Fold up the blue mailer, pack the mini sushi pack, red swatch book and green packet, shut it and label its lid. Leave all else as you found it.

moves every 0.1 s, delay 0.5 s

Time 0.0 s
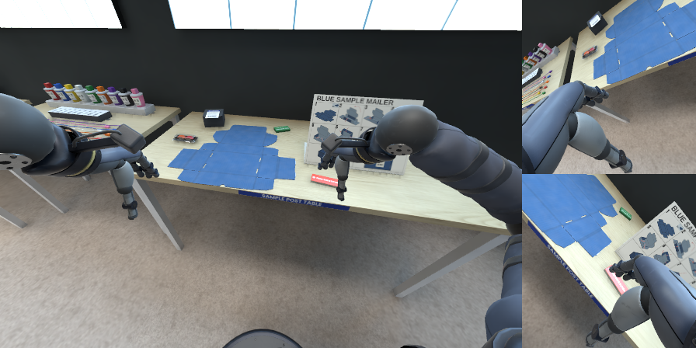C541 R546577335500600500487500599096t515488623i521606624m504606625r487607622l472604602e621561290 L436566314500600500513500401096t515512623i521394624m504394625r487393622l472396602e369547262 E493541

hold
R500498500 L500498500
R500494500e500494500 L500494500e500494500
R500489500e500488500 L500489500e500488500
R500483500e500483500 L500484500e500483500
R500479499e500480500 L500479499e500480500
R500474499e499477501 L500474500e501477501
R500473500e499477502 L500473500e501476501
R500478500e499480501 L500478500e500479501
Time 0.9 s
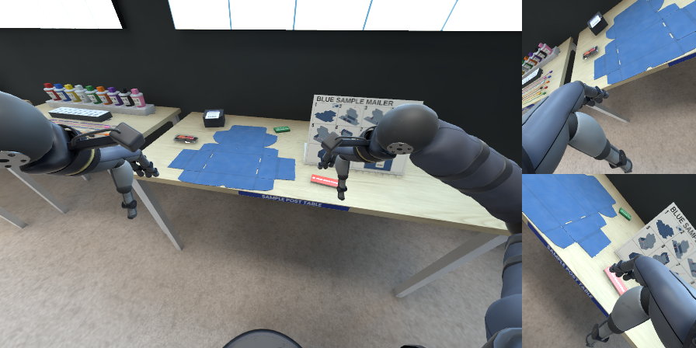C541 R546576335500600500487500599096t515488623i521606624m504606625r487607622l472604602e621561290 L436566315500600500513500401096t515512623i521394624m504394625r487393622l472396602e369546262 E493541

R500481500e500480499 L500481500e500480500
R500479500e500478500 L500479500e500478500
R500479500e500479500 L500479499e500479500
R500479500e500479500 L500479499e500479500
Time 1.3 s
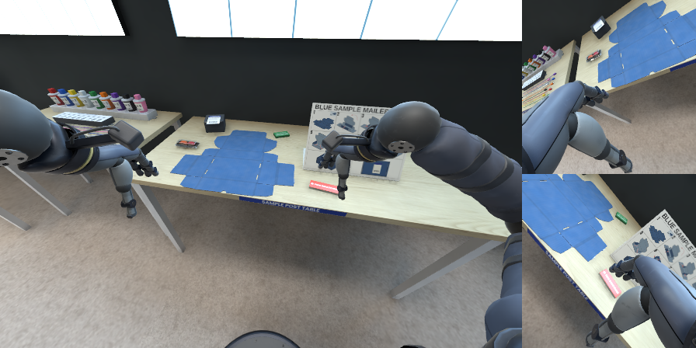C541 R546574335500600500487500599096t515488623i521606624m504606625r487607622l472604602e621561291 L436564315500600500513500401096t515512623i521394624m504394625r487393622l472396602e369547262 E493541

R500477500e500477500 L500477500e500477500
R500477500e500477500 L500477500e500477500
R500479500e500478499 L500478500e500478500
R500478500e500478499 L500478500e500478500
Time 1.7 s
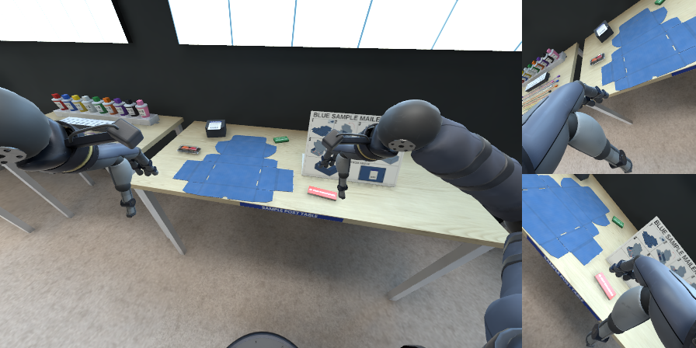C541 R546575335500600500487500599096t515488623i521606624m504606625r487607622l472604602e621560291 L436564314500600500513500401096t515512623i521394624m504394625r487393622l472396602e369546262 E493541

R500478500e500477500 L500478500e500477500
R500477500e500477500 L500477500e500477500
R500477500e500477500 L500477500e500477500
R500477499e500477500 L500477500e500477500
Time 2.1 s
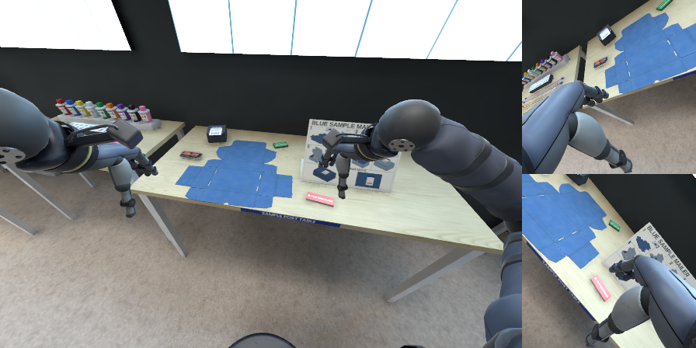C541 R546575335500600500487500599096t515488623i521606624m504606625r487607622l472604602e621561290 L436565314500600500513500401096t515512623i521394624m504394625r487393622l472396602e369546262 E493541

R500480499e501479499 L500480500e500479499
R500485500e501482498 L500485500e499483499
R500491500e501487498 L500491500e499488499
hold
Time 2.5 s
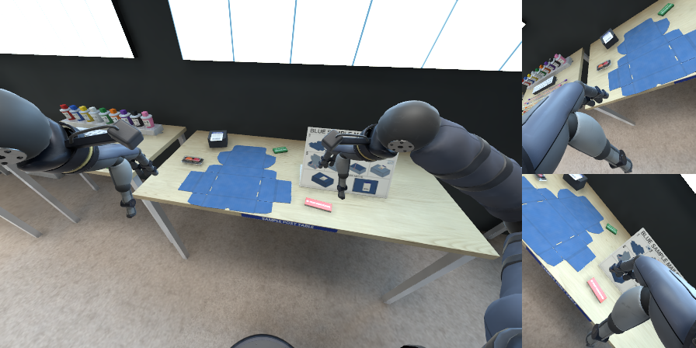C541 R546575335500600500487500599096t515488623i521606624m504606625r487607622l472604602e621562290 L436565315500600500513500401096t515512623i521394624m504394625r487393622l472396602e369547262 E493541

hold
hold
hold
hold
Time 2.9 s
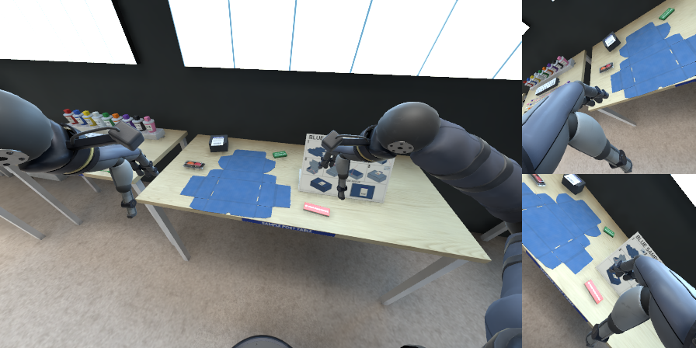C541 R546577335500600500487500599096t515488623i521606624m504606625r487607622l472604602e621561290 L436566315500600500513500401096t515512623i521394624m504394625r487393622l472396602e369547262 E493541

L500499499 B501500501
R500499500 B505500508
B513500521
B523501536
R497501504 B531501548
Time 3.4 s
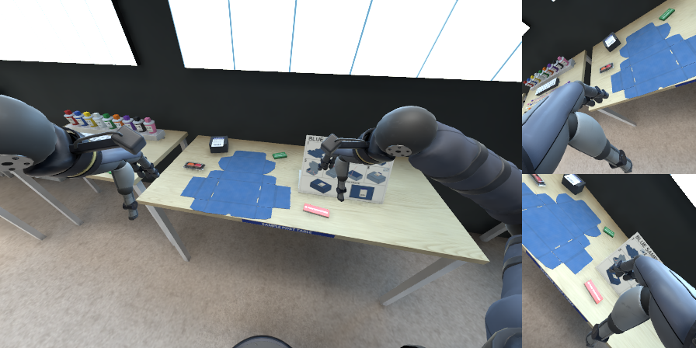C541 R546577335500600500487500599096t515488623i521606624m504606625r487607622l472604602e621561290 L436566315500600500513500401096t515512623i521394624m504394625r487393622l472396602e369547262 E493541

L497502504 B538502558
B543503566
L498500499 B547503572
R498499500 B548503573
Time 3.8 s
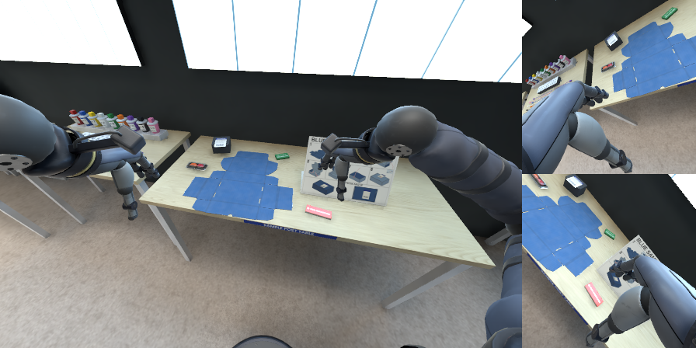C541 R546577336500600501487499599096t515488623i521606624m504606625r487607622l472604602e620561291 L436566315500600500513500401096t515512623i521394624m504394625r487393622l472396602e368547263 E493541

B548503574
R499500500 B546503572
B543503566
B538502557
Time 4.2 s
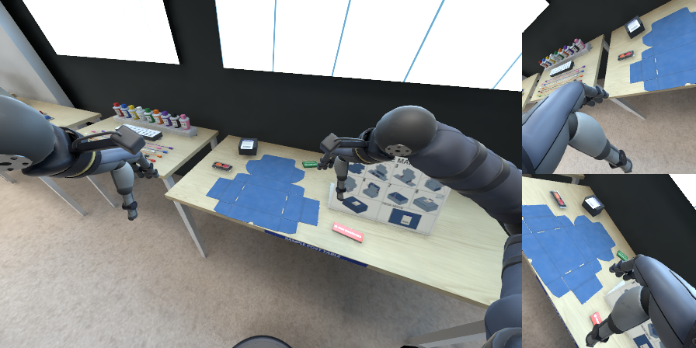C541 R546577335500600500487500599096t515488623i521606624m504606625r487607622l472604602e618561296 L436566314500600500513500401096t515512623i521394624m504394625r487393622l472396602e367547260 E493541

B531502546
L501499498 B523501535
R502499497 L502498498 B514501522
B507501507
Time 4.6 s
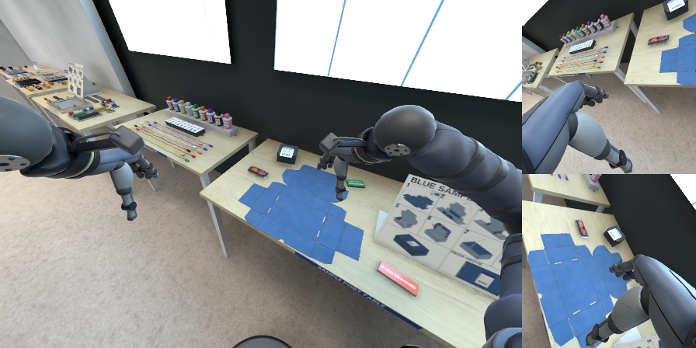C541 R546577335500600500487500599096t515488623i521606624m504606625r487607622l472604602e618561295 L436566314500600500513500401096t515512623i521394624m504394625r487393622l472396602e367547259 E493541

R503499497 L503498498 B509501493
L502499498 B521500480
R501500502 B536499466
R500503507 L500503508 B549499456
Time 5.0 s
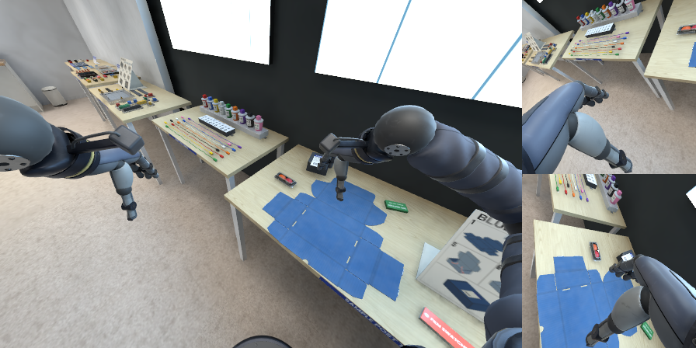C541 R546577335500600500487500599096t515488623i521606624m504606625r487607622l472604602e621561290 L436567314500600500513500401096t515512623i521394624m504394625r487393622l472396602e369547260 E493541

L501503509 B557498451
B559498447
R502499499 B557497447
B552498453
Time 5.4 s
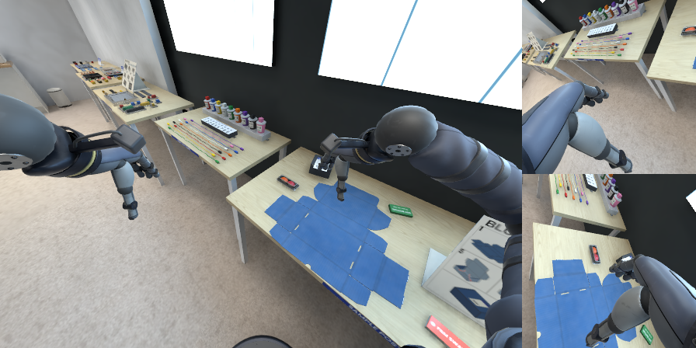C541 R546576336500600501487499599096t515488623i521606624m504606625r487607622l472604602e622561293 L436566315500600501513501401096t515512623i521394624m504394625r487393622l472396602e369547269 E493541

B542498462
B529499473
B515499486
R499498495 L499498494 B504500493
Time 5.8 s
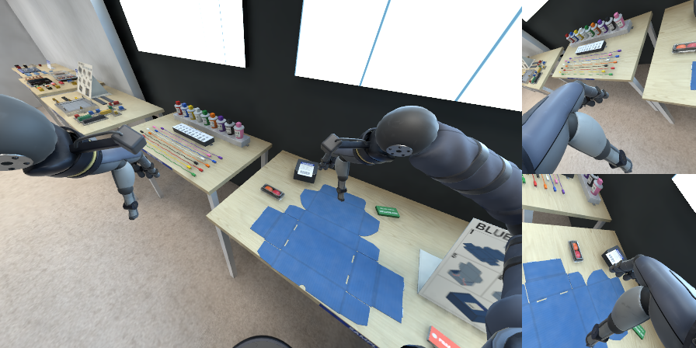C541 R547577335500600500487500599096t515488623i521606624m504606625r487607622l472604602e623561289 L436567314500600500513500401096t515512623i521394624m504394625r487393622l472396602e370547266 E493541

B498500486
B496500472
R502500500 L502500501 B496500458
B495500446
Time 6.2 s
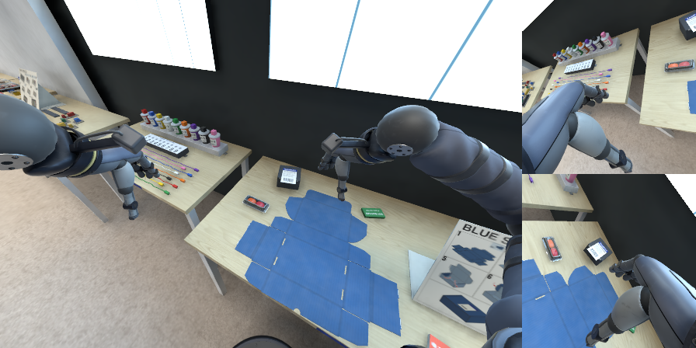C541 R547577335500600500487500599096t515488623i521606624m504606625r487607622l472604602e621561288 L436567314500600499513499401096t515512623i521394624m504394625r487393622l472396602e369547261 E493541

B494500436
B493500429
R501499497 L501499498 B493500426
B493500426
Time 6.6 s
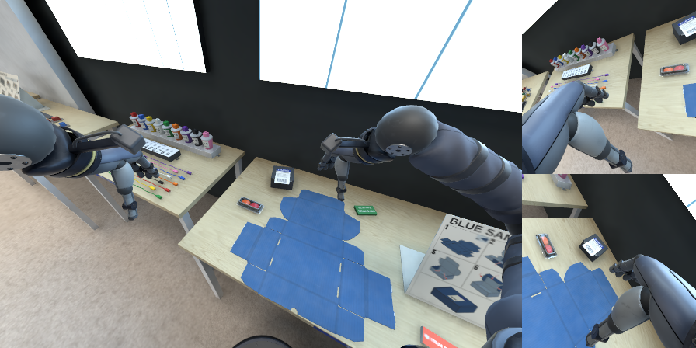C541 R547577336500600500487500599096t515488623i521606624m504606625r487607622l472604602e623561288 L436566315500600500513500401096t515512623i521394624m504394625r487393622l472396602e370547265 E493541

R500500500 B494500429
B494500434
B495500442
B496500452
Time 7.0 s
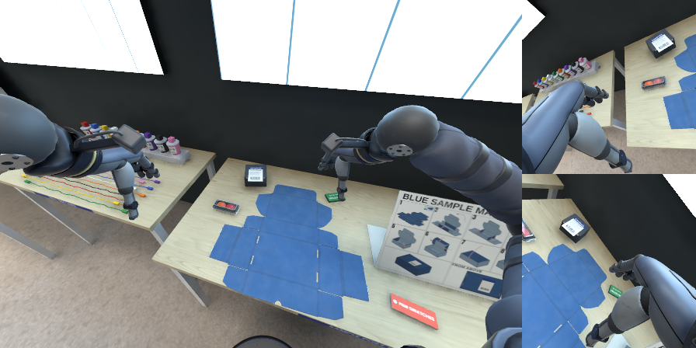C541 R547577335500600500487500599096t515488623i521606624m504606625r487607622l472604602e621561290 L436566315500600500513500401096t515512623i521394624m504394625r487393622l472396602e369547262 E493541

R499499499 L499499498 B497500465
L498500499 B498500479
R497500501
hold
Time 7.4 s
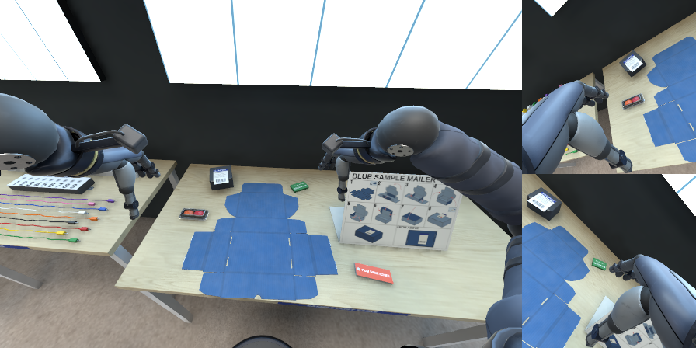C541 R547577335500600500487500599096t515488623i521606624m504606625r487607622l472604602e623561286 L436566315500600500513500401096t515512623i521394624m504394625r487393622l472396602e370547264 E493541

L498500500
hold
hold
hold
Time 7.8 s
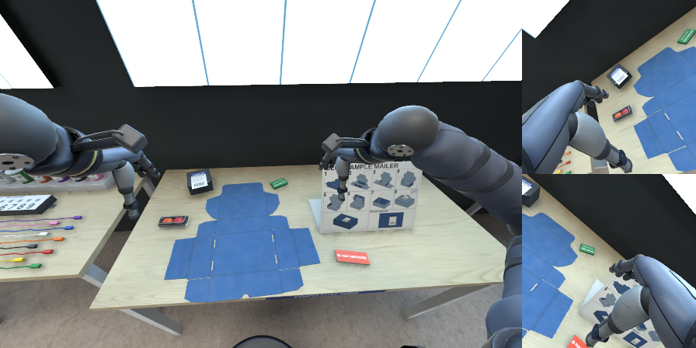C541 R547577335500600500487500599096t515488623i521606624m504606625r487607622l472604602e621561290 L436566315500600500513500401096t515512623i521394624m504394625r487393622l472396602e369547262 E493541

hold
hold
hold
Li499500500m500510500r500504501
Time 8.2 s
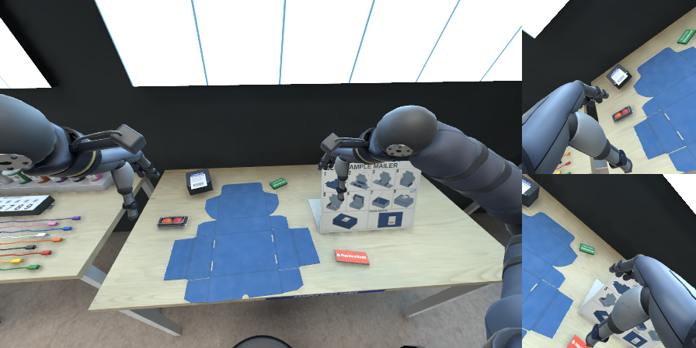C541 R546577335500600500487500599096t515488623i521606624m504606625r487607622l472604602e621561290 L436566314500600500513500401096t515512623i521394624m504394625r487393622l472396602e369547262 E493541

Li497500500m500534493r500524499l501512505
Li495500500m501554471r501558481l504543504
Li495500500m502548457r502559455l507562480
Lm502525463r502536451l505548456
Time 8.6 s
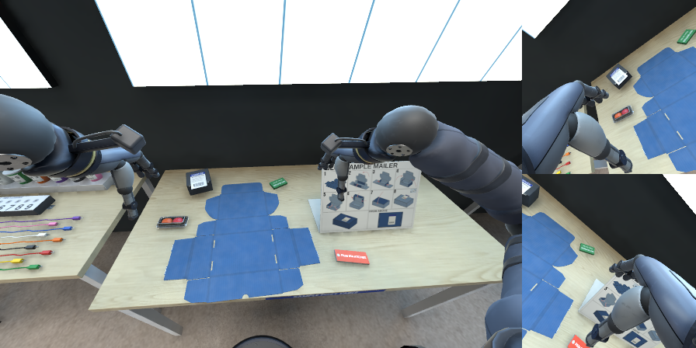C541 R546577335500600500487500599096t515488623i521606624m504606625r487607622l472604602e621561290 L436566314500600500513500401096t515512623i521394624m504394625r487393622l472396602e369547262 E493541

Lr501510469l502520458
Lm500502493l500501477
Lm500500495l500499493
Lm500500496r501499496l501500497
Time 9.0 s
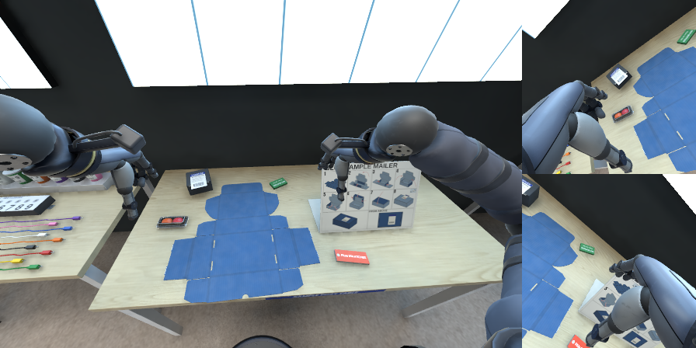C541 R546577335500600500487500599096t515488623i521606624m504606625r487607622l472604602e621561290 L436566314500600500513500401075t515512623i516395624m505449597r489451601l476442604e369547262 E493541

hold
Lr500499497
hold
Rm500497500
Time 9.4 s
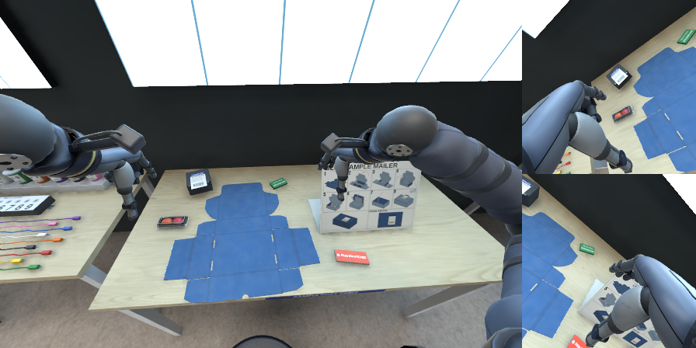C541 R546577335500600500487500599096t515488623i521606624m504606625r487607622l472604602e621561290 L436566314500600500513500401072t515512623i515395624m506456576r490461570l478461561e369547262 E493541

Ri498500500m500480498r500487501l500497502
Ri496500500m500453483r500460494l502476507
Ri495500500m502445459r502440468l506444494
Rm503462455r503451451l507440465
Ri498500500m502486469r503477455l504464454
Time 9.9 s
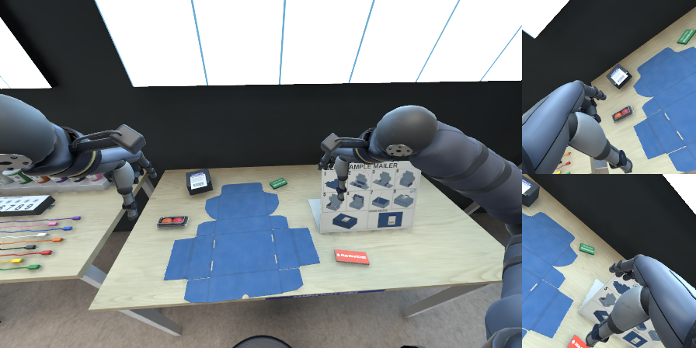C541 R546577335500600500487500599096t515488623i521606624m504606625r487607622l472604602e621561290 L436566314500600500513500401072t515512623i515395624m506456575r490460566l479461560e369547262 E493541

Rl501493468
Rm500500496r500500492l500501486
Rr500501497l501501495
hold
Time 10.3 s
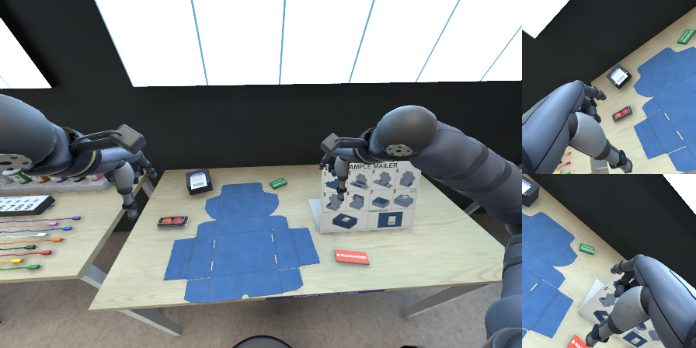C541 R546577335500600500487500599072t515488623i516605624m506546587r489544591l477547595e621561290 L436566314500600500513500401072t515512623i515395624m506456575r490460566l479461560e369547262 E493541

Rr500500499
hold
E505509
E516529
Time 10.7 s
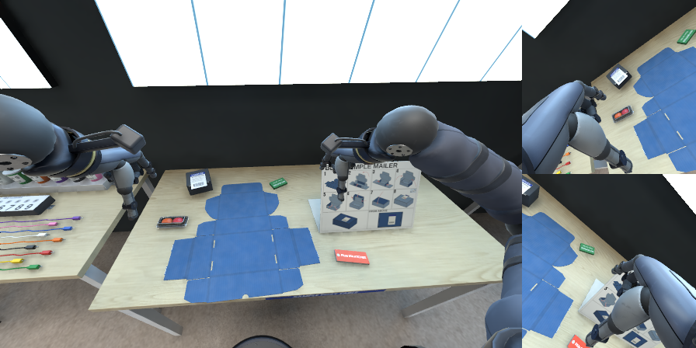C541 R546577335500600500487500599072t515488623i515606624m506544575r490540566l479539560e621561290 L436566314500600500513500401072t515512623i515395624m506456575r490460566l479461560e369547262 E493541

E527549
E530553
E522538
hold
hold
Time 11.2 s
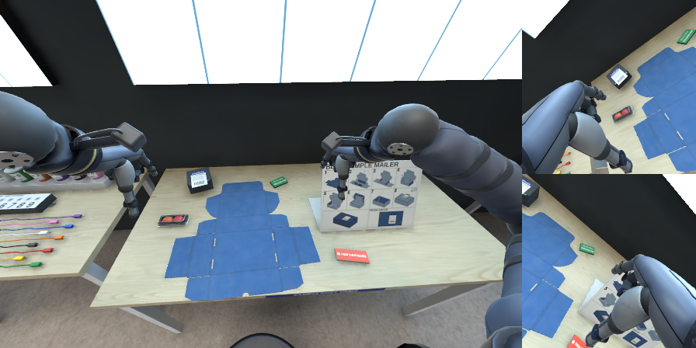C543 R549576335500600500489500599072t515488623i515606624m506544575r490540566l479539560e622560288 L438565316500600500511500401072t515512623i515395624m506456575r490460566l479461560e370546265 E494543

hold
hold
hold
hold
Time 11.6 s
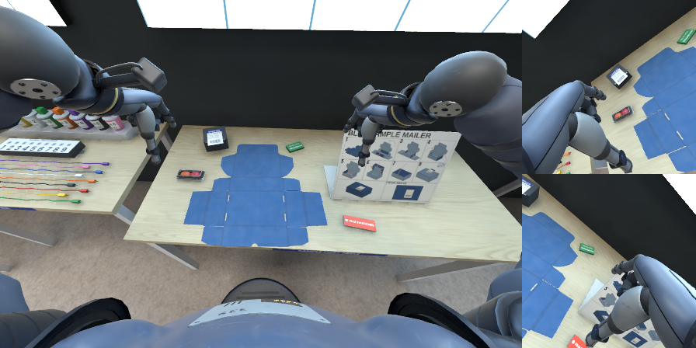C554 R559573332500600500500500600072t515488623i515606624m506544575r490540566l479539560e628557277 L447562325500600500500500400072t515512623i515395624m506456575r490460566l479461560e374543281 E500554

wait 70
L501502500499502500500
L502505500498504500500
L503508500498506501500e501508502
L503511500497508501500e500513502
L504514500496510501500e501514502
L505517500495512500500e501515500
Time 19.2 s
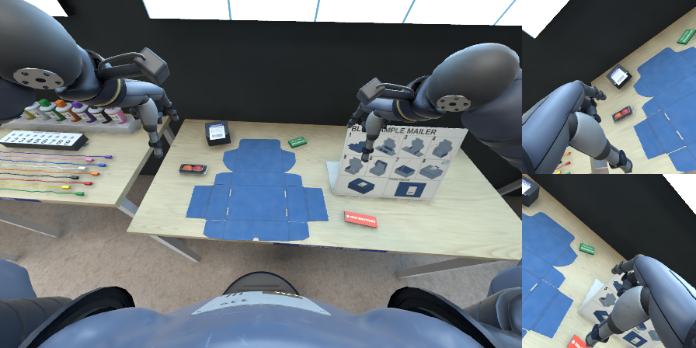C554 R560573332500600500500500600072t515488623i515606624m506544575r490540566l479539560e628557277 L448562325500600499499499400072t515512623i515395624m506456575r490460566l479461560e374543282 E500554

L506519499495514500500e502519501
L507521499495515500500e502521501
L507523498495516499500e500524498
L506524498495518498500e501525496
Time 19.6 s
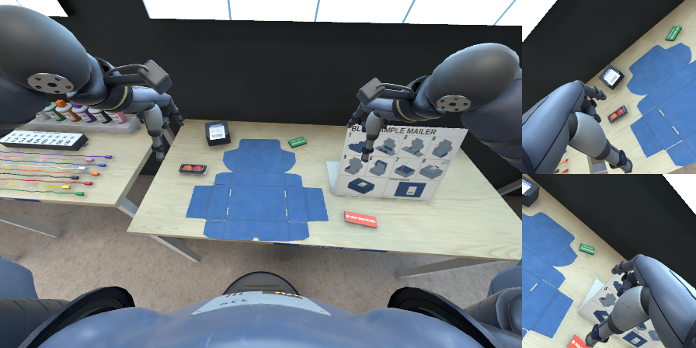C554 R560573332500600500500500600072t515488623i515606624m506544575r490540566l479539560e628557277 L449567325498600495488495401072t515512623i515395624m506456575r490460566l479461560e374547282 E500554

L505527498496519498500e501526494
L505528497497519497500e501527492
L505529496497519496500e500529489
L504530496498519495500e501529487
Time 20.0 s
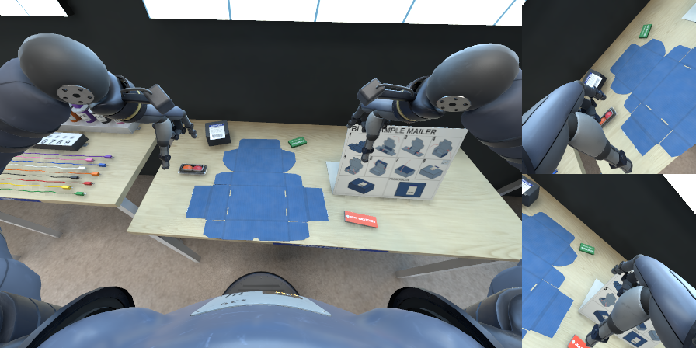C554 R560573332500600500500500600072t515488623i515606624m506544575r490540566l479539560e628557277 L452576325497599488466487407072t515512623i515395624m506456575r490460566l479461560e375556282 E500554

L504532496499519495500e501529485
L502532495500518495500e500528482
L501532494502517494500e501527479
L500533494503515493500e501526477
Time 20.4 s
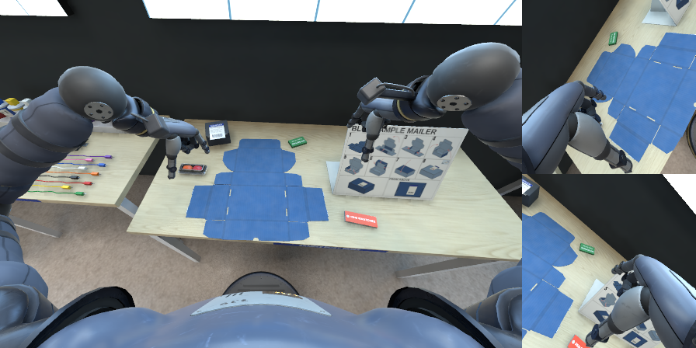C554 R560572332500600500500500600072t515488623i515606624m506544575r490540566l479539560e628557277 L454588323497598483440484421072t515512623i515395624m506456575r490460566l479461560e375568279 E500554

L498533493503514494500e501524475
L497532492504513494500e501521474
L496531492505511494500e501519473
L494531492505510495500e501517473
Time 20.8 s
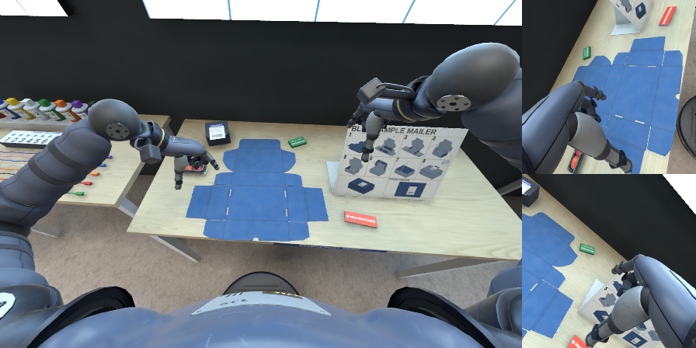C554 R560573332500600500500500600072t515488623i515606624m506544575r490540566l479539560e628557277 L455602321500599484420490440072t515512623i515395624m506456575r490460566l479461560e376580271 E500554

L493529491505509496500e501514474
L493528491505508496500e501511474
L493526491505506497500e501509475
L492524491505505498500e501507477
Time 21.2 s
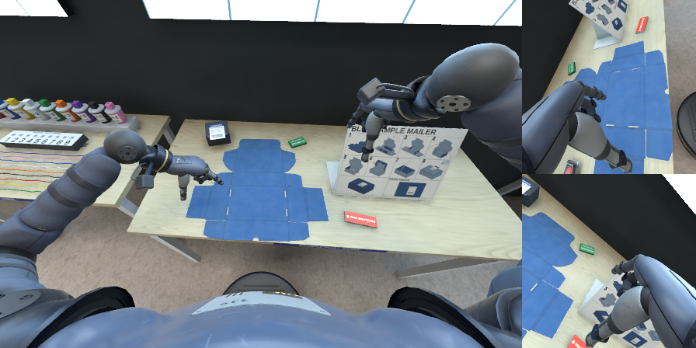C554 R560573332500600500500500600072t515488623i515606624m506544575r490540566l479539560e628557277 L455616318507599488410501456072t515512623i515395624m506456575r490460566l479461560e376590260 E500554

L492522491505505499500e500505479
L492519491505504499500e501504481
L493516492504503499500e500503483
L494513493503502500500e500501487
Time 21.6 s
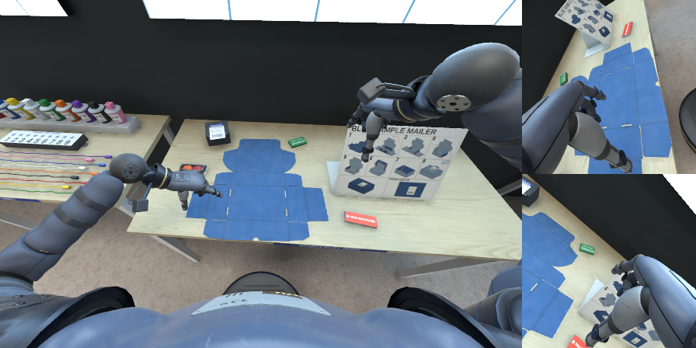C554 R560573332500600500500500600072t515488623i515606624m506544575r490540566l479539560e628557277 L452628315512599495406509468072t515512623i515395624m506456575r490460566l479461560e377595249 E500554

L495510495502502500500e500500490
L496507497e500500493
L498504498501501500500e500501495
L499502499
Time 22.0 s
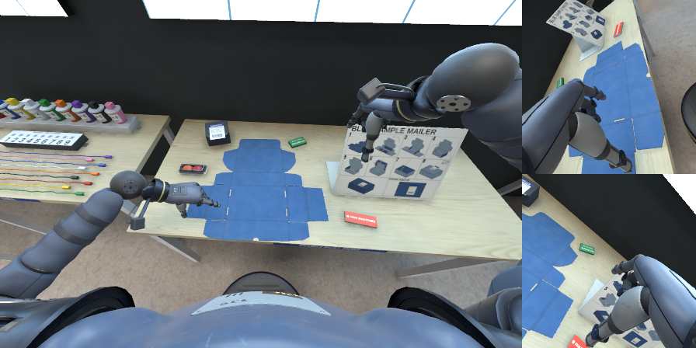C554 R560572332500600500500500600072t515488623i515606624m506544575r490540566l479539560e628557277 L448636311513599501404513474072t515512623i515395624m506456575r490460566l479461560e377597241 E500554

hold
hold
hold
hold
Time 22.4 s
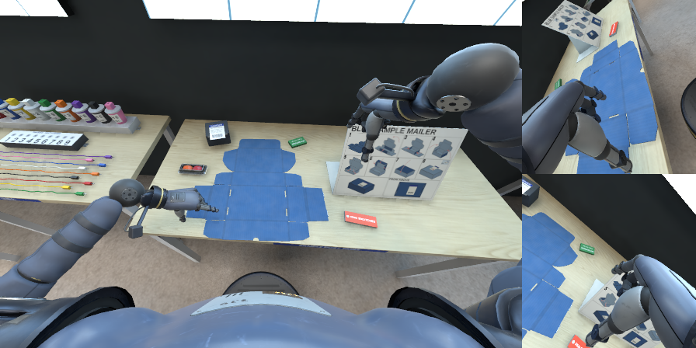C554 R560573332500600500500500600072t515488623i515606624m506544575r490540566l479539560e628557277 L447640310514599503404514476072t515512623i515395624m506456575r490460566l479461560e377597237 E500554

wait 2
Re497507503
Re493517507
Re489524510
Re487526511
Re484527512
Re483528512
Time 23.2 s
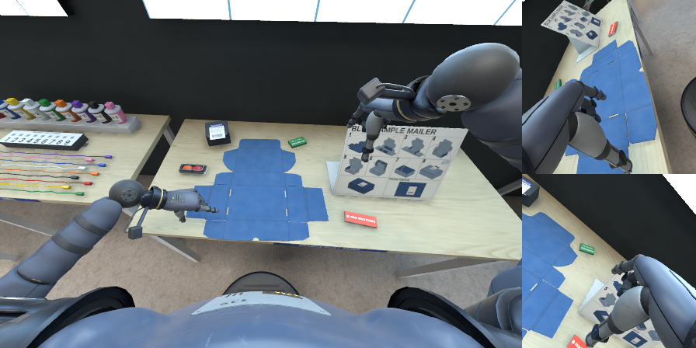C554 R560572332500600500500500600072t515488623i515606624m506544575r490540566l479539560e627558278 L447640310513599503404514477072t515512623i515395624m506456575r490460566l479461560e377597237 E500554

Re481528512
Re484521509
hold
hold
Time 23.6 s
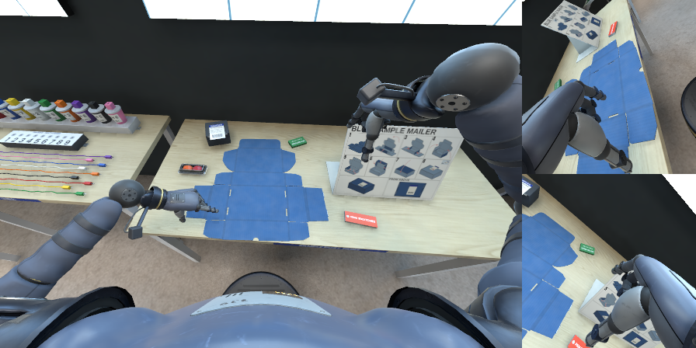C554 R560572332500600500500500600072t515488623i515606624m506544575r490540566l479539560e622569282 L447640310513599503404514477072t515512623i515395624m506456575r490460566l479461560e377597237 E500554

hold
hold
hold
hold
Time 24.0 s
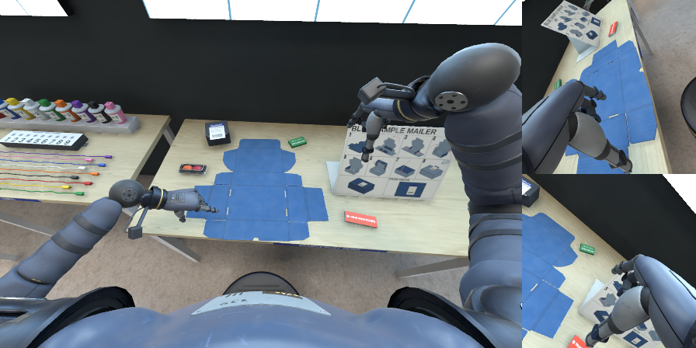C554 R560573332500600500500500600072t515488623i515606624m506544575r490540566l479539560e616577285 L447640310513599503404514477072t515512623i515395624m506456575r490460566l479461560e377597237 E500554

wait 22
R498508496500496500500t500506502i500494502e509500490 L500502500t500494502i500512502
R496518492501491501500t500512502i500489502e517498477 L500503500t500488501i500518498
R494529488502487501500t500511501i500488501e526495463 L500505499t500489501i500515496
R492536484502483502500t500510499i500489497e525497456 L501506499t500490499i500512486
R490540482502481502500t500508495i500490491e519504456 L501507500t500491495i501511485
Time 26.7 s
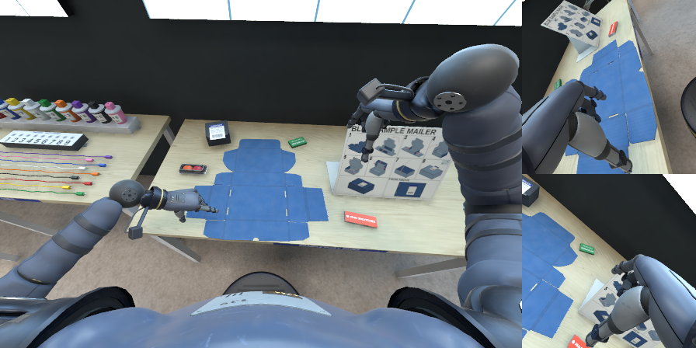C554 R560573332500600500500500600072t515488623i515606624m506544575r490540566l479539560e616577285 L447640310513599503404514477072t515512623i515395624m506456575r490460566l479461560e377597237 E500554

R490540483502481502500t500510489i501487482e513509459 L500507500t500489488i501508489
R490540484502481502500t501512484i501489486 L499507500t501489484
R490540483502481501500t501510487i500497493 L499507500t501491488i500498500
R490540483502481501500t500505492i500498498 L500507500t499495499i501506498m500500499r500500499l500499499
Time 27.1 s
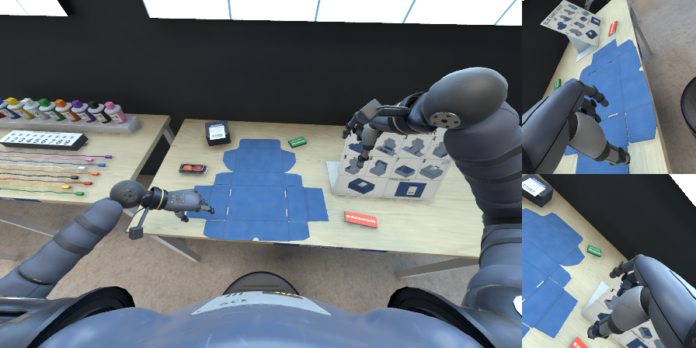C554 R557584327499600502481498598051t515501625i515591625m506544575r490540566l479539560e625576272 L447642309513599503404514477048t515499624i515416619m506456575r490460566l479461560e378598237 E500554

R490540483502481502500t499502498l500500499 L500507500t499500499i500501499l500499500
R491540484501481502500t500506498i501492497m500500497r500500498l500500498 L500507500t500497498i501504499l500500499
R492540486501481502500t500501500i500499500m500499500r499500500l500500499 L500507500t501490495i501507498m500500497r500500497l500500498
R492541487502481502500i499502501m500500501l500500501 L500507500t500501500i500499501m500500501r500500501l501500500
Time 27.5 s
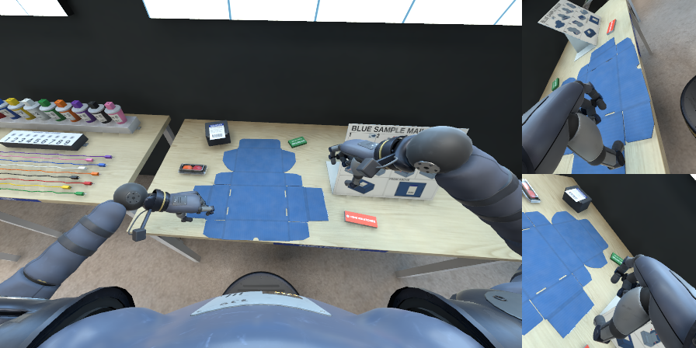C554 R553599321496600504458495590031t516514611i516577609m506544575r490540566l479539560e631578255 L447644309514599503404514477031t516486611i516424608m506456575r490460566l479461560e378599236 E500554

R493542488502481502500i499504501r500500501l500500501 L500507500t500502499i499496501r500500501
R495543490502481501500 L501506500m500500502
R496544493502482501500 L501506500t500501499l500500501
R497544495502481501500 L500507500
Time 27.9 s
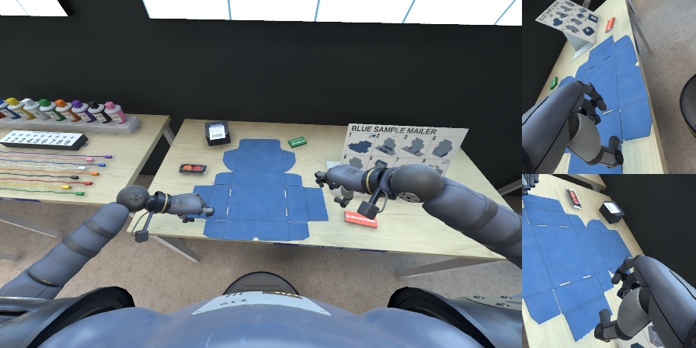C554 R549617314493600504434492575023t516520606i517572606m506544573r490540565l479539559e633576246 L447647310513599503404514477025t516482608i517427607m506456574r490460566l478461559e379600236 E500554

R498542496502481502500 L499507500
R499534498502485501500 L500506500
R499525499501489501500 L500504500
R499513499501494500500
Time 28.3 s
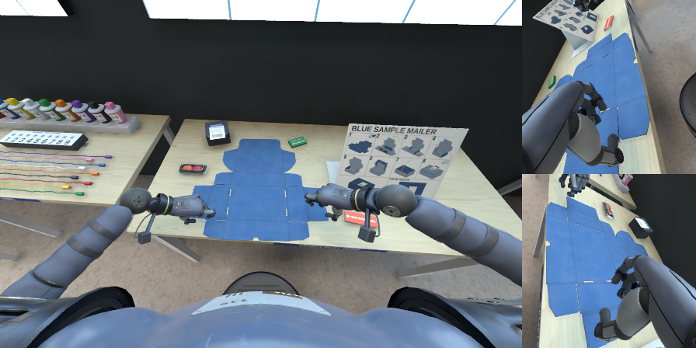C554 R546635309490599505416489553026t516518607i516576608m506544575r490540566l479539560e632581244 L447650310513599503404514477026t516482607i516425607m506456574r490460566l479461559e380601236 E500554

R500504500501498500500
L500500499
hold
R500500500 L500501500
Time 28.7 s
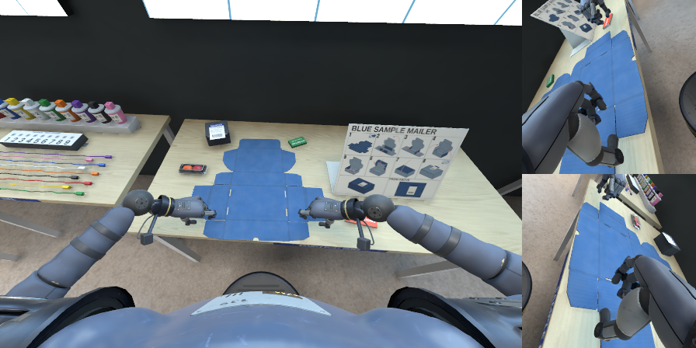C554 R545651308487599504406486531026t516518607i516576608m506544575r490540566l479539560e628587246 L447653309513599503404514477026t516482607i516425607m506456574r490460566l479461560e381602236 E500554

R499508500 L501508500
R497516500 L501516500
R496520500 L500520501
R496519501 L500519501
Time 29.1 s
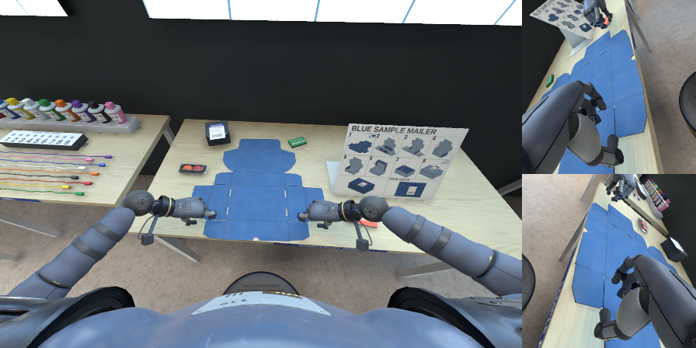C554 R545654308486599504405486527026t516518607i516576608m506544575r490540566l479539560e628588246 L447653309513599503404514477026t516482607i516425607m506456574r490460566l479461560e381602236 E500554

R498515501 L501515500
R499510500 L500510500
R500507499 L500507500
R500505500 L500505500
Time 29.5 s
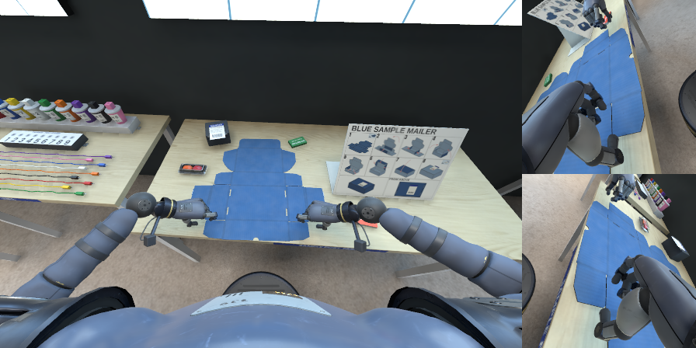C554 R544658308486599504405486528026t516518607i516576608m506544575r490540566l479539560e626592246 L447658309513599503404514477026t516482607i516425607m506456574r490460566l479461560e383604235 E500554

R500503500
hold
L500500500
hold
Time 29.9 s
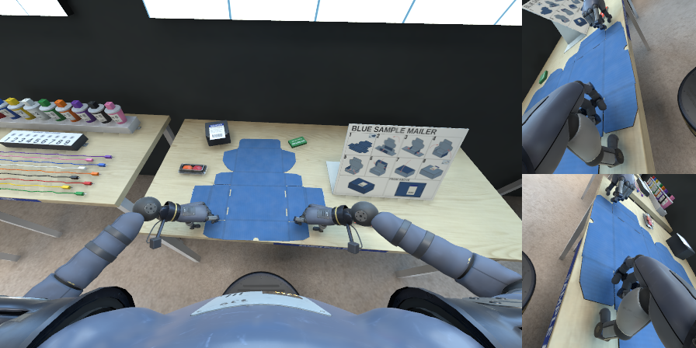C554 R543664308486599504405486527026t516518607i516576608m506544575r490540566l479539560e624594246 L447664310513599503404514477026t516482607i516425607m506456574r490460566l479461560e385606235 E500554

R500500500
R500502500 L500502500
R500503500 L500503500
R500502500 L500503500
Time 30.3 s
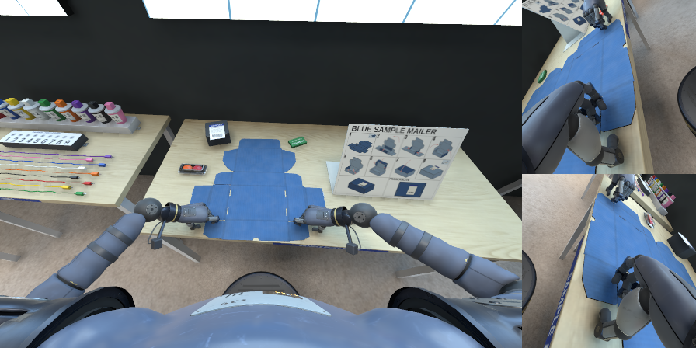C554 R543665308486599504405486528026t516518607i516576608m506544575r490540566l479539560e623595246 L447665310513599503404514477026t516482607i516425607m506456574r490460566l479461560e385606235 E500554

L500501500
hold
Rt500499500
R499501500 L501500500
R495502500 L506501500500499500500
R490502500 L511501499
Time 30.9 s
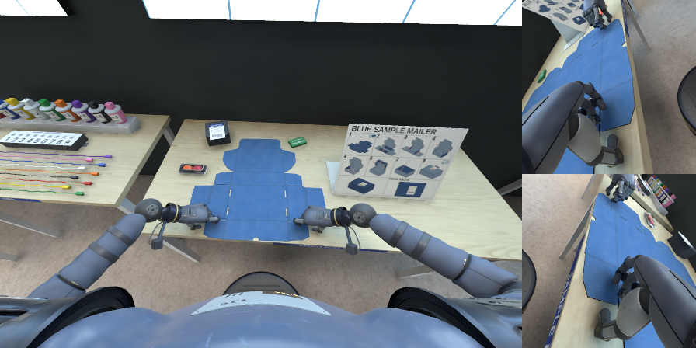C554 R543666308487599504405486528026t516518606i516576608m506544575r490540566l479539560e623595246 L447666310513599503404514477026t516482606i516425607m506456574r490460566l479461560e385606235 E500554

R489502500 L511500499
R490501500 L509499500
R493498500 L506496501
R494494500t501501500 L505492500
R492488500 L507488499
R490483500t502504498 L510484499t501497498
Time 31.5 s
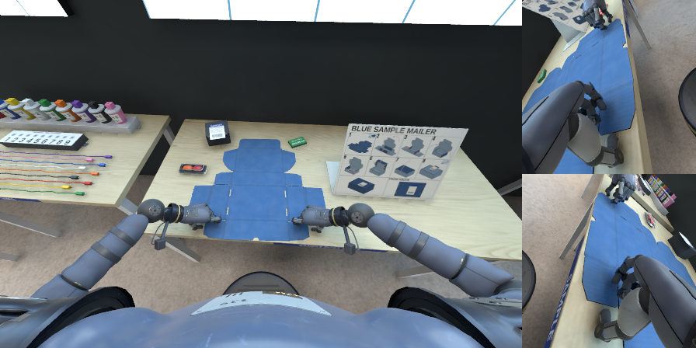C554 R541666308487599504405486528027t516518606i516576608m506544575r490540566l479539560e622597247 L450666309513599503404514476026t516482606i516425607m506456574r490460566l479461560e386608236 E500554

R487479500500501501500 L513480499500499499500
R483478500500502501500t502507497 L516479500500497499500t502494497
R478479501499506501500t502508496 L520480500500493498500t503493496
R474482502499511502500 L524483501499490498500t503492496
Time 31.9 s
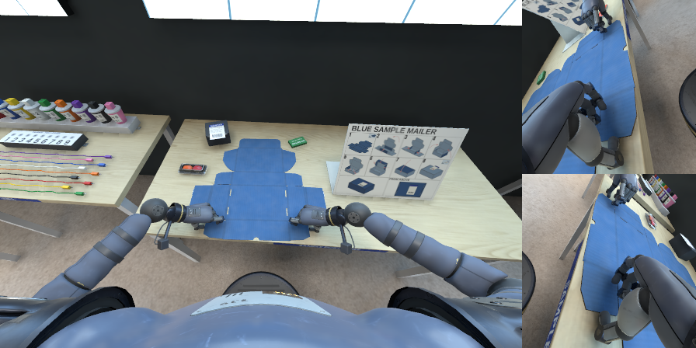C554 R539664308487599504405487527030t515515608i516576608m506544575r490540566l479539560e622597248 L451664309513599503404513476029t515485608i516425607m506456574r490460566l479461560e386607236 E500554

R471489503500514502500t503508497 L527490501499487498500
R470497504500516502500t503506497 L528498503499484499500t502496498
R470504505500517501500 L527503504499483499500t501500500e529524488
R472509506499517501500t501498501 L527508505500483499500t501503501
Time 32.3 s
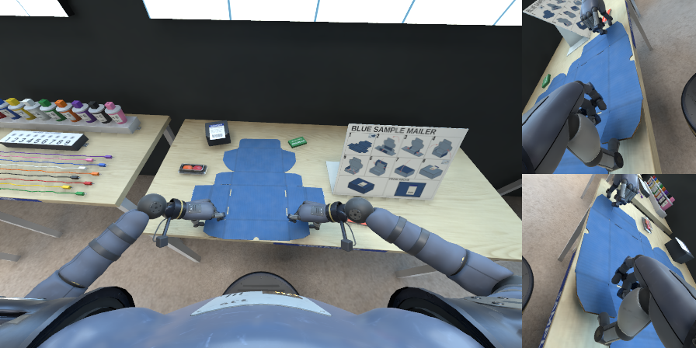C554 R535654309489599505406488531031t515514607i516576608m506544575r490540566l479539560e622596250 L455654310512599505405513472029t515485607i516425607m506456574r490460566l479461560e385606238 E500554

R476516506499517500500t500496502 L525515505499483500500t500505502
R479519506499518499500t499495503 L521521505498483501500t499507503
R484518504499518498500t499496502 L517519503499483502500t499505502
R488519502498516497500t499496502 L511519501498484503500t499504502
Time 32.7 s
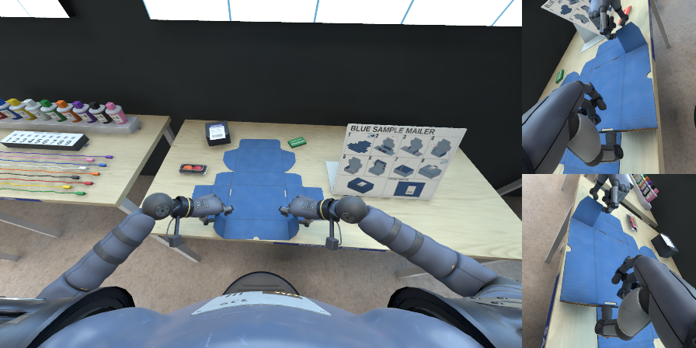C554 R526648310488599507413486547020t517524603i516576608m506544575r490540566l479539560e614606249 L465648311512599507412513455020t517476603i516425607m506456574r490460566l479461560e393613236 E500554

R493520501496513496500t499497501 L507520501496486504500t499503501
R497519502495510496500 L503520502496489505500
R500516502496508496500 L501517502496493504500t499500500
R502510501497505497500 L499509501497496503500
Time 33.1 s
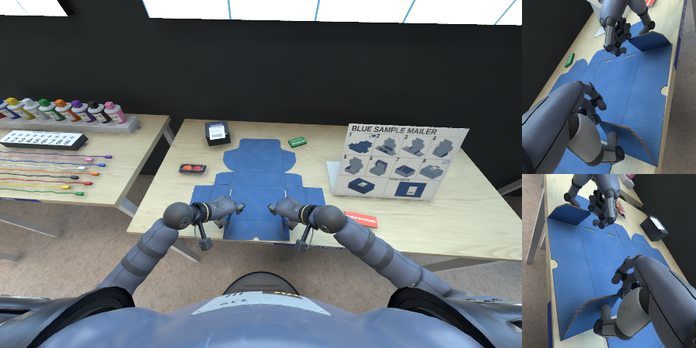C554 R516654311491599507428489568024t517521605i516576608m506544575r490540566l479539560e598619241 L475654312509599507425512434025t517481606i516425607m506456574r490460566l479461560e408622229 E500554

R504491499500498500500 L495491500500502500500
R507474499504492503500 L492474499503508497500t500499500
R510468499504491503500 L490468499504509497500
R511470499502493502500 L489470499503507498500
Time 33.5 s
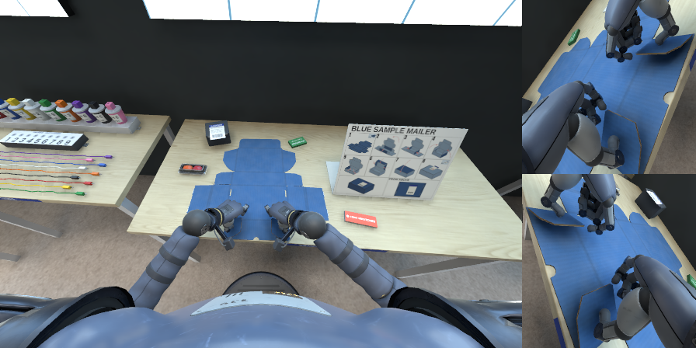C554 R514663312498600502442498581028t516517607i516576608m506544575r490540566l479539560e588624238 L477663312502600502439502421028t516484607i516425607m506456574r490460566l479461560e418626227 E500554

R512472499502494502500t500501500 L488472499502506498500
R512475502502494502500 L487475503501506498500
R515486518501493501500 L485486519501507499500e485494521
R520497537500492501500 L482497537501507499500e489495533
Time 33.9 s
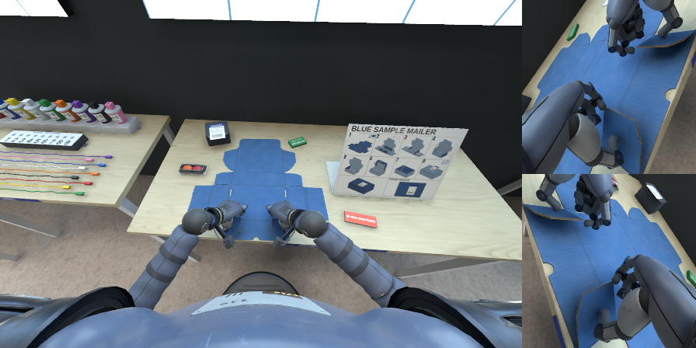C554 R516657312497600504437495578028t516517607i516576608m506544575r490540566l479539560e595621240 L475657313503600504435505424027t515483607i516425607m506456574r490460566l479461560e412624229 E500554

R522504547500492501500 L481503547500507499500e491493538
R522504548501493501500 L480504549500508499500e493492539
R521504546501493501500 L480504546501508499500
R521503544501492501500e500491528 L480503545501508499500
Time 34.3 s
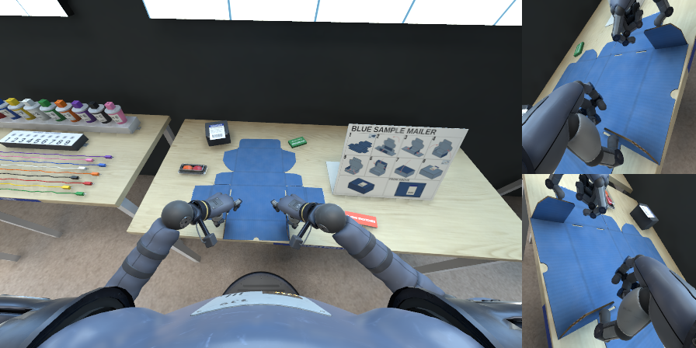C554 R522645315494600507429491570027t516518607i516576608m506544575r490540566l479539560e603615246 L469645316506600507427509432027t516483607i516425607m506456574r490460566l479461560e404620235 E500554

R522503545501492501500e496492527 L480503546501507499500
R521505545501493502500 L480505546501507499500
R520511544501493502500 L481511544501508499500
R519518539501492501500 L482518541501508499500
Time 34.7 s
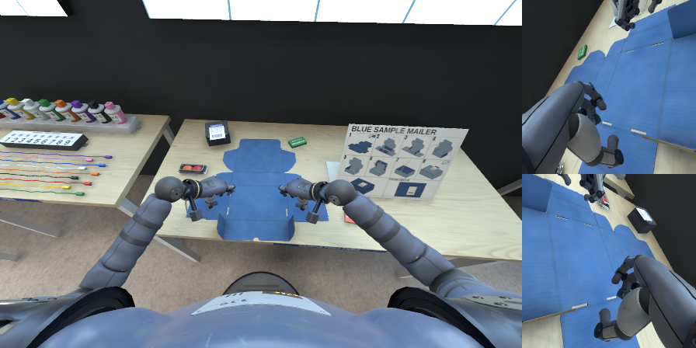C554 R530647332492599506423490563027t516518607i516576608m506544575r490540566l479539560e607609258 L461647333508599506421510440027t516483607i516425607m506456574r490460566l479461560e401617251 E500554

R516530530501492500500 L486530531501507499500
R511538520501493500500 L490538521501507499500
R506533509501496500500 L495533510
R502521503 L498521502
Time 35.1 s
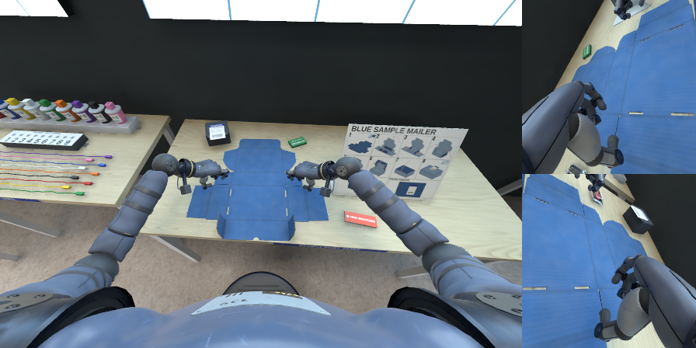C554 R539649352489599506416487553027t516518607i516576608m506544575r490540566l479539560e604606271 L453649353511599506415512450027t516483607i516425607m506456574r490460566l479461560e403613268 E500554

R501512499 L499512498
R500506499 L500507499
R500503499
hold
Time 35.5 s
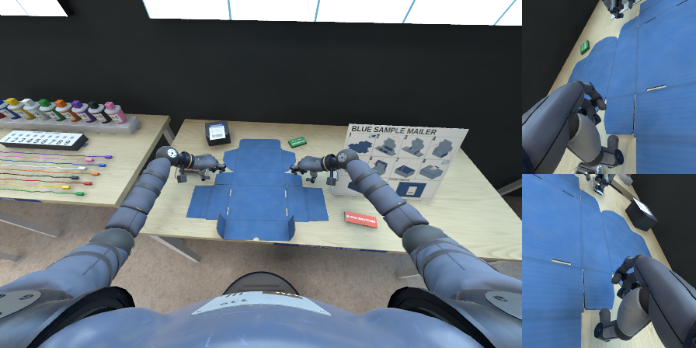C554 R545663363487599506411486544027t516518607i516576608m506544575r490540566l479539560e596607278 L448663365513599505410514460027t516483607i516425607m506456574r490460566l479461560e410611278 E500554

hold
R495503500 L506501500
R489503500499499500500 L512501500
R488502500 L513500500t501499499
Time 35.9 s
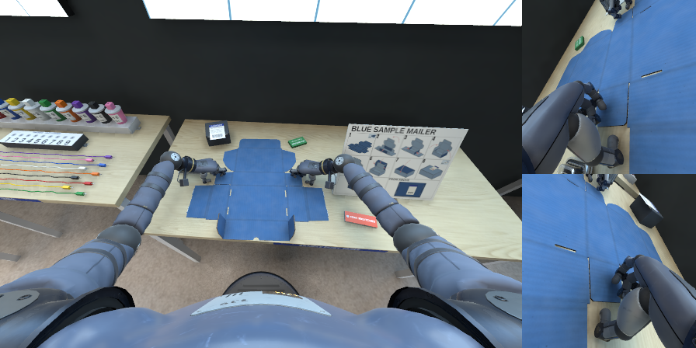C554 R545666364487599507411486544027t516518606i516576608m506544575r490540566l479539560e595608279 L447666365513599506410514459027t516483607i516425607m506456574r490460566l479461560e411611279 E500554

R491501500 L509499500
R494498500 L505496500
R494494499t501500500 L506492500
R493488499t502501499 L507487500
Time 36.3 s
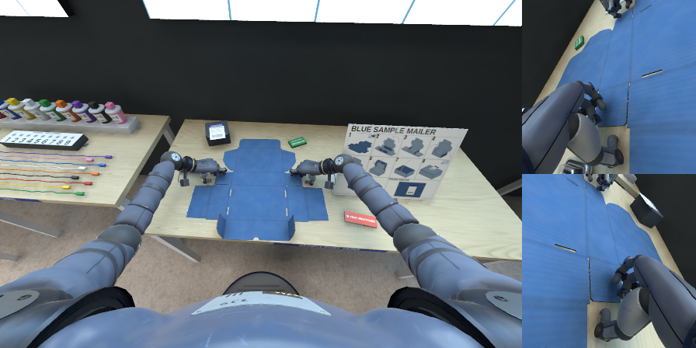C554 R544666364488599507411486544027t516518606i516576608m506544575r490540566l479539560e594608280 L449666365513599506410514459027t516483607i516425607m506456574r490460566l479461560e412612279 E500554

R490483499t503503499 L509483500t502498499
R487479500t503504498 L513479499
R482478500t504505498 L517478499t503497498
R477479500t504506497 L521480500t504496498
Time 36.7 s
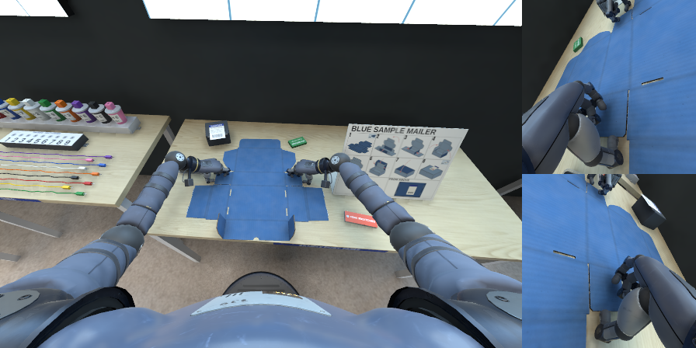C554 R541665364488599506411487543029t515516608i516576608m506544575r490540566l479539560e594608280 L451665365512599506410514459027t515483607i516425607m506456574r490460566l479461560e412612279 E500554

R473483500500501501500 L524484500
R470489500500503501500t504506497 L527490500500497499500
R469497501499506501500t503504498 L528496501499493499500
R470505502499511501500 L528503502499489500500
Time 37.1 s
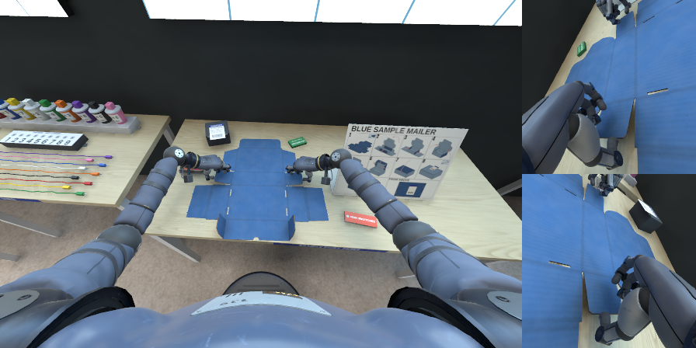C554 R539656365488599506411487543030t514514608i516576608m506544575r490540566l479539560e595606281 L454656366512599506410514459028t514484607i516425607m506456574r490460566l479461560e410611279 E500554

R472510503499515500500t501498501 L528508503499486500500t502501501
R476518504499517499500t500496502 L526517504499484501500t501503502
R479523505499517499500t499494503 L522524504499483501500t499505502
R482519505499517498500t499496502 L517522504499483501500t498504502
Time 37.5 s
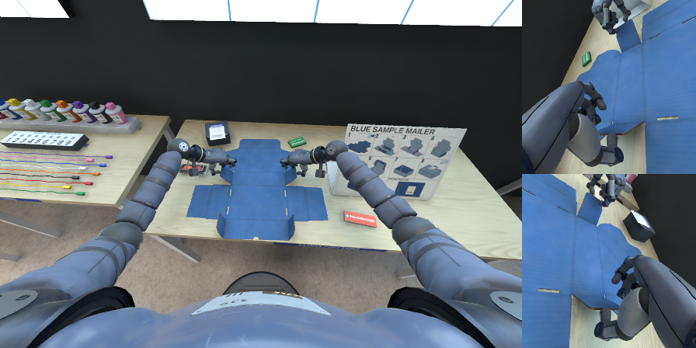C554 R530649365488599507412486545023t517522604i516576608m506544575r490540566l479539560e593606284 L463649366512599507411514457024t517479605i516425607m506456574r490460566l479461560e413612281 E500554

R487518501498516497500t498497501 L511518502498484503500
R493519500496513496500 L506519501496486504500t499501501
R498520502495511496500 L503519502496489504500t499501500
R500517503496508496500 L501517502496493504500
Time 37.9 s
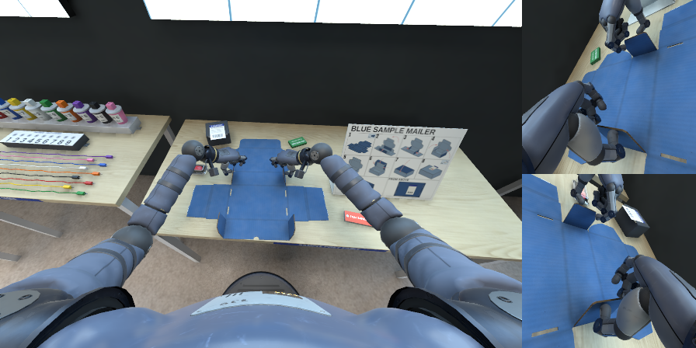C554 R519653366490599507424488563024t518521605i516576608m506544575r490540566l479539560e585611282 L474652366509599507421512439024t519480606i516425607m506456574r490460566l479461560e420616277 E500554

R501510501497504497500 L498511501497496503500
R504491499500498500500 L495492499500502500500i500501500e491497502
R508474498504492503500 L492474498503508497500
R510467498504491503500 L490467498504509497500t500499500
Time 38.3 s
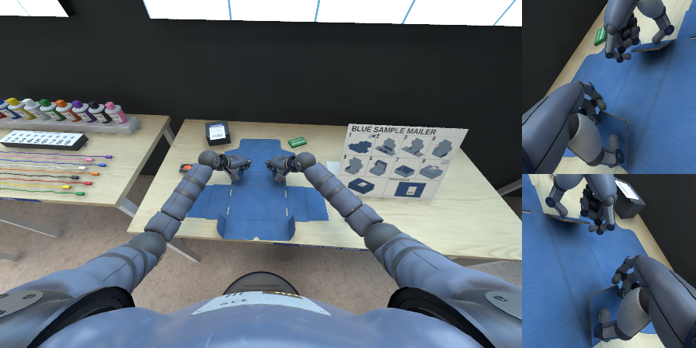C554 R515661367496600504438495579028t516517606i516576608m506544575r490540566l479539560e577614282 L478660368504600504436506423027t517483607i516424607m506456574r490460566l479461560e427619277 E500554

R511469498503493502500t500501500 L489469499503507498500
R512471499502494502500 L489472500502506498500
R514474497501494502500 L486473498501506498500
R522480487501494502500 L477479487501506498500
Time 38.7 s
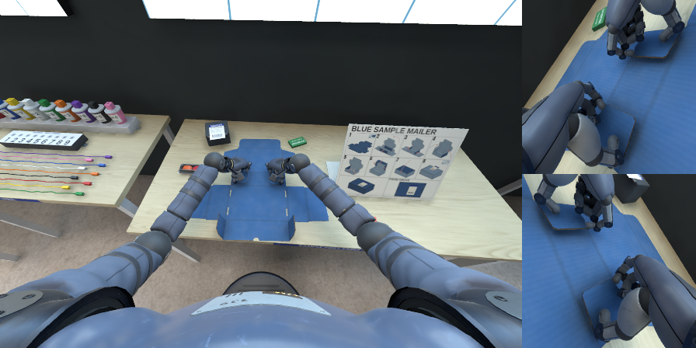C554 R516661367498600502440498580028t516517607i516576608m506544575r490540566l479539560e579613281 L477661367502600502438502422028t516483607i516424607m506456574r490460566l479461560e424617277 E500554

R532486475501493501500 L467486475501506499500
R537492468500493501500 L462492469500507499500
R538496468500493501500 L461496469500507499500
R539503470500494501500 L460503471500507499500
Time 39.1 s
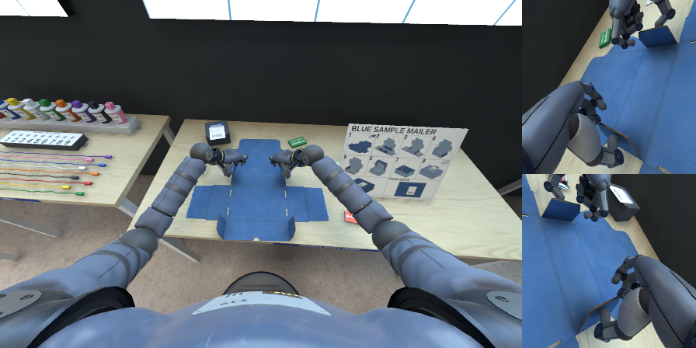C554 R522646366494600506431491572027t516518607i516576608m506544575r490540566l479539560e587610282 L471646366506600506429508430027t516482607i516424607m506456574r490460566l479461560e417615278 E500554

R539508471500494501500 L460508473500507499500
R539511471500493501500 L460511473501506499500
R539512472501493501500 L460513473501506499500
R537518474501493501500 L462518475500507499500
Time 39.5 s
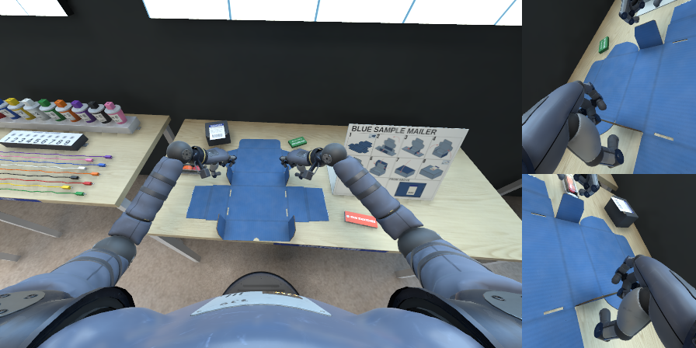C554 R534642356492599507425490566027t516518607i516576608m506544575r490540566l479539560e603607271 L458642357508599507423510436027t516482607i516424607m506456574r490460566l479461560e403613268 E500554

R533526476500494501500 L466525478500507499500e490496477
R526535482500494501500 L473535483500507499500
R519540488500494501500 L481541488500506499500
R510533494500496500500 L490533495
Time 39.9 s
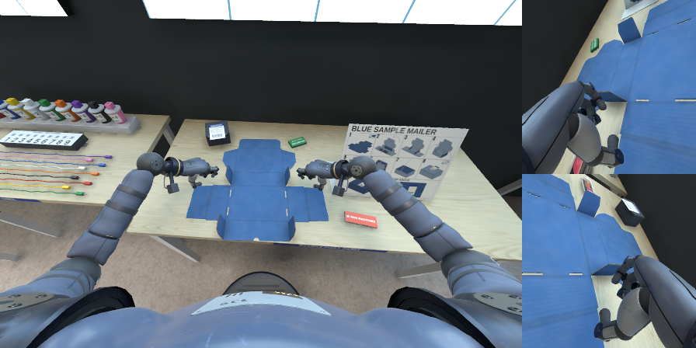C554 R551646343490599507419488558027t516518607i516576608m506544575r490540566l479539560e617600257 L441645344510599507418512444027t516482607i516424607m506456574r490460566l479461560e391609254 E500554

R503521498 L497521498
R500512499 L500511500
R500507500 L501507500
R500503500
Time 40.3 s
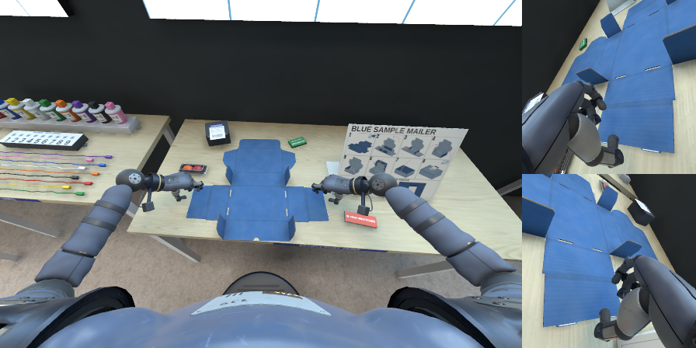C554 R564658334488599507415486550027t516518607i516576608m506544575r490540566l479539560e620599249 L428658336512599507413514453027t516482607i516424607m506456574r490460566l479461560e389609247 E500554

L500502500
L500502500500501500500
hold
hold
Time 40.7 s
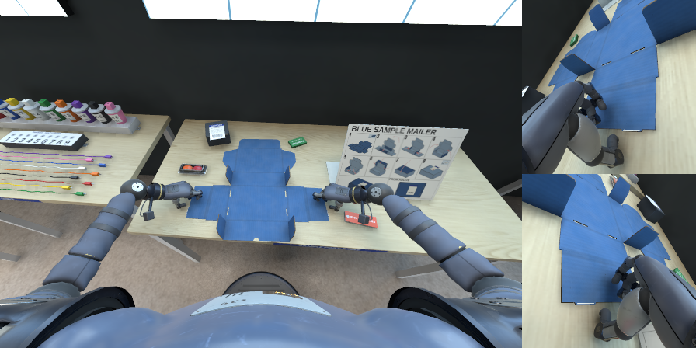C554 R566666333488599507413486548027t516518606i516576608m506544575r490540566l479539560e618601249 L426666335513599506412514454027t516482607i516424607m506456574r490460566l479461560e391611247 E500554

R495503500t500499501 L505501499
R491502500 L509501499
R490502499500499501500 L510501499t501500500
R492502499t501499500 L508500500
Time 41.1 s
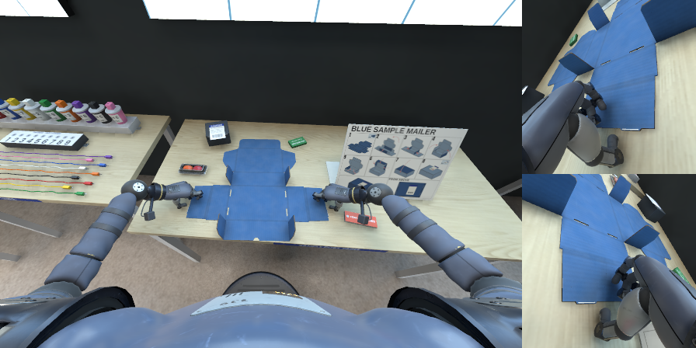C554 R566666333488599507413486548026t516519606i516576608m506544575r490540566l479539560e618601249 L426666335513599507412514455026t516482606i516424607m506456574r490460566l479461560e391611247 E500554

R494500500 L505499500500499499500
R495499500501500502500 L504497500501499498500
R496496500501500503500 L503494500501500497500
R496493499501500503500t502501500 L504491499501501497500
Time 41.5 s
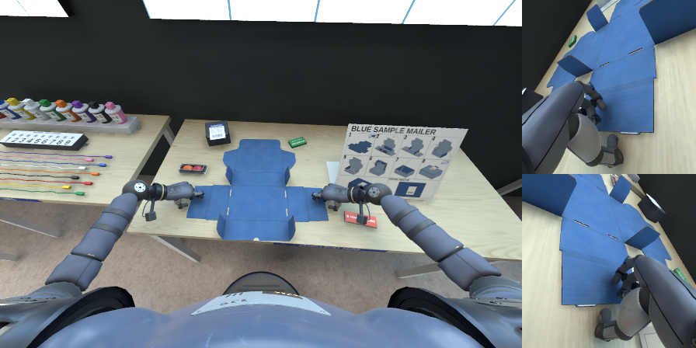C554 R564666333488599507413487548027t515518606i516576608m506544575r490540566l479539560e617602249 L429666335512599506412514455026t516482606i516424607m506456574r490460566l479461560e391611247 E500554

R494487499501498503500t503502499 L505487499501502498500t502498499
R491483499501496503500t503503499 L508484499501504498500
R488481498501494502500 L511481499501506498500
R485481498500492501500t504504498 L515481498500508499500t503497498
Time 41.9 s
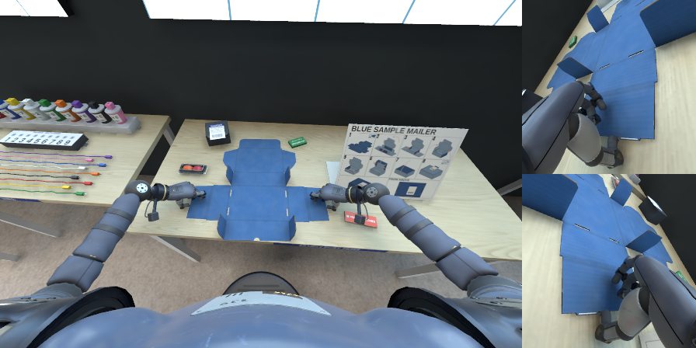C554 R563666333487599507413485547029t515516607i516576608m506544575r490540566l479539560e617602249 L430666334513599507412515455028t515484607i516424607m506456574r490460566l479461560e391611246 E500554

R481482498499491500500t505505498 L518483497499509500500t503496498
R478485498499491500500t505505498 L520485497499509500500t504496498
R475488497498491499500t504505498 L523489497498509502500t504496498
R473492496498491497500t504505498 L524493497498510503500
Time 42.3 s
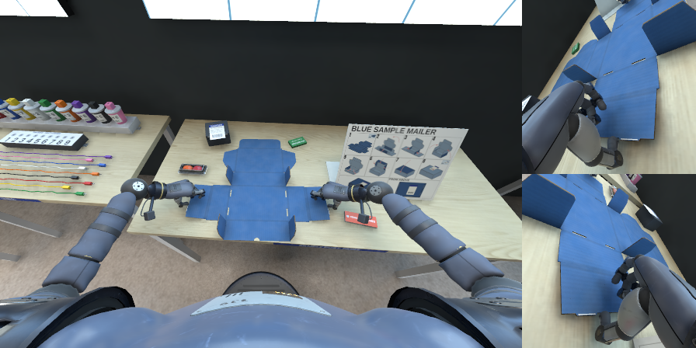C554 R561660333484598508412482543030t514515608i516576608m506544575r490540566l479539560e619600249 L431660334516598508411518459029t515484608i516424607m506456574r490460566l479461560e390610247 E500554

R473497497498490496500 L524497497498510503500
R474500497498491496500 L524499497498509503500t503500500
R477503496498492497500t503499501 L523502496499508503500t503501501
R482501498500493499500t501499501 L518502497500507502500t502502501
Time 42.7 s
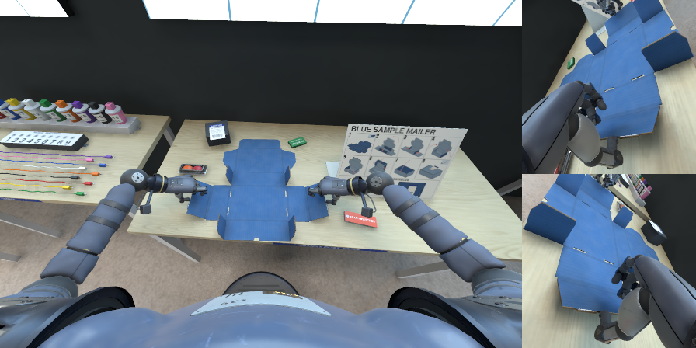C554 R556652333484599506406483531028t516517607i516576608m506544575r490540566l479539560e618599255 L437652334516599506406517471026t515482606i516424607m506456574r490460566l479461560e389608252 E500554

R498499498501493500500t500498501 L502498498500507500500t500502501
R513500497500493502500t499498501 L487500498500507498500t499502501
R522503498500492503500 L478503498500508497500
R524507498500492504500t498499500 L476507498500508496500t498501500
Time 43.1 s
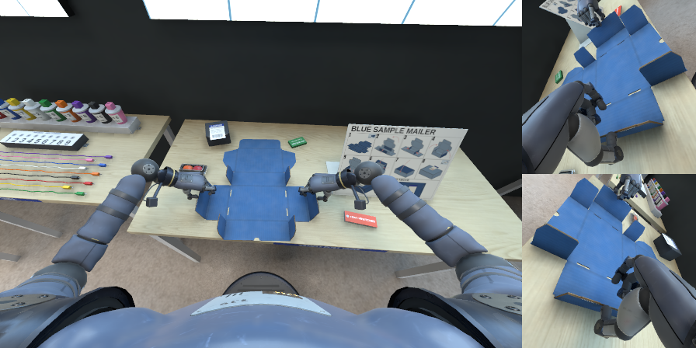C554 R546649331490600502402490518024t519521605i516576608m506544575r490540566l479539560e614601262 L446649332510599501402510484024t518479605i516424607m506456574r490460566l479461560e392609258 E500554

R523510499500495504500 L477510500500505496500
R520513499500498503500t498500500 L480513500500502497500
R516514499 L484513500t499500500
R513513499 L487509500
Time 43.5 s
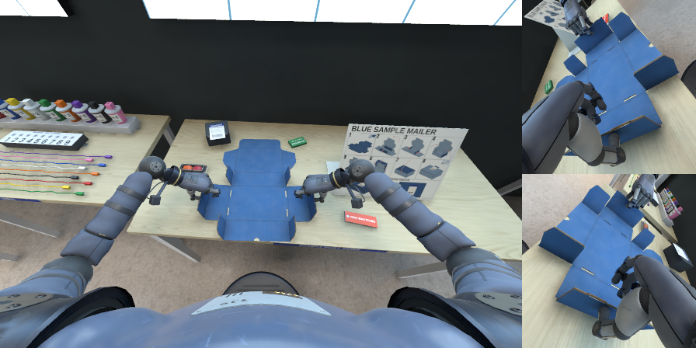C554 R547650330489599501401489508026t519518606i516576608m506544575r490540566l479539560e615600262 L445650331511599501401511495026t518482606i516424607m506456574r490460566l479461560e391607259 E500554

R510512500500500499500 L492488502500500502500
R508512500500500498500t500503500i500497500 L498467505500500504500
R501512500500500498500t501504499i501496499m500500499r500500499l500500499 L508459508500500505500
R495510500t500503500i500497500r500501500l501500500 L519464510500500504500
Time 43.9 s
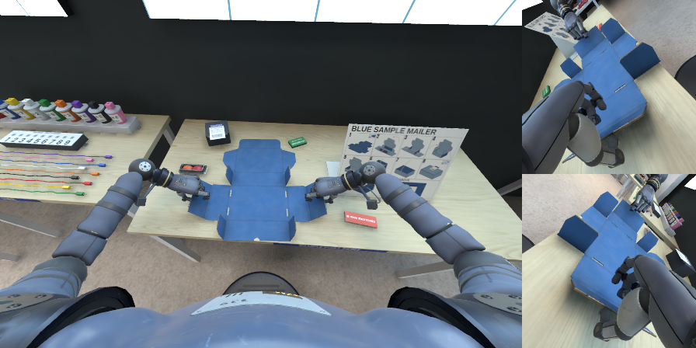C554 R556654329484599500401484501027t516518606i516576608m506544575r490540566l479539560e616600260 L436654331516599500401516501027t517483606i516424607m506456574r490460566l479461560e390607258 E500554

R492505501t500503500i500497500r500501500 L531476512500500504500
R492501501i500496501r500500501 L540486513500500503500
R494498501t501502500i501495500 L544491513500500503500
R496497501t501503500 L543492513500500503500
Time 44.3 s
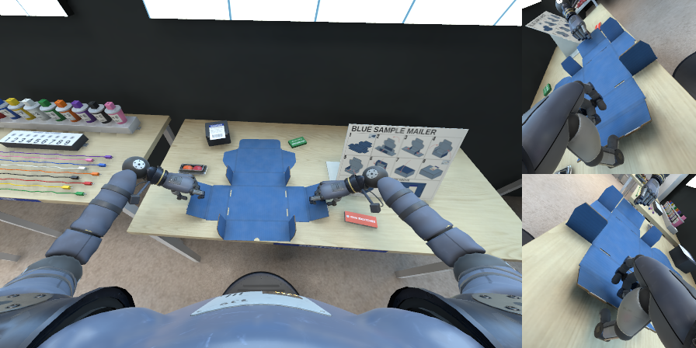C554 R560660329486599500401486501023t516520606i516574607m506544574r490540566l479539560e615601260 L435645333512599500401512501027t516483607i516424607m506456574r490460566l479461560e387603261 E500554

Ri500499500 L535493511500500502500
Rt500503499i500496498m500500499r500500498l500500499 L525495508500500501500
Rt500508497i501490496m500500497r500500497l500500497 L512498504
Rt501511496i502488495m500500497r500500497 L504500500501500500500
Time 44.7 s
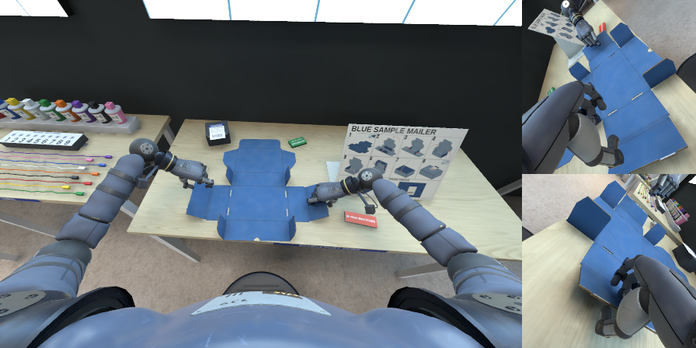C554 R557662329486599500401486501019t516523606i517570608m506544574r490540566l479539560e614602260 L448637337507600500400507501027t516483607i516424607m506456574r490460566l479461560e394604271 E500554

Rt500499501i499504502m500500502r500500501l500500501
Rt500494503m500500502
Rt500492503i499509503m500500502
Rt500497501m500500501
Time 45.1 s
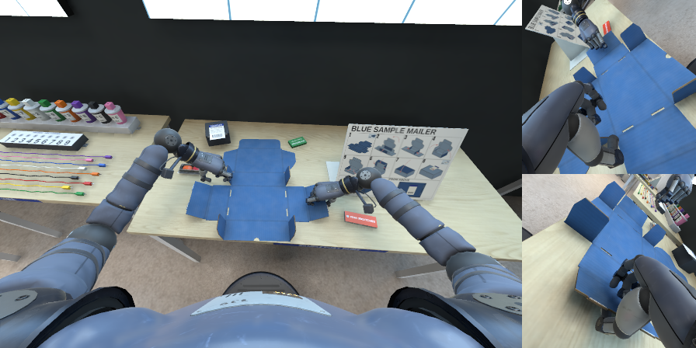C554 R556661330486599500401486501011t517528605i518563606m506544572r490540565l479539558e613602260 L461635342504600499400504502027t516483607i516424607m506456574r490460566l479461560e400605278 E500554

Ri500501500
hold
Rt500501500 Lt501501504i500497506m500500504r500500501
Lt502508512i500487514m499497520r500501514l500501504
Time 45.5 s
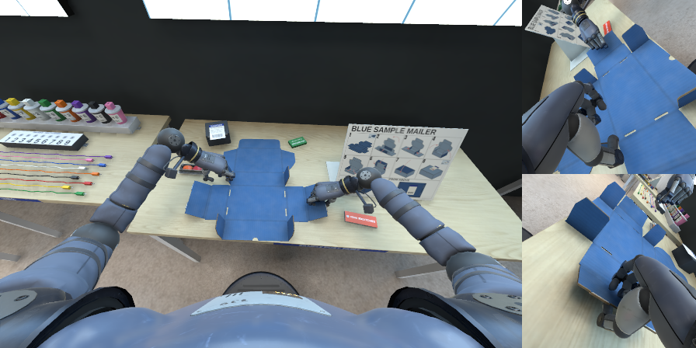C554 R556661330486599500401486501012t517528606i517566607m506544573r490540566l479539559e614602261 L461635342504600500400504502027t516483607i516424607m506456574r490460566l479461560e400605278 E500554

Lt501518516i502477516m498475542r498489539l501500525
Lt498525512i504476509m498452543r497454553l497477545
Lt500520505i505486502m499444527r497437538l492442538
Lt499510500i503495499m500462508r499447513l492439515
Lt499504499m500482500r501478500l496464498
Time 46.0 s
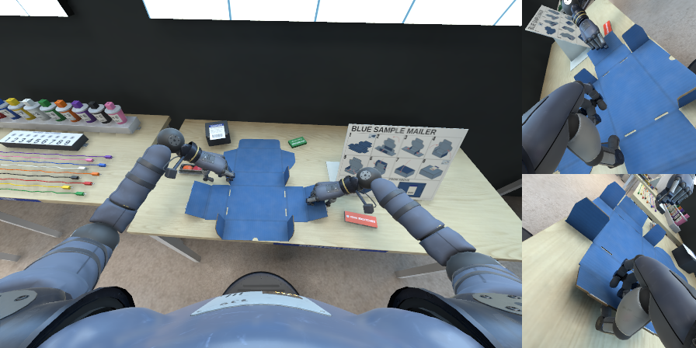C554 R556661330486599500401486501014t517526607i517568607m506544574r490540566l479539559e614602261 L461635341504600500400504501032t517485612i516419615m506457582r490461570l479461561e400605278 E500554

Lm500494499r501491498l500487495
L501500501t499495501i500507501m500504500r500502499l501512504
R499500500 L508504502t499488501i500517501m500512500r500510499l501515505
R497500500 L516508503500500501500t499488501m500512500r500512500
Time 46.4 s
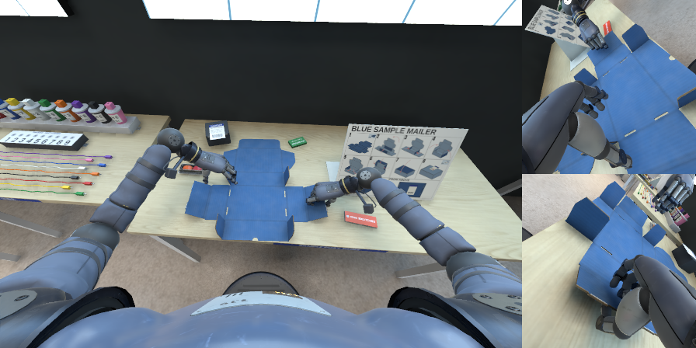C554 R556661330486599500401486501014t517527607i517568607m506544574r490540566l479539559e614602261 L461635341504600500400504502096t517511624i521395624m504400626r487402623l472411608e400605278 E500554

L527514504t500488500i500512500m500512500r500512500
L533519506500500501500t500489500m500512500r500512500
L532526505500500502500t500490500i500506500m500506500r500505500
L525532504t500496500m500505500r500505500
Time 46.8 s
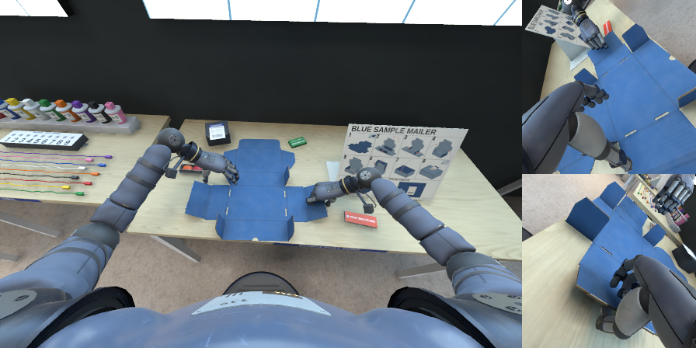C554 R556661330486599500401486501014t517527607i517568607m506544574r490540566l479539559e614602261 L462636342504600500400504501088t515506624i521403625m504401625r487401621l472411608e401606278 E500554

L514538502500500501500t500501500i501500500m500501500
L505540500t500495500i500503500m500503500
L501533500t500498500i500501500
R499499500t500504500i500496501 L500525500501500500500t500492500i500505500m500502500
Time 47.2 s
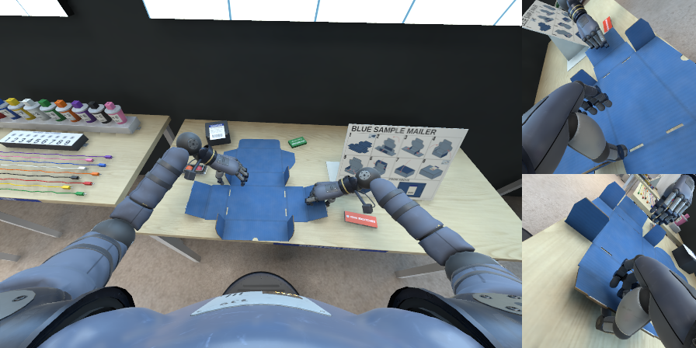C554 R555661330486599500401486501014t517527607i517568607m506544574r490540566l479539559e613603261 L475644344501600500400501502060t515491625i521416625m504415625r488415621l472415609e410609282 E500554

R495493500 L500519500t500501500i500499500
R491488500t500504500i500495500 L500516500
R487487501t500498499i501494499 L499517499i500498500
R485489503i501494499 L497517499499500500500m500498500
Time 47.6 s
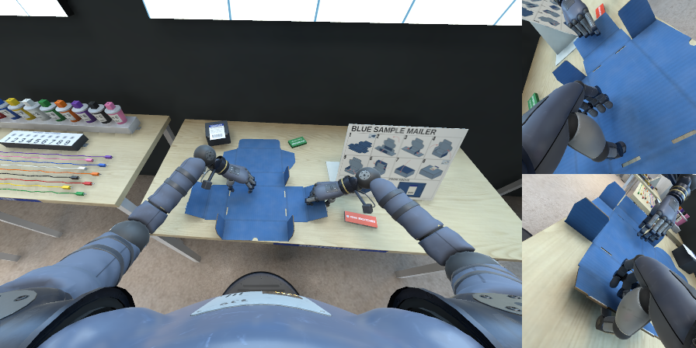C554 R555661330486599500401486501014t517527607i517568607m506544574r490540566l479539559e613603261 L479659345500600499400500502054t515488625i521419625m504418625r488417622l472415609e416612281 E500554

R484491504i501495500 Lt498499500i500496501
R485494503i500495500 Lt498498500
R488495503i500495500 Li500495501m500498501
R492495503i501495500 Lt497498500m500498501
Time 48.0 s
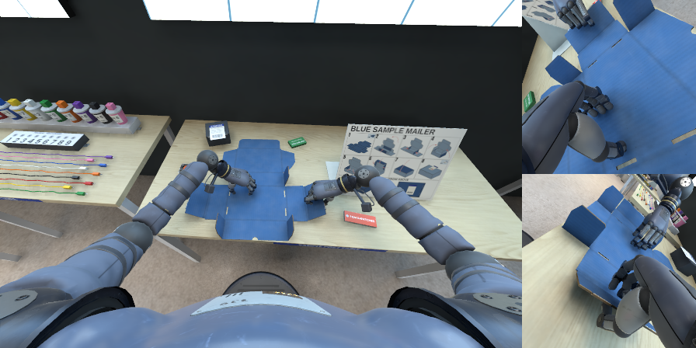C554 R552657330486599501401486501009t517529607i518562608m506544574r490540566l479539559e613602263 L479662347500600501400500502054t516490624i521421625m504420625r488417622l472415609e417613282 E500554

Ri501495500 Lt497497500i500494501
Rt500504499i501498498 Lm499498501
Rt500509497i501495495m500500497r500500497l500500498 Li500494501
R500501502t501513495i502492493 L498517498t496497501i500493501
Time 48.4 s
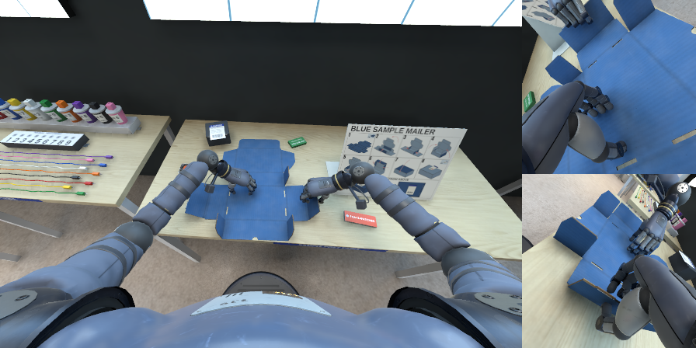C554 R546653331486599501401486501008t517526606i519556608m506544574r490540566l479539559e612603264 L479662346500600501400500501055t516489624i521421625m504418625r488417622l472415609e417613282 E500554

R500498501499500498500t501513494i501492495m500500497r500500497l501500497
R499493500499501496500i501496498m500500497r500500497 Li500492500
R496488500500501494500m500500497l501501498 Lt496497500m500499500
R494483501500500492500m500500497r500500497l500500498 Li500491500
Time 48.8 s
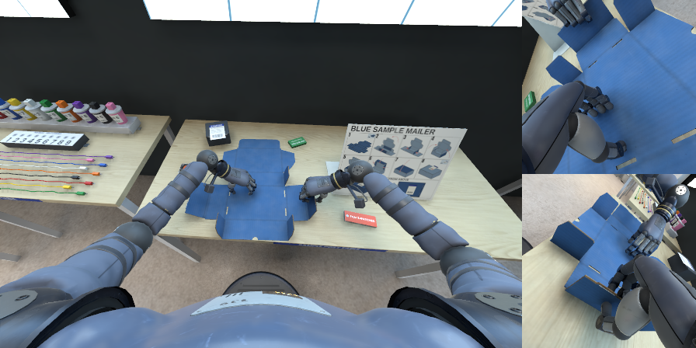C554 R546652331486599501401486501003t518529606i520551606m506544573r490541566l479539559e612603265 L479662346501600501400501501055t516489624i521420625m504418625r488417622l472415609e416613282 E500554

R489479501499500489500m500500497l500500498 L498517499t495497500
R482476502499501487500t501507493i501495497m500500497r500500497l500500498 Li500491500
R474476502499501485500m500500497r500500497l500501498 Lm500501501
R468479503499500484500t501512492i502489495m500500497l500501498
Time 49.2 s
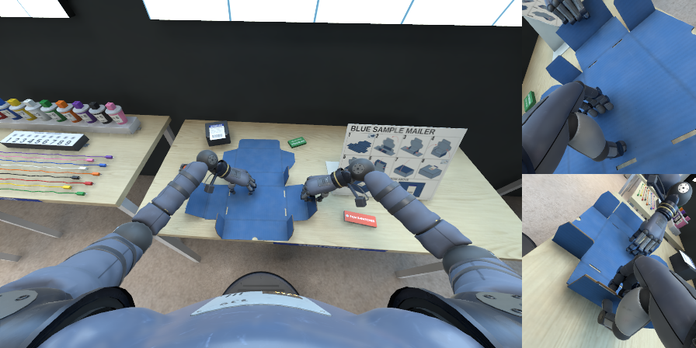C554 R546649330492600501400492501000t518533607i520548603m507544569r490542564l479540556e613601266 L479662346500600501400500501055t516489625i521420625m504417625r488417622l472415609e416613282 E500554

R463484503500500483500m500501498r500501497l500501498 Li500492500
R459487503500500482500 Lt497497500i500497500
R460492503500501482500 Lt499491499i500505500m500502500
R463498503500501483500t501513491i502489493m500500499r499501498l500501499 Lt500483498i500510500m500504500
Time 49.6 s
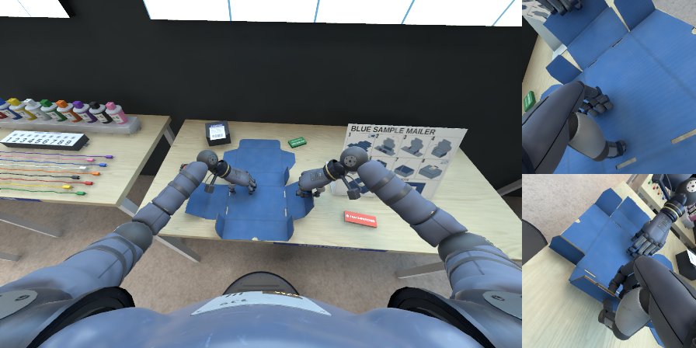C554 R540640330510599500401510501000t518534607i520549603m507544565r490542561l479540554e610599275 L479662346500600501400500501055t516488625i521418625m504417625r488417622l472415609e416613282 E500554

R470501503500500487500 Lt500476496i500513499m500505499
R478502502500500492500 Lt500477497
R487500502500500496500 Lt500484498i499512499
Lt500496500i499510500m500499501
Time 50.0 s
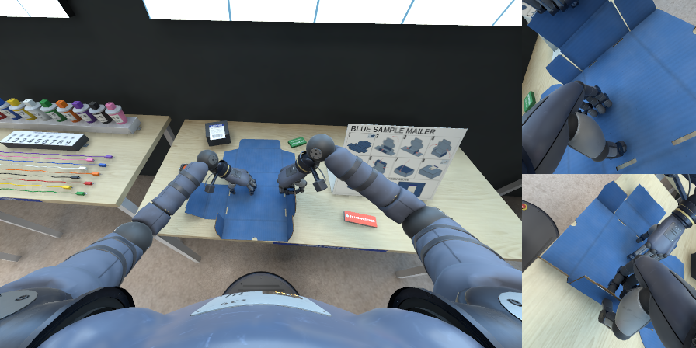C554 R525635330536593499407536501000t518533608i520548605m507545564r490543558l479541552e594599291 L479662346501600501400501501058t516490625i521414625m504418625r488417622l472415609e416613282 E500554

Lt500502501i499507500m500498501
Lt500505501i499505500m500497500
R499500502500500500500 Lt499506501i499504500
hold
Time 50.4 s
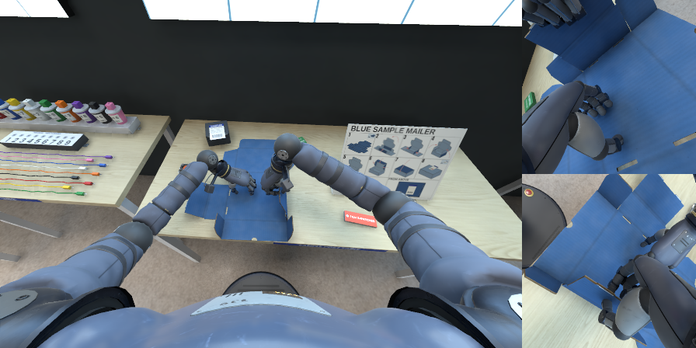C554 R517636330549587499413549501000t518533609i520547606m507545564r489544556l478542551e582599298 L479662346501600501400501502042t516477623i522416625m504423624r488417622l472415609e417613282 E500554

R498499502 Lm500499501
hold
R497499502t501512493i502491493 Lt500506502
Rt501505497i501496497 Lt500507502i499502501m500499501
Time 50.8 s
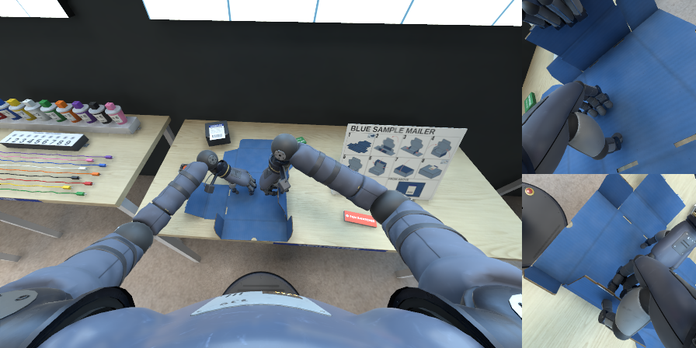C554 R516636330549587499413549501000t518533609i520547606m507545563r489544556l478542551e581599298 L479662346502600501400502502043t516477623i522418625m504421624r488417622l472415609e416613282 E500554

Rt500499500i500501500m500500501 Lt500508502
Rt500498500i500502501m500500501
Rt500497499i500503501m500500499 Lt500509501m500498500
Rt500496499i499504501m500500499 Li500501500
R500502503t500492499i498514501m500499504r500498503l500499503
Rt498486498i497520501m500500506r500499504
Rt496481500i498522501m500499507r500498506l501498506
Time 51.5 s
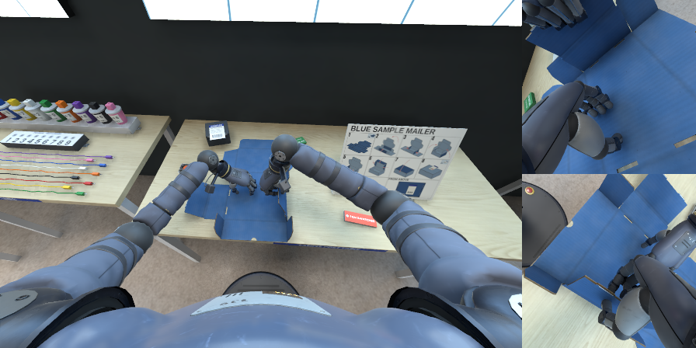C554 R516636330549587500413549502001t518531609i520548606m507545564r489544556l478542551e581599298 L480662346501600501400501502043t516477623i521418625m504420625r488417622l472415609e417613282 E500554

Rt496484500i498514500m500499505r500500504l500499503
Rt498490500m500499504l500500503
Rt500496500m500500503r500500502l500500502 Lt499510501
Rt501500500
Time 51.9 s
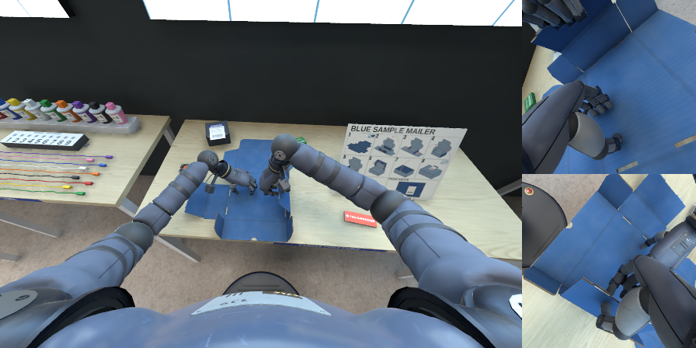C554 R516636330549587500413549502012t518524608i519558607m507545566r489542558l478541552e581599298 L480662346502600501400502502044t516478623i522418625m504419625r488417622l472415609e417613282 E500554

Rt502502500 Lt499510502
R500500502t501508498i500497500r500499502l501499502
R501486498499500506500t502518498i500495500
R503469493499500512500t501510499i501495500
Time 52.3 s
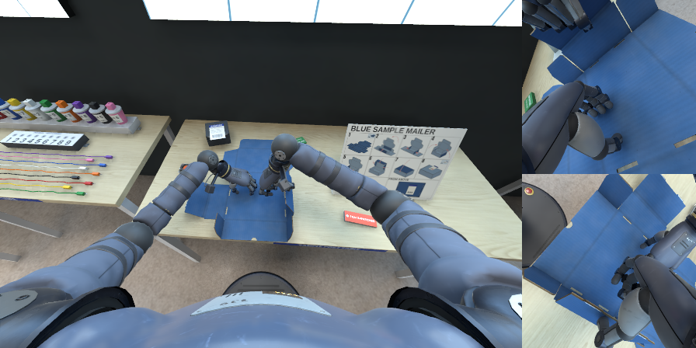C554 R516636330549587500413549502038t514506609i516576608m507544573r490542563l478540557e581599298 L480662346502600501400502502044t516478623i522418625m504419625r488417622l472415609e417613282 E500554

R509472482499500515500t500502500i500499500
R515487470499500515500t500503498i501494498m500500499r500500499l500501499
R518502463499501515500t501512496i502488495m500500497r500500497l501500497
R518511462499501515500t501504499i500499500m500500501r500499500l501500500
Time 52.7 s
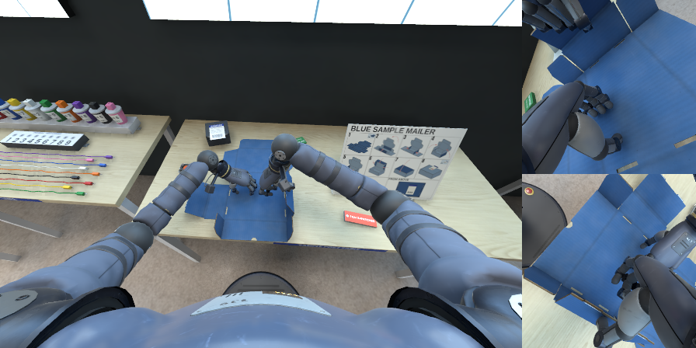C554 R516635330548588499412548501033t515511608i516574608m507544574r490541565l478539559e583599297 L480662346501600501400501502044t516478623i522418625m504419625r488417622l472415609e417613282 E500554

R516520465498500515500t501501501i500503502l500500501
R514528469498500515500t500498501i499506503m500500502r500500502
R511535476499500515500
R509540483499500515500
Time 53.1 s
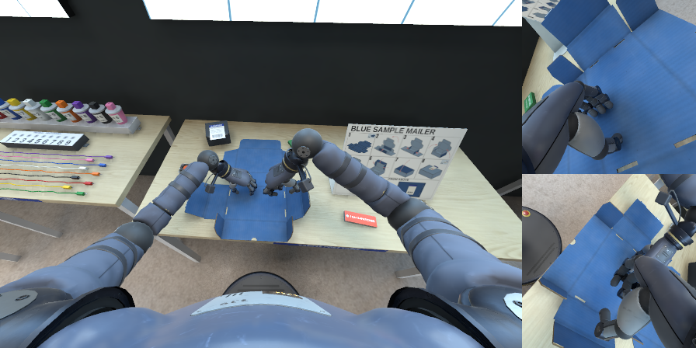C554 R520626319528596499404528501020t516521606i517568606m507544573r490541565l478539559e598601286 L480662346501600501400501502044t516478623i522418625m504419625r488417622l472415609e417613282 E500554

R505538492499500510500
R501531499
R498525502
R497522502t500502500i500498500
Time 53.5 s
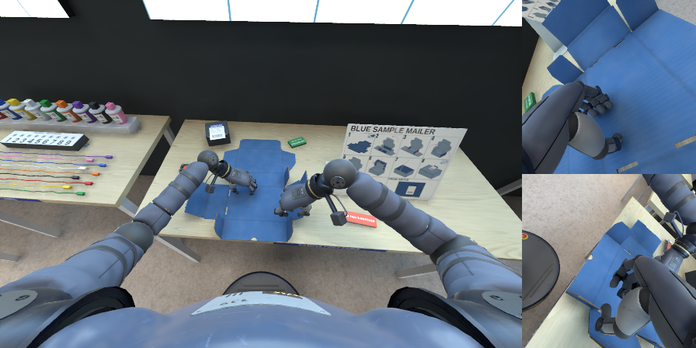C554 R526636304505600498400505501016t517525606i517569607m507544574r490540566l478539559e613602263 L480662346501600501400501502044t516478623i522418625m504419625r488417622l472415609e417613282 E500554

R497516502t501504500i501495500
R499514502t501504500m499500504
Rt500503500i500495500
Rt500502500i500495500
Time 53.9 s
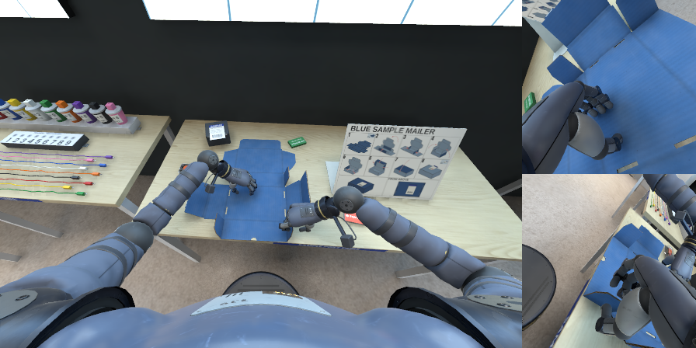C554 R528650300493600497400493501017t517525606i517569608m507544574r490540566l478539559e615603254 L480662346501600501400501502044t515478623i522418625m504419625r488417622l472415609e417613282 E500554

R500510502498500499500t500502500i500495500
Rt500503500i500495500
Rt500503500i501495500
Rt500503500i501495500
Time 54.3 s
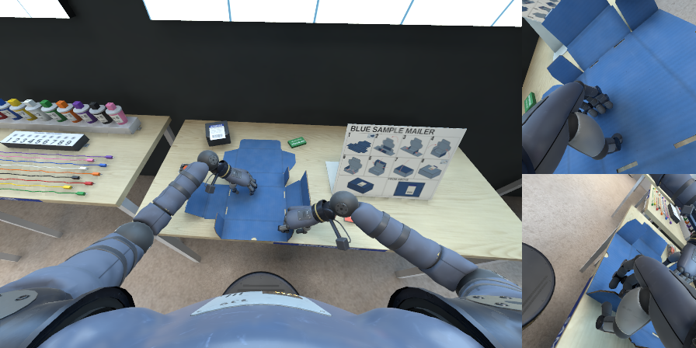C554 R527654301492600498400492501010t518528606i518565608m507542566r490540566l478539559e614604254 L480662347501600501400501502044t515478623i521418625m504419625r488417622l472415609e417613282 E500554

Rt500504500i501495500
Ri500495500
Rt500503500i500499500
Rt500500499i500499499
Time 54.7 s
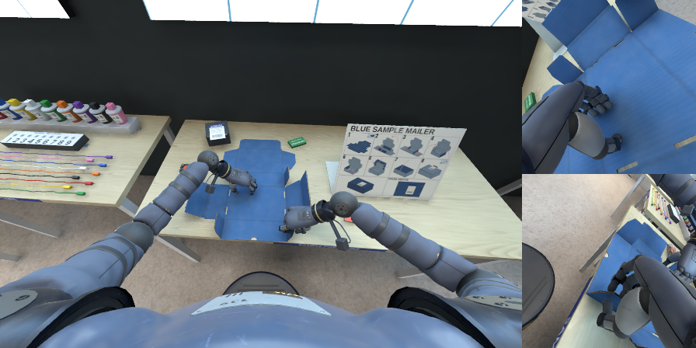C554 R527654301492600498400492502004t517532606i518558608m506542565r490540566l478539559e614604254 L480662347501600501400501501044t515478623i521418625m504419625r488417622l472415609e417613282 E500554

R499501502t501506496i501494496m500501499r500500498l501500499
R498500501500501500500t502512493i503488492m500500497r500500497l501500497
R494498500500502500500t502517490i503485490m500500497
R492495502500502499500m500500497r500500497l501500497
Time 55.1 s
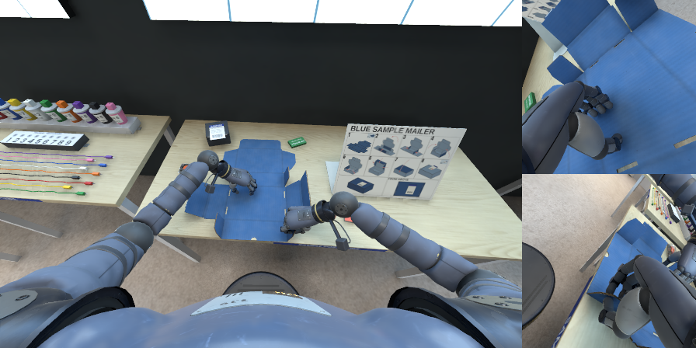C554 R527655300493600497400493501000t517535607i519553608m506543573r490540566l478539559e614605253 L480662346501600501400501502044t515478623i521418625m504419625r488417622l472415609e417613282 E500554

R494492507501502497500t502519489i503485489m500500497r500500497
R496489513502501496500i503485489m500500497r500500497l501500498
R497488519504501495500m500500497r500500497l500500498 L495516499
R498489525504501495500i503485488r500500497l500500498
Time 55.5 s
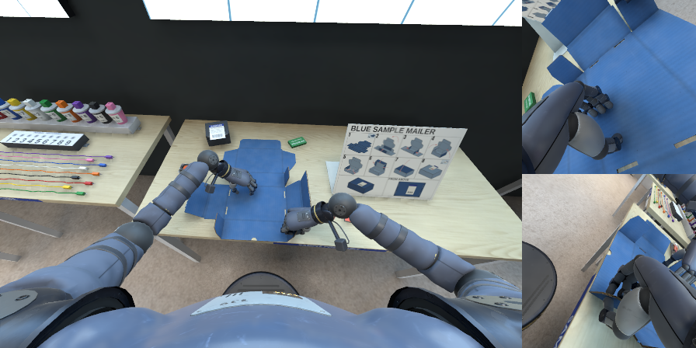C554 R527656300493600497400493502000t518535606i519551607m506543571r490541565l479539558e614605253 L480662346501600501400501502044t516478623i522418625m504419625r488417622l472415609e417613282 E500554

R498490529504500494500 L494516498
R498493531505500494500t502520487i503487489m500500497r500501497l500501498
R498498531505501494500
R499503530505501494500i503488490m500500497r500501497
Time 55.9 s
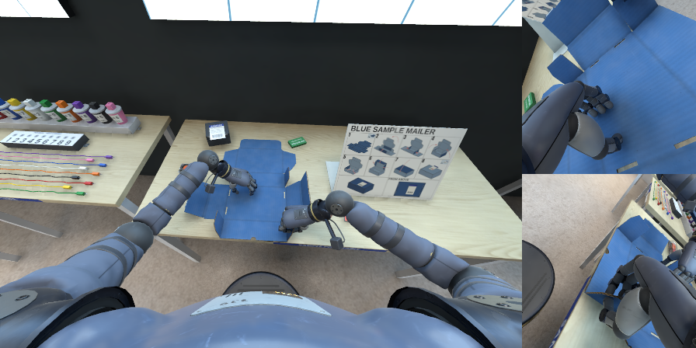C554 R525653303497600499400497504000t517536607i520550608m506544569r490541562l479539555e611606257 L480662346501600501400501502044t515478623i522418625m504419625r488417622l472415609e417613282 E500554

R499508529505501494500
R500512527504501494500r500501498l500501499
R502518524503502495500
R502521519502501496500
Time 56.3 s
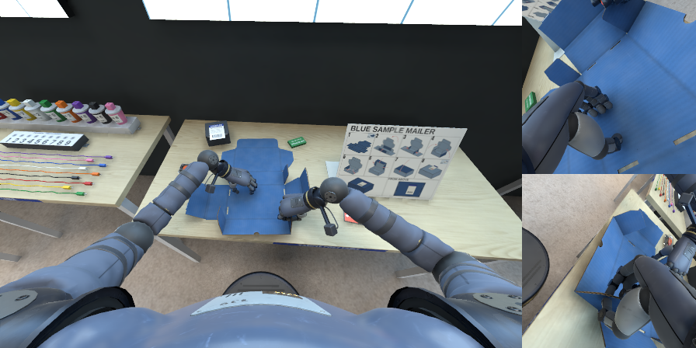C554 R525650314506600506400506503000t519534608i520548607m506546566r490542559l479540552e607607266 L480662347501600501400501501044t515478623i520418625m504419625r488417622l472415609e417613282 E500554

R502520512501501496500
R502515501499501498500t503511495i502492496m500499500
R503506489497500502500t501501500i500498499m500500501
R504500480495499505500t502498501i500501500m500500501
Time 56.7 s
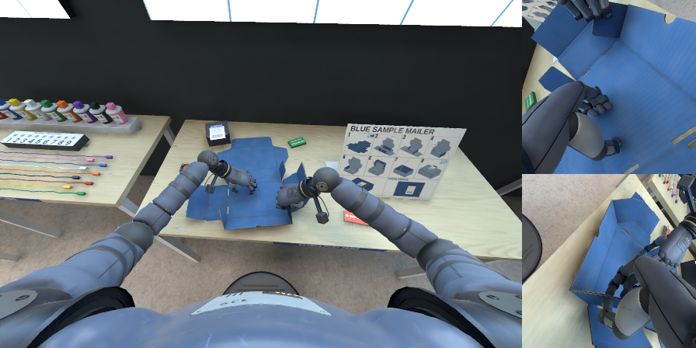C554 R525650325514598513401513505000t517534606i520549605m506546563r490543556l478541551e602607273 L479662347501600502400501501047t511481623i521419625m504419625r488417622l472415609e417613283 E500554

R503497475494500506500t502496500i500502499
R502495473494500506500t502495501i500504500e513499479
R502494473495500506500t501494500i499510501m500500502r500499502l500499501
R501495475496503505500t500493500i498512501m500500502r500498503l500500503
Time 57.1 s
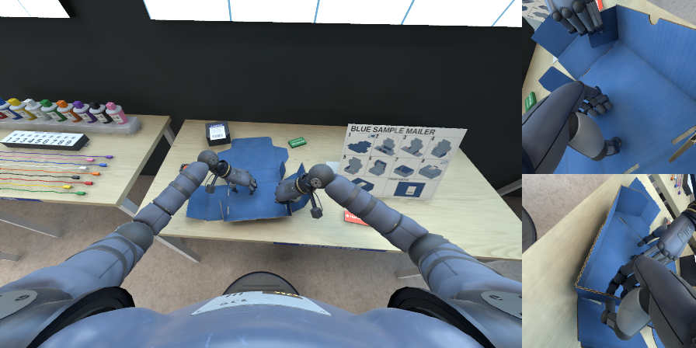C554 R525652328516598514401515506000t515535605i520550606m506546562r490543556l478541551e602607272 L480662347501600502400501501047t512481623i521419625m504419625r488417622l472415609e417613282 E500554

R500496480497510504500t499488501i497518501m500498507r500497504l500499503
R499497484499516502500t498486507i496522506m500498507r500499506l501499506
R498497486500518501500t499484514i497524517m500498507l501499504
R497497486500519501500t499477516i498526517m500500505r500500504l500500503
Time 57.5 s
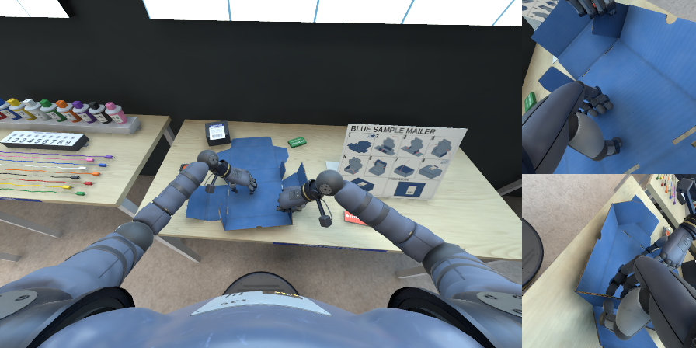C554 R526649314506600507400506505006t516529607i519555606m506546563r490543556l478541551e608607264 L480662346501600501400501502047t512482623i521420625m504419625r488417622l472415609e417613282 E500554

R494497487500519501500t500476509i500522509m500500503l500500502
R490497489500518501500t501483501i501512501r500500502
R486499494499518501500t501492498i501506499
R484500498499519501500r500500501l501500501
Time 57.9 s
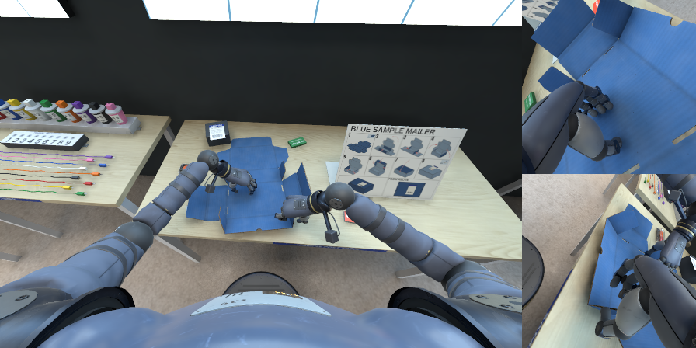C554 R526647307503600505402502521030t515516612i516577611m506544570r490540562l478540556e611607254 L479662346501600501400501502047t512482623i521420625m504419625r488417622l472415609e417613282 E500554

R483501501500519501500
R483502504500518501500
R483502506500518501500
R483502506500518501500
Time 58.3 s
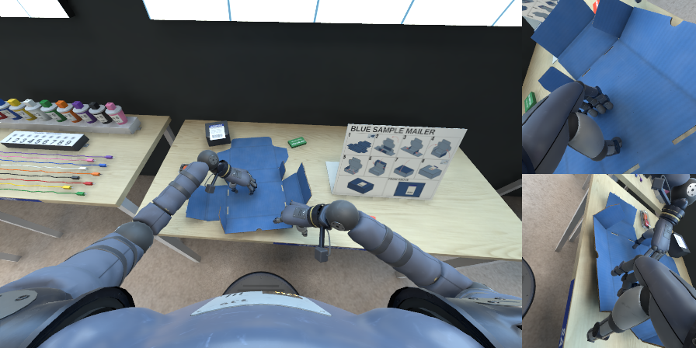C554 R522645300502600504414500550069t515489623i515604624m506544574r490540566l478539559e608612246 L479662346501600502400501502047t512482623i521420625m504419625r488417622l472415609e417613282 E500554

R483502506500519501500
R484503507500519501500
R484503507500518501500
R483503506500518501500
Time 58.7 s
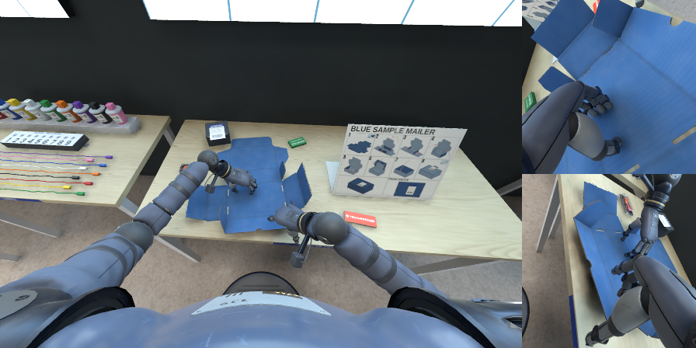C554 R516645301501600503428499570071t516488623i515605624m506544574r490540566l479539559e595620240 L480662346501600502400501502047t512482623i521420625m504419625r488417622l472415609e417613282 E500554

R483503506500518500500
R485502506500517500500e473507500
R488502506501513500500e484504506
R492501505501508501500e491502505
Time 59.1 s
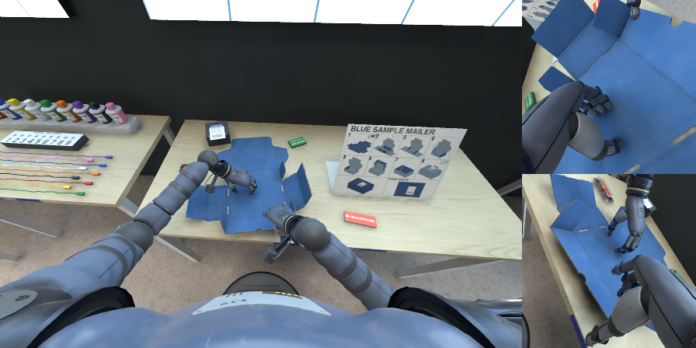C554 R509646303500600503451497587071t516488623i515605624m506544574r490540566l479539559e580627235 L480662346501600502400501502047t512482623i521420625m504419625r488417622l472415609e417613282 E500554

Re496501502
R499501502499501500500
hold
hold
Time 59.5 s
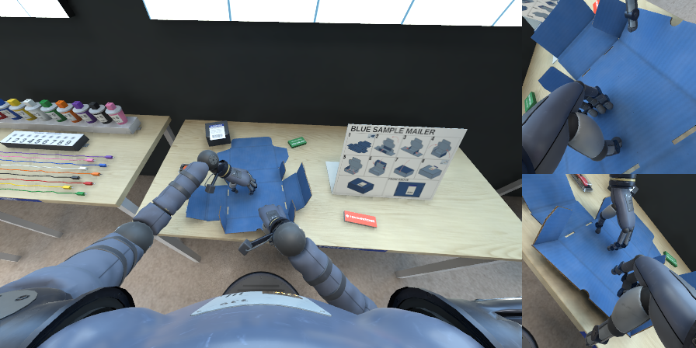C554 R503646305499600504475496597071t516488623i515605624m506544574r490540566l479539559e568630234 L480662347501600502400501502047t512482623i521420625m504418625r488417622l472415609e417613282 E500554

hold
hold
R499502503
R499502504
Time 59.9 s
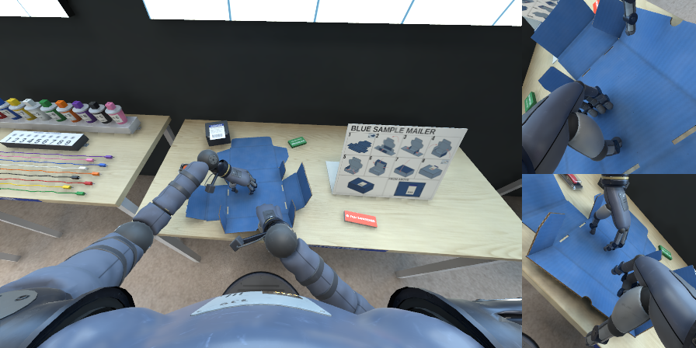C554 R501646305499600503480496598071t516488623i515605624m506544574r490540566l479539559e567630235 L480662346501600502400501502047t512482623i521420625m504419625r488417622l472415609e417613282 E500554

R499501503500500500500
hold
R500501502
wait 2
R499501502
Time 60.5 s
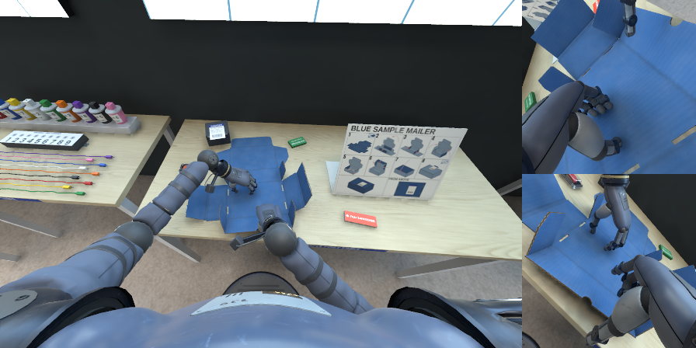C554 R501647305499600504480496598071t516488623i515605624m506544574r490540566l479539559e566630235 L480662346501600502400501502047t512482623i521420625m504419625r488417622l472415609e417613282 E500554

hold
hold
hold
hold
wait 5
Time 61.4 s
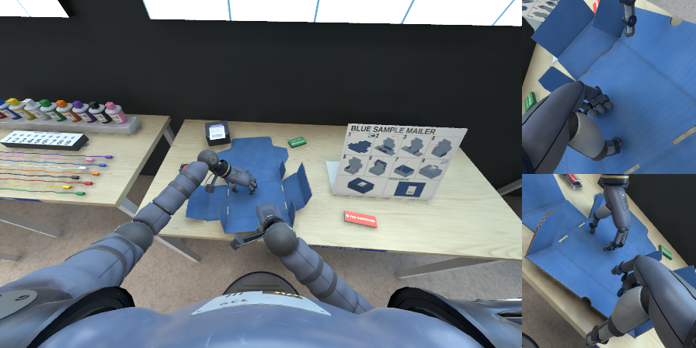C554 R501647305499600504480496598071t516488623i515605624m506544574r490540566l479539559e567630235 L480662346501600502400501502047t512482623i521420625m504419625r488417622l472415609e417613282 E500554

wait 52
Ri501501500m500500507r500499502
Ri503501500m499508527r499499518l501497508
Ri505501500m498533545r498514543l500502530
Rm498555541r497551551l496530546
Rm499548521r498564534l492558535
Rm500530504r500543511l492556513
Ri501502499m500514499r501519499l498532497
Rm500507500r500509498l500513495
Rl500507496
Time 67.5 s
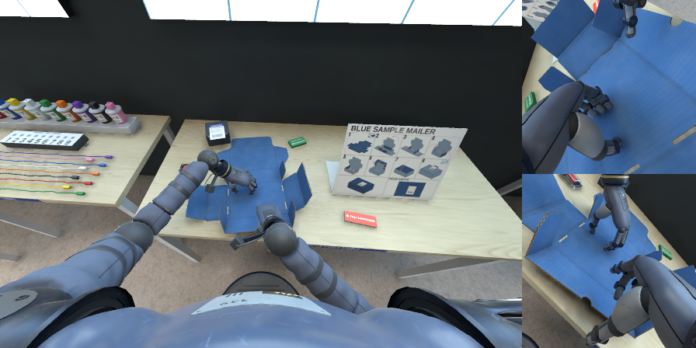C554 R501647305499600504480496598086t516488623i520604625m505574621r488556612l479543593e567630235 L480662346501600502400501502047t512482623i521420625m504419625r488417622l472415609e417613282 E500554

hold
hold
hold
hold
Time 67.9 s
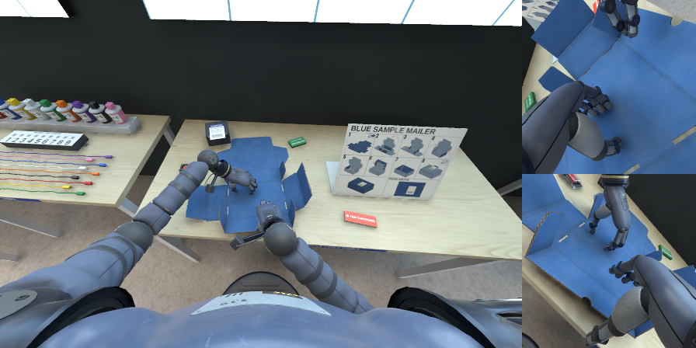C554 R501647305499600504480496598096t515488623i521602625m504606625r488603622l472600605e567630235 L480662346501600502400501502047t512482623i521420625m504419625r488417622l472415609e417613282 E500554

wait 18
R507517511500492500500
R514532520501486500500
R512531519501490500500
R505521512500496500500
R499511510
R498504510
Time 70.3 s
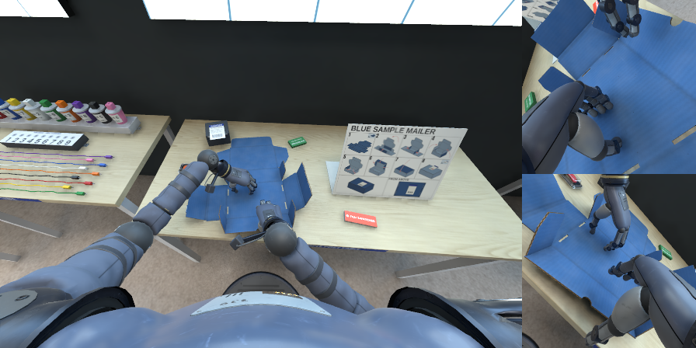C554 R501647306499600504478496598096t516488623i521601626m504607625r488606621l472601604e570629236 L480662346501600502400501502047t512481623i521420625m504418625r488417622l472415609e417613282 E500554

R498501510
R499500508
R499494508
R499488509499500500500
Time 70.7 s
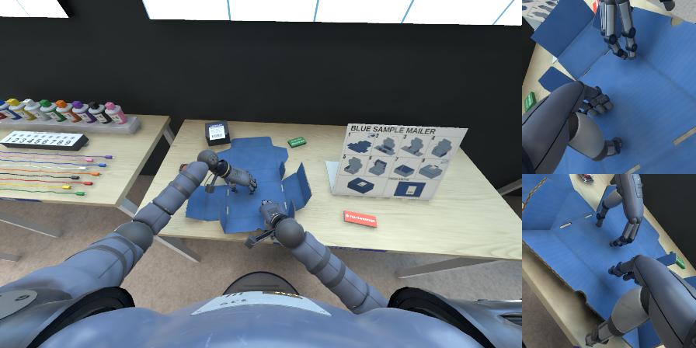C554 R505658312499600504466496594096t516488623i521601626m504607625r488606621l472602604e576628239 L479662346501600502400501502047t512482624i521420625m504419625r488417622l472415609e416613282 E500554

R498485511
R498486512499500500500
R498487514499500499500t499502501
R498489515498500499500
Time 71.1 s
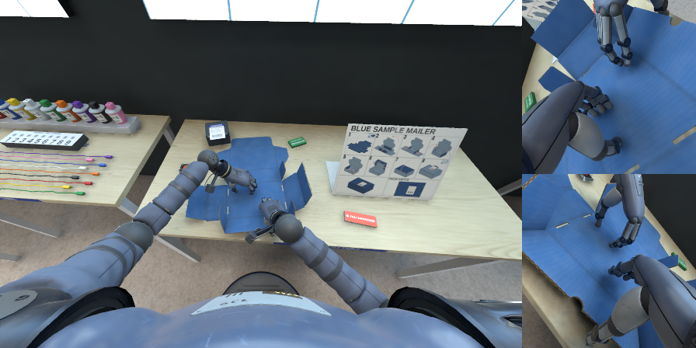C554 R505658315499600504466495594096t516488623i521601626m504607625r488606621l472602604e575628241 L479662346501600502400500502047t512482623i521420625m504419625r488417622l472415609e417613282 E500554

R498491516e496498518
R499493516
R498495516499500500500
R498496516498500499500
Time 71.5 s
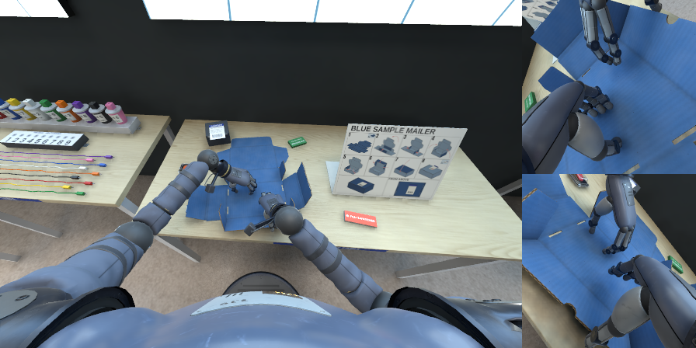C554 R504652319499600504466496594096t516485622i521602626m504607625r488606621l472602604e573628247 L480662346501600502400501502047t512482623i521420625m504419625r488417622l472415609e417613282 E500554

R498497517e500495520
R498500516498500500500t500499500e506493523
R499509510496500499500e504495516
R499517502493500497500
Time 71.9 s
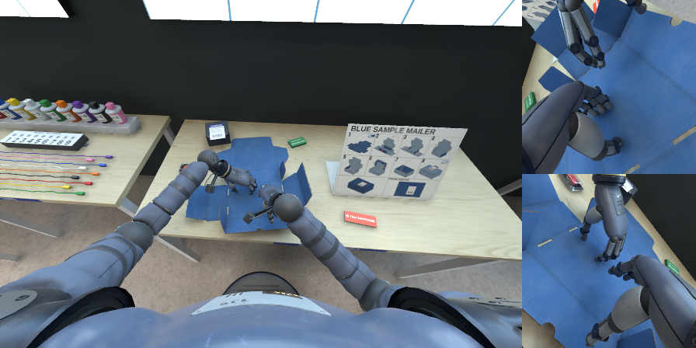C554 R504648325499600502466498594096t515488623i521602626m504607625r488606621l472602604e571628254 L480662346500600502400500502047t512482623i521420625m504419625r488417622l472415609e417613282 E500554

R499520498491500497500
R499521497491500497500
R499521497492500497500e501497507
R500520497493500498500e507495510
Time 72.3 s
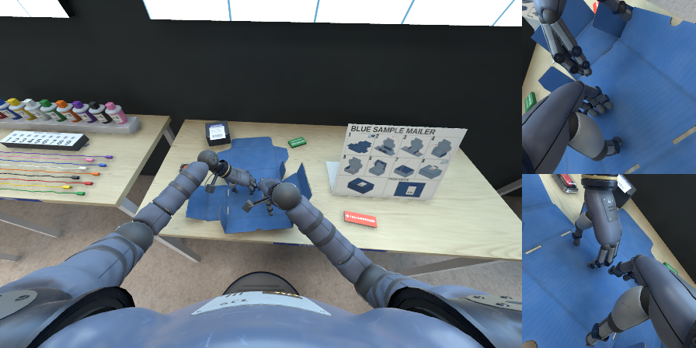C554 R503647330500600499466501594096t515488623i521602626m504607625r488606621l472602604e571626262 L480662346501600502400500502047t512482623i521420625m504418625r488417622l472415609e417613282 E500554

R501518498496500499500e507497505
R500514498
R500513497
hold
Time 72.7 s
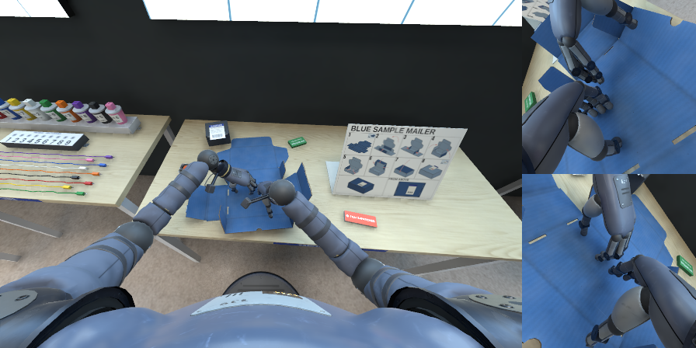C554 R503655328505599487467514593096t515487623i521602626m504607625r488606621l472602604e570625264 L480662346501600502400501502047t512482623i521420625m504418625r488417622l472415609e417613282 E500554

hold
hold
Rm502500502
hold
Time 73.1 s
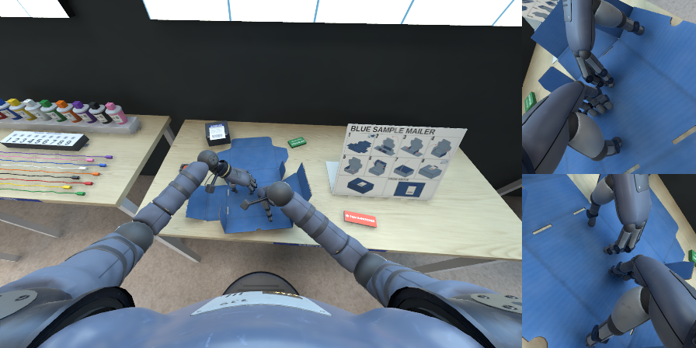C554 R503660328505599485467516593096t515487623i521602626m503606624r488606621l472602604e572625265 L479662347501600502400501502047t512482623i521420625m504418625r488417622l472415609e417613282 E500554

hold
Rm502500502
hold
Rm502500502
hold
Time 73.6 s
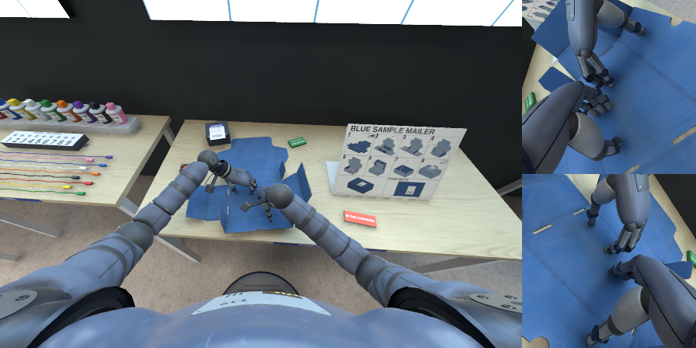C554 R503660328505599487467514593096t515487623i521602626m504606625r488606621l472602603e572625265 L479662347501600502400501501047t512482623i521420625m504418625r488417622l472415609e417613282 E500554

Rm502501502
hold
Rm502501502
Rm502501502
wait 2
R500506499
R500499499
R500491497500499500500m502500501
R500483494508500503500
R501481490513500505500m499499499
R502482487514500505500
R502485484514500505500l500502499
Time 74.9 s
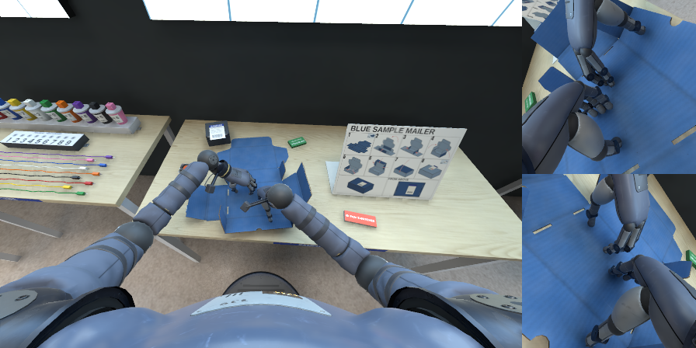C554 R504659327506599485467516593096t515487623i521602625m504608626r488606621l472602603e572625265 L479662347501600502400501502047t512482623i521420625m504419625r488417622l472415609e417613282 E500554

R502489481515500505500m499500499
R502493479515500505500
R502496478514500505500
R501511484510499504500
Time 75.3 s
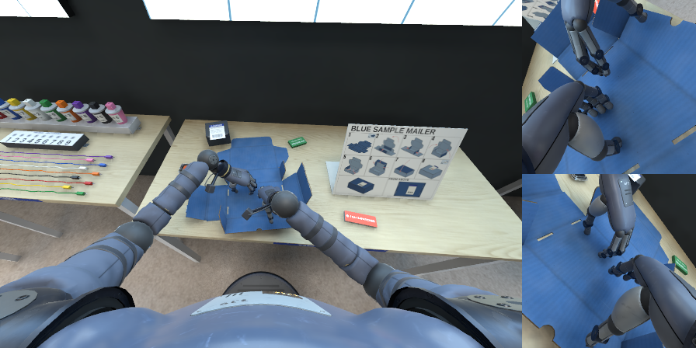C554 R504651323500600502467498594096t515487623i521602625m505606626r488606621l472602603e577625257 L479662347501600502400501502047t512482623i521420625m504418625r488417622l472415609e417613282 E500554

R499528492506499502500
R499528502502500501500e504498491
R499517508e501500502
R499507510e499501506
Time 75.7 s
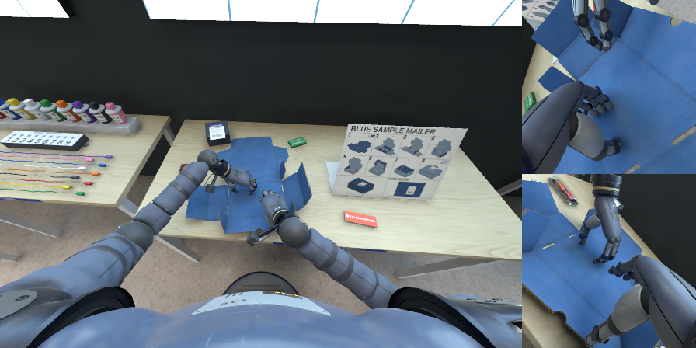C554 R505647314492597524468475591096t515487623i521602625m504606625r488606621l472604602e585625242 L479662346501600502400501502047t512482623i521420625m504418625r488417622l472415609e417613282 E500554

R499503508
R499501506
R499501505
hold
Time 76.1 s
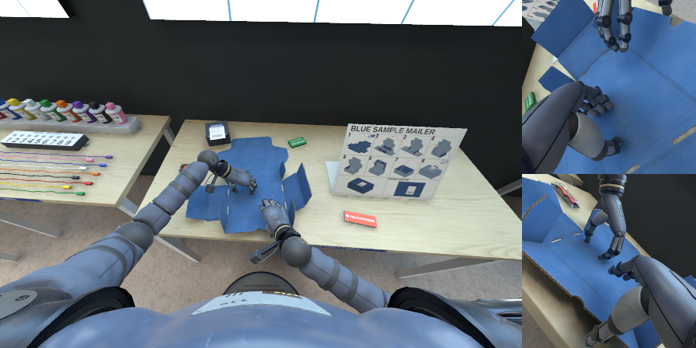C554 R505656313489595529468469589096t515487623i521602625m504606625r488606621l472604602e587624236 L480662346501600502400501502047t512482623i521420625m504418625r488417622l472415609e417613282 E500554

hold
Rt500502501
hold
R500501503
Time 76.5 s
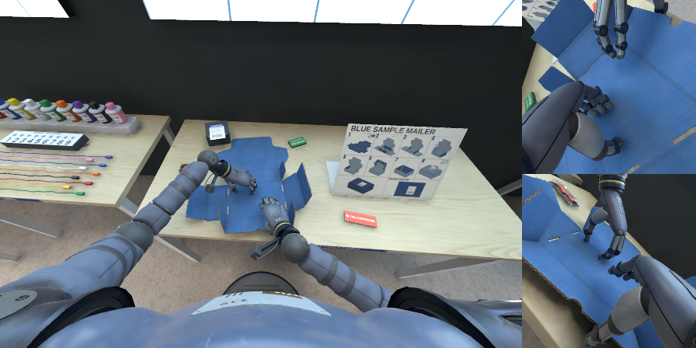C554 R505656315489595529468469590096t515487623i521602625m504606625r488606621l472604602e587624238 L480662346501600502400501502047t512482623i521420625m504418625r488417622l472415609e417613282 E500554

R499498506498500499500
R498494509496500498500t500504501
R498492511495500498500
R498492512494500498500t499506502
R498493513494500498500t499507503
R498493514494500498500t499508503
R498494515494500498500
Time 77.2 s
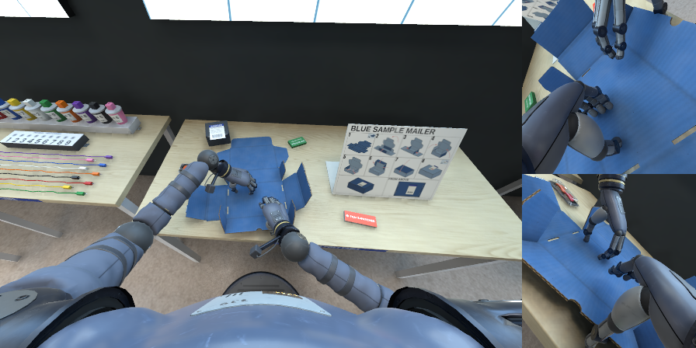C554 R505655316491596526468472590096t516485622i521602625m504606625r488606621l472604602e586625241 L479662347501600502400501502047t512482623i521420625m504419625r488417622l472415609e417613282 E500554

R498495515494500498500t499507502
R498496516494500498500
R498497516494500498500t499507502
R498498517494500498500
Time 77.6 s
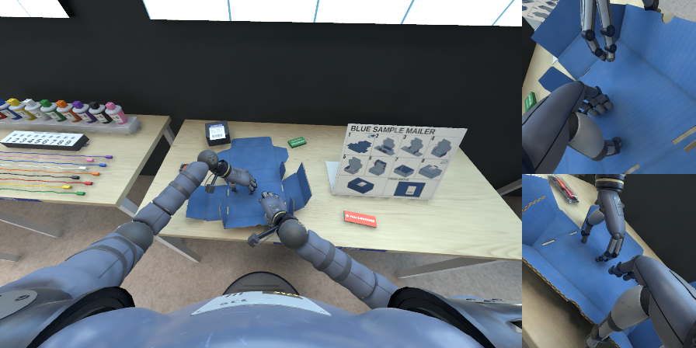C554 R504652320493598519467480592096t515486622i521602625m504606625r488606621l472604602e583625248 L479662347501600502400501502047t512482623i521420625m504418625r488417622l472415609e417613282 E500554

R497498517495500498500
R498500517494500497500
R498501517494500498500
R498506511493500498500
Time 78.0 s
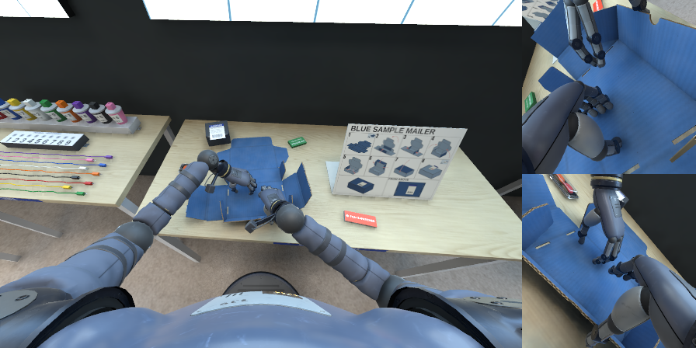C554 R504649324496599511467489594096t515488623i521602625m504606625r488606621l472604602e579625256 L479662347501600502400501502047t512482623i521420625m504418625r488417622l472415609e417613282 E500554

R499513503492499497500
R500518498491499496500
R500521498491500497500t501505502
R500520498492500497500e497499504
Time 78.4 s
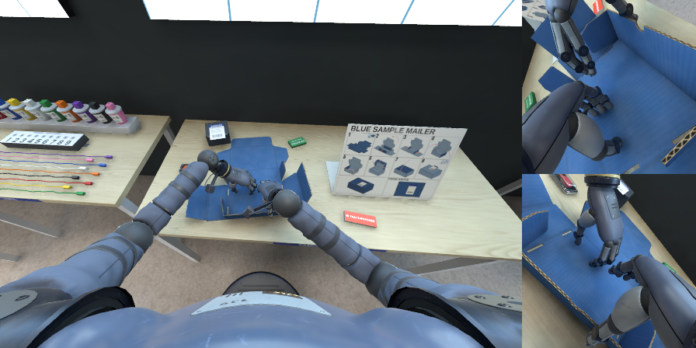C554 R503649330499600502467498594096t515488623i521602625m504606625r488606621l472604602e575624263 L479662347501600502400501502047t512482623i521420625m504418625r488417622l472415609e417613282 E500554

R500519498493500497500
R500519498495500498500
R500517498t500503501
R501515498t500502501
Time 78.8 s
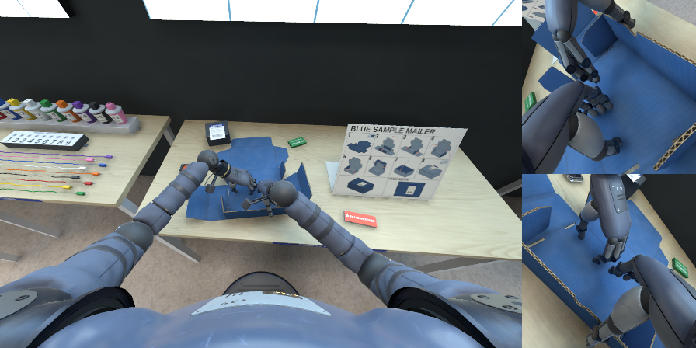C554 R503653329504599491467510594096t514489623i521602625m504606625r488606621l472604602e573624266 L480662347501600502400501502047t512482623i521420625m504418625r488417622l472415609e417613282 E500554

hold
hold
R501512501m501499502
Rt500501500m501499502
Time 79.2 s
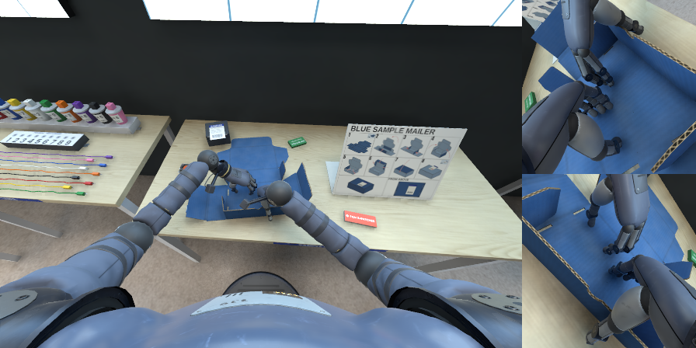C554 R503659327506598483467518593096t515489624i521602625m504606625r488606621l472604602e572624266 L479662347501600502400501502047t512482623i521420625m504418625r488417622l472415609e417613282 E500554

Rm501499502
hold
Rt499500500
hold
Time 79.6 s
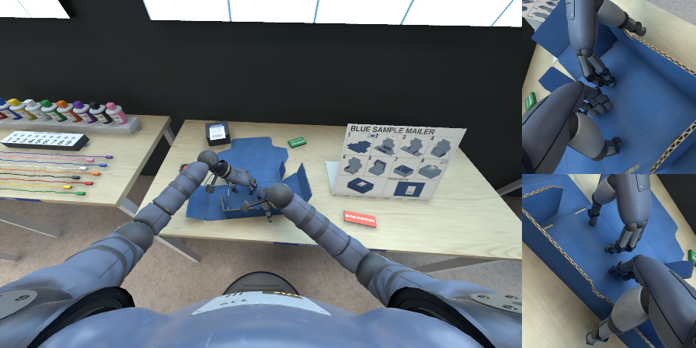C554 R503660327505599485467516593096t515490624i521602625m503607624r488606621l472604602e572624266 L479662347501600502400501501047t512482623i521420625m504418625r488417622l472415609e417613282 E500554

Rt499500500
hold
Rm501501502
hold
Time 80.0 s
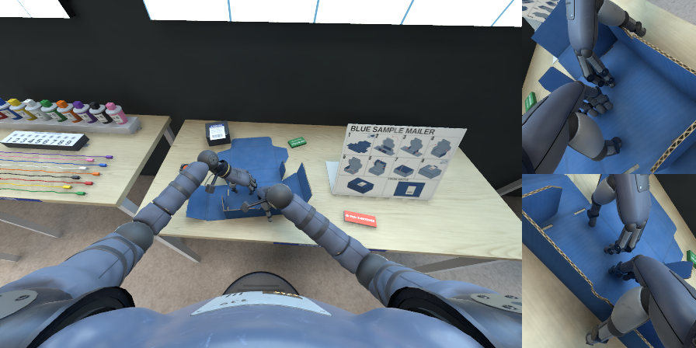C554 R503660328505599486467515593096t515488623i521602625m504606625r488606621l472604602e572624265 L480662347501600502400501501047t512482623i521420625m504418625r488417622l472415609e417613282 E500554

hold
Rt499502500
hold
Rt500502500m502501501
Rt500502500m502502501
Rt500502500
Rt499503501
Rt499502501
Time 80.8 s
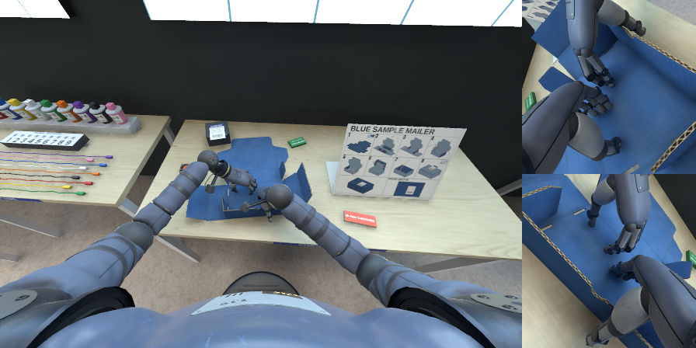C554 R503659328505599487467514593096t515489623i521602625m504606625r488606621l472604602e573624265 L479662347501600502400501501047t512482623i521420625m504418625r488417622l472415609e417613282 E500554

hold
Rm501502501
Rt499502500
Rt499501500
hold
Rm501503501
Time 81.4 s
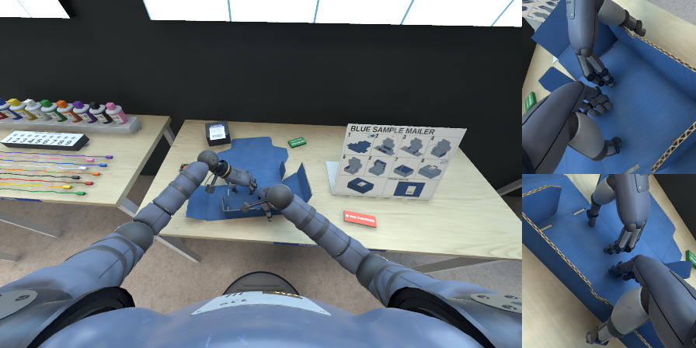C554 R503660328505599487467514593096t516491623i521602625m504606625r488606621l472604602e573624265 L479662347501600502400501501047t512482623i521420625m504418625r488417622l472415609e417613282 E500554

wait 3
Rt499501500
Rm501503500
hold
hold
Rt499501500m501503501
hold
hold
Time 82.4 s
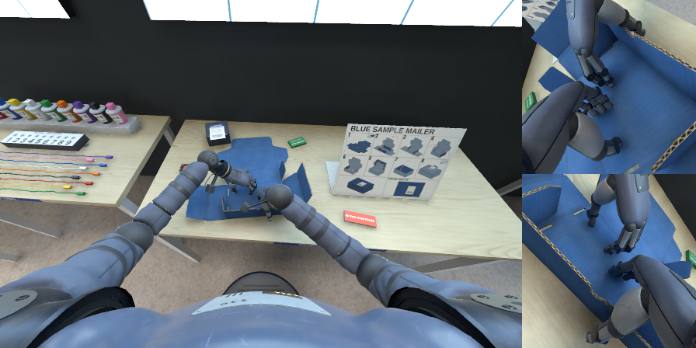C554 R503660328505599487467514593096t516492623i521603625m504606625r488606621l472604602e573624265 L479662347501600502400501501047t512482623i521420625m504418625r488417622l472415609e417613282 E500554

hold
hold
Rm501504501
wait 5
L495509498
L495500498t503507501i500498500m500499500
L496487499t503507500i500498500m500498500r500499500l500499500
R501512499m501505500 L498472501t502497500i500504500m500504500r500504500l500503500
Rt499502501m501506500 L499459502497498498500r500505500l500504500
Rm501506500 L497455505494497497500i500505500r500505500
Rm501506500 L488461515492496496500t500495500m500501500r500503500l500504500
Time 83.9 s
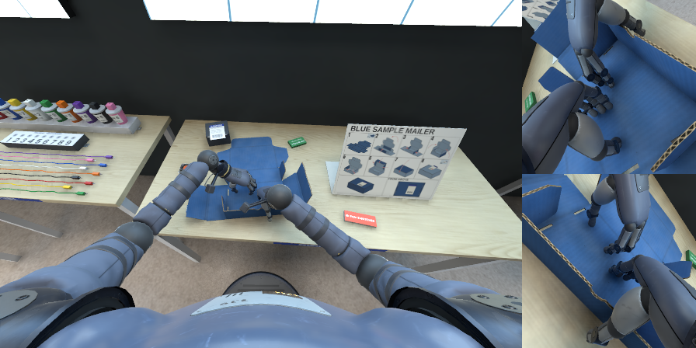C554 R503659327505599487467514593096t516492623i521603625m504606626r488606621l472604602e573624265 L479662346500600501400500502050t512483624i521418625m504418625r488417622l472415609e416613282 E500554

Rm501506500 L478472526492496496500t501482497i500509499m500504499
Rt499501500 L470486534492496496500t500497500i500502500m500501500
L466496538493496496500t500505501m500501501
L465501540493496496500i500497501m500500501
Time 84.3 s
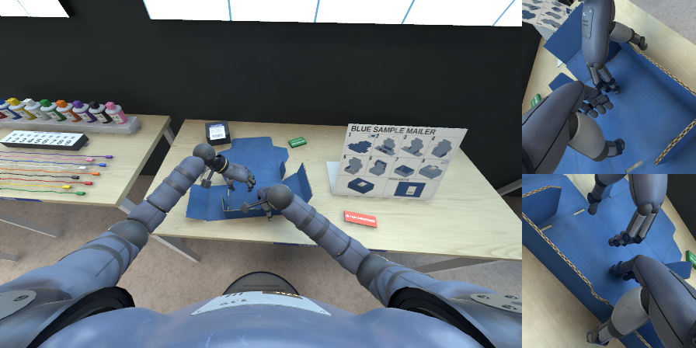C554 R503659327505599487467514593096t515492623i521604625m504605625r488606621l472604602e573624265 L478648345502600498400502500047t515484624i521422625m504422625r488421622l472418610e413609284 E500554

Rm501507500 L467503538494496497500
L479508525496497499500i500499500
L492515509t500494500i500505500m500504500r500504500l500503500
L499520500i500506500m500505500r500505500l500504500
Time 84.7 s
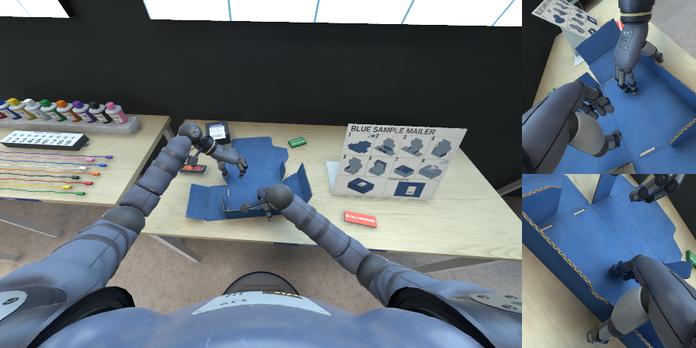C554 R503659327505599487467514593096t515492623i521604625m504606625r488606621l472604602e573624265 L468638356508599487400507493034t516474624i521427625m504424625r488423622l472422610e413602293 E500554

Rm502508500 L500523498t500494500m500505500r500505500l500504500
Rt500500499 L502524498500500500500t500495500i500506500m500505500r500505500l500504500
Rt500500499 L503523497t500495500i500506500m500505500r500505500l500504500
Rt500499500m502508499 L503518498t500495500i500506500m500505500r500505500l500505500
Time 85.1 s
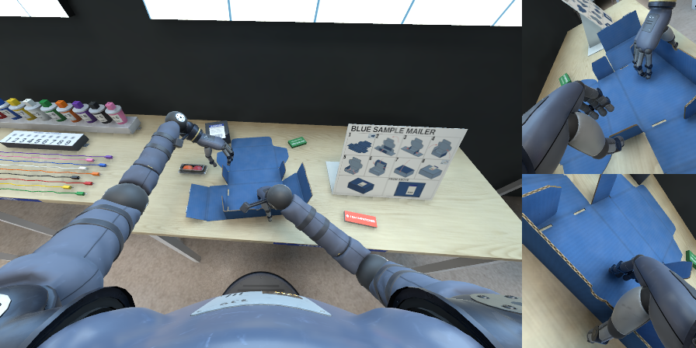C554 R503659327505599487467514593096t515492623i521604625m504605625r488606621l472604602e573624264 L458639367513597480401511488042t515482625i521425625m504424625r488423622l472422610e417595301 E500554

L502512500t500495500i500506500m500505500r500505500l500505500
Rm501509499 L502507502t499495500i500506500m500505500r500505500l500506500
Rt500502501 L503504502t499495500i500506500m500505500r500505500l500506500
L503502502t500494500i500506500m500505500r500505500l501506500
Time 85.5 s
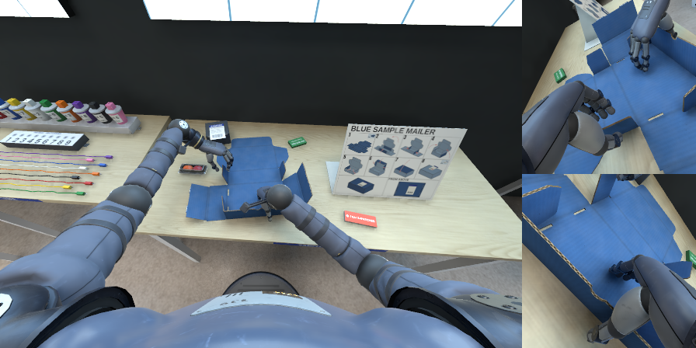C554 R503659327505599487467514593096t515492623i521604625m504605625r488606621l472604602e573624265 L458648366513597480401510488027t515474625i521433626m504431625r488430622l472427610e418597299 E500554

L503502502t500494500i500506500m500506500r500505500l501506500
Rt499502500 L503502503t500494500i500507500m500506500r500505500l500506500
Rt499502500m501509500 Lt500494499m500506499r500505500l500506500
L501502502t500498499i500503499m500506499r500505500l500506500
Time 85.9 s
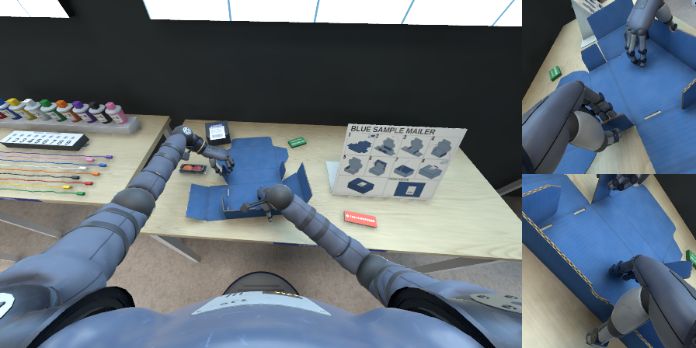C554 R503660327505599486467515593096t516490623i521604625m504606625r488606621l472604602e573624265 L459652365512597481401510488014t515468625i521440626m504437626r488437622l472434610e420598299 E500554

Lt501490497i500506498m500501499r500509500l500508500
Rt499502501 L500502502t502477491i499512495m500503498
Lt504466483i498518492m500506496r501505498
Lt505464481i498519491m500507496r502508496
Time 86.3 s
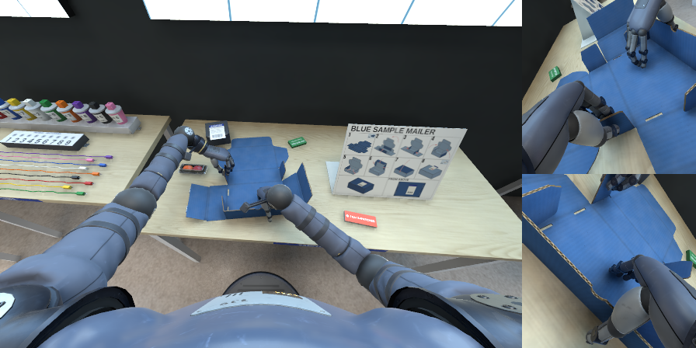C554 R503660327505599486467515593096t516491623i521604625m504606625r488606621l472604602e573624265 L461652365512597481401510488001t515462625i521447626m504445626r488443622l472442610e420598299 E500554

Lt505465482
Rt499501500 Lr501508496
hold
L500502503
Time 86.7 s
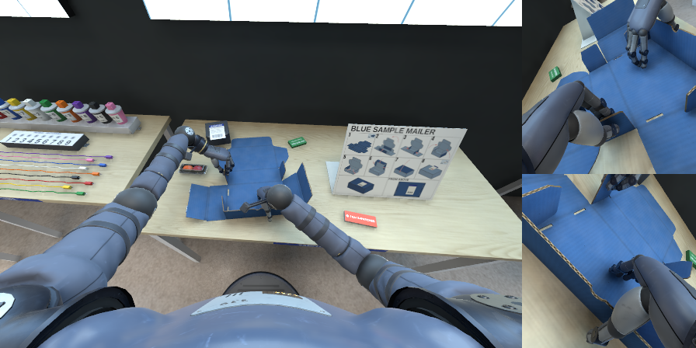C554 R503659327505599487467514593096t516491623i521604625m504606625r488606621l472604602e573624265 L461652365512597481401510488000t515461625i521448626m504447625r487448623l472450610e420598299 E500554

Rm502510500 L500503505
hold
hold
Rt500500499
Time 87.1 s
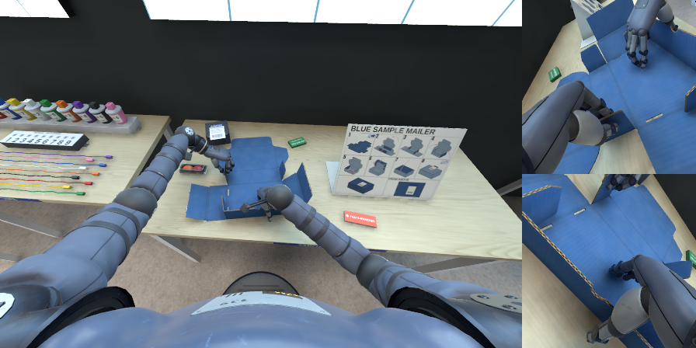C554 R503659327505599487467514593096t515492623i521604625m504606625r488606621l472604602e573624265 L461652365512597481401510488000t515460624i520448626m503447624r487447623l472450610e420598299 E500554

Rm502508499
Rt500501500
Rm501507499
hold
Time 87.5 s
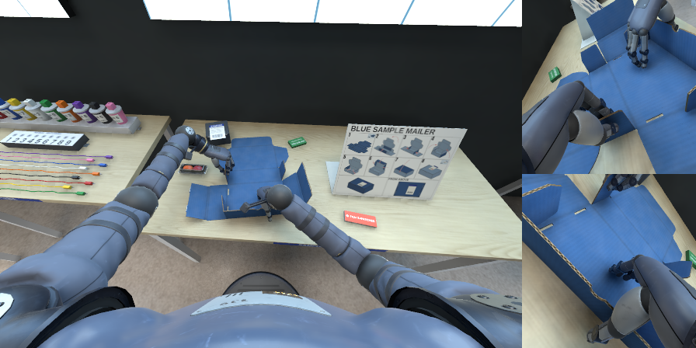C554 R503659327505599487467514593096t515492623i521604625m504608626r488606621l472604602e573624265 L461652366512597481401510489000t515460624i520448626m503447624r487447623l472450610e421598300 E500554

hold
Lt504466483m501506498
Rm501506500
Rm501505500
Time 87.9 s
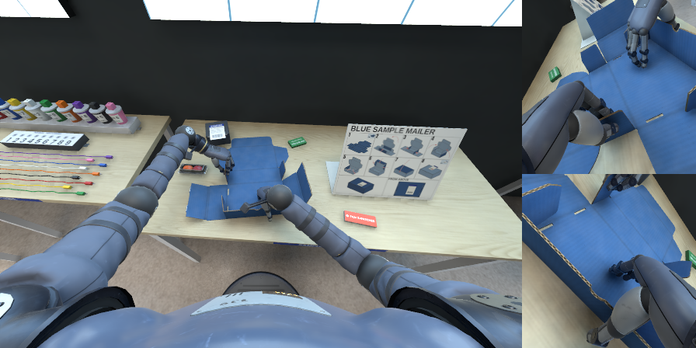C554 R503660327505599487467514593096t516492623i521604625m504608625r488606621l472604602e573624265 L461652366512597481401510489000t515460624i520448626m503447624r487447623l472450610e421598300 E500554

hold
hold
Rm501504500
hold
Lr502509495l500500499
hold
Rm501503500
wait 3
Rm501502501
hold
Rm501502502
hold
Rm502502502
Rm502502501
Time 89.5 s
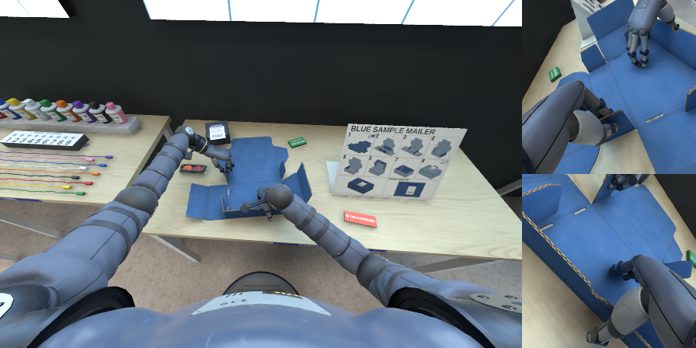C554 R503659327505599487467514593096t516492623i521604625m504607625r488606621l472604602e573624265 L461652366512597481401510488000t515460625i520448626m504447625r487447622l472451609e421598300 E500554

hold
Rm501502501 L500502501502501500500
L500501500504502500500
L500500497507502501500
Rt499501501m501502501 L501498493510501501500
L501498490512500501500
L501498488514500502500
Rt499502500 L502499486515501502500
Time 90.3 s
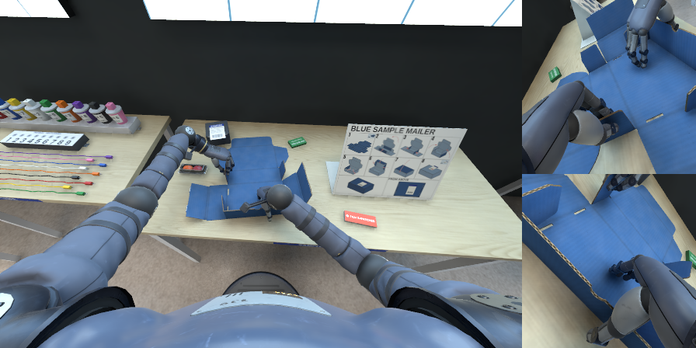C554 R503659327505599487467514593096t516492623i521604625m504607625r488606621l472604602e573624265 L461652365512598483401510490000t515460624i520448626m504447625r487447622l472451609e420599299 E500554

L502500484515501502500
L503501482515501502500
Rm501504500 L503502481515501502500
L503504480515501502500
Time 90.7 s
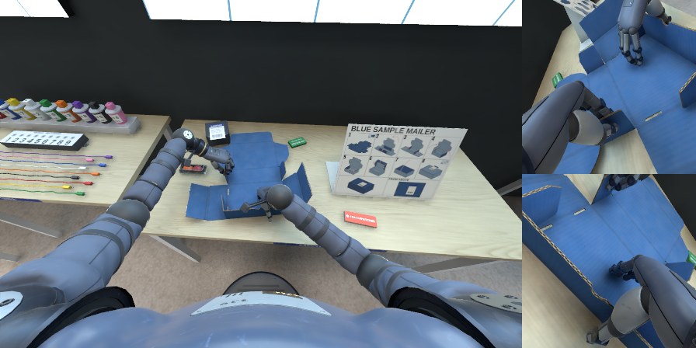C554 R503659327505599487467514593096t515491623i521604625m504606626r488606621l472604602e573624264 L461651362510600498401510493000t514459624i520448626m504447625r487448622l472451609e412605288 E500554

Rm501506500 L503506479515501503500
Rt501500500 L503508479515501503500
L503511479514501502500t507467483m500505497r501507496l502500500
Rm500507500 L503513482514501502500
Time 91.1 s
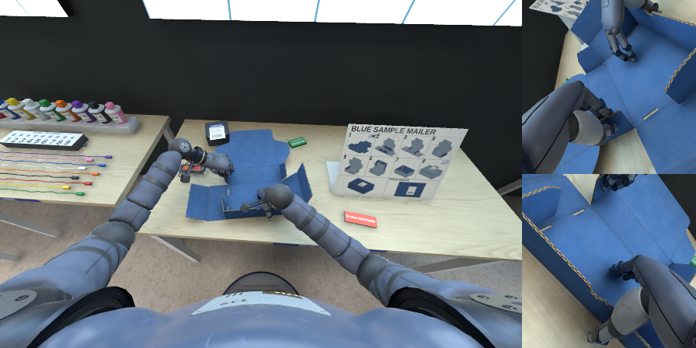C554 R503659327505599487467514593096t515492623i521604625m504604626r488606621l472604602e573624264 L462650357506597522400507496000t513460624i520448626m504447625r487448622l471450609e405610275 E500554

L503515485514500503500r501505498l502501500
L502517487514500503500
Rm500507500 L502518488513500503500m501504498r501504498l501502499
Rm500507501 L502519489512500502500
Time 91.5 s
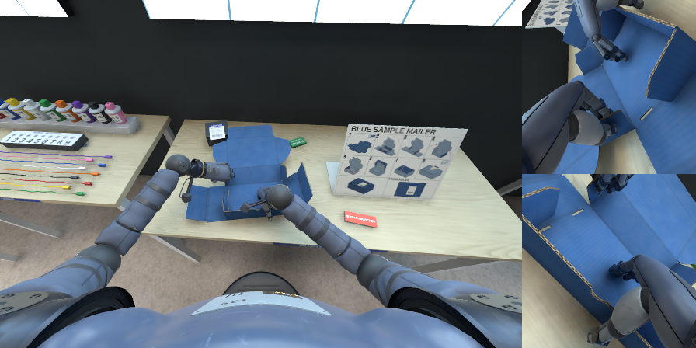C554 R503660327505599487467514593096t515492623i521604625m505605625r488606621l472604602e573624264 L462651352503589545400504498000t513460625i520448626m504448625r488449621l471450609e400614262 E500554

Rm500507501 L501519492511500502500
L501519494511500502500
L501519497510500501500t507467483i499521490r500503499l501501500
Rm500507500 L500519499508500501500
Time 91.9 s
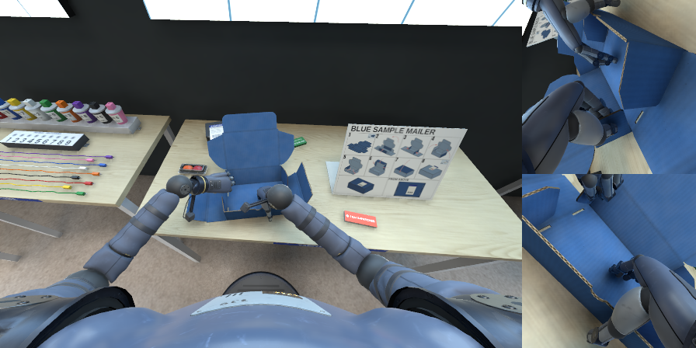C554 R503660327505599486467514593096t515491623i521604625m504606625r488606621l472604602e573624265 L463653347499574568400499499000t513460624i520447626m504448624r488449621l472450609e399616250 E500554

Rm500507500 L499518501505500501500
L499516502501500501500t505467482i497521490m500507496r501502499l502501500
hold
hold
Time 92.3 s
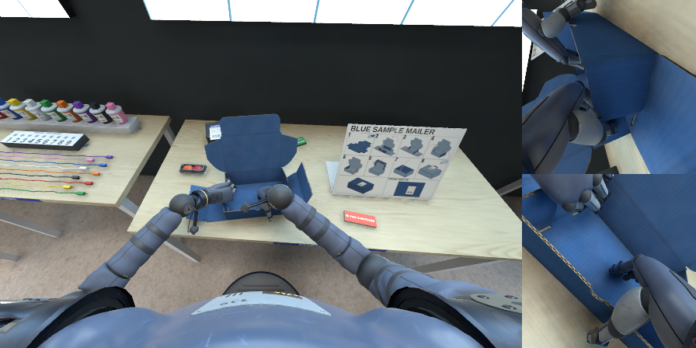C554 R503660327505599487467514593096t515491623i521604625m504606626r488606621l472604602e573624265 L464656345497560580400497499000t513459624i520447626m504448624r488449620l471451609e399618242 E500554

hold
Rt501501500
hold
hold
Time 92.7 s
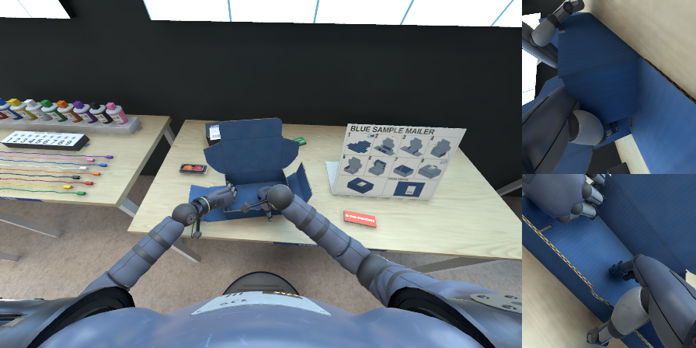C554 R503660328505599487467514593096t515491623i521604625m504606626r488606621l472604602e573624265 L464657345497554584400497498000t514459624i522446626m504447624r488449621l471450609e400618240 E500554

Rm499507499
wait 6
Rm500507500
hold
Rt499500500
hold
hold
hold
hold
hold
Rm500506501
Rt501500501
hold
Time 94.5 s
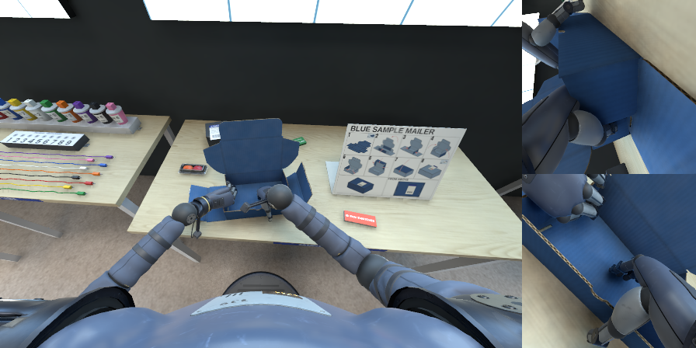C554 R503659328505599487467514593096t515490623i521604625m504606626r488606621l472604602e573624265 L464657345497555584400497498000t514458624i521446626m504447624r488449620l471450610e400618240 E500554

hold
Rt500502500
hold
hold
hold
Rm500507499
hold
hold
hold
hold
Rm499507500
hold
hold
hold
hold
hold
hold
hold
hold
Rm500506500
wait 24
R501504499 Lt505468484m501507497r500502499l502502499
R501496496m500506500 Lt505469485i498521491m501506497
R501485494t500498501
R501473493t500496500m500498500 Lt505471485i498520491r500501500
R500465492m500495500 Lt505471486
R501461494499499500500t500508501i500496501m500491500r500495500l500497502
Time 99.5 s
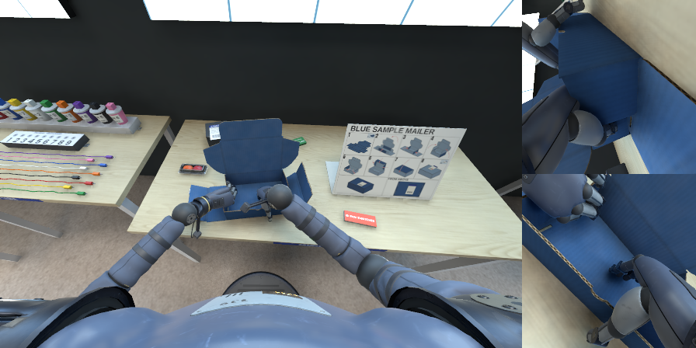C554 R503659327505599486467515593096t516492623i521604625m504607625r488606621l472604602e573624265 L464657345497555584400497498000t514458624i521446626m504447624r488449620l471450610e400618240 E500554

R508464502501493501500t499517501i500488500m500485500r500487500l500491505 Lr500502499
R514470510504487501500t499516501i500490500r500487500
R518473514505484501500t500512500i500493499m500488500r500487500l501491504
R518473514505483502500t500506500i500491499m500488500r500488500l501491503 Lt504472487i497519492
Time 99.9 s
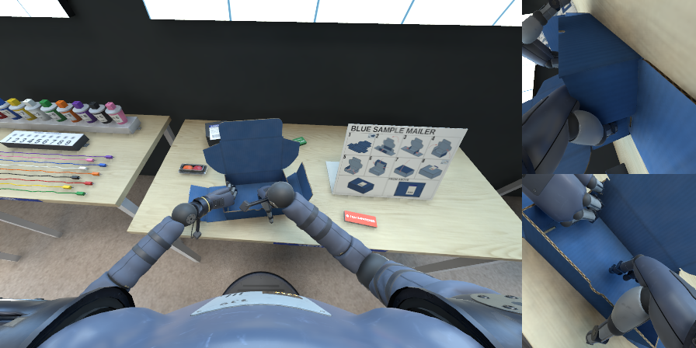C554 R504651323506598483467518593096t516489623i521604625m504611625r488606621l472604602e572624266 L464657344497555584400497498000t514459624i522446627m504447624r488448621l471450609e400618239 E500554

R518474515505483502500t500506500i500490500m500488500r500494500l500490502
R519476515506483502500t500509500i500497500m500499500l500496501
R524481516506484502500t500502500i500498500m500498500r500498500l500498500
R528488517505484502500t500505500i500496500m500497500l500498500
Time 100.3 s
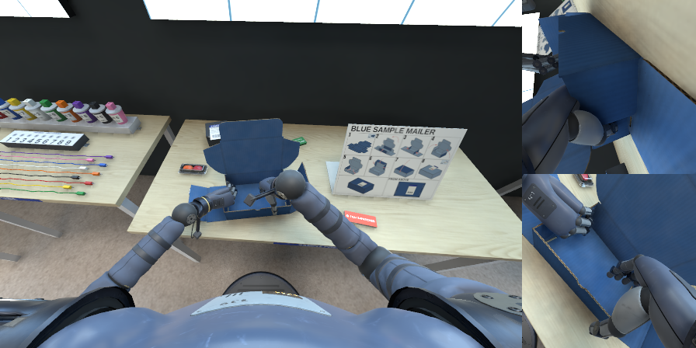C554 R508635324507599488455514588074t515505624i521592626m504595625r488593621l472596607e578620272 L464657344497555584400497498000t514459624i522446626m504447624r487449621l472450609e400618239 E500554

R531495518505483502500t501513498i500490499m500493499l500498500
R532500518506483502500t500501500i500499500m500499500 L498515502
R533502517506484502500t500494500m500501500
R533502517505484502500
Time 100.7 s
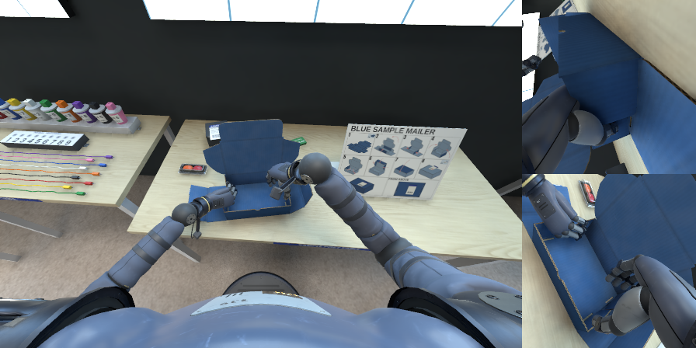C554 R519623330506600500432504573056t515514624i521584625m504586625r488585621l472587609e590614275 L464657344497555584400497498000t515459624i525446627m504448624r487449620l472450609e400618239 E500554

R533502518505483502500
R532502518506483502500i500501500
R532502518506484502500
R532503517506484501500m500499500
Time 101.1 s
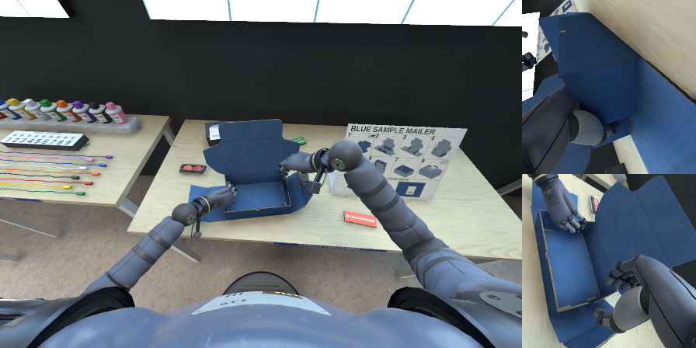C554 R532621337501599510416496554049t515517624i521580625m504582625r488583621l472584609e603607271 L464657344497555583400497498000t515459624i525447627m504448624r487449620l472450609e400618239 E500554

R532504518506483501500
R530508517506483502500
R523518515506483502500
R514528512505483501500
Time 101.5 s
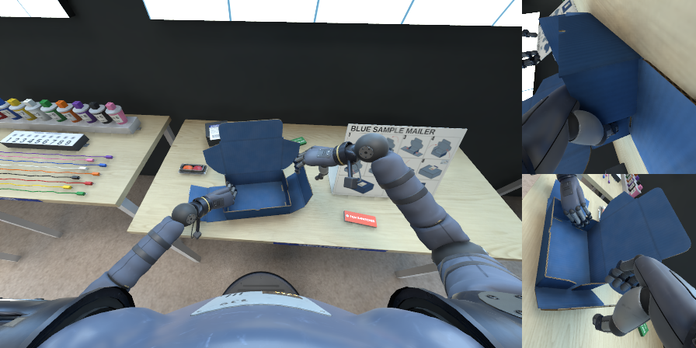C554 R546621344495598518405489531054t515512624i521582625m504582625r488583621l472584609e612601268 L464657344497555583400497498000t515459624i525447627m504448624r487449620l472450609e400618239 E500554

R504535510505483501500
R496535507506484501500
R481523502504490500500
R469509499501496501500
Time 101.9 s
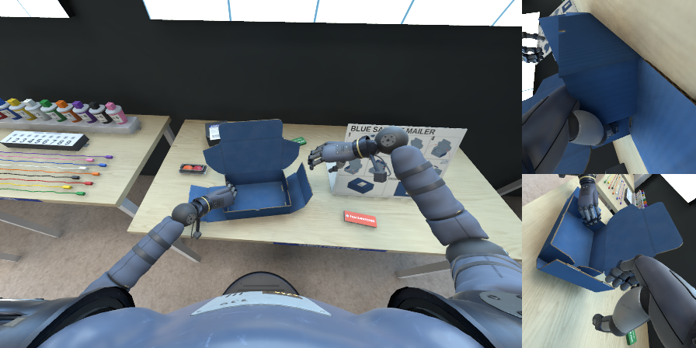C554 R558623350488596524401485509054t515512624i521582625m504582625r488583621l472584609e614599269 L464657344497555583400497498000t515459624i525447627m504448624r487449620l472450609e400618239 E500554

R466503498499497507500
R472503498498496513500
R480505499498496514500m500501500
R487506500498496513500
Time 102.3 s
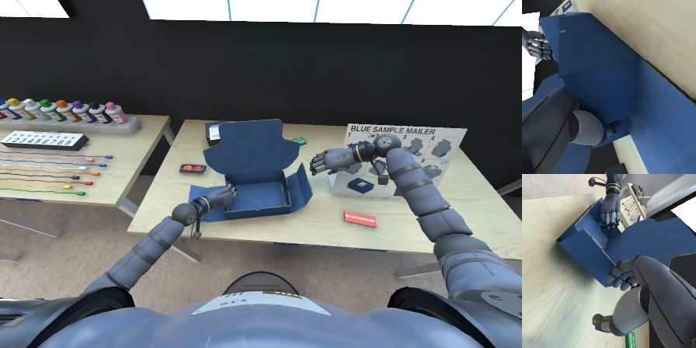C554 R556637352479594528403483483054t515512624i521582625m504582625r488583621l472584609e608602271 L464657344497555583400497498000t515459624i525447627m504448624r487449620l472450609e400618239 E500554

R489505500498496511500
R489505501498497511500
R488507500499497510500
R488508500499497510500
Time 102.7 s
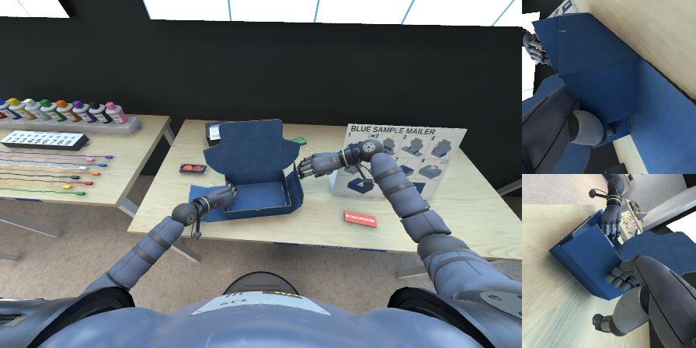C554 R545638351466590526407471479054t515512624i521582625m504581625r488583621l472584609e603607272 L464657344497555583400497498000t515459624i525447627m504448624r487449620l472450609e400618239 E500554

R488509500498496510500
R486509501498497509500
R479512500499498506500
R472515499500499503500
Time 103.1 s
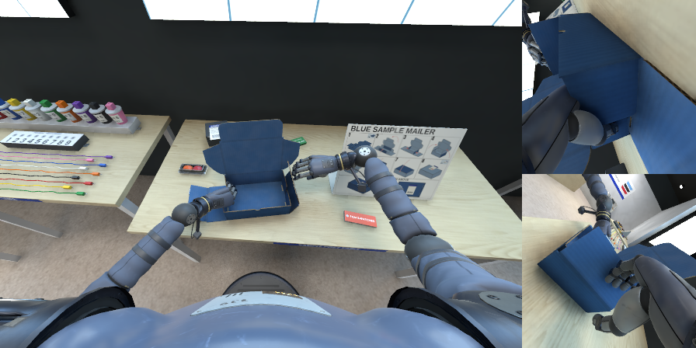C554 R540639350450584522414455475054t515512624i521582625m504582625r488583621l472584609e597610273 L464657344497555583400497498000t515459624i525447627m504448624r487449620l472450609e400618239 E500554

R472514499
R475513499500500499500t500502500i500498500m500497500r500497500l500497500
R483511500503502493500t500507500i500496500m500498500
R491510501506504488500t500508500i500495500r500494500l500495500
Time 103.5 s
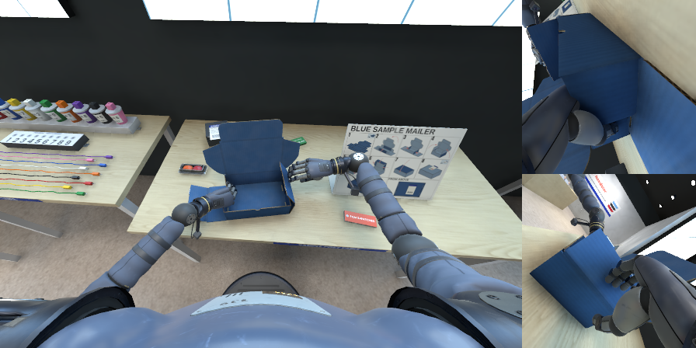C554 R532642348437576517423442472055t515512624i521582625m504582625r488583621l472584609e591613274 L464657344497555583400497498000t515459624i525447627m504448624r487449620l472450609e400618239 E500554

R497509502508506486500t500507500i500495500m500499500r500494500l500495500
R498509502509507485500t500505500i500495500m500498500r500495500l500495500
R497509503510507485500t501504500i500495500m500497500r500496500l500496500
R498510503510507486500t501504500i500494500m500497500r500497500l500497500
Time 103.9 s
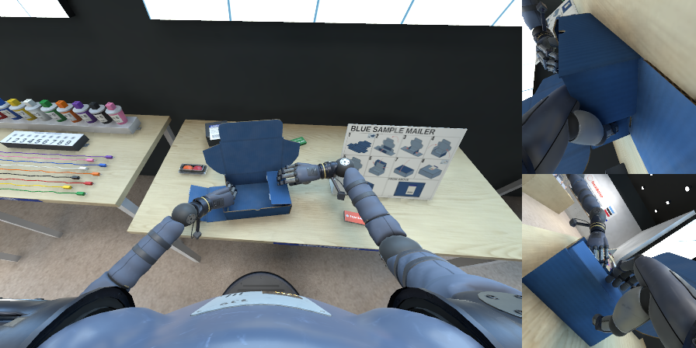C554 R523647347437575518423443471053t515513624i520581625m504581625r488581621l472582609e587616273 L464657344497555583400497498000t515459624i525447627m504448624r487449620l472450609e400618239 E500554

R499510503511508487500t500505499m500497500r500497500l500497500
R499509503511508487500t500505499i500495499m500497500r500497500l500497500
R500508503511508488500t500505499i500495499m500497500r500497500l500497500
R500508503512508490500t500505499i500495499m500497499r500497500 L498514502
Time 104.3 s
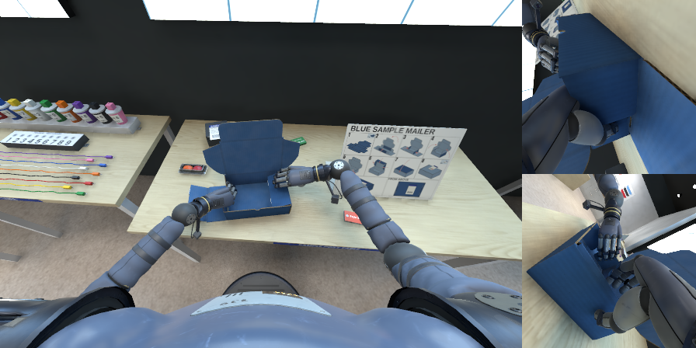C554 R522650347456584533411464473043t515520624i520577625m504579625r488575621l472576609e591617268 L464657344497555583400497498000t515459624i525447627m504448624r487449620l472450609e400618239 E500554

R501509502514507492500t500505500i500495500m500497500l500498500 L499507502
R501509502514505494500t500505500i500494500m500497500r500498500 L500501502
R502510502513502499500t501507499m500497500r500498500l500498500 L501500502
R503511501511499502500t501509498i500492499m500496500r500497500l500497500
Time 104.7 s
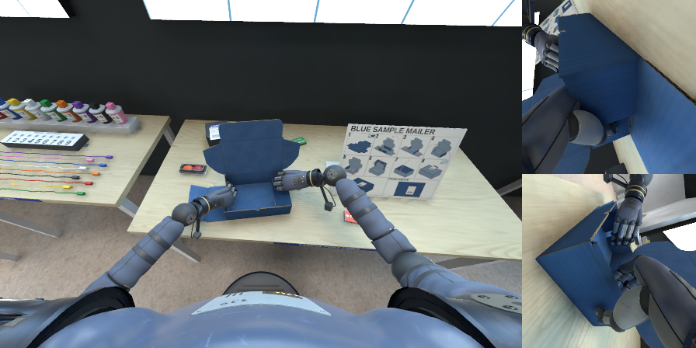C554 R522653348477583550403486479034t515524624i520573625m504575625r488571621l472573609e593618263 L464657344497555583400497498000t515459624i525447627m504448624r487449620l472450609e400618239 E500554

R504512500507498502500t501511497i501492498m500496499r500497500l500496500 L501501501
R502514500t502511497i501490498m500496499r500497500
R502517501t503511497i500490498
R502521500t502513497m500498500
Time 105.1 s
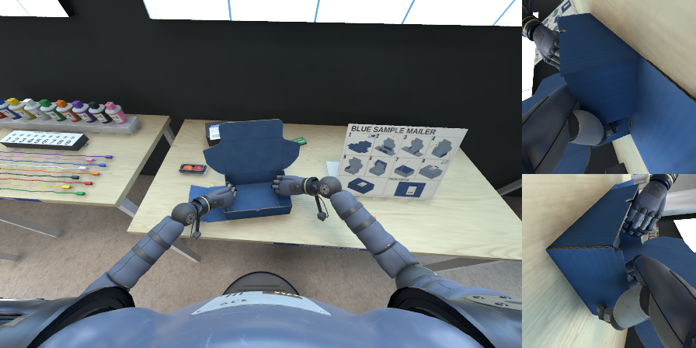C554 R523655348490573568401499487027t515528624i520570625m504571625r488568621l472570609e594620254 L464656343496555583400496498000t516459624i526446627m504448624r487449620l473451609e401618238 E500554

R502524500t503514496i500491498m500498500r500499500l500499500
R502526500t504516495i500492498r500499500l500498500
R502526500t504517494i500492498m500497499r500498500
R502526500t505518494i500493498l501498500
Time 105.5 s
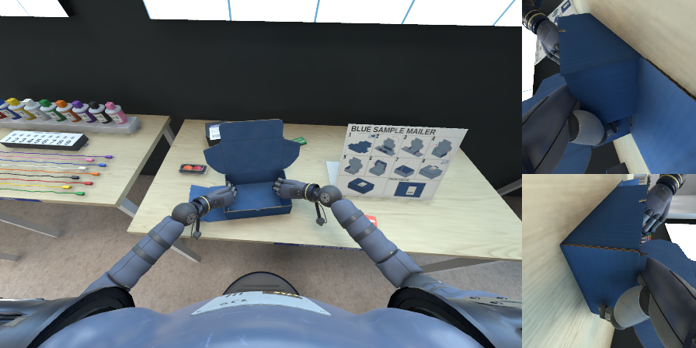C554 R524657349487566574401497486021t514531623i521567625m504566624r488564621l472566609e594620253 L464657344496555584400496498000t517459624i526446627m504448624r487449620l473451609e401618239 E500554

R503526500502498501500t505519494i500493498
R504526501501499503500t505519494m500498500 Lt501472486
R504526502501499503500t505521493i500493498m500498500r500499500l500499500
R504526503502499503500t506522492i500493498m500497500r500498500l500498500
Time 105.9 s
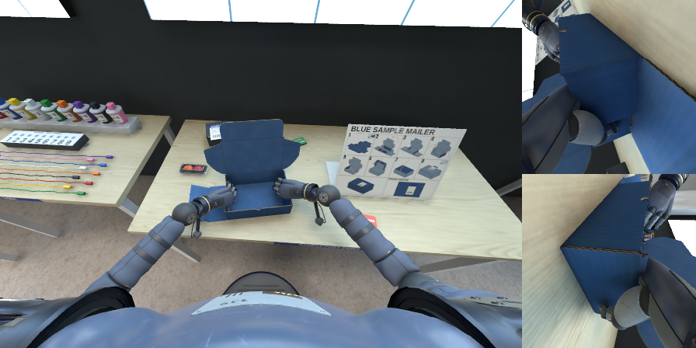C554 R524658350491568573401499488015t512532622i520560623m504564624r488563621l472565609e594620254 L465656345496554584400496498000t516459624i526446627m504447624r487449621l472451609e401619240 E500554

R504526503t506523492i500493498m500497500
R504526502r500498500
hold
Rt506522491
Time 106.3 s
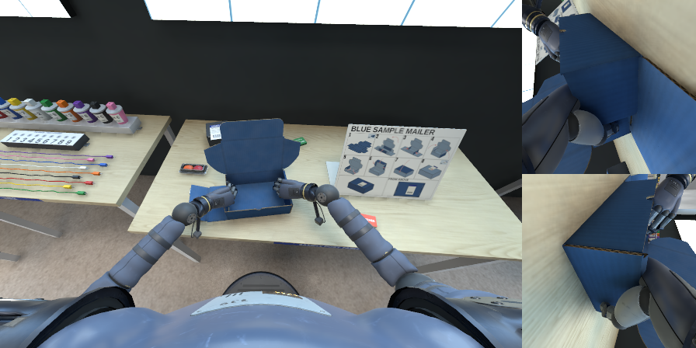C554 R525658350493568573401503489010t512534622i520557623m504561623r488562621l473563609e593621254 L465656345496554584400497498000t516459624i526446627m504447624r487449621l472451609e401619240 E500554

R503523502
R503519502501498503500
R502513501502498502500 Lt500472487r501502499
R502508500503498502500
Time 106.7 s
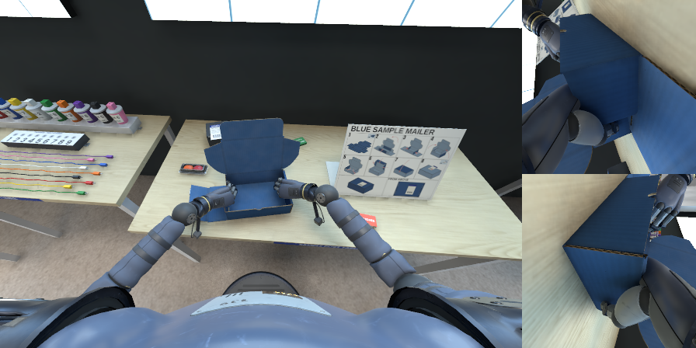C554 R525658351495568573401503490007t511535622i521556623m504558623r488559621l473561609e592621254 L465656345496554584400497498000t516459624i526446627m504447624r487448621l472451609e401619240 E500554

R501507500t507522492i499490497m500497499r500498500l500497500
R501507500503496502500
Rt506522491i500489496r500497500 L501502502
Rt506523491m500497499r500497499
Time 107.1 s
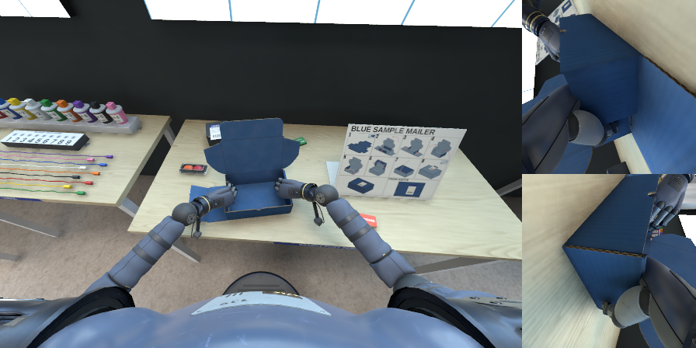C554 R526658350498569572400504493005t511538622i521557623m504559623r488559621l473561609e592621252 L465656344496554584400497498000t516459624i526446627m504448624r488449621l472451609e401618239 E500554

Rt505518493i500492497m500498499
R500506500502495504500t501506498i499497499m500499500r500500499 L500502502
R500504500501493505500t500499500i499501500m500501500r500502500l500501500
R499502500501494504500t500499499i499503500m500503500r500503500l500503500
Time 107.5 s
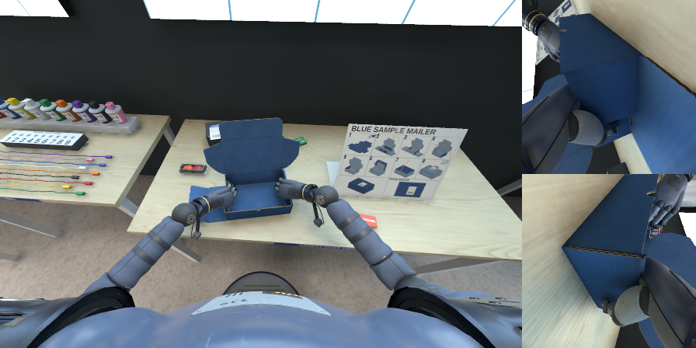C554 R525658349498568573400504493004t512538622i521557624m504558623r488558622l473559609e592621251 L465656344496554584400497498000t516459624i526446627m504448624r488449620l472451609e401618238 E500554

R499501500t500499499i499504500m500505500r500504501l500504500
R499500500502498501500t500501499m500503500
R499499501502499500500t503499501i501503501m500499502r500496500l500495500
R500500501502501499500t503499501i501503501m500499502r500494500
R502501501501502498500m500498501r500494500l500494500 Lt499472486l502500500
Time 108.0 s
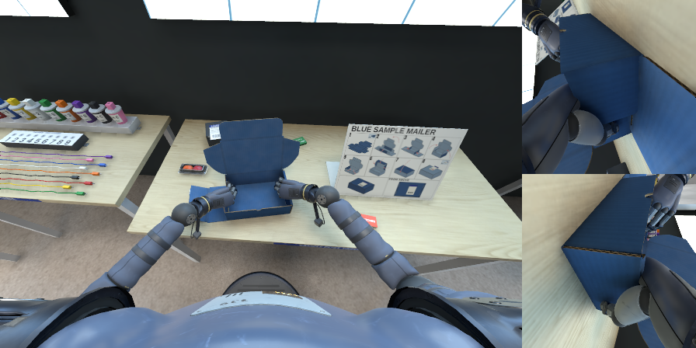C554 R525658349493568573401501490009t512533623i521558624m504558623r488559621l473559609e594620252 L464656344496554584400497498000t516459624i526447627m504448624r488449620l472451609e401618238 E500554

R502502501501502498500t501503500i500499500m500501500r500500499l500502500
R502502501501502499500t502511498i500495499m500498499r500501499
Rt502518494i500491497m500496498
Rt502517494i500491497m500495498r500497499
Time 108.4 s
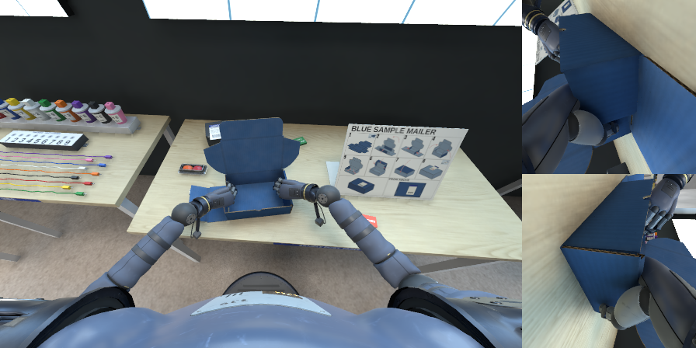C554 R524657349492567573401501489017t513530624i521563625m504561625r488559622l472559610e593620252 L464656343496554584400497498000t516459624i526447627m504448624r488449620l472451609e400618238 E500554

Rt502517494i499492497m500494498r500498499l500499500
R499501499500499500500i499495499m500496499
Rr500499500
R499501500t502516494l500499500
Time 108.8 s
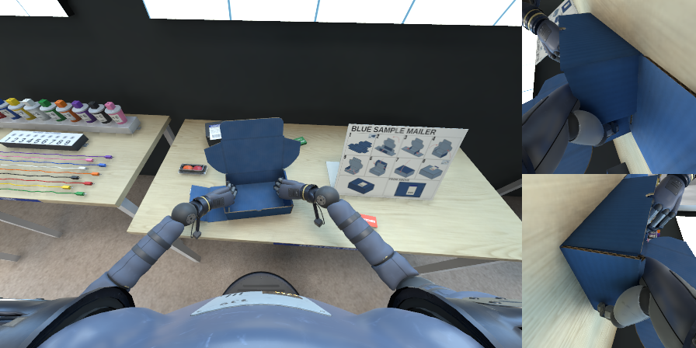C554 R525657349497567574400503492011t515534624i521561625m504560625r487558621l472559610e592621251 L464656344496555584400497498000t516459624i526447627m504448624r488448621l473450609e400618238 E500554

R499502500t502515495l500498500
R499505500t501513496i500498500
R499509500t501511497i500499500m500498500
R499513500t501510497i501500500m500499500
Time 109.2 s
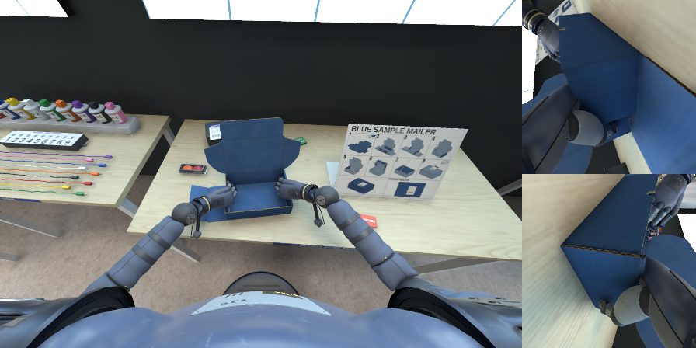C554 R525657349498567574400504493005t515536623i520556623m504557624r487557621l472559610e592621251 L464656344496555584400497498000t516459624i526447627m504448624r488448621l473450609e400618238 E500554

R499516501t502510497
R500518501t503509497i500499500
R500520501
R500521501
Rt503509498
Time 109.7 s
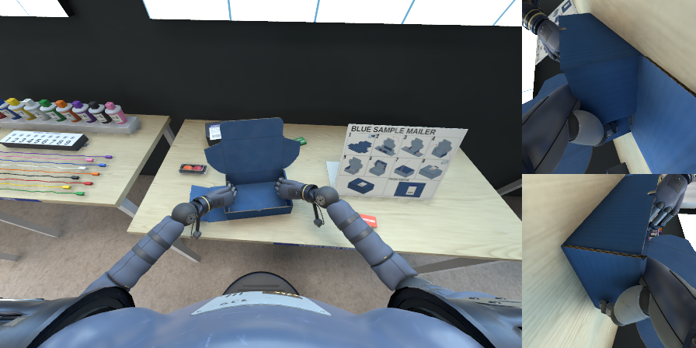C554 R525658350498567574400504493006t514536623i520556624m504556624r487556621l472557610e592621251 L464656344496555584400497498000t516459624i526447627m504448624r488448621l473450609e400618239 E500554

R501520501m500501500
hold
R501519501
hold
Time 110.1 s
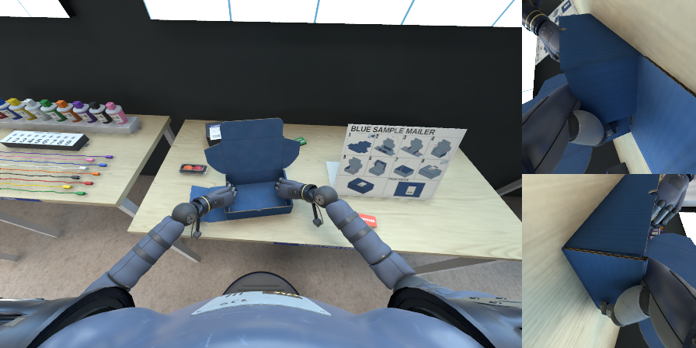C554 R525659350498569573400504494006t512534623i521556624m504556624r487556621l472557610e591622253 L464656344496555584400496498000t516459624i526447627m504448624r488448621l473450609e401618240 E500554

hold
R501521501
R501523501
R501525501
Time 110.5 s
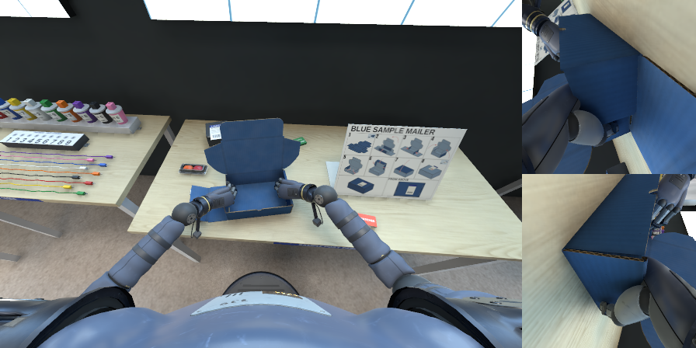C554 R525659350499570572400504494007t512534624i521556624m504557624r487556621l472557610e591622253 L464656344496555584400496498000t516459624i526447627m504448624r488448621l473450609e401618240 E500554

R501527501
R501528501
R501529501
Ri500501500
hold
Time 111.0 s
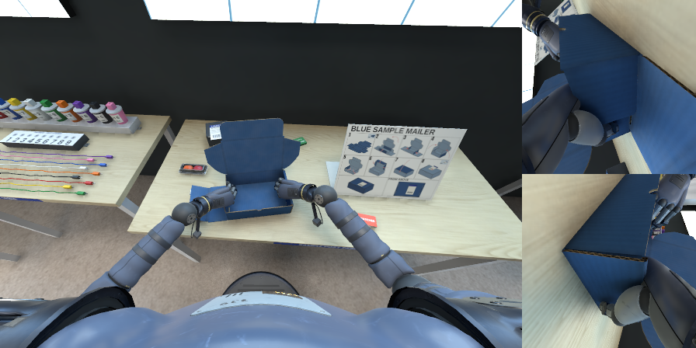C554 R525660350499570571400504494007t512534624i521556624m504557624r487556621l472557610e591622253 L464656344496555584400496498000t516459624i526447627m504447624r488448621l473450609e401619240 E500554

hold
R501527501t504512496i500498499m500499500 L502501503t500470485i493519491m500507496l500501500
Rt505522491i500493497m501496498r501498499 L504500503t500468484i493520491m500508496
Rt506531486i500488495m501494497r501497499 L508499504
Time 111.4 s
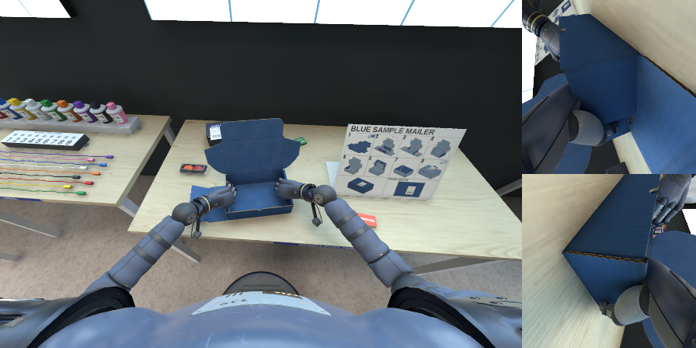C554 R525660351500571571400505495007t512534624i521556624m504557624r487556621l472557610e590622254 L464657345496555584400496498000t516459624i526447627m504448624r488448621l473450609e401619240 E500554

R501525501t505523491i500492497m500496498r500498499 L512499505t500475489i495517493m501506497
R500514501t501507498i499498499m500499500r500499500 L513499506t500492497i499506498m501502499r500501500
R499503501t500498500i499502500m499501500r500501500l500501500 L513500506t500501500i501500500m500499500r500499500l500499500
R500499501t500497500i500503500m500503500r500503500l500503500 L511498504t499501500i500498500m499497500r500497500l500497500
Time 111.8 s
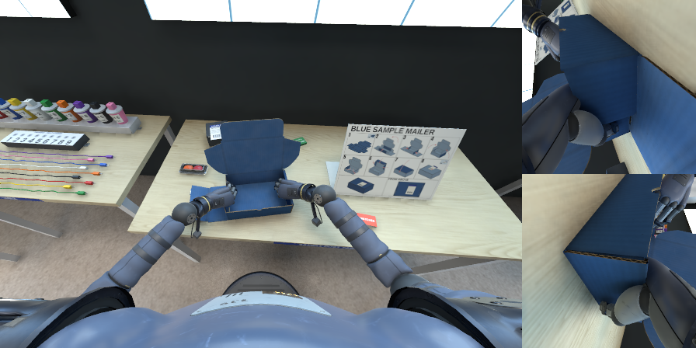C554 R526660351500571571400505495005t512535623i521555623m504556624r487556621l472557610e590622254 L465656344496555583400496498000t516459624i525446627m504448624r488449620l472451609e401619240 E500554

R500498500t500497500i500505501m500505501r500505500l500504500 L506494500t499501499i501497499m500495500r500495500l499496500
R499497496t500498500i500505501m500505501r500505500l500505500 L498488496t500501499i501496499m500495500r500495500l500495500
R499496494t501495500i500506501m500507501r500509500l500510500 L493483494t499508499i500487500m500489501r500491501l499486500
R499495494t502495500i500506501m500506501l500510500 L491478492t499511499i499488499m500489501r500490501l500484500e492495492
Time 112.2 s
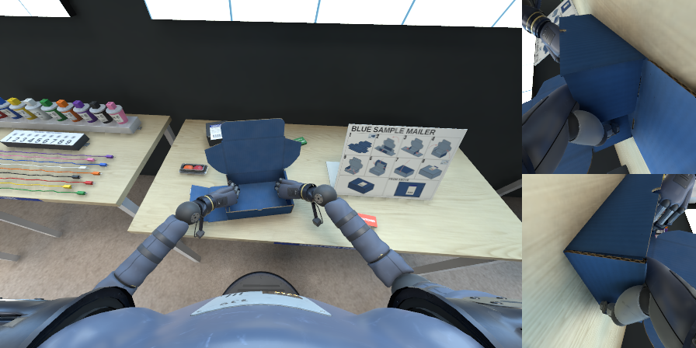C554 R526660349500571570400505494007t512533624i520555623m504556624r488556621l472557610e592621253 L468656344496555583400496498001t516463625i525445627m504448624r488449620l473451609e405621239 E500554

R500492493500500501500t502496500i500505501m500505500r500505501 L490474490499500500500t499503500i496498499m500497501r499495501l501493500
R502479489493499501500t501499500 L483471490494500498500t500507500i497495499m500493500r499491501l500491500
R503466486486498501500i500502500m500501500 L473470490489500496500t500510500i497491500m500489500r500489500l501488500
R500460486482498502500e507492519 L462480488486500495500t500510500r500490500e461470500
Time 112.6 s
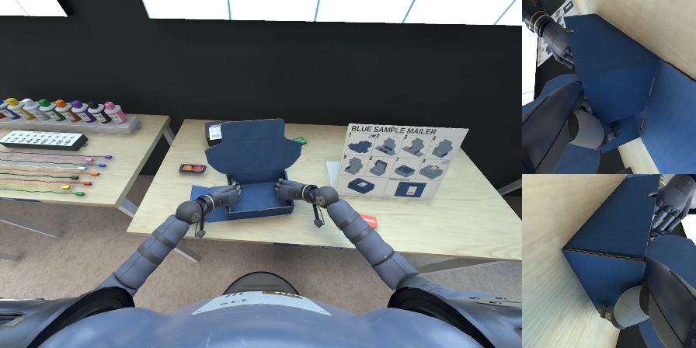C554 R525658348497568573400504492018t513528624i521562624m504562625r488563621l472564610e593621250 L468651343496555584400496498011t516466624i526439626m504441624r488442620l472443609e403620237 E500554

R494462487480498502500 L455492485485500495500r500493500
R480472490480498502500 L453497483485499494500r500497500l500498500
R466484496481498502500 L453498483486499494500e465457490
R459496500481498502500 L454504484485500495500e474464490
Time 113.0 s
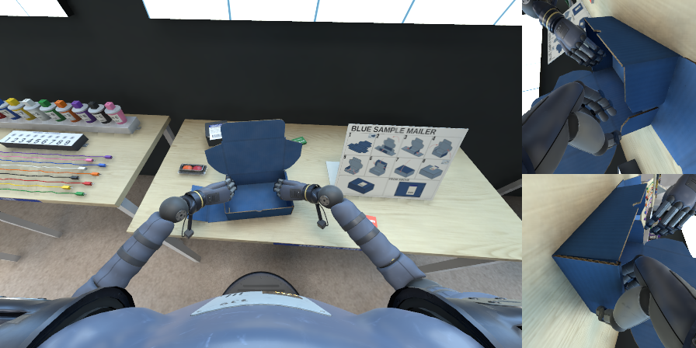C554 R525650343495574567401502490026t515525624i521567625m504567625r488568622l472570610e596619251 L460639338498561579400499499031t515476624i522429625m504430625r487430622l472428610e394614236 E500554

R460504502480498501500 L459512487485500495500
R471519503480498501500 L473527492486499495500
R484533504481498502500 L487540497486499495500
R494541504482498502500 L497538500488500496500
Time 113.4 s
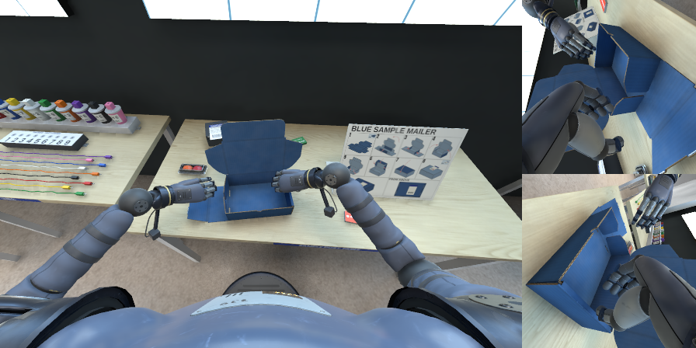C554 R515638338490591540401495487027t515526624i521567625m504567625r488568622l472571610e592617264 L439637329504579562400508497043t515482624i521424625m504424625r488424622l473422609e377597233 E500554

R499542503483498502500 L501528501492500497500
R501535502489499501500 L501515500496500498500
R500527500 L500505499498500500500
R500518500
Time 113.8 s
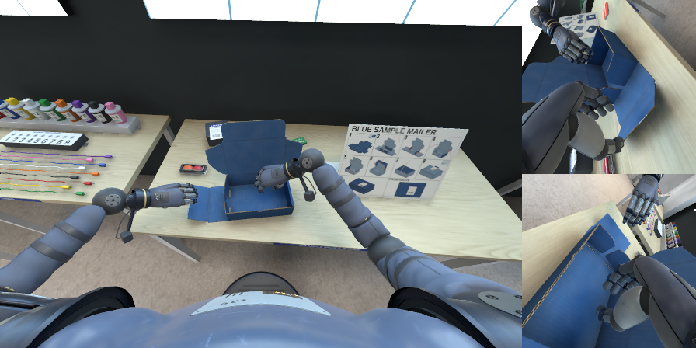C554 R505648338488599511402489486027t515526624i521567625m504567625r488568622l472571610e579617275 L429650326511589544401515494043t515482624i521424625m504424625r488424622l473422609e375594232 E500554

R501515499
hold
R500515499t499499501
Rt499498502
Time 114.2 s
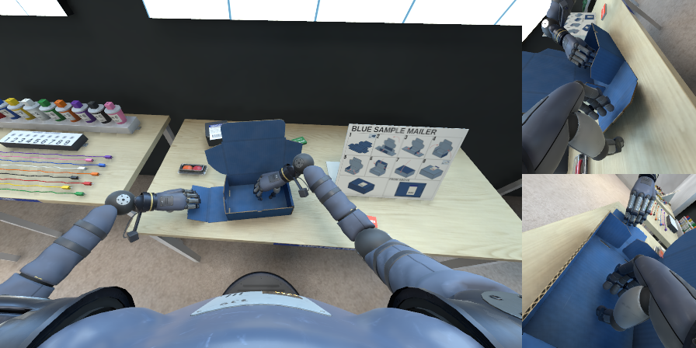C554 R504661339486599498402486487027t515526624i521567625m504567625r488568622l472571610e574617279 L429655326512591539401516494043t515482624i521424625m504424625r488424622l473422609e378598235 E500554

hold
hold
R499515497t498497502
Rt497496502
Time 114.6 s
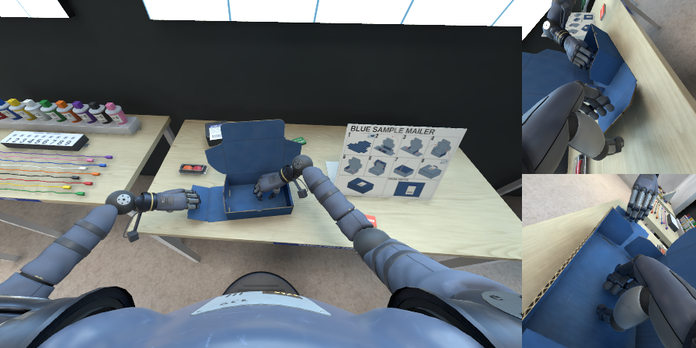C554 R504661340487599499402487487024t516528623i521567625m504567625r488568622l472571610e573617280 L429655326512591539401516494043t515482624i521424625m504424625r488424622l473422610e377598236 E500554

L499501502
hold
Rt497496501 L499501502
hold
hold
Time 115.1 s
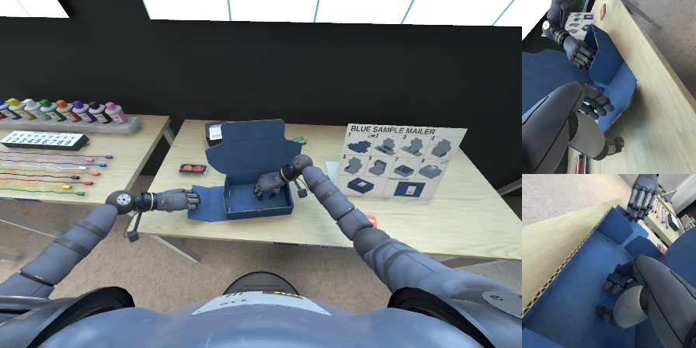C554 R504661340488599499402488487025t516528624i521567625m504567625r488568622l472571610e573617280 L429655326512591539401516494043t515482624i521424625m504424625r488424622l473422609e377598236 E500554

Rt497495501 L506501505500501500500
L513500508500503500500t500495500i500504500m500504500r500504500l500503500
Rt497495501 L514495507t500488500i500512500m500511500r500512500l500511500
L511491505t500488500i500512500m500511500r500512500
Rt496495501 L510490503t500499500i500512500m500511500r500512500l500511500
L511491503t500499499i500500499m500498500r500503500l500504500
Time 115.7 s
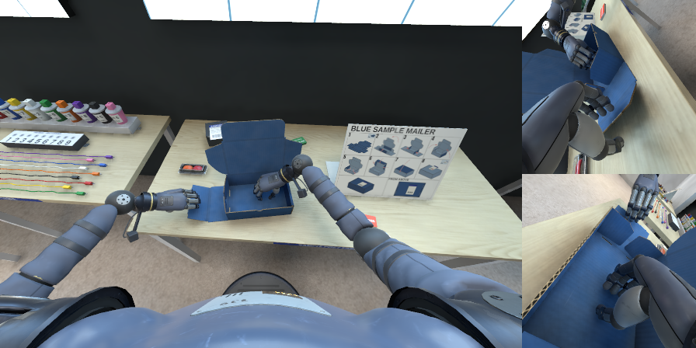C554 R504661340488599499402488487025t516527624i521567625m504567625r488568622l472571610e573617280 L429655326512591539401516494043t515482624i521424625m504424625r488424622l473422610e378598236 E500554

L515492504t501489497i500502498m500498499
L517495505t503476492i499507496m500501498
L516498504t503471488i499512495m500506497
L513500503t502479491i499509497m500505498
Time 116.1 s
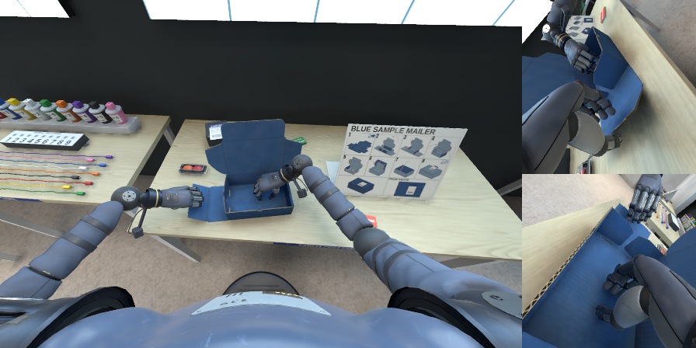C554 R504661339488599499402488487026t516527624i521567625m504567625r488568622l472571610e573617280 L434652328513591539401516496022t515472624i521436626m504435625r488435622l472432610e378599239 E500554

Rt496495502 L509502503t502485494i500510497m500506499r500503500l500504500
L505503502i500512497r500504500
L500504502t503486494i500514495m500505499r500505500l500505500
L497503502t503484493i499515494m500505499r500504500l500504500
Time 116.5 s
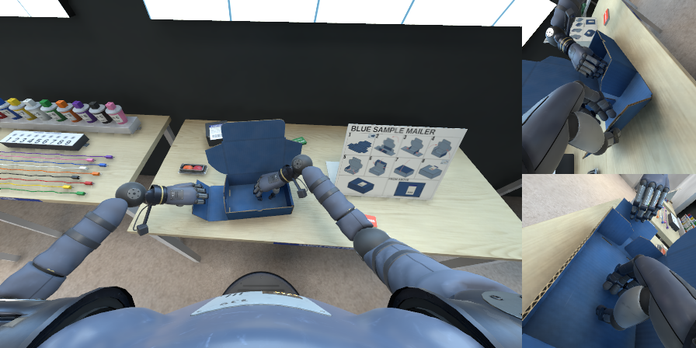C554 R504661339488599499402488487026t515526624i521567625m504567625r488568622l472571610e573617280 L441649329513591539401516496005t516460620i521442622m504436624r488437622l472435610e379600242 E500554

Li499515494m500505499r500504500
Lr500505498l500502500
Lt503484493i500514495l500502500
Rt496494500 Lt503481491i499515494m501504499r501504498
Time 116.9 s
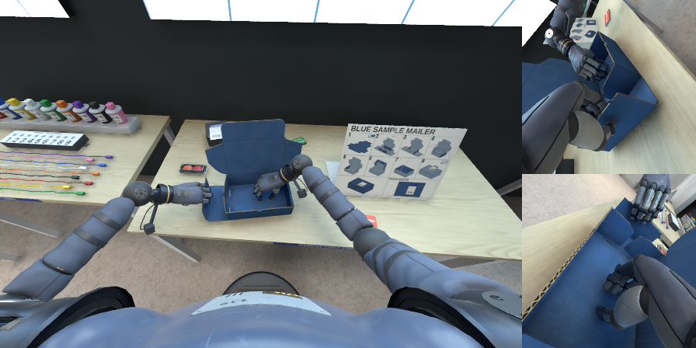C554 R504661339488599499402488487026t515526625i521567625m504567625r488568622l472571610e573617280 L444649329513591539401516496000t516455619i521443623m504441623r488441622l472439610e380601242 E500554

Lt503479490i499516493m501505498r501503499l500502500
Li499517493
Lm500506498
L501499503498499501500
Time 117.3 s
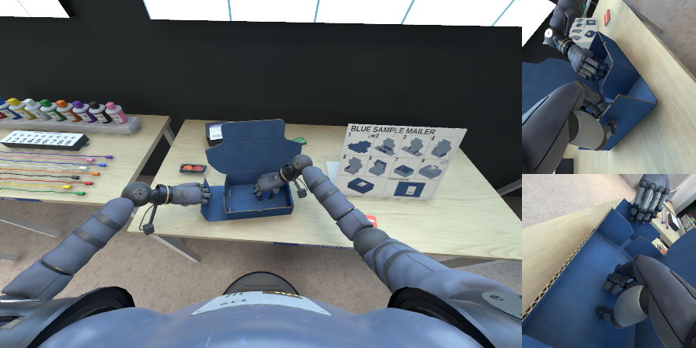C554 R504661339488599499402488487026t515526625i521567625m504567625r488568622l472571610e573617280 L443649329513591539401516496000t516456620i521444624m504443623r487443622l472442610e380601242 E500554

L502495504496498503500
L508489505495497507500
L517482506494496512500t504478489r500502499
L526478507494495515500
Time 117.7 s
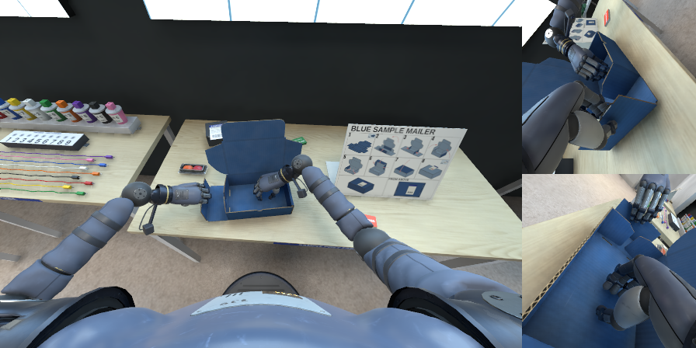C554 R504661339488599499402488487026t515526624i521567625m504567625r488568622l472571610e573617280 L443649329513591539401516496000t516456621i519444624m504443624r488443622l472444610e380601242 E500554

L532479507496494517500
L536483508498493517500
Rt496495501 L539488508498493517500t504477488l501502499
L540495509498493518500
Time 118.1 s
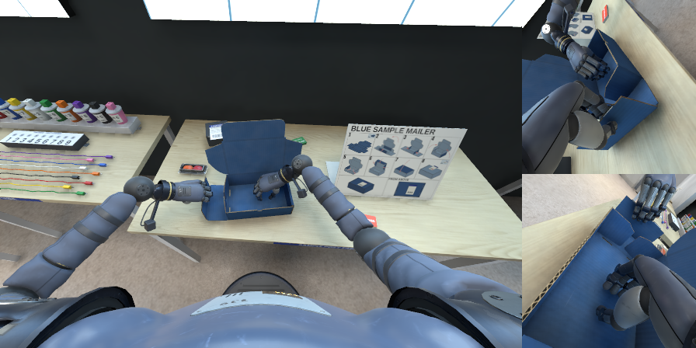C554 R504661339488599499402488487027t515526624i521567625m504567625r488568622l472571610e573617280 L447643329499595532400502491000t516457621i519445624m504444624r488443622l472444610e380600248 E500554

L539501509498493518500
L535505509498493516500t506476488i501513494
L529508509498494514500
Rt497496502 L521509508499495511500i500511495
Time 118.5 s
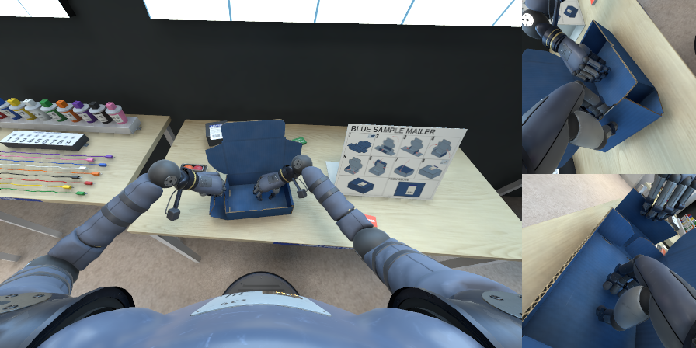C554 R504661340488599499402488487027t514526624i521567625m504567625r488568622l472571610e573617280 L461636331472592527404476483000t515458622i519447624m504443624r487440622l471443610e391606266 E500554

Rt498496502 L514508507499496508500
L508507506500497504500t503486495i499505498m500503499r500504499l500502499
Lt500499500i501500500m500501500r500501500l500501500
Lt500501500i501498500m500499500r500499500l500499500
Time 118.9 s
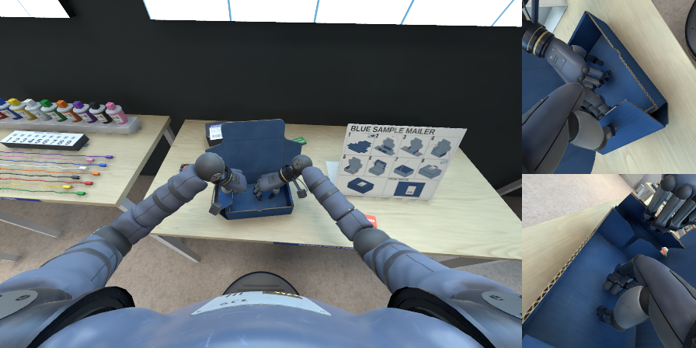C554 R504661340488599499402488487026t514526624i521567625m504567625r488568622l472571610e573617280 L473637332452584523413456478000t514460622i522449624m504443625r487438623l472442610e410610282 E500554

Rt498494501 Lt501502500i500497500m500497500r500498499l500496500
Lt501503500i500496500m500496500r500496499l500495500
Rt498494501 Lt500508501i500490501m500492500r500495499l500490500
Lt500519501i500482501m500485500r501491499l500486500
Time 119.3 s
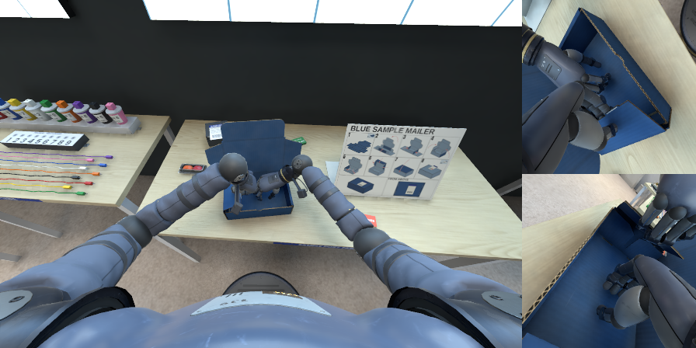C554 R504661340488599499402488487025t514527625i521567625m504567625r488568622l472571610e573617280 L477638333444580522417449475001t514461622i522448624m504443625r487437624l472443610e417610286 E500554

Lt501528500i499477501m500486500r500486499l498480500
Lt501526499i499483501m500486500r500487499l500485499
L500502502499500500500t502518498i499491500m500491500l501491499
Lt501509499
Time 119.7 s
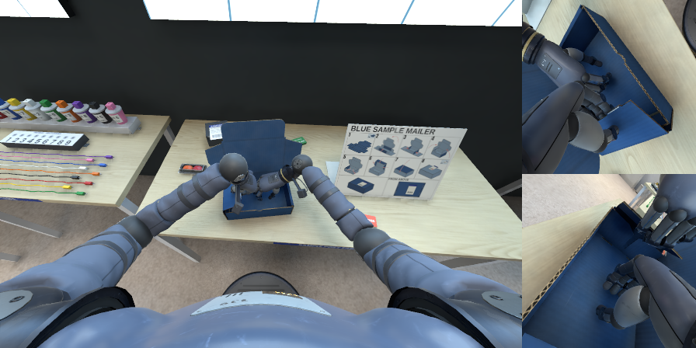C554 R504661339488599499402488487026t515527624i521567625m504567625r488568622l472571610e573617280 L477639333445580521417450475011t515466623i522442624m504438625r487433623l472436610e417610285 E500554

Lt502502500i500498500
Lt501496501i500499500
Lt501493501
Lt500493501
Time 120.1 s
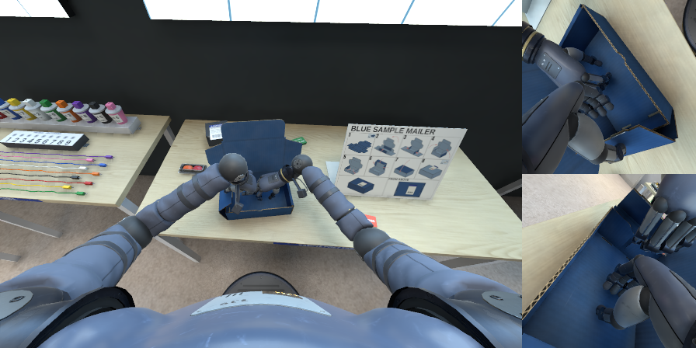C554 R504661339488599499402488487026t515526625i521567625m504567625r488568622l472571610e573617280 L477639333444580521417450475062t515498623i521420625m504420625r488418622l472417609e417610285 E500554

Lt500493501
Lt500493500
Lt500493500
Lt500494500
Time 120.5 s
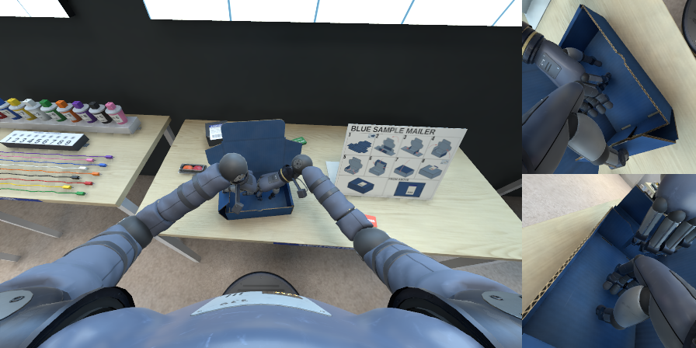C554 R504661339488599499402488487026t515526625i521567625m504567625r488568622l472571610e573617280 L477639333444581521417450475064t516497623i521418625m504418625r488417622l473415609e417610285 E500554

Rt497494500 Lt499495500
Lt499495500
hold
L498489503500501496500t499497501
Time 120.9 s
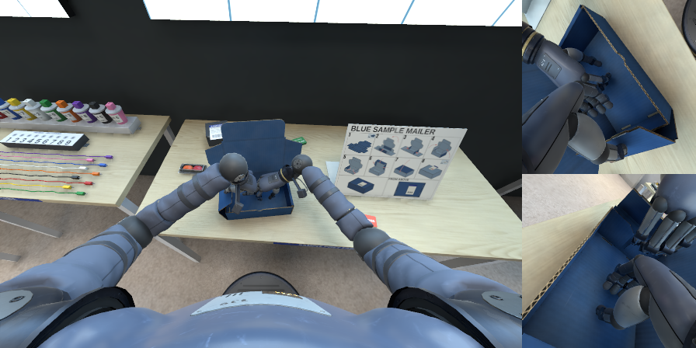C554 R504661339488599499402488487026t515526625i521567625m504567625r488568622l472571610e573617280 L477639333444580521417450475058t516491624i521418625m504418625r488417622l473415609e417610285 E500554

L495467502501503489500
Rt497495502 L484457502501505485500
L468462503501506483500e463492484
L455476505501506483500t500501500e453492470
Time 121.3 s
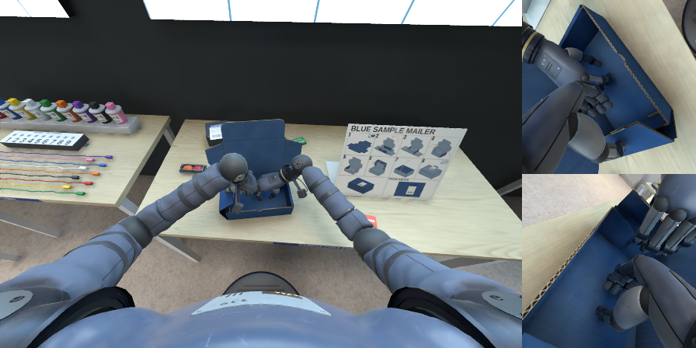C554 R504661339488599499402488487026t515526623i521567625m504567625r488568622l472571610e573617280 L477638333445581521417450475054t515488624i521418625m504418625r488417622l473415609e417610285 E500554

L447490506501505483500t500502500e449490458
L442499506501505483500e450486452
Rt497495502 L441502506501505483500e456484451
L443506507501505484500e467485455
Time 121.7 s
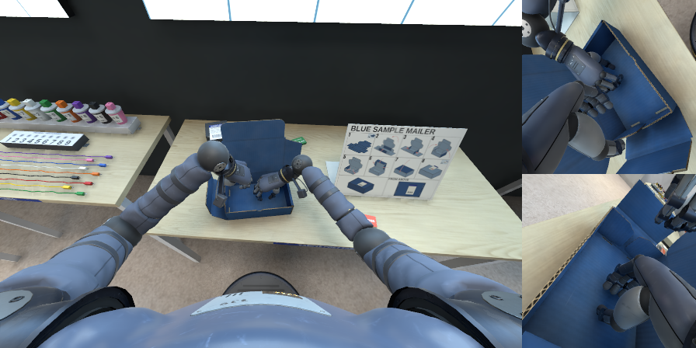C554 R504661339488599499402487487025t515527623i521567625m504567625r488568622l472571610e573617280 L471623333463589526408467480052t515486625i521418625m504418625r488417622l473415609e407607282 E500554

L446514508502505484500e478490460
L454520508502505485500e489497470
L467521507501504489500e498503482
L481516505500502493500
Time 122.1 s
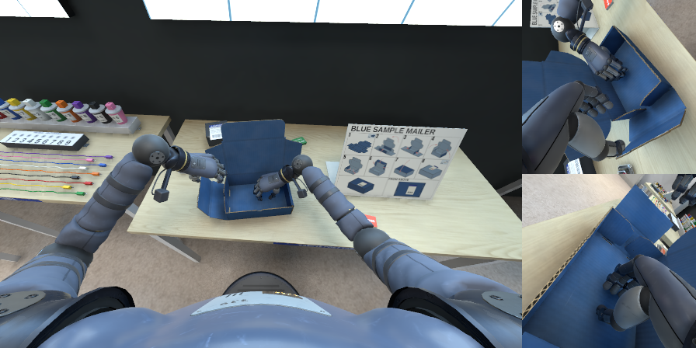C554 R504661339488599499402488487026t515526624i521567625m504567625r488568622l472571610e573617280 L448621335489595530401493487054t515487625i521418625m504418625r488417622l473415609e386602263 E500554

L493509503500501497500
hold
hold
hold
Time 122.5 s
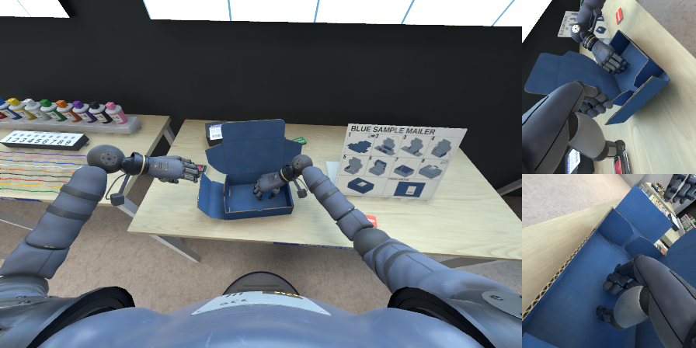C554 R504661339488599499402488487026t515526624i521567625m504567625r488568622l472571610e573617280 L430627337512594533401514494054t515487625i521418625m504418625r488417622l473415609e381600250 E500554

hold
hold
L501502503
hold
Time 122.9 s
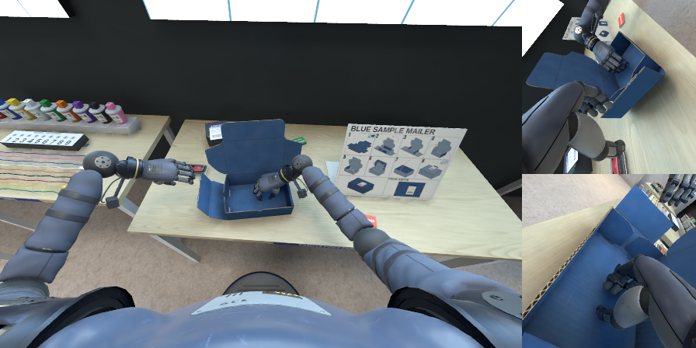C554 R504661339488599499402488487025t515527624i521567625m504567625r488568622l472571610e573617280 L428629337514593533402517495054t515487625i521418625m504418625r488417622l473415609e381601249 E500554

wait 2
L493518502
L490532502
L504525503
L523509505
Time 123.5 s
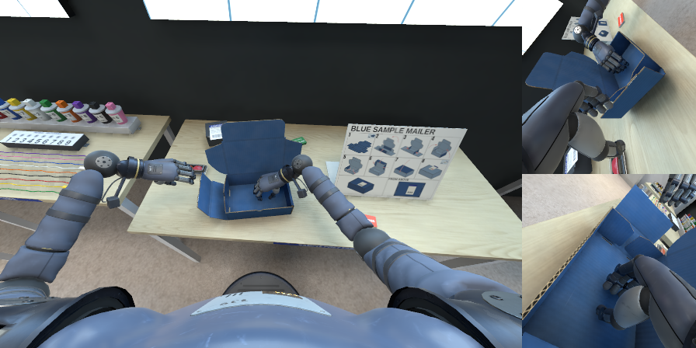C554 R504661339488599499402488487025t515527624i521567625m504567625r488568622l472571610e573617280 L428629337514593533402517495054t515487625i521418625m504418625r488417622l473415609e381601249 E500554

L532501506
Rt498495501 L534500506500501499500
L530501505500503493500
L526503504501504487500
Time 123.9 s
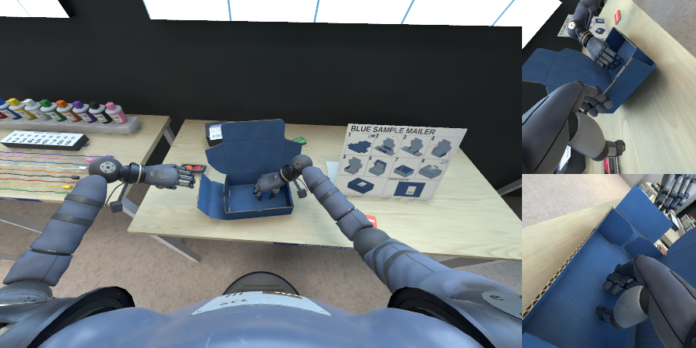C554 R504661339488599499402488487026t515526624i521567625m504567625r488568622l472571610e573617280 L429638337515593533402517495054t515487625i521418625m504418625r488417622l473415609e383603248 E500554

Rt498494502 L519505503501504485500
L513506503501504487500
Rt498495502 L510506502501504489500
L510506502501504489500
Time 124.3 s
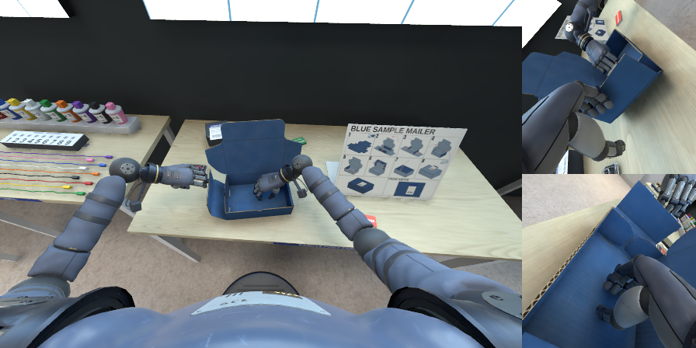C554 R504661339488599499402488487026t515527624i521567625m504567625r488568622l472571610e573617280 L442637339521592533403523498054t515487625i521418625m504418625r488417622l473415609e387607251 E500554

L511507503501504489500
L511508504501503490500
L512508503500503491500
Rt498494501 L513509503500503491500
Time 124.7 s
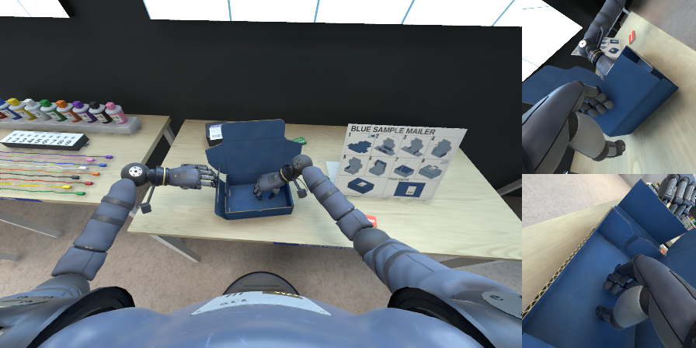C554 R504661339488599499402488487026t515527625i521567625m504567625r488568622l472571610e573617280 L448639339538586533408540503054t515487625i521419625m504418625r488417622l473415609e393612251 E500554

L520512504500503494500i500499501
L527515505500501497500
L528514505500500499500
L524512505500500501500t500498500i500503500m500503500r500503500l500503500
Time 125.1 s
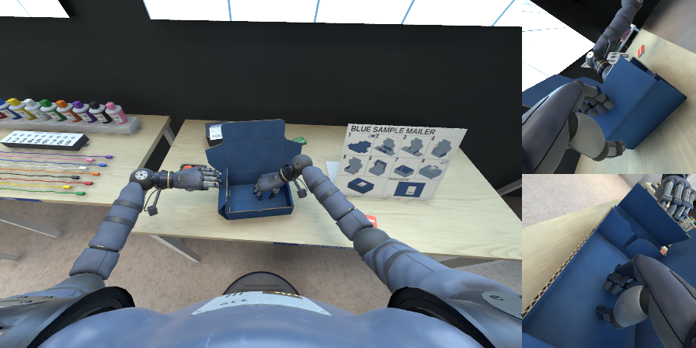C554 R504661340488599499402488487026t515527625i521567625m504567625r488568622l472571610e573617280 L454641339553579532416553508054t515487625i521419625m504418625r488417622l473415609e399616253 E500554

L515511504502498507500t501496500i500501500m500501500
L508510502504495513500t501493499i500503499m500501500r500505500l500505500
L503509502505494516500
L503509503505494516500t500494499i500504500m500502500r500504500l500504500
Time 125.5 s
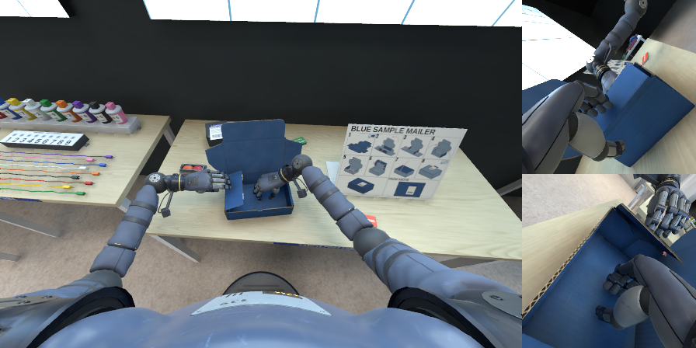C554 R504661340488599499402488487026t515526625i521567625m504567625r488568622l472571610e573617280 L464645340559575531420559511054t515487625i521417626m504418625r488417622l473415609e406620255 E500554

L502509503506493516500t501495500i500505500m500503500r500503500
L502510502507493516500m500503500r500503500l500503500
L501509503508492516500t501496500i500505500m500503500r500503500
L500509503508492515500t500495500i500504500m500503500r500503500l500503500
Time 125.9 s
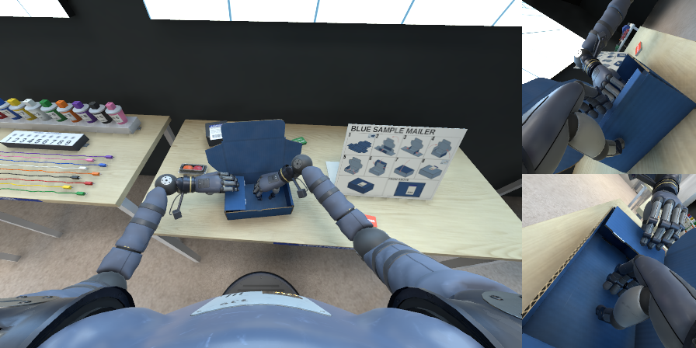C554 R504661340488599499402488487026t515526625i521567625m504567625r488568622l472571610e573617280 L468649341542582539410542508048t515482624i521419625m504420625r488422622l473421609e406620253 E500554

L500508503509492514500i500504500m500503500r500503500
L500508503510492513500t500496500i500504500m500503500r500503500l499503500
L499509503511492511500t500494499i500506500m500503500r500503500l499503500
Rt499494500 L498510503512494508500t501493498i500506499m500504499r500503500l500503500
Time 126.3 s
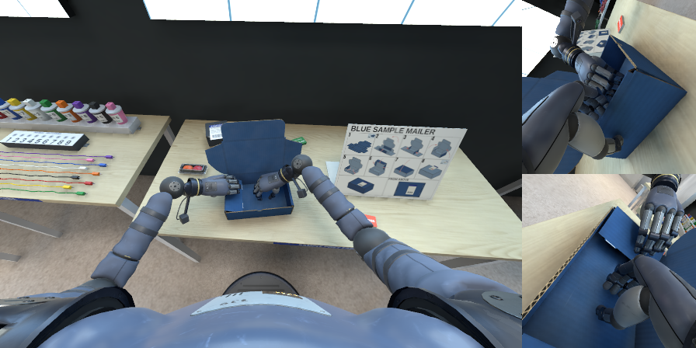C554 R504661340488599499402488487026t515526625i521567625m504567625r488568622l472571610e573617280 L468652341520584550403522502041t515479624i521423625m504423625r488426622l473424609e404620249 E500554

L497510502513498504500t501492498i500507499m500504499r500503500l500503500
L497511501512502500500t501493499i500506499m500504500l500503500
L497513501t501493499i500506499r500502500
Rt499494502 L497514502t501492499i500507499m500502500l500502500
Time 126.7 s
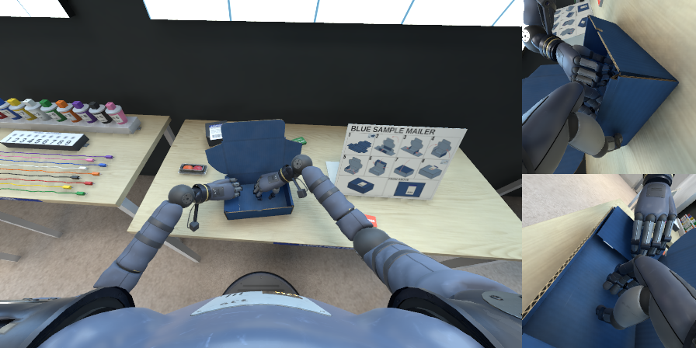C554 R504661340488599499402488487026t515526625i521567625m504567625r488568622l472571610e573617280 L467654342498578563400504492033t515475624i520426625m504427625r488430622l472427609e408622243 E500554

L498515503t501491498i501509499m500503499r500502500l500502500
L498519503t502489497m500503499r500502500l500502500
L498522502500501501500t503486496m500503499r500502500l500502500
L497524502t503484496i500507499m500503500r500502500l500502500
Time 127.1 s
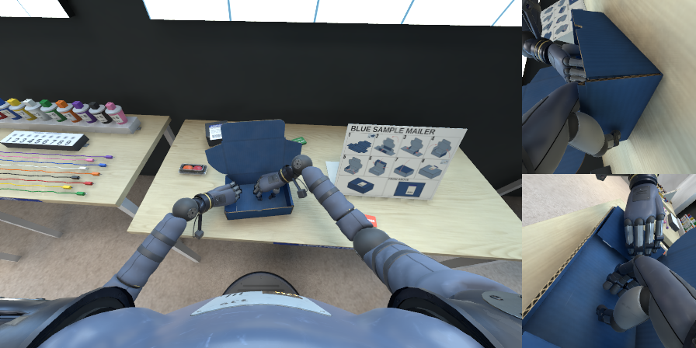C554 R504661340488599499402488487026t515526623i521567625m504567625r488568622l472571610e573617280 L466657342497567575400503492024t514470623i520430625m504432625r488433622l472431609e407622238 E500554

Rt501495502 L497525502t504483496
L498525503t504482495i500507498m500502500
Rt502495503 L497525503503502501500i500507498r500501500l500501500
L496524503503502501500t506481494m500502499
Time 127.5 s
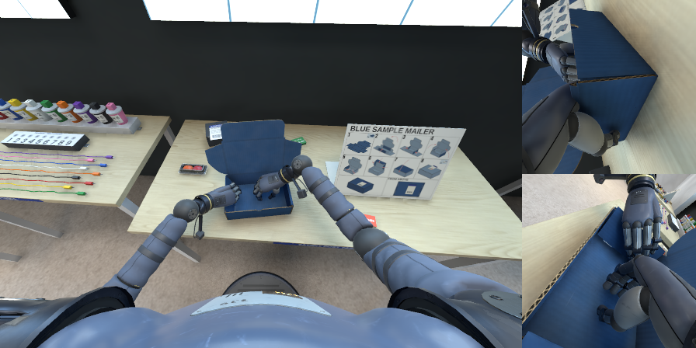C554 R504661340487599499402487487026t514527623i521567625m504567625r488568622l472571610e573617281 L466658343495568574400503491020t513470623i521434625m504435624r488435622l472433609e407622239 E500554

L496525504503503502500t506479493i500508498m500503499r500502500l500502500
Rt503494502 L496525505504503501500t506479493i500509497m500504499r500502500l500502500
Lt507478492i500509497r500502500l500502500
R499516501498500501500t503493501 Lt507478492i499509497m500503499r500502500l500502500
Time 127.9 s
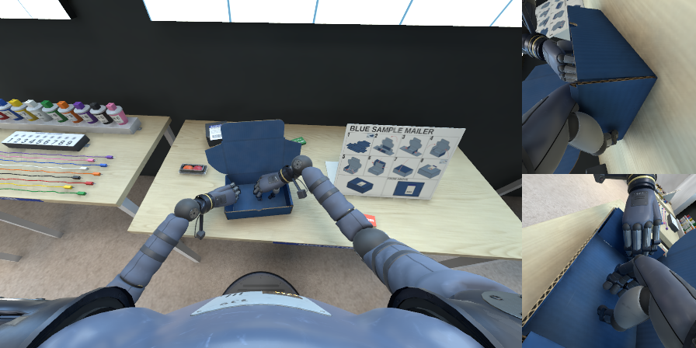C554 R504661340487599500402487487025t513527624i521567625m504567625r488568622l472571610e572617281 L465659343493569572401502488015t511468623i521437624m504438624r488437622l472435609e409623239 E500554

L497525505t507477491m500503499
L497524505
Rt503493501 L497521505
L498517505e488495500
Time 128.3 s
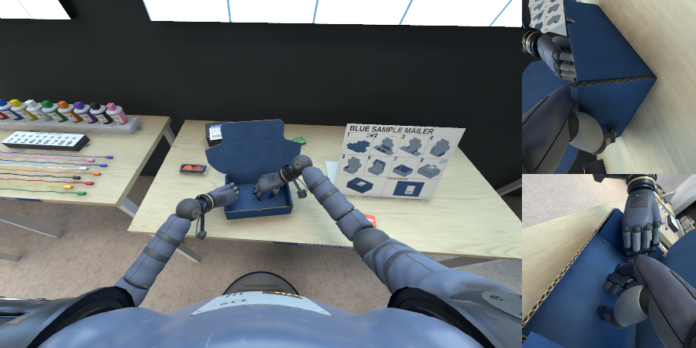C554 R504661340487599500402487487024t513528625i521567625m504567625r488568622l472571610e572617281 L464659343489570571401499485009t510465622i521440623m504440623r488439622l473437609e411625238 E500554

Rt504492502 L499511504505506501500
L499506503505504501500
L499505503t507479492
Lt506478491i500510497m500505499r500502500l500502500
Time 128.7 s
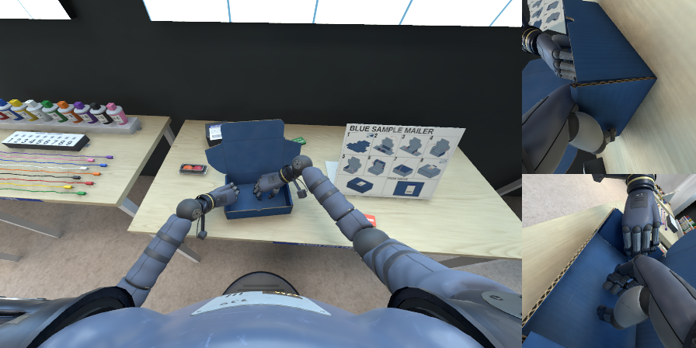C554 R504661340487599500402487487025t514527624i521567625m504567625r488568622l472571610e572617281 L464659343488570570401499484008t510464622i520441623m504441623r488440622l473438609e412625238 E500554

hold
Rt500494501 L499507503503503499500t505477491
L499507503
hold
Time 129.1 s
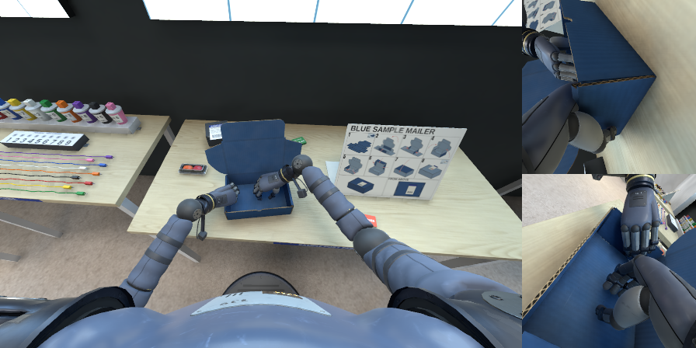C554 R504661340487599499402487487026t517526624i521567625m504567625r488568622l472571610e573617280 L465658342486569571401497484007t512463622i520441624m504440623r488440622l473438609e414625235 E500554

Lt503482494i500507498m500503499
Rt500494502 L500505503502505497500t501494498i500502499m500501499
L500503503503507496500t500501500i500499500m500499500r500499500l500499500
Rt499494502 L501501503t500501499i500498500m500498500r500497500l500497500
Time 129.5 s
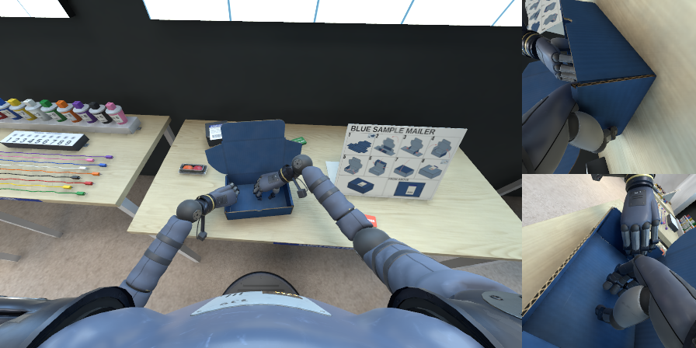C554 R504661340487599499402487487026t516526624i521567625m504567625r488568622l472571610e573617280 L465658342487568572401497485007t512463623i521441624m504441624r488441622l473440609e414625235 E500554

L501500503t500500499i500498500m500497500l500497500
L500499503r500498500
L499499503501501500500t502501501i500498501m500502501r500505500l500504500
L499500503500499501500
Rt498494501 L498501503500497502500i500499500m500500501r500506500l500504500
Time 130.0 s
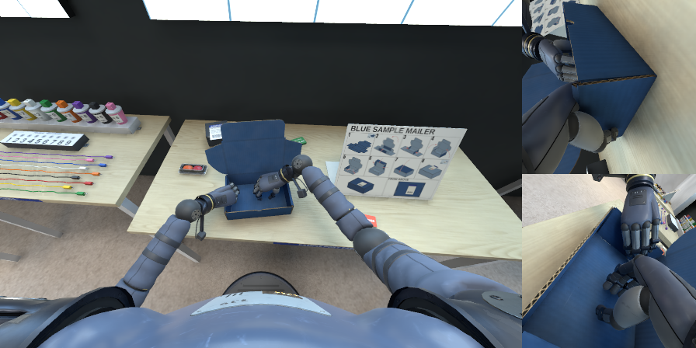C554 R504661340487599499402487487026t516526624i521567625m504567625r488568622l472571610e573617280 L465658342491568573401500489014t513468624i521439625m504440624r488440622l473439609e411624236 E500554

L497503502500497502500t501493498i500504499m500500499r500499499l500499500
L497503502500498502500t502485496i500507498m500502499r500499499
Lt502481494i500510497m500504498
Rt498494501 Lt501485495r500504499
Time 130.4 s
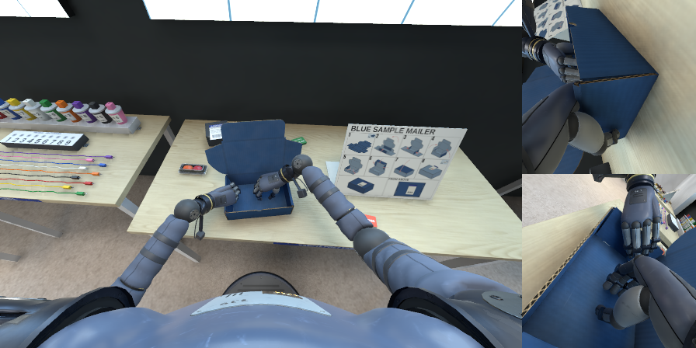C554 R504661340487599499402487487026t516526625i521567625m504567625r488568622l472571610e573617280 L466657342492567574401499489018t514470624i521435625m504439625r488441622l473439609e411624236 E500554

R501516498 Lt501486495i499510497m501506498l500501500
Lt501492498i499506499m501504499
Lt501491497
L500502502t502489496i500506498r501504499
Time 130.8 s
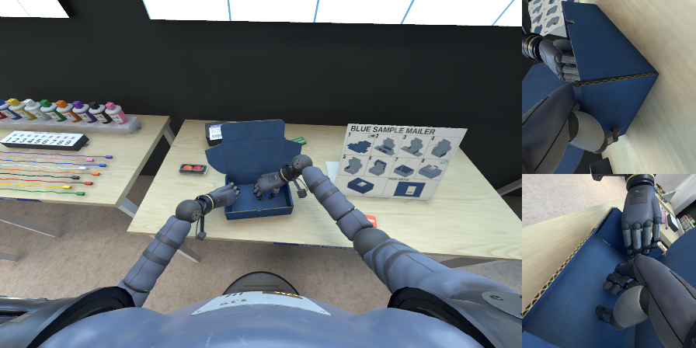C554 R504661340487599499402487487026t516526624i521567625m504567625r488568622l472571610e573617280 L465657342487567573401496486010t515464623i521438625m504439625r487440622l473440609e413625235 E500554

L499506502
L499510502t501489497m500504499l500502500
L499514502t501491498i500505499
L499517502i500504499m500503499r500503499
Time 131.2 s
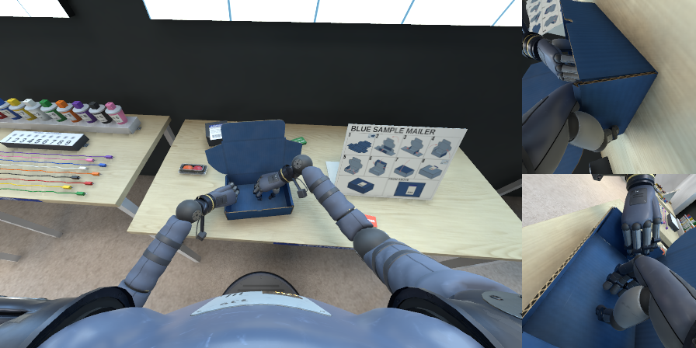C554 R504661340487599499402487487026t516526624i521567625m504567625r488568622l472571610e573617280 L465657342487567573401496486009t515464623i521439625m504440625r487442622l473440609e413625235 E500554

L499519502t502491497m500502499r500502499
L498521502
L498521502t503491498
L498521502
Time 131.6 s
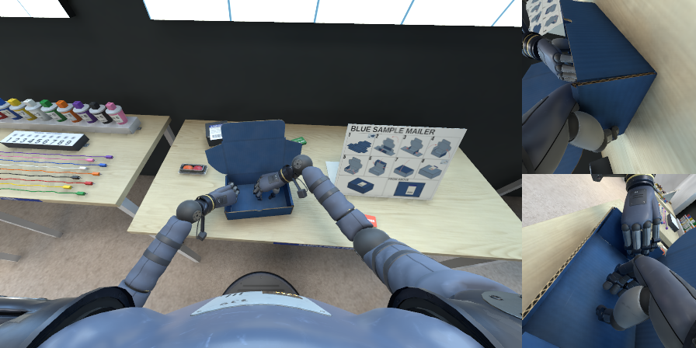C554 R504661340487599499402487487026t515526624i521567625m504567625r488568622l472571610e573617280 L465658343487566574401497485008t514465623i521441624m504441625r488443622l473442609e413625236 E500554

hold
Rt500494502 Lt504491497i500499500m500499500
hold
hold
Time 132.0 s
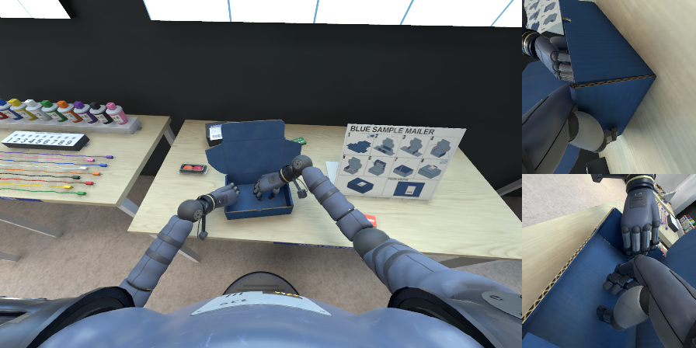C554 R504661340487599499402487487026t514526624i521567625m504567625r488568622l472571610e573617281 L465659343486568572401497484007t512465624i521443624m504443624r488444621l473442609e414625237 E500554

hold
Rt501494502
hold
R500514500t501491501i500503500m500503500r500503500l500502500 L498516502t503492498r500499500l499499500
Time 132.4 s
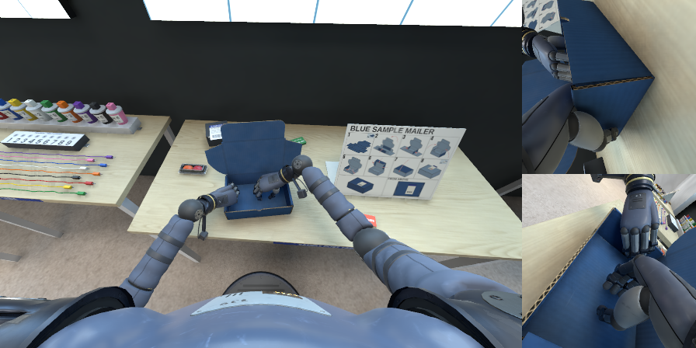C554 R504661340487599499402487487026t514527624i521567625m504567625r488568622l472571610e573617281 L465660343486569571401496484008t512466624i521443624m504442624r488444621l473442609e414625237 E500554

R500506500t501490501 L499508502t503499499i500495501m500495501r500494501l499494501
R500495500t502487501i500504500m500505500r500505500l500504500 L500501501t503509501i500487502m500487502r500490501l500489501
R501481501t502486501i500504500m500504500l500504500 L500499501t502516501i500483502m500486501r500486500l500487501
R501467500t501495500 L500498499t501515501i500487501m500488501r500490500l499486500
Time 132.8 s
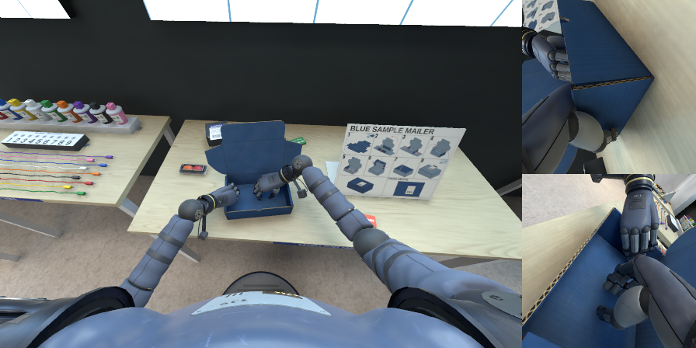C554 R504661340487599499402487487025t514527625i521567625m504567625r488568622l472571610e573617281 L465660343486569571401496484008t512466623i521443624m504442624r488444621l473442609e414625237 E500554

R503457497t499503499 L501496496t500509500m500493500r500490500l500491499
R509455493500501501500t499506499e511495501 L502496495l500494499
R520462486500503503500e519500489 L501495494
R531473479500505505500 L501492492e502500491
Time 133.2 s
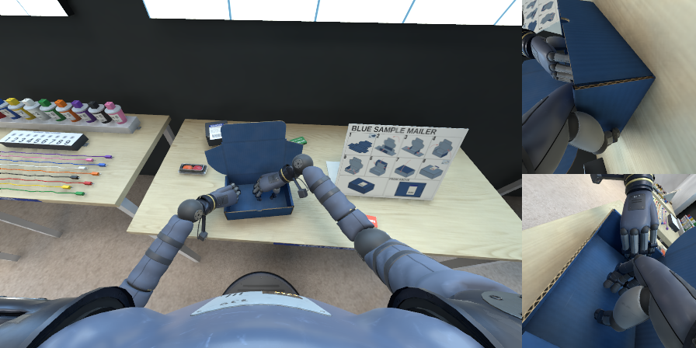C554 R504657338487599498402487487041t516516625i521572625m504572625r488573622l472575610e574617278 L465659341486569571401496485027t515473624i521431626m504431625r488434622l473432610e414625234 E500554

R538484473500506506500 L501481487e501499488
R541492471500507507500 L500470482e497497486
R542497470500508508500 L498466479e495496487
R542498470499508508500 L495468481499499500500t500504500i500496500m500496500r500495500l500496500e495497489
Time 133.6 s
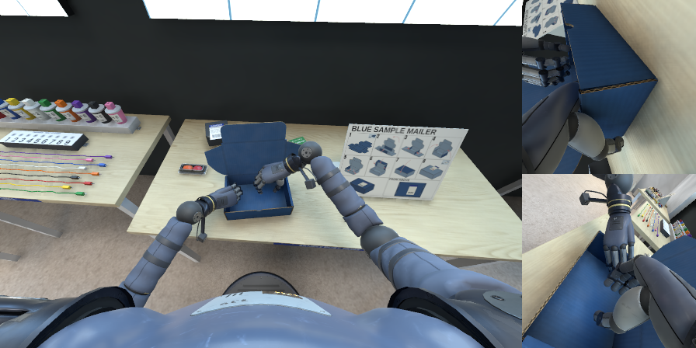C554 R509639335485599499402485489039t515519625i521574625m504573625r488573622l472576610e580615278 L466657339487567573401497486043t515482624i521424626m504424625r488424622l472422609e413624232 E500554

R541498470499507507500 L485478487494495497500t500513500i500487500m500488500r500487500l500488499e495497493
R541498471500507507500 L476489493489491494500t500518500i500482500m500482500r500484500l500484497
R542498471500507507500 L471494495487489493500r500487500
R540498472500507507500e514488448 L470494495486489493500
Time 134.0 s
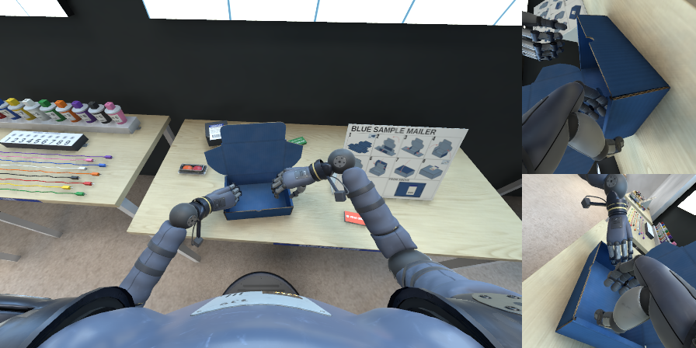C554 R525634323474597502403474499039t515520624i521574625m504573625r488573622l472576610e595617260 L465646332487567573401497486043t515482624i521424626m504424625r488424622l472422609e412624227 E500554

R531498477500506506500 L471494495486489492500
R522499483499504504500 L471494495487489493500l500499500
R511501492 L470494495487488493500e493497503
L471494496486489493500e494498505
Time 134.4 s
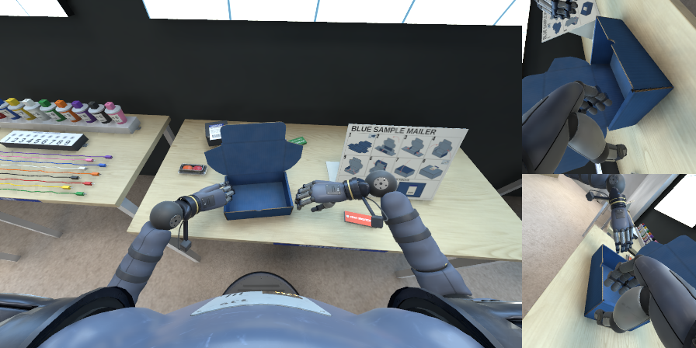C554 R545632309463593505408462511039t515520624i521574625m504573625r488573622l472576610e607613237 L455639327485579560404502473078t515500624i521406626m504406626r488407622l472405607e409622225 E500554

R500501501500500500500 L471495496486489493500
L470495496487489493500
L470494495487489493500
L470494495487489493500
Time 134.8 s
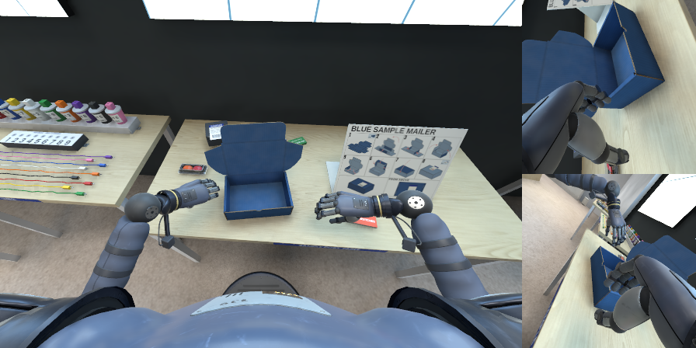C554 R553632303458591507411458516039t515520624i521574625m504573625r488573622l472576610e609610224 L444636325486589543409505459081t515501624i521405626m504405625r488405622l472404606e405620226 E500554

L470495495486489493500
L472495495487489494500
L477496496490491495500e494497506
L484497497493494496500
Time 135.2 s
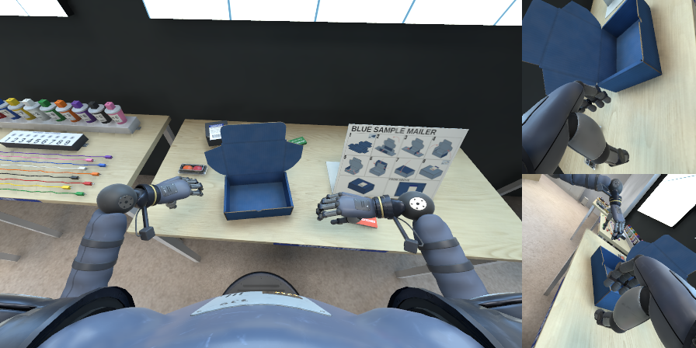C554 R553632303458591507411458516039t515520624i521574625m504573625r488573622l472576610e609610223 L431634322491597522418505444081t515501624i521405626m504405625r488405622l472404606e400618228 E500554

L492499498496497498500
hold
hold
hold
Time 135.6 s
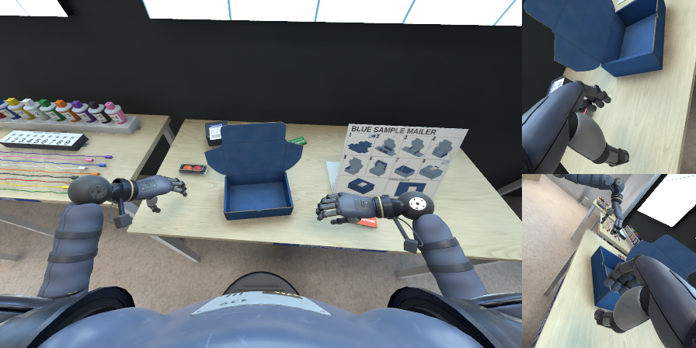C554 R553632303458591507411458516039t515520624i521574625m504573625r488573622l472576610e609610223 L420632319498600504428501431081t515501624i521405626m504405625r488405622l472404606e396615231 E500554

hold
L500500500
R500499498 L500499499
L500499498
hold
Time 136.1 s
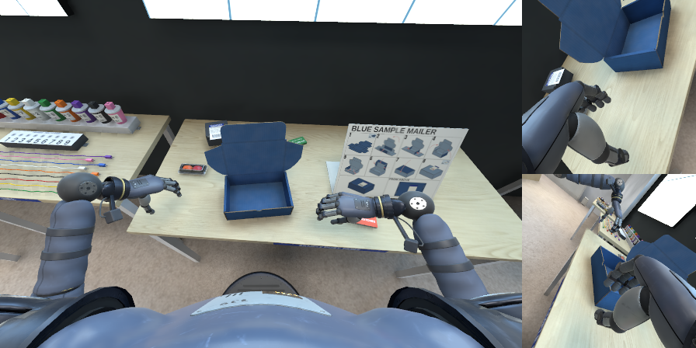C554 R553632303458591507411458516039t515520624i521574625m504573625r488573622l472576610e609610223 L418632318500600500430500429081t515501624i521405626m504405625r488405622l472404606e396615231 E500554

hold
hold
B502500501
B512500506
B528500515
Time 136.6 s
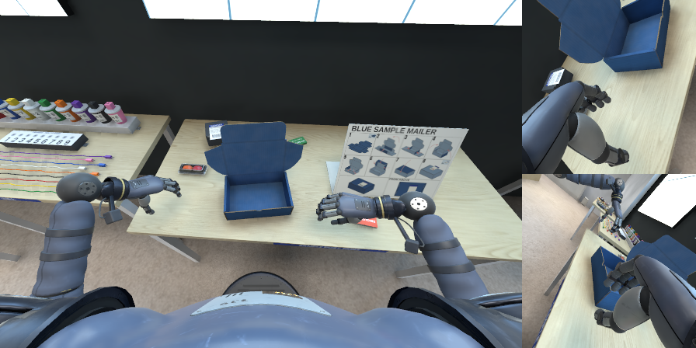C554 R553631303458591507411458516039t515520624i521574625m504573625r488573622l472576610e609610223 L418631318500600500430500429081t515501624i521405626m504405625r488405622l472404606e395615231 E500554

B542501523
B549501527
L499502503 B547501526
R499500499 B537501520
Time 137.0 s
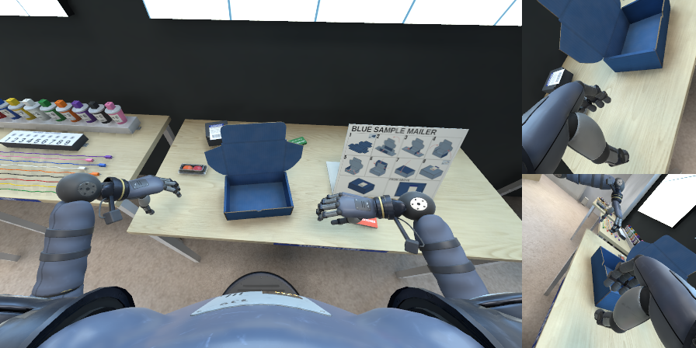C554 R553631303458591508411458515039t515520624i521574625m504573625r488573622l472576610e609610224 L418631318500600501430500429081t515501624i521405626m504405625r488405622l472404606e395615232 E500554

L500498496 B521500512
hold
hold
R501499497
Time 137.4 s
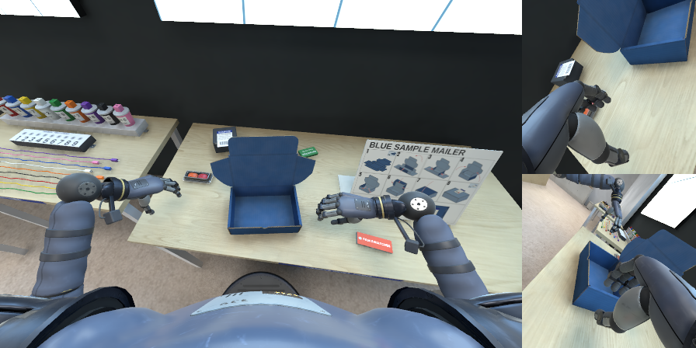C554 R553632302458591507411458516039t515520624i521574625m504573625r488573622l472576610e609610221 L418632317500600500430500429081t515501624i521405626m504405625r488405622l472404606e396615229 E500554

hold
hold
hold
hold
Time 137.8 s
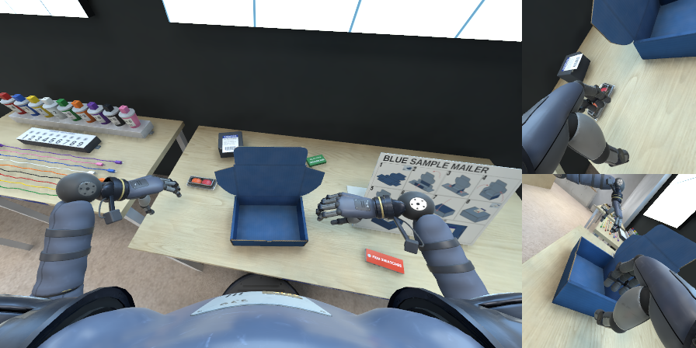C554 R553631303458591507411458516039t515520624i521574625m504573625r488573622l472576610e609610223 L418631318500600500430500429081t515501624i521405626m504405625r488405622l472404606e395615231 E500554

hold
L503504508500497500500
L507510517500493500500
L511515526500488500500
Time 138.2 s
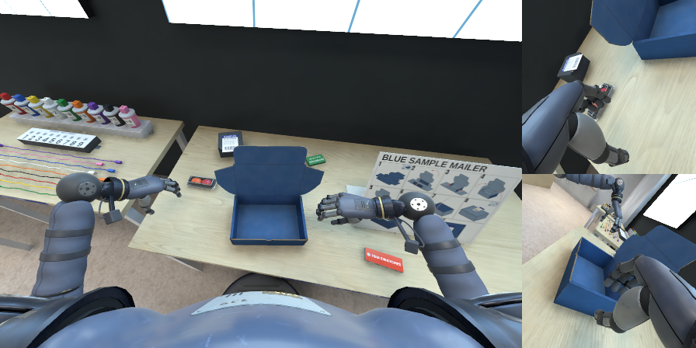C554 R553631303458591507411458516039t515520624i521574625m504573625r488573622l472576610e609610222 L418631317500600500430500429081t515501624i521405626m504405625r488405622l472404606e396615231 E500554

L514518533500485500500
L516520537500484500500
L516521537500484500500e527514524
L515521537501483500500e530513523
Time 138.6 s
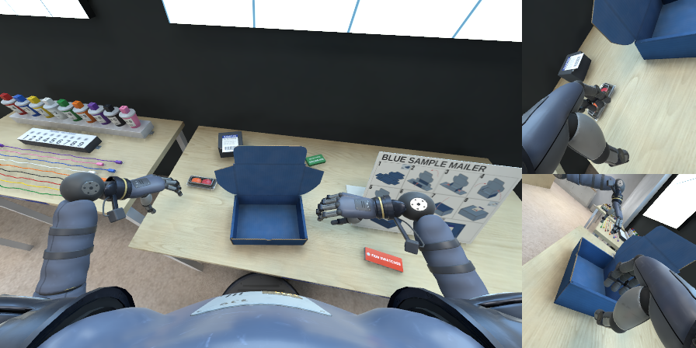C554 R553631303458591507411458516039t515520624i521574625m504573625r488573622l472576610e609610223 L419633321500600500433500426081t515501624i521405626m504405625r488405622l472404606e397616233 E500554

L515521537501483501500e530511523
L516521537501484501500e530508524
L515520536501484500500
L512516529500487500500
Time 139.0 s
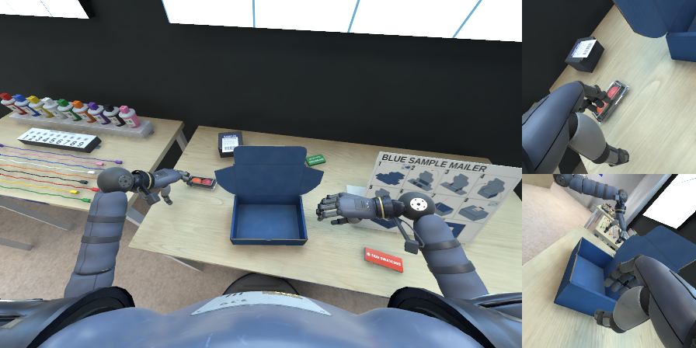C554 R553631303458591507411458516039t515520624i521574625m504573625r488573622l472576610e609610223 L425642336500600499452499412081t515501624i521405626m504405625r488405622l472404606e406621243 E500554

L509512520500491500500
L505506511501495500500
L501502503
hold
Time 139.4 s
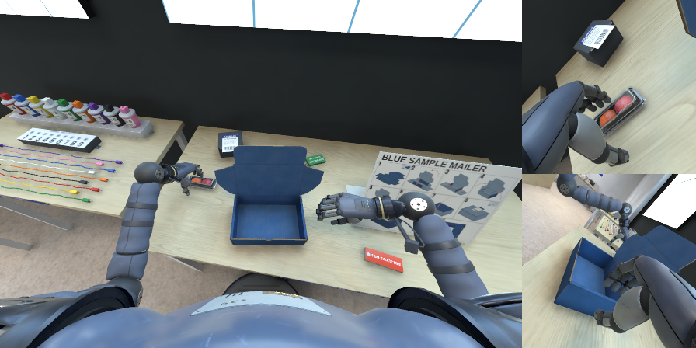C554 R553631303458591507411458516039t515520624i521574625m504573625r488573622l472576610e609610223 L432651352500600500474500403081t515501624i521405626m504405625r488405622l472404606e419625253 E500554

hold
hold
hold
hold
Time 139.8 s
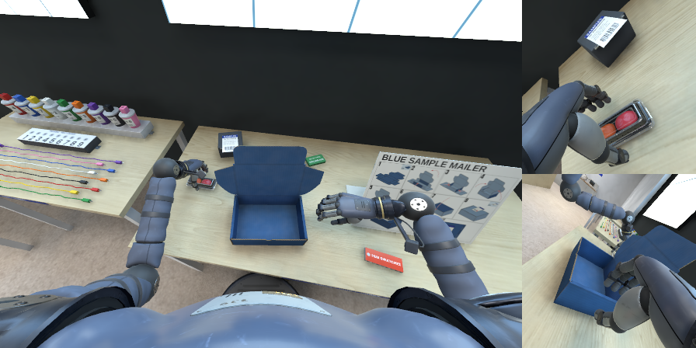C554 R553631303458591507411458516039t515520624i521574625m504573625r488573622l472576610e609610223 L434654357500600500483500401081t515501624i521405626m504405625r488405622l472404606e423625257 E500554

L499500500
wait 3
L500506500
L500513500500502500500
L500516500
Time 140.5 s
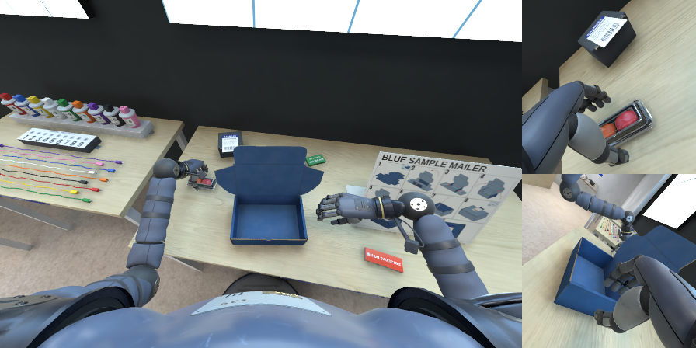C554 R553631303458591507411458516039t515520624i521574625m504573625r488573622l472576610e609610223 L434654357500600500483500402081t515501624i521405626m504405625r488405622l472404606e423625257 E500554

L499515500
L500511500
L500507500
L500503500
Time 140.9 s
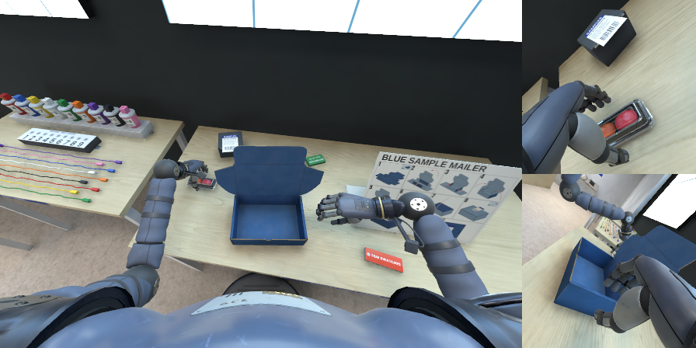C554 R553631303458591507411458516039t515520624i521574625m504573625r488573622l472576610e609610223 L434657357500600500482500402081t515501624i521405626m504405625r488405622l472404606e423625257 E500554

hold
hold
Lt500491500i500507500m500508500r500507500l500504502
Lt500487500i500510500m500512500r500511500l500507503
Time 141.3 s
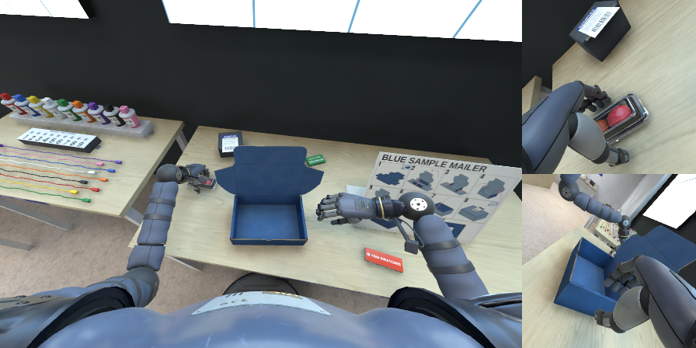C554 R553631303458591507411458516039t515520624i521574625m504573625r488573622l472576610e609610223 L434662357500600500481500402081t515501624i521405626m504405625r488405622l472404606e423626256 E500554

Lt500488500i500510500m500512500r500511500l500508502
Lt500489500i500510500m500512500r500511500l500511501
Lt500489500i500510500m500512500r500511500l500512500
Lt500501500i500503500m500500499r500505500l500507500
Lt500496499i500499499m500499499r500501499l500502500
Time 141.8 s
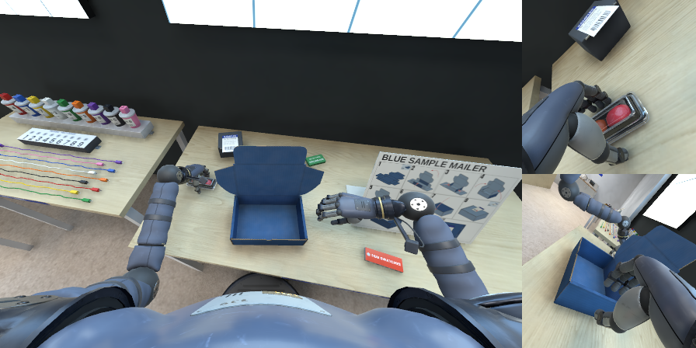C554 R553631303458591507411458516039t515520624i521574625m504573625r488573622l472576610e609610223 L434662357500600500481500402066t515494624i521412626m504412625r488412622l472408608e423626256 E500554

Lt500491499i500500499m500499499
Lt500488499i500502500m500502500
Li500504500
L500498500t500489499i500507500m500506500l500503500
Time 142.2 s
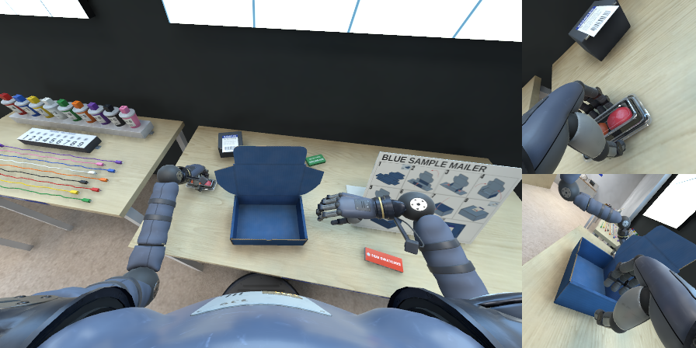C554 R553631303458591507411458516039t515520624i521574625m504573625r488573622l472576610e609610223 L434662357500600500481500402053t515489625i521421626m504421625r487423622l473421609e423626256 E500554

L500495500i500508499
L500489500t499489499m500506499l500503500
L500484500
L500480500i500505500
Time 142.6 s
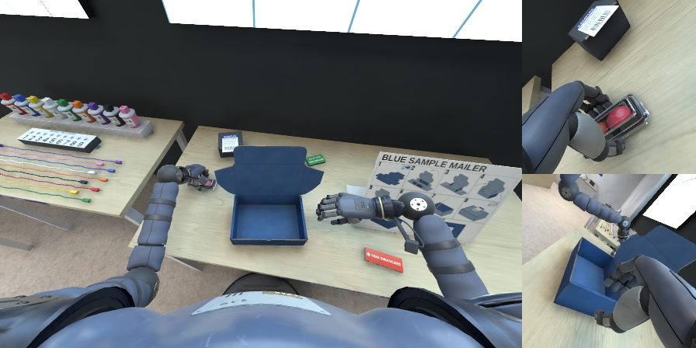C554 R553631303458591507411458516039t515520624i521574625m504573625r488573622l472576610e609610223 L434662357500600500481500402050t516485624i521419625m504420625r487421621l473421609e423626256 E500554

L500479500
L500484500
L500492500
hold
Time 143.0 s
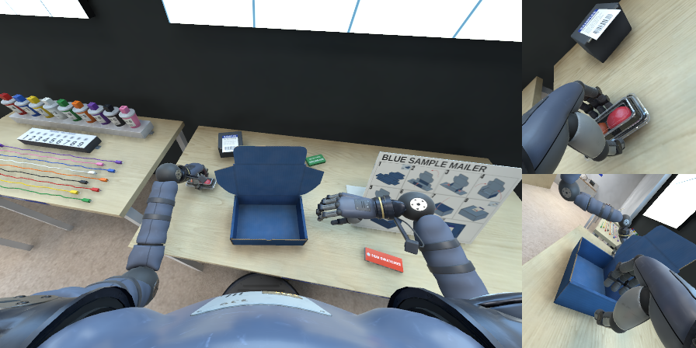C554 R553631303458591507411458516039t515520624i521574625m504573625r488573622l472576610e609610223 L434658357500600500481500402049t515485624i521421625m504422625r487422621l473424609e423625256 E500554

hold
hold
L500490499500504500500
L500479497500508500500
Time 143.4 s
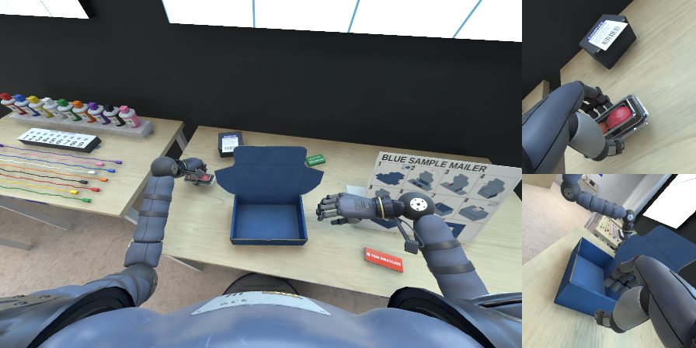C554 R553631303458591507411458516039t515520624i521574625m504573625r488573622l472576610e609610223 L434652357500600500481500402049t515485624i521421626m504421625r487422621l473425609e422625258 E500554

L502468489500513500500
L504466478500516500500e484496498
L505474466500518500500e484498486
L507486456499518500500e484500475
L508495452499519500500e484500468
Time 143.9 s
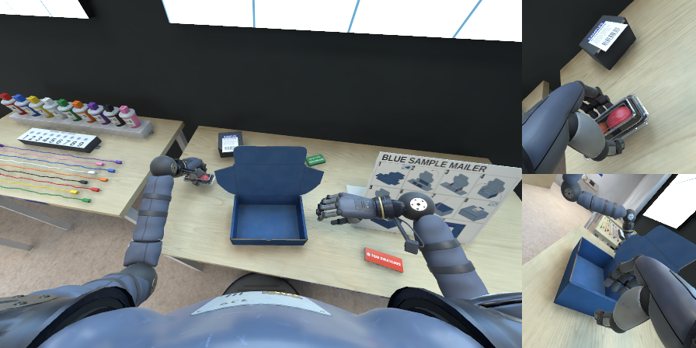C554 R553631303458591507411458516039t515520624i521574625m504573625r488573622l472576610e609610223 L434649357500600500477500403049t515485624i521421626m504421625r487422621l473425609e420624259 E500554

L508499451500519500500
L508501451499518500500
L509501451499518499500
L514500453499519499500e491496467
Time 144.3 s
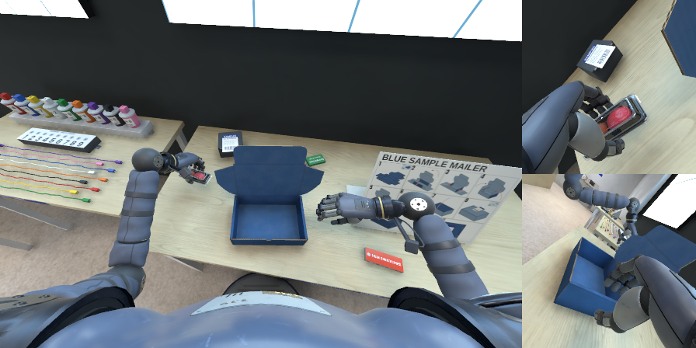C554 R553631303458591507411458516039t515520624i521574625m504573625r488573622l472576610e609610223 L436637346500600501455500411049t515485624i521421626m504421625r487422621l473425609e413623253 E500554

L519500457499519500500e495497473
L530501467499518500500
L540501478499518500500
L546500491500518500500
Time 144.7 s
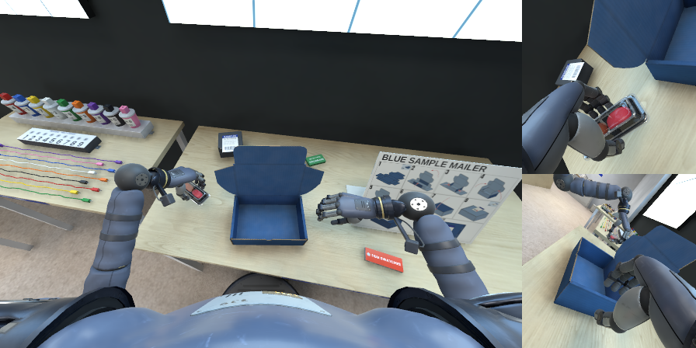C554 R553631303458591507411458516039t515520624i521574625m504573625r488573622l472576610e609610223 L439636325499600500433500426049t515485624i521421626m504421625r487422621l473425609e406621238 E500554

L548500499500518499500e516509530
L548500503499518499500e521509535
L548500503499518500500e523507536
L548501503500518500500e525504534
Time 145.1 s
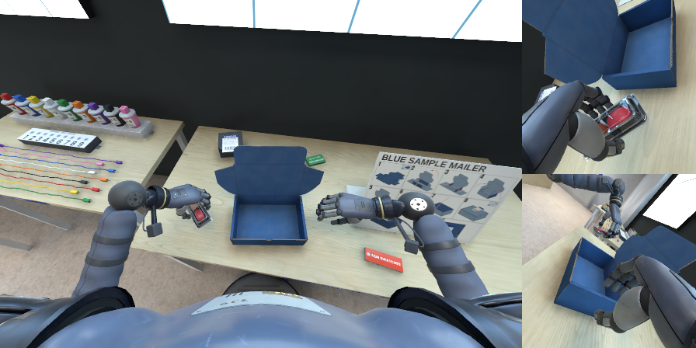C554 R553631303458591507411458516039t515520624i521574625m504573625r488573622l472576610e609610223 L450636309499600500415500447049t515485624i521421626m504421625r487422621l473425609e406621233 E500554

L548504503500518499500e527504530
L543515503500515499500
L535527503500511499500
L521540501
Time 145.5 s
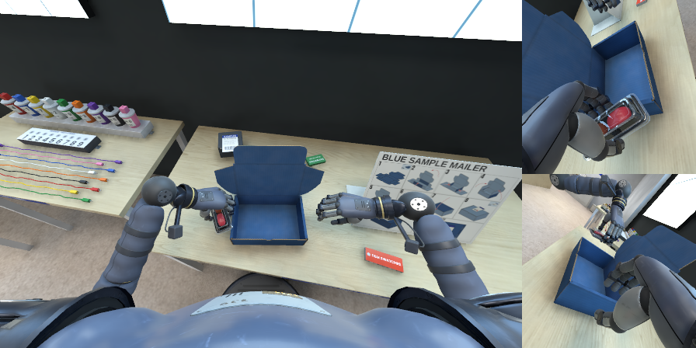C554 R553631303458591507411458516039t515520624i521574625m504573625r488573622l472576610e609610223 L470636309499600500404499472049t515485624i521421626m504421625r487422621l473425609e414624247 E500554

L509546500
L502538499501500500500
L499525500
L499515501
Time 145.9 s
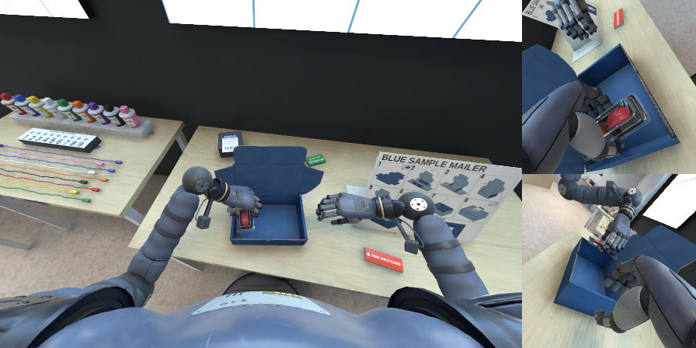C554 R553631303458591507411458516039t515520624i521574625m504573625r488573622l472576610e609610223 L491643310499600499400499498049t515485624i521421626m504421625r487422621l473425609e424626256 E500554

L500510500t501491499i499504500m500504499
L500505499t500497500i500501500m500501500r500500501
Lt500501500i500499500m500499500r500499500l500499500
Lt500502500i500498500m500498500r500498500l500497500
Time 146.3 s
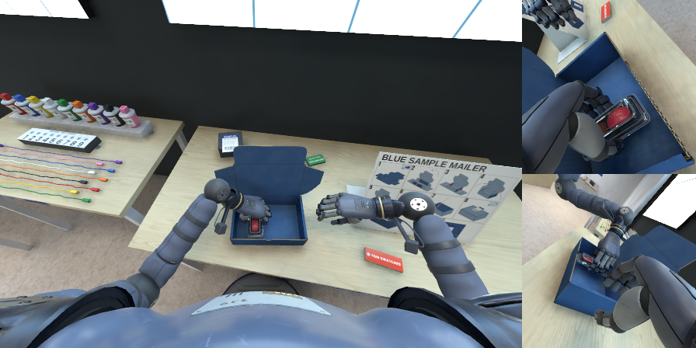C554 R553631303458591507411458516039t515520624i521574625m504573625r488573622l472576610e609610223 L494657310499600500400499500049t515485624i521421626m504421625r487422621l473425609e424627252 E500554

Lt500503500i500497500m500497500r500496499l500496500
Lt500504500i500496500m500496500r500495500l500495500
Lt500508500i500492500m500492500r500491500l500487499
Li500494500
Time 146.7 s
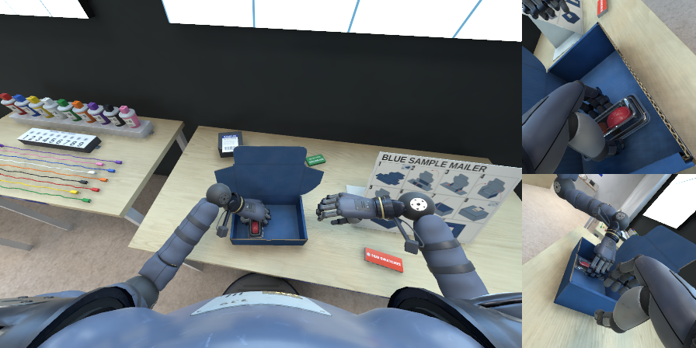C554 R553631303458591507411458516039t515520624i521574625m504573625r488573622l472576610e609610223 L494661310500600500400500499051t515486625i521420626m504421626r487421622l473424609e424627251 E500554

Lr500496500
hold
hold
Ll500501500
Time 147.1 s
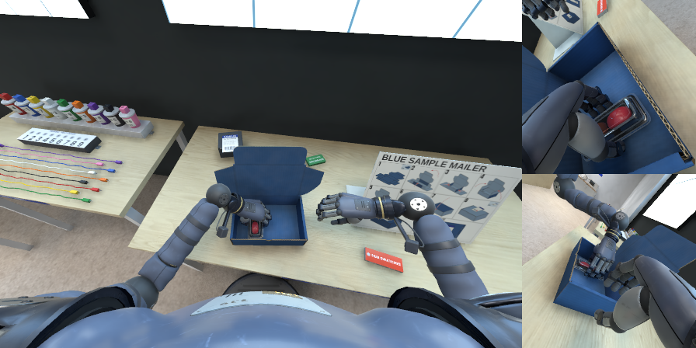C554 R553631303458591507411458516039t515520624i521574625m504573625r488573622l472576610e609610223 L494661310500600500400500499058t515490625i521416626m504417626r487416621l473419609e424627251 E500554

hold
Ll500501501
Ll500501501
R501500500t500496500i500505500m500505500r500505500l501505500 L500499500
R505502498501496499500t500487500i500513500m500513500r500513500l501513500 L500495500l500499500e503501500
R510504495501492498500t500486500i500514500m500514500r500513500l500514499 L500490500
R516506493502488496500m500510500r500510499 L500481500
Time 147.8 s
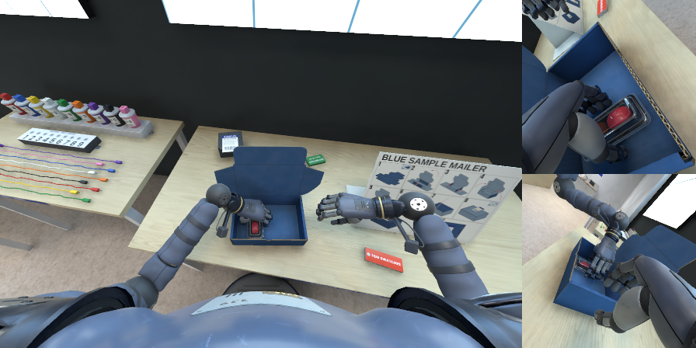C554 R553631303458591507411458516039t515520624i521574625m504573625r488573622l472576610e609610223 L494661310499600500400499499070t515496625i521411626m504411626r487411621l473410608e424627251 E500554

R521508492503485495500 L499472501
R523509491503484495500t500498500 L496462500
R523509490502483495500r500501500 L490456499499500499500
R522509490502483495500 L476461497500499496500e487496501
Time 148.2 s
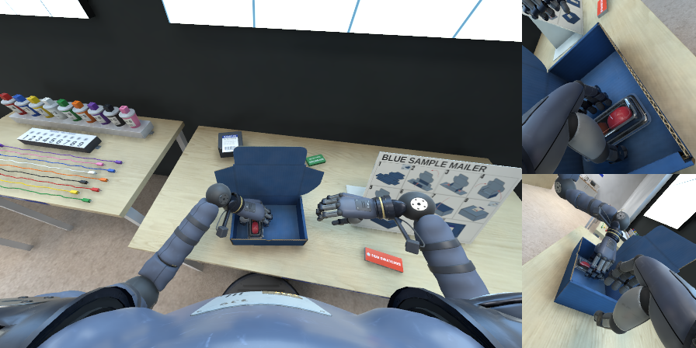C554 R554632302459591506410458512055t515512625i521582625m504582625r488582622l472586610e610609224 L494660310500600500400500499070t515496625i521411626m504411626r487411621l473410609e425627251 E500554

R522509490503483495500 L462472495500498492500e476496486
R522509489503483495500 L452485493500498490500e468495473
R522509490503483495500 L448495493500498489500e466492465
R522509491503483495500e514483509 L446500494500498488500e469490462
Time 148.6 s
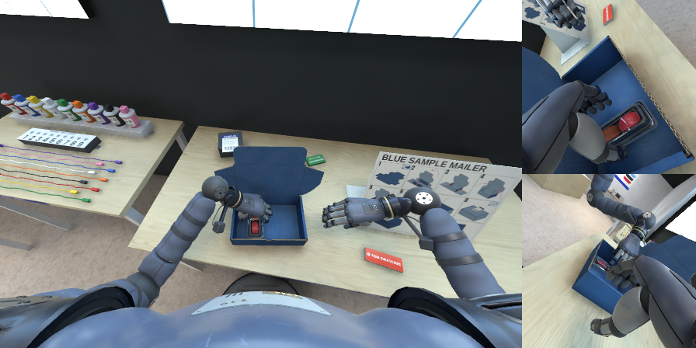C554 R563636298464593502407465490069t515505624i521588625m504589625r488589621l472591609e615604227 L493646310500600500400500499070t515496625i521411626m504411626r487411621l473410609e423626256 E500554

R522509490503483495500e518477509 L446500495500497488500e473489464
R523509490503483494500e518475508 L447500494500497488500e478489467
R523509490503483494500e516477508 L449500494500497489500e483490472
R522509490502483495500e512481507 L458500495500498491500e489492480
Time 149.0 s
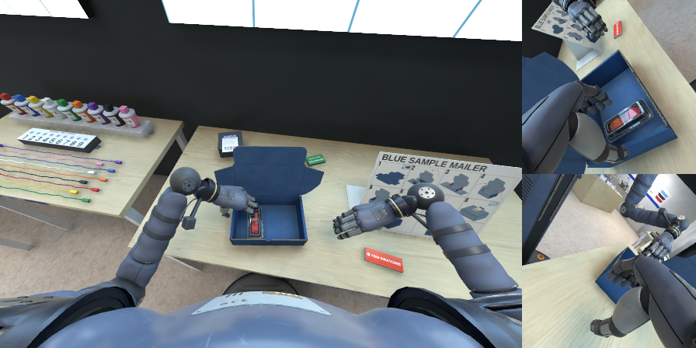C554 R575640293472596497412473462069t515504624i521588625m504589625r488589621l472591609e620600231 L474635308514599501401514496070t515496625i521411626m504411626r487411621l473410609e411623246 E500554

R522509489502483495500e510482506 L470501496500499494500
R523509490503483495500e510480505 L485501498
R523509490503483495500e509483503 L496501500500500500500
R523509489503484495500 L500500500500500500500
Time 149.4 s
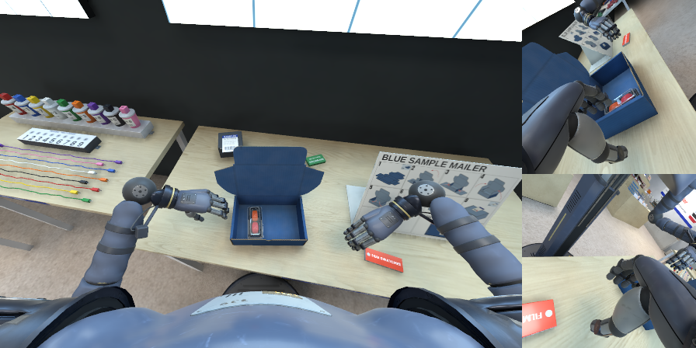C554 R584644289480598496421481442069t515504624i521589625m504589625r488589621l472591609e627590234 L454635305530595503405530493070t515496625i521411626m504411626r487411621l473410609e401619231 E500554

R522509489503483495500
R522509489503483495500
R522509490503484495500
R518508491502487496500
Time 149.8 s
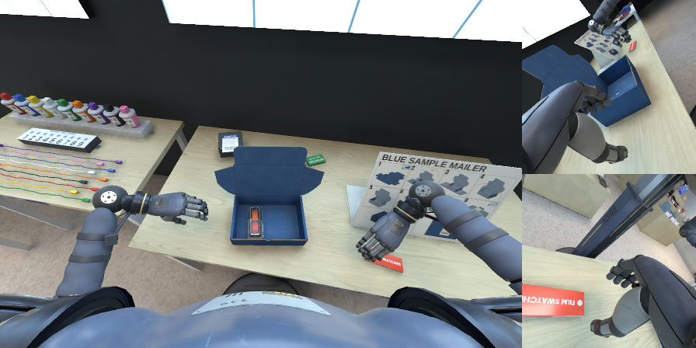C554 R594648285488599496437489423069t515504624i521589625m504589625r488589621l472591609e631583236 L444635304537593504408537491070t515496625i521411626m504411626r487411621l473410609e400617228 E500554

R512505494501490497500
R506502497501495498500
hold
R500500500
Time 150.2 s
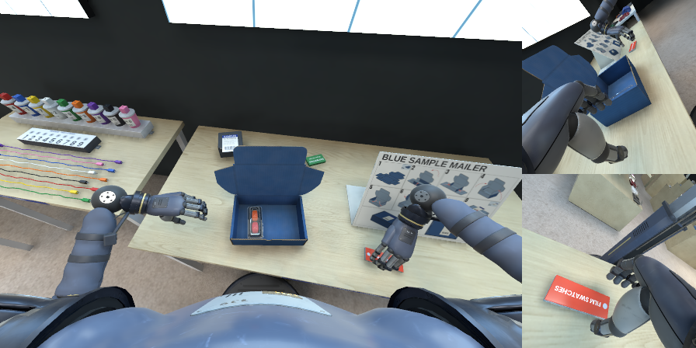C554 R604652280496600498458497409069t515504624i521589625m504589625r488589621l472591609e633577236 L444635304537593504408538491070t515496625i521411626m504411626r487411621l473410609e400617228 E500554

hold
R500501500
R498507501
R496513502
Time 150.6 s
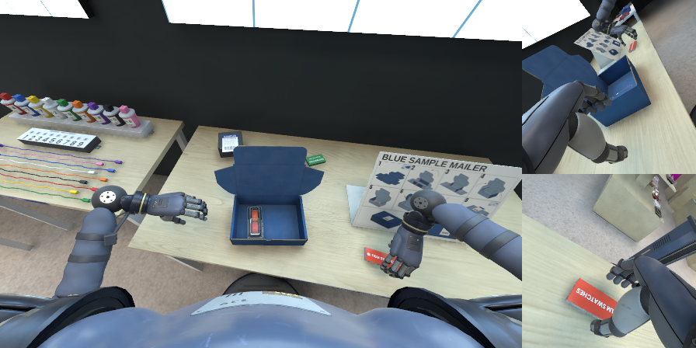C554 R609654278500600500469500405069t515504624i521589625m504589625r488589621l472591609e634575235 L444635304537593503408537491070t515496625i521411626m504411626r487411621l473410609e400617228 E500554

R497516502
R499515501
R500511500
R500507499
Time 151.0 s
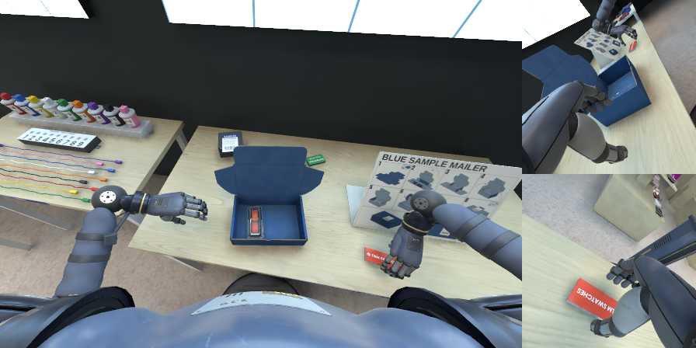C554 R608655279500600500469500405069t515504624i521589625m504589625r488589621l472591609e633577236 L444635304537593504408537491070t515496625i521411626m504411626r487411621l473410609e400617228 E500554

R500503500500499500500 L500500500
hold
hold
Rt500504500i500494500m500496500r500495500l500496501
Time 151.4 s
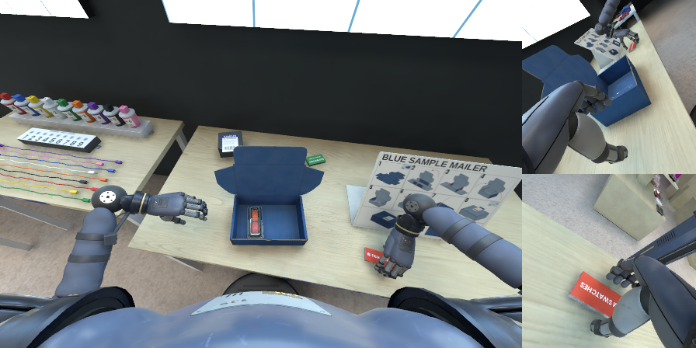C554 R608661279500600500469500405069t515504624i521589625m504589625r488589621l472591609e631582236 L444635304537593504408537491070t515496625i521411626m504411626r487411621l473410609e400617228 E500554

Rt500512500i500487500m500488500r500488500l500488501
Ri500487500m500488500r500488500l500488500
Rt500511500i500488500m500488500r500488500l500491499
Rt500510500i500490500m500488500r500489500l500490499
Rt500501500i500501500m500495500r500495500l500495500
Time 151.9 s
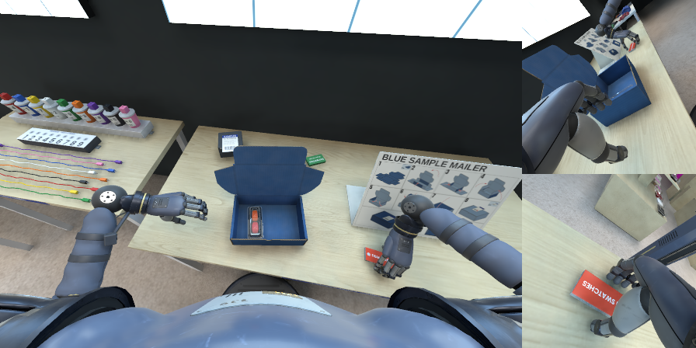C554 R608662279500600500469500405069t515504624i521588625m504589625r488589621l472591609e631583236 L444635304537593503408537491070t515496625i521411626m504411626r487411621l473410609e400617228 E500554

Ri500499500m500501500r500501500l500496500
Rt500507498i500498499m500501499r500499500
Rt500512498i500495499m500499499r500499500
Ri500495499m500497499
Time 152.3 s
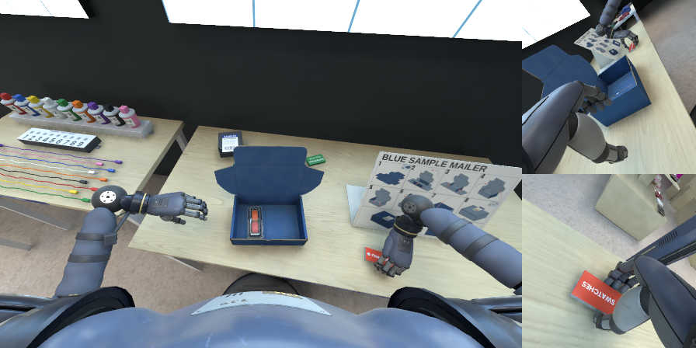C554 R608662279500600500469500405042t515516625i521574625m504574625r488574621l472576609e631583236 L444635304537593503408537491070t515496625i521411626m504411626r487411621l473410609e400617228 E500554

Rt500512498i500493499m500496499r500498499l500498500
R499497500
R500492500
R500486500
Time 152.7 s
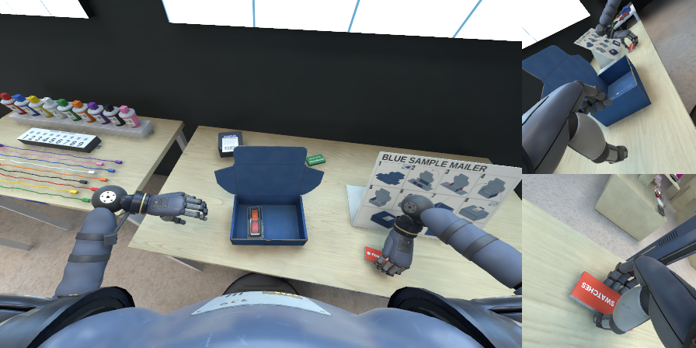C554 R608662279500600500469500405041t515517624i521573625m504574625r487573622l472571609e631583236 L444635304537593503408537491070t515496625i521411626m504411626r487411621l473410609e400617228 E500554

R500482499
R500480499
R500481500
R500488501
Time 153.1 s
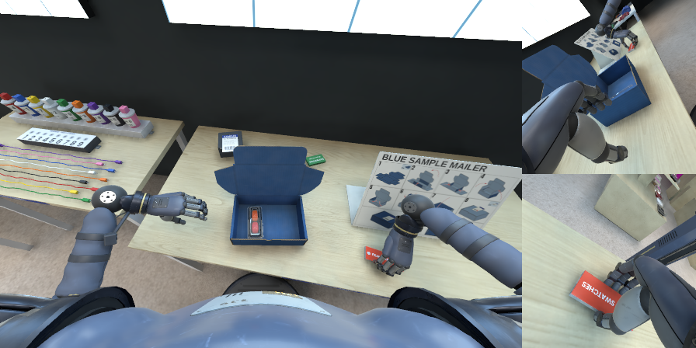C554 R608660279500600500469500405041t515517624i521573625m504573625r487573621l472569609e631582236 L444635304537593503408537491070t515496625i521411626m504411626r487411621l473410609e400617228 E500554

R500496500
hold
hold
R499488500500504500500
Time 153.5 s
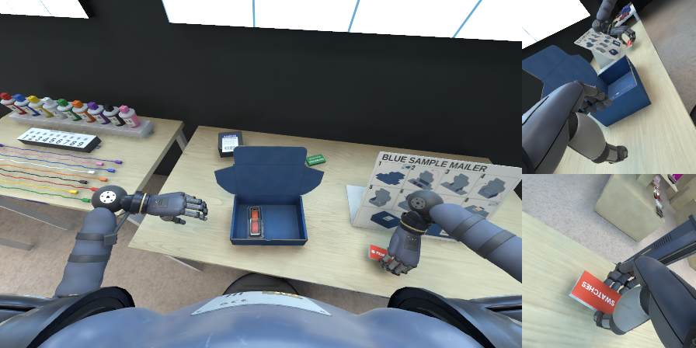C554 R608652279500600500469500405041t515517624i521573625m504573625r487573621l472569609e634575236 L444635304537593503408537491070t515496625i521411626m504411626r487411621l473410609e400617228 E500554

R497476501499509501500
R487467505498513502500
R474465510498517503500
R462475514498518503500
R454489516498519504500t499511499i500493499m501496499
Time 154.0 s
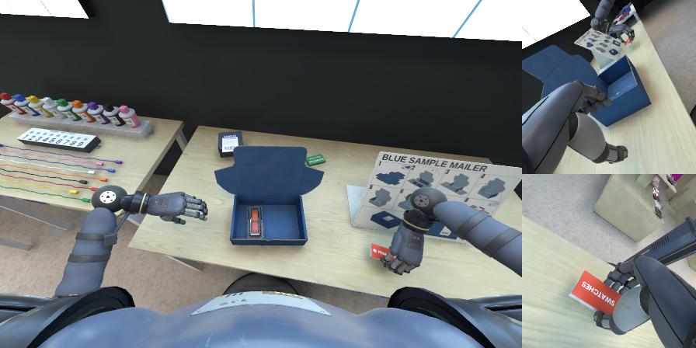C554 R607651279500600500469500405041t515517624i521573625m504573625r487573621l472569609e635573236 L444635304537593503408537491070t515496625i521411626m504411626r487411621l473410609e400617228 E500554

R450497518498519504500
R449499518498519503500
R449500518498518503500
R449500518498519503500
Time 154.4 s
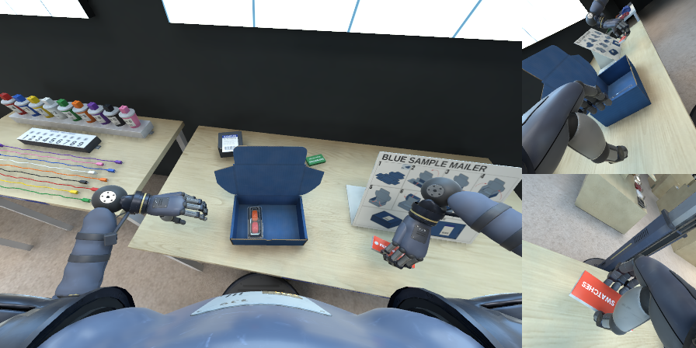C554 R597637283496600498446496416041t515517624i521573625m504573625r487573621l472569609e636569237 L444635304537593504408537491070t515496625i521411626m504411626r487411621l473410609e400617228 E500554

R449500518498519504500
R449500517498519504500
R450500517498519503500
R450500518498519503500
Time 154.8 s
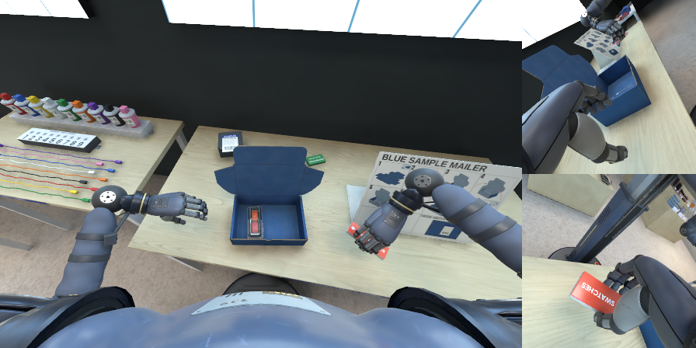C554 R578636289492600496428491431041t515517624i521572625m504573625r487573621l472569609e629586242 L444635304537593503408537491070t515496625i521411626m504411626r487411621l473410609e399617228 E500554

R450501518499519503500e473528509
R450501517499519503500
R450502517498519504500
R451506516499518503500
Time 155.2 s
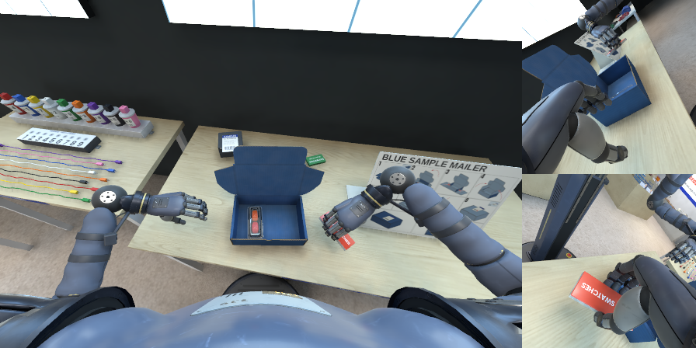C554 R553636298485599496411485457041t515517624i521572625m504573625r487573621l472569609e621598247 L444635304537593504408537491070t515496625i521411626m504411626r487411621l473410609e400617228 E500554

R458519514500514497500
R467531511500510492500
R480540506500505487500
R491543502501501484500
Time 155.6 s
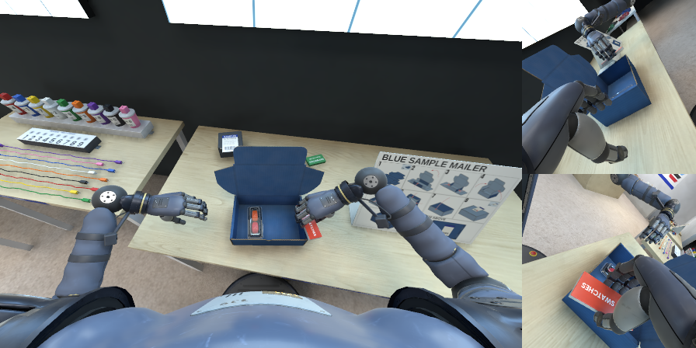C554 R534636304481598497404481481041t515517625i521572625m504573625r487573621l472569609e609610252 L444635304537593504408537491070t515496625i521411626m504411626r487411621l473410609e400617228 E500554

R498535500501500489500
R500524499
R501516499500500499500
R501511500t500509499i500495500m500498500r501499500
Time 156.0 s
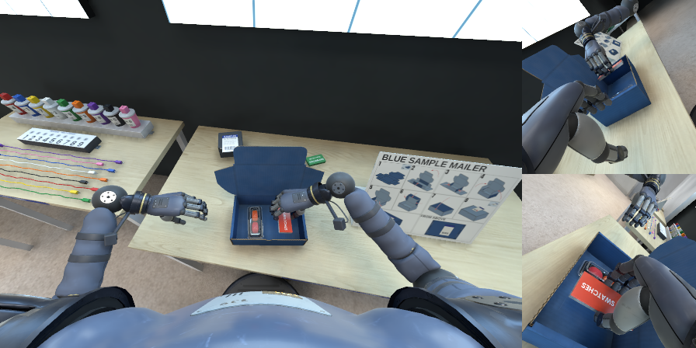C554 R517646310487599499401487499041t515517625i521572625m504573625r487573621l472569609e597617256 L444635304537593503408537491070t515496625i521411626m504411626r487411621l473410609e400617228 E500554

Rt500503500i500498500m500499500r500499500
Rt500499500i500501500m500501500r500501500l500501500
Rt500498500i500502500m500502500r500502500l500503500
Rt500497500i500504500m500504500r500504500l500504500
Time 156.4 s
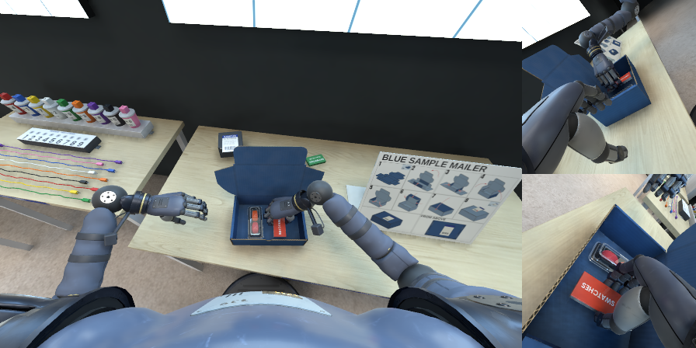C554 R516660310500600500400500499041t515517625i521572625m504573625r487573621l472569609e594619257 L444635304537593504408537491070t515496625i521411626m504411626r487411621l473410609e400617228 E500554

Rt500496500i500504500m500505500r500505500l500505500
Rt500495500i500508500m500508500r500509500l501511500
Rt500497500i500507500
hold
Rl500504500
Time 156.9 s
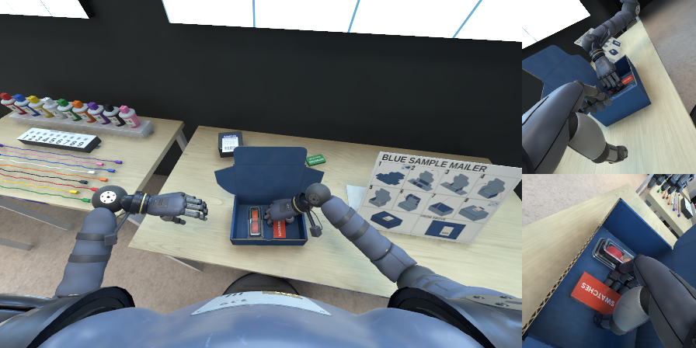C554 R516661310500600500400500499045t515514625i521574626m504574625r488574621l472571609e594619256 L444635304537593503408538491070t515496625i521411626m504411626r487411621l473410609e400617228 E500554

Rl500503500
Rl500503500
hold
hold
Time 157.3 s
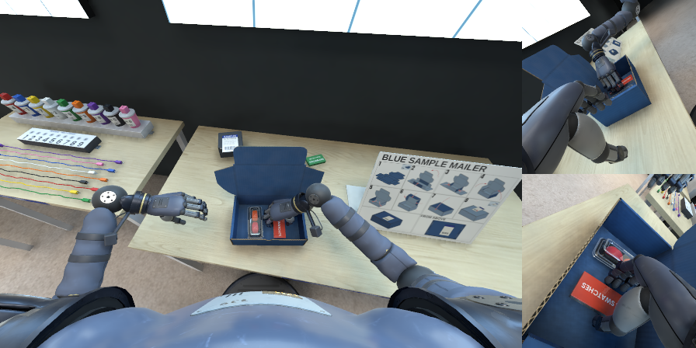C554 R516661310500600500400500499057t515510625i521582626m504582625r488583621l473582609e594619256 L444635304537593503408538491070t515496625i521411626m504411626r487411621l473410609e400617228 E500554

R500496500
R500489500e499500500
R500480500
R501472500t500496500i500505500m500505500r500505500l500504500
R505461500t500492500i500508500m500509500r500508500l500507499
R510455499500501500500i500507500r500507500
R518462499500507500500l500503499
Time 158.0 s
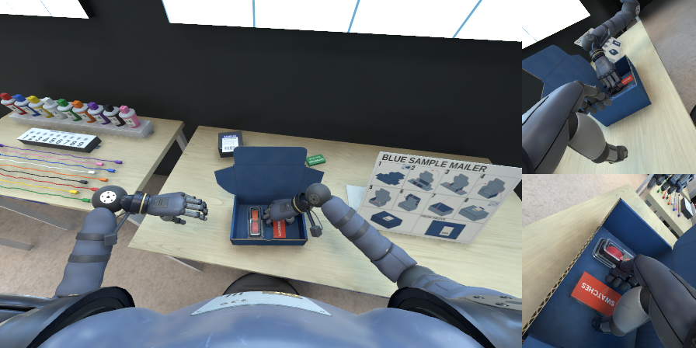C554 R516660310500600500400500499058t515510625i521583626m504583625r488584621l473586609e594619256 L444635304537593503408537491070t515496625i521411626m504411626r487411621l473410609e400617228 E500554

R524476498500513500500
R528488498500517500500
R530495498500518500500e519494473
R531498498499519500500e517494470
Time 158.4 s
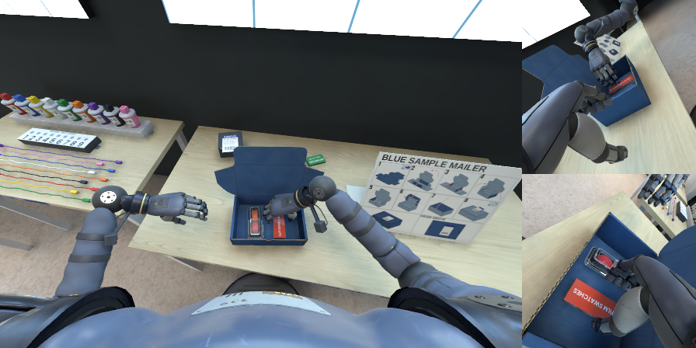C554 R518646310500600500400500500070t515504625i521589626m504589626r487590621l473592608e597616260 L444635304537593503408538491070t515496625i521411626m504411626r487411621l473410609e400617228 E500554

R530499498499519500500
R530500498500519500500
R530501498500519499500
R530501498500519499500
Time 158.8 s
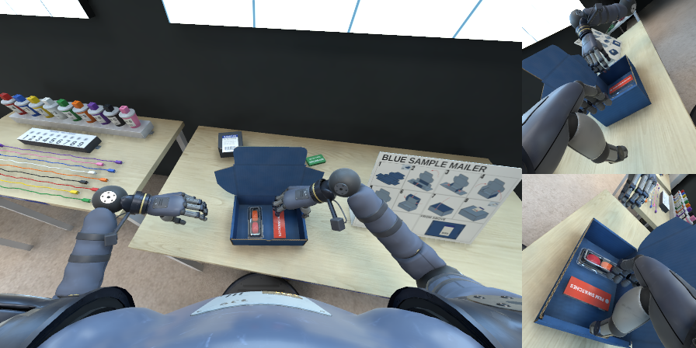C554 R528636310500600501402500519075t514502625i521591626m504592625r487592621l472594608e606612252 L444635304537593503408538491070t515496625i521411626m504411626r487411621l473410609e400617228 E500554

R530500498500518500500
R530500498500518500500
R530500499500519499500e502494472
R530500502500519499500e498498475
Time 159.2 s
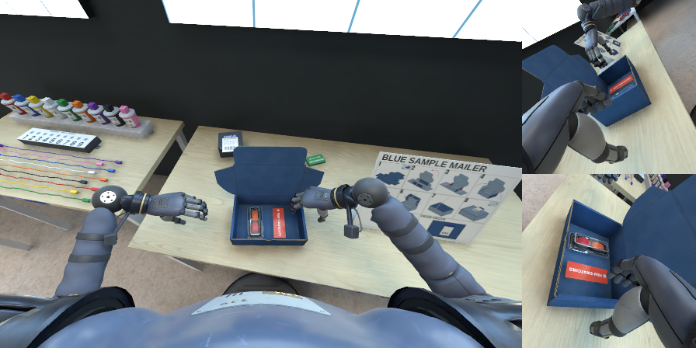C554 R543636309500600500413500550075t514502625i521591626m504592625r487592621l472594608e613608239 L444635304537593503408538491070t515496625i521411626m504411626r487411621l473410609e400617228 E500554

R529500506500518500500
R528501516500516500500
R524501528500513499500
R514500542500509499500
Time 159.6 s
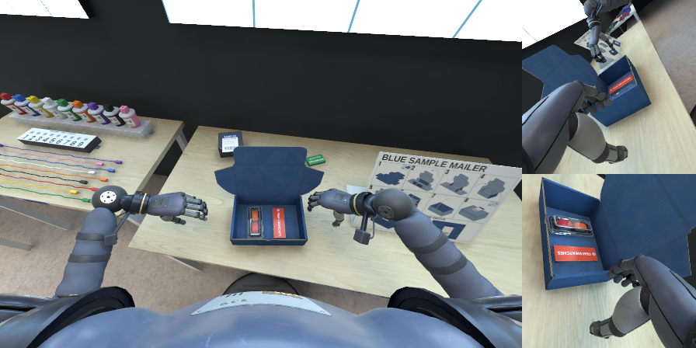C554 R555636308500600500428500569075t515502625i521591626m504592625r487592621l472594608e616604227 L444635304537593503408538491070t515496625i521411626m504411626r487411621l473410609e400617228 E500554

R504500551500506500500
R499500555500504500500
R497500554500504500500e483513551
R497499554501505500500e479510549
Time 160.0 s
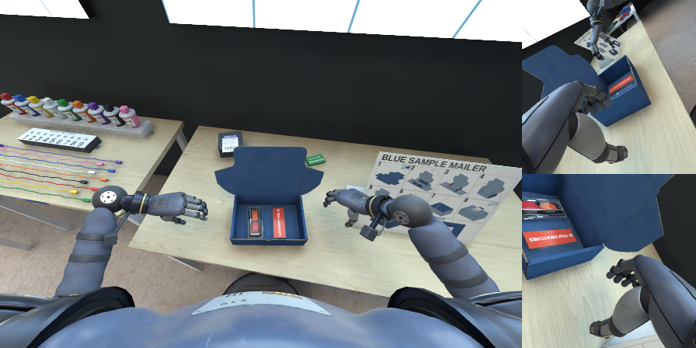C554 R567636313499600500448500585075t515502625i521591626m504592625r487592621l472594608e615605225 L444635304537593504408538491070t515496625i521411626m504411626r487411621l473410609e400617228 E500554

R497499554501505500500e479506548
R497499554501505499500
R497500554501504499500
R497500554501504500500
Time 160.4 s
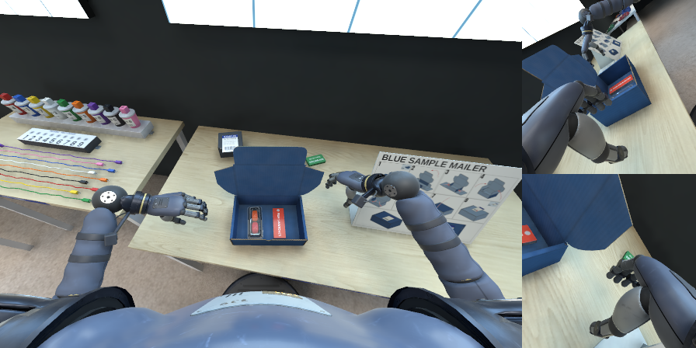C554 R569636335500600499456500590075t515502625i521591626m504592625r487592621l472594608e610610246 L444635304537593504408537491070t515496625i521411626m504411626r487411621l473410609e400617228 E500554

R497501554501505500500
R497504553501505500500
R497510551501505500500
R498525541501505500500
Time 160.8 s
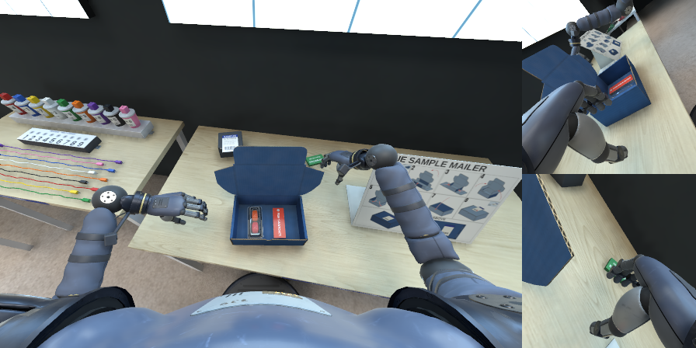C554 R568636358500600499462500593075t515502625i521591626m504592625r487592621l472594608e601610267 L444635304537593504408537491070t515496625i521411626m504411626r487411621l473410609e400617228 E500554

R498538528501504500500
R500540513501503499500
R501531504501503499500
R501518499
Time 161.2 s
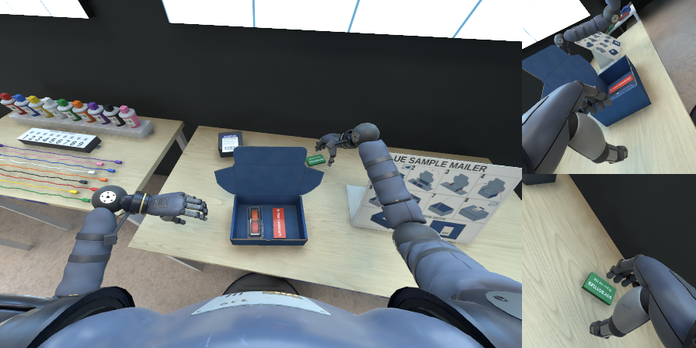C554 R566637381500600499469500595075t515502625i521591626m504592625r487592621l472594608e590605286 L444635304537593504408537491070t515496625i521411626m504411626r487411621l473410609e400617228 E500554

hold
R500501499
hold
R500500500
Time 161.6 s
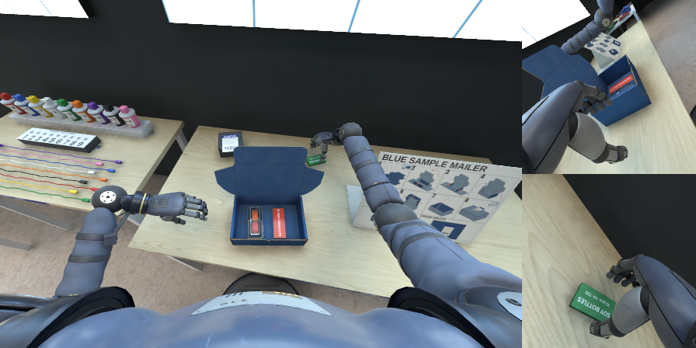C554 R566651392500600500474500597075t515502625i521591626m504592625r487592621l472594608e583605290 L444635304537593503408537491070t515496625i521411626m504411626r487411621l473410609e400617228 E500554

R499500501500498500500
R498500502500495501500
R498500503500494501500
R498501502500494500500
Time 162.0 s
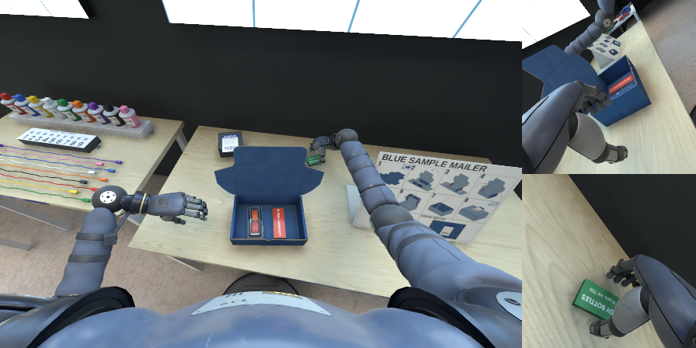C554 R566654392500600500475500597075t515502625i521591626m504592625r487592621l472594608e583605290 L444635304537593503408538491070t515496625i521411626m504411626r487411621l473410609e400617228 E500554

R499506501
R499512500
R500516500
R500515500
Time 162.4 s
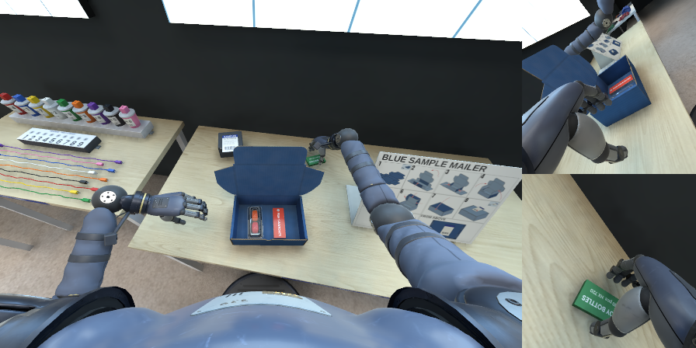C554 R565654393500600500470500595075t515502625i521591626m504592625r487592621l472594608e583604291 L444635304537593503408538491070t515496625i521411626m504411626r487411621l473410609e400617228 E500554

R500511500
R500507500
hold
hold
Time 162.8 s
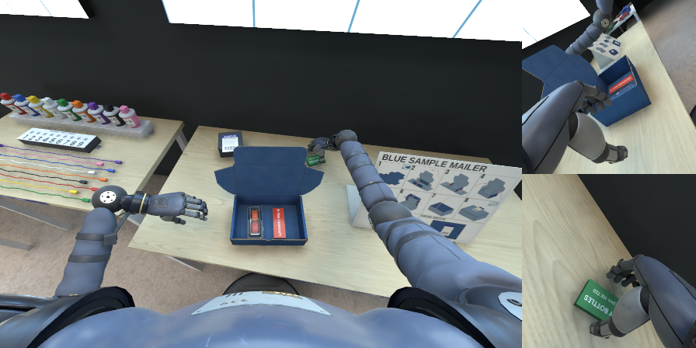C554 R565658393500600500467500594075t515502625i521591626m504592625r487592621l472594608e581604292 L444635304537593504408537491070t515496625i521411626m504411626r487411621l473410609e400617228 E500554

Rt500503500i500497500m500496500r500495500l500496501
Rt500511500i500489500m500488500r500488500l500489502
Rm500488500r500488500l500489501
Rt500510500i500490500m500488500r500488500l500487500
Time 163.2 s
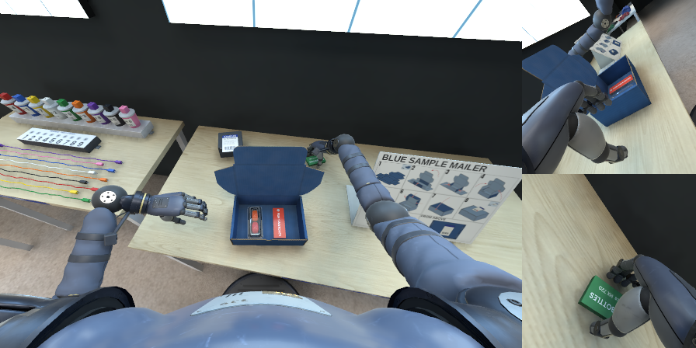C554 R565662393500600500467500594075t515502625i521591626m504592625r487592621l472594608e580604292 L444635304537593504408538491070t515496625i521411626m504411626r487411621l473410609e400617228 E500554

Rt500510500i500489500m500488500r500489500l500489500
Rt500509500i500489500m500495500r500495500l500495500
Rt500497500i500498500m500501500r501500500l500496500
Rt500503499i500499499m500500499r500499500l500498500
Rt501509499i500496499m500497499
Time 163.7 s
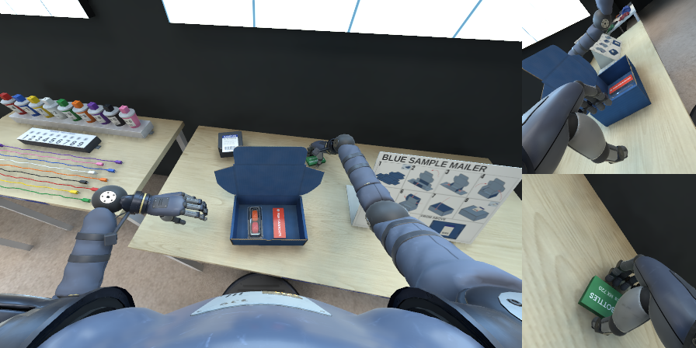C554 R565662393500600500467500594055t515511625i521581626m504581625r487580621l473582609e580604292 L444635304537593503408538491070t515496625i521411626m504411626r487411621l473410609e400617228 E500554

Rt501513498i499494499m500496499
hold
R500498500t500512498i500492499m500495499r500498499l500498500
R500493500i500492499
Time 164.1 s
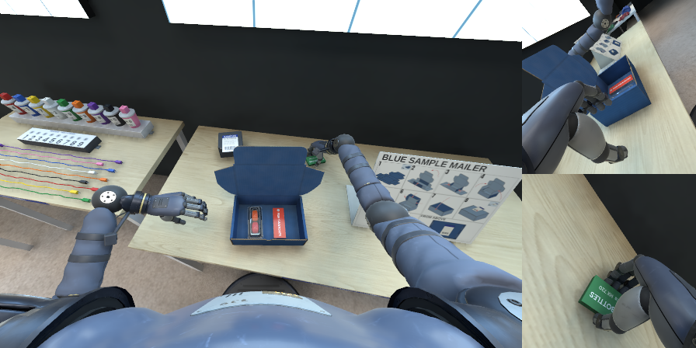C554 R565662393500600500467500594048t515513625i521576626m504576626r488574622l472573609e580604292 L444635304537593504408538491070t515496625i521411626m504411626r487411621l473410609e400617228 E500554

R500486500
R500481500
R501479500
R500480500
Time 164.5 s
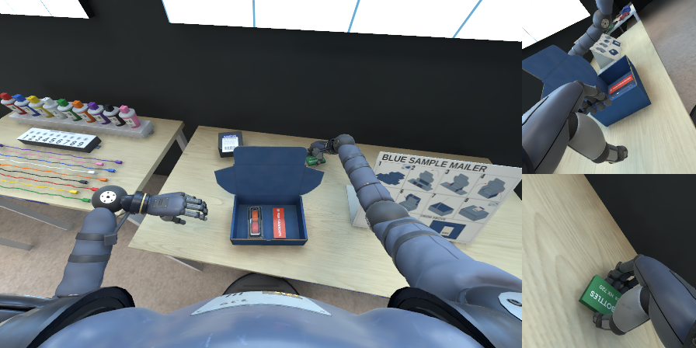C554 R565662393500600500467500594045t515515624i521576626m504575625r487574622l472572609e580604292 L444635304537593504408538491070t515496625i521411626m504411626r487411621l473410609e400617228 E500554

R500488500
R500496500
hold
hold
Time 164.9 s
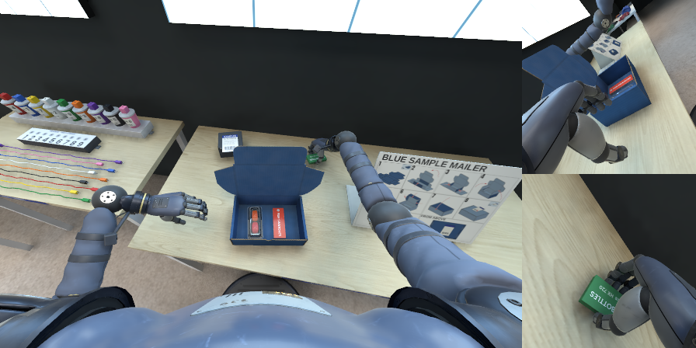C554 R565656393500600500467500594045t515515624i521575626m504574625r487573621l472570609e582604292 L444635304537593503408538491070t515496625i521411626m504411626r487411621l473410609e400617228 E500554

R500489500500497500500t499512499
R500477497500493500500
R501467486500490500500
R502465473500488500500
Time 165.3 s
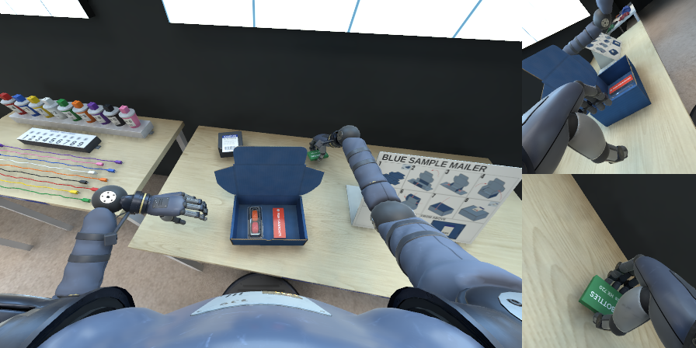C554 R565651393500600500467500594045t515515624i521575626m504574625r487573621l472570609e583603292 L444635304537593503408537491070t515496625i521411626m504411626r487411621l473410609e400617228 E500554

R503475460500487500500
R504488451499487500500
R503497446499487501500
R503499446499486501500
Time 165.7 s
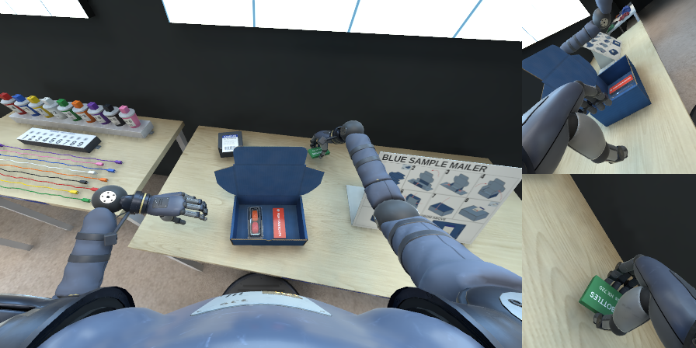C554 R565643390500600500458500591045t514514624i521575626m504574625r487573621l472570609e587602291 L444635304537593503408538491070t515496625i521411626m504411626r487411621l473410609e400617228 E500554

R503501446499486500500
R503501446499486500500
R503501446499486501500
R503501446499487501500
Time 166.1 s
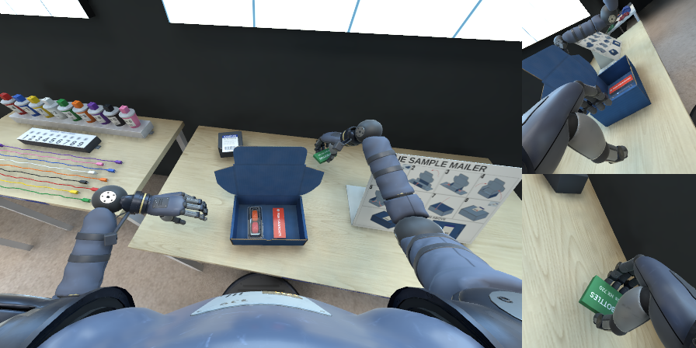C554 R566636368500600501440500580045t514514624i521575626m504574625r487573621l472570609e598606278 L444635304537593503408538491070t515496625i521411626m504411626r487411621l473410609e400617228 E500554

R504501446499487500500
R503500446499486500500e519490459
R502500447499486500500e516489459
R500501448499487501500
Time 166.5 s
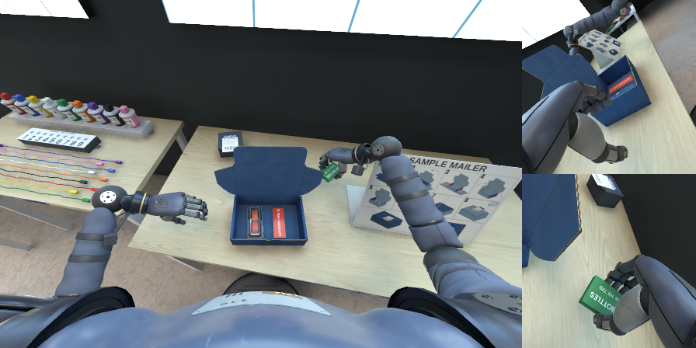C554 R568636345500600501425500566045t514514624i521575626m504574625r487573621l472570609e609607260 L444635304537593503408538491070t515496625i521411626m504411626r487411621l473410609e400617228 E500554

R489501452499487501500
R475500459499486500500
R461500476500486500500
R451501491499487500500
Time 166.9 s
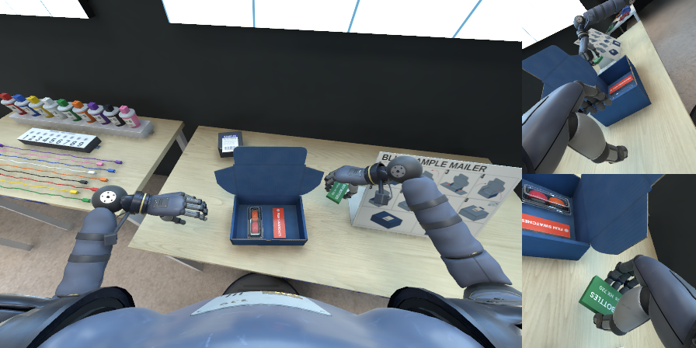C554 R569636325500600500414500552045t514514624i521575626m504574625r487573621l472570609e617603243 L444635304537593503408538491070t515496625i521411626m504411626r487411621l473410609e400617228 E500554

R447500500499487500500e477524534
R447500503500487500500e471525537
R447499503500487501500e468523537
R448501503500487501500
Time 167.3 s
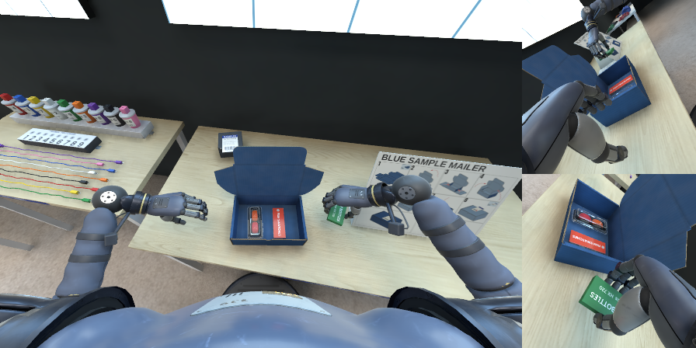C554 R559636309500600501406500533045t514514624i521575626m504574625r487573621l472570609e619601235 L444635304537593504408537491070t515496625i521411626m504411626r487411621l473410609e400617229 E500554

R450509503500488500500
R455520502500489500500
R469534501500493501500
R484543500
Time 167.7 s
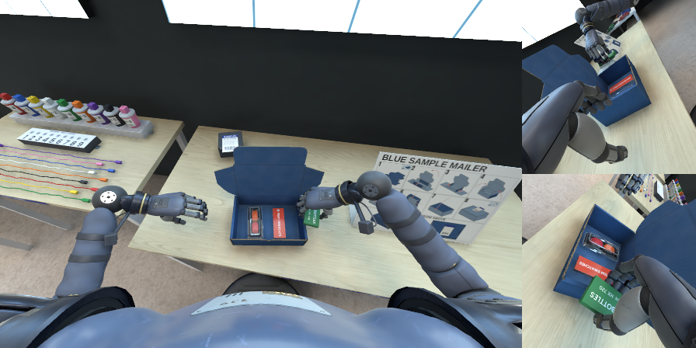C554 R534636309500600500401500512045t514514624i521575626m504574625r487573621l472570609e608611250 L444635304537593503408537491070t515496625i521411626m504411626r487411621l473410609e400617228 E500554

R495537499
R500524500
R500515500
R500510500t500510499i500495499m500497499r501499500
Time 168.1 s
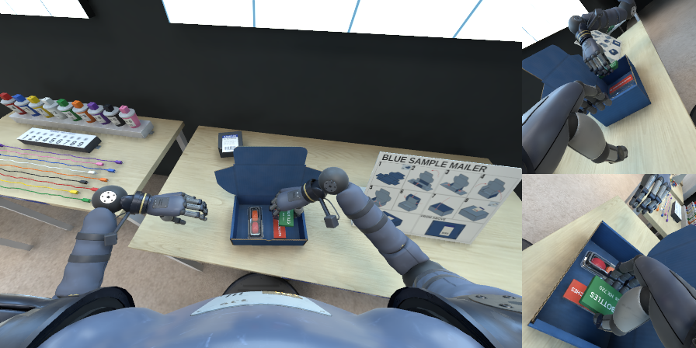C554 R517647310500600499400500499045t514514624i521575626m504574625r487573621l472570609e595617259 L444635304537593503408538491070t515496625i521411626m504411626r487411621l473410609e400617228 E500554

R500505500t500503500i500498500m500499500r501500500
Rt500499500i500501500m500501500r500501500l500501500
Rt500498500i500502500m500502500r499502500l500503500
Rt500497500i500503500m500503500r499504500l500504500
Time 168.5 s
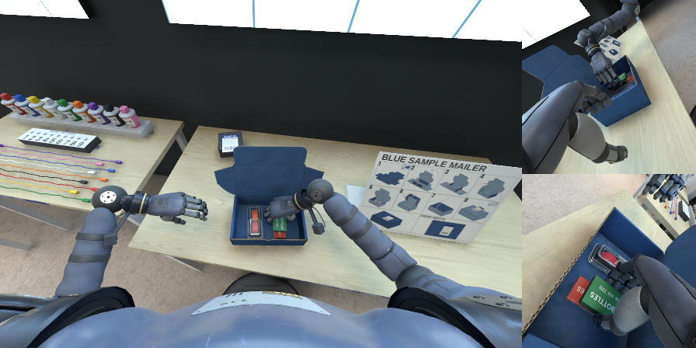C554 R516657310500600499400500499045t514514624i521575626m504574625r487573621l472570609e593619256 L444635304537593504408537491070t515496625i521411626m504411626r487411621l473410609e400617228 E500554

Rt500496500i500504500m500504500r500505500l500505500
Rt500494500i500509500m500509500r500510500l500516500
Rt501497500m500508500r500509500
hold
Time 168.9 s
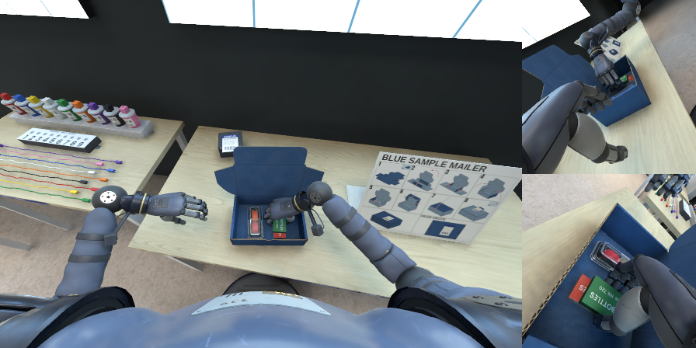C554 R516658310500600500400500499049t514512624i521576626m504575625r488574621l472571609e593619256 L444635304537593504408537491070t515496625i521411626m504411626r487411621l473410609e400617228 E500554

hold
hold
hold
R500495500
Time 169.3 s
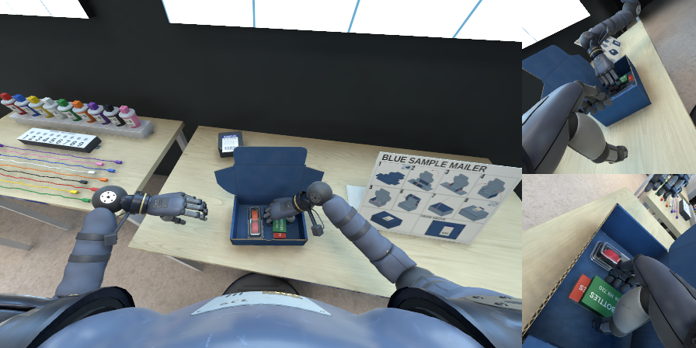C554 R516658310500600500400500499062t514507625i521585626m504584625r487584621l472587610e593619256 L444635304537593503408538491070t515496625i521411626m504411626r487411621l473410609e400617228 E500554

R500489500e498501501
R500480501
R500472500t500505500i500497500m500496500r500495500l500497500
R501461500i500496500m500495500
R503453500i500496500m500496500l500497500
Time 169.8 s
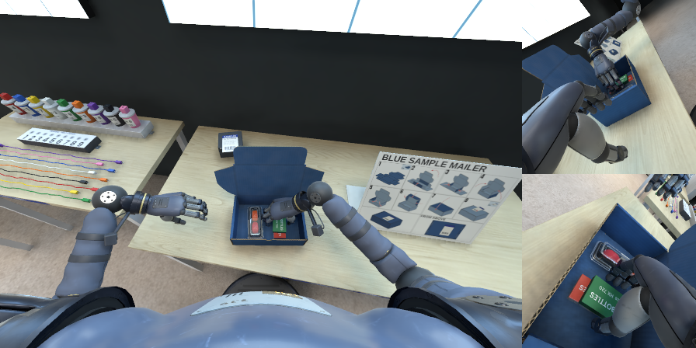C554 R516657310500600500400500499063t515507625i521586626m504585625r487586621l472589609e593619256 L444635304537593503408538491070t515496625i521411626m504411626r487411621l473410609e400617228 E500554

R513452499502499500500t500504500m500499500l500498500
R526459498504498501500t500501500i500498500
R540474496507496502500t500503500i500498500m500499500e532484484
R549488495511494503500t500499500i500499500m500499500e539481467
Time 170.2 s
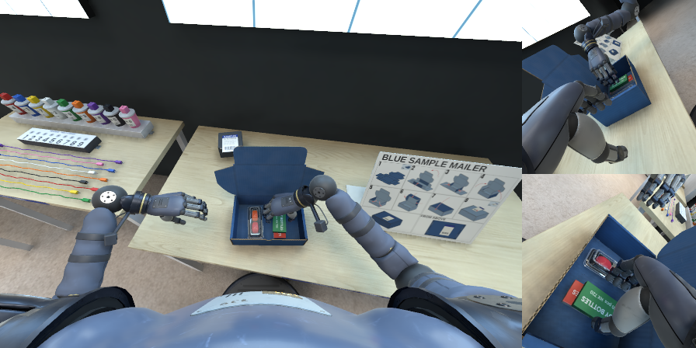C554 R517645310500600500400500499057t515511625i521584626m504582625r487583621l472586610e594618259 L444635304537593503408538491070t515496625i521411626m504411626r487411621l473410609e400617228 E500554

R554497495512494503500e542476457
R554501495512494503500e540472453
R554502495513493503500m500501500e534470452
R553500497513493503500e526471455
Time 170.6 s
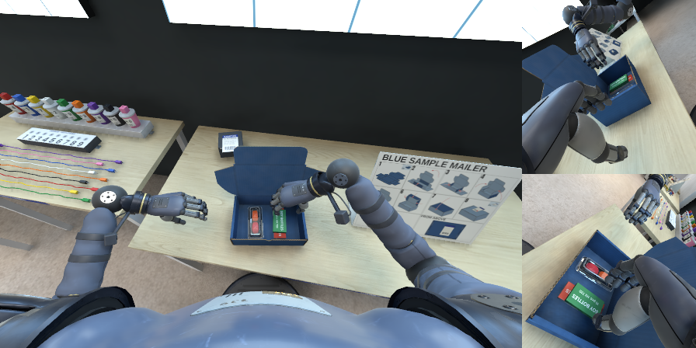C554 R527628309498600506400498496052t515514625i521581626m504581625r487581621l472584610e603612260 L444635304537593503408538491070t515496625i521411626m504411626r487411621l473410609e400617228 E500554

R550494504512494503500e517477466
R543487513512494503500
R524479525513493503500
R504472534513493503500
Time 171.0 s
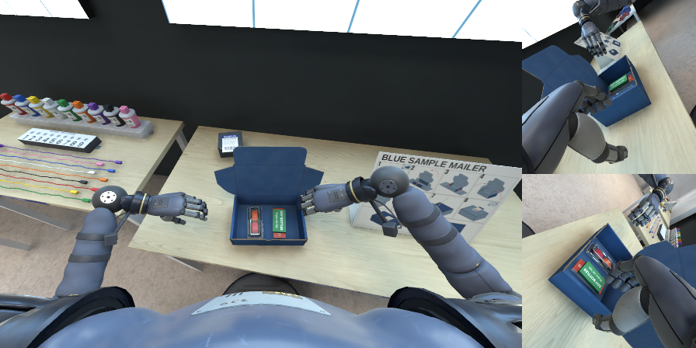C554 R550628308491597525401495486053t515513625i521580626m504580625r487581621l472584610e619601240 L444635304537593503408538491070t515496625i521411626m504411626r487411621l473410609e400617228 E500554

R492469539513494502500
R487468538512494502500
R486468537513494503500
R486468538513494504500
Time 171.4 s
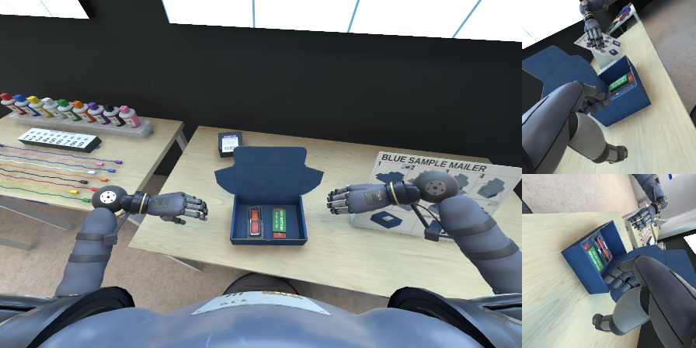C554 R566622314483590541403493475053t515513625i521580626m504581625r487581621l472584610e624594232 L444635304537593504408538491070t515496625i521411626m504411626r487411621l473410609e399617229 E500554

R486469538513493504500
R486469538513493504500
R486469538513494504500
R487470536512494503500
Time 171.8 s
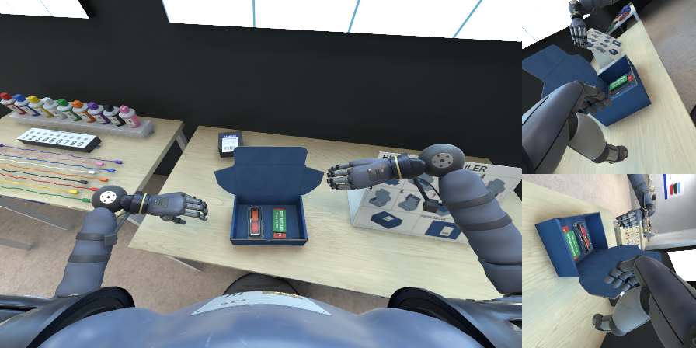C554 R562608331475580555407495465053t515513625i521580626m504581625r487581621l472584610e623596248 L444635304537593504408537491070t515496625i521411626m504411626r487411621l473410609e400617228 E500554

R490475529510495502500
R493482521508497502500
R496491511
hold
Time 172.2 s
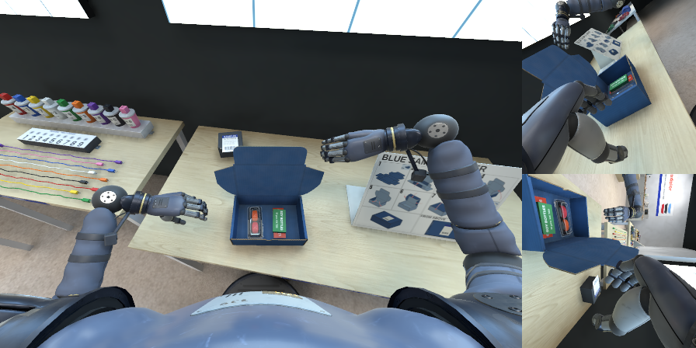C554 R555594348464566566411497455053t515513625i521580626m504581625r487581621l472584610e616597265 L444635304537593504408537491070t515496625i521411626m504411626r487411621l473410609e400617228 E500554

hold
R500500500
B499500500
B491500500
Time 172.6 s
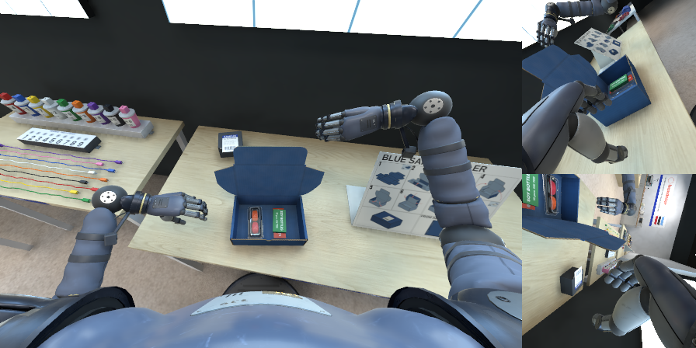C554 R552586358459558571413500450053t515513625i521580626m504581625r487581621l472584610e612596275 L444635304537593503408537491070t515496625i521411626m504411626r487411621l473410609e400617228 E500554

B477500500
B462500498
B451500496
B446501496
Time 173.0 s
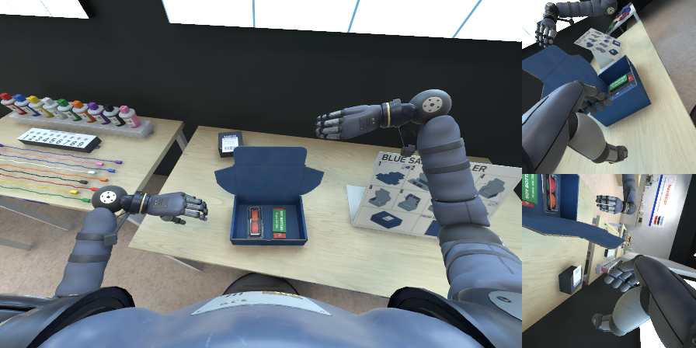C554 R552586358459558571413500450053t515513625i521580626m504581625r487581621l472584610e612596275 L444635304537593503408537491070t515496625i521411626m504411626r487411621l473410609e400617228 E500554

B447501497
B454501499
B466501500
B482501500
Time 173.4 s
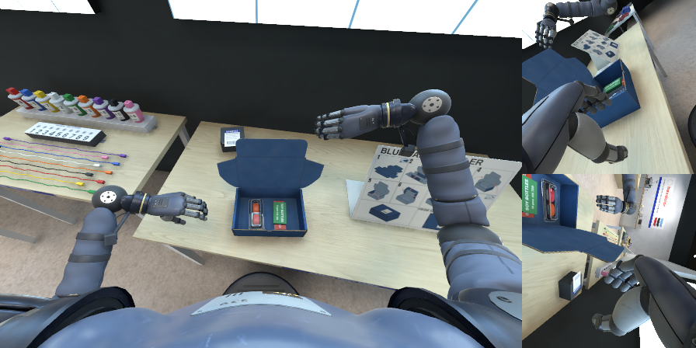C554 R552586358459558571413500450053t515513625i521580626m504581625r487581621l472584610e612596275 L444635304537593503408538491070t515496625i521411626m504411626r487411621l473410609e400617228 E500554

hold
hold
hold
hold
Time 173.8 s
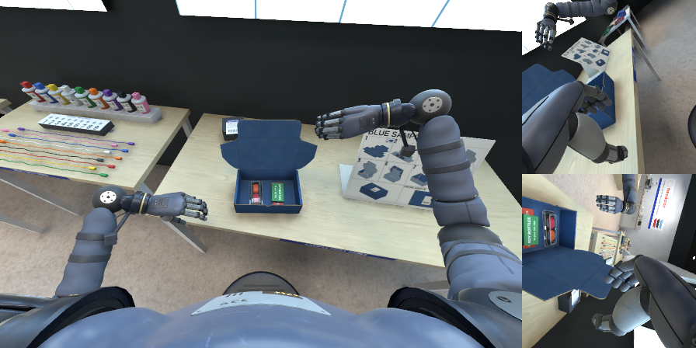C554 R552585358459557571413500450053t515513625i521580626m504581625r487581621l472584610e612596276 L444635305537593504408538491070t515496625i521411626m504411626r487411621l473410609e400617229 E500554

hold
hold
hold
hold
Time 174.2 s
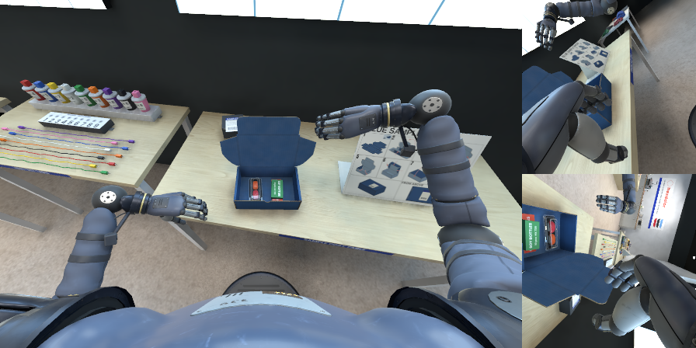C554 R552586357459558571413500450053t515513625i521580626m504581625r487581621l472584610e612596274 L444635304537593503408537491070t515496625i521411626m504411626r487411621l473410609e400617227 E500554

hold
R500501499 L500499500i500499500m500501500r500501500l499500500 B500500500
R500510499 L502498505504501500500t500495500i500503500m500505500r500505500l500504500
R499522499 L505496513508503501500i500508500l500504500
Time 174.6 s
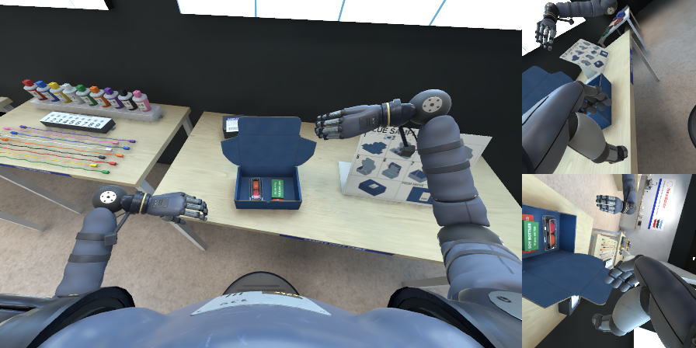C554 R552585358459558571413500450053t515513625i521580626m504581625r487581621l472584610e612596275 L444635304537593504408538491070t515496625i521411626m504411626r487411621l473410609e400617228 E500554

R499537500 L508493521511505502500i500503500m500505500r500505500l500502500
R499547499 L510491526515506502500t500496500i500503500m500504500r500504500l499498499
R499552499 L511491528517506502500t500496500i500503500l499497498
R499550498 L511491528517506502500t500498500i500501500m500501500l499499498
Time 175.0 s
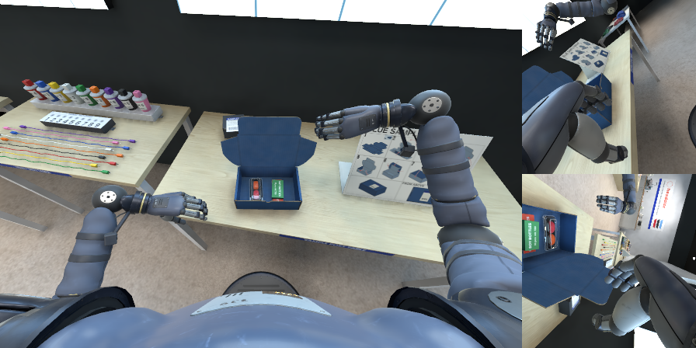C554 R552588358459558571413500450053t515513625i521580626m504581625r487581621l472584610e612596274 L444635306537593507408538494065t515494625i521413626m504414626r487414621l473414610e400617229 E500554

R499541498 L510491529517506503500t500494499i500503499m500503499
R499529499 L510491529517506502500t500499500i500501500m500501500
R499515499 L510491529517506502500t500494500i500504500m500502500
L510491528517506502500t500501500i500499500m500499500
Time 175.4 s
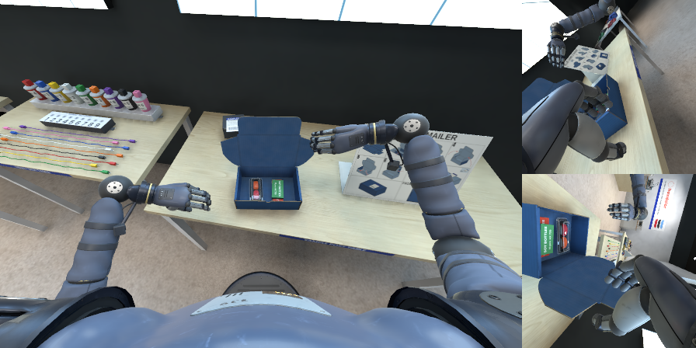C554 R551606357459558571413500450053t515513625i521580626m504581625r487581621l472584610e609603267 L448631316536591521407535508056t515489625i521417626m504418626r487418621l474418611e401619237 E500554

L510491528517506502500i500499500
R501499500 L511491529517506502500t500503500e511501521
L510492529517506503500e511500522
L510492529517506503500
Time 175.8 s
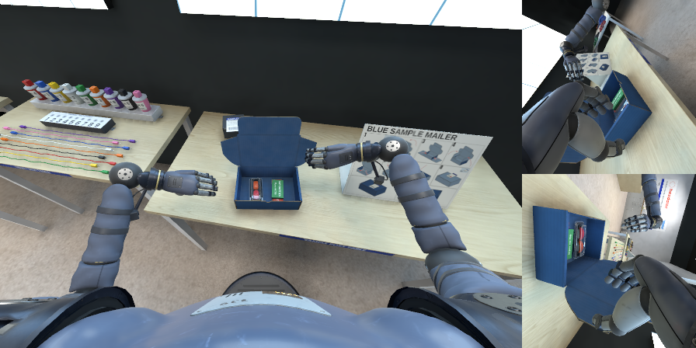C554 R550619357459558571413500450053t515513625i521580626m504581625r487581621l472584610e607608263 L452627329535585540407527525050t515486624i521420626m504420625r487418621l473417609e403619247 E500554

L510492529517506502500
L510492528516506502500
L508493523513505502500
L505495516510503501500
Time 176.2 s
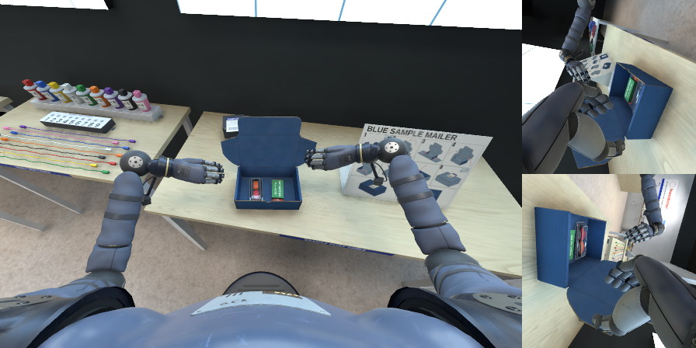C554 R551619357459558571413500450053t515513625i521580626m504581625r487581621l472584610e607607263 L457623343537574557409516539052t515487624i521419626m504419625r487418621l473417609e407619257 E500554

L502498508
L501499502502501500500
hold
L500500500500500500500
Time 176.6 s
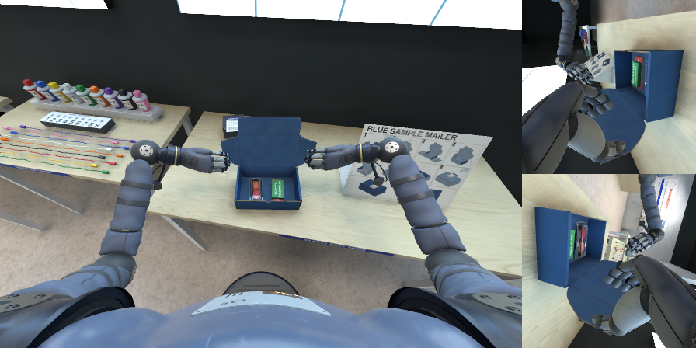C554 R551619357459558571413500450053t515513625i521580626m504581625r487581621l472584610e607607263 L461620355540561569413503549053t515487624i521419626m504419625r487418621l473417609e410618265 E500554

R500500503 L500500503
R498502519497500499500 L503502520497500502500
R497503534495500497500 L505502536495501503500
R495502534 L507502535496501502500
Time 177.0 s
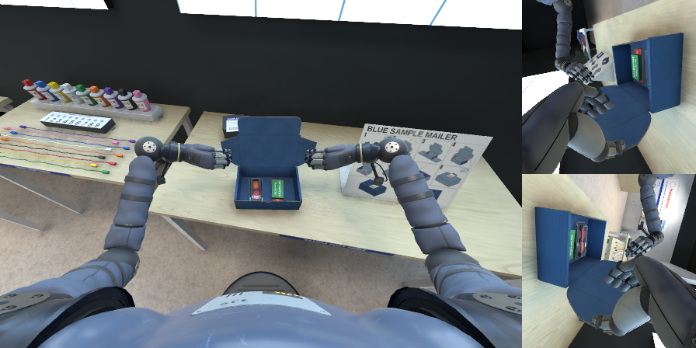C554 R551619357459558571413500450053t515513625i521580626m504581625r487581621l472584610e607607263 L462619357541557571414500550053t515487624i521419626m504419625r487418621l473417609e411618267 E500554

R493502522498501499500 L507502522498500501500
R490500508 L510500508
R488497501 L512498501
R489498498501504500500 L511498498500496500500
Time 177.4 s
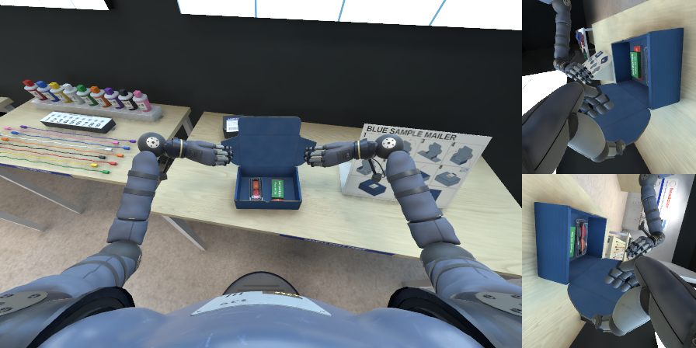C554 R550620366461561568413500450053t515513625i521580626m504581625r487581621l472584610e604606272 L463619367540561568414500551053t515487624i521419626m504419625r487418621l473417609e413614275 E500554

R492500497500508500500 L508499496500491500500
R495500494500513500500 L506499494500487500500
R495498492500517500500t500502500 L505498492500484500500e507514480
R494497491500518500500 L505498491500482500500
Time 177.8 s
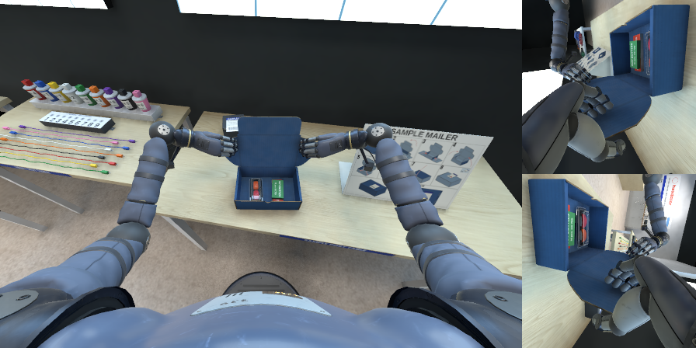C554 R546620370461562568413500451053t515513625i521580626m504581625r487581621l472584610e600605278 L467620371540562568414500551053t515487624i521419626m504419625r487418621l473417609e416612281 E500554

R494497492500518500500 L506498491500481500500t500497500
R493497492501518500500t500503500r500500501 L508498491500482500500
R491497490501517500500t500506500i500497500m500499500r500494500l500494500 L508498490501484500500t501498500i500504500m500504500r500504500l500505500
R490497489500513500500t501517498i500491499m500496499 L509497489501487500500t501499500i500505500m500505500r500505500l500506500
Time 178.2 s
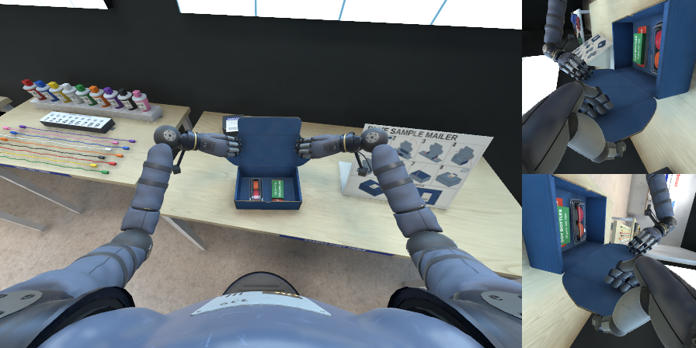C554 R544620368475562574405500467055t515511624i521580626m504581625r487581621l472584610e601608271 L469619369527562573406500535055t515489624i521419626m504419625r487418621l473417609e418617275 E500554

R490497489500508501500t502530495i499486498m500492499 L509497489500491500500i500505500m500505500r500505500l500506500
R490498491500504500500t502534492i499485497m500492499 L510498490t500498500i500506500m500505500r500505500l499504500
R490498493t501521494i500492498m500495499 L510499491500499500500t499494500i500502500m499500500r500505500l499504500
R491499494500500500500t501516495i500490498m500490499r500491500l500491500 L509499493t500483499i500506499m500501499r500504500
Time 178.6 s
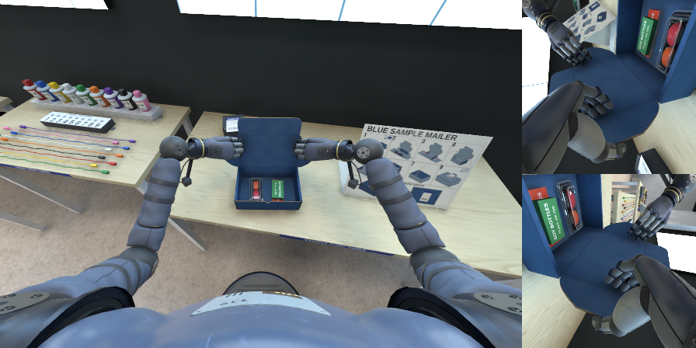C554 R542619365495562578400500493055t515510624i521580626m504581625r488580622l472582610e601612264 L471619365507562578400500509056t514491624i521420626m504420625r488419621l473418609e422622266 E500554

R492499494t500507498i500495499m500493499 L508499495t501477498i500507498m500502499
R492499496t500510497i500492499m500492499r500491500l500491499 L508499496t502471495i500511497m501506498
R492500498t500506498i500496500 L508500497m500505499e500500501
R493500499t500511495i500494498m500496499 L507501499t501485496i500505498
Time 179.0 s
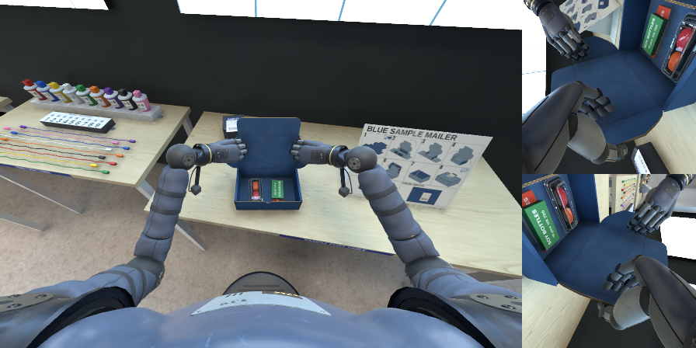C554 R539618361501562578400500501014t517539620i520563623m504573624r488576621l472578610e598615261 L474618361500562578400500501052t515493624i521427626m504426625r488426621l472425609e426624263 E500554

R494500499 L506500500t500494499i500501500
R495500500t501516493i500489496m500494499r500494500l500494500 L505500500t500496499i500501500
R496500500t501515494 L504500500t500498500i500500501
R497500500i499488496m500495500r500495500l500495500 L503500501t500496499i500501500
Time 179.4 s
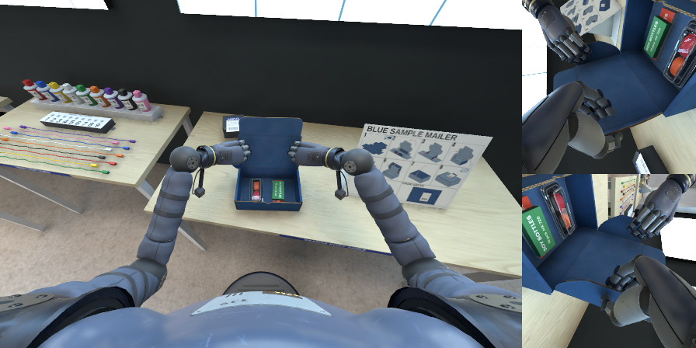C554 R535617359501562579400500501002t518543619i521557623m504563623r488565621l472567609e597616261 L478617360500562579400500501017t517466621i521438623m504431623r488428621l472426609e427625262 E500554

R497500501t501515493i499485495m500496500r500496500l501496500 Lt500493498i500502500m500501500
Rt501516492 Lt501483493i499511497m500510499r500503500l500503500
Rt501518492i499484494m501496499r500497500l500497500 L500500501i499513497m500512499r500511500l500511500
R500500500t501519491i499484494m501496499r500497500l500497500 L501499500t501486494i500511497m501511498r500513500l500513500
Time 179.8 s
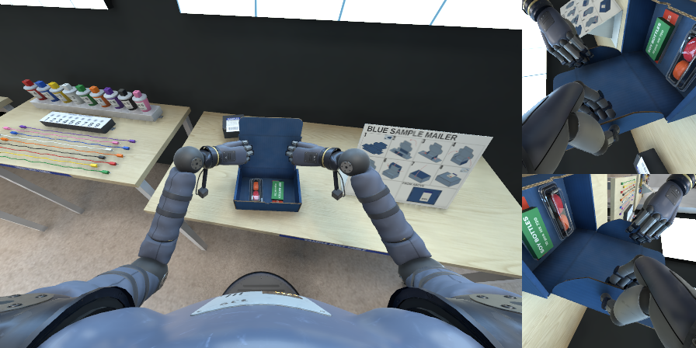C554 R533617359501562579400500501000t518545619i521558623m504557622r488560621l472561609e595616262 L480617360501562579400500501014t517464621i521439623m504431623r488428621l472426609e427625263 E500554

R500499499i499483494 L501498499t501487495i500512497m501508499r500511500l501511500
Rt501520490i499482492m500494498r500498500l500498500 Lt501485494i500513496m500506499r500507500l501507500
R499500499i498481492r500498500l500498500 L500499499t501484493i499513496r500505500l500505500
R499501495502500500500 L500501494502500500500t501481491i499515494m500505499r500505500l500505500
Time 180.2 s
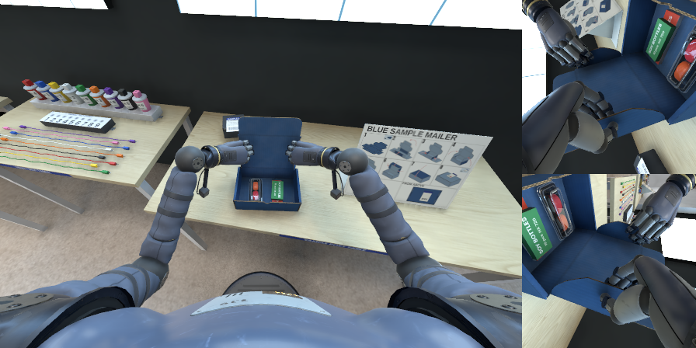C554 R533617360501562579400500501000t518545620i521557624m504556623r487556621l473558609e595616262 L480617360501562578400500501001t517457619i520444622m504439623r488433622l472430609e428624263 E500554

R499504488504500500500 L500505488504500500500t501480491i498515494m500506499r500504500l500504500
R500512475510500500500t503522489 L500514474509500500500t501479490i498516494r500504500l500504500
R500521464514500500500t503522489r501496498 L500522464514500500500t502478490m500506499l500503500
R500525465514500499500 L500525465514500500500t503477489i500517493m501507498r501505498l500503500
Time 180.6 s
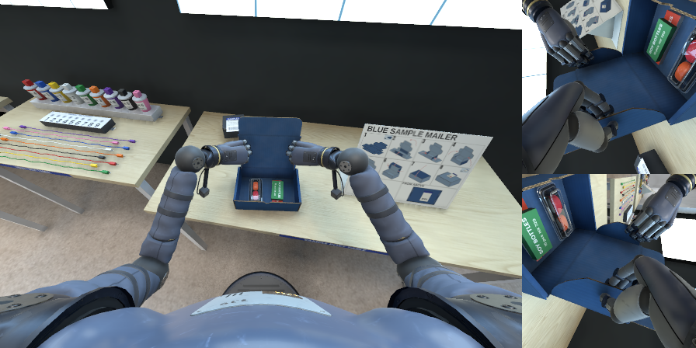C554 R533617359501562578400500501000t517545621i518556624m504555623r487554622l472555609e595616262 L480617360501562578400500501000t517458620i521446624m504446622r488445622l473443609e428624263 E500554

R500525474512500499500i504481492r500498499e501503454 L499525474512500500500t503476489i499519492e493501450
R500526482510500500500 L500526482510500500500e493498460
R500528484509500500500t503523488r500500501 L500528485509500500500t501475487i497519491r500501500l500502500
R499530488508500499500 L500527488509500500500t501474487r499499501
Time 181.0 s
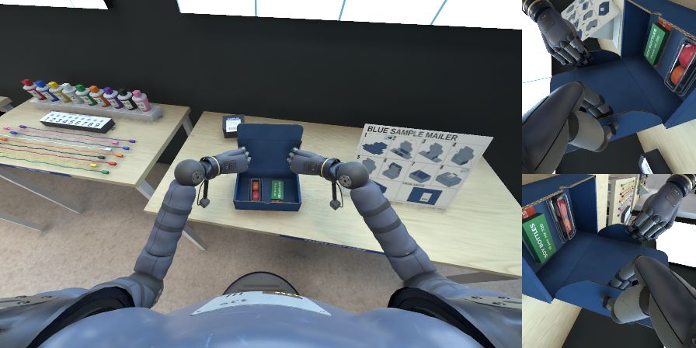C554 R533623348500549587400500501000t516544621i516556625m504555623r488552621l472554609e598618248 L480623349501549587400500501000t517458621i520446625m504448624r487449622l473448609e425628248 E500554

R499529491507500499500i492483492m500498500r501497499 L500525491508500500500
R499524494505500500500 L500519495505500500500t501475487i500520490r500503498
R500517497502500500500 L499512497503500500500
R500509499i498481491m500496498 L500506499
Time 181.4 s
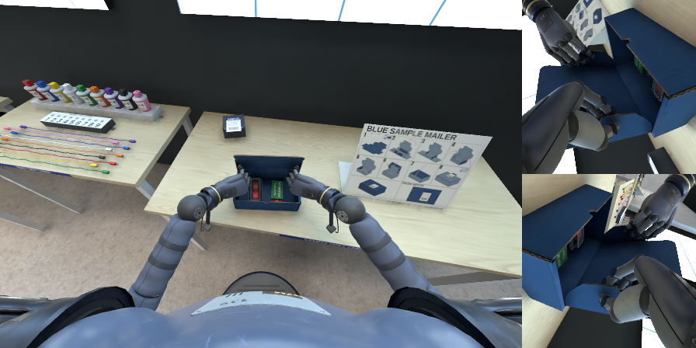C554 R533630341500535594400500501000t520543622i528555625m504553623r488551621l472554609e599618231 L480631342501536593400500501000t518459622i522447626m505449624r488451621l473450609e420627230 E500554

L500503500500500500500
R500504500499500500500 Li500521490r501500500
Rt502525487r500498499
Lr500499501
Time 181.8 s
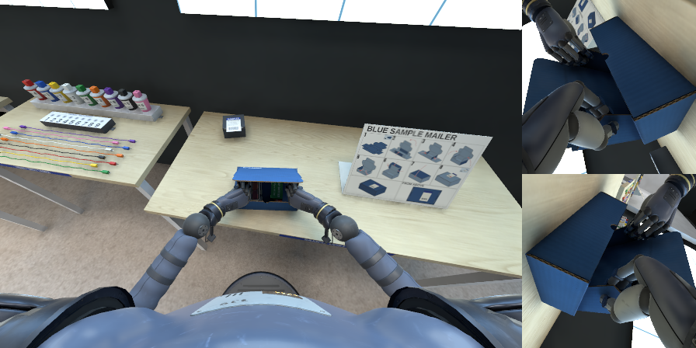C554 R533638338501526597400499501000t516544621i521557625m504555624r488552621l472554609e601616227 L480638338501527596400500501000t518458622i519446625m505449624r488453620l473451609e415624226 E500554

Ri491482491 Lr500501500
hold
Rt504526486i494480490r500498499
Ri501482491 L501501500t499475488m500504499
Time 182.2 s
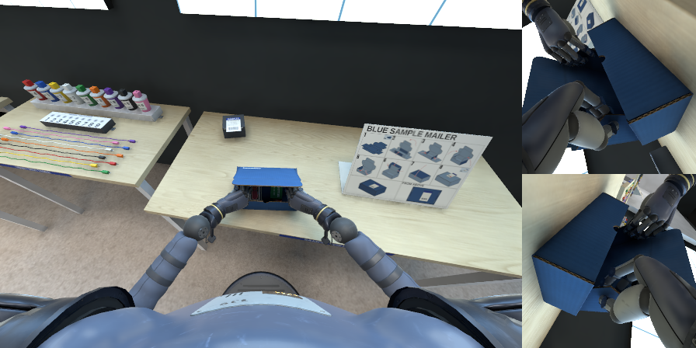C554 R533638338501525597400499501000t518542622i529554625m504553623r488552621l472554609e601616227 L480639338501526597400500501000t519459622i522446626m505450623r488453620l473451609e414624226 E500554

Rt505522489i501483492
R501501501t502511495i499492497m500498499r500499500
R502501502t499500500i499500500m500501500r500501500
R504501501t500498500i500502500m500502500r500502500l500502500
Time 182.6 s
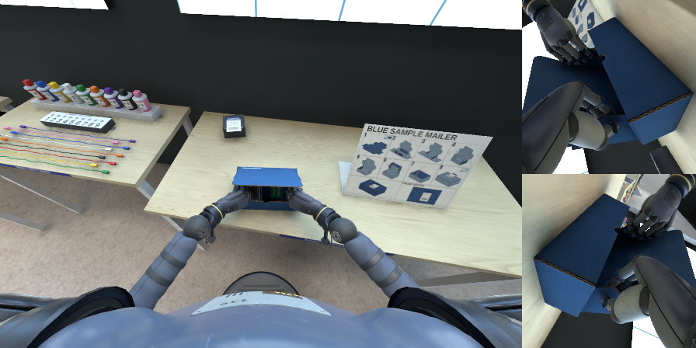C554 R533639337501526596400500501000t515543621i518555625m504554624r488552621l472554609e601616227 L480639338501526597400500501000t519459622i522446626m505450624r488453620l473451609e414624226 E500554

R506501500t500498500i499503500m500503500r500503500l500504500
R505498493t500497500i499504500m500504500r500504500l500505500 Lt498475487i497522489r500500501
R503495483t500490501i500509500m500509501r500510500l500509500
R501492472t500487501i502508500m500509501r501509499l500508500
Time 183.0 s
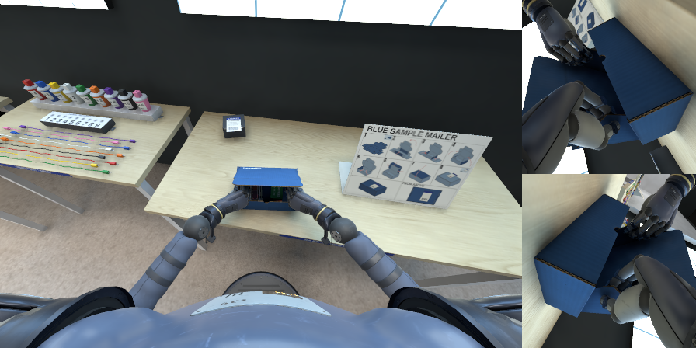C554 R533639338501527596400500501000t516542622i519556625m504555624r488552622l472554609e602616227 L480639338501526597400500501000t519459622i523446626m504450624r488453620l473451609e414624225 E500554

R501490465t500493502i502502501m500503501r500506500 Lm500505497r500502499
R515491472t500490501i502507500m500508500r500510500l500511500
R534493486t500485501i501515500m500515500r500517500l500515501
R540489503497503503500t500478501i501523500m500521501r500523500l499520501
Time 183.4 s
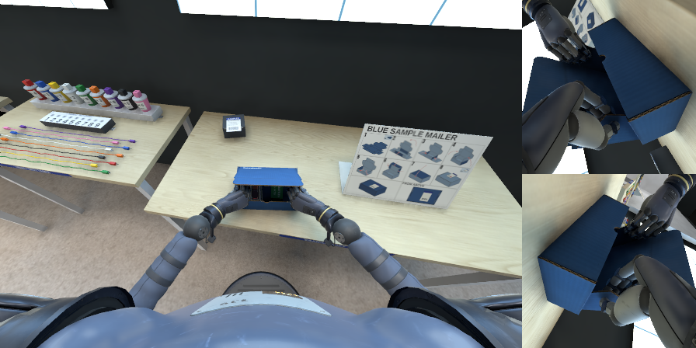C554 R535638334500527596400500501010t515536622i518561625m504560624r487558622l472560609e604614223 L480639338501526597400500501000t518459622i520446626m504449625r488452621l473451609e414624225 E500554

R534482517492506508500t500474500i501525500m500524501r500520501l500520498
R525476525489508512500t500477500i500522500m500522501r500519500l501517495e502501507
R521472527488509512500t500485499m500516499r500513499l501514494e494510508
R515469526488509512500i500506499r500510499l500508496
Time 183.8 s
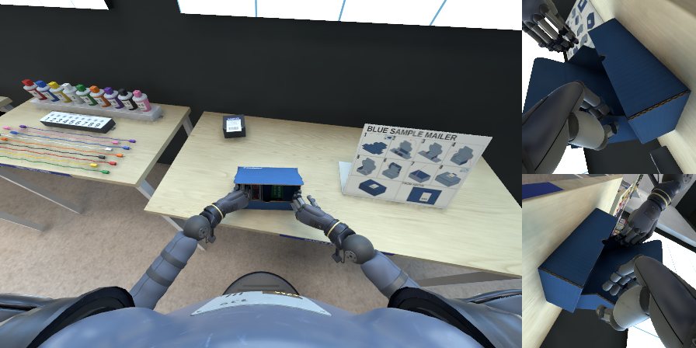C554 R542634323501527596400500501035t515522624i520572625m504572625r488573622l472574609e612605214 L480639338501526597400500501000t517459622i520446626m504449624r488452621l473451609e415624226 E500554

R509466525488509513500
R502464524489510513500
R495463523489510512500
R487464520488509512500
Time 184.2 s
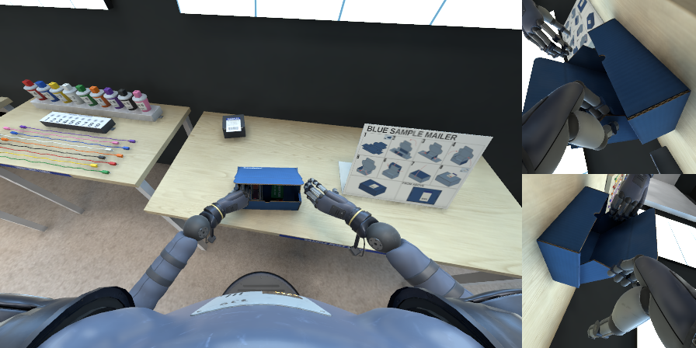C554 R554625332505541591402486512094t515492624i521602625m504600626r488598622l473598606e615602218 L480639338501526596400500501000t517459622i520446626m504449624r488452621l473451609e415624225 E500554

R480466516488508512500
R472473510488509512500e463520547 Lt499475487i499523488r500501500
R465482503488509513500e456519540
R460489498488509513500e454516532
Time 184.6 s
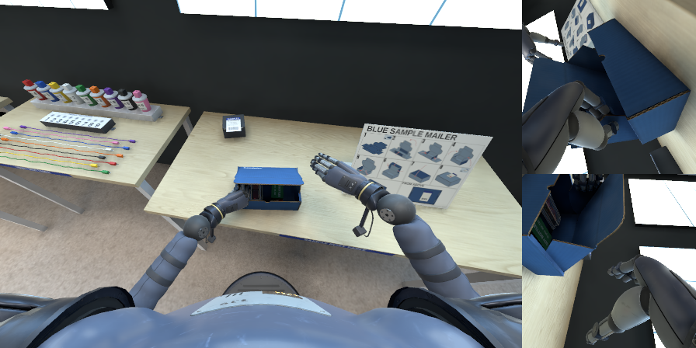C554 R555611342508558581409471529096t515491624i521600626m504603625r488603621l472602604e605614229 L480639338501526596400500501000t517459622i520446626m504449624r488452621l473451609e414624225 E500554

R459493495488508512500e453512525
R459495494488508512500e454509521
R460495493488509513500e465504521
R460496493488509513500e478499521 Lt498476487r501503499
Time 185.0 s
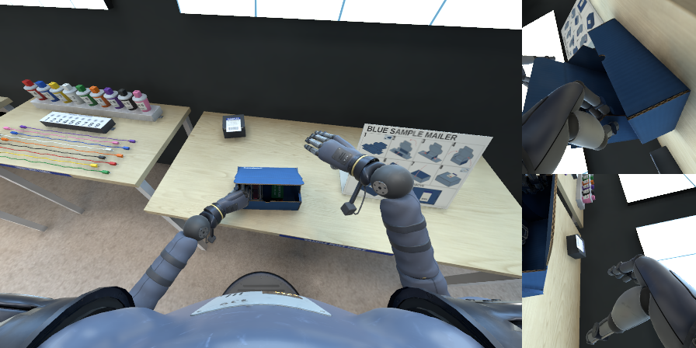C554 R544600345506572569420462546096t515491624i521600626m504603625r488603621l472602604e590622248 L480639338501526596400500501000t517459622i521446626m504449624r487451622l473451609e414624225 E500554

R460499493489508512500e484497520
R462508493489508512500e487498512
R465516493488509513500e491500504
R473519494489507511500e498500499
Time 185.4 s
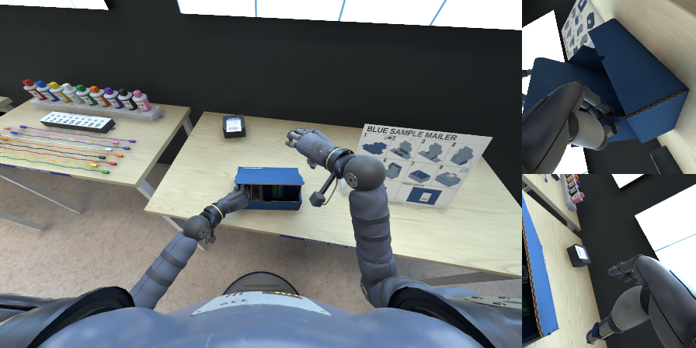C554 R524597342498585552437458565096t515491624i521600626m504603625r488603621l472602604e572626259 L480639338501526597400500501000t517459622i521447625m504449624r487451622l473451609e415624225 E500554

R483518496492505508500e504501497
R492513498496503505500e505501497
Re503501499
hold
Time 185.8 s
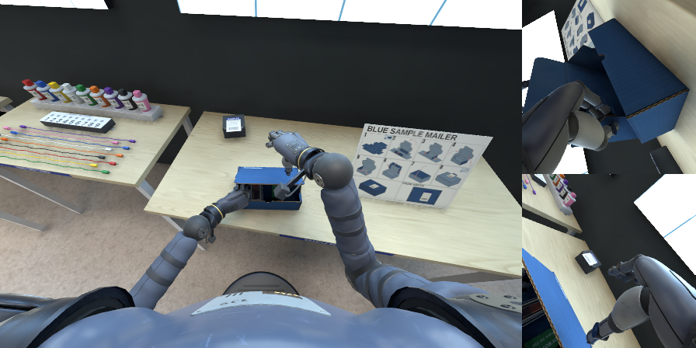C554 R509600339489591540451460578096t515491624i521600626m504603625r488603621l472602604e566625264 L480639338501526597400500501000t517459622i521447625m504449624r488452622l473451609e415624225 E500554

R500501500500500500500t502499500 Lt498475487i498523488r500501500
Lt498478490i498520490m501505498
Rt503499500 L499499501t499489496i499510496m500502499r500501500
L498499501t500501500i501500500m499500500r500500499
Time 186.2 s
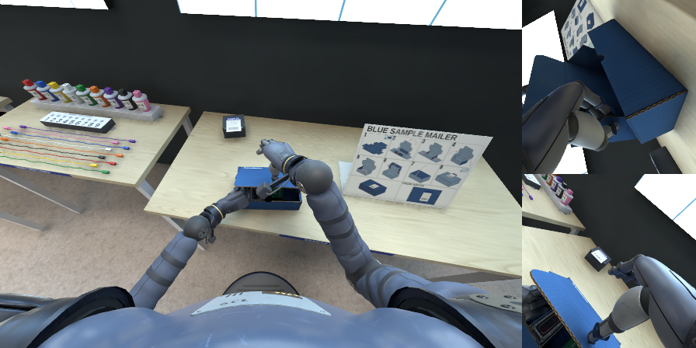C554 R504606337483593534458462583095t514491624i521600626m504603625r488603621l472602604e567625264 L480639338501526596400500501000t517459622i522447625m504449624r488452622l473451609e414624225 E500554

L496499500t500502500i501498500m500498500r500498499l500498500
L494499500t500502500i501497500m500497500r500497500l500496500
L495497493t499502500i501496500m500496500r501496500l500495500
Rt502498500 L496495483t498510500i500489500m500488500r500485501l499486501
L498493471t498513501i500489500m500488501r500483499l499485500
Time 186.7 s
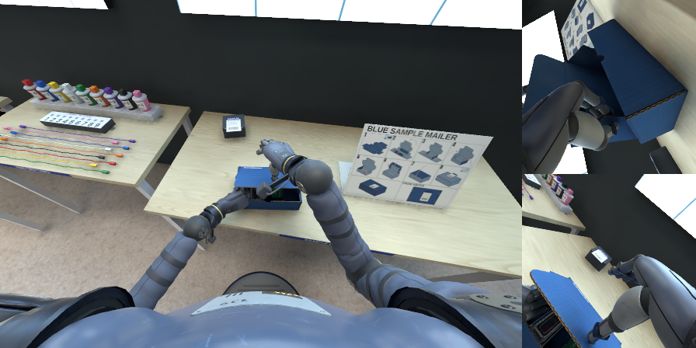C554 R504606337484593533458463583095t514492624i521600626m504603625r488603621l472602604e567625264 L480639338501527596400500501000t518461622i521446626m504448625r488451623l473451609e414624225 E500554

L499491464t498506501i499497500m500496501r500493499l500494500e501490463
Rt502499500 L485491471t499508501i500493500m500492500r500492499l501492500
L466493486t499514501i500486500m500486500r500486500l501486500
L458494506495500500500t500521501i500478500m500479500r500478500l498476500
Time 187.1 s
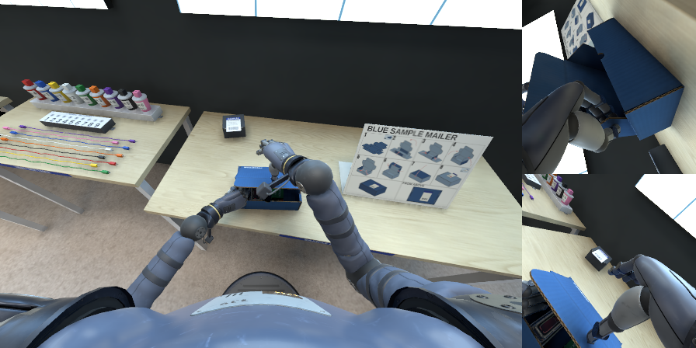C554 R504606337484593533458463583096t515491624i521600626m504603625r488603621l472602604e567625263 L478638336501527596400500501006t517465623i522443625m504444624r488447622l473446609e412623222 E500554

L461493524487499500500t500524501i500475500m500477501r500481501l499477497
L469493535483499500500t500518500i500482500m500481500r500483500l501484496
L476494539482499500500t500510499i500489499m500487499r500488499l501492497e489503546
Rt500499499 L486495542482499500500l500493497e499507554
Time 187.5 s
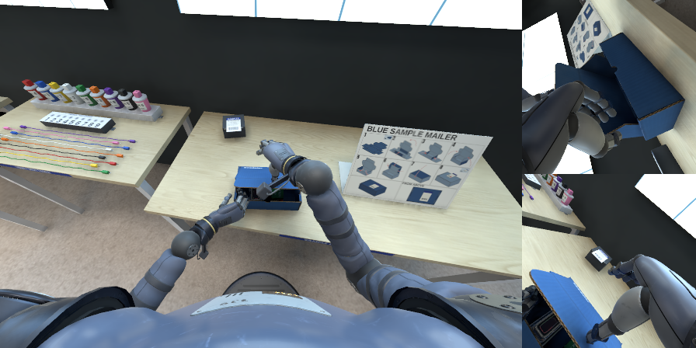C554 R504606337483593534458462583096t516491624i521600626m504603625r488603621l472602604e566625264 L473635324501527596400500501029t515476624i521432625m504433625r488431622l473432610e403616212 E500554

Rt499498499 L496497546482499499500e509509561
R500500499e503499500 L506499547482499499500
R500502497e508498500 L511500547482499500500
R501505494499500500500e511499499 L513500547482499500500
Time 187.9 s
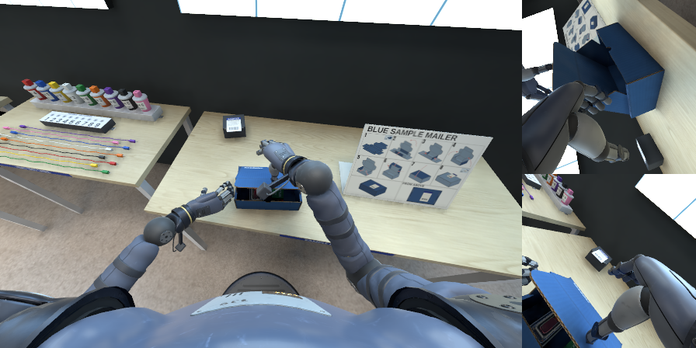C554 R504606337484593534458463583095t517491624i521600626m504603625r488603621l472602604e567625263 L456633336500547588400500500085t515504625i521403626m504404625r488404622l473405607e394613227 E500554

R501509493t500498499e511499497 L514500546482499500500
R499514491498500499500e509501493 L520501541482500500500
R499518490497500499500 L529501535482500500500
R500521489496500499500t500499499 L538502523482499499500
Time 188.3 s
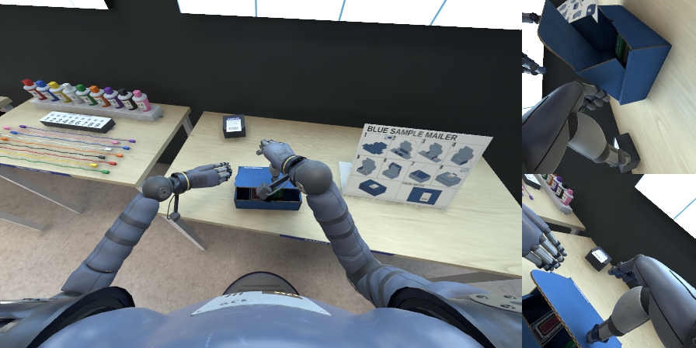C554 R504606337484593534458463583096t515491624i521600626m504603625r488603621l472602604e569625264 L457633353500567575400501499088t515504624i521402625m504401625r488401621l472402606e400616254 E500554

R500524489496500498500t501500500e500505481 L543504511483499499500
R500525490496500498500t501502500e497506479 L546505503483499500500
R499526491496500498500t501503501e500504481 L546504502483499500500
R499526492497500498500e503502485 L545507502482499500500
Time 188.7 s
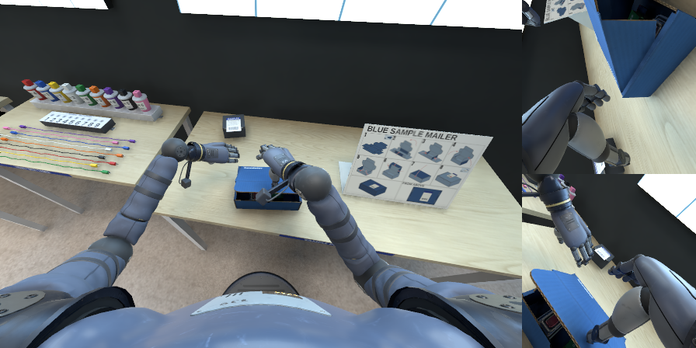C554 R504612333485594531458466584096t515491623i521601626m504603625r488603621l472602604e572625261 L466634372499586551400500498088t515504624i521402625m504401625r488401621l472402606e413610281 E500554

R499527493497500498500 L544512501482499500500
R500526495496500498500 L538522499487500500500
R499524497496500499500 L530533496494500499500
R499522497496500498500 L517530493
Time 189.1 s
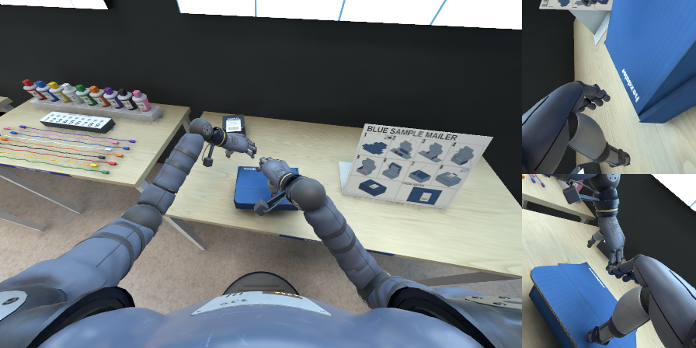C554 R504621329487596526457471586093t515493623i521601626m504603625r488603621l472602604e572627253 L483637375499596529400500497088t515504624i521402625m504401625r488401621l472402606e429604295 E500554

R499520497496500498500 L506516491
R499516498 L500505493
R499514498
R500512498
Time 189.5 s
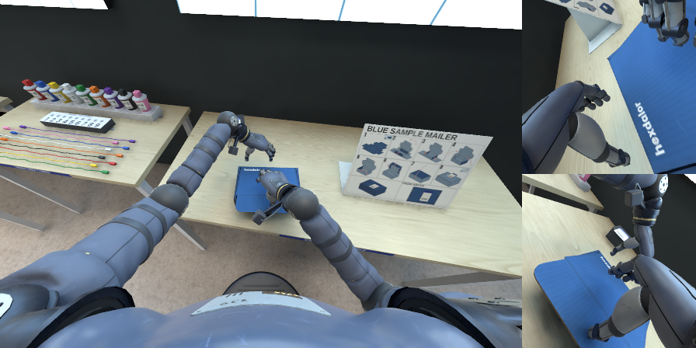C554 R504633326490598519456478587091t516496624i521601626m504603625r488603621l472602604e573628248 L502646374499600507400500496088t515504624i521402625m504401625r488401621l472402606e444599302 E500554

R501512499502500501500
R501512499507500503500
R502512499512501505500
R503512498514500507500t499503500
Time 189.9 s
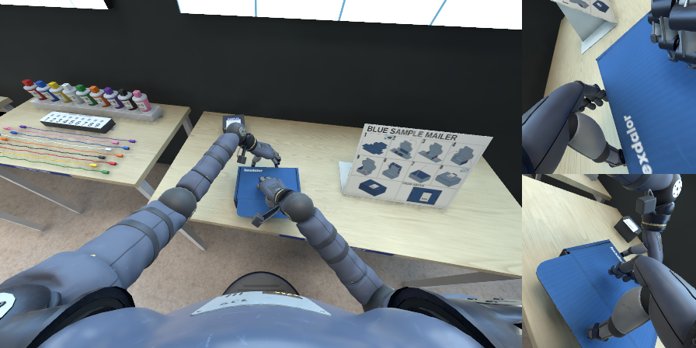C554 R504640325492598516456482588091t516495624i521601626m504603625r488603621l472602604e574628246 L504651371500600507400500496088t515504624i521402625m504401625r488401621l472402606e445602300 E500554

R504512498515500507500
R504512496514500507500m500499501
R503511493512500506500
R502507490508500504500
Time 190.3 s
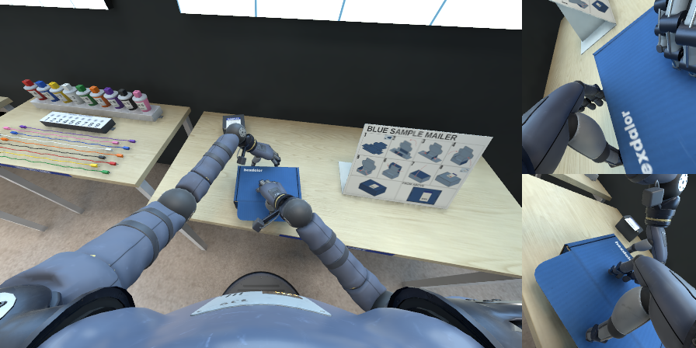C554 R504644325489597522457475587095t516492624i521601626m504603625r488603621l472602604e576628240 L503651371500600507400500496088t515505624i521402625m504401625r488401621l472402606e445602300 E500554

R501503489
R500498493498500499500t499500501
R498492497493500496500t499499501
R498492499493500496500t499497501
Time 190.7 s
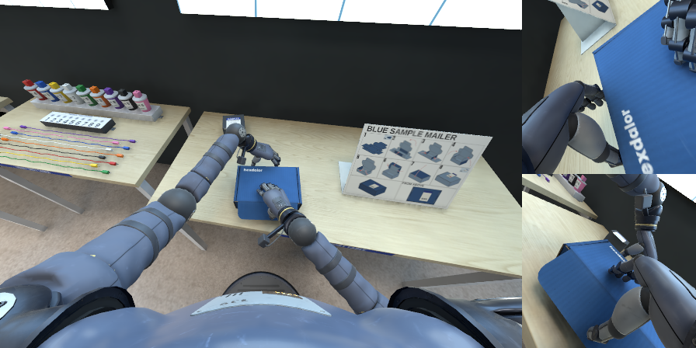C554 R504647324480589540460455580093t516495623i521602625m504604625r488603621l472602604e579626226 L503651371500600507400500496088t515505624i521402625m504401625r488401621l472402606e445602300 E500554

R499496499t499497500
Rt500498500
hold
Ri500502499
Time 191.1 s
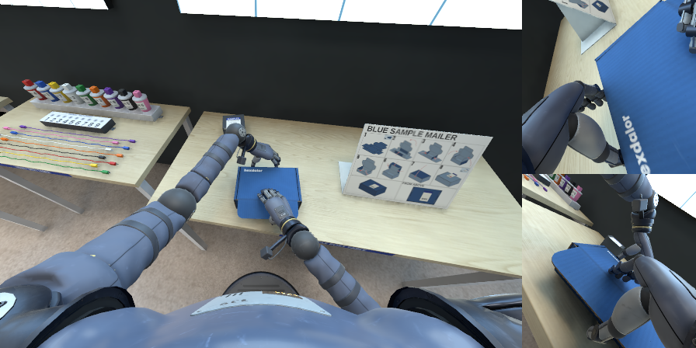C554 R504648320479588542461453579093t516495624i521602625m504603626r488603621l472602604e579626224 L503651371500600507400500496088t514505624i521402625m504401625r488401621l472402606e445602300 E500554

R499498502498500499500
R497494504496501498500 L500500499500501500500
R498492504499501499500
R500492504504500502500i501505498 L500500499
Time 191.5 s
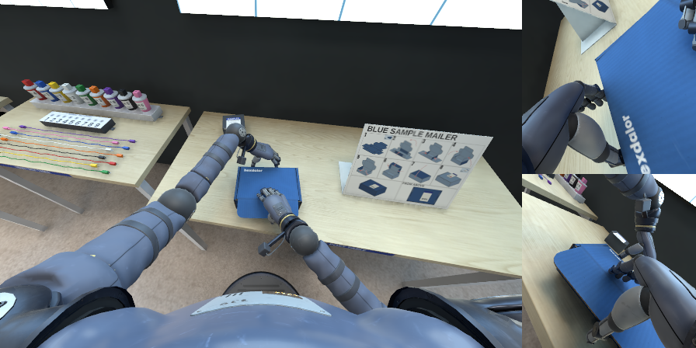C554 R504646320481591538460458581096t515491624i521602625m504603626r488603621l472602604e579626226 L503651371500600507400500496088t515505624i521402625m504401625r488401621l472402606e445602300 E500554

R502493505508500504500i500504499
R503492507511500505500i500503499
R502491511511500505500t498503501 Lt502500500
R502490515509500504500t497505502 Li501500501
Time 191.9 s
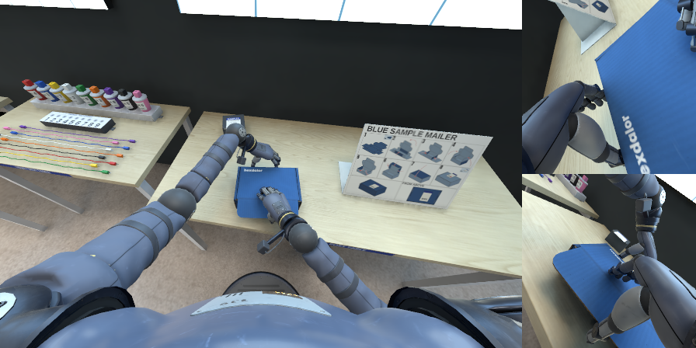C554 R504645320483592535460461583096t515490624i521600626m504603626r488603621l472602604e578627228 L503651371500600507400500497088t515505624i521402625m504401625r488401621l472402606e445602300 E500554

R502489519t496508502
R501490522t496511503 Lt504500501i502501501
R500493525498500499500t495512503e503502534
R499495526494500497500t496511503
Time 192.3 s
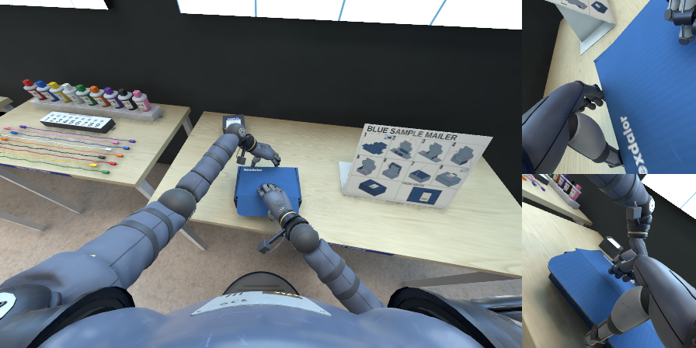C554 R504641324477585547463448577096t517485622i521603625m504603626r488603621l472602604e579626225 L503650371500600507400500496088t513505624i520402625m504401625r488401621l472402606e445601300 E500554

R499497524491500495500t497510502 Lt504499500i502500500
R499500522489500495500t498509502 Lt502494501i501502500m501502500
R498502518490500495500i500497501 Lt501488502i501505501m501504501
R498502513492499496500 Lt501486502i501507501
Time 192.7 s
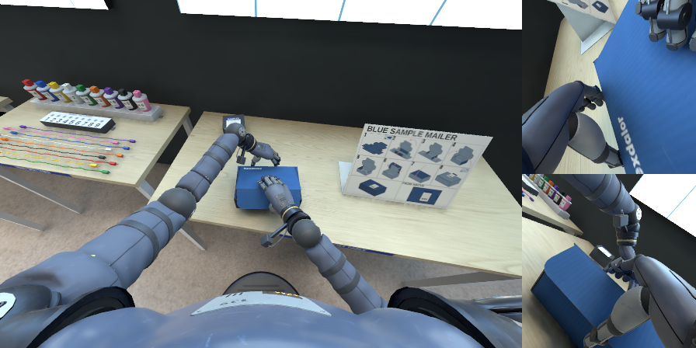C554 R504637330476583550464445575096t516487623i521603625m504603626r488603621l472602604e579627233 L503650371500600507400500496089t513506624i520401626m504401625r488401621l472402606e445601300 E500554

R500502506495498497500t499505501i500496502 Lt501492501i501504501
R502502500497496498500t500504501i501495502 Lt501500500i501501500m500499500
R503503497497494498500 Lt501505500
R504504498495492497500t499502500i501493502 Lt501506499i501499500m500498500
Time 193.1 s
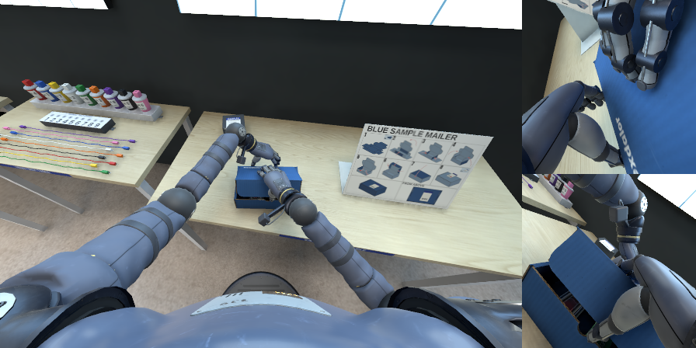C554 R504636339481591538461458582096t514493624i521606624m504603626r488603621l472602604e578627249 L503650371500600507400500496086t514504625i520402626m504402625r488401621l472402606e445601300 E500554

R504505499494490496500 Lt501505499i501498500
R504505500494490496500t497502500i501491503m500499500
R504506499494490496500t496503500i501490503m500499499 Lt500503500
R503506499493491495500t495503500i502489504 Lt500502500m500499500
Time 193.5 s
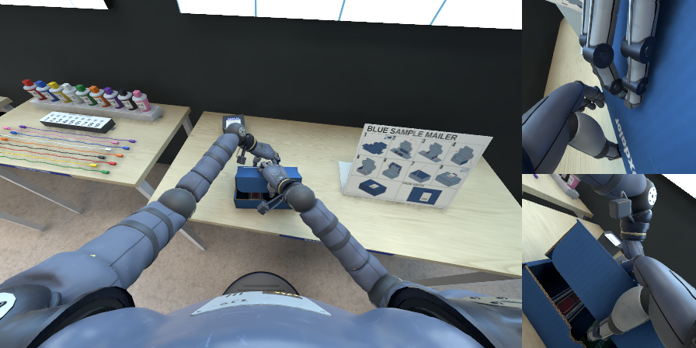C554 R504636341483593532457464583096t516494625i521606624m504603626r488603621l472602604e580625254 L504650371500600507400500496075t514495626i520405626m504405626r488401621l472402606e445602300 E500554

R502506499493493495500t495504500
R502505499494496495500t495504500i501490503m500501500 Lt501496500i501501500m499500500
R501505497494499495500 Lt501492501i501504501m500502500
R500506497494501495500 Lt501492501
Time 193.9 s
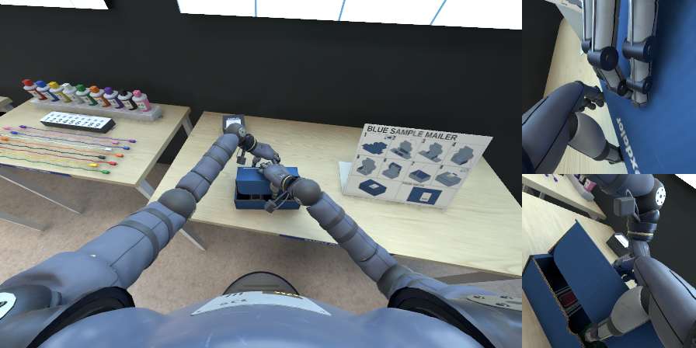C554 R506637341483595524446470579096t517492624i520607624m504603625r488603621l472602604e586621260 L503650371500600507400500496082t515501625i520404626m504403626r488401621l472402606e445602300 E500554

R498507496493505495500t495503500 Lt500497500i501502500
R496508495492509494500i502489503 Lt500502500i501500500m500499500
R495508494491511493500t495503500i502488503 Lt500505499i501498499
R495507495491511494500i501488503m500498501 Lt500505499
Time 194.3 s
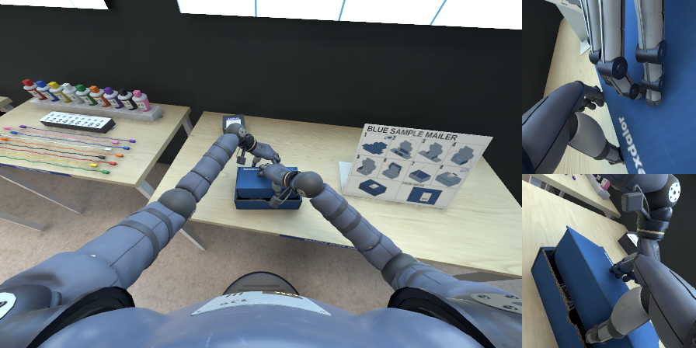C554 R507638340488598515439480577096t516492624i521605625m504603625r488603621l472602604e587619265 L503650371500600507400500496079t515499625i520405626m504403626r488401621l472402606e445602300 E500554

R495507496491509495500 Lt500507498i501497499m500498499
R497506497492506495500m500498501 Lt500505499i501497499
R498506498492503495500t500501500i500494502 Li501497500m500499500
R499506499493501496500t503497501i500497501m500497501
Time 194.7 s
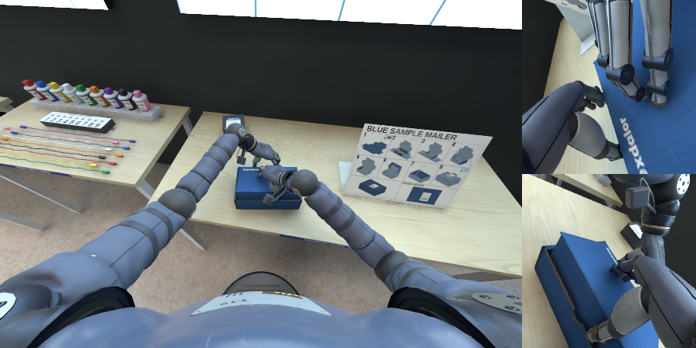C554 R506640338493599509446489583096t515493623i521604625m504605625r488603621l472602604e580621266 L504650371500600507400500496077t515497626i520405626m504404626r488401621l472402606e445602300 E500554

R500505499494500497500t503496501i499500500
R500505499494500498500t503497500i499503499
R500506499495500498500i499504499m501495501
Rt501499500i500507498
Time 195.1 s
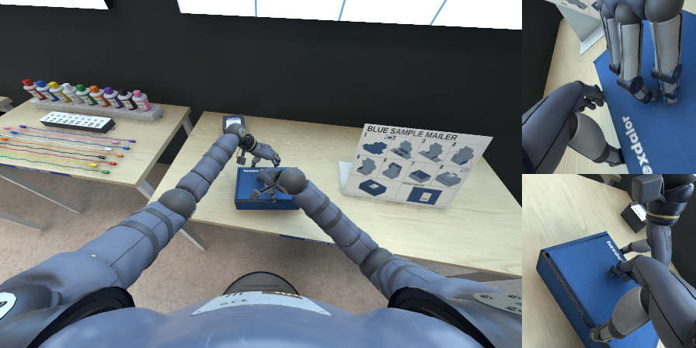C554 R504641336500600500456501590090t511495624i522596627m504605625r488603621l472602604e574622269 L503651371500600507400500496086t515504624i521402625m504402625r488401621l472402606e445602300 E500554

Ri500508498
R501507498i500506498m501495502
Li500501500
R501502498m501494502 L500497503
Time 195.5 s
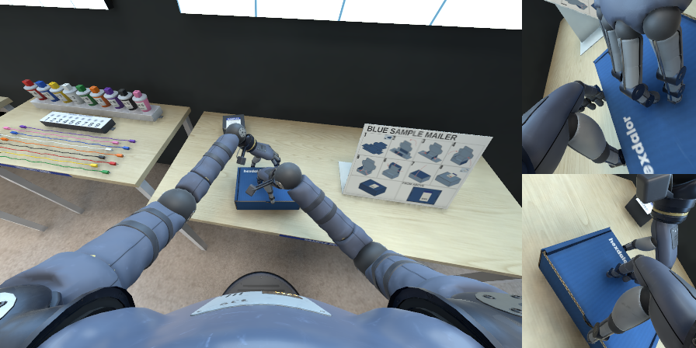C554 R504642337503600494456507590093t515491624i521595627m503605625r488603621l472602604e572621272 L503650371500600507400500496087t515504624i521401625m504402625r488401621l472402606e445602300 E500554

R501496498 L500493507
R500487499 L497482508
R500478500t500502501m500498500r500498500l500502499 L494470506t500497500i500501500m500501500r500502500l500501501
R505481497500495500500t500511500i500495499m499493499r500489500l500495502 L485472503502497497500t500489500i500510500m500510500r500511500l500509503
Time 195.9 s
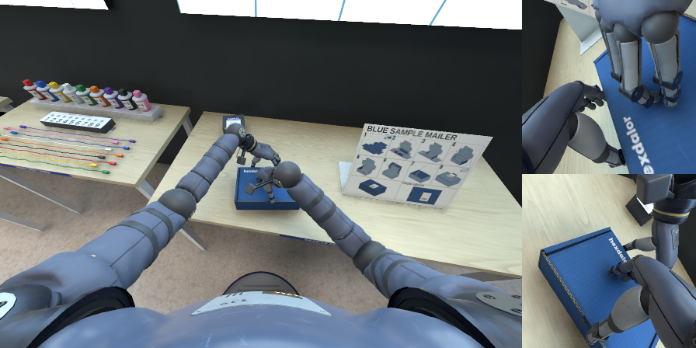C554 R504642337503600494456507590096t515491624i521600626m504605625r488603621l472602604e572621272 L503650371500600507400500496087t515504624i521401625m504402625r488401621l472402606e445602300 E500554

R513490492501488501500t500512500i500494499m499491499r500487500l500493503 L476486499504492492500t500487500i500511500m500512500r500513500l500510503
R520496489501485501500t500510499i500492499m500490499r500488500l500494503 L470496496506489488500t500488500i500511500m500512500r500512500l500508502e465524475
R521498489501484502500t500510499i500491499m500488499r500488500l500494503 L470497496507488487500t500488500i500511500m500512500r500512500l500512501e462521473
R521498490501483502500t500512500i500489500m500488500r500488500l501487503 L470497496506488488500t500489500i500511500m500512500r500512500l500514501e465519472
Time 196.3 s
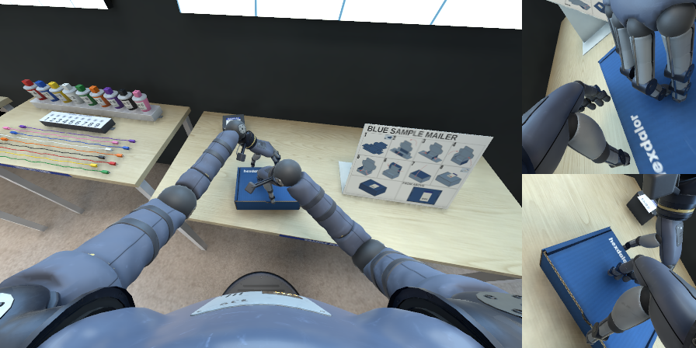C554 R504636336504600491456510590093t515491624i521599626m505599626r488603621l472603603e571620274 L502643373500600507400500497086t515503624i521402626m504402625r488402621l472402606e444599302 E500554

R520498489500483501500t500513500i500488500m500488500r500488500l501482502 L470498496506489488500t500490500i500512500m500512500r500512500l500512500
R520498490501483501500t500512500i500488500m500488500r500488500l500486501 L471498497506489487500t500491500i500511500m500506500r500505500l500504500
R521498490501483502500t500510500i500488500m500490500r500490500l500489500 L471497497506489487500t500498500i500506500m500506500r500505500l500504500
R521498489501484502500t500508500i500495500m500495500r500495500l500495500 L471497496507489488500t500497500i500503500
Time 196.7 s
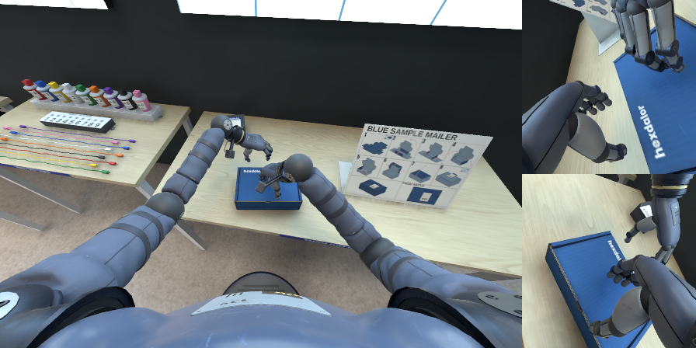C554 R510634333504600494442508581071t515504624i521591626m504588625r488588621l472596606e581618272 L493639373511598515402513485060t515490624i521415626m504415626r488416621l473413609e430607293 E500554

R521498489501484502500t500502500i500495500m500497500r500498500l500496500 L471498496507488489500t500497499i500503499m500502499
R520498490500483501500t500502500r500499500l500497500 L471498497506488488500t500499500i500501500m500501500
R521498490500483501500t500503499i500496499 L471498497506489488500t500496499i500502499m500502499
R521498490501483502500t500499500i500499500l500499500 L471498497507489488500t501490498i500505499m500504499
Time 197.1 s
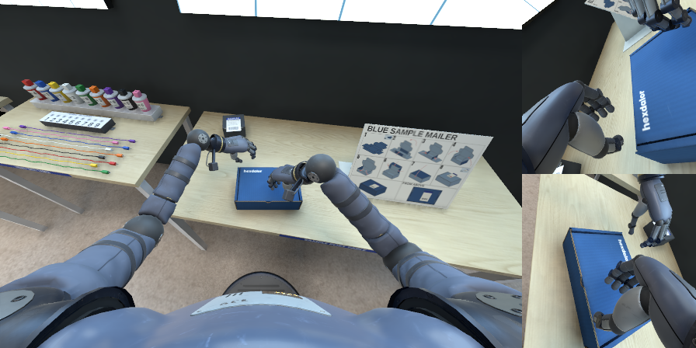C554 R519633328504600496423505563040t515519624i521575626m504573625r488573621l473577609e594614268 L481637372526593527410533471034t515478624i521430626m504428626r488428621l473426609e420614280 E500554

R521498490501484502500t500504500i500497500m500499500 L472498496507488488500t500500501i500499500m499500500
R517499491501486501500t501511498i500494499m500497499 L472497496506488488500t500503501
R513499493501489501500t500501500i500501500m500501500 L472497496506489488500m500498501
R508500496500494500500i500503500m500501500 L472498497507489488500
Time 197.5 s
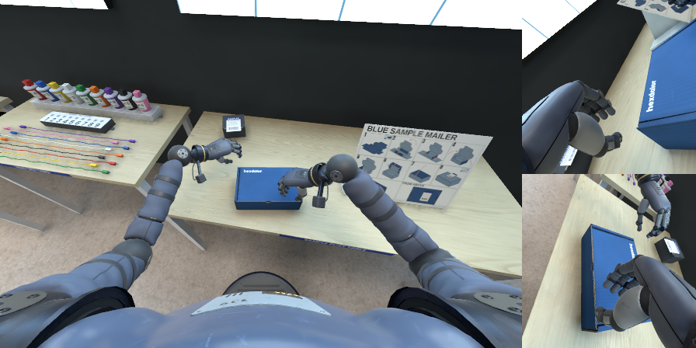C554 R528632324502600498409503542029t515524624i521569625m504568625r488569621l473571609e604609265 L468635371536584541424552461029t515476624i521432625m504431625r488431621l473429609e416620267 E500554

R503500499 L472499497507488488500
L472499497506488488500
L472498497506489488500e515506487
L477498497506490490500e510504490
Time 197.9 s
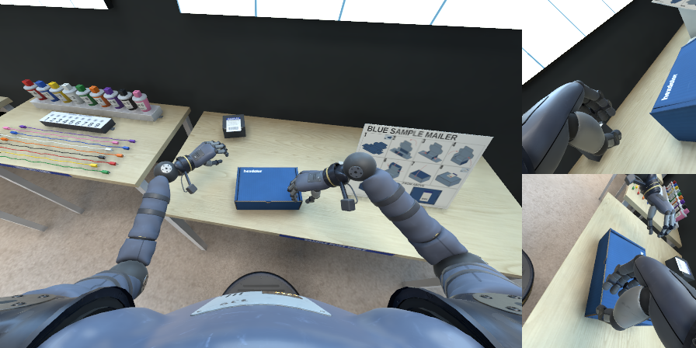C554 R536631320500600501402500521019t516531623i521564625m504566625r488569621l473571609e611604261 L456634370541572555442568455027t515474624i521432625m504432625r488431621l473429609e417624256 E500554

L483499498505492492500e506502492
L490500499
L496500500501498499500
L499499500500499500500
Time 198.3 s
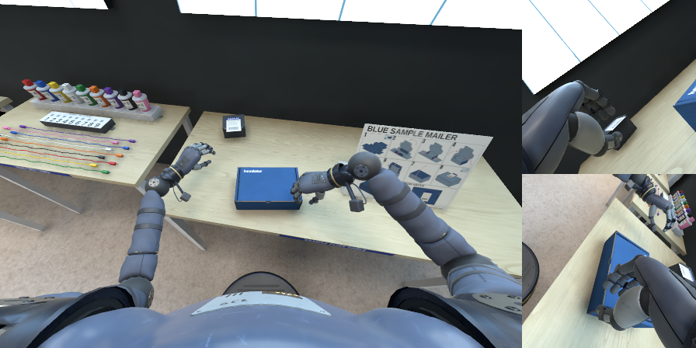C554 R537631319500600500402500518026t515526624i521568625m504568625r488568621l473571609e612604261 L444632369542558569464581454028t515475624i521432625m504431625r488431621l473429609e424627248 E500554

hold
hold
hold
B506500496
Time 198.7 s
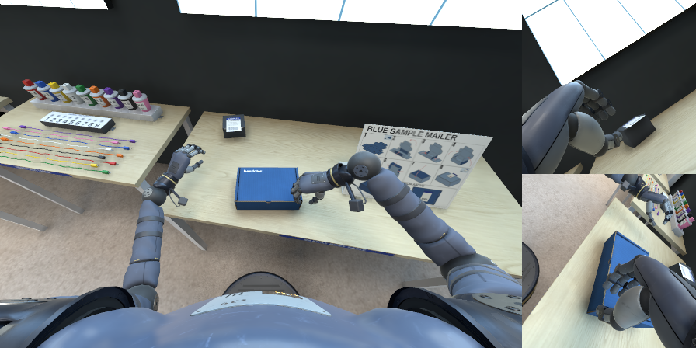C554 R537631319500600500402500518027t515526624i521568625m504568625r488568621l473571609e612604261 L437632369541550576476586456028t515475624i521432625m504431625r488431621l473429609e426628246 E500554

B518500488
B534499477
L501503505 B546499468
L502503506 B554498464
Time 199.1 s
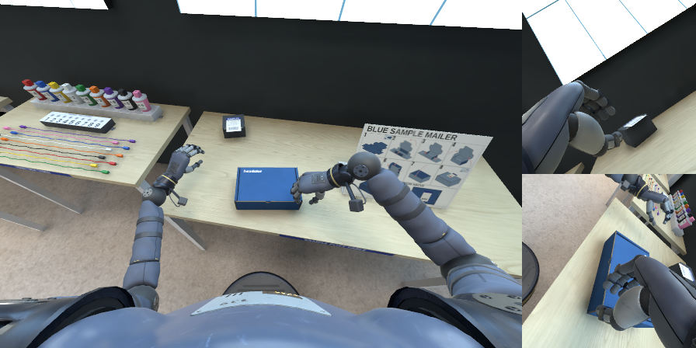C554 R537631319500600500402500518027t515526624i521568625m504568625r488568621l473571609e612604261 L437632369540550576476586456028t515475624i521432625m504431625r488431621l473429609e425628246 E500554

B556498463
B552498466
B543499473
B529499481
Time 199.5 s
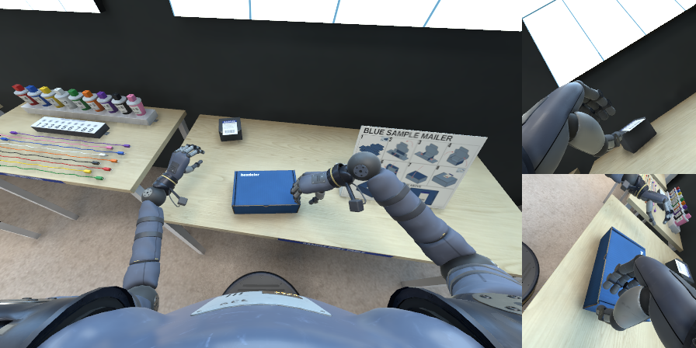C554 R537631320500600501402500518027t515526624i521568625m504568625r488568621l473571609e612604262 L437631369540550577476587456028t515475624i521432625m504431625r488431621l473429609e426628247 E500554

L498499497 B513500491
hold
L499497495
hold
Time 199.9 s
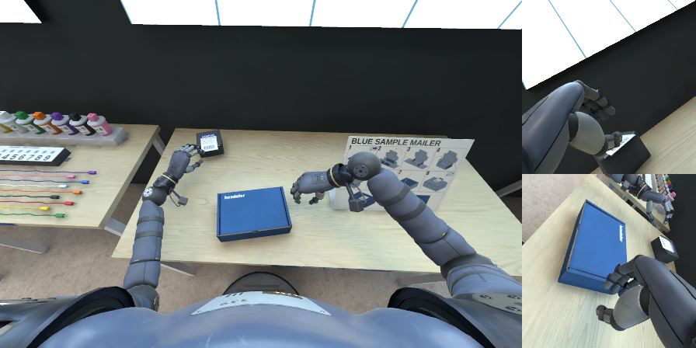C554 R537631319500600500402500518027t515526624i521568625m504568625r488568621l473571609e612604261 L438632369540550576476586455028t515475624i521432625m504431625r488431621l473429609e426628248 E500554

hold
hold
hold
hold
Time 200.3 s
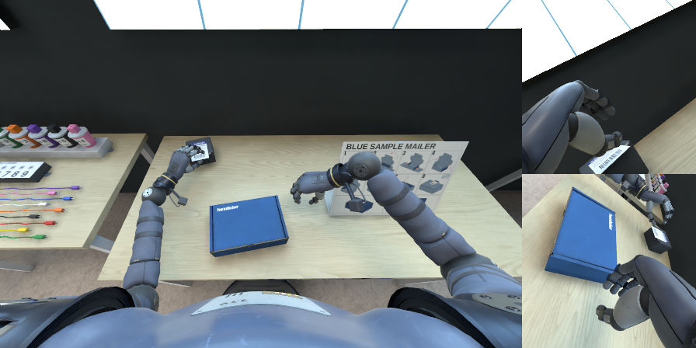C554 R537631319500600500402500518027t515526624i521568625m504568625r488568621l473571609e612604261 L437632369540550576476586456028t515475624i521431625m504431625r488431621l473429609e425628246 E500554

R497499501500497500500 L499511498e499500499
R493499504500493500500 L499523498e499500499
R489499506500488500500 L498529498e504501501
R486498507500485500500 L498526498e507501503
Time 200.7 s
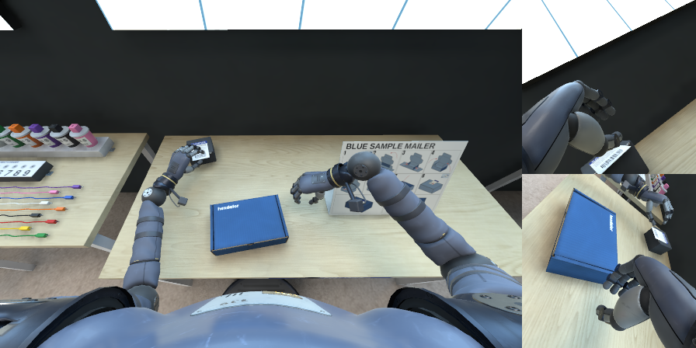C554 R537631319500600500402500518027t515526624i521568625m504568625r488568621l473571609e612604261 L437632369540550576476586456028t515475624i521431625m504431625r488431621l473429609e425628246 E500554

R485498507500484500500 L499516498e505501502
R485498507500485500500 Le502500501
R488499506500488500500
R491499505500491500500
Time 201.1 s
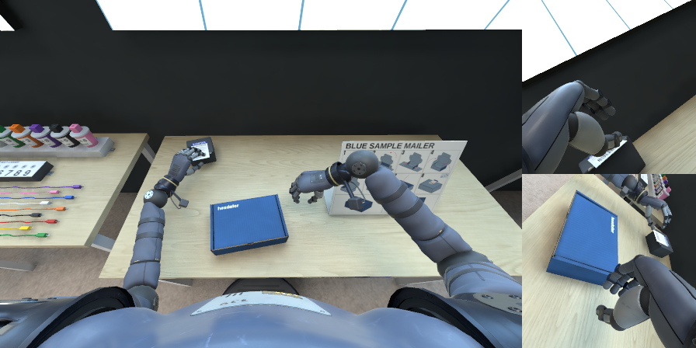C554 R535631320500600500401500511027t515526624i521568625m504568625r488568621l473571609e609604266 L437638368540550576476586456028t515475624i521431625m504431625r488431621l473429609e426628246 E500554

hold
hold
hold
L495502509
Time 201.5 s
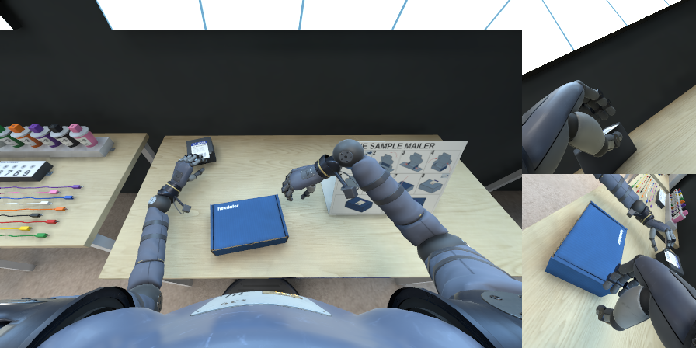C554 R529630323500600500401500488027t515526624i521568625m504568625r488568621l473571609e603605275 L437644367540550576476587456028t515475624i521431625m504431625r488431621l473429609e427628247 E500554

L491505518500499500500
L490506523
L492506522t500498500i500502500m500502500r500502500l500502500
L493504519t500494499
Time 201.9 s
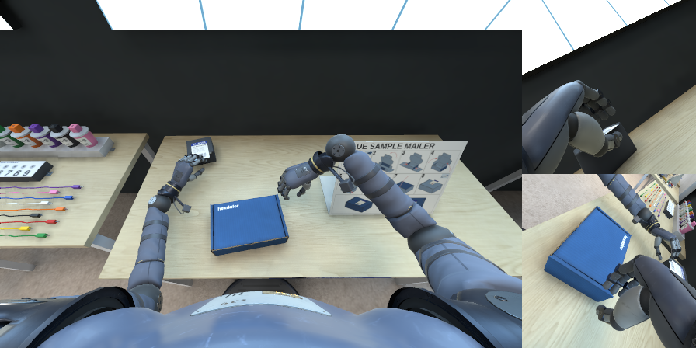C554 R528630324500600500402500482027t515526624i521568625m504568625r488568621l473571609e601605277 L437644367540550576476586456028t515475624i521431625m504431625r488431621l473429609e427628247 E500554

L495502516t500497500i500502500m500503500r500503500l500503500
L496501511t500497500m500501500r500503500l500503500
L497501507t501491498i500505499m500503499r500502500
L499500504t500499500i500501500m500501500
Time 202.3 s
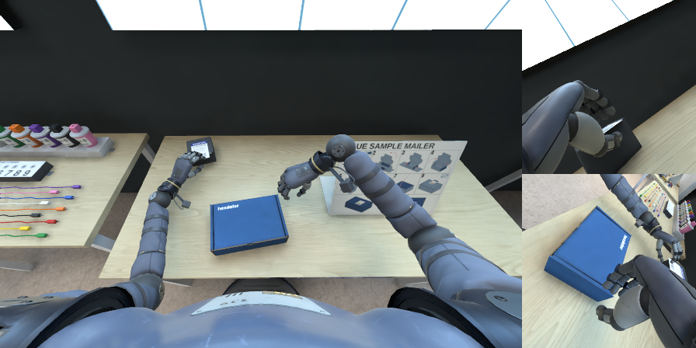C554 R528630324500600500402500483027t515526624i521568625m504568625r488568621l473571609e601605276 L434646375540550577477587456028t515475624i521432625m504431625r488431621l473429609e427626257 E500554

Lt500493498i500504499m500503499
Lt499505501i500499500m500500501
Lt499501501i500502500m500503500r500504500l500505500
Lt500500501i500502501m500504500r500505500l500506500
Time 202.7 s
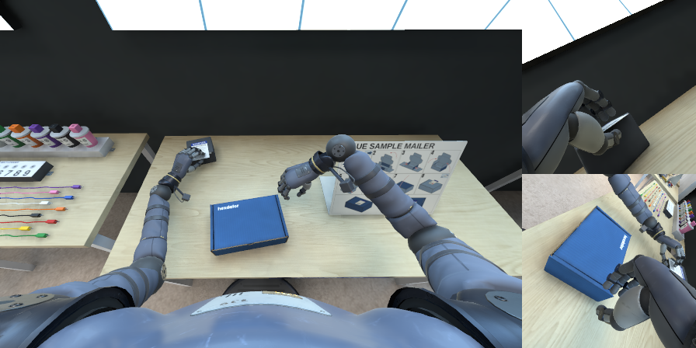C554 R528630324500600500402500483027t515526624i521568625m504568625r488568621l473571609e601605276 L431647381540550577477587456021t515470624i521434625m504434625r488435621l473432610e426624263 E500554

Lm500505500r500505500l500506500
Lt500496500i500504500m500505500r500505500l500506500
Li500505500m500505500r500505500l500506500
Lt500497500i500505500m500505500r500505500l500506500
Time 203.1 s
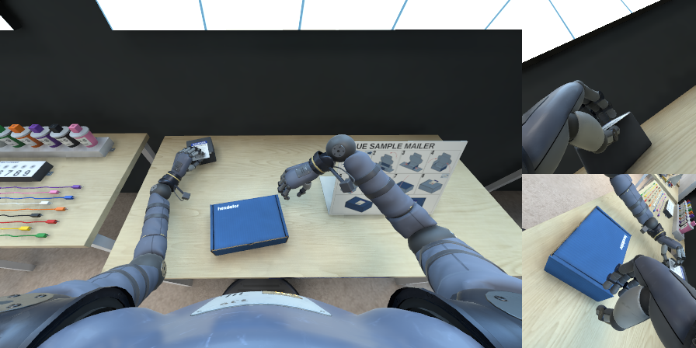C554 R528630324500600500402500483027t515526624i521568625m504568625r488568621l473571609e601605277 L431647382540550577477586455015t515467623i521437625m504436625r488435621l473433610e426624264 E500554

Lt500497500i500505500m500505500r500505500l500505500
Lt500496500i500505500m500503500r500505500
Li500505500m500500499
Lt500497499i500502499m500503499r500504500l500502500
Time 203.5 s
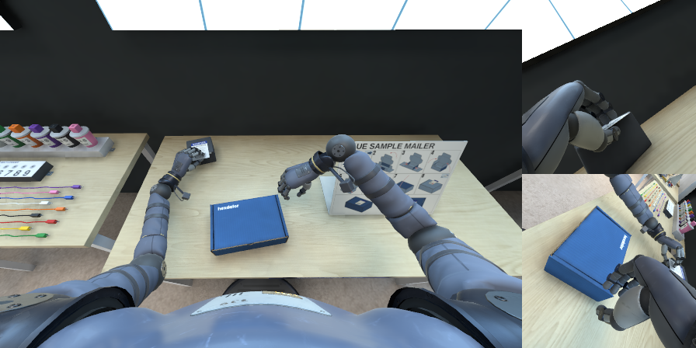C554 R528630324500600500402500483027t515526624i521568625m504568625r488568621l473571609e601605276 L431647382540550577477586455008t515465624i521440625m504442625r488442622l473441610e426624264 E500554

Lt501489496i499506497m500505498r500502499
L500501500t502481492i499510495m500507497r500503498
Lt502482492i499510495r501504498
L501501497t502483493i499511496m501508497r501503499l500501500
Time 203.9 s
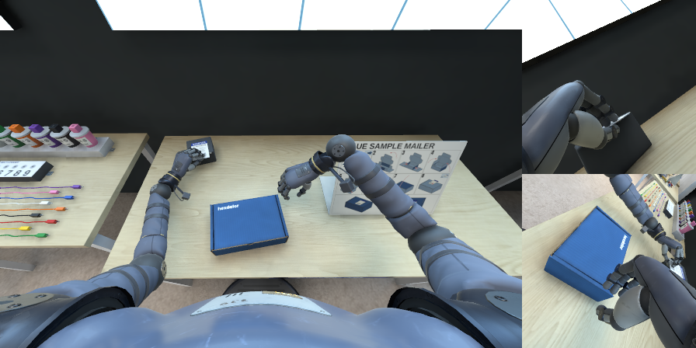C554 R528630324500600500402500483027t515526624i521568625m504568625r488568621l473571609e601605277 L431646382540550577477587456002t515463625i521445626m504445626r488448622l473447610e426624264 E500554

L502501493
L504499487i500512495m501508496
L506496481
L506490478e497507474
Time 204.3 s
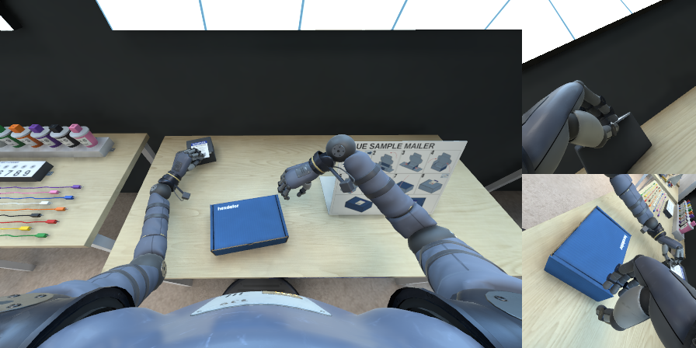C554 R528630324500600500402500483027t515526624i521568625m504568625r488568621l473571609e601605277 L431646382540550577477587456000t515459623i521447625m504446626r487449621l473449610e426624264 E500554

L506484480e494505473
L506477482e492503474
L505471485e491501477
R500500500 L504470489t499485494m500505498e489500484
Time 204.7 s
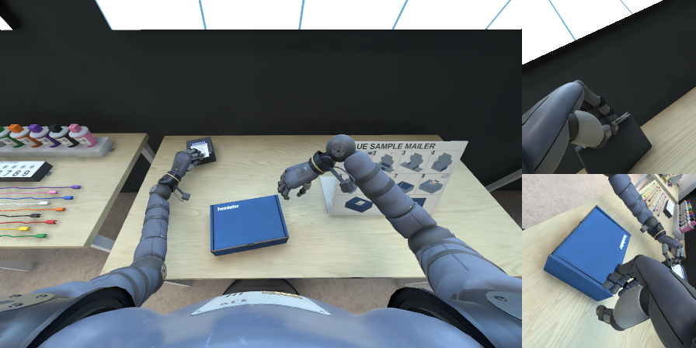C554 R528630324500600500402500483027t515526624i521568625m504568625r488568621l473571609e601605276 L432645379540550577477587456000t517459623i521447625m504447626r488450621l473450610e427626258 E500554

L503474493e489498490
L501485497e493498496
Le498499499
hold
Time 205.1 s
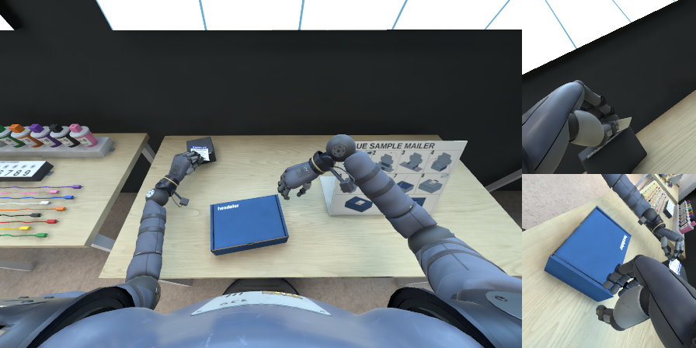C554 R528630324500600500402500483027t515526624i521568625m504568625r488568621l473571609e601605276 L435637371540550577477586455000t517458623i522447625m504449625r488452621l473450610e424627247 E500554

L500500500
hold
Le487497498
Le475492497
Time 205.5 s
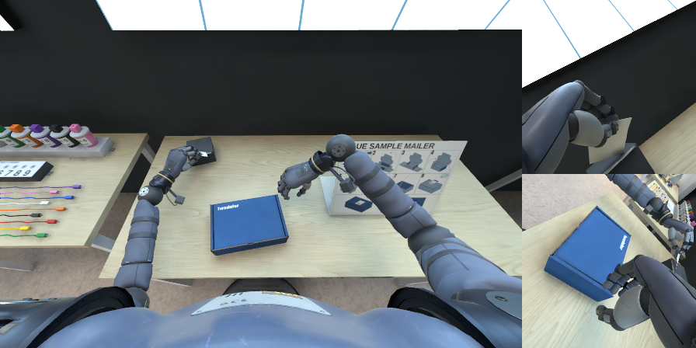C554 R528630324500600500402500483027t515526624i521568625m504568625r488568621l473571609e601605277 L435629368540550577477586455000t516458623i522448625m504448625r488452621l473450610e420627245 E500554

Le472490497
Le475489499
L500500500e477489500
Le478489501
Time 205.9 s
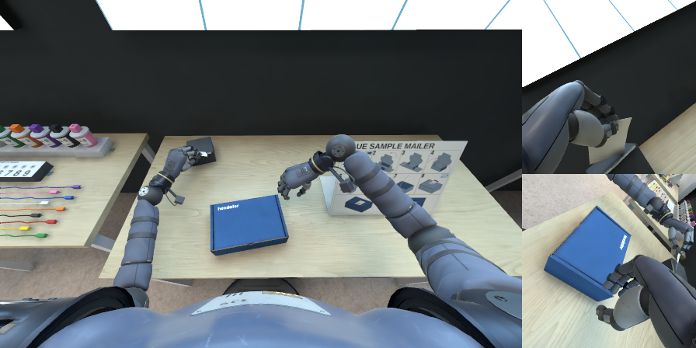C554 R528630324500600500402500483027t515526624i521568625m504568625r488568621l473571609e601605277 L435629368540550577477587456000t516458623i522448625m504448625r488452621l473450610e418626244 E500554

Lt498485494r500502499e480490502
Le484491502
hold
hold
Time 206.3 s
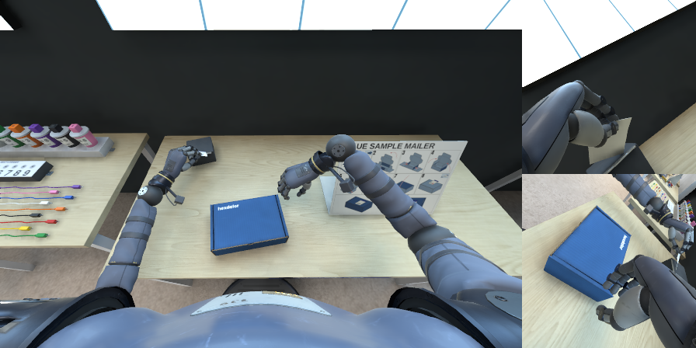C554 R528630324500600500402500483027t515526624i521568625m504568625r488568621l473571609e601605277 L435629368540550577477586455000t516458623i522448625m504448625r488452621l473450610e407622244 E500554

hold
L507499491
L516498481500501500500
L526497470500502500500e513508473
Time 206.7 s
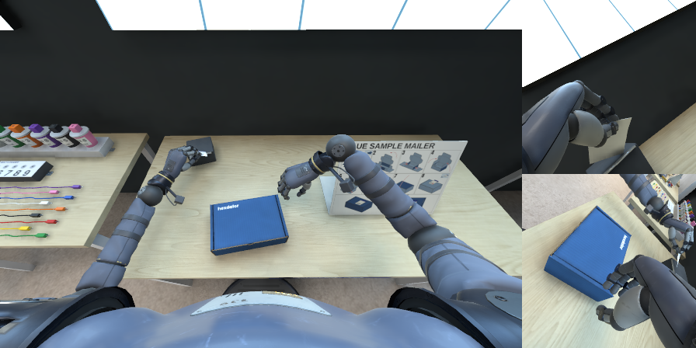C554 R528630324500600500402500483027t515526624i521568625m504568625r488568621l473571609e601605277 L435629368540550577477586455000t516458623i522448625m504448625r488453620l473450610e401618244 E500554

L533497462500502500500e515509466
L536497458500502499500e512505464
L536497459500502499500e509501465
L536497459500503500500
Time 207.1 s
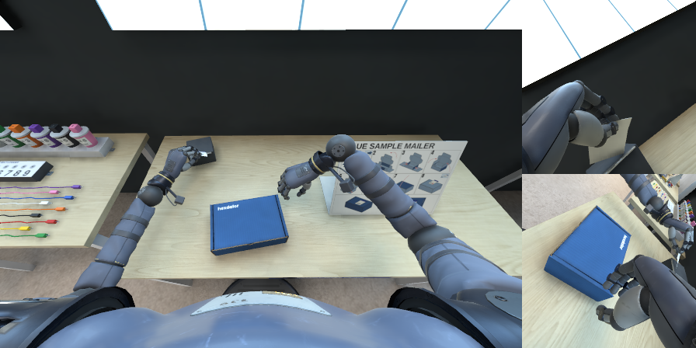C554 R528630324500600500402500483027t515526624i521568625m504568625r488568621l473571609e601605276 L438628366540550577477586455000t516458623i522448625m504448625r488453620l473450610e401619240 E500554

L536497459
L536497459501503500500
L536496459
L536496458500502500500e516494467
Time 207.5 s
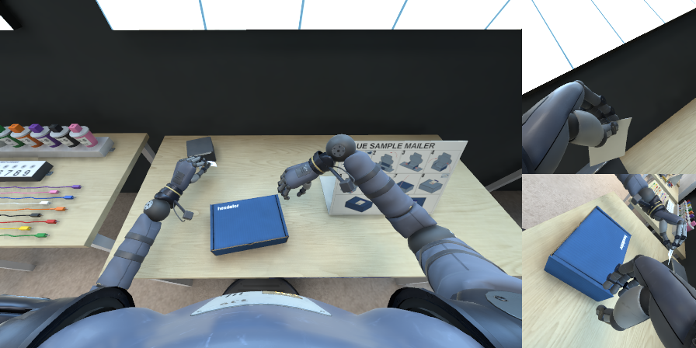C554 R528630324500600500402500483027t515526624i521568625m504568625r488568621l473571609e601605277 L451627350542550575476586456000t516458623i522448625m504448625r488453620l473450610e406621226 E500554

L536497458500503500500
L536497459500503500500
L536497459500503499500
L536497459e525487466
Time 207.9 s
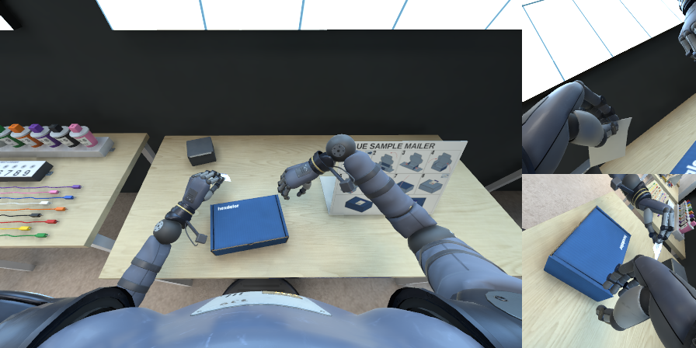C554 R528630324500600500402500483027t515526624i521568625m504568625r488568621l473571609e601605277 L467626332545550574474587457000t516458623i522448625m504448625r488453620l473450610e414620211 E500554

L534499462500502500500
L521509476t497485494
R498500500 L507519491
R489502499 L500521498
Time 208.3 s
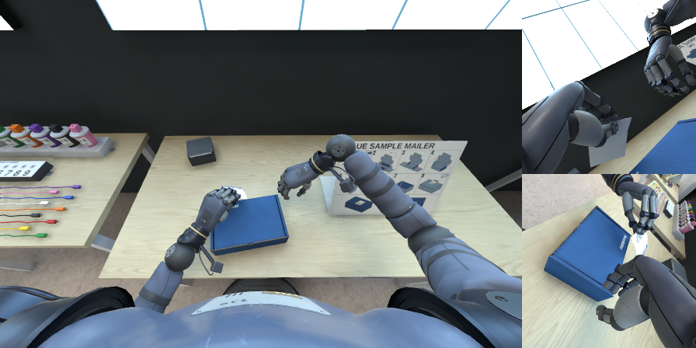C554 R528630324500600500402500483027t515526624i521568625m504568625r488568621l473571609e601605277 L483624314547550573473587458000t516458623i522448625m504448625r488453620l473450610e423616195 E500554

R477503497 L499517498
R463505494500499500500 L500515496
R453506491 L500516494e506499498
R449507491 L501516495e505499499
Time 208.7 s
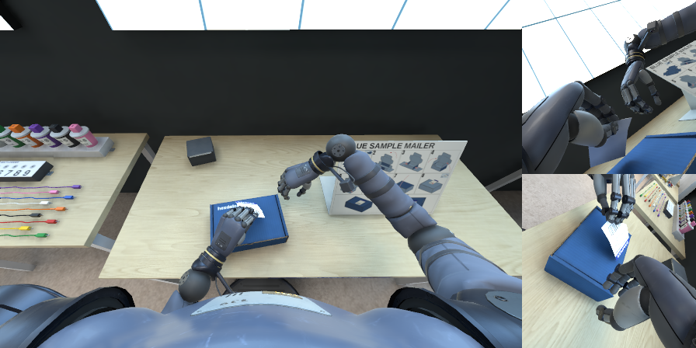C554 R527630325500600500402500483027t515526624i521568625m504568625r488568621l473571609e601605277 L494626301548550572472587459000t516458623i522448625m504448625r488453620l473450610e434612186 E500554

R449509491 L501515497e506500500
R453516490 L500512498e506501501
R459521491 L500510498e505501501
R475519494 Le502500501
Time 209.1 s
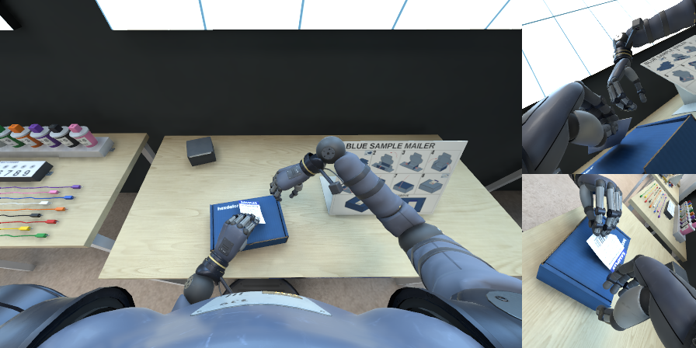C554 R516632322500600500402500482027t515526624i521568625m504568625r488568621l473571609e592608281 L494633300549550572472587459000t516458623i522448625m504448625r488453620l473450610e438611184 E500554

R491513497
R500511499
R502511500m500501501 Lt497486494r500499500
R502513500
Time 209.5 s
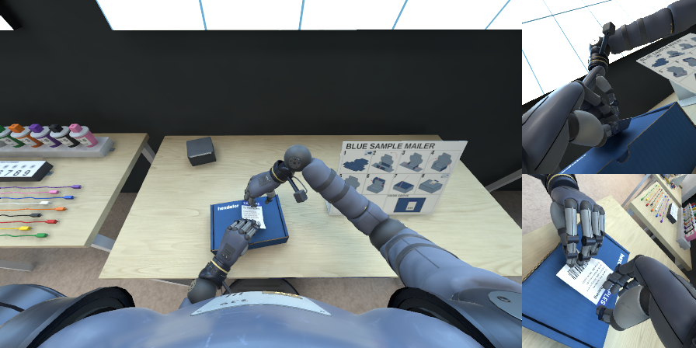C554 R495637318501600500402501482027t515526624i521568625m504568625r488568621l473571609e578613283 L495639298549550572472587459000t516458623i522448625m504448625r488453620l473450610e441611184 E500554

R502515501 Lt498484493m500503498
R503516501t500503500m500501501 L500501501
R503516501499500499500t501508499i500499500m500500501
Rt501515497i500496500m500498500
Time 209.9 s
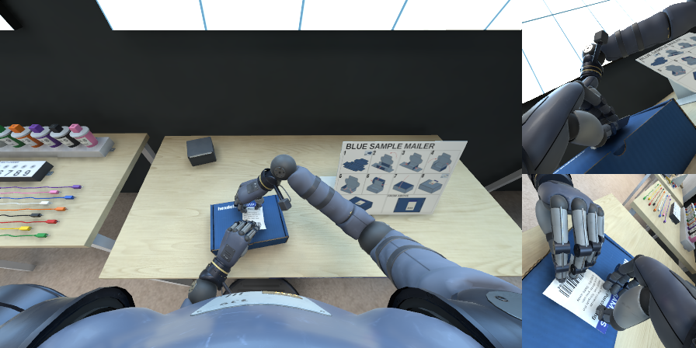C554 R490642318500600500402500482026t515526624i521567625m504567624r488568621l473571609e576614282 L495641298549550572472587459000t515459624i522447625m504449625r488453620l473450610e441612185 E500554

Rt501518496i500494499m500497499
Rt501515496 Lt498487495i499508497m500502499
Rt500503499i500497500m500500501 L500499501t499495499i500503499m500501500
Rt499485504i500506503m500506503 L500498501t500501500i500499500m500499500r500499500l500499500
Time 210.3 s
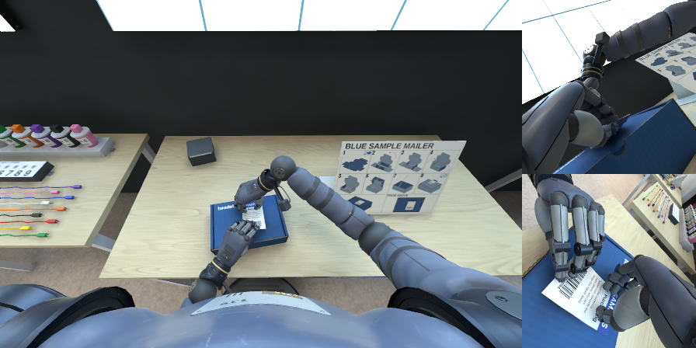C554 R490643318499600501402499482026t515526624i521566624m504567624r488568621l473571609e576614283 L495641299549550572472587459000t515459624i522448625m504450625r488452620l473450610e441612186 E500554

Ri501507503m499507503 L501497502t500502500i500498500m500497500r500497500l500497500
Rt499486503i501508503m499508503 L501497502t500503499i500497500m500496500r500496500l500496500
Rt498486503i501508503m499508503 Lt500503499i500496500m500495500r500495500l500495500
Rt498485503i501509503m500508503 Lt500508500i500493501m500490501r500489501l499489500
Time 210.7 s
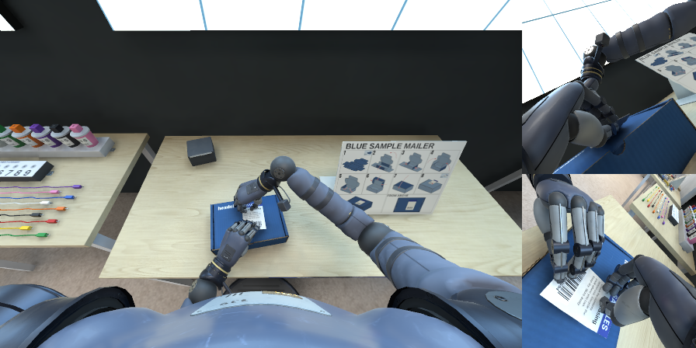C554 R489643318498600500402498481006t516541620i521562623m504562623r488568621l473571609e576615282 L495641298549550572472587459000t516460624i521447625m504450624r488452620l473450610e441612185 E500554

R500501501500500500500t498484503i500510503 L500501501t500508500i500493500l500492500
Rt498484503 Lt500508500r499492501l500494499
Rt498488502i500507501m500504502 L499500501m500498500l500496500
Rt498493501i500497499m500499500
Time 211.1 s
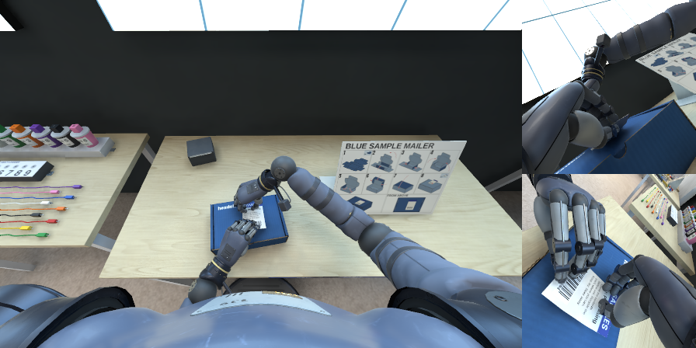C554 R489643318497600500402498482015t516535622i521564624m504565624r488568621l473571609e576615282 L495640298549550572472587459002t515463624i522445625m504447624r488449620l473446610e441612185 E500554

Ri500495498 Lt499501501l500498500
Rt498496500i500495498m500498499 Li499500501r500499500
R504508501500500499500t499497500m500498499 L499498500
R506515500500500498500t499498500i500499500m500498499 L499497499t499499500
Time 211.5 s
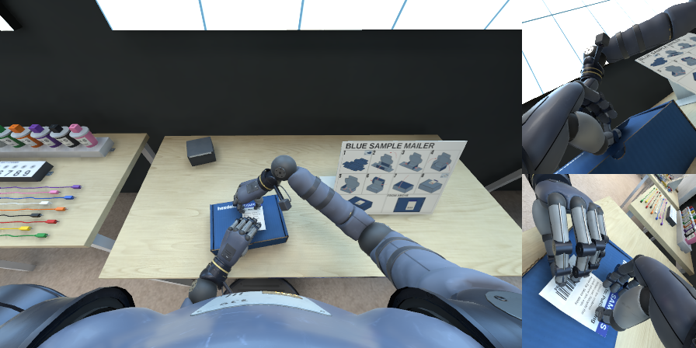C554 R489642318497600500402497482035t516523625i521573627m504572627r488568621l473571609e576615282 L495640298549550572472587459019t516472624i522438625m504438625r488438621l473437609e441612184 E500554

R506517500499500498500t499499500m500498499 L500497498t499498500
L500499497
Rt499498501 L500500497
R505516500499500499500t499499501m500499500 L500499496t502498499
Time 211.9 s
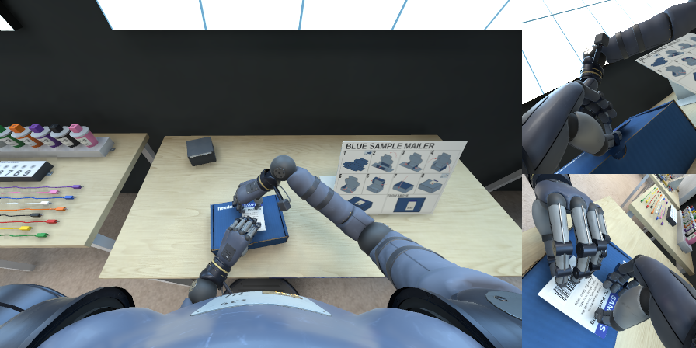C554 R489642318498600500402498482033t515521625i521568625m504570626r488568621l473571609e576614282 L495640298549550572472587459021t515474625i521437625m504437625r487437621l473435609e441611185 E500554

L500499496
Rt499499501 L501500498t501498500
Rt500500501 L501501499
L501501499
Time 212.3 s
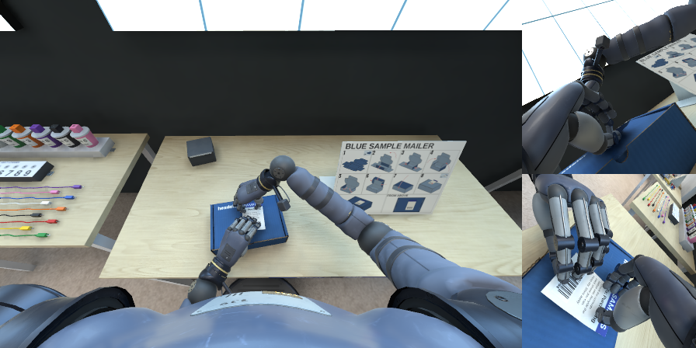C554 R489643318499600501402499482030t515523624i521568625m504568625r488568621l473571609e576614283 L495639298549550572472587459020t513472625i521437626m504437625r487436621l473435609e441611184 E500554

Ri500498500
Rt500500501
hold
Rt500501501 L500500502
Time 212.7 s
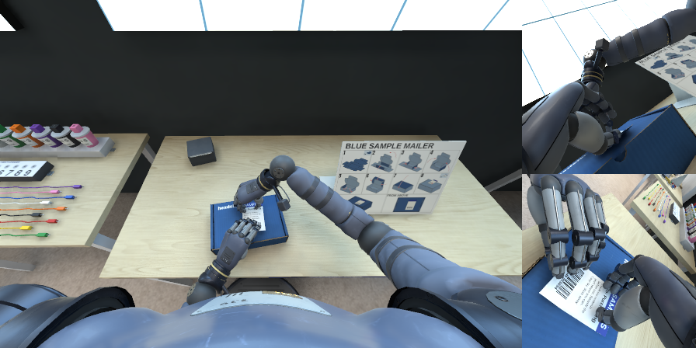C554 R490642318500600501402500482030t514524624i521569625m504568625r488568621l473571609e576614283 L495638296549550572472587459018t515470624i521437626m504437625r487436621l473435609e441609183 E500554

Ri500497500
hold
Ri500496500 L500501503
Rt500501500 L500501504
hold
Ri500496499
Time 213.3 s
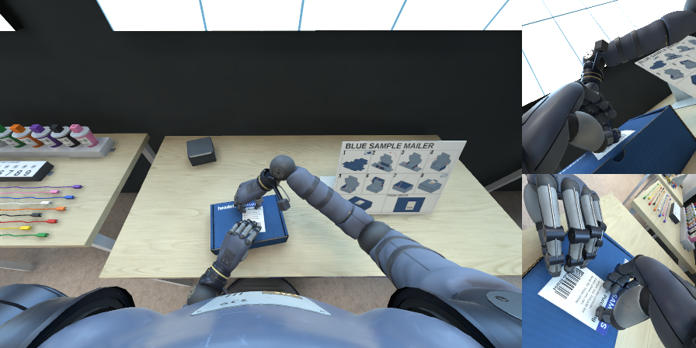C554 R490642318500600501402500482028t515525625i521569626m504568625r488568621l473571609e576614283 L495638295549550572472587459017t515469625i521437626m504437625r487436621l473435609e441609182 E500554

hold
Rt501502499
L500501501
Ri500499500 L501501497
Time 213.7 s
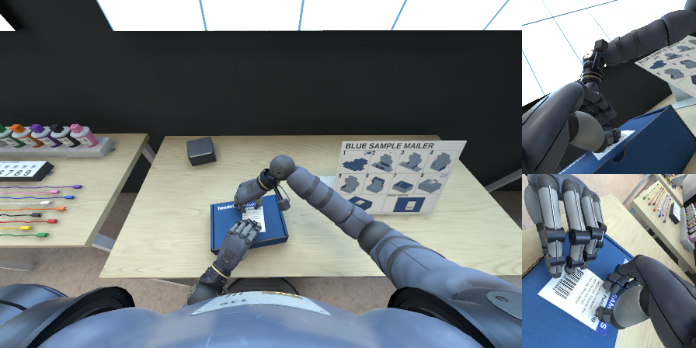C554 R490642318500600501402500482029t515524625i521569626m504568625r488568621l473571609e576614283 L495638296549550572472587459017t515469625i521437626m504437625r487436621l473435609e441609183 E500554

R503512500t501501500i500502500m500503500r500501500l500501500 L502501492
R503502500m500503501 L503500486
R506494498t501501501i500503500m500503501r500501500 L504500480
R515491493t501499501m500502501 L505500472e505479482
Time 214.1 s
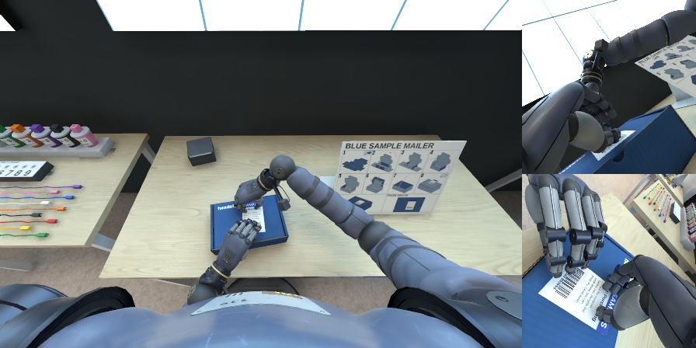C554 R490643318500600501402500482027t515524624i521566625m504567625r488568621l473571609e576614283 L495638295549550572472587459017t515469625i521437626m504437625r487436621l473435609e442609183 E500554

R520494489t500499500 L506499468499500501500t500505500i500495500m500495500r500495500l500495500
R516501490m500499500 L506495473495501503500t500514500i500486500m500486500r500487500l500488500
R509507494 L505491483492501505500t500518500i500482500m500486500r501487501l500483500
R503512499 L502488491490500506500m500487500r500488500l500487500
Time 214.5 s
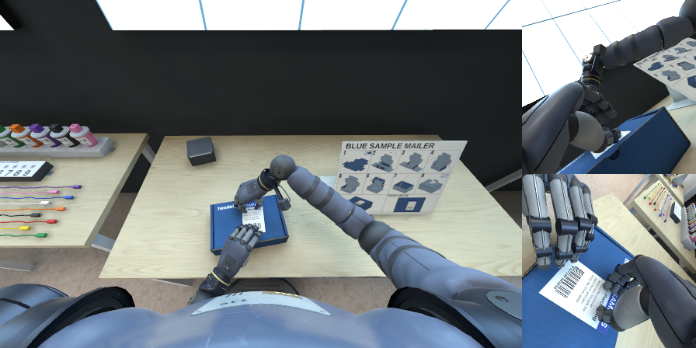C554 R491642317501600500402501482028t515525624i521568625m504570625r488569621l473572609e577614282 L497638288549550572472587459017t515469625i521437626m504437625r487436621l473435609e445604176 E500554

R500510501t500498500i500502501m500501500r500502500l500502500 L501488494491500506500r500493500
R500499500 L500492496l500498500
R498492498m500503501 L500498499499500501500r500498500
R491491491
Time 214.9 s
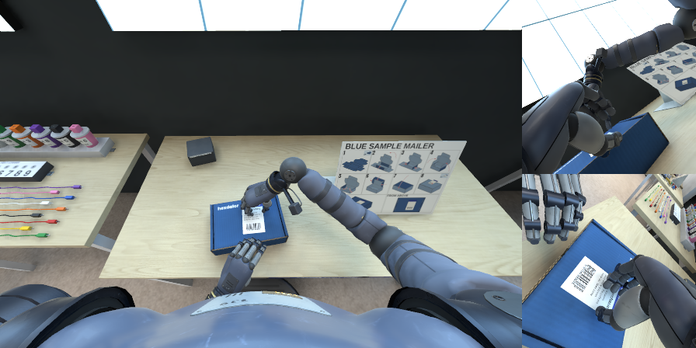C554 R497642314500600500402500482029t515525624i521569625m504570625r488570621l473572609e583614279 L499637278547557568468582453041t515481625i521424626m504425625r487425622l473423609e443595170 E500554

R486496486
R488503487
R493508492
R497511498
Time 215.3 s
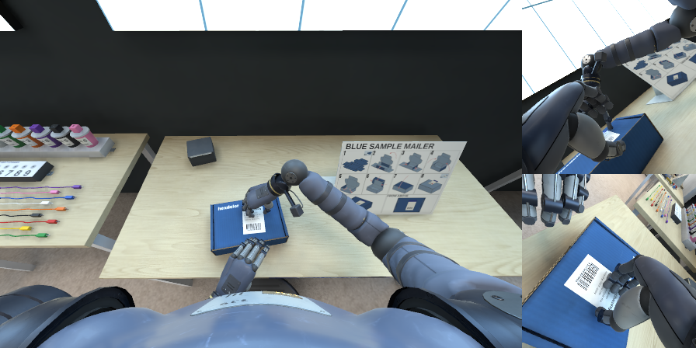C554 R497641313500600500402500482032t515523624i521571626m504571625r488571621l472573609e583614278 L499634276543564563464576447055t515488625i521418626m504419625r487418622l473416609e438592167 E500554

R500509500t500498501i500502500m500501500r500501500l500501500
R501499500t500498500m500502500
R504492499l500501500
R512491494
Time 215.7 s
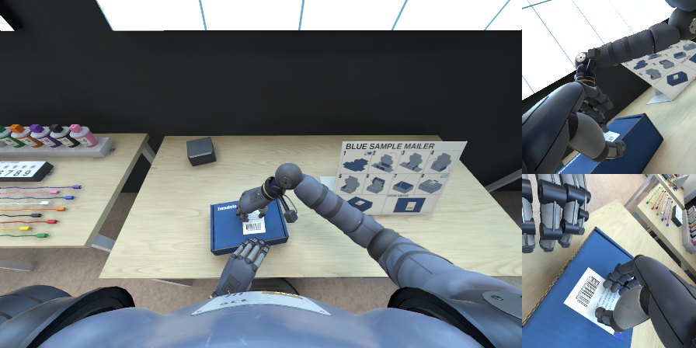C554 R493642308500600500402500482033t515523624i521571626m504571626r488571621l472573609e581616277 L499634276543564563464577447055t515488625i521418626m504418625r487418622l473416609e438592168 E500554

R519496489
R517503490
R510508494
R503512498
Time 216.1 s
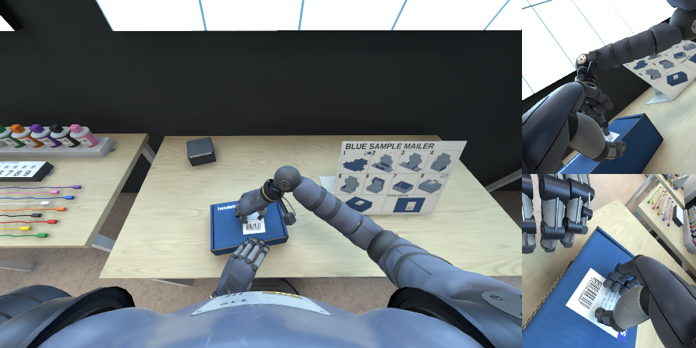C554 R493641308500600500402500482036t515521624i521572626m504572625r488572622l472574609e581616277 L499634276543564563464577447055t515488625i521418626m504418625r487418622l473416609e438592167 E500554

R500509500t500499500i500501499m500502500r500502500l500502500
R500498500i500502500
R498491498i500503500
R490490491
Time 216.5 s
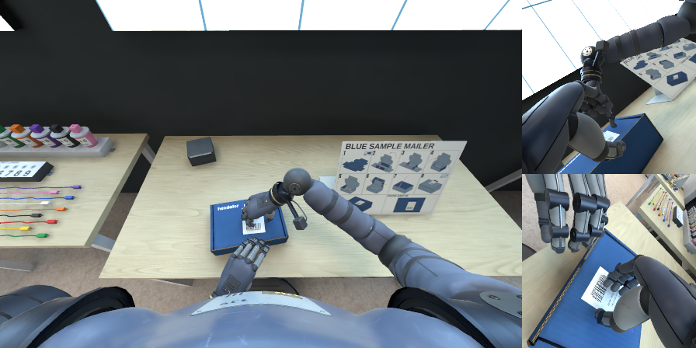C554 R499642304500600500402500482036t515521624i521572626m504572625r488572622l472574609e587615273 L499634276543564563464577447055t515488625i521418626m504418625r487418622l473416609e438592168 E500554

R485495486
R488503488
R493509492
R498512497
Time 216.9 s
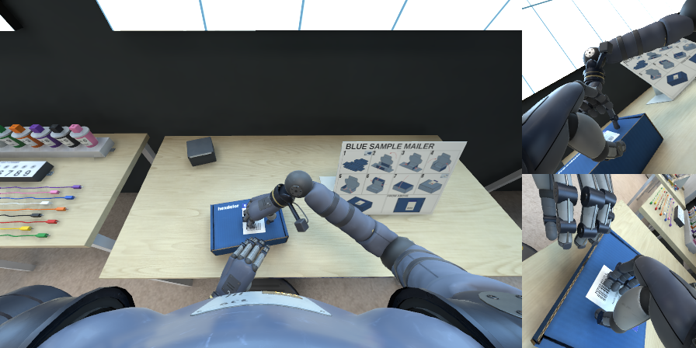C554 R499642304500600500402500482038t515520624i521573625m504574625r488574622l472576609e587615273 L499634276543564563464577447055t515488625i521418626m504418625r487418622l473416609e438592167 E500554

R500511500e499504494
R501508501i500499500e499503495
R501505501t500498500i500502500m500502500r500502500l500502500
R501497501t500497500m500503501
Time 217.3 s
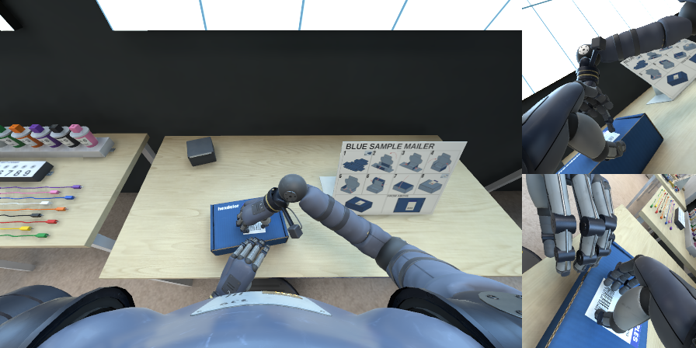C554 R494642299500600500402500482039t515520624i521574625m504574625r488574622l472576609e585617272 L499634276543564563464577447055t515488625i521418626m504418625r487418622l473416609e438592168 E500554

R502487501t500492500i500507500m499508501r500506500l500506500
R503477501t500492500i500508500m500508500r500507500l500506500
R509476502500500501500t500495500i500505500m500505500r500505500l500505500
R526486505499501505500
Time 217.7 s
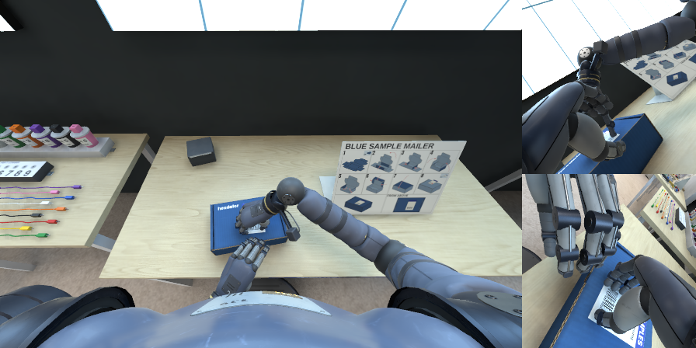C554 R494643299500600500402500482039t515520624i521574625m504574624r488575622l472577609e584618272 L499634276543564563464577447055t515488625i521418626m504418625r487418622l473416609e438592168 E500554

R542496510499502508500
R549501511499502509500
R549501511499502509500e540487471
R548501511498502509500
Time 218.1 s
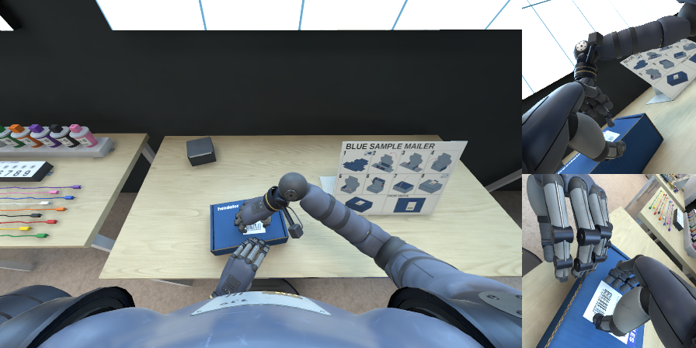C554 R496636299500600500402500482055t515512624i521582625m504582625r488582622l472583609e585616274 L499634276543564563464577447055t515488625i521418626m504418625r487418622l473416609e438592167 E500554

R547502511498502509500
R547502511499502509500
R548502511499502509500
R548501511498502509500
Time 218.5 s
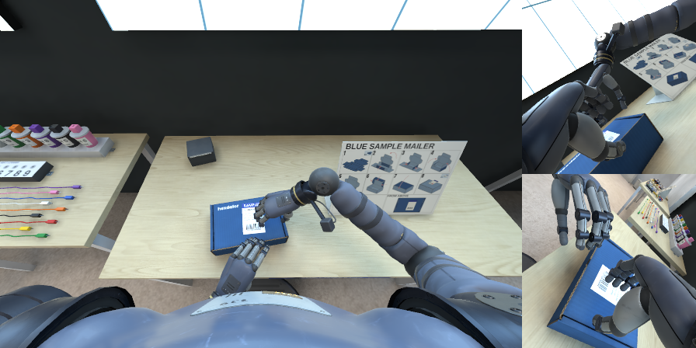C554 R514635304487599499402487485056t515511624i521582625m504582625r488582622l472584609e602611263 L499634276543564563464577447055t515488625i521418626m504418625r487418622l473416609e437592167 E500554

R544501510498502508500
R535501508499501506500
R524501505500501504500
R512501503
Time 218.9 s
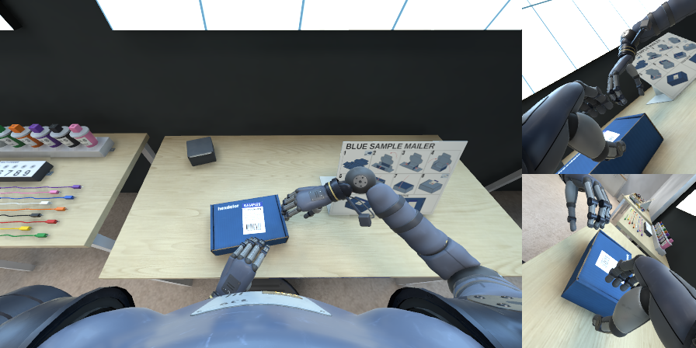C554 R534635308473596497405473488056t515511624i521582625m504582625r488582622l472584609e616603252 L499633276543564563464577447055t515488625i521418626m504418625r487418622l473416609e438592167 E500554

hold
hold
hold
hold
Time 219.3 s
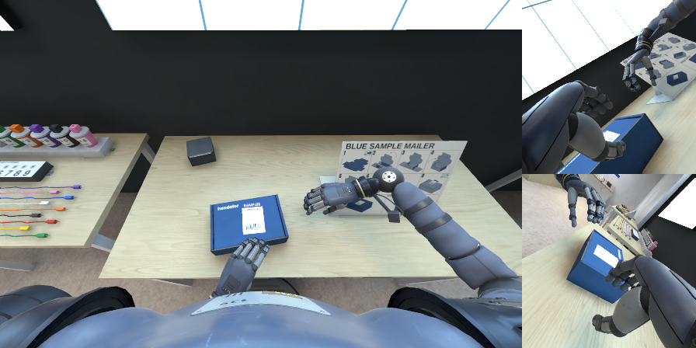C554 R550635312463593497408463491056t515511624i521582625m504582625r488582622l472584609e620599247 L499634276543564563464577447055t515488625i521418626m504418625r487418622l473416609e438592167 E500554

hold
L500499498
hold
hold
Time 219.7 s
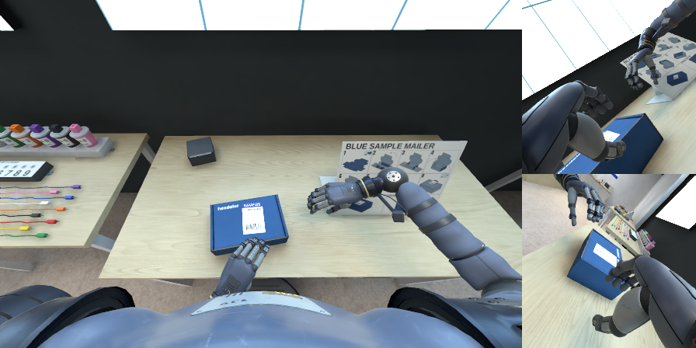C554 R551635312463593497408463491056t515511624i521582625m504582625r488582622l472584609e620599247 L499634276543564563464577447055t515488625i521418626m504418625r487418622l473416609e438592167 E500554

hold
hold
hold
hold
hold
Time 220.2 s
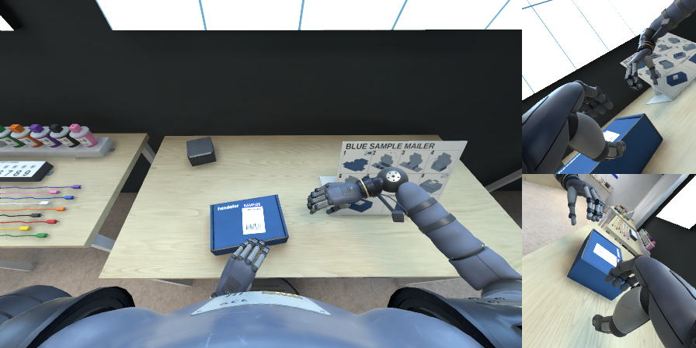C554 R550635312463593497408463491056t515511624i521582625m504582625r488582622l472584609e620599247 L499633275543564563464577447055t515488625i521418626m504418625r487418622l473416609e438591167 E500554

hold
hold
hold
hold
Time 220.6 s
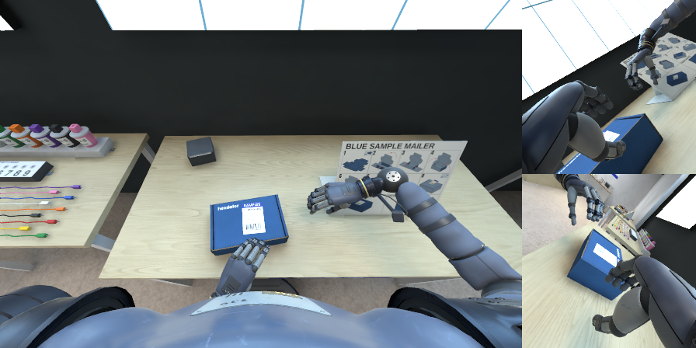C554 R550635312463593497408463491056t515511624i521582625m504582625r488582622l472584609e620599247 L499633275543564563464577447055t515488625i521418626m504418625r487418622l473416609e438591167 E500554

hold
hold
hold
hold
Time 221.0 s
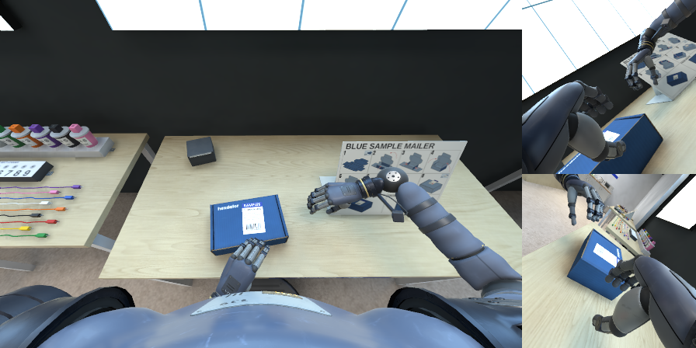C554 R550635312463593497408463491056t515511624i521582625m504582625r488582622l472584609e620599247 L499633275543564563464577447055t515488625i521418626m504418625r487418622l473416609e438591167 E500554

done
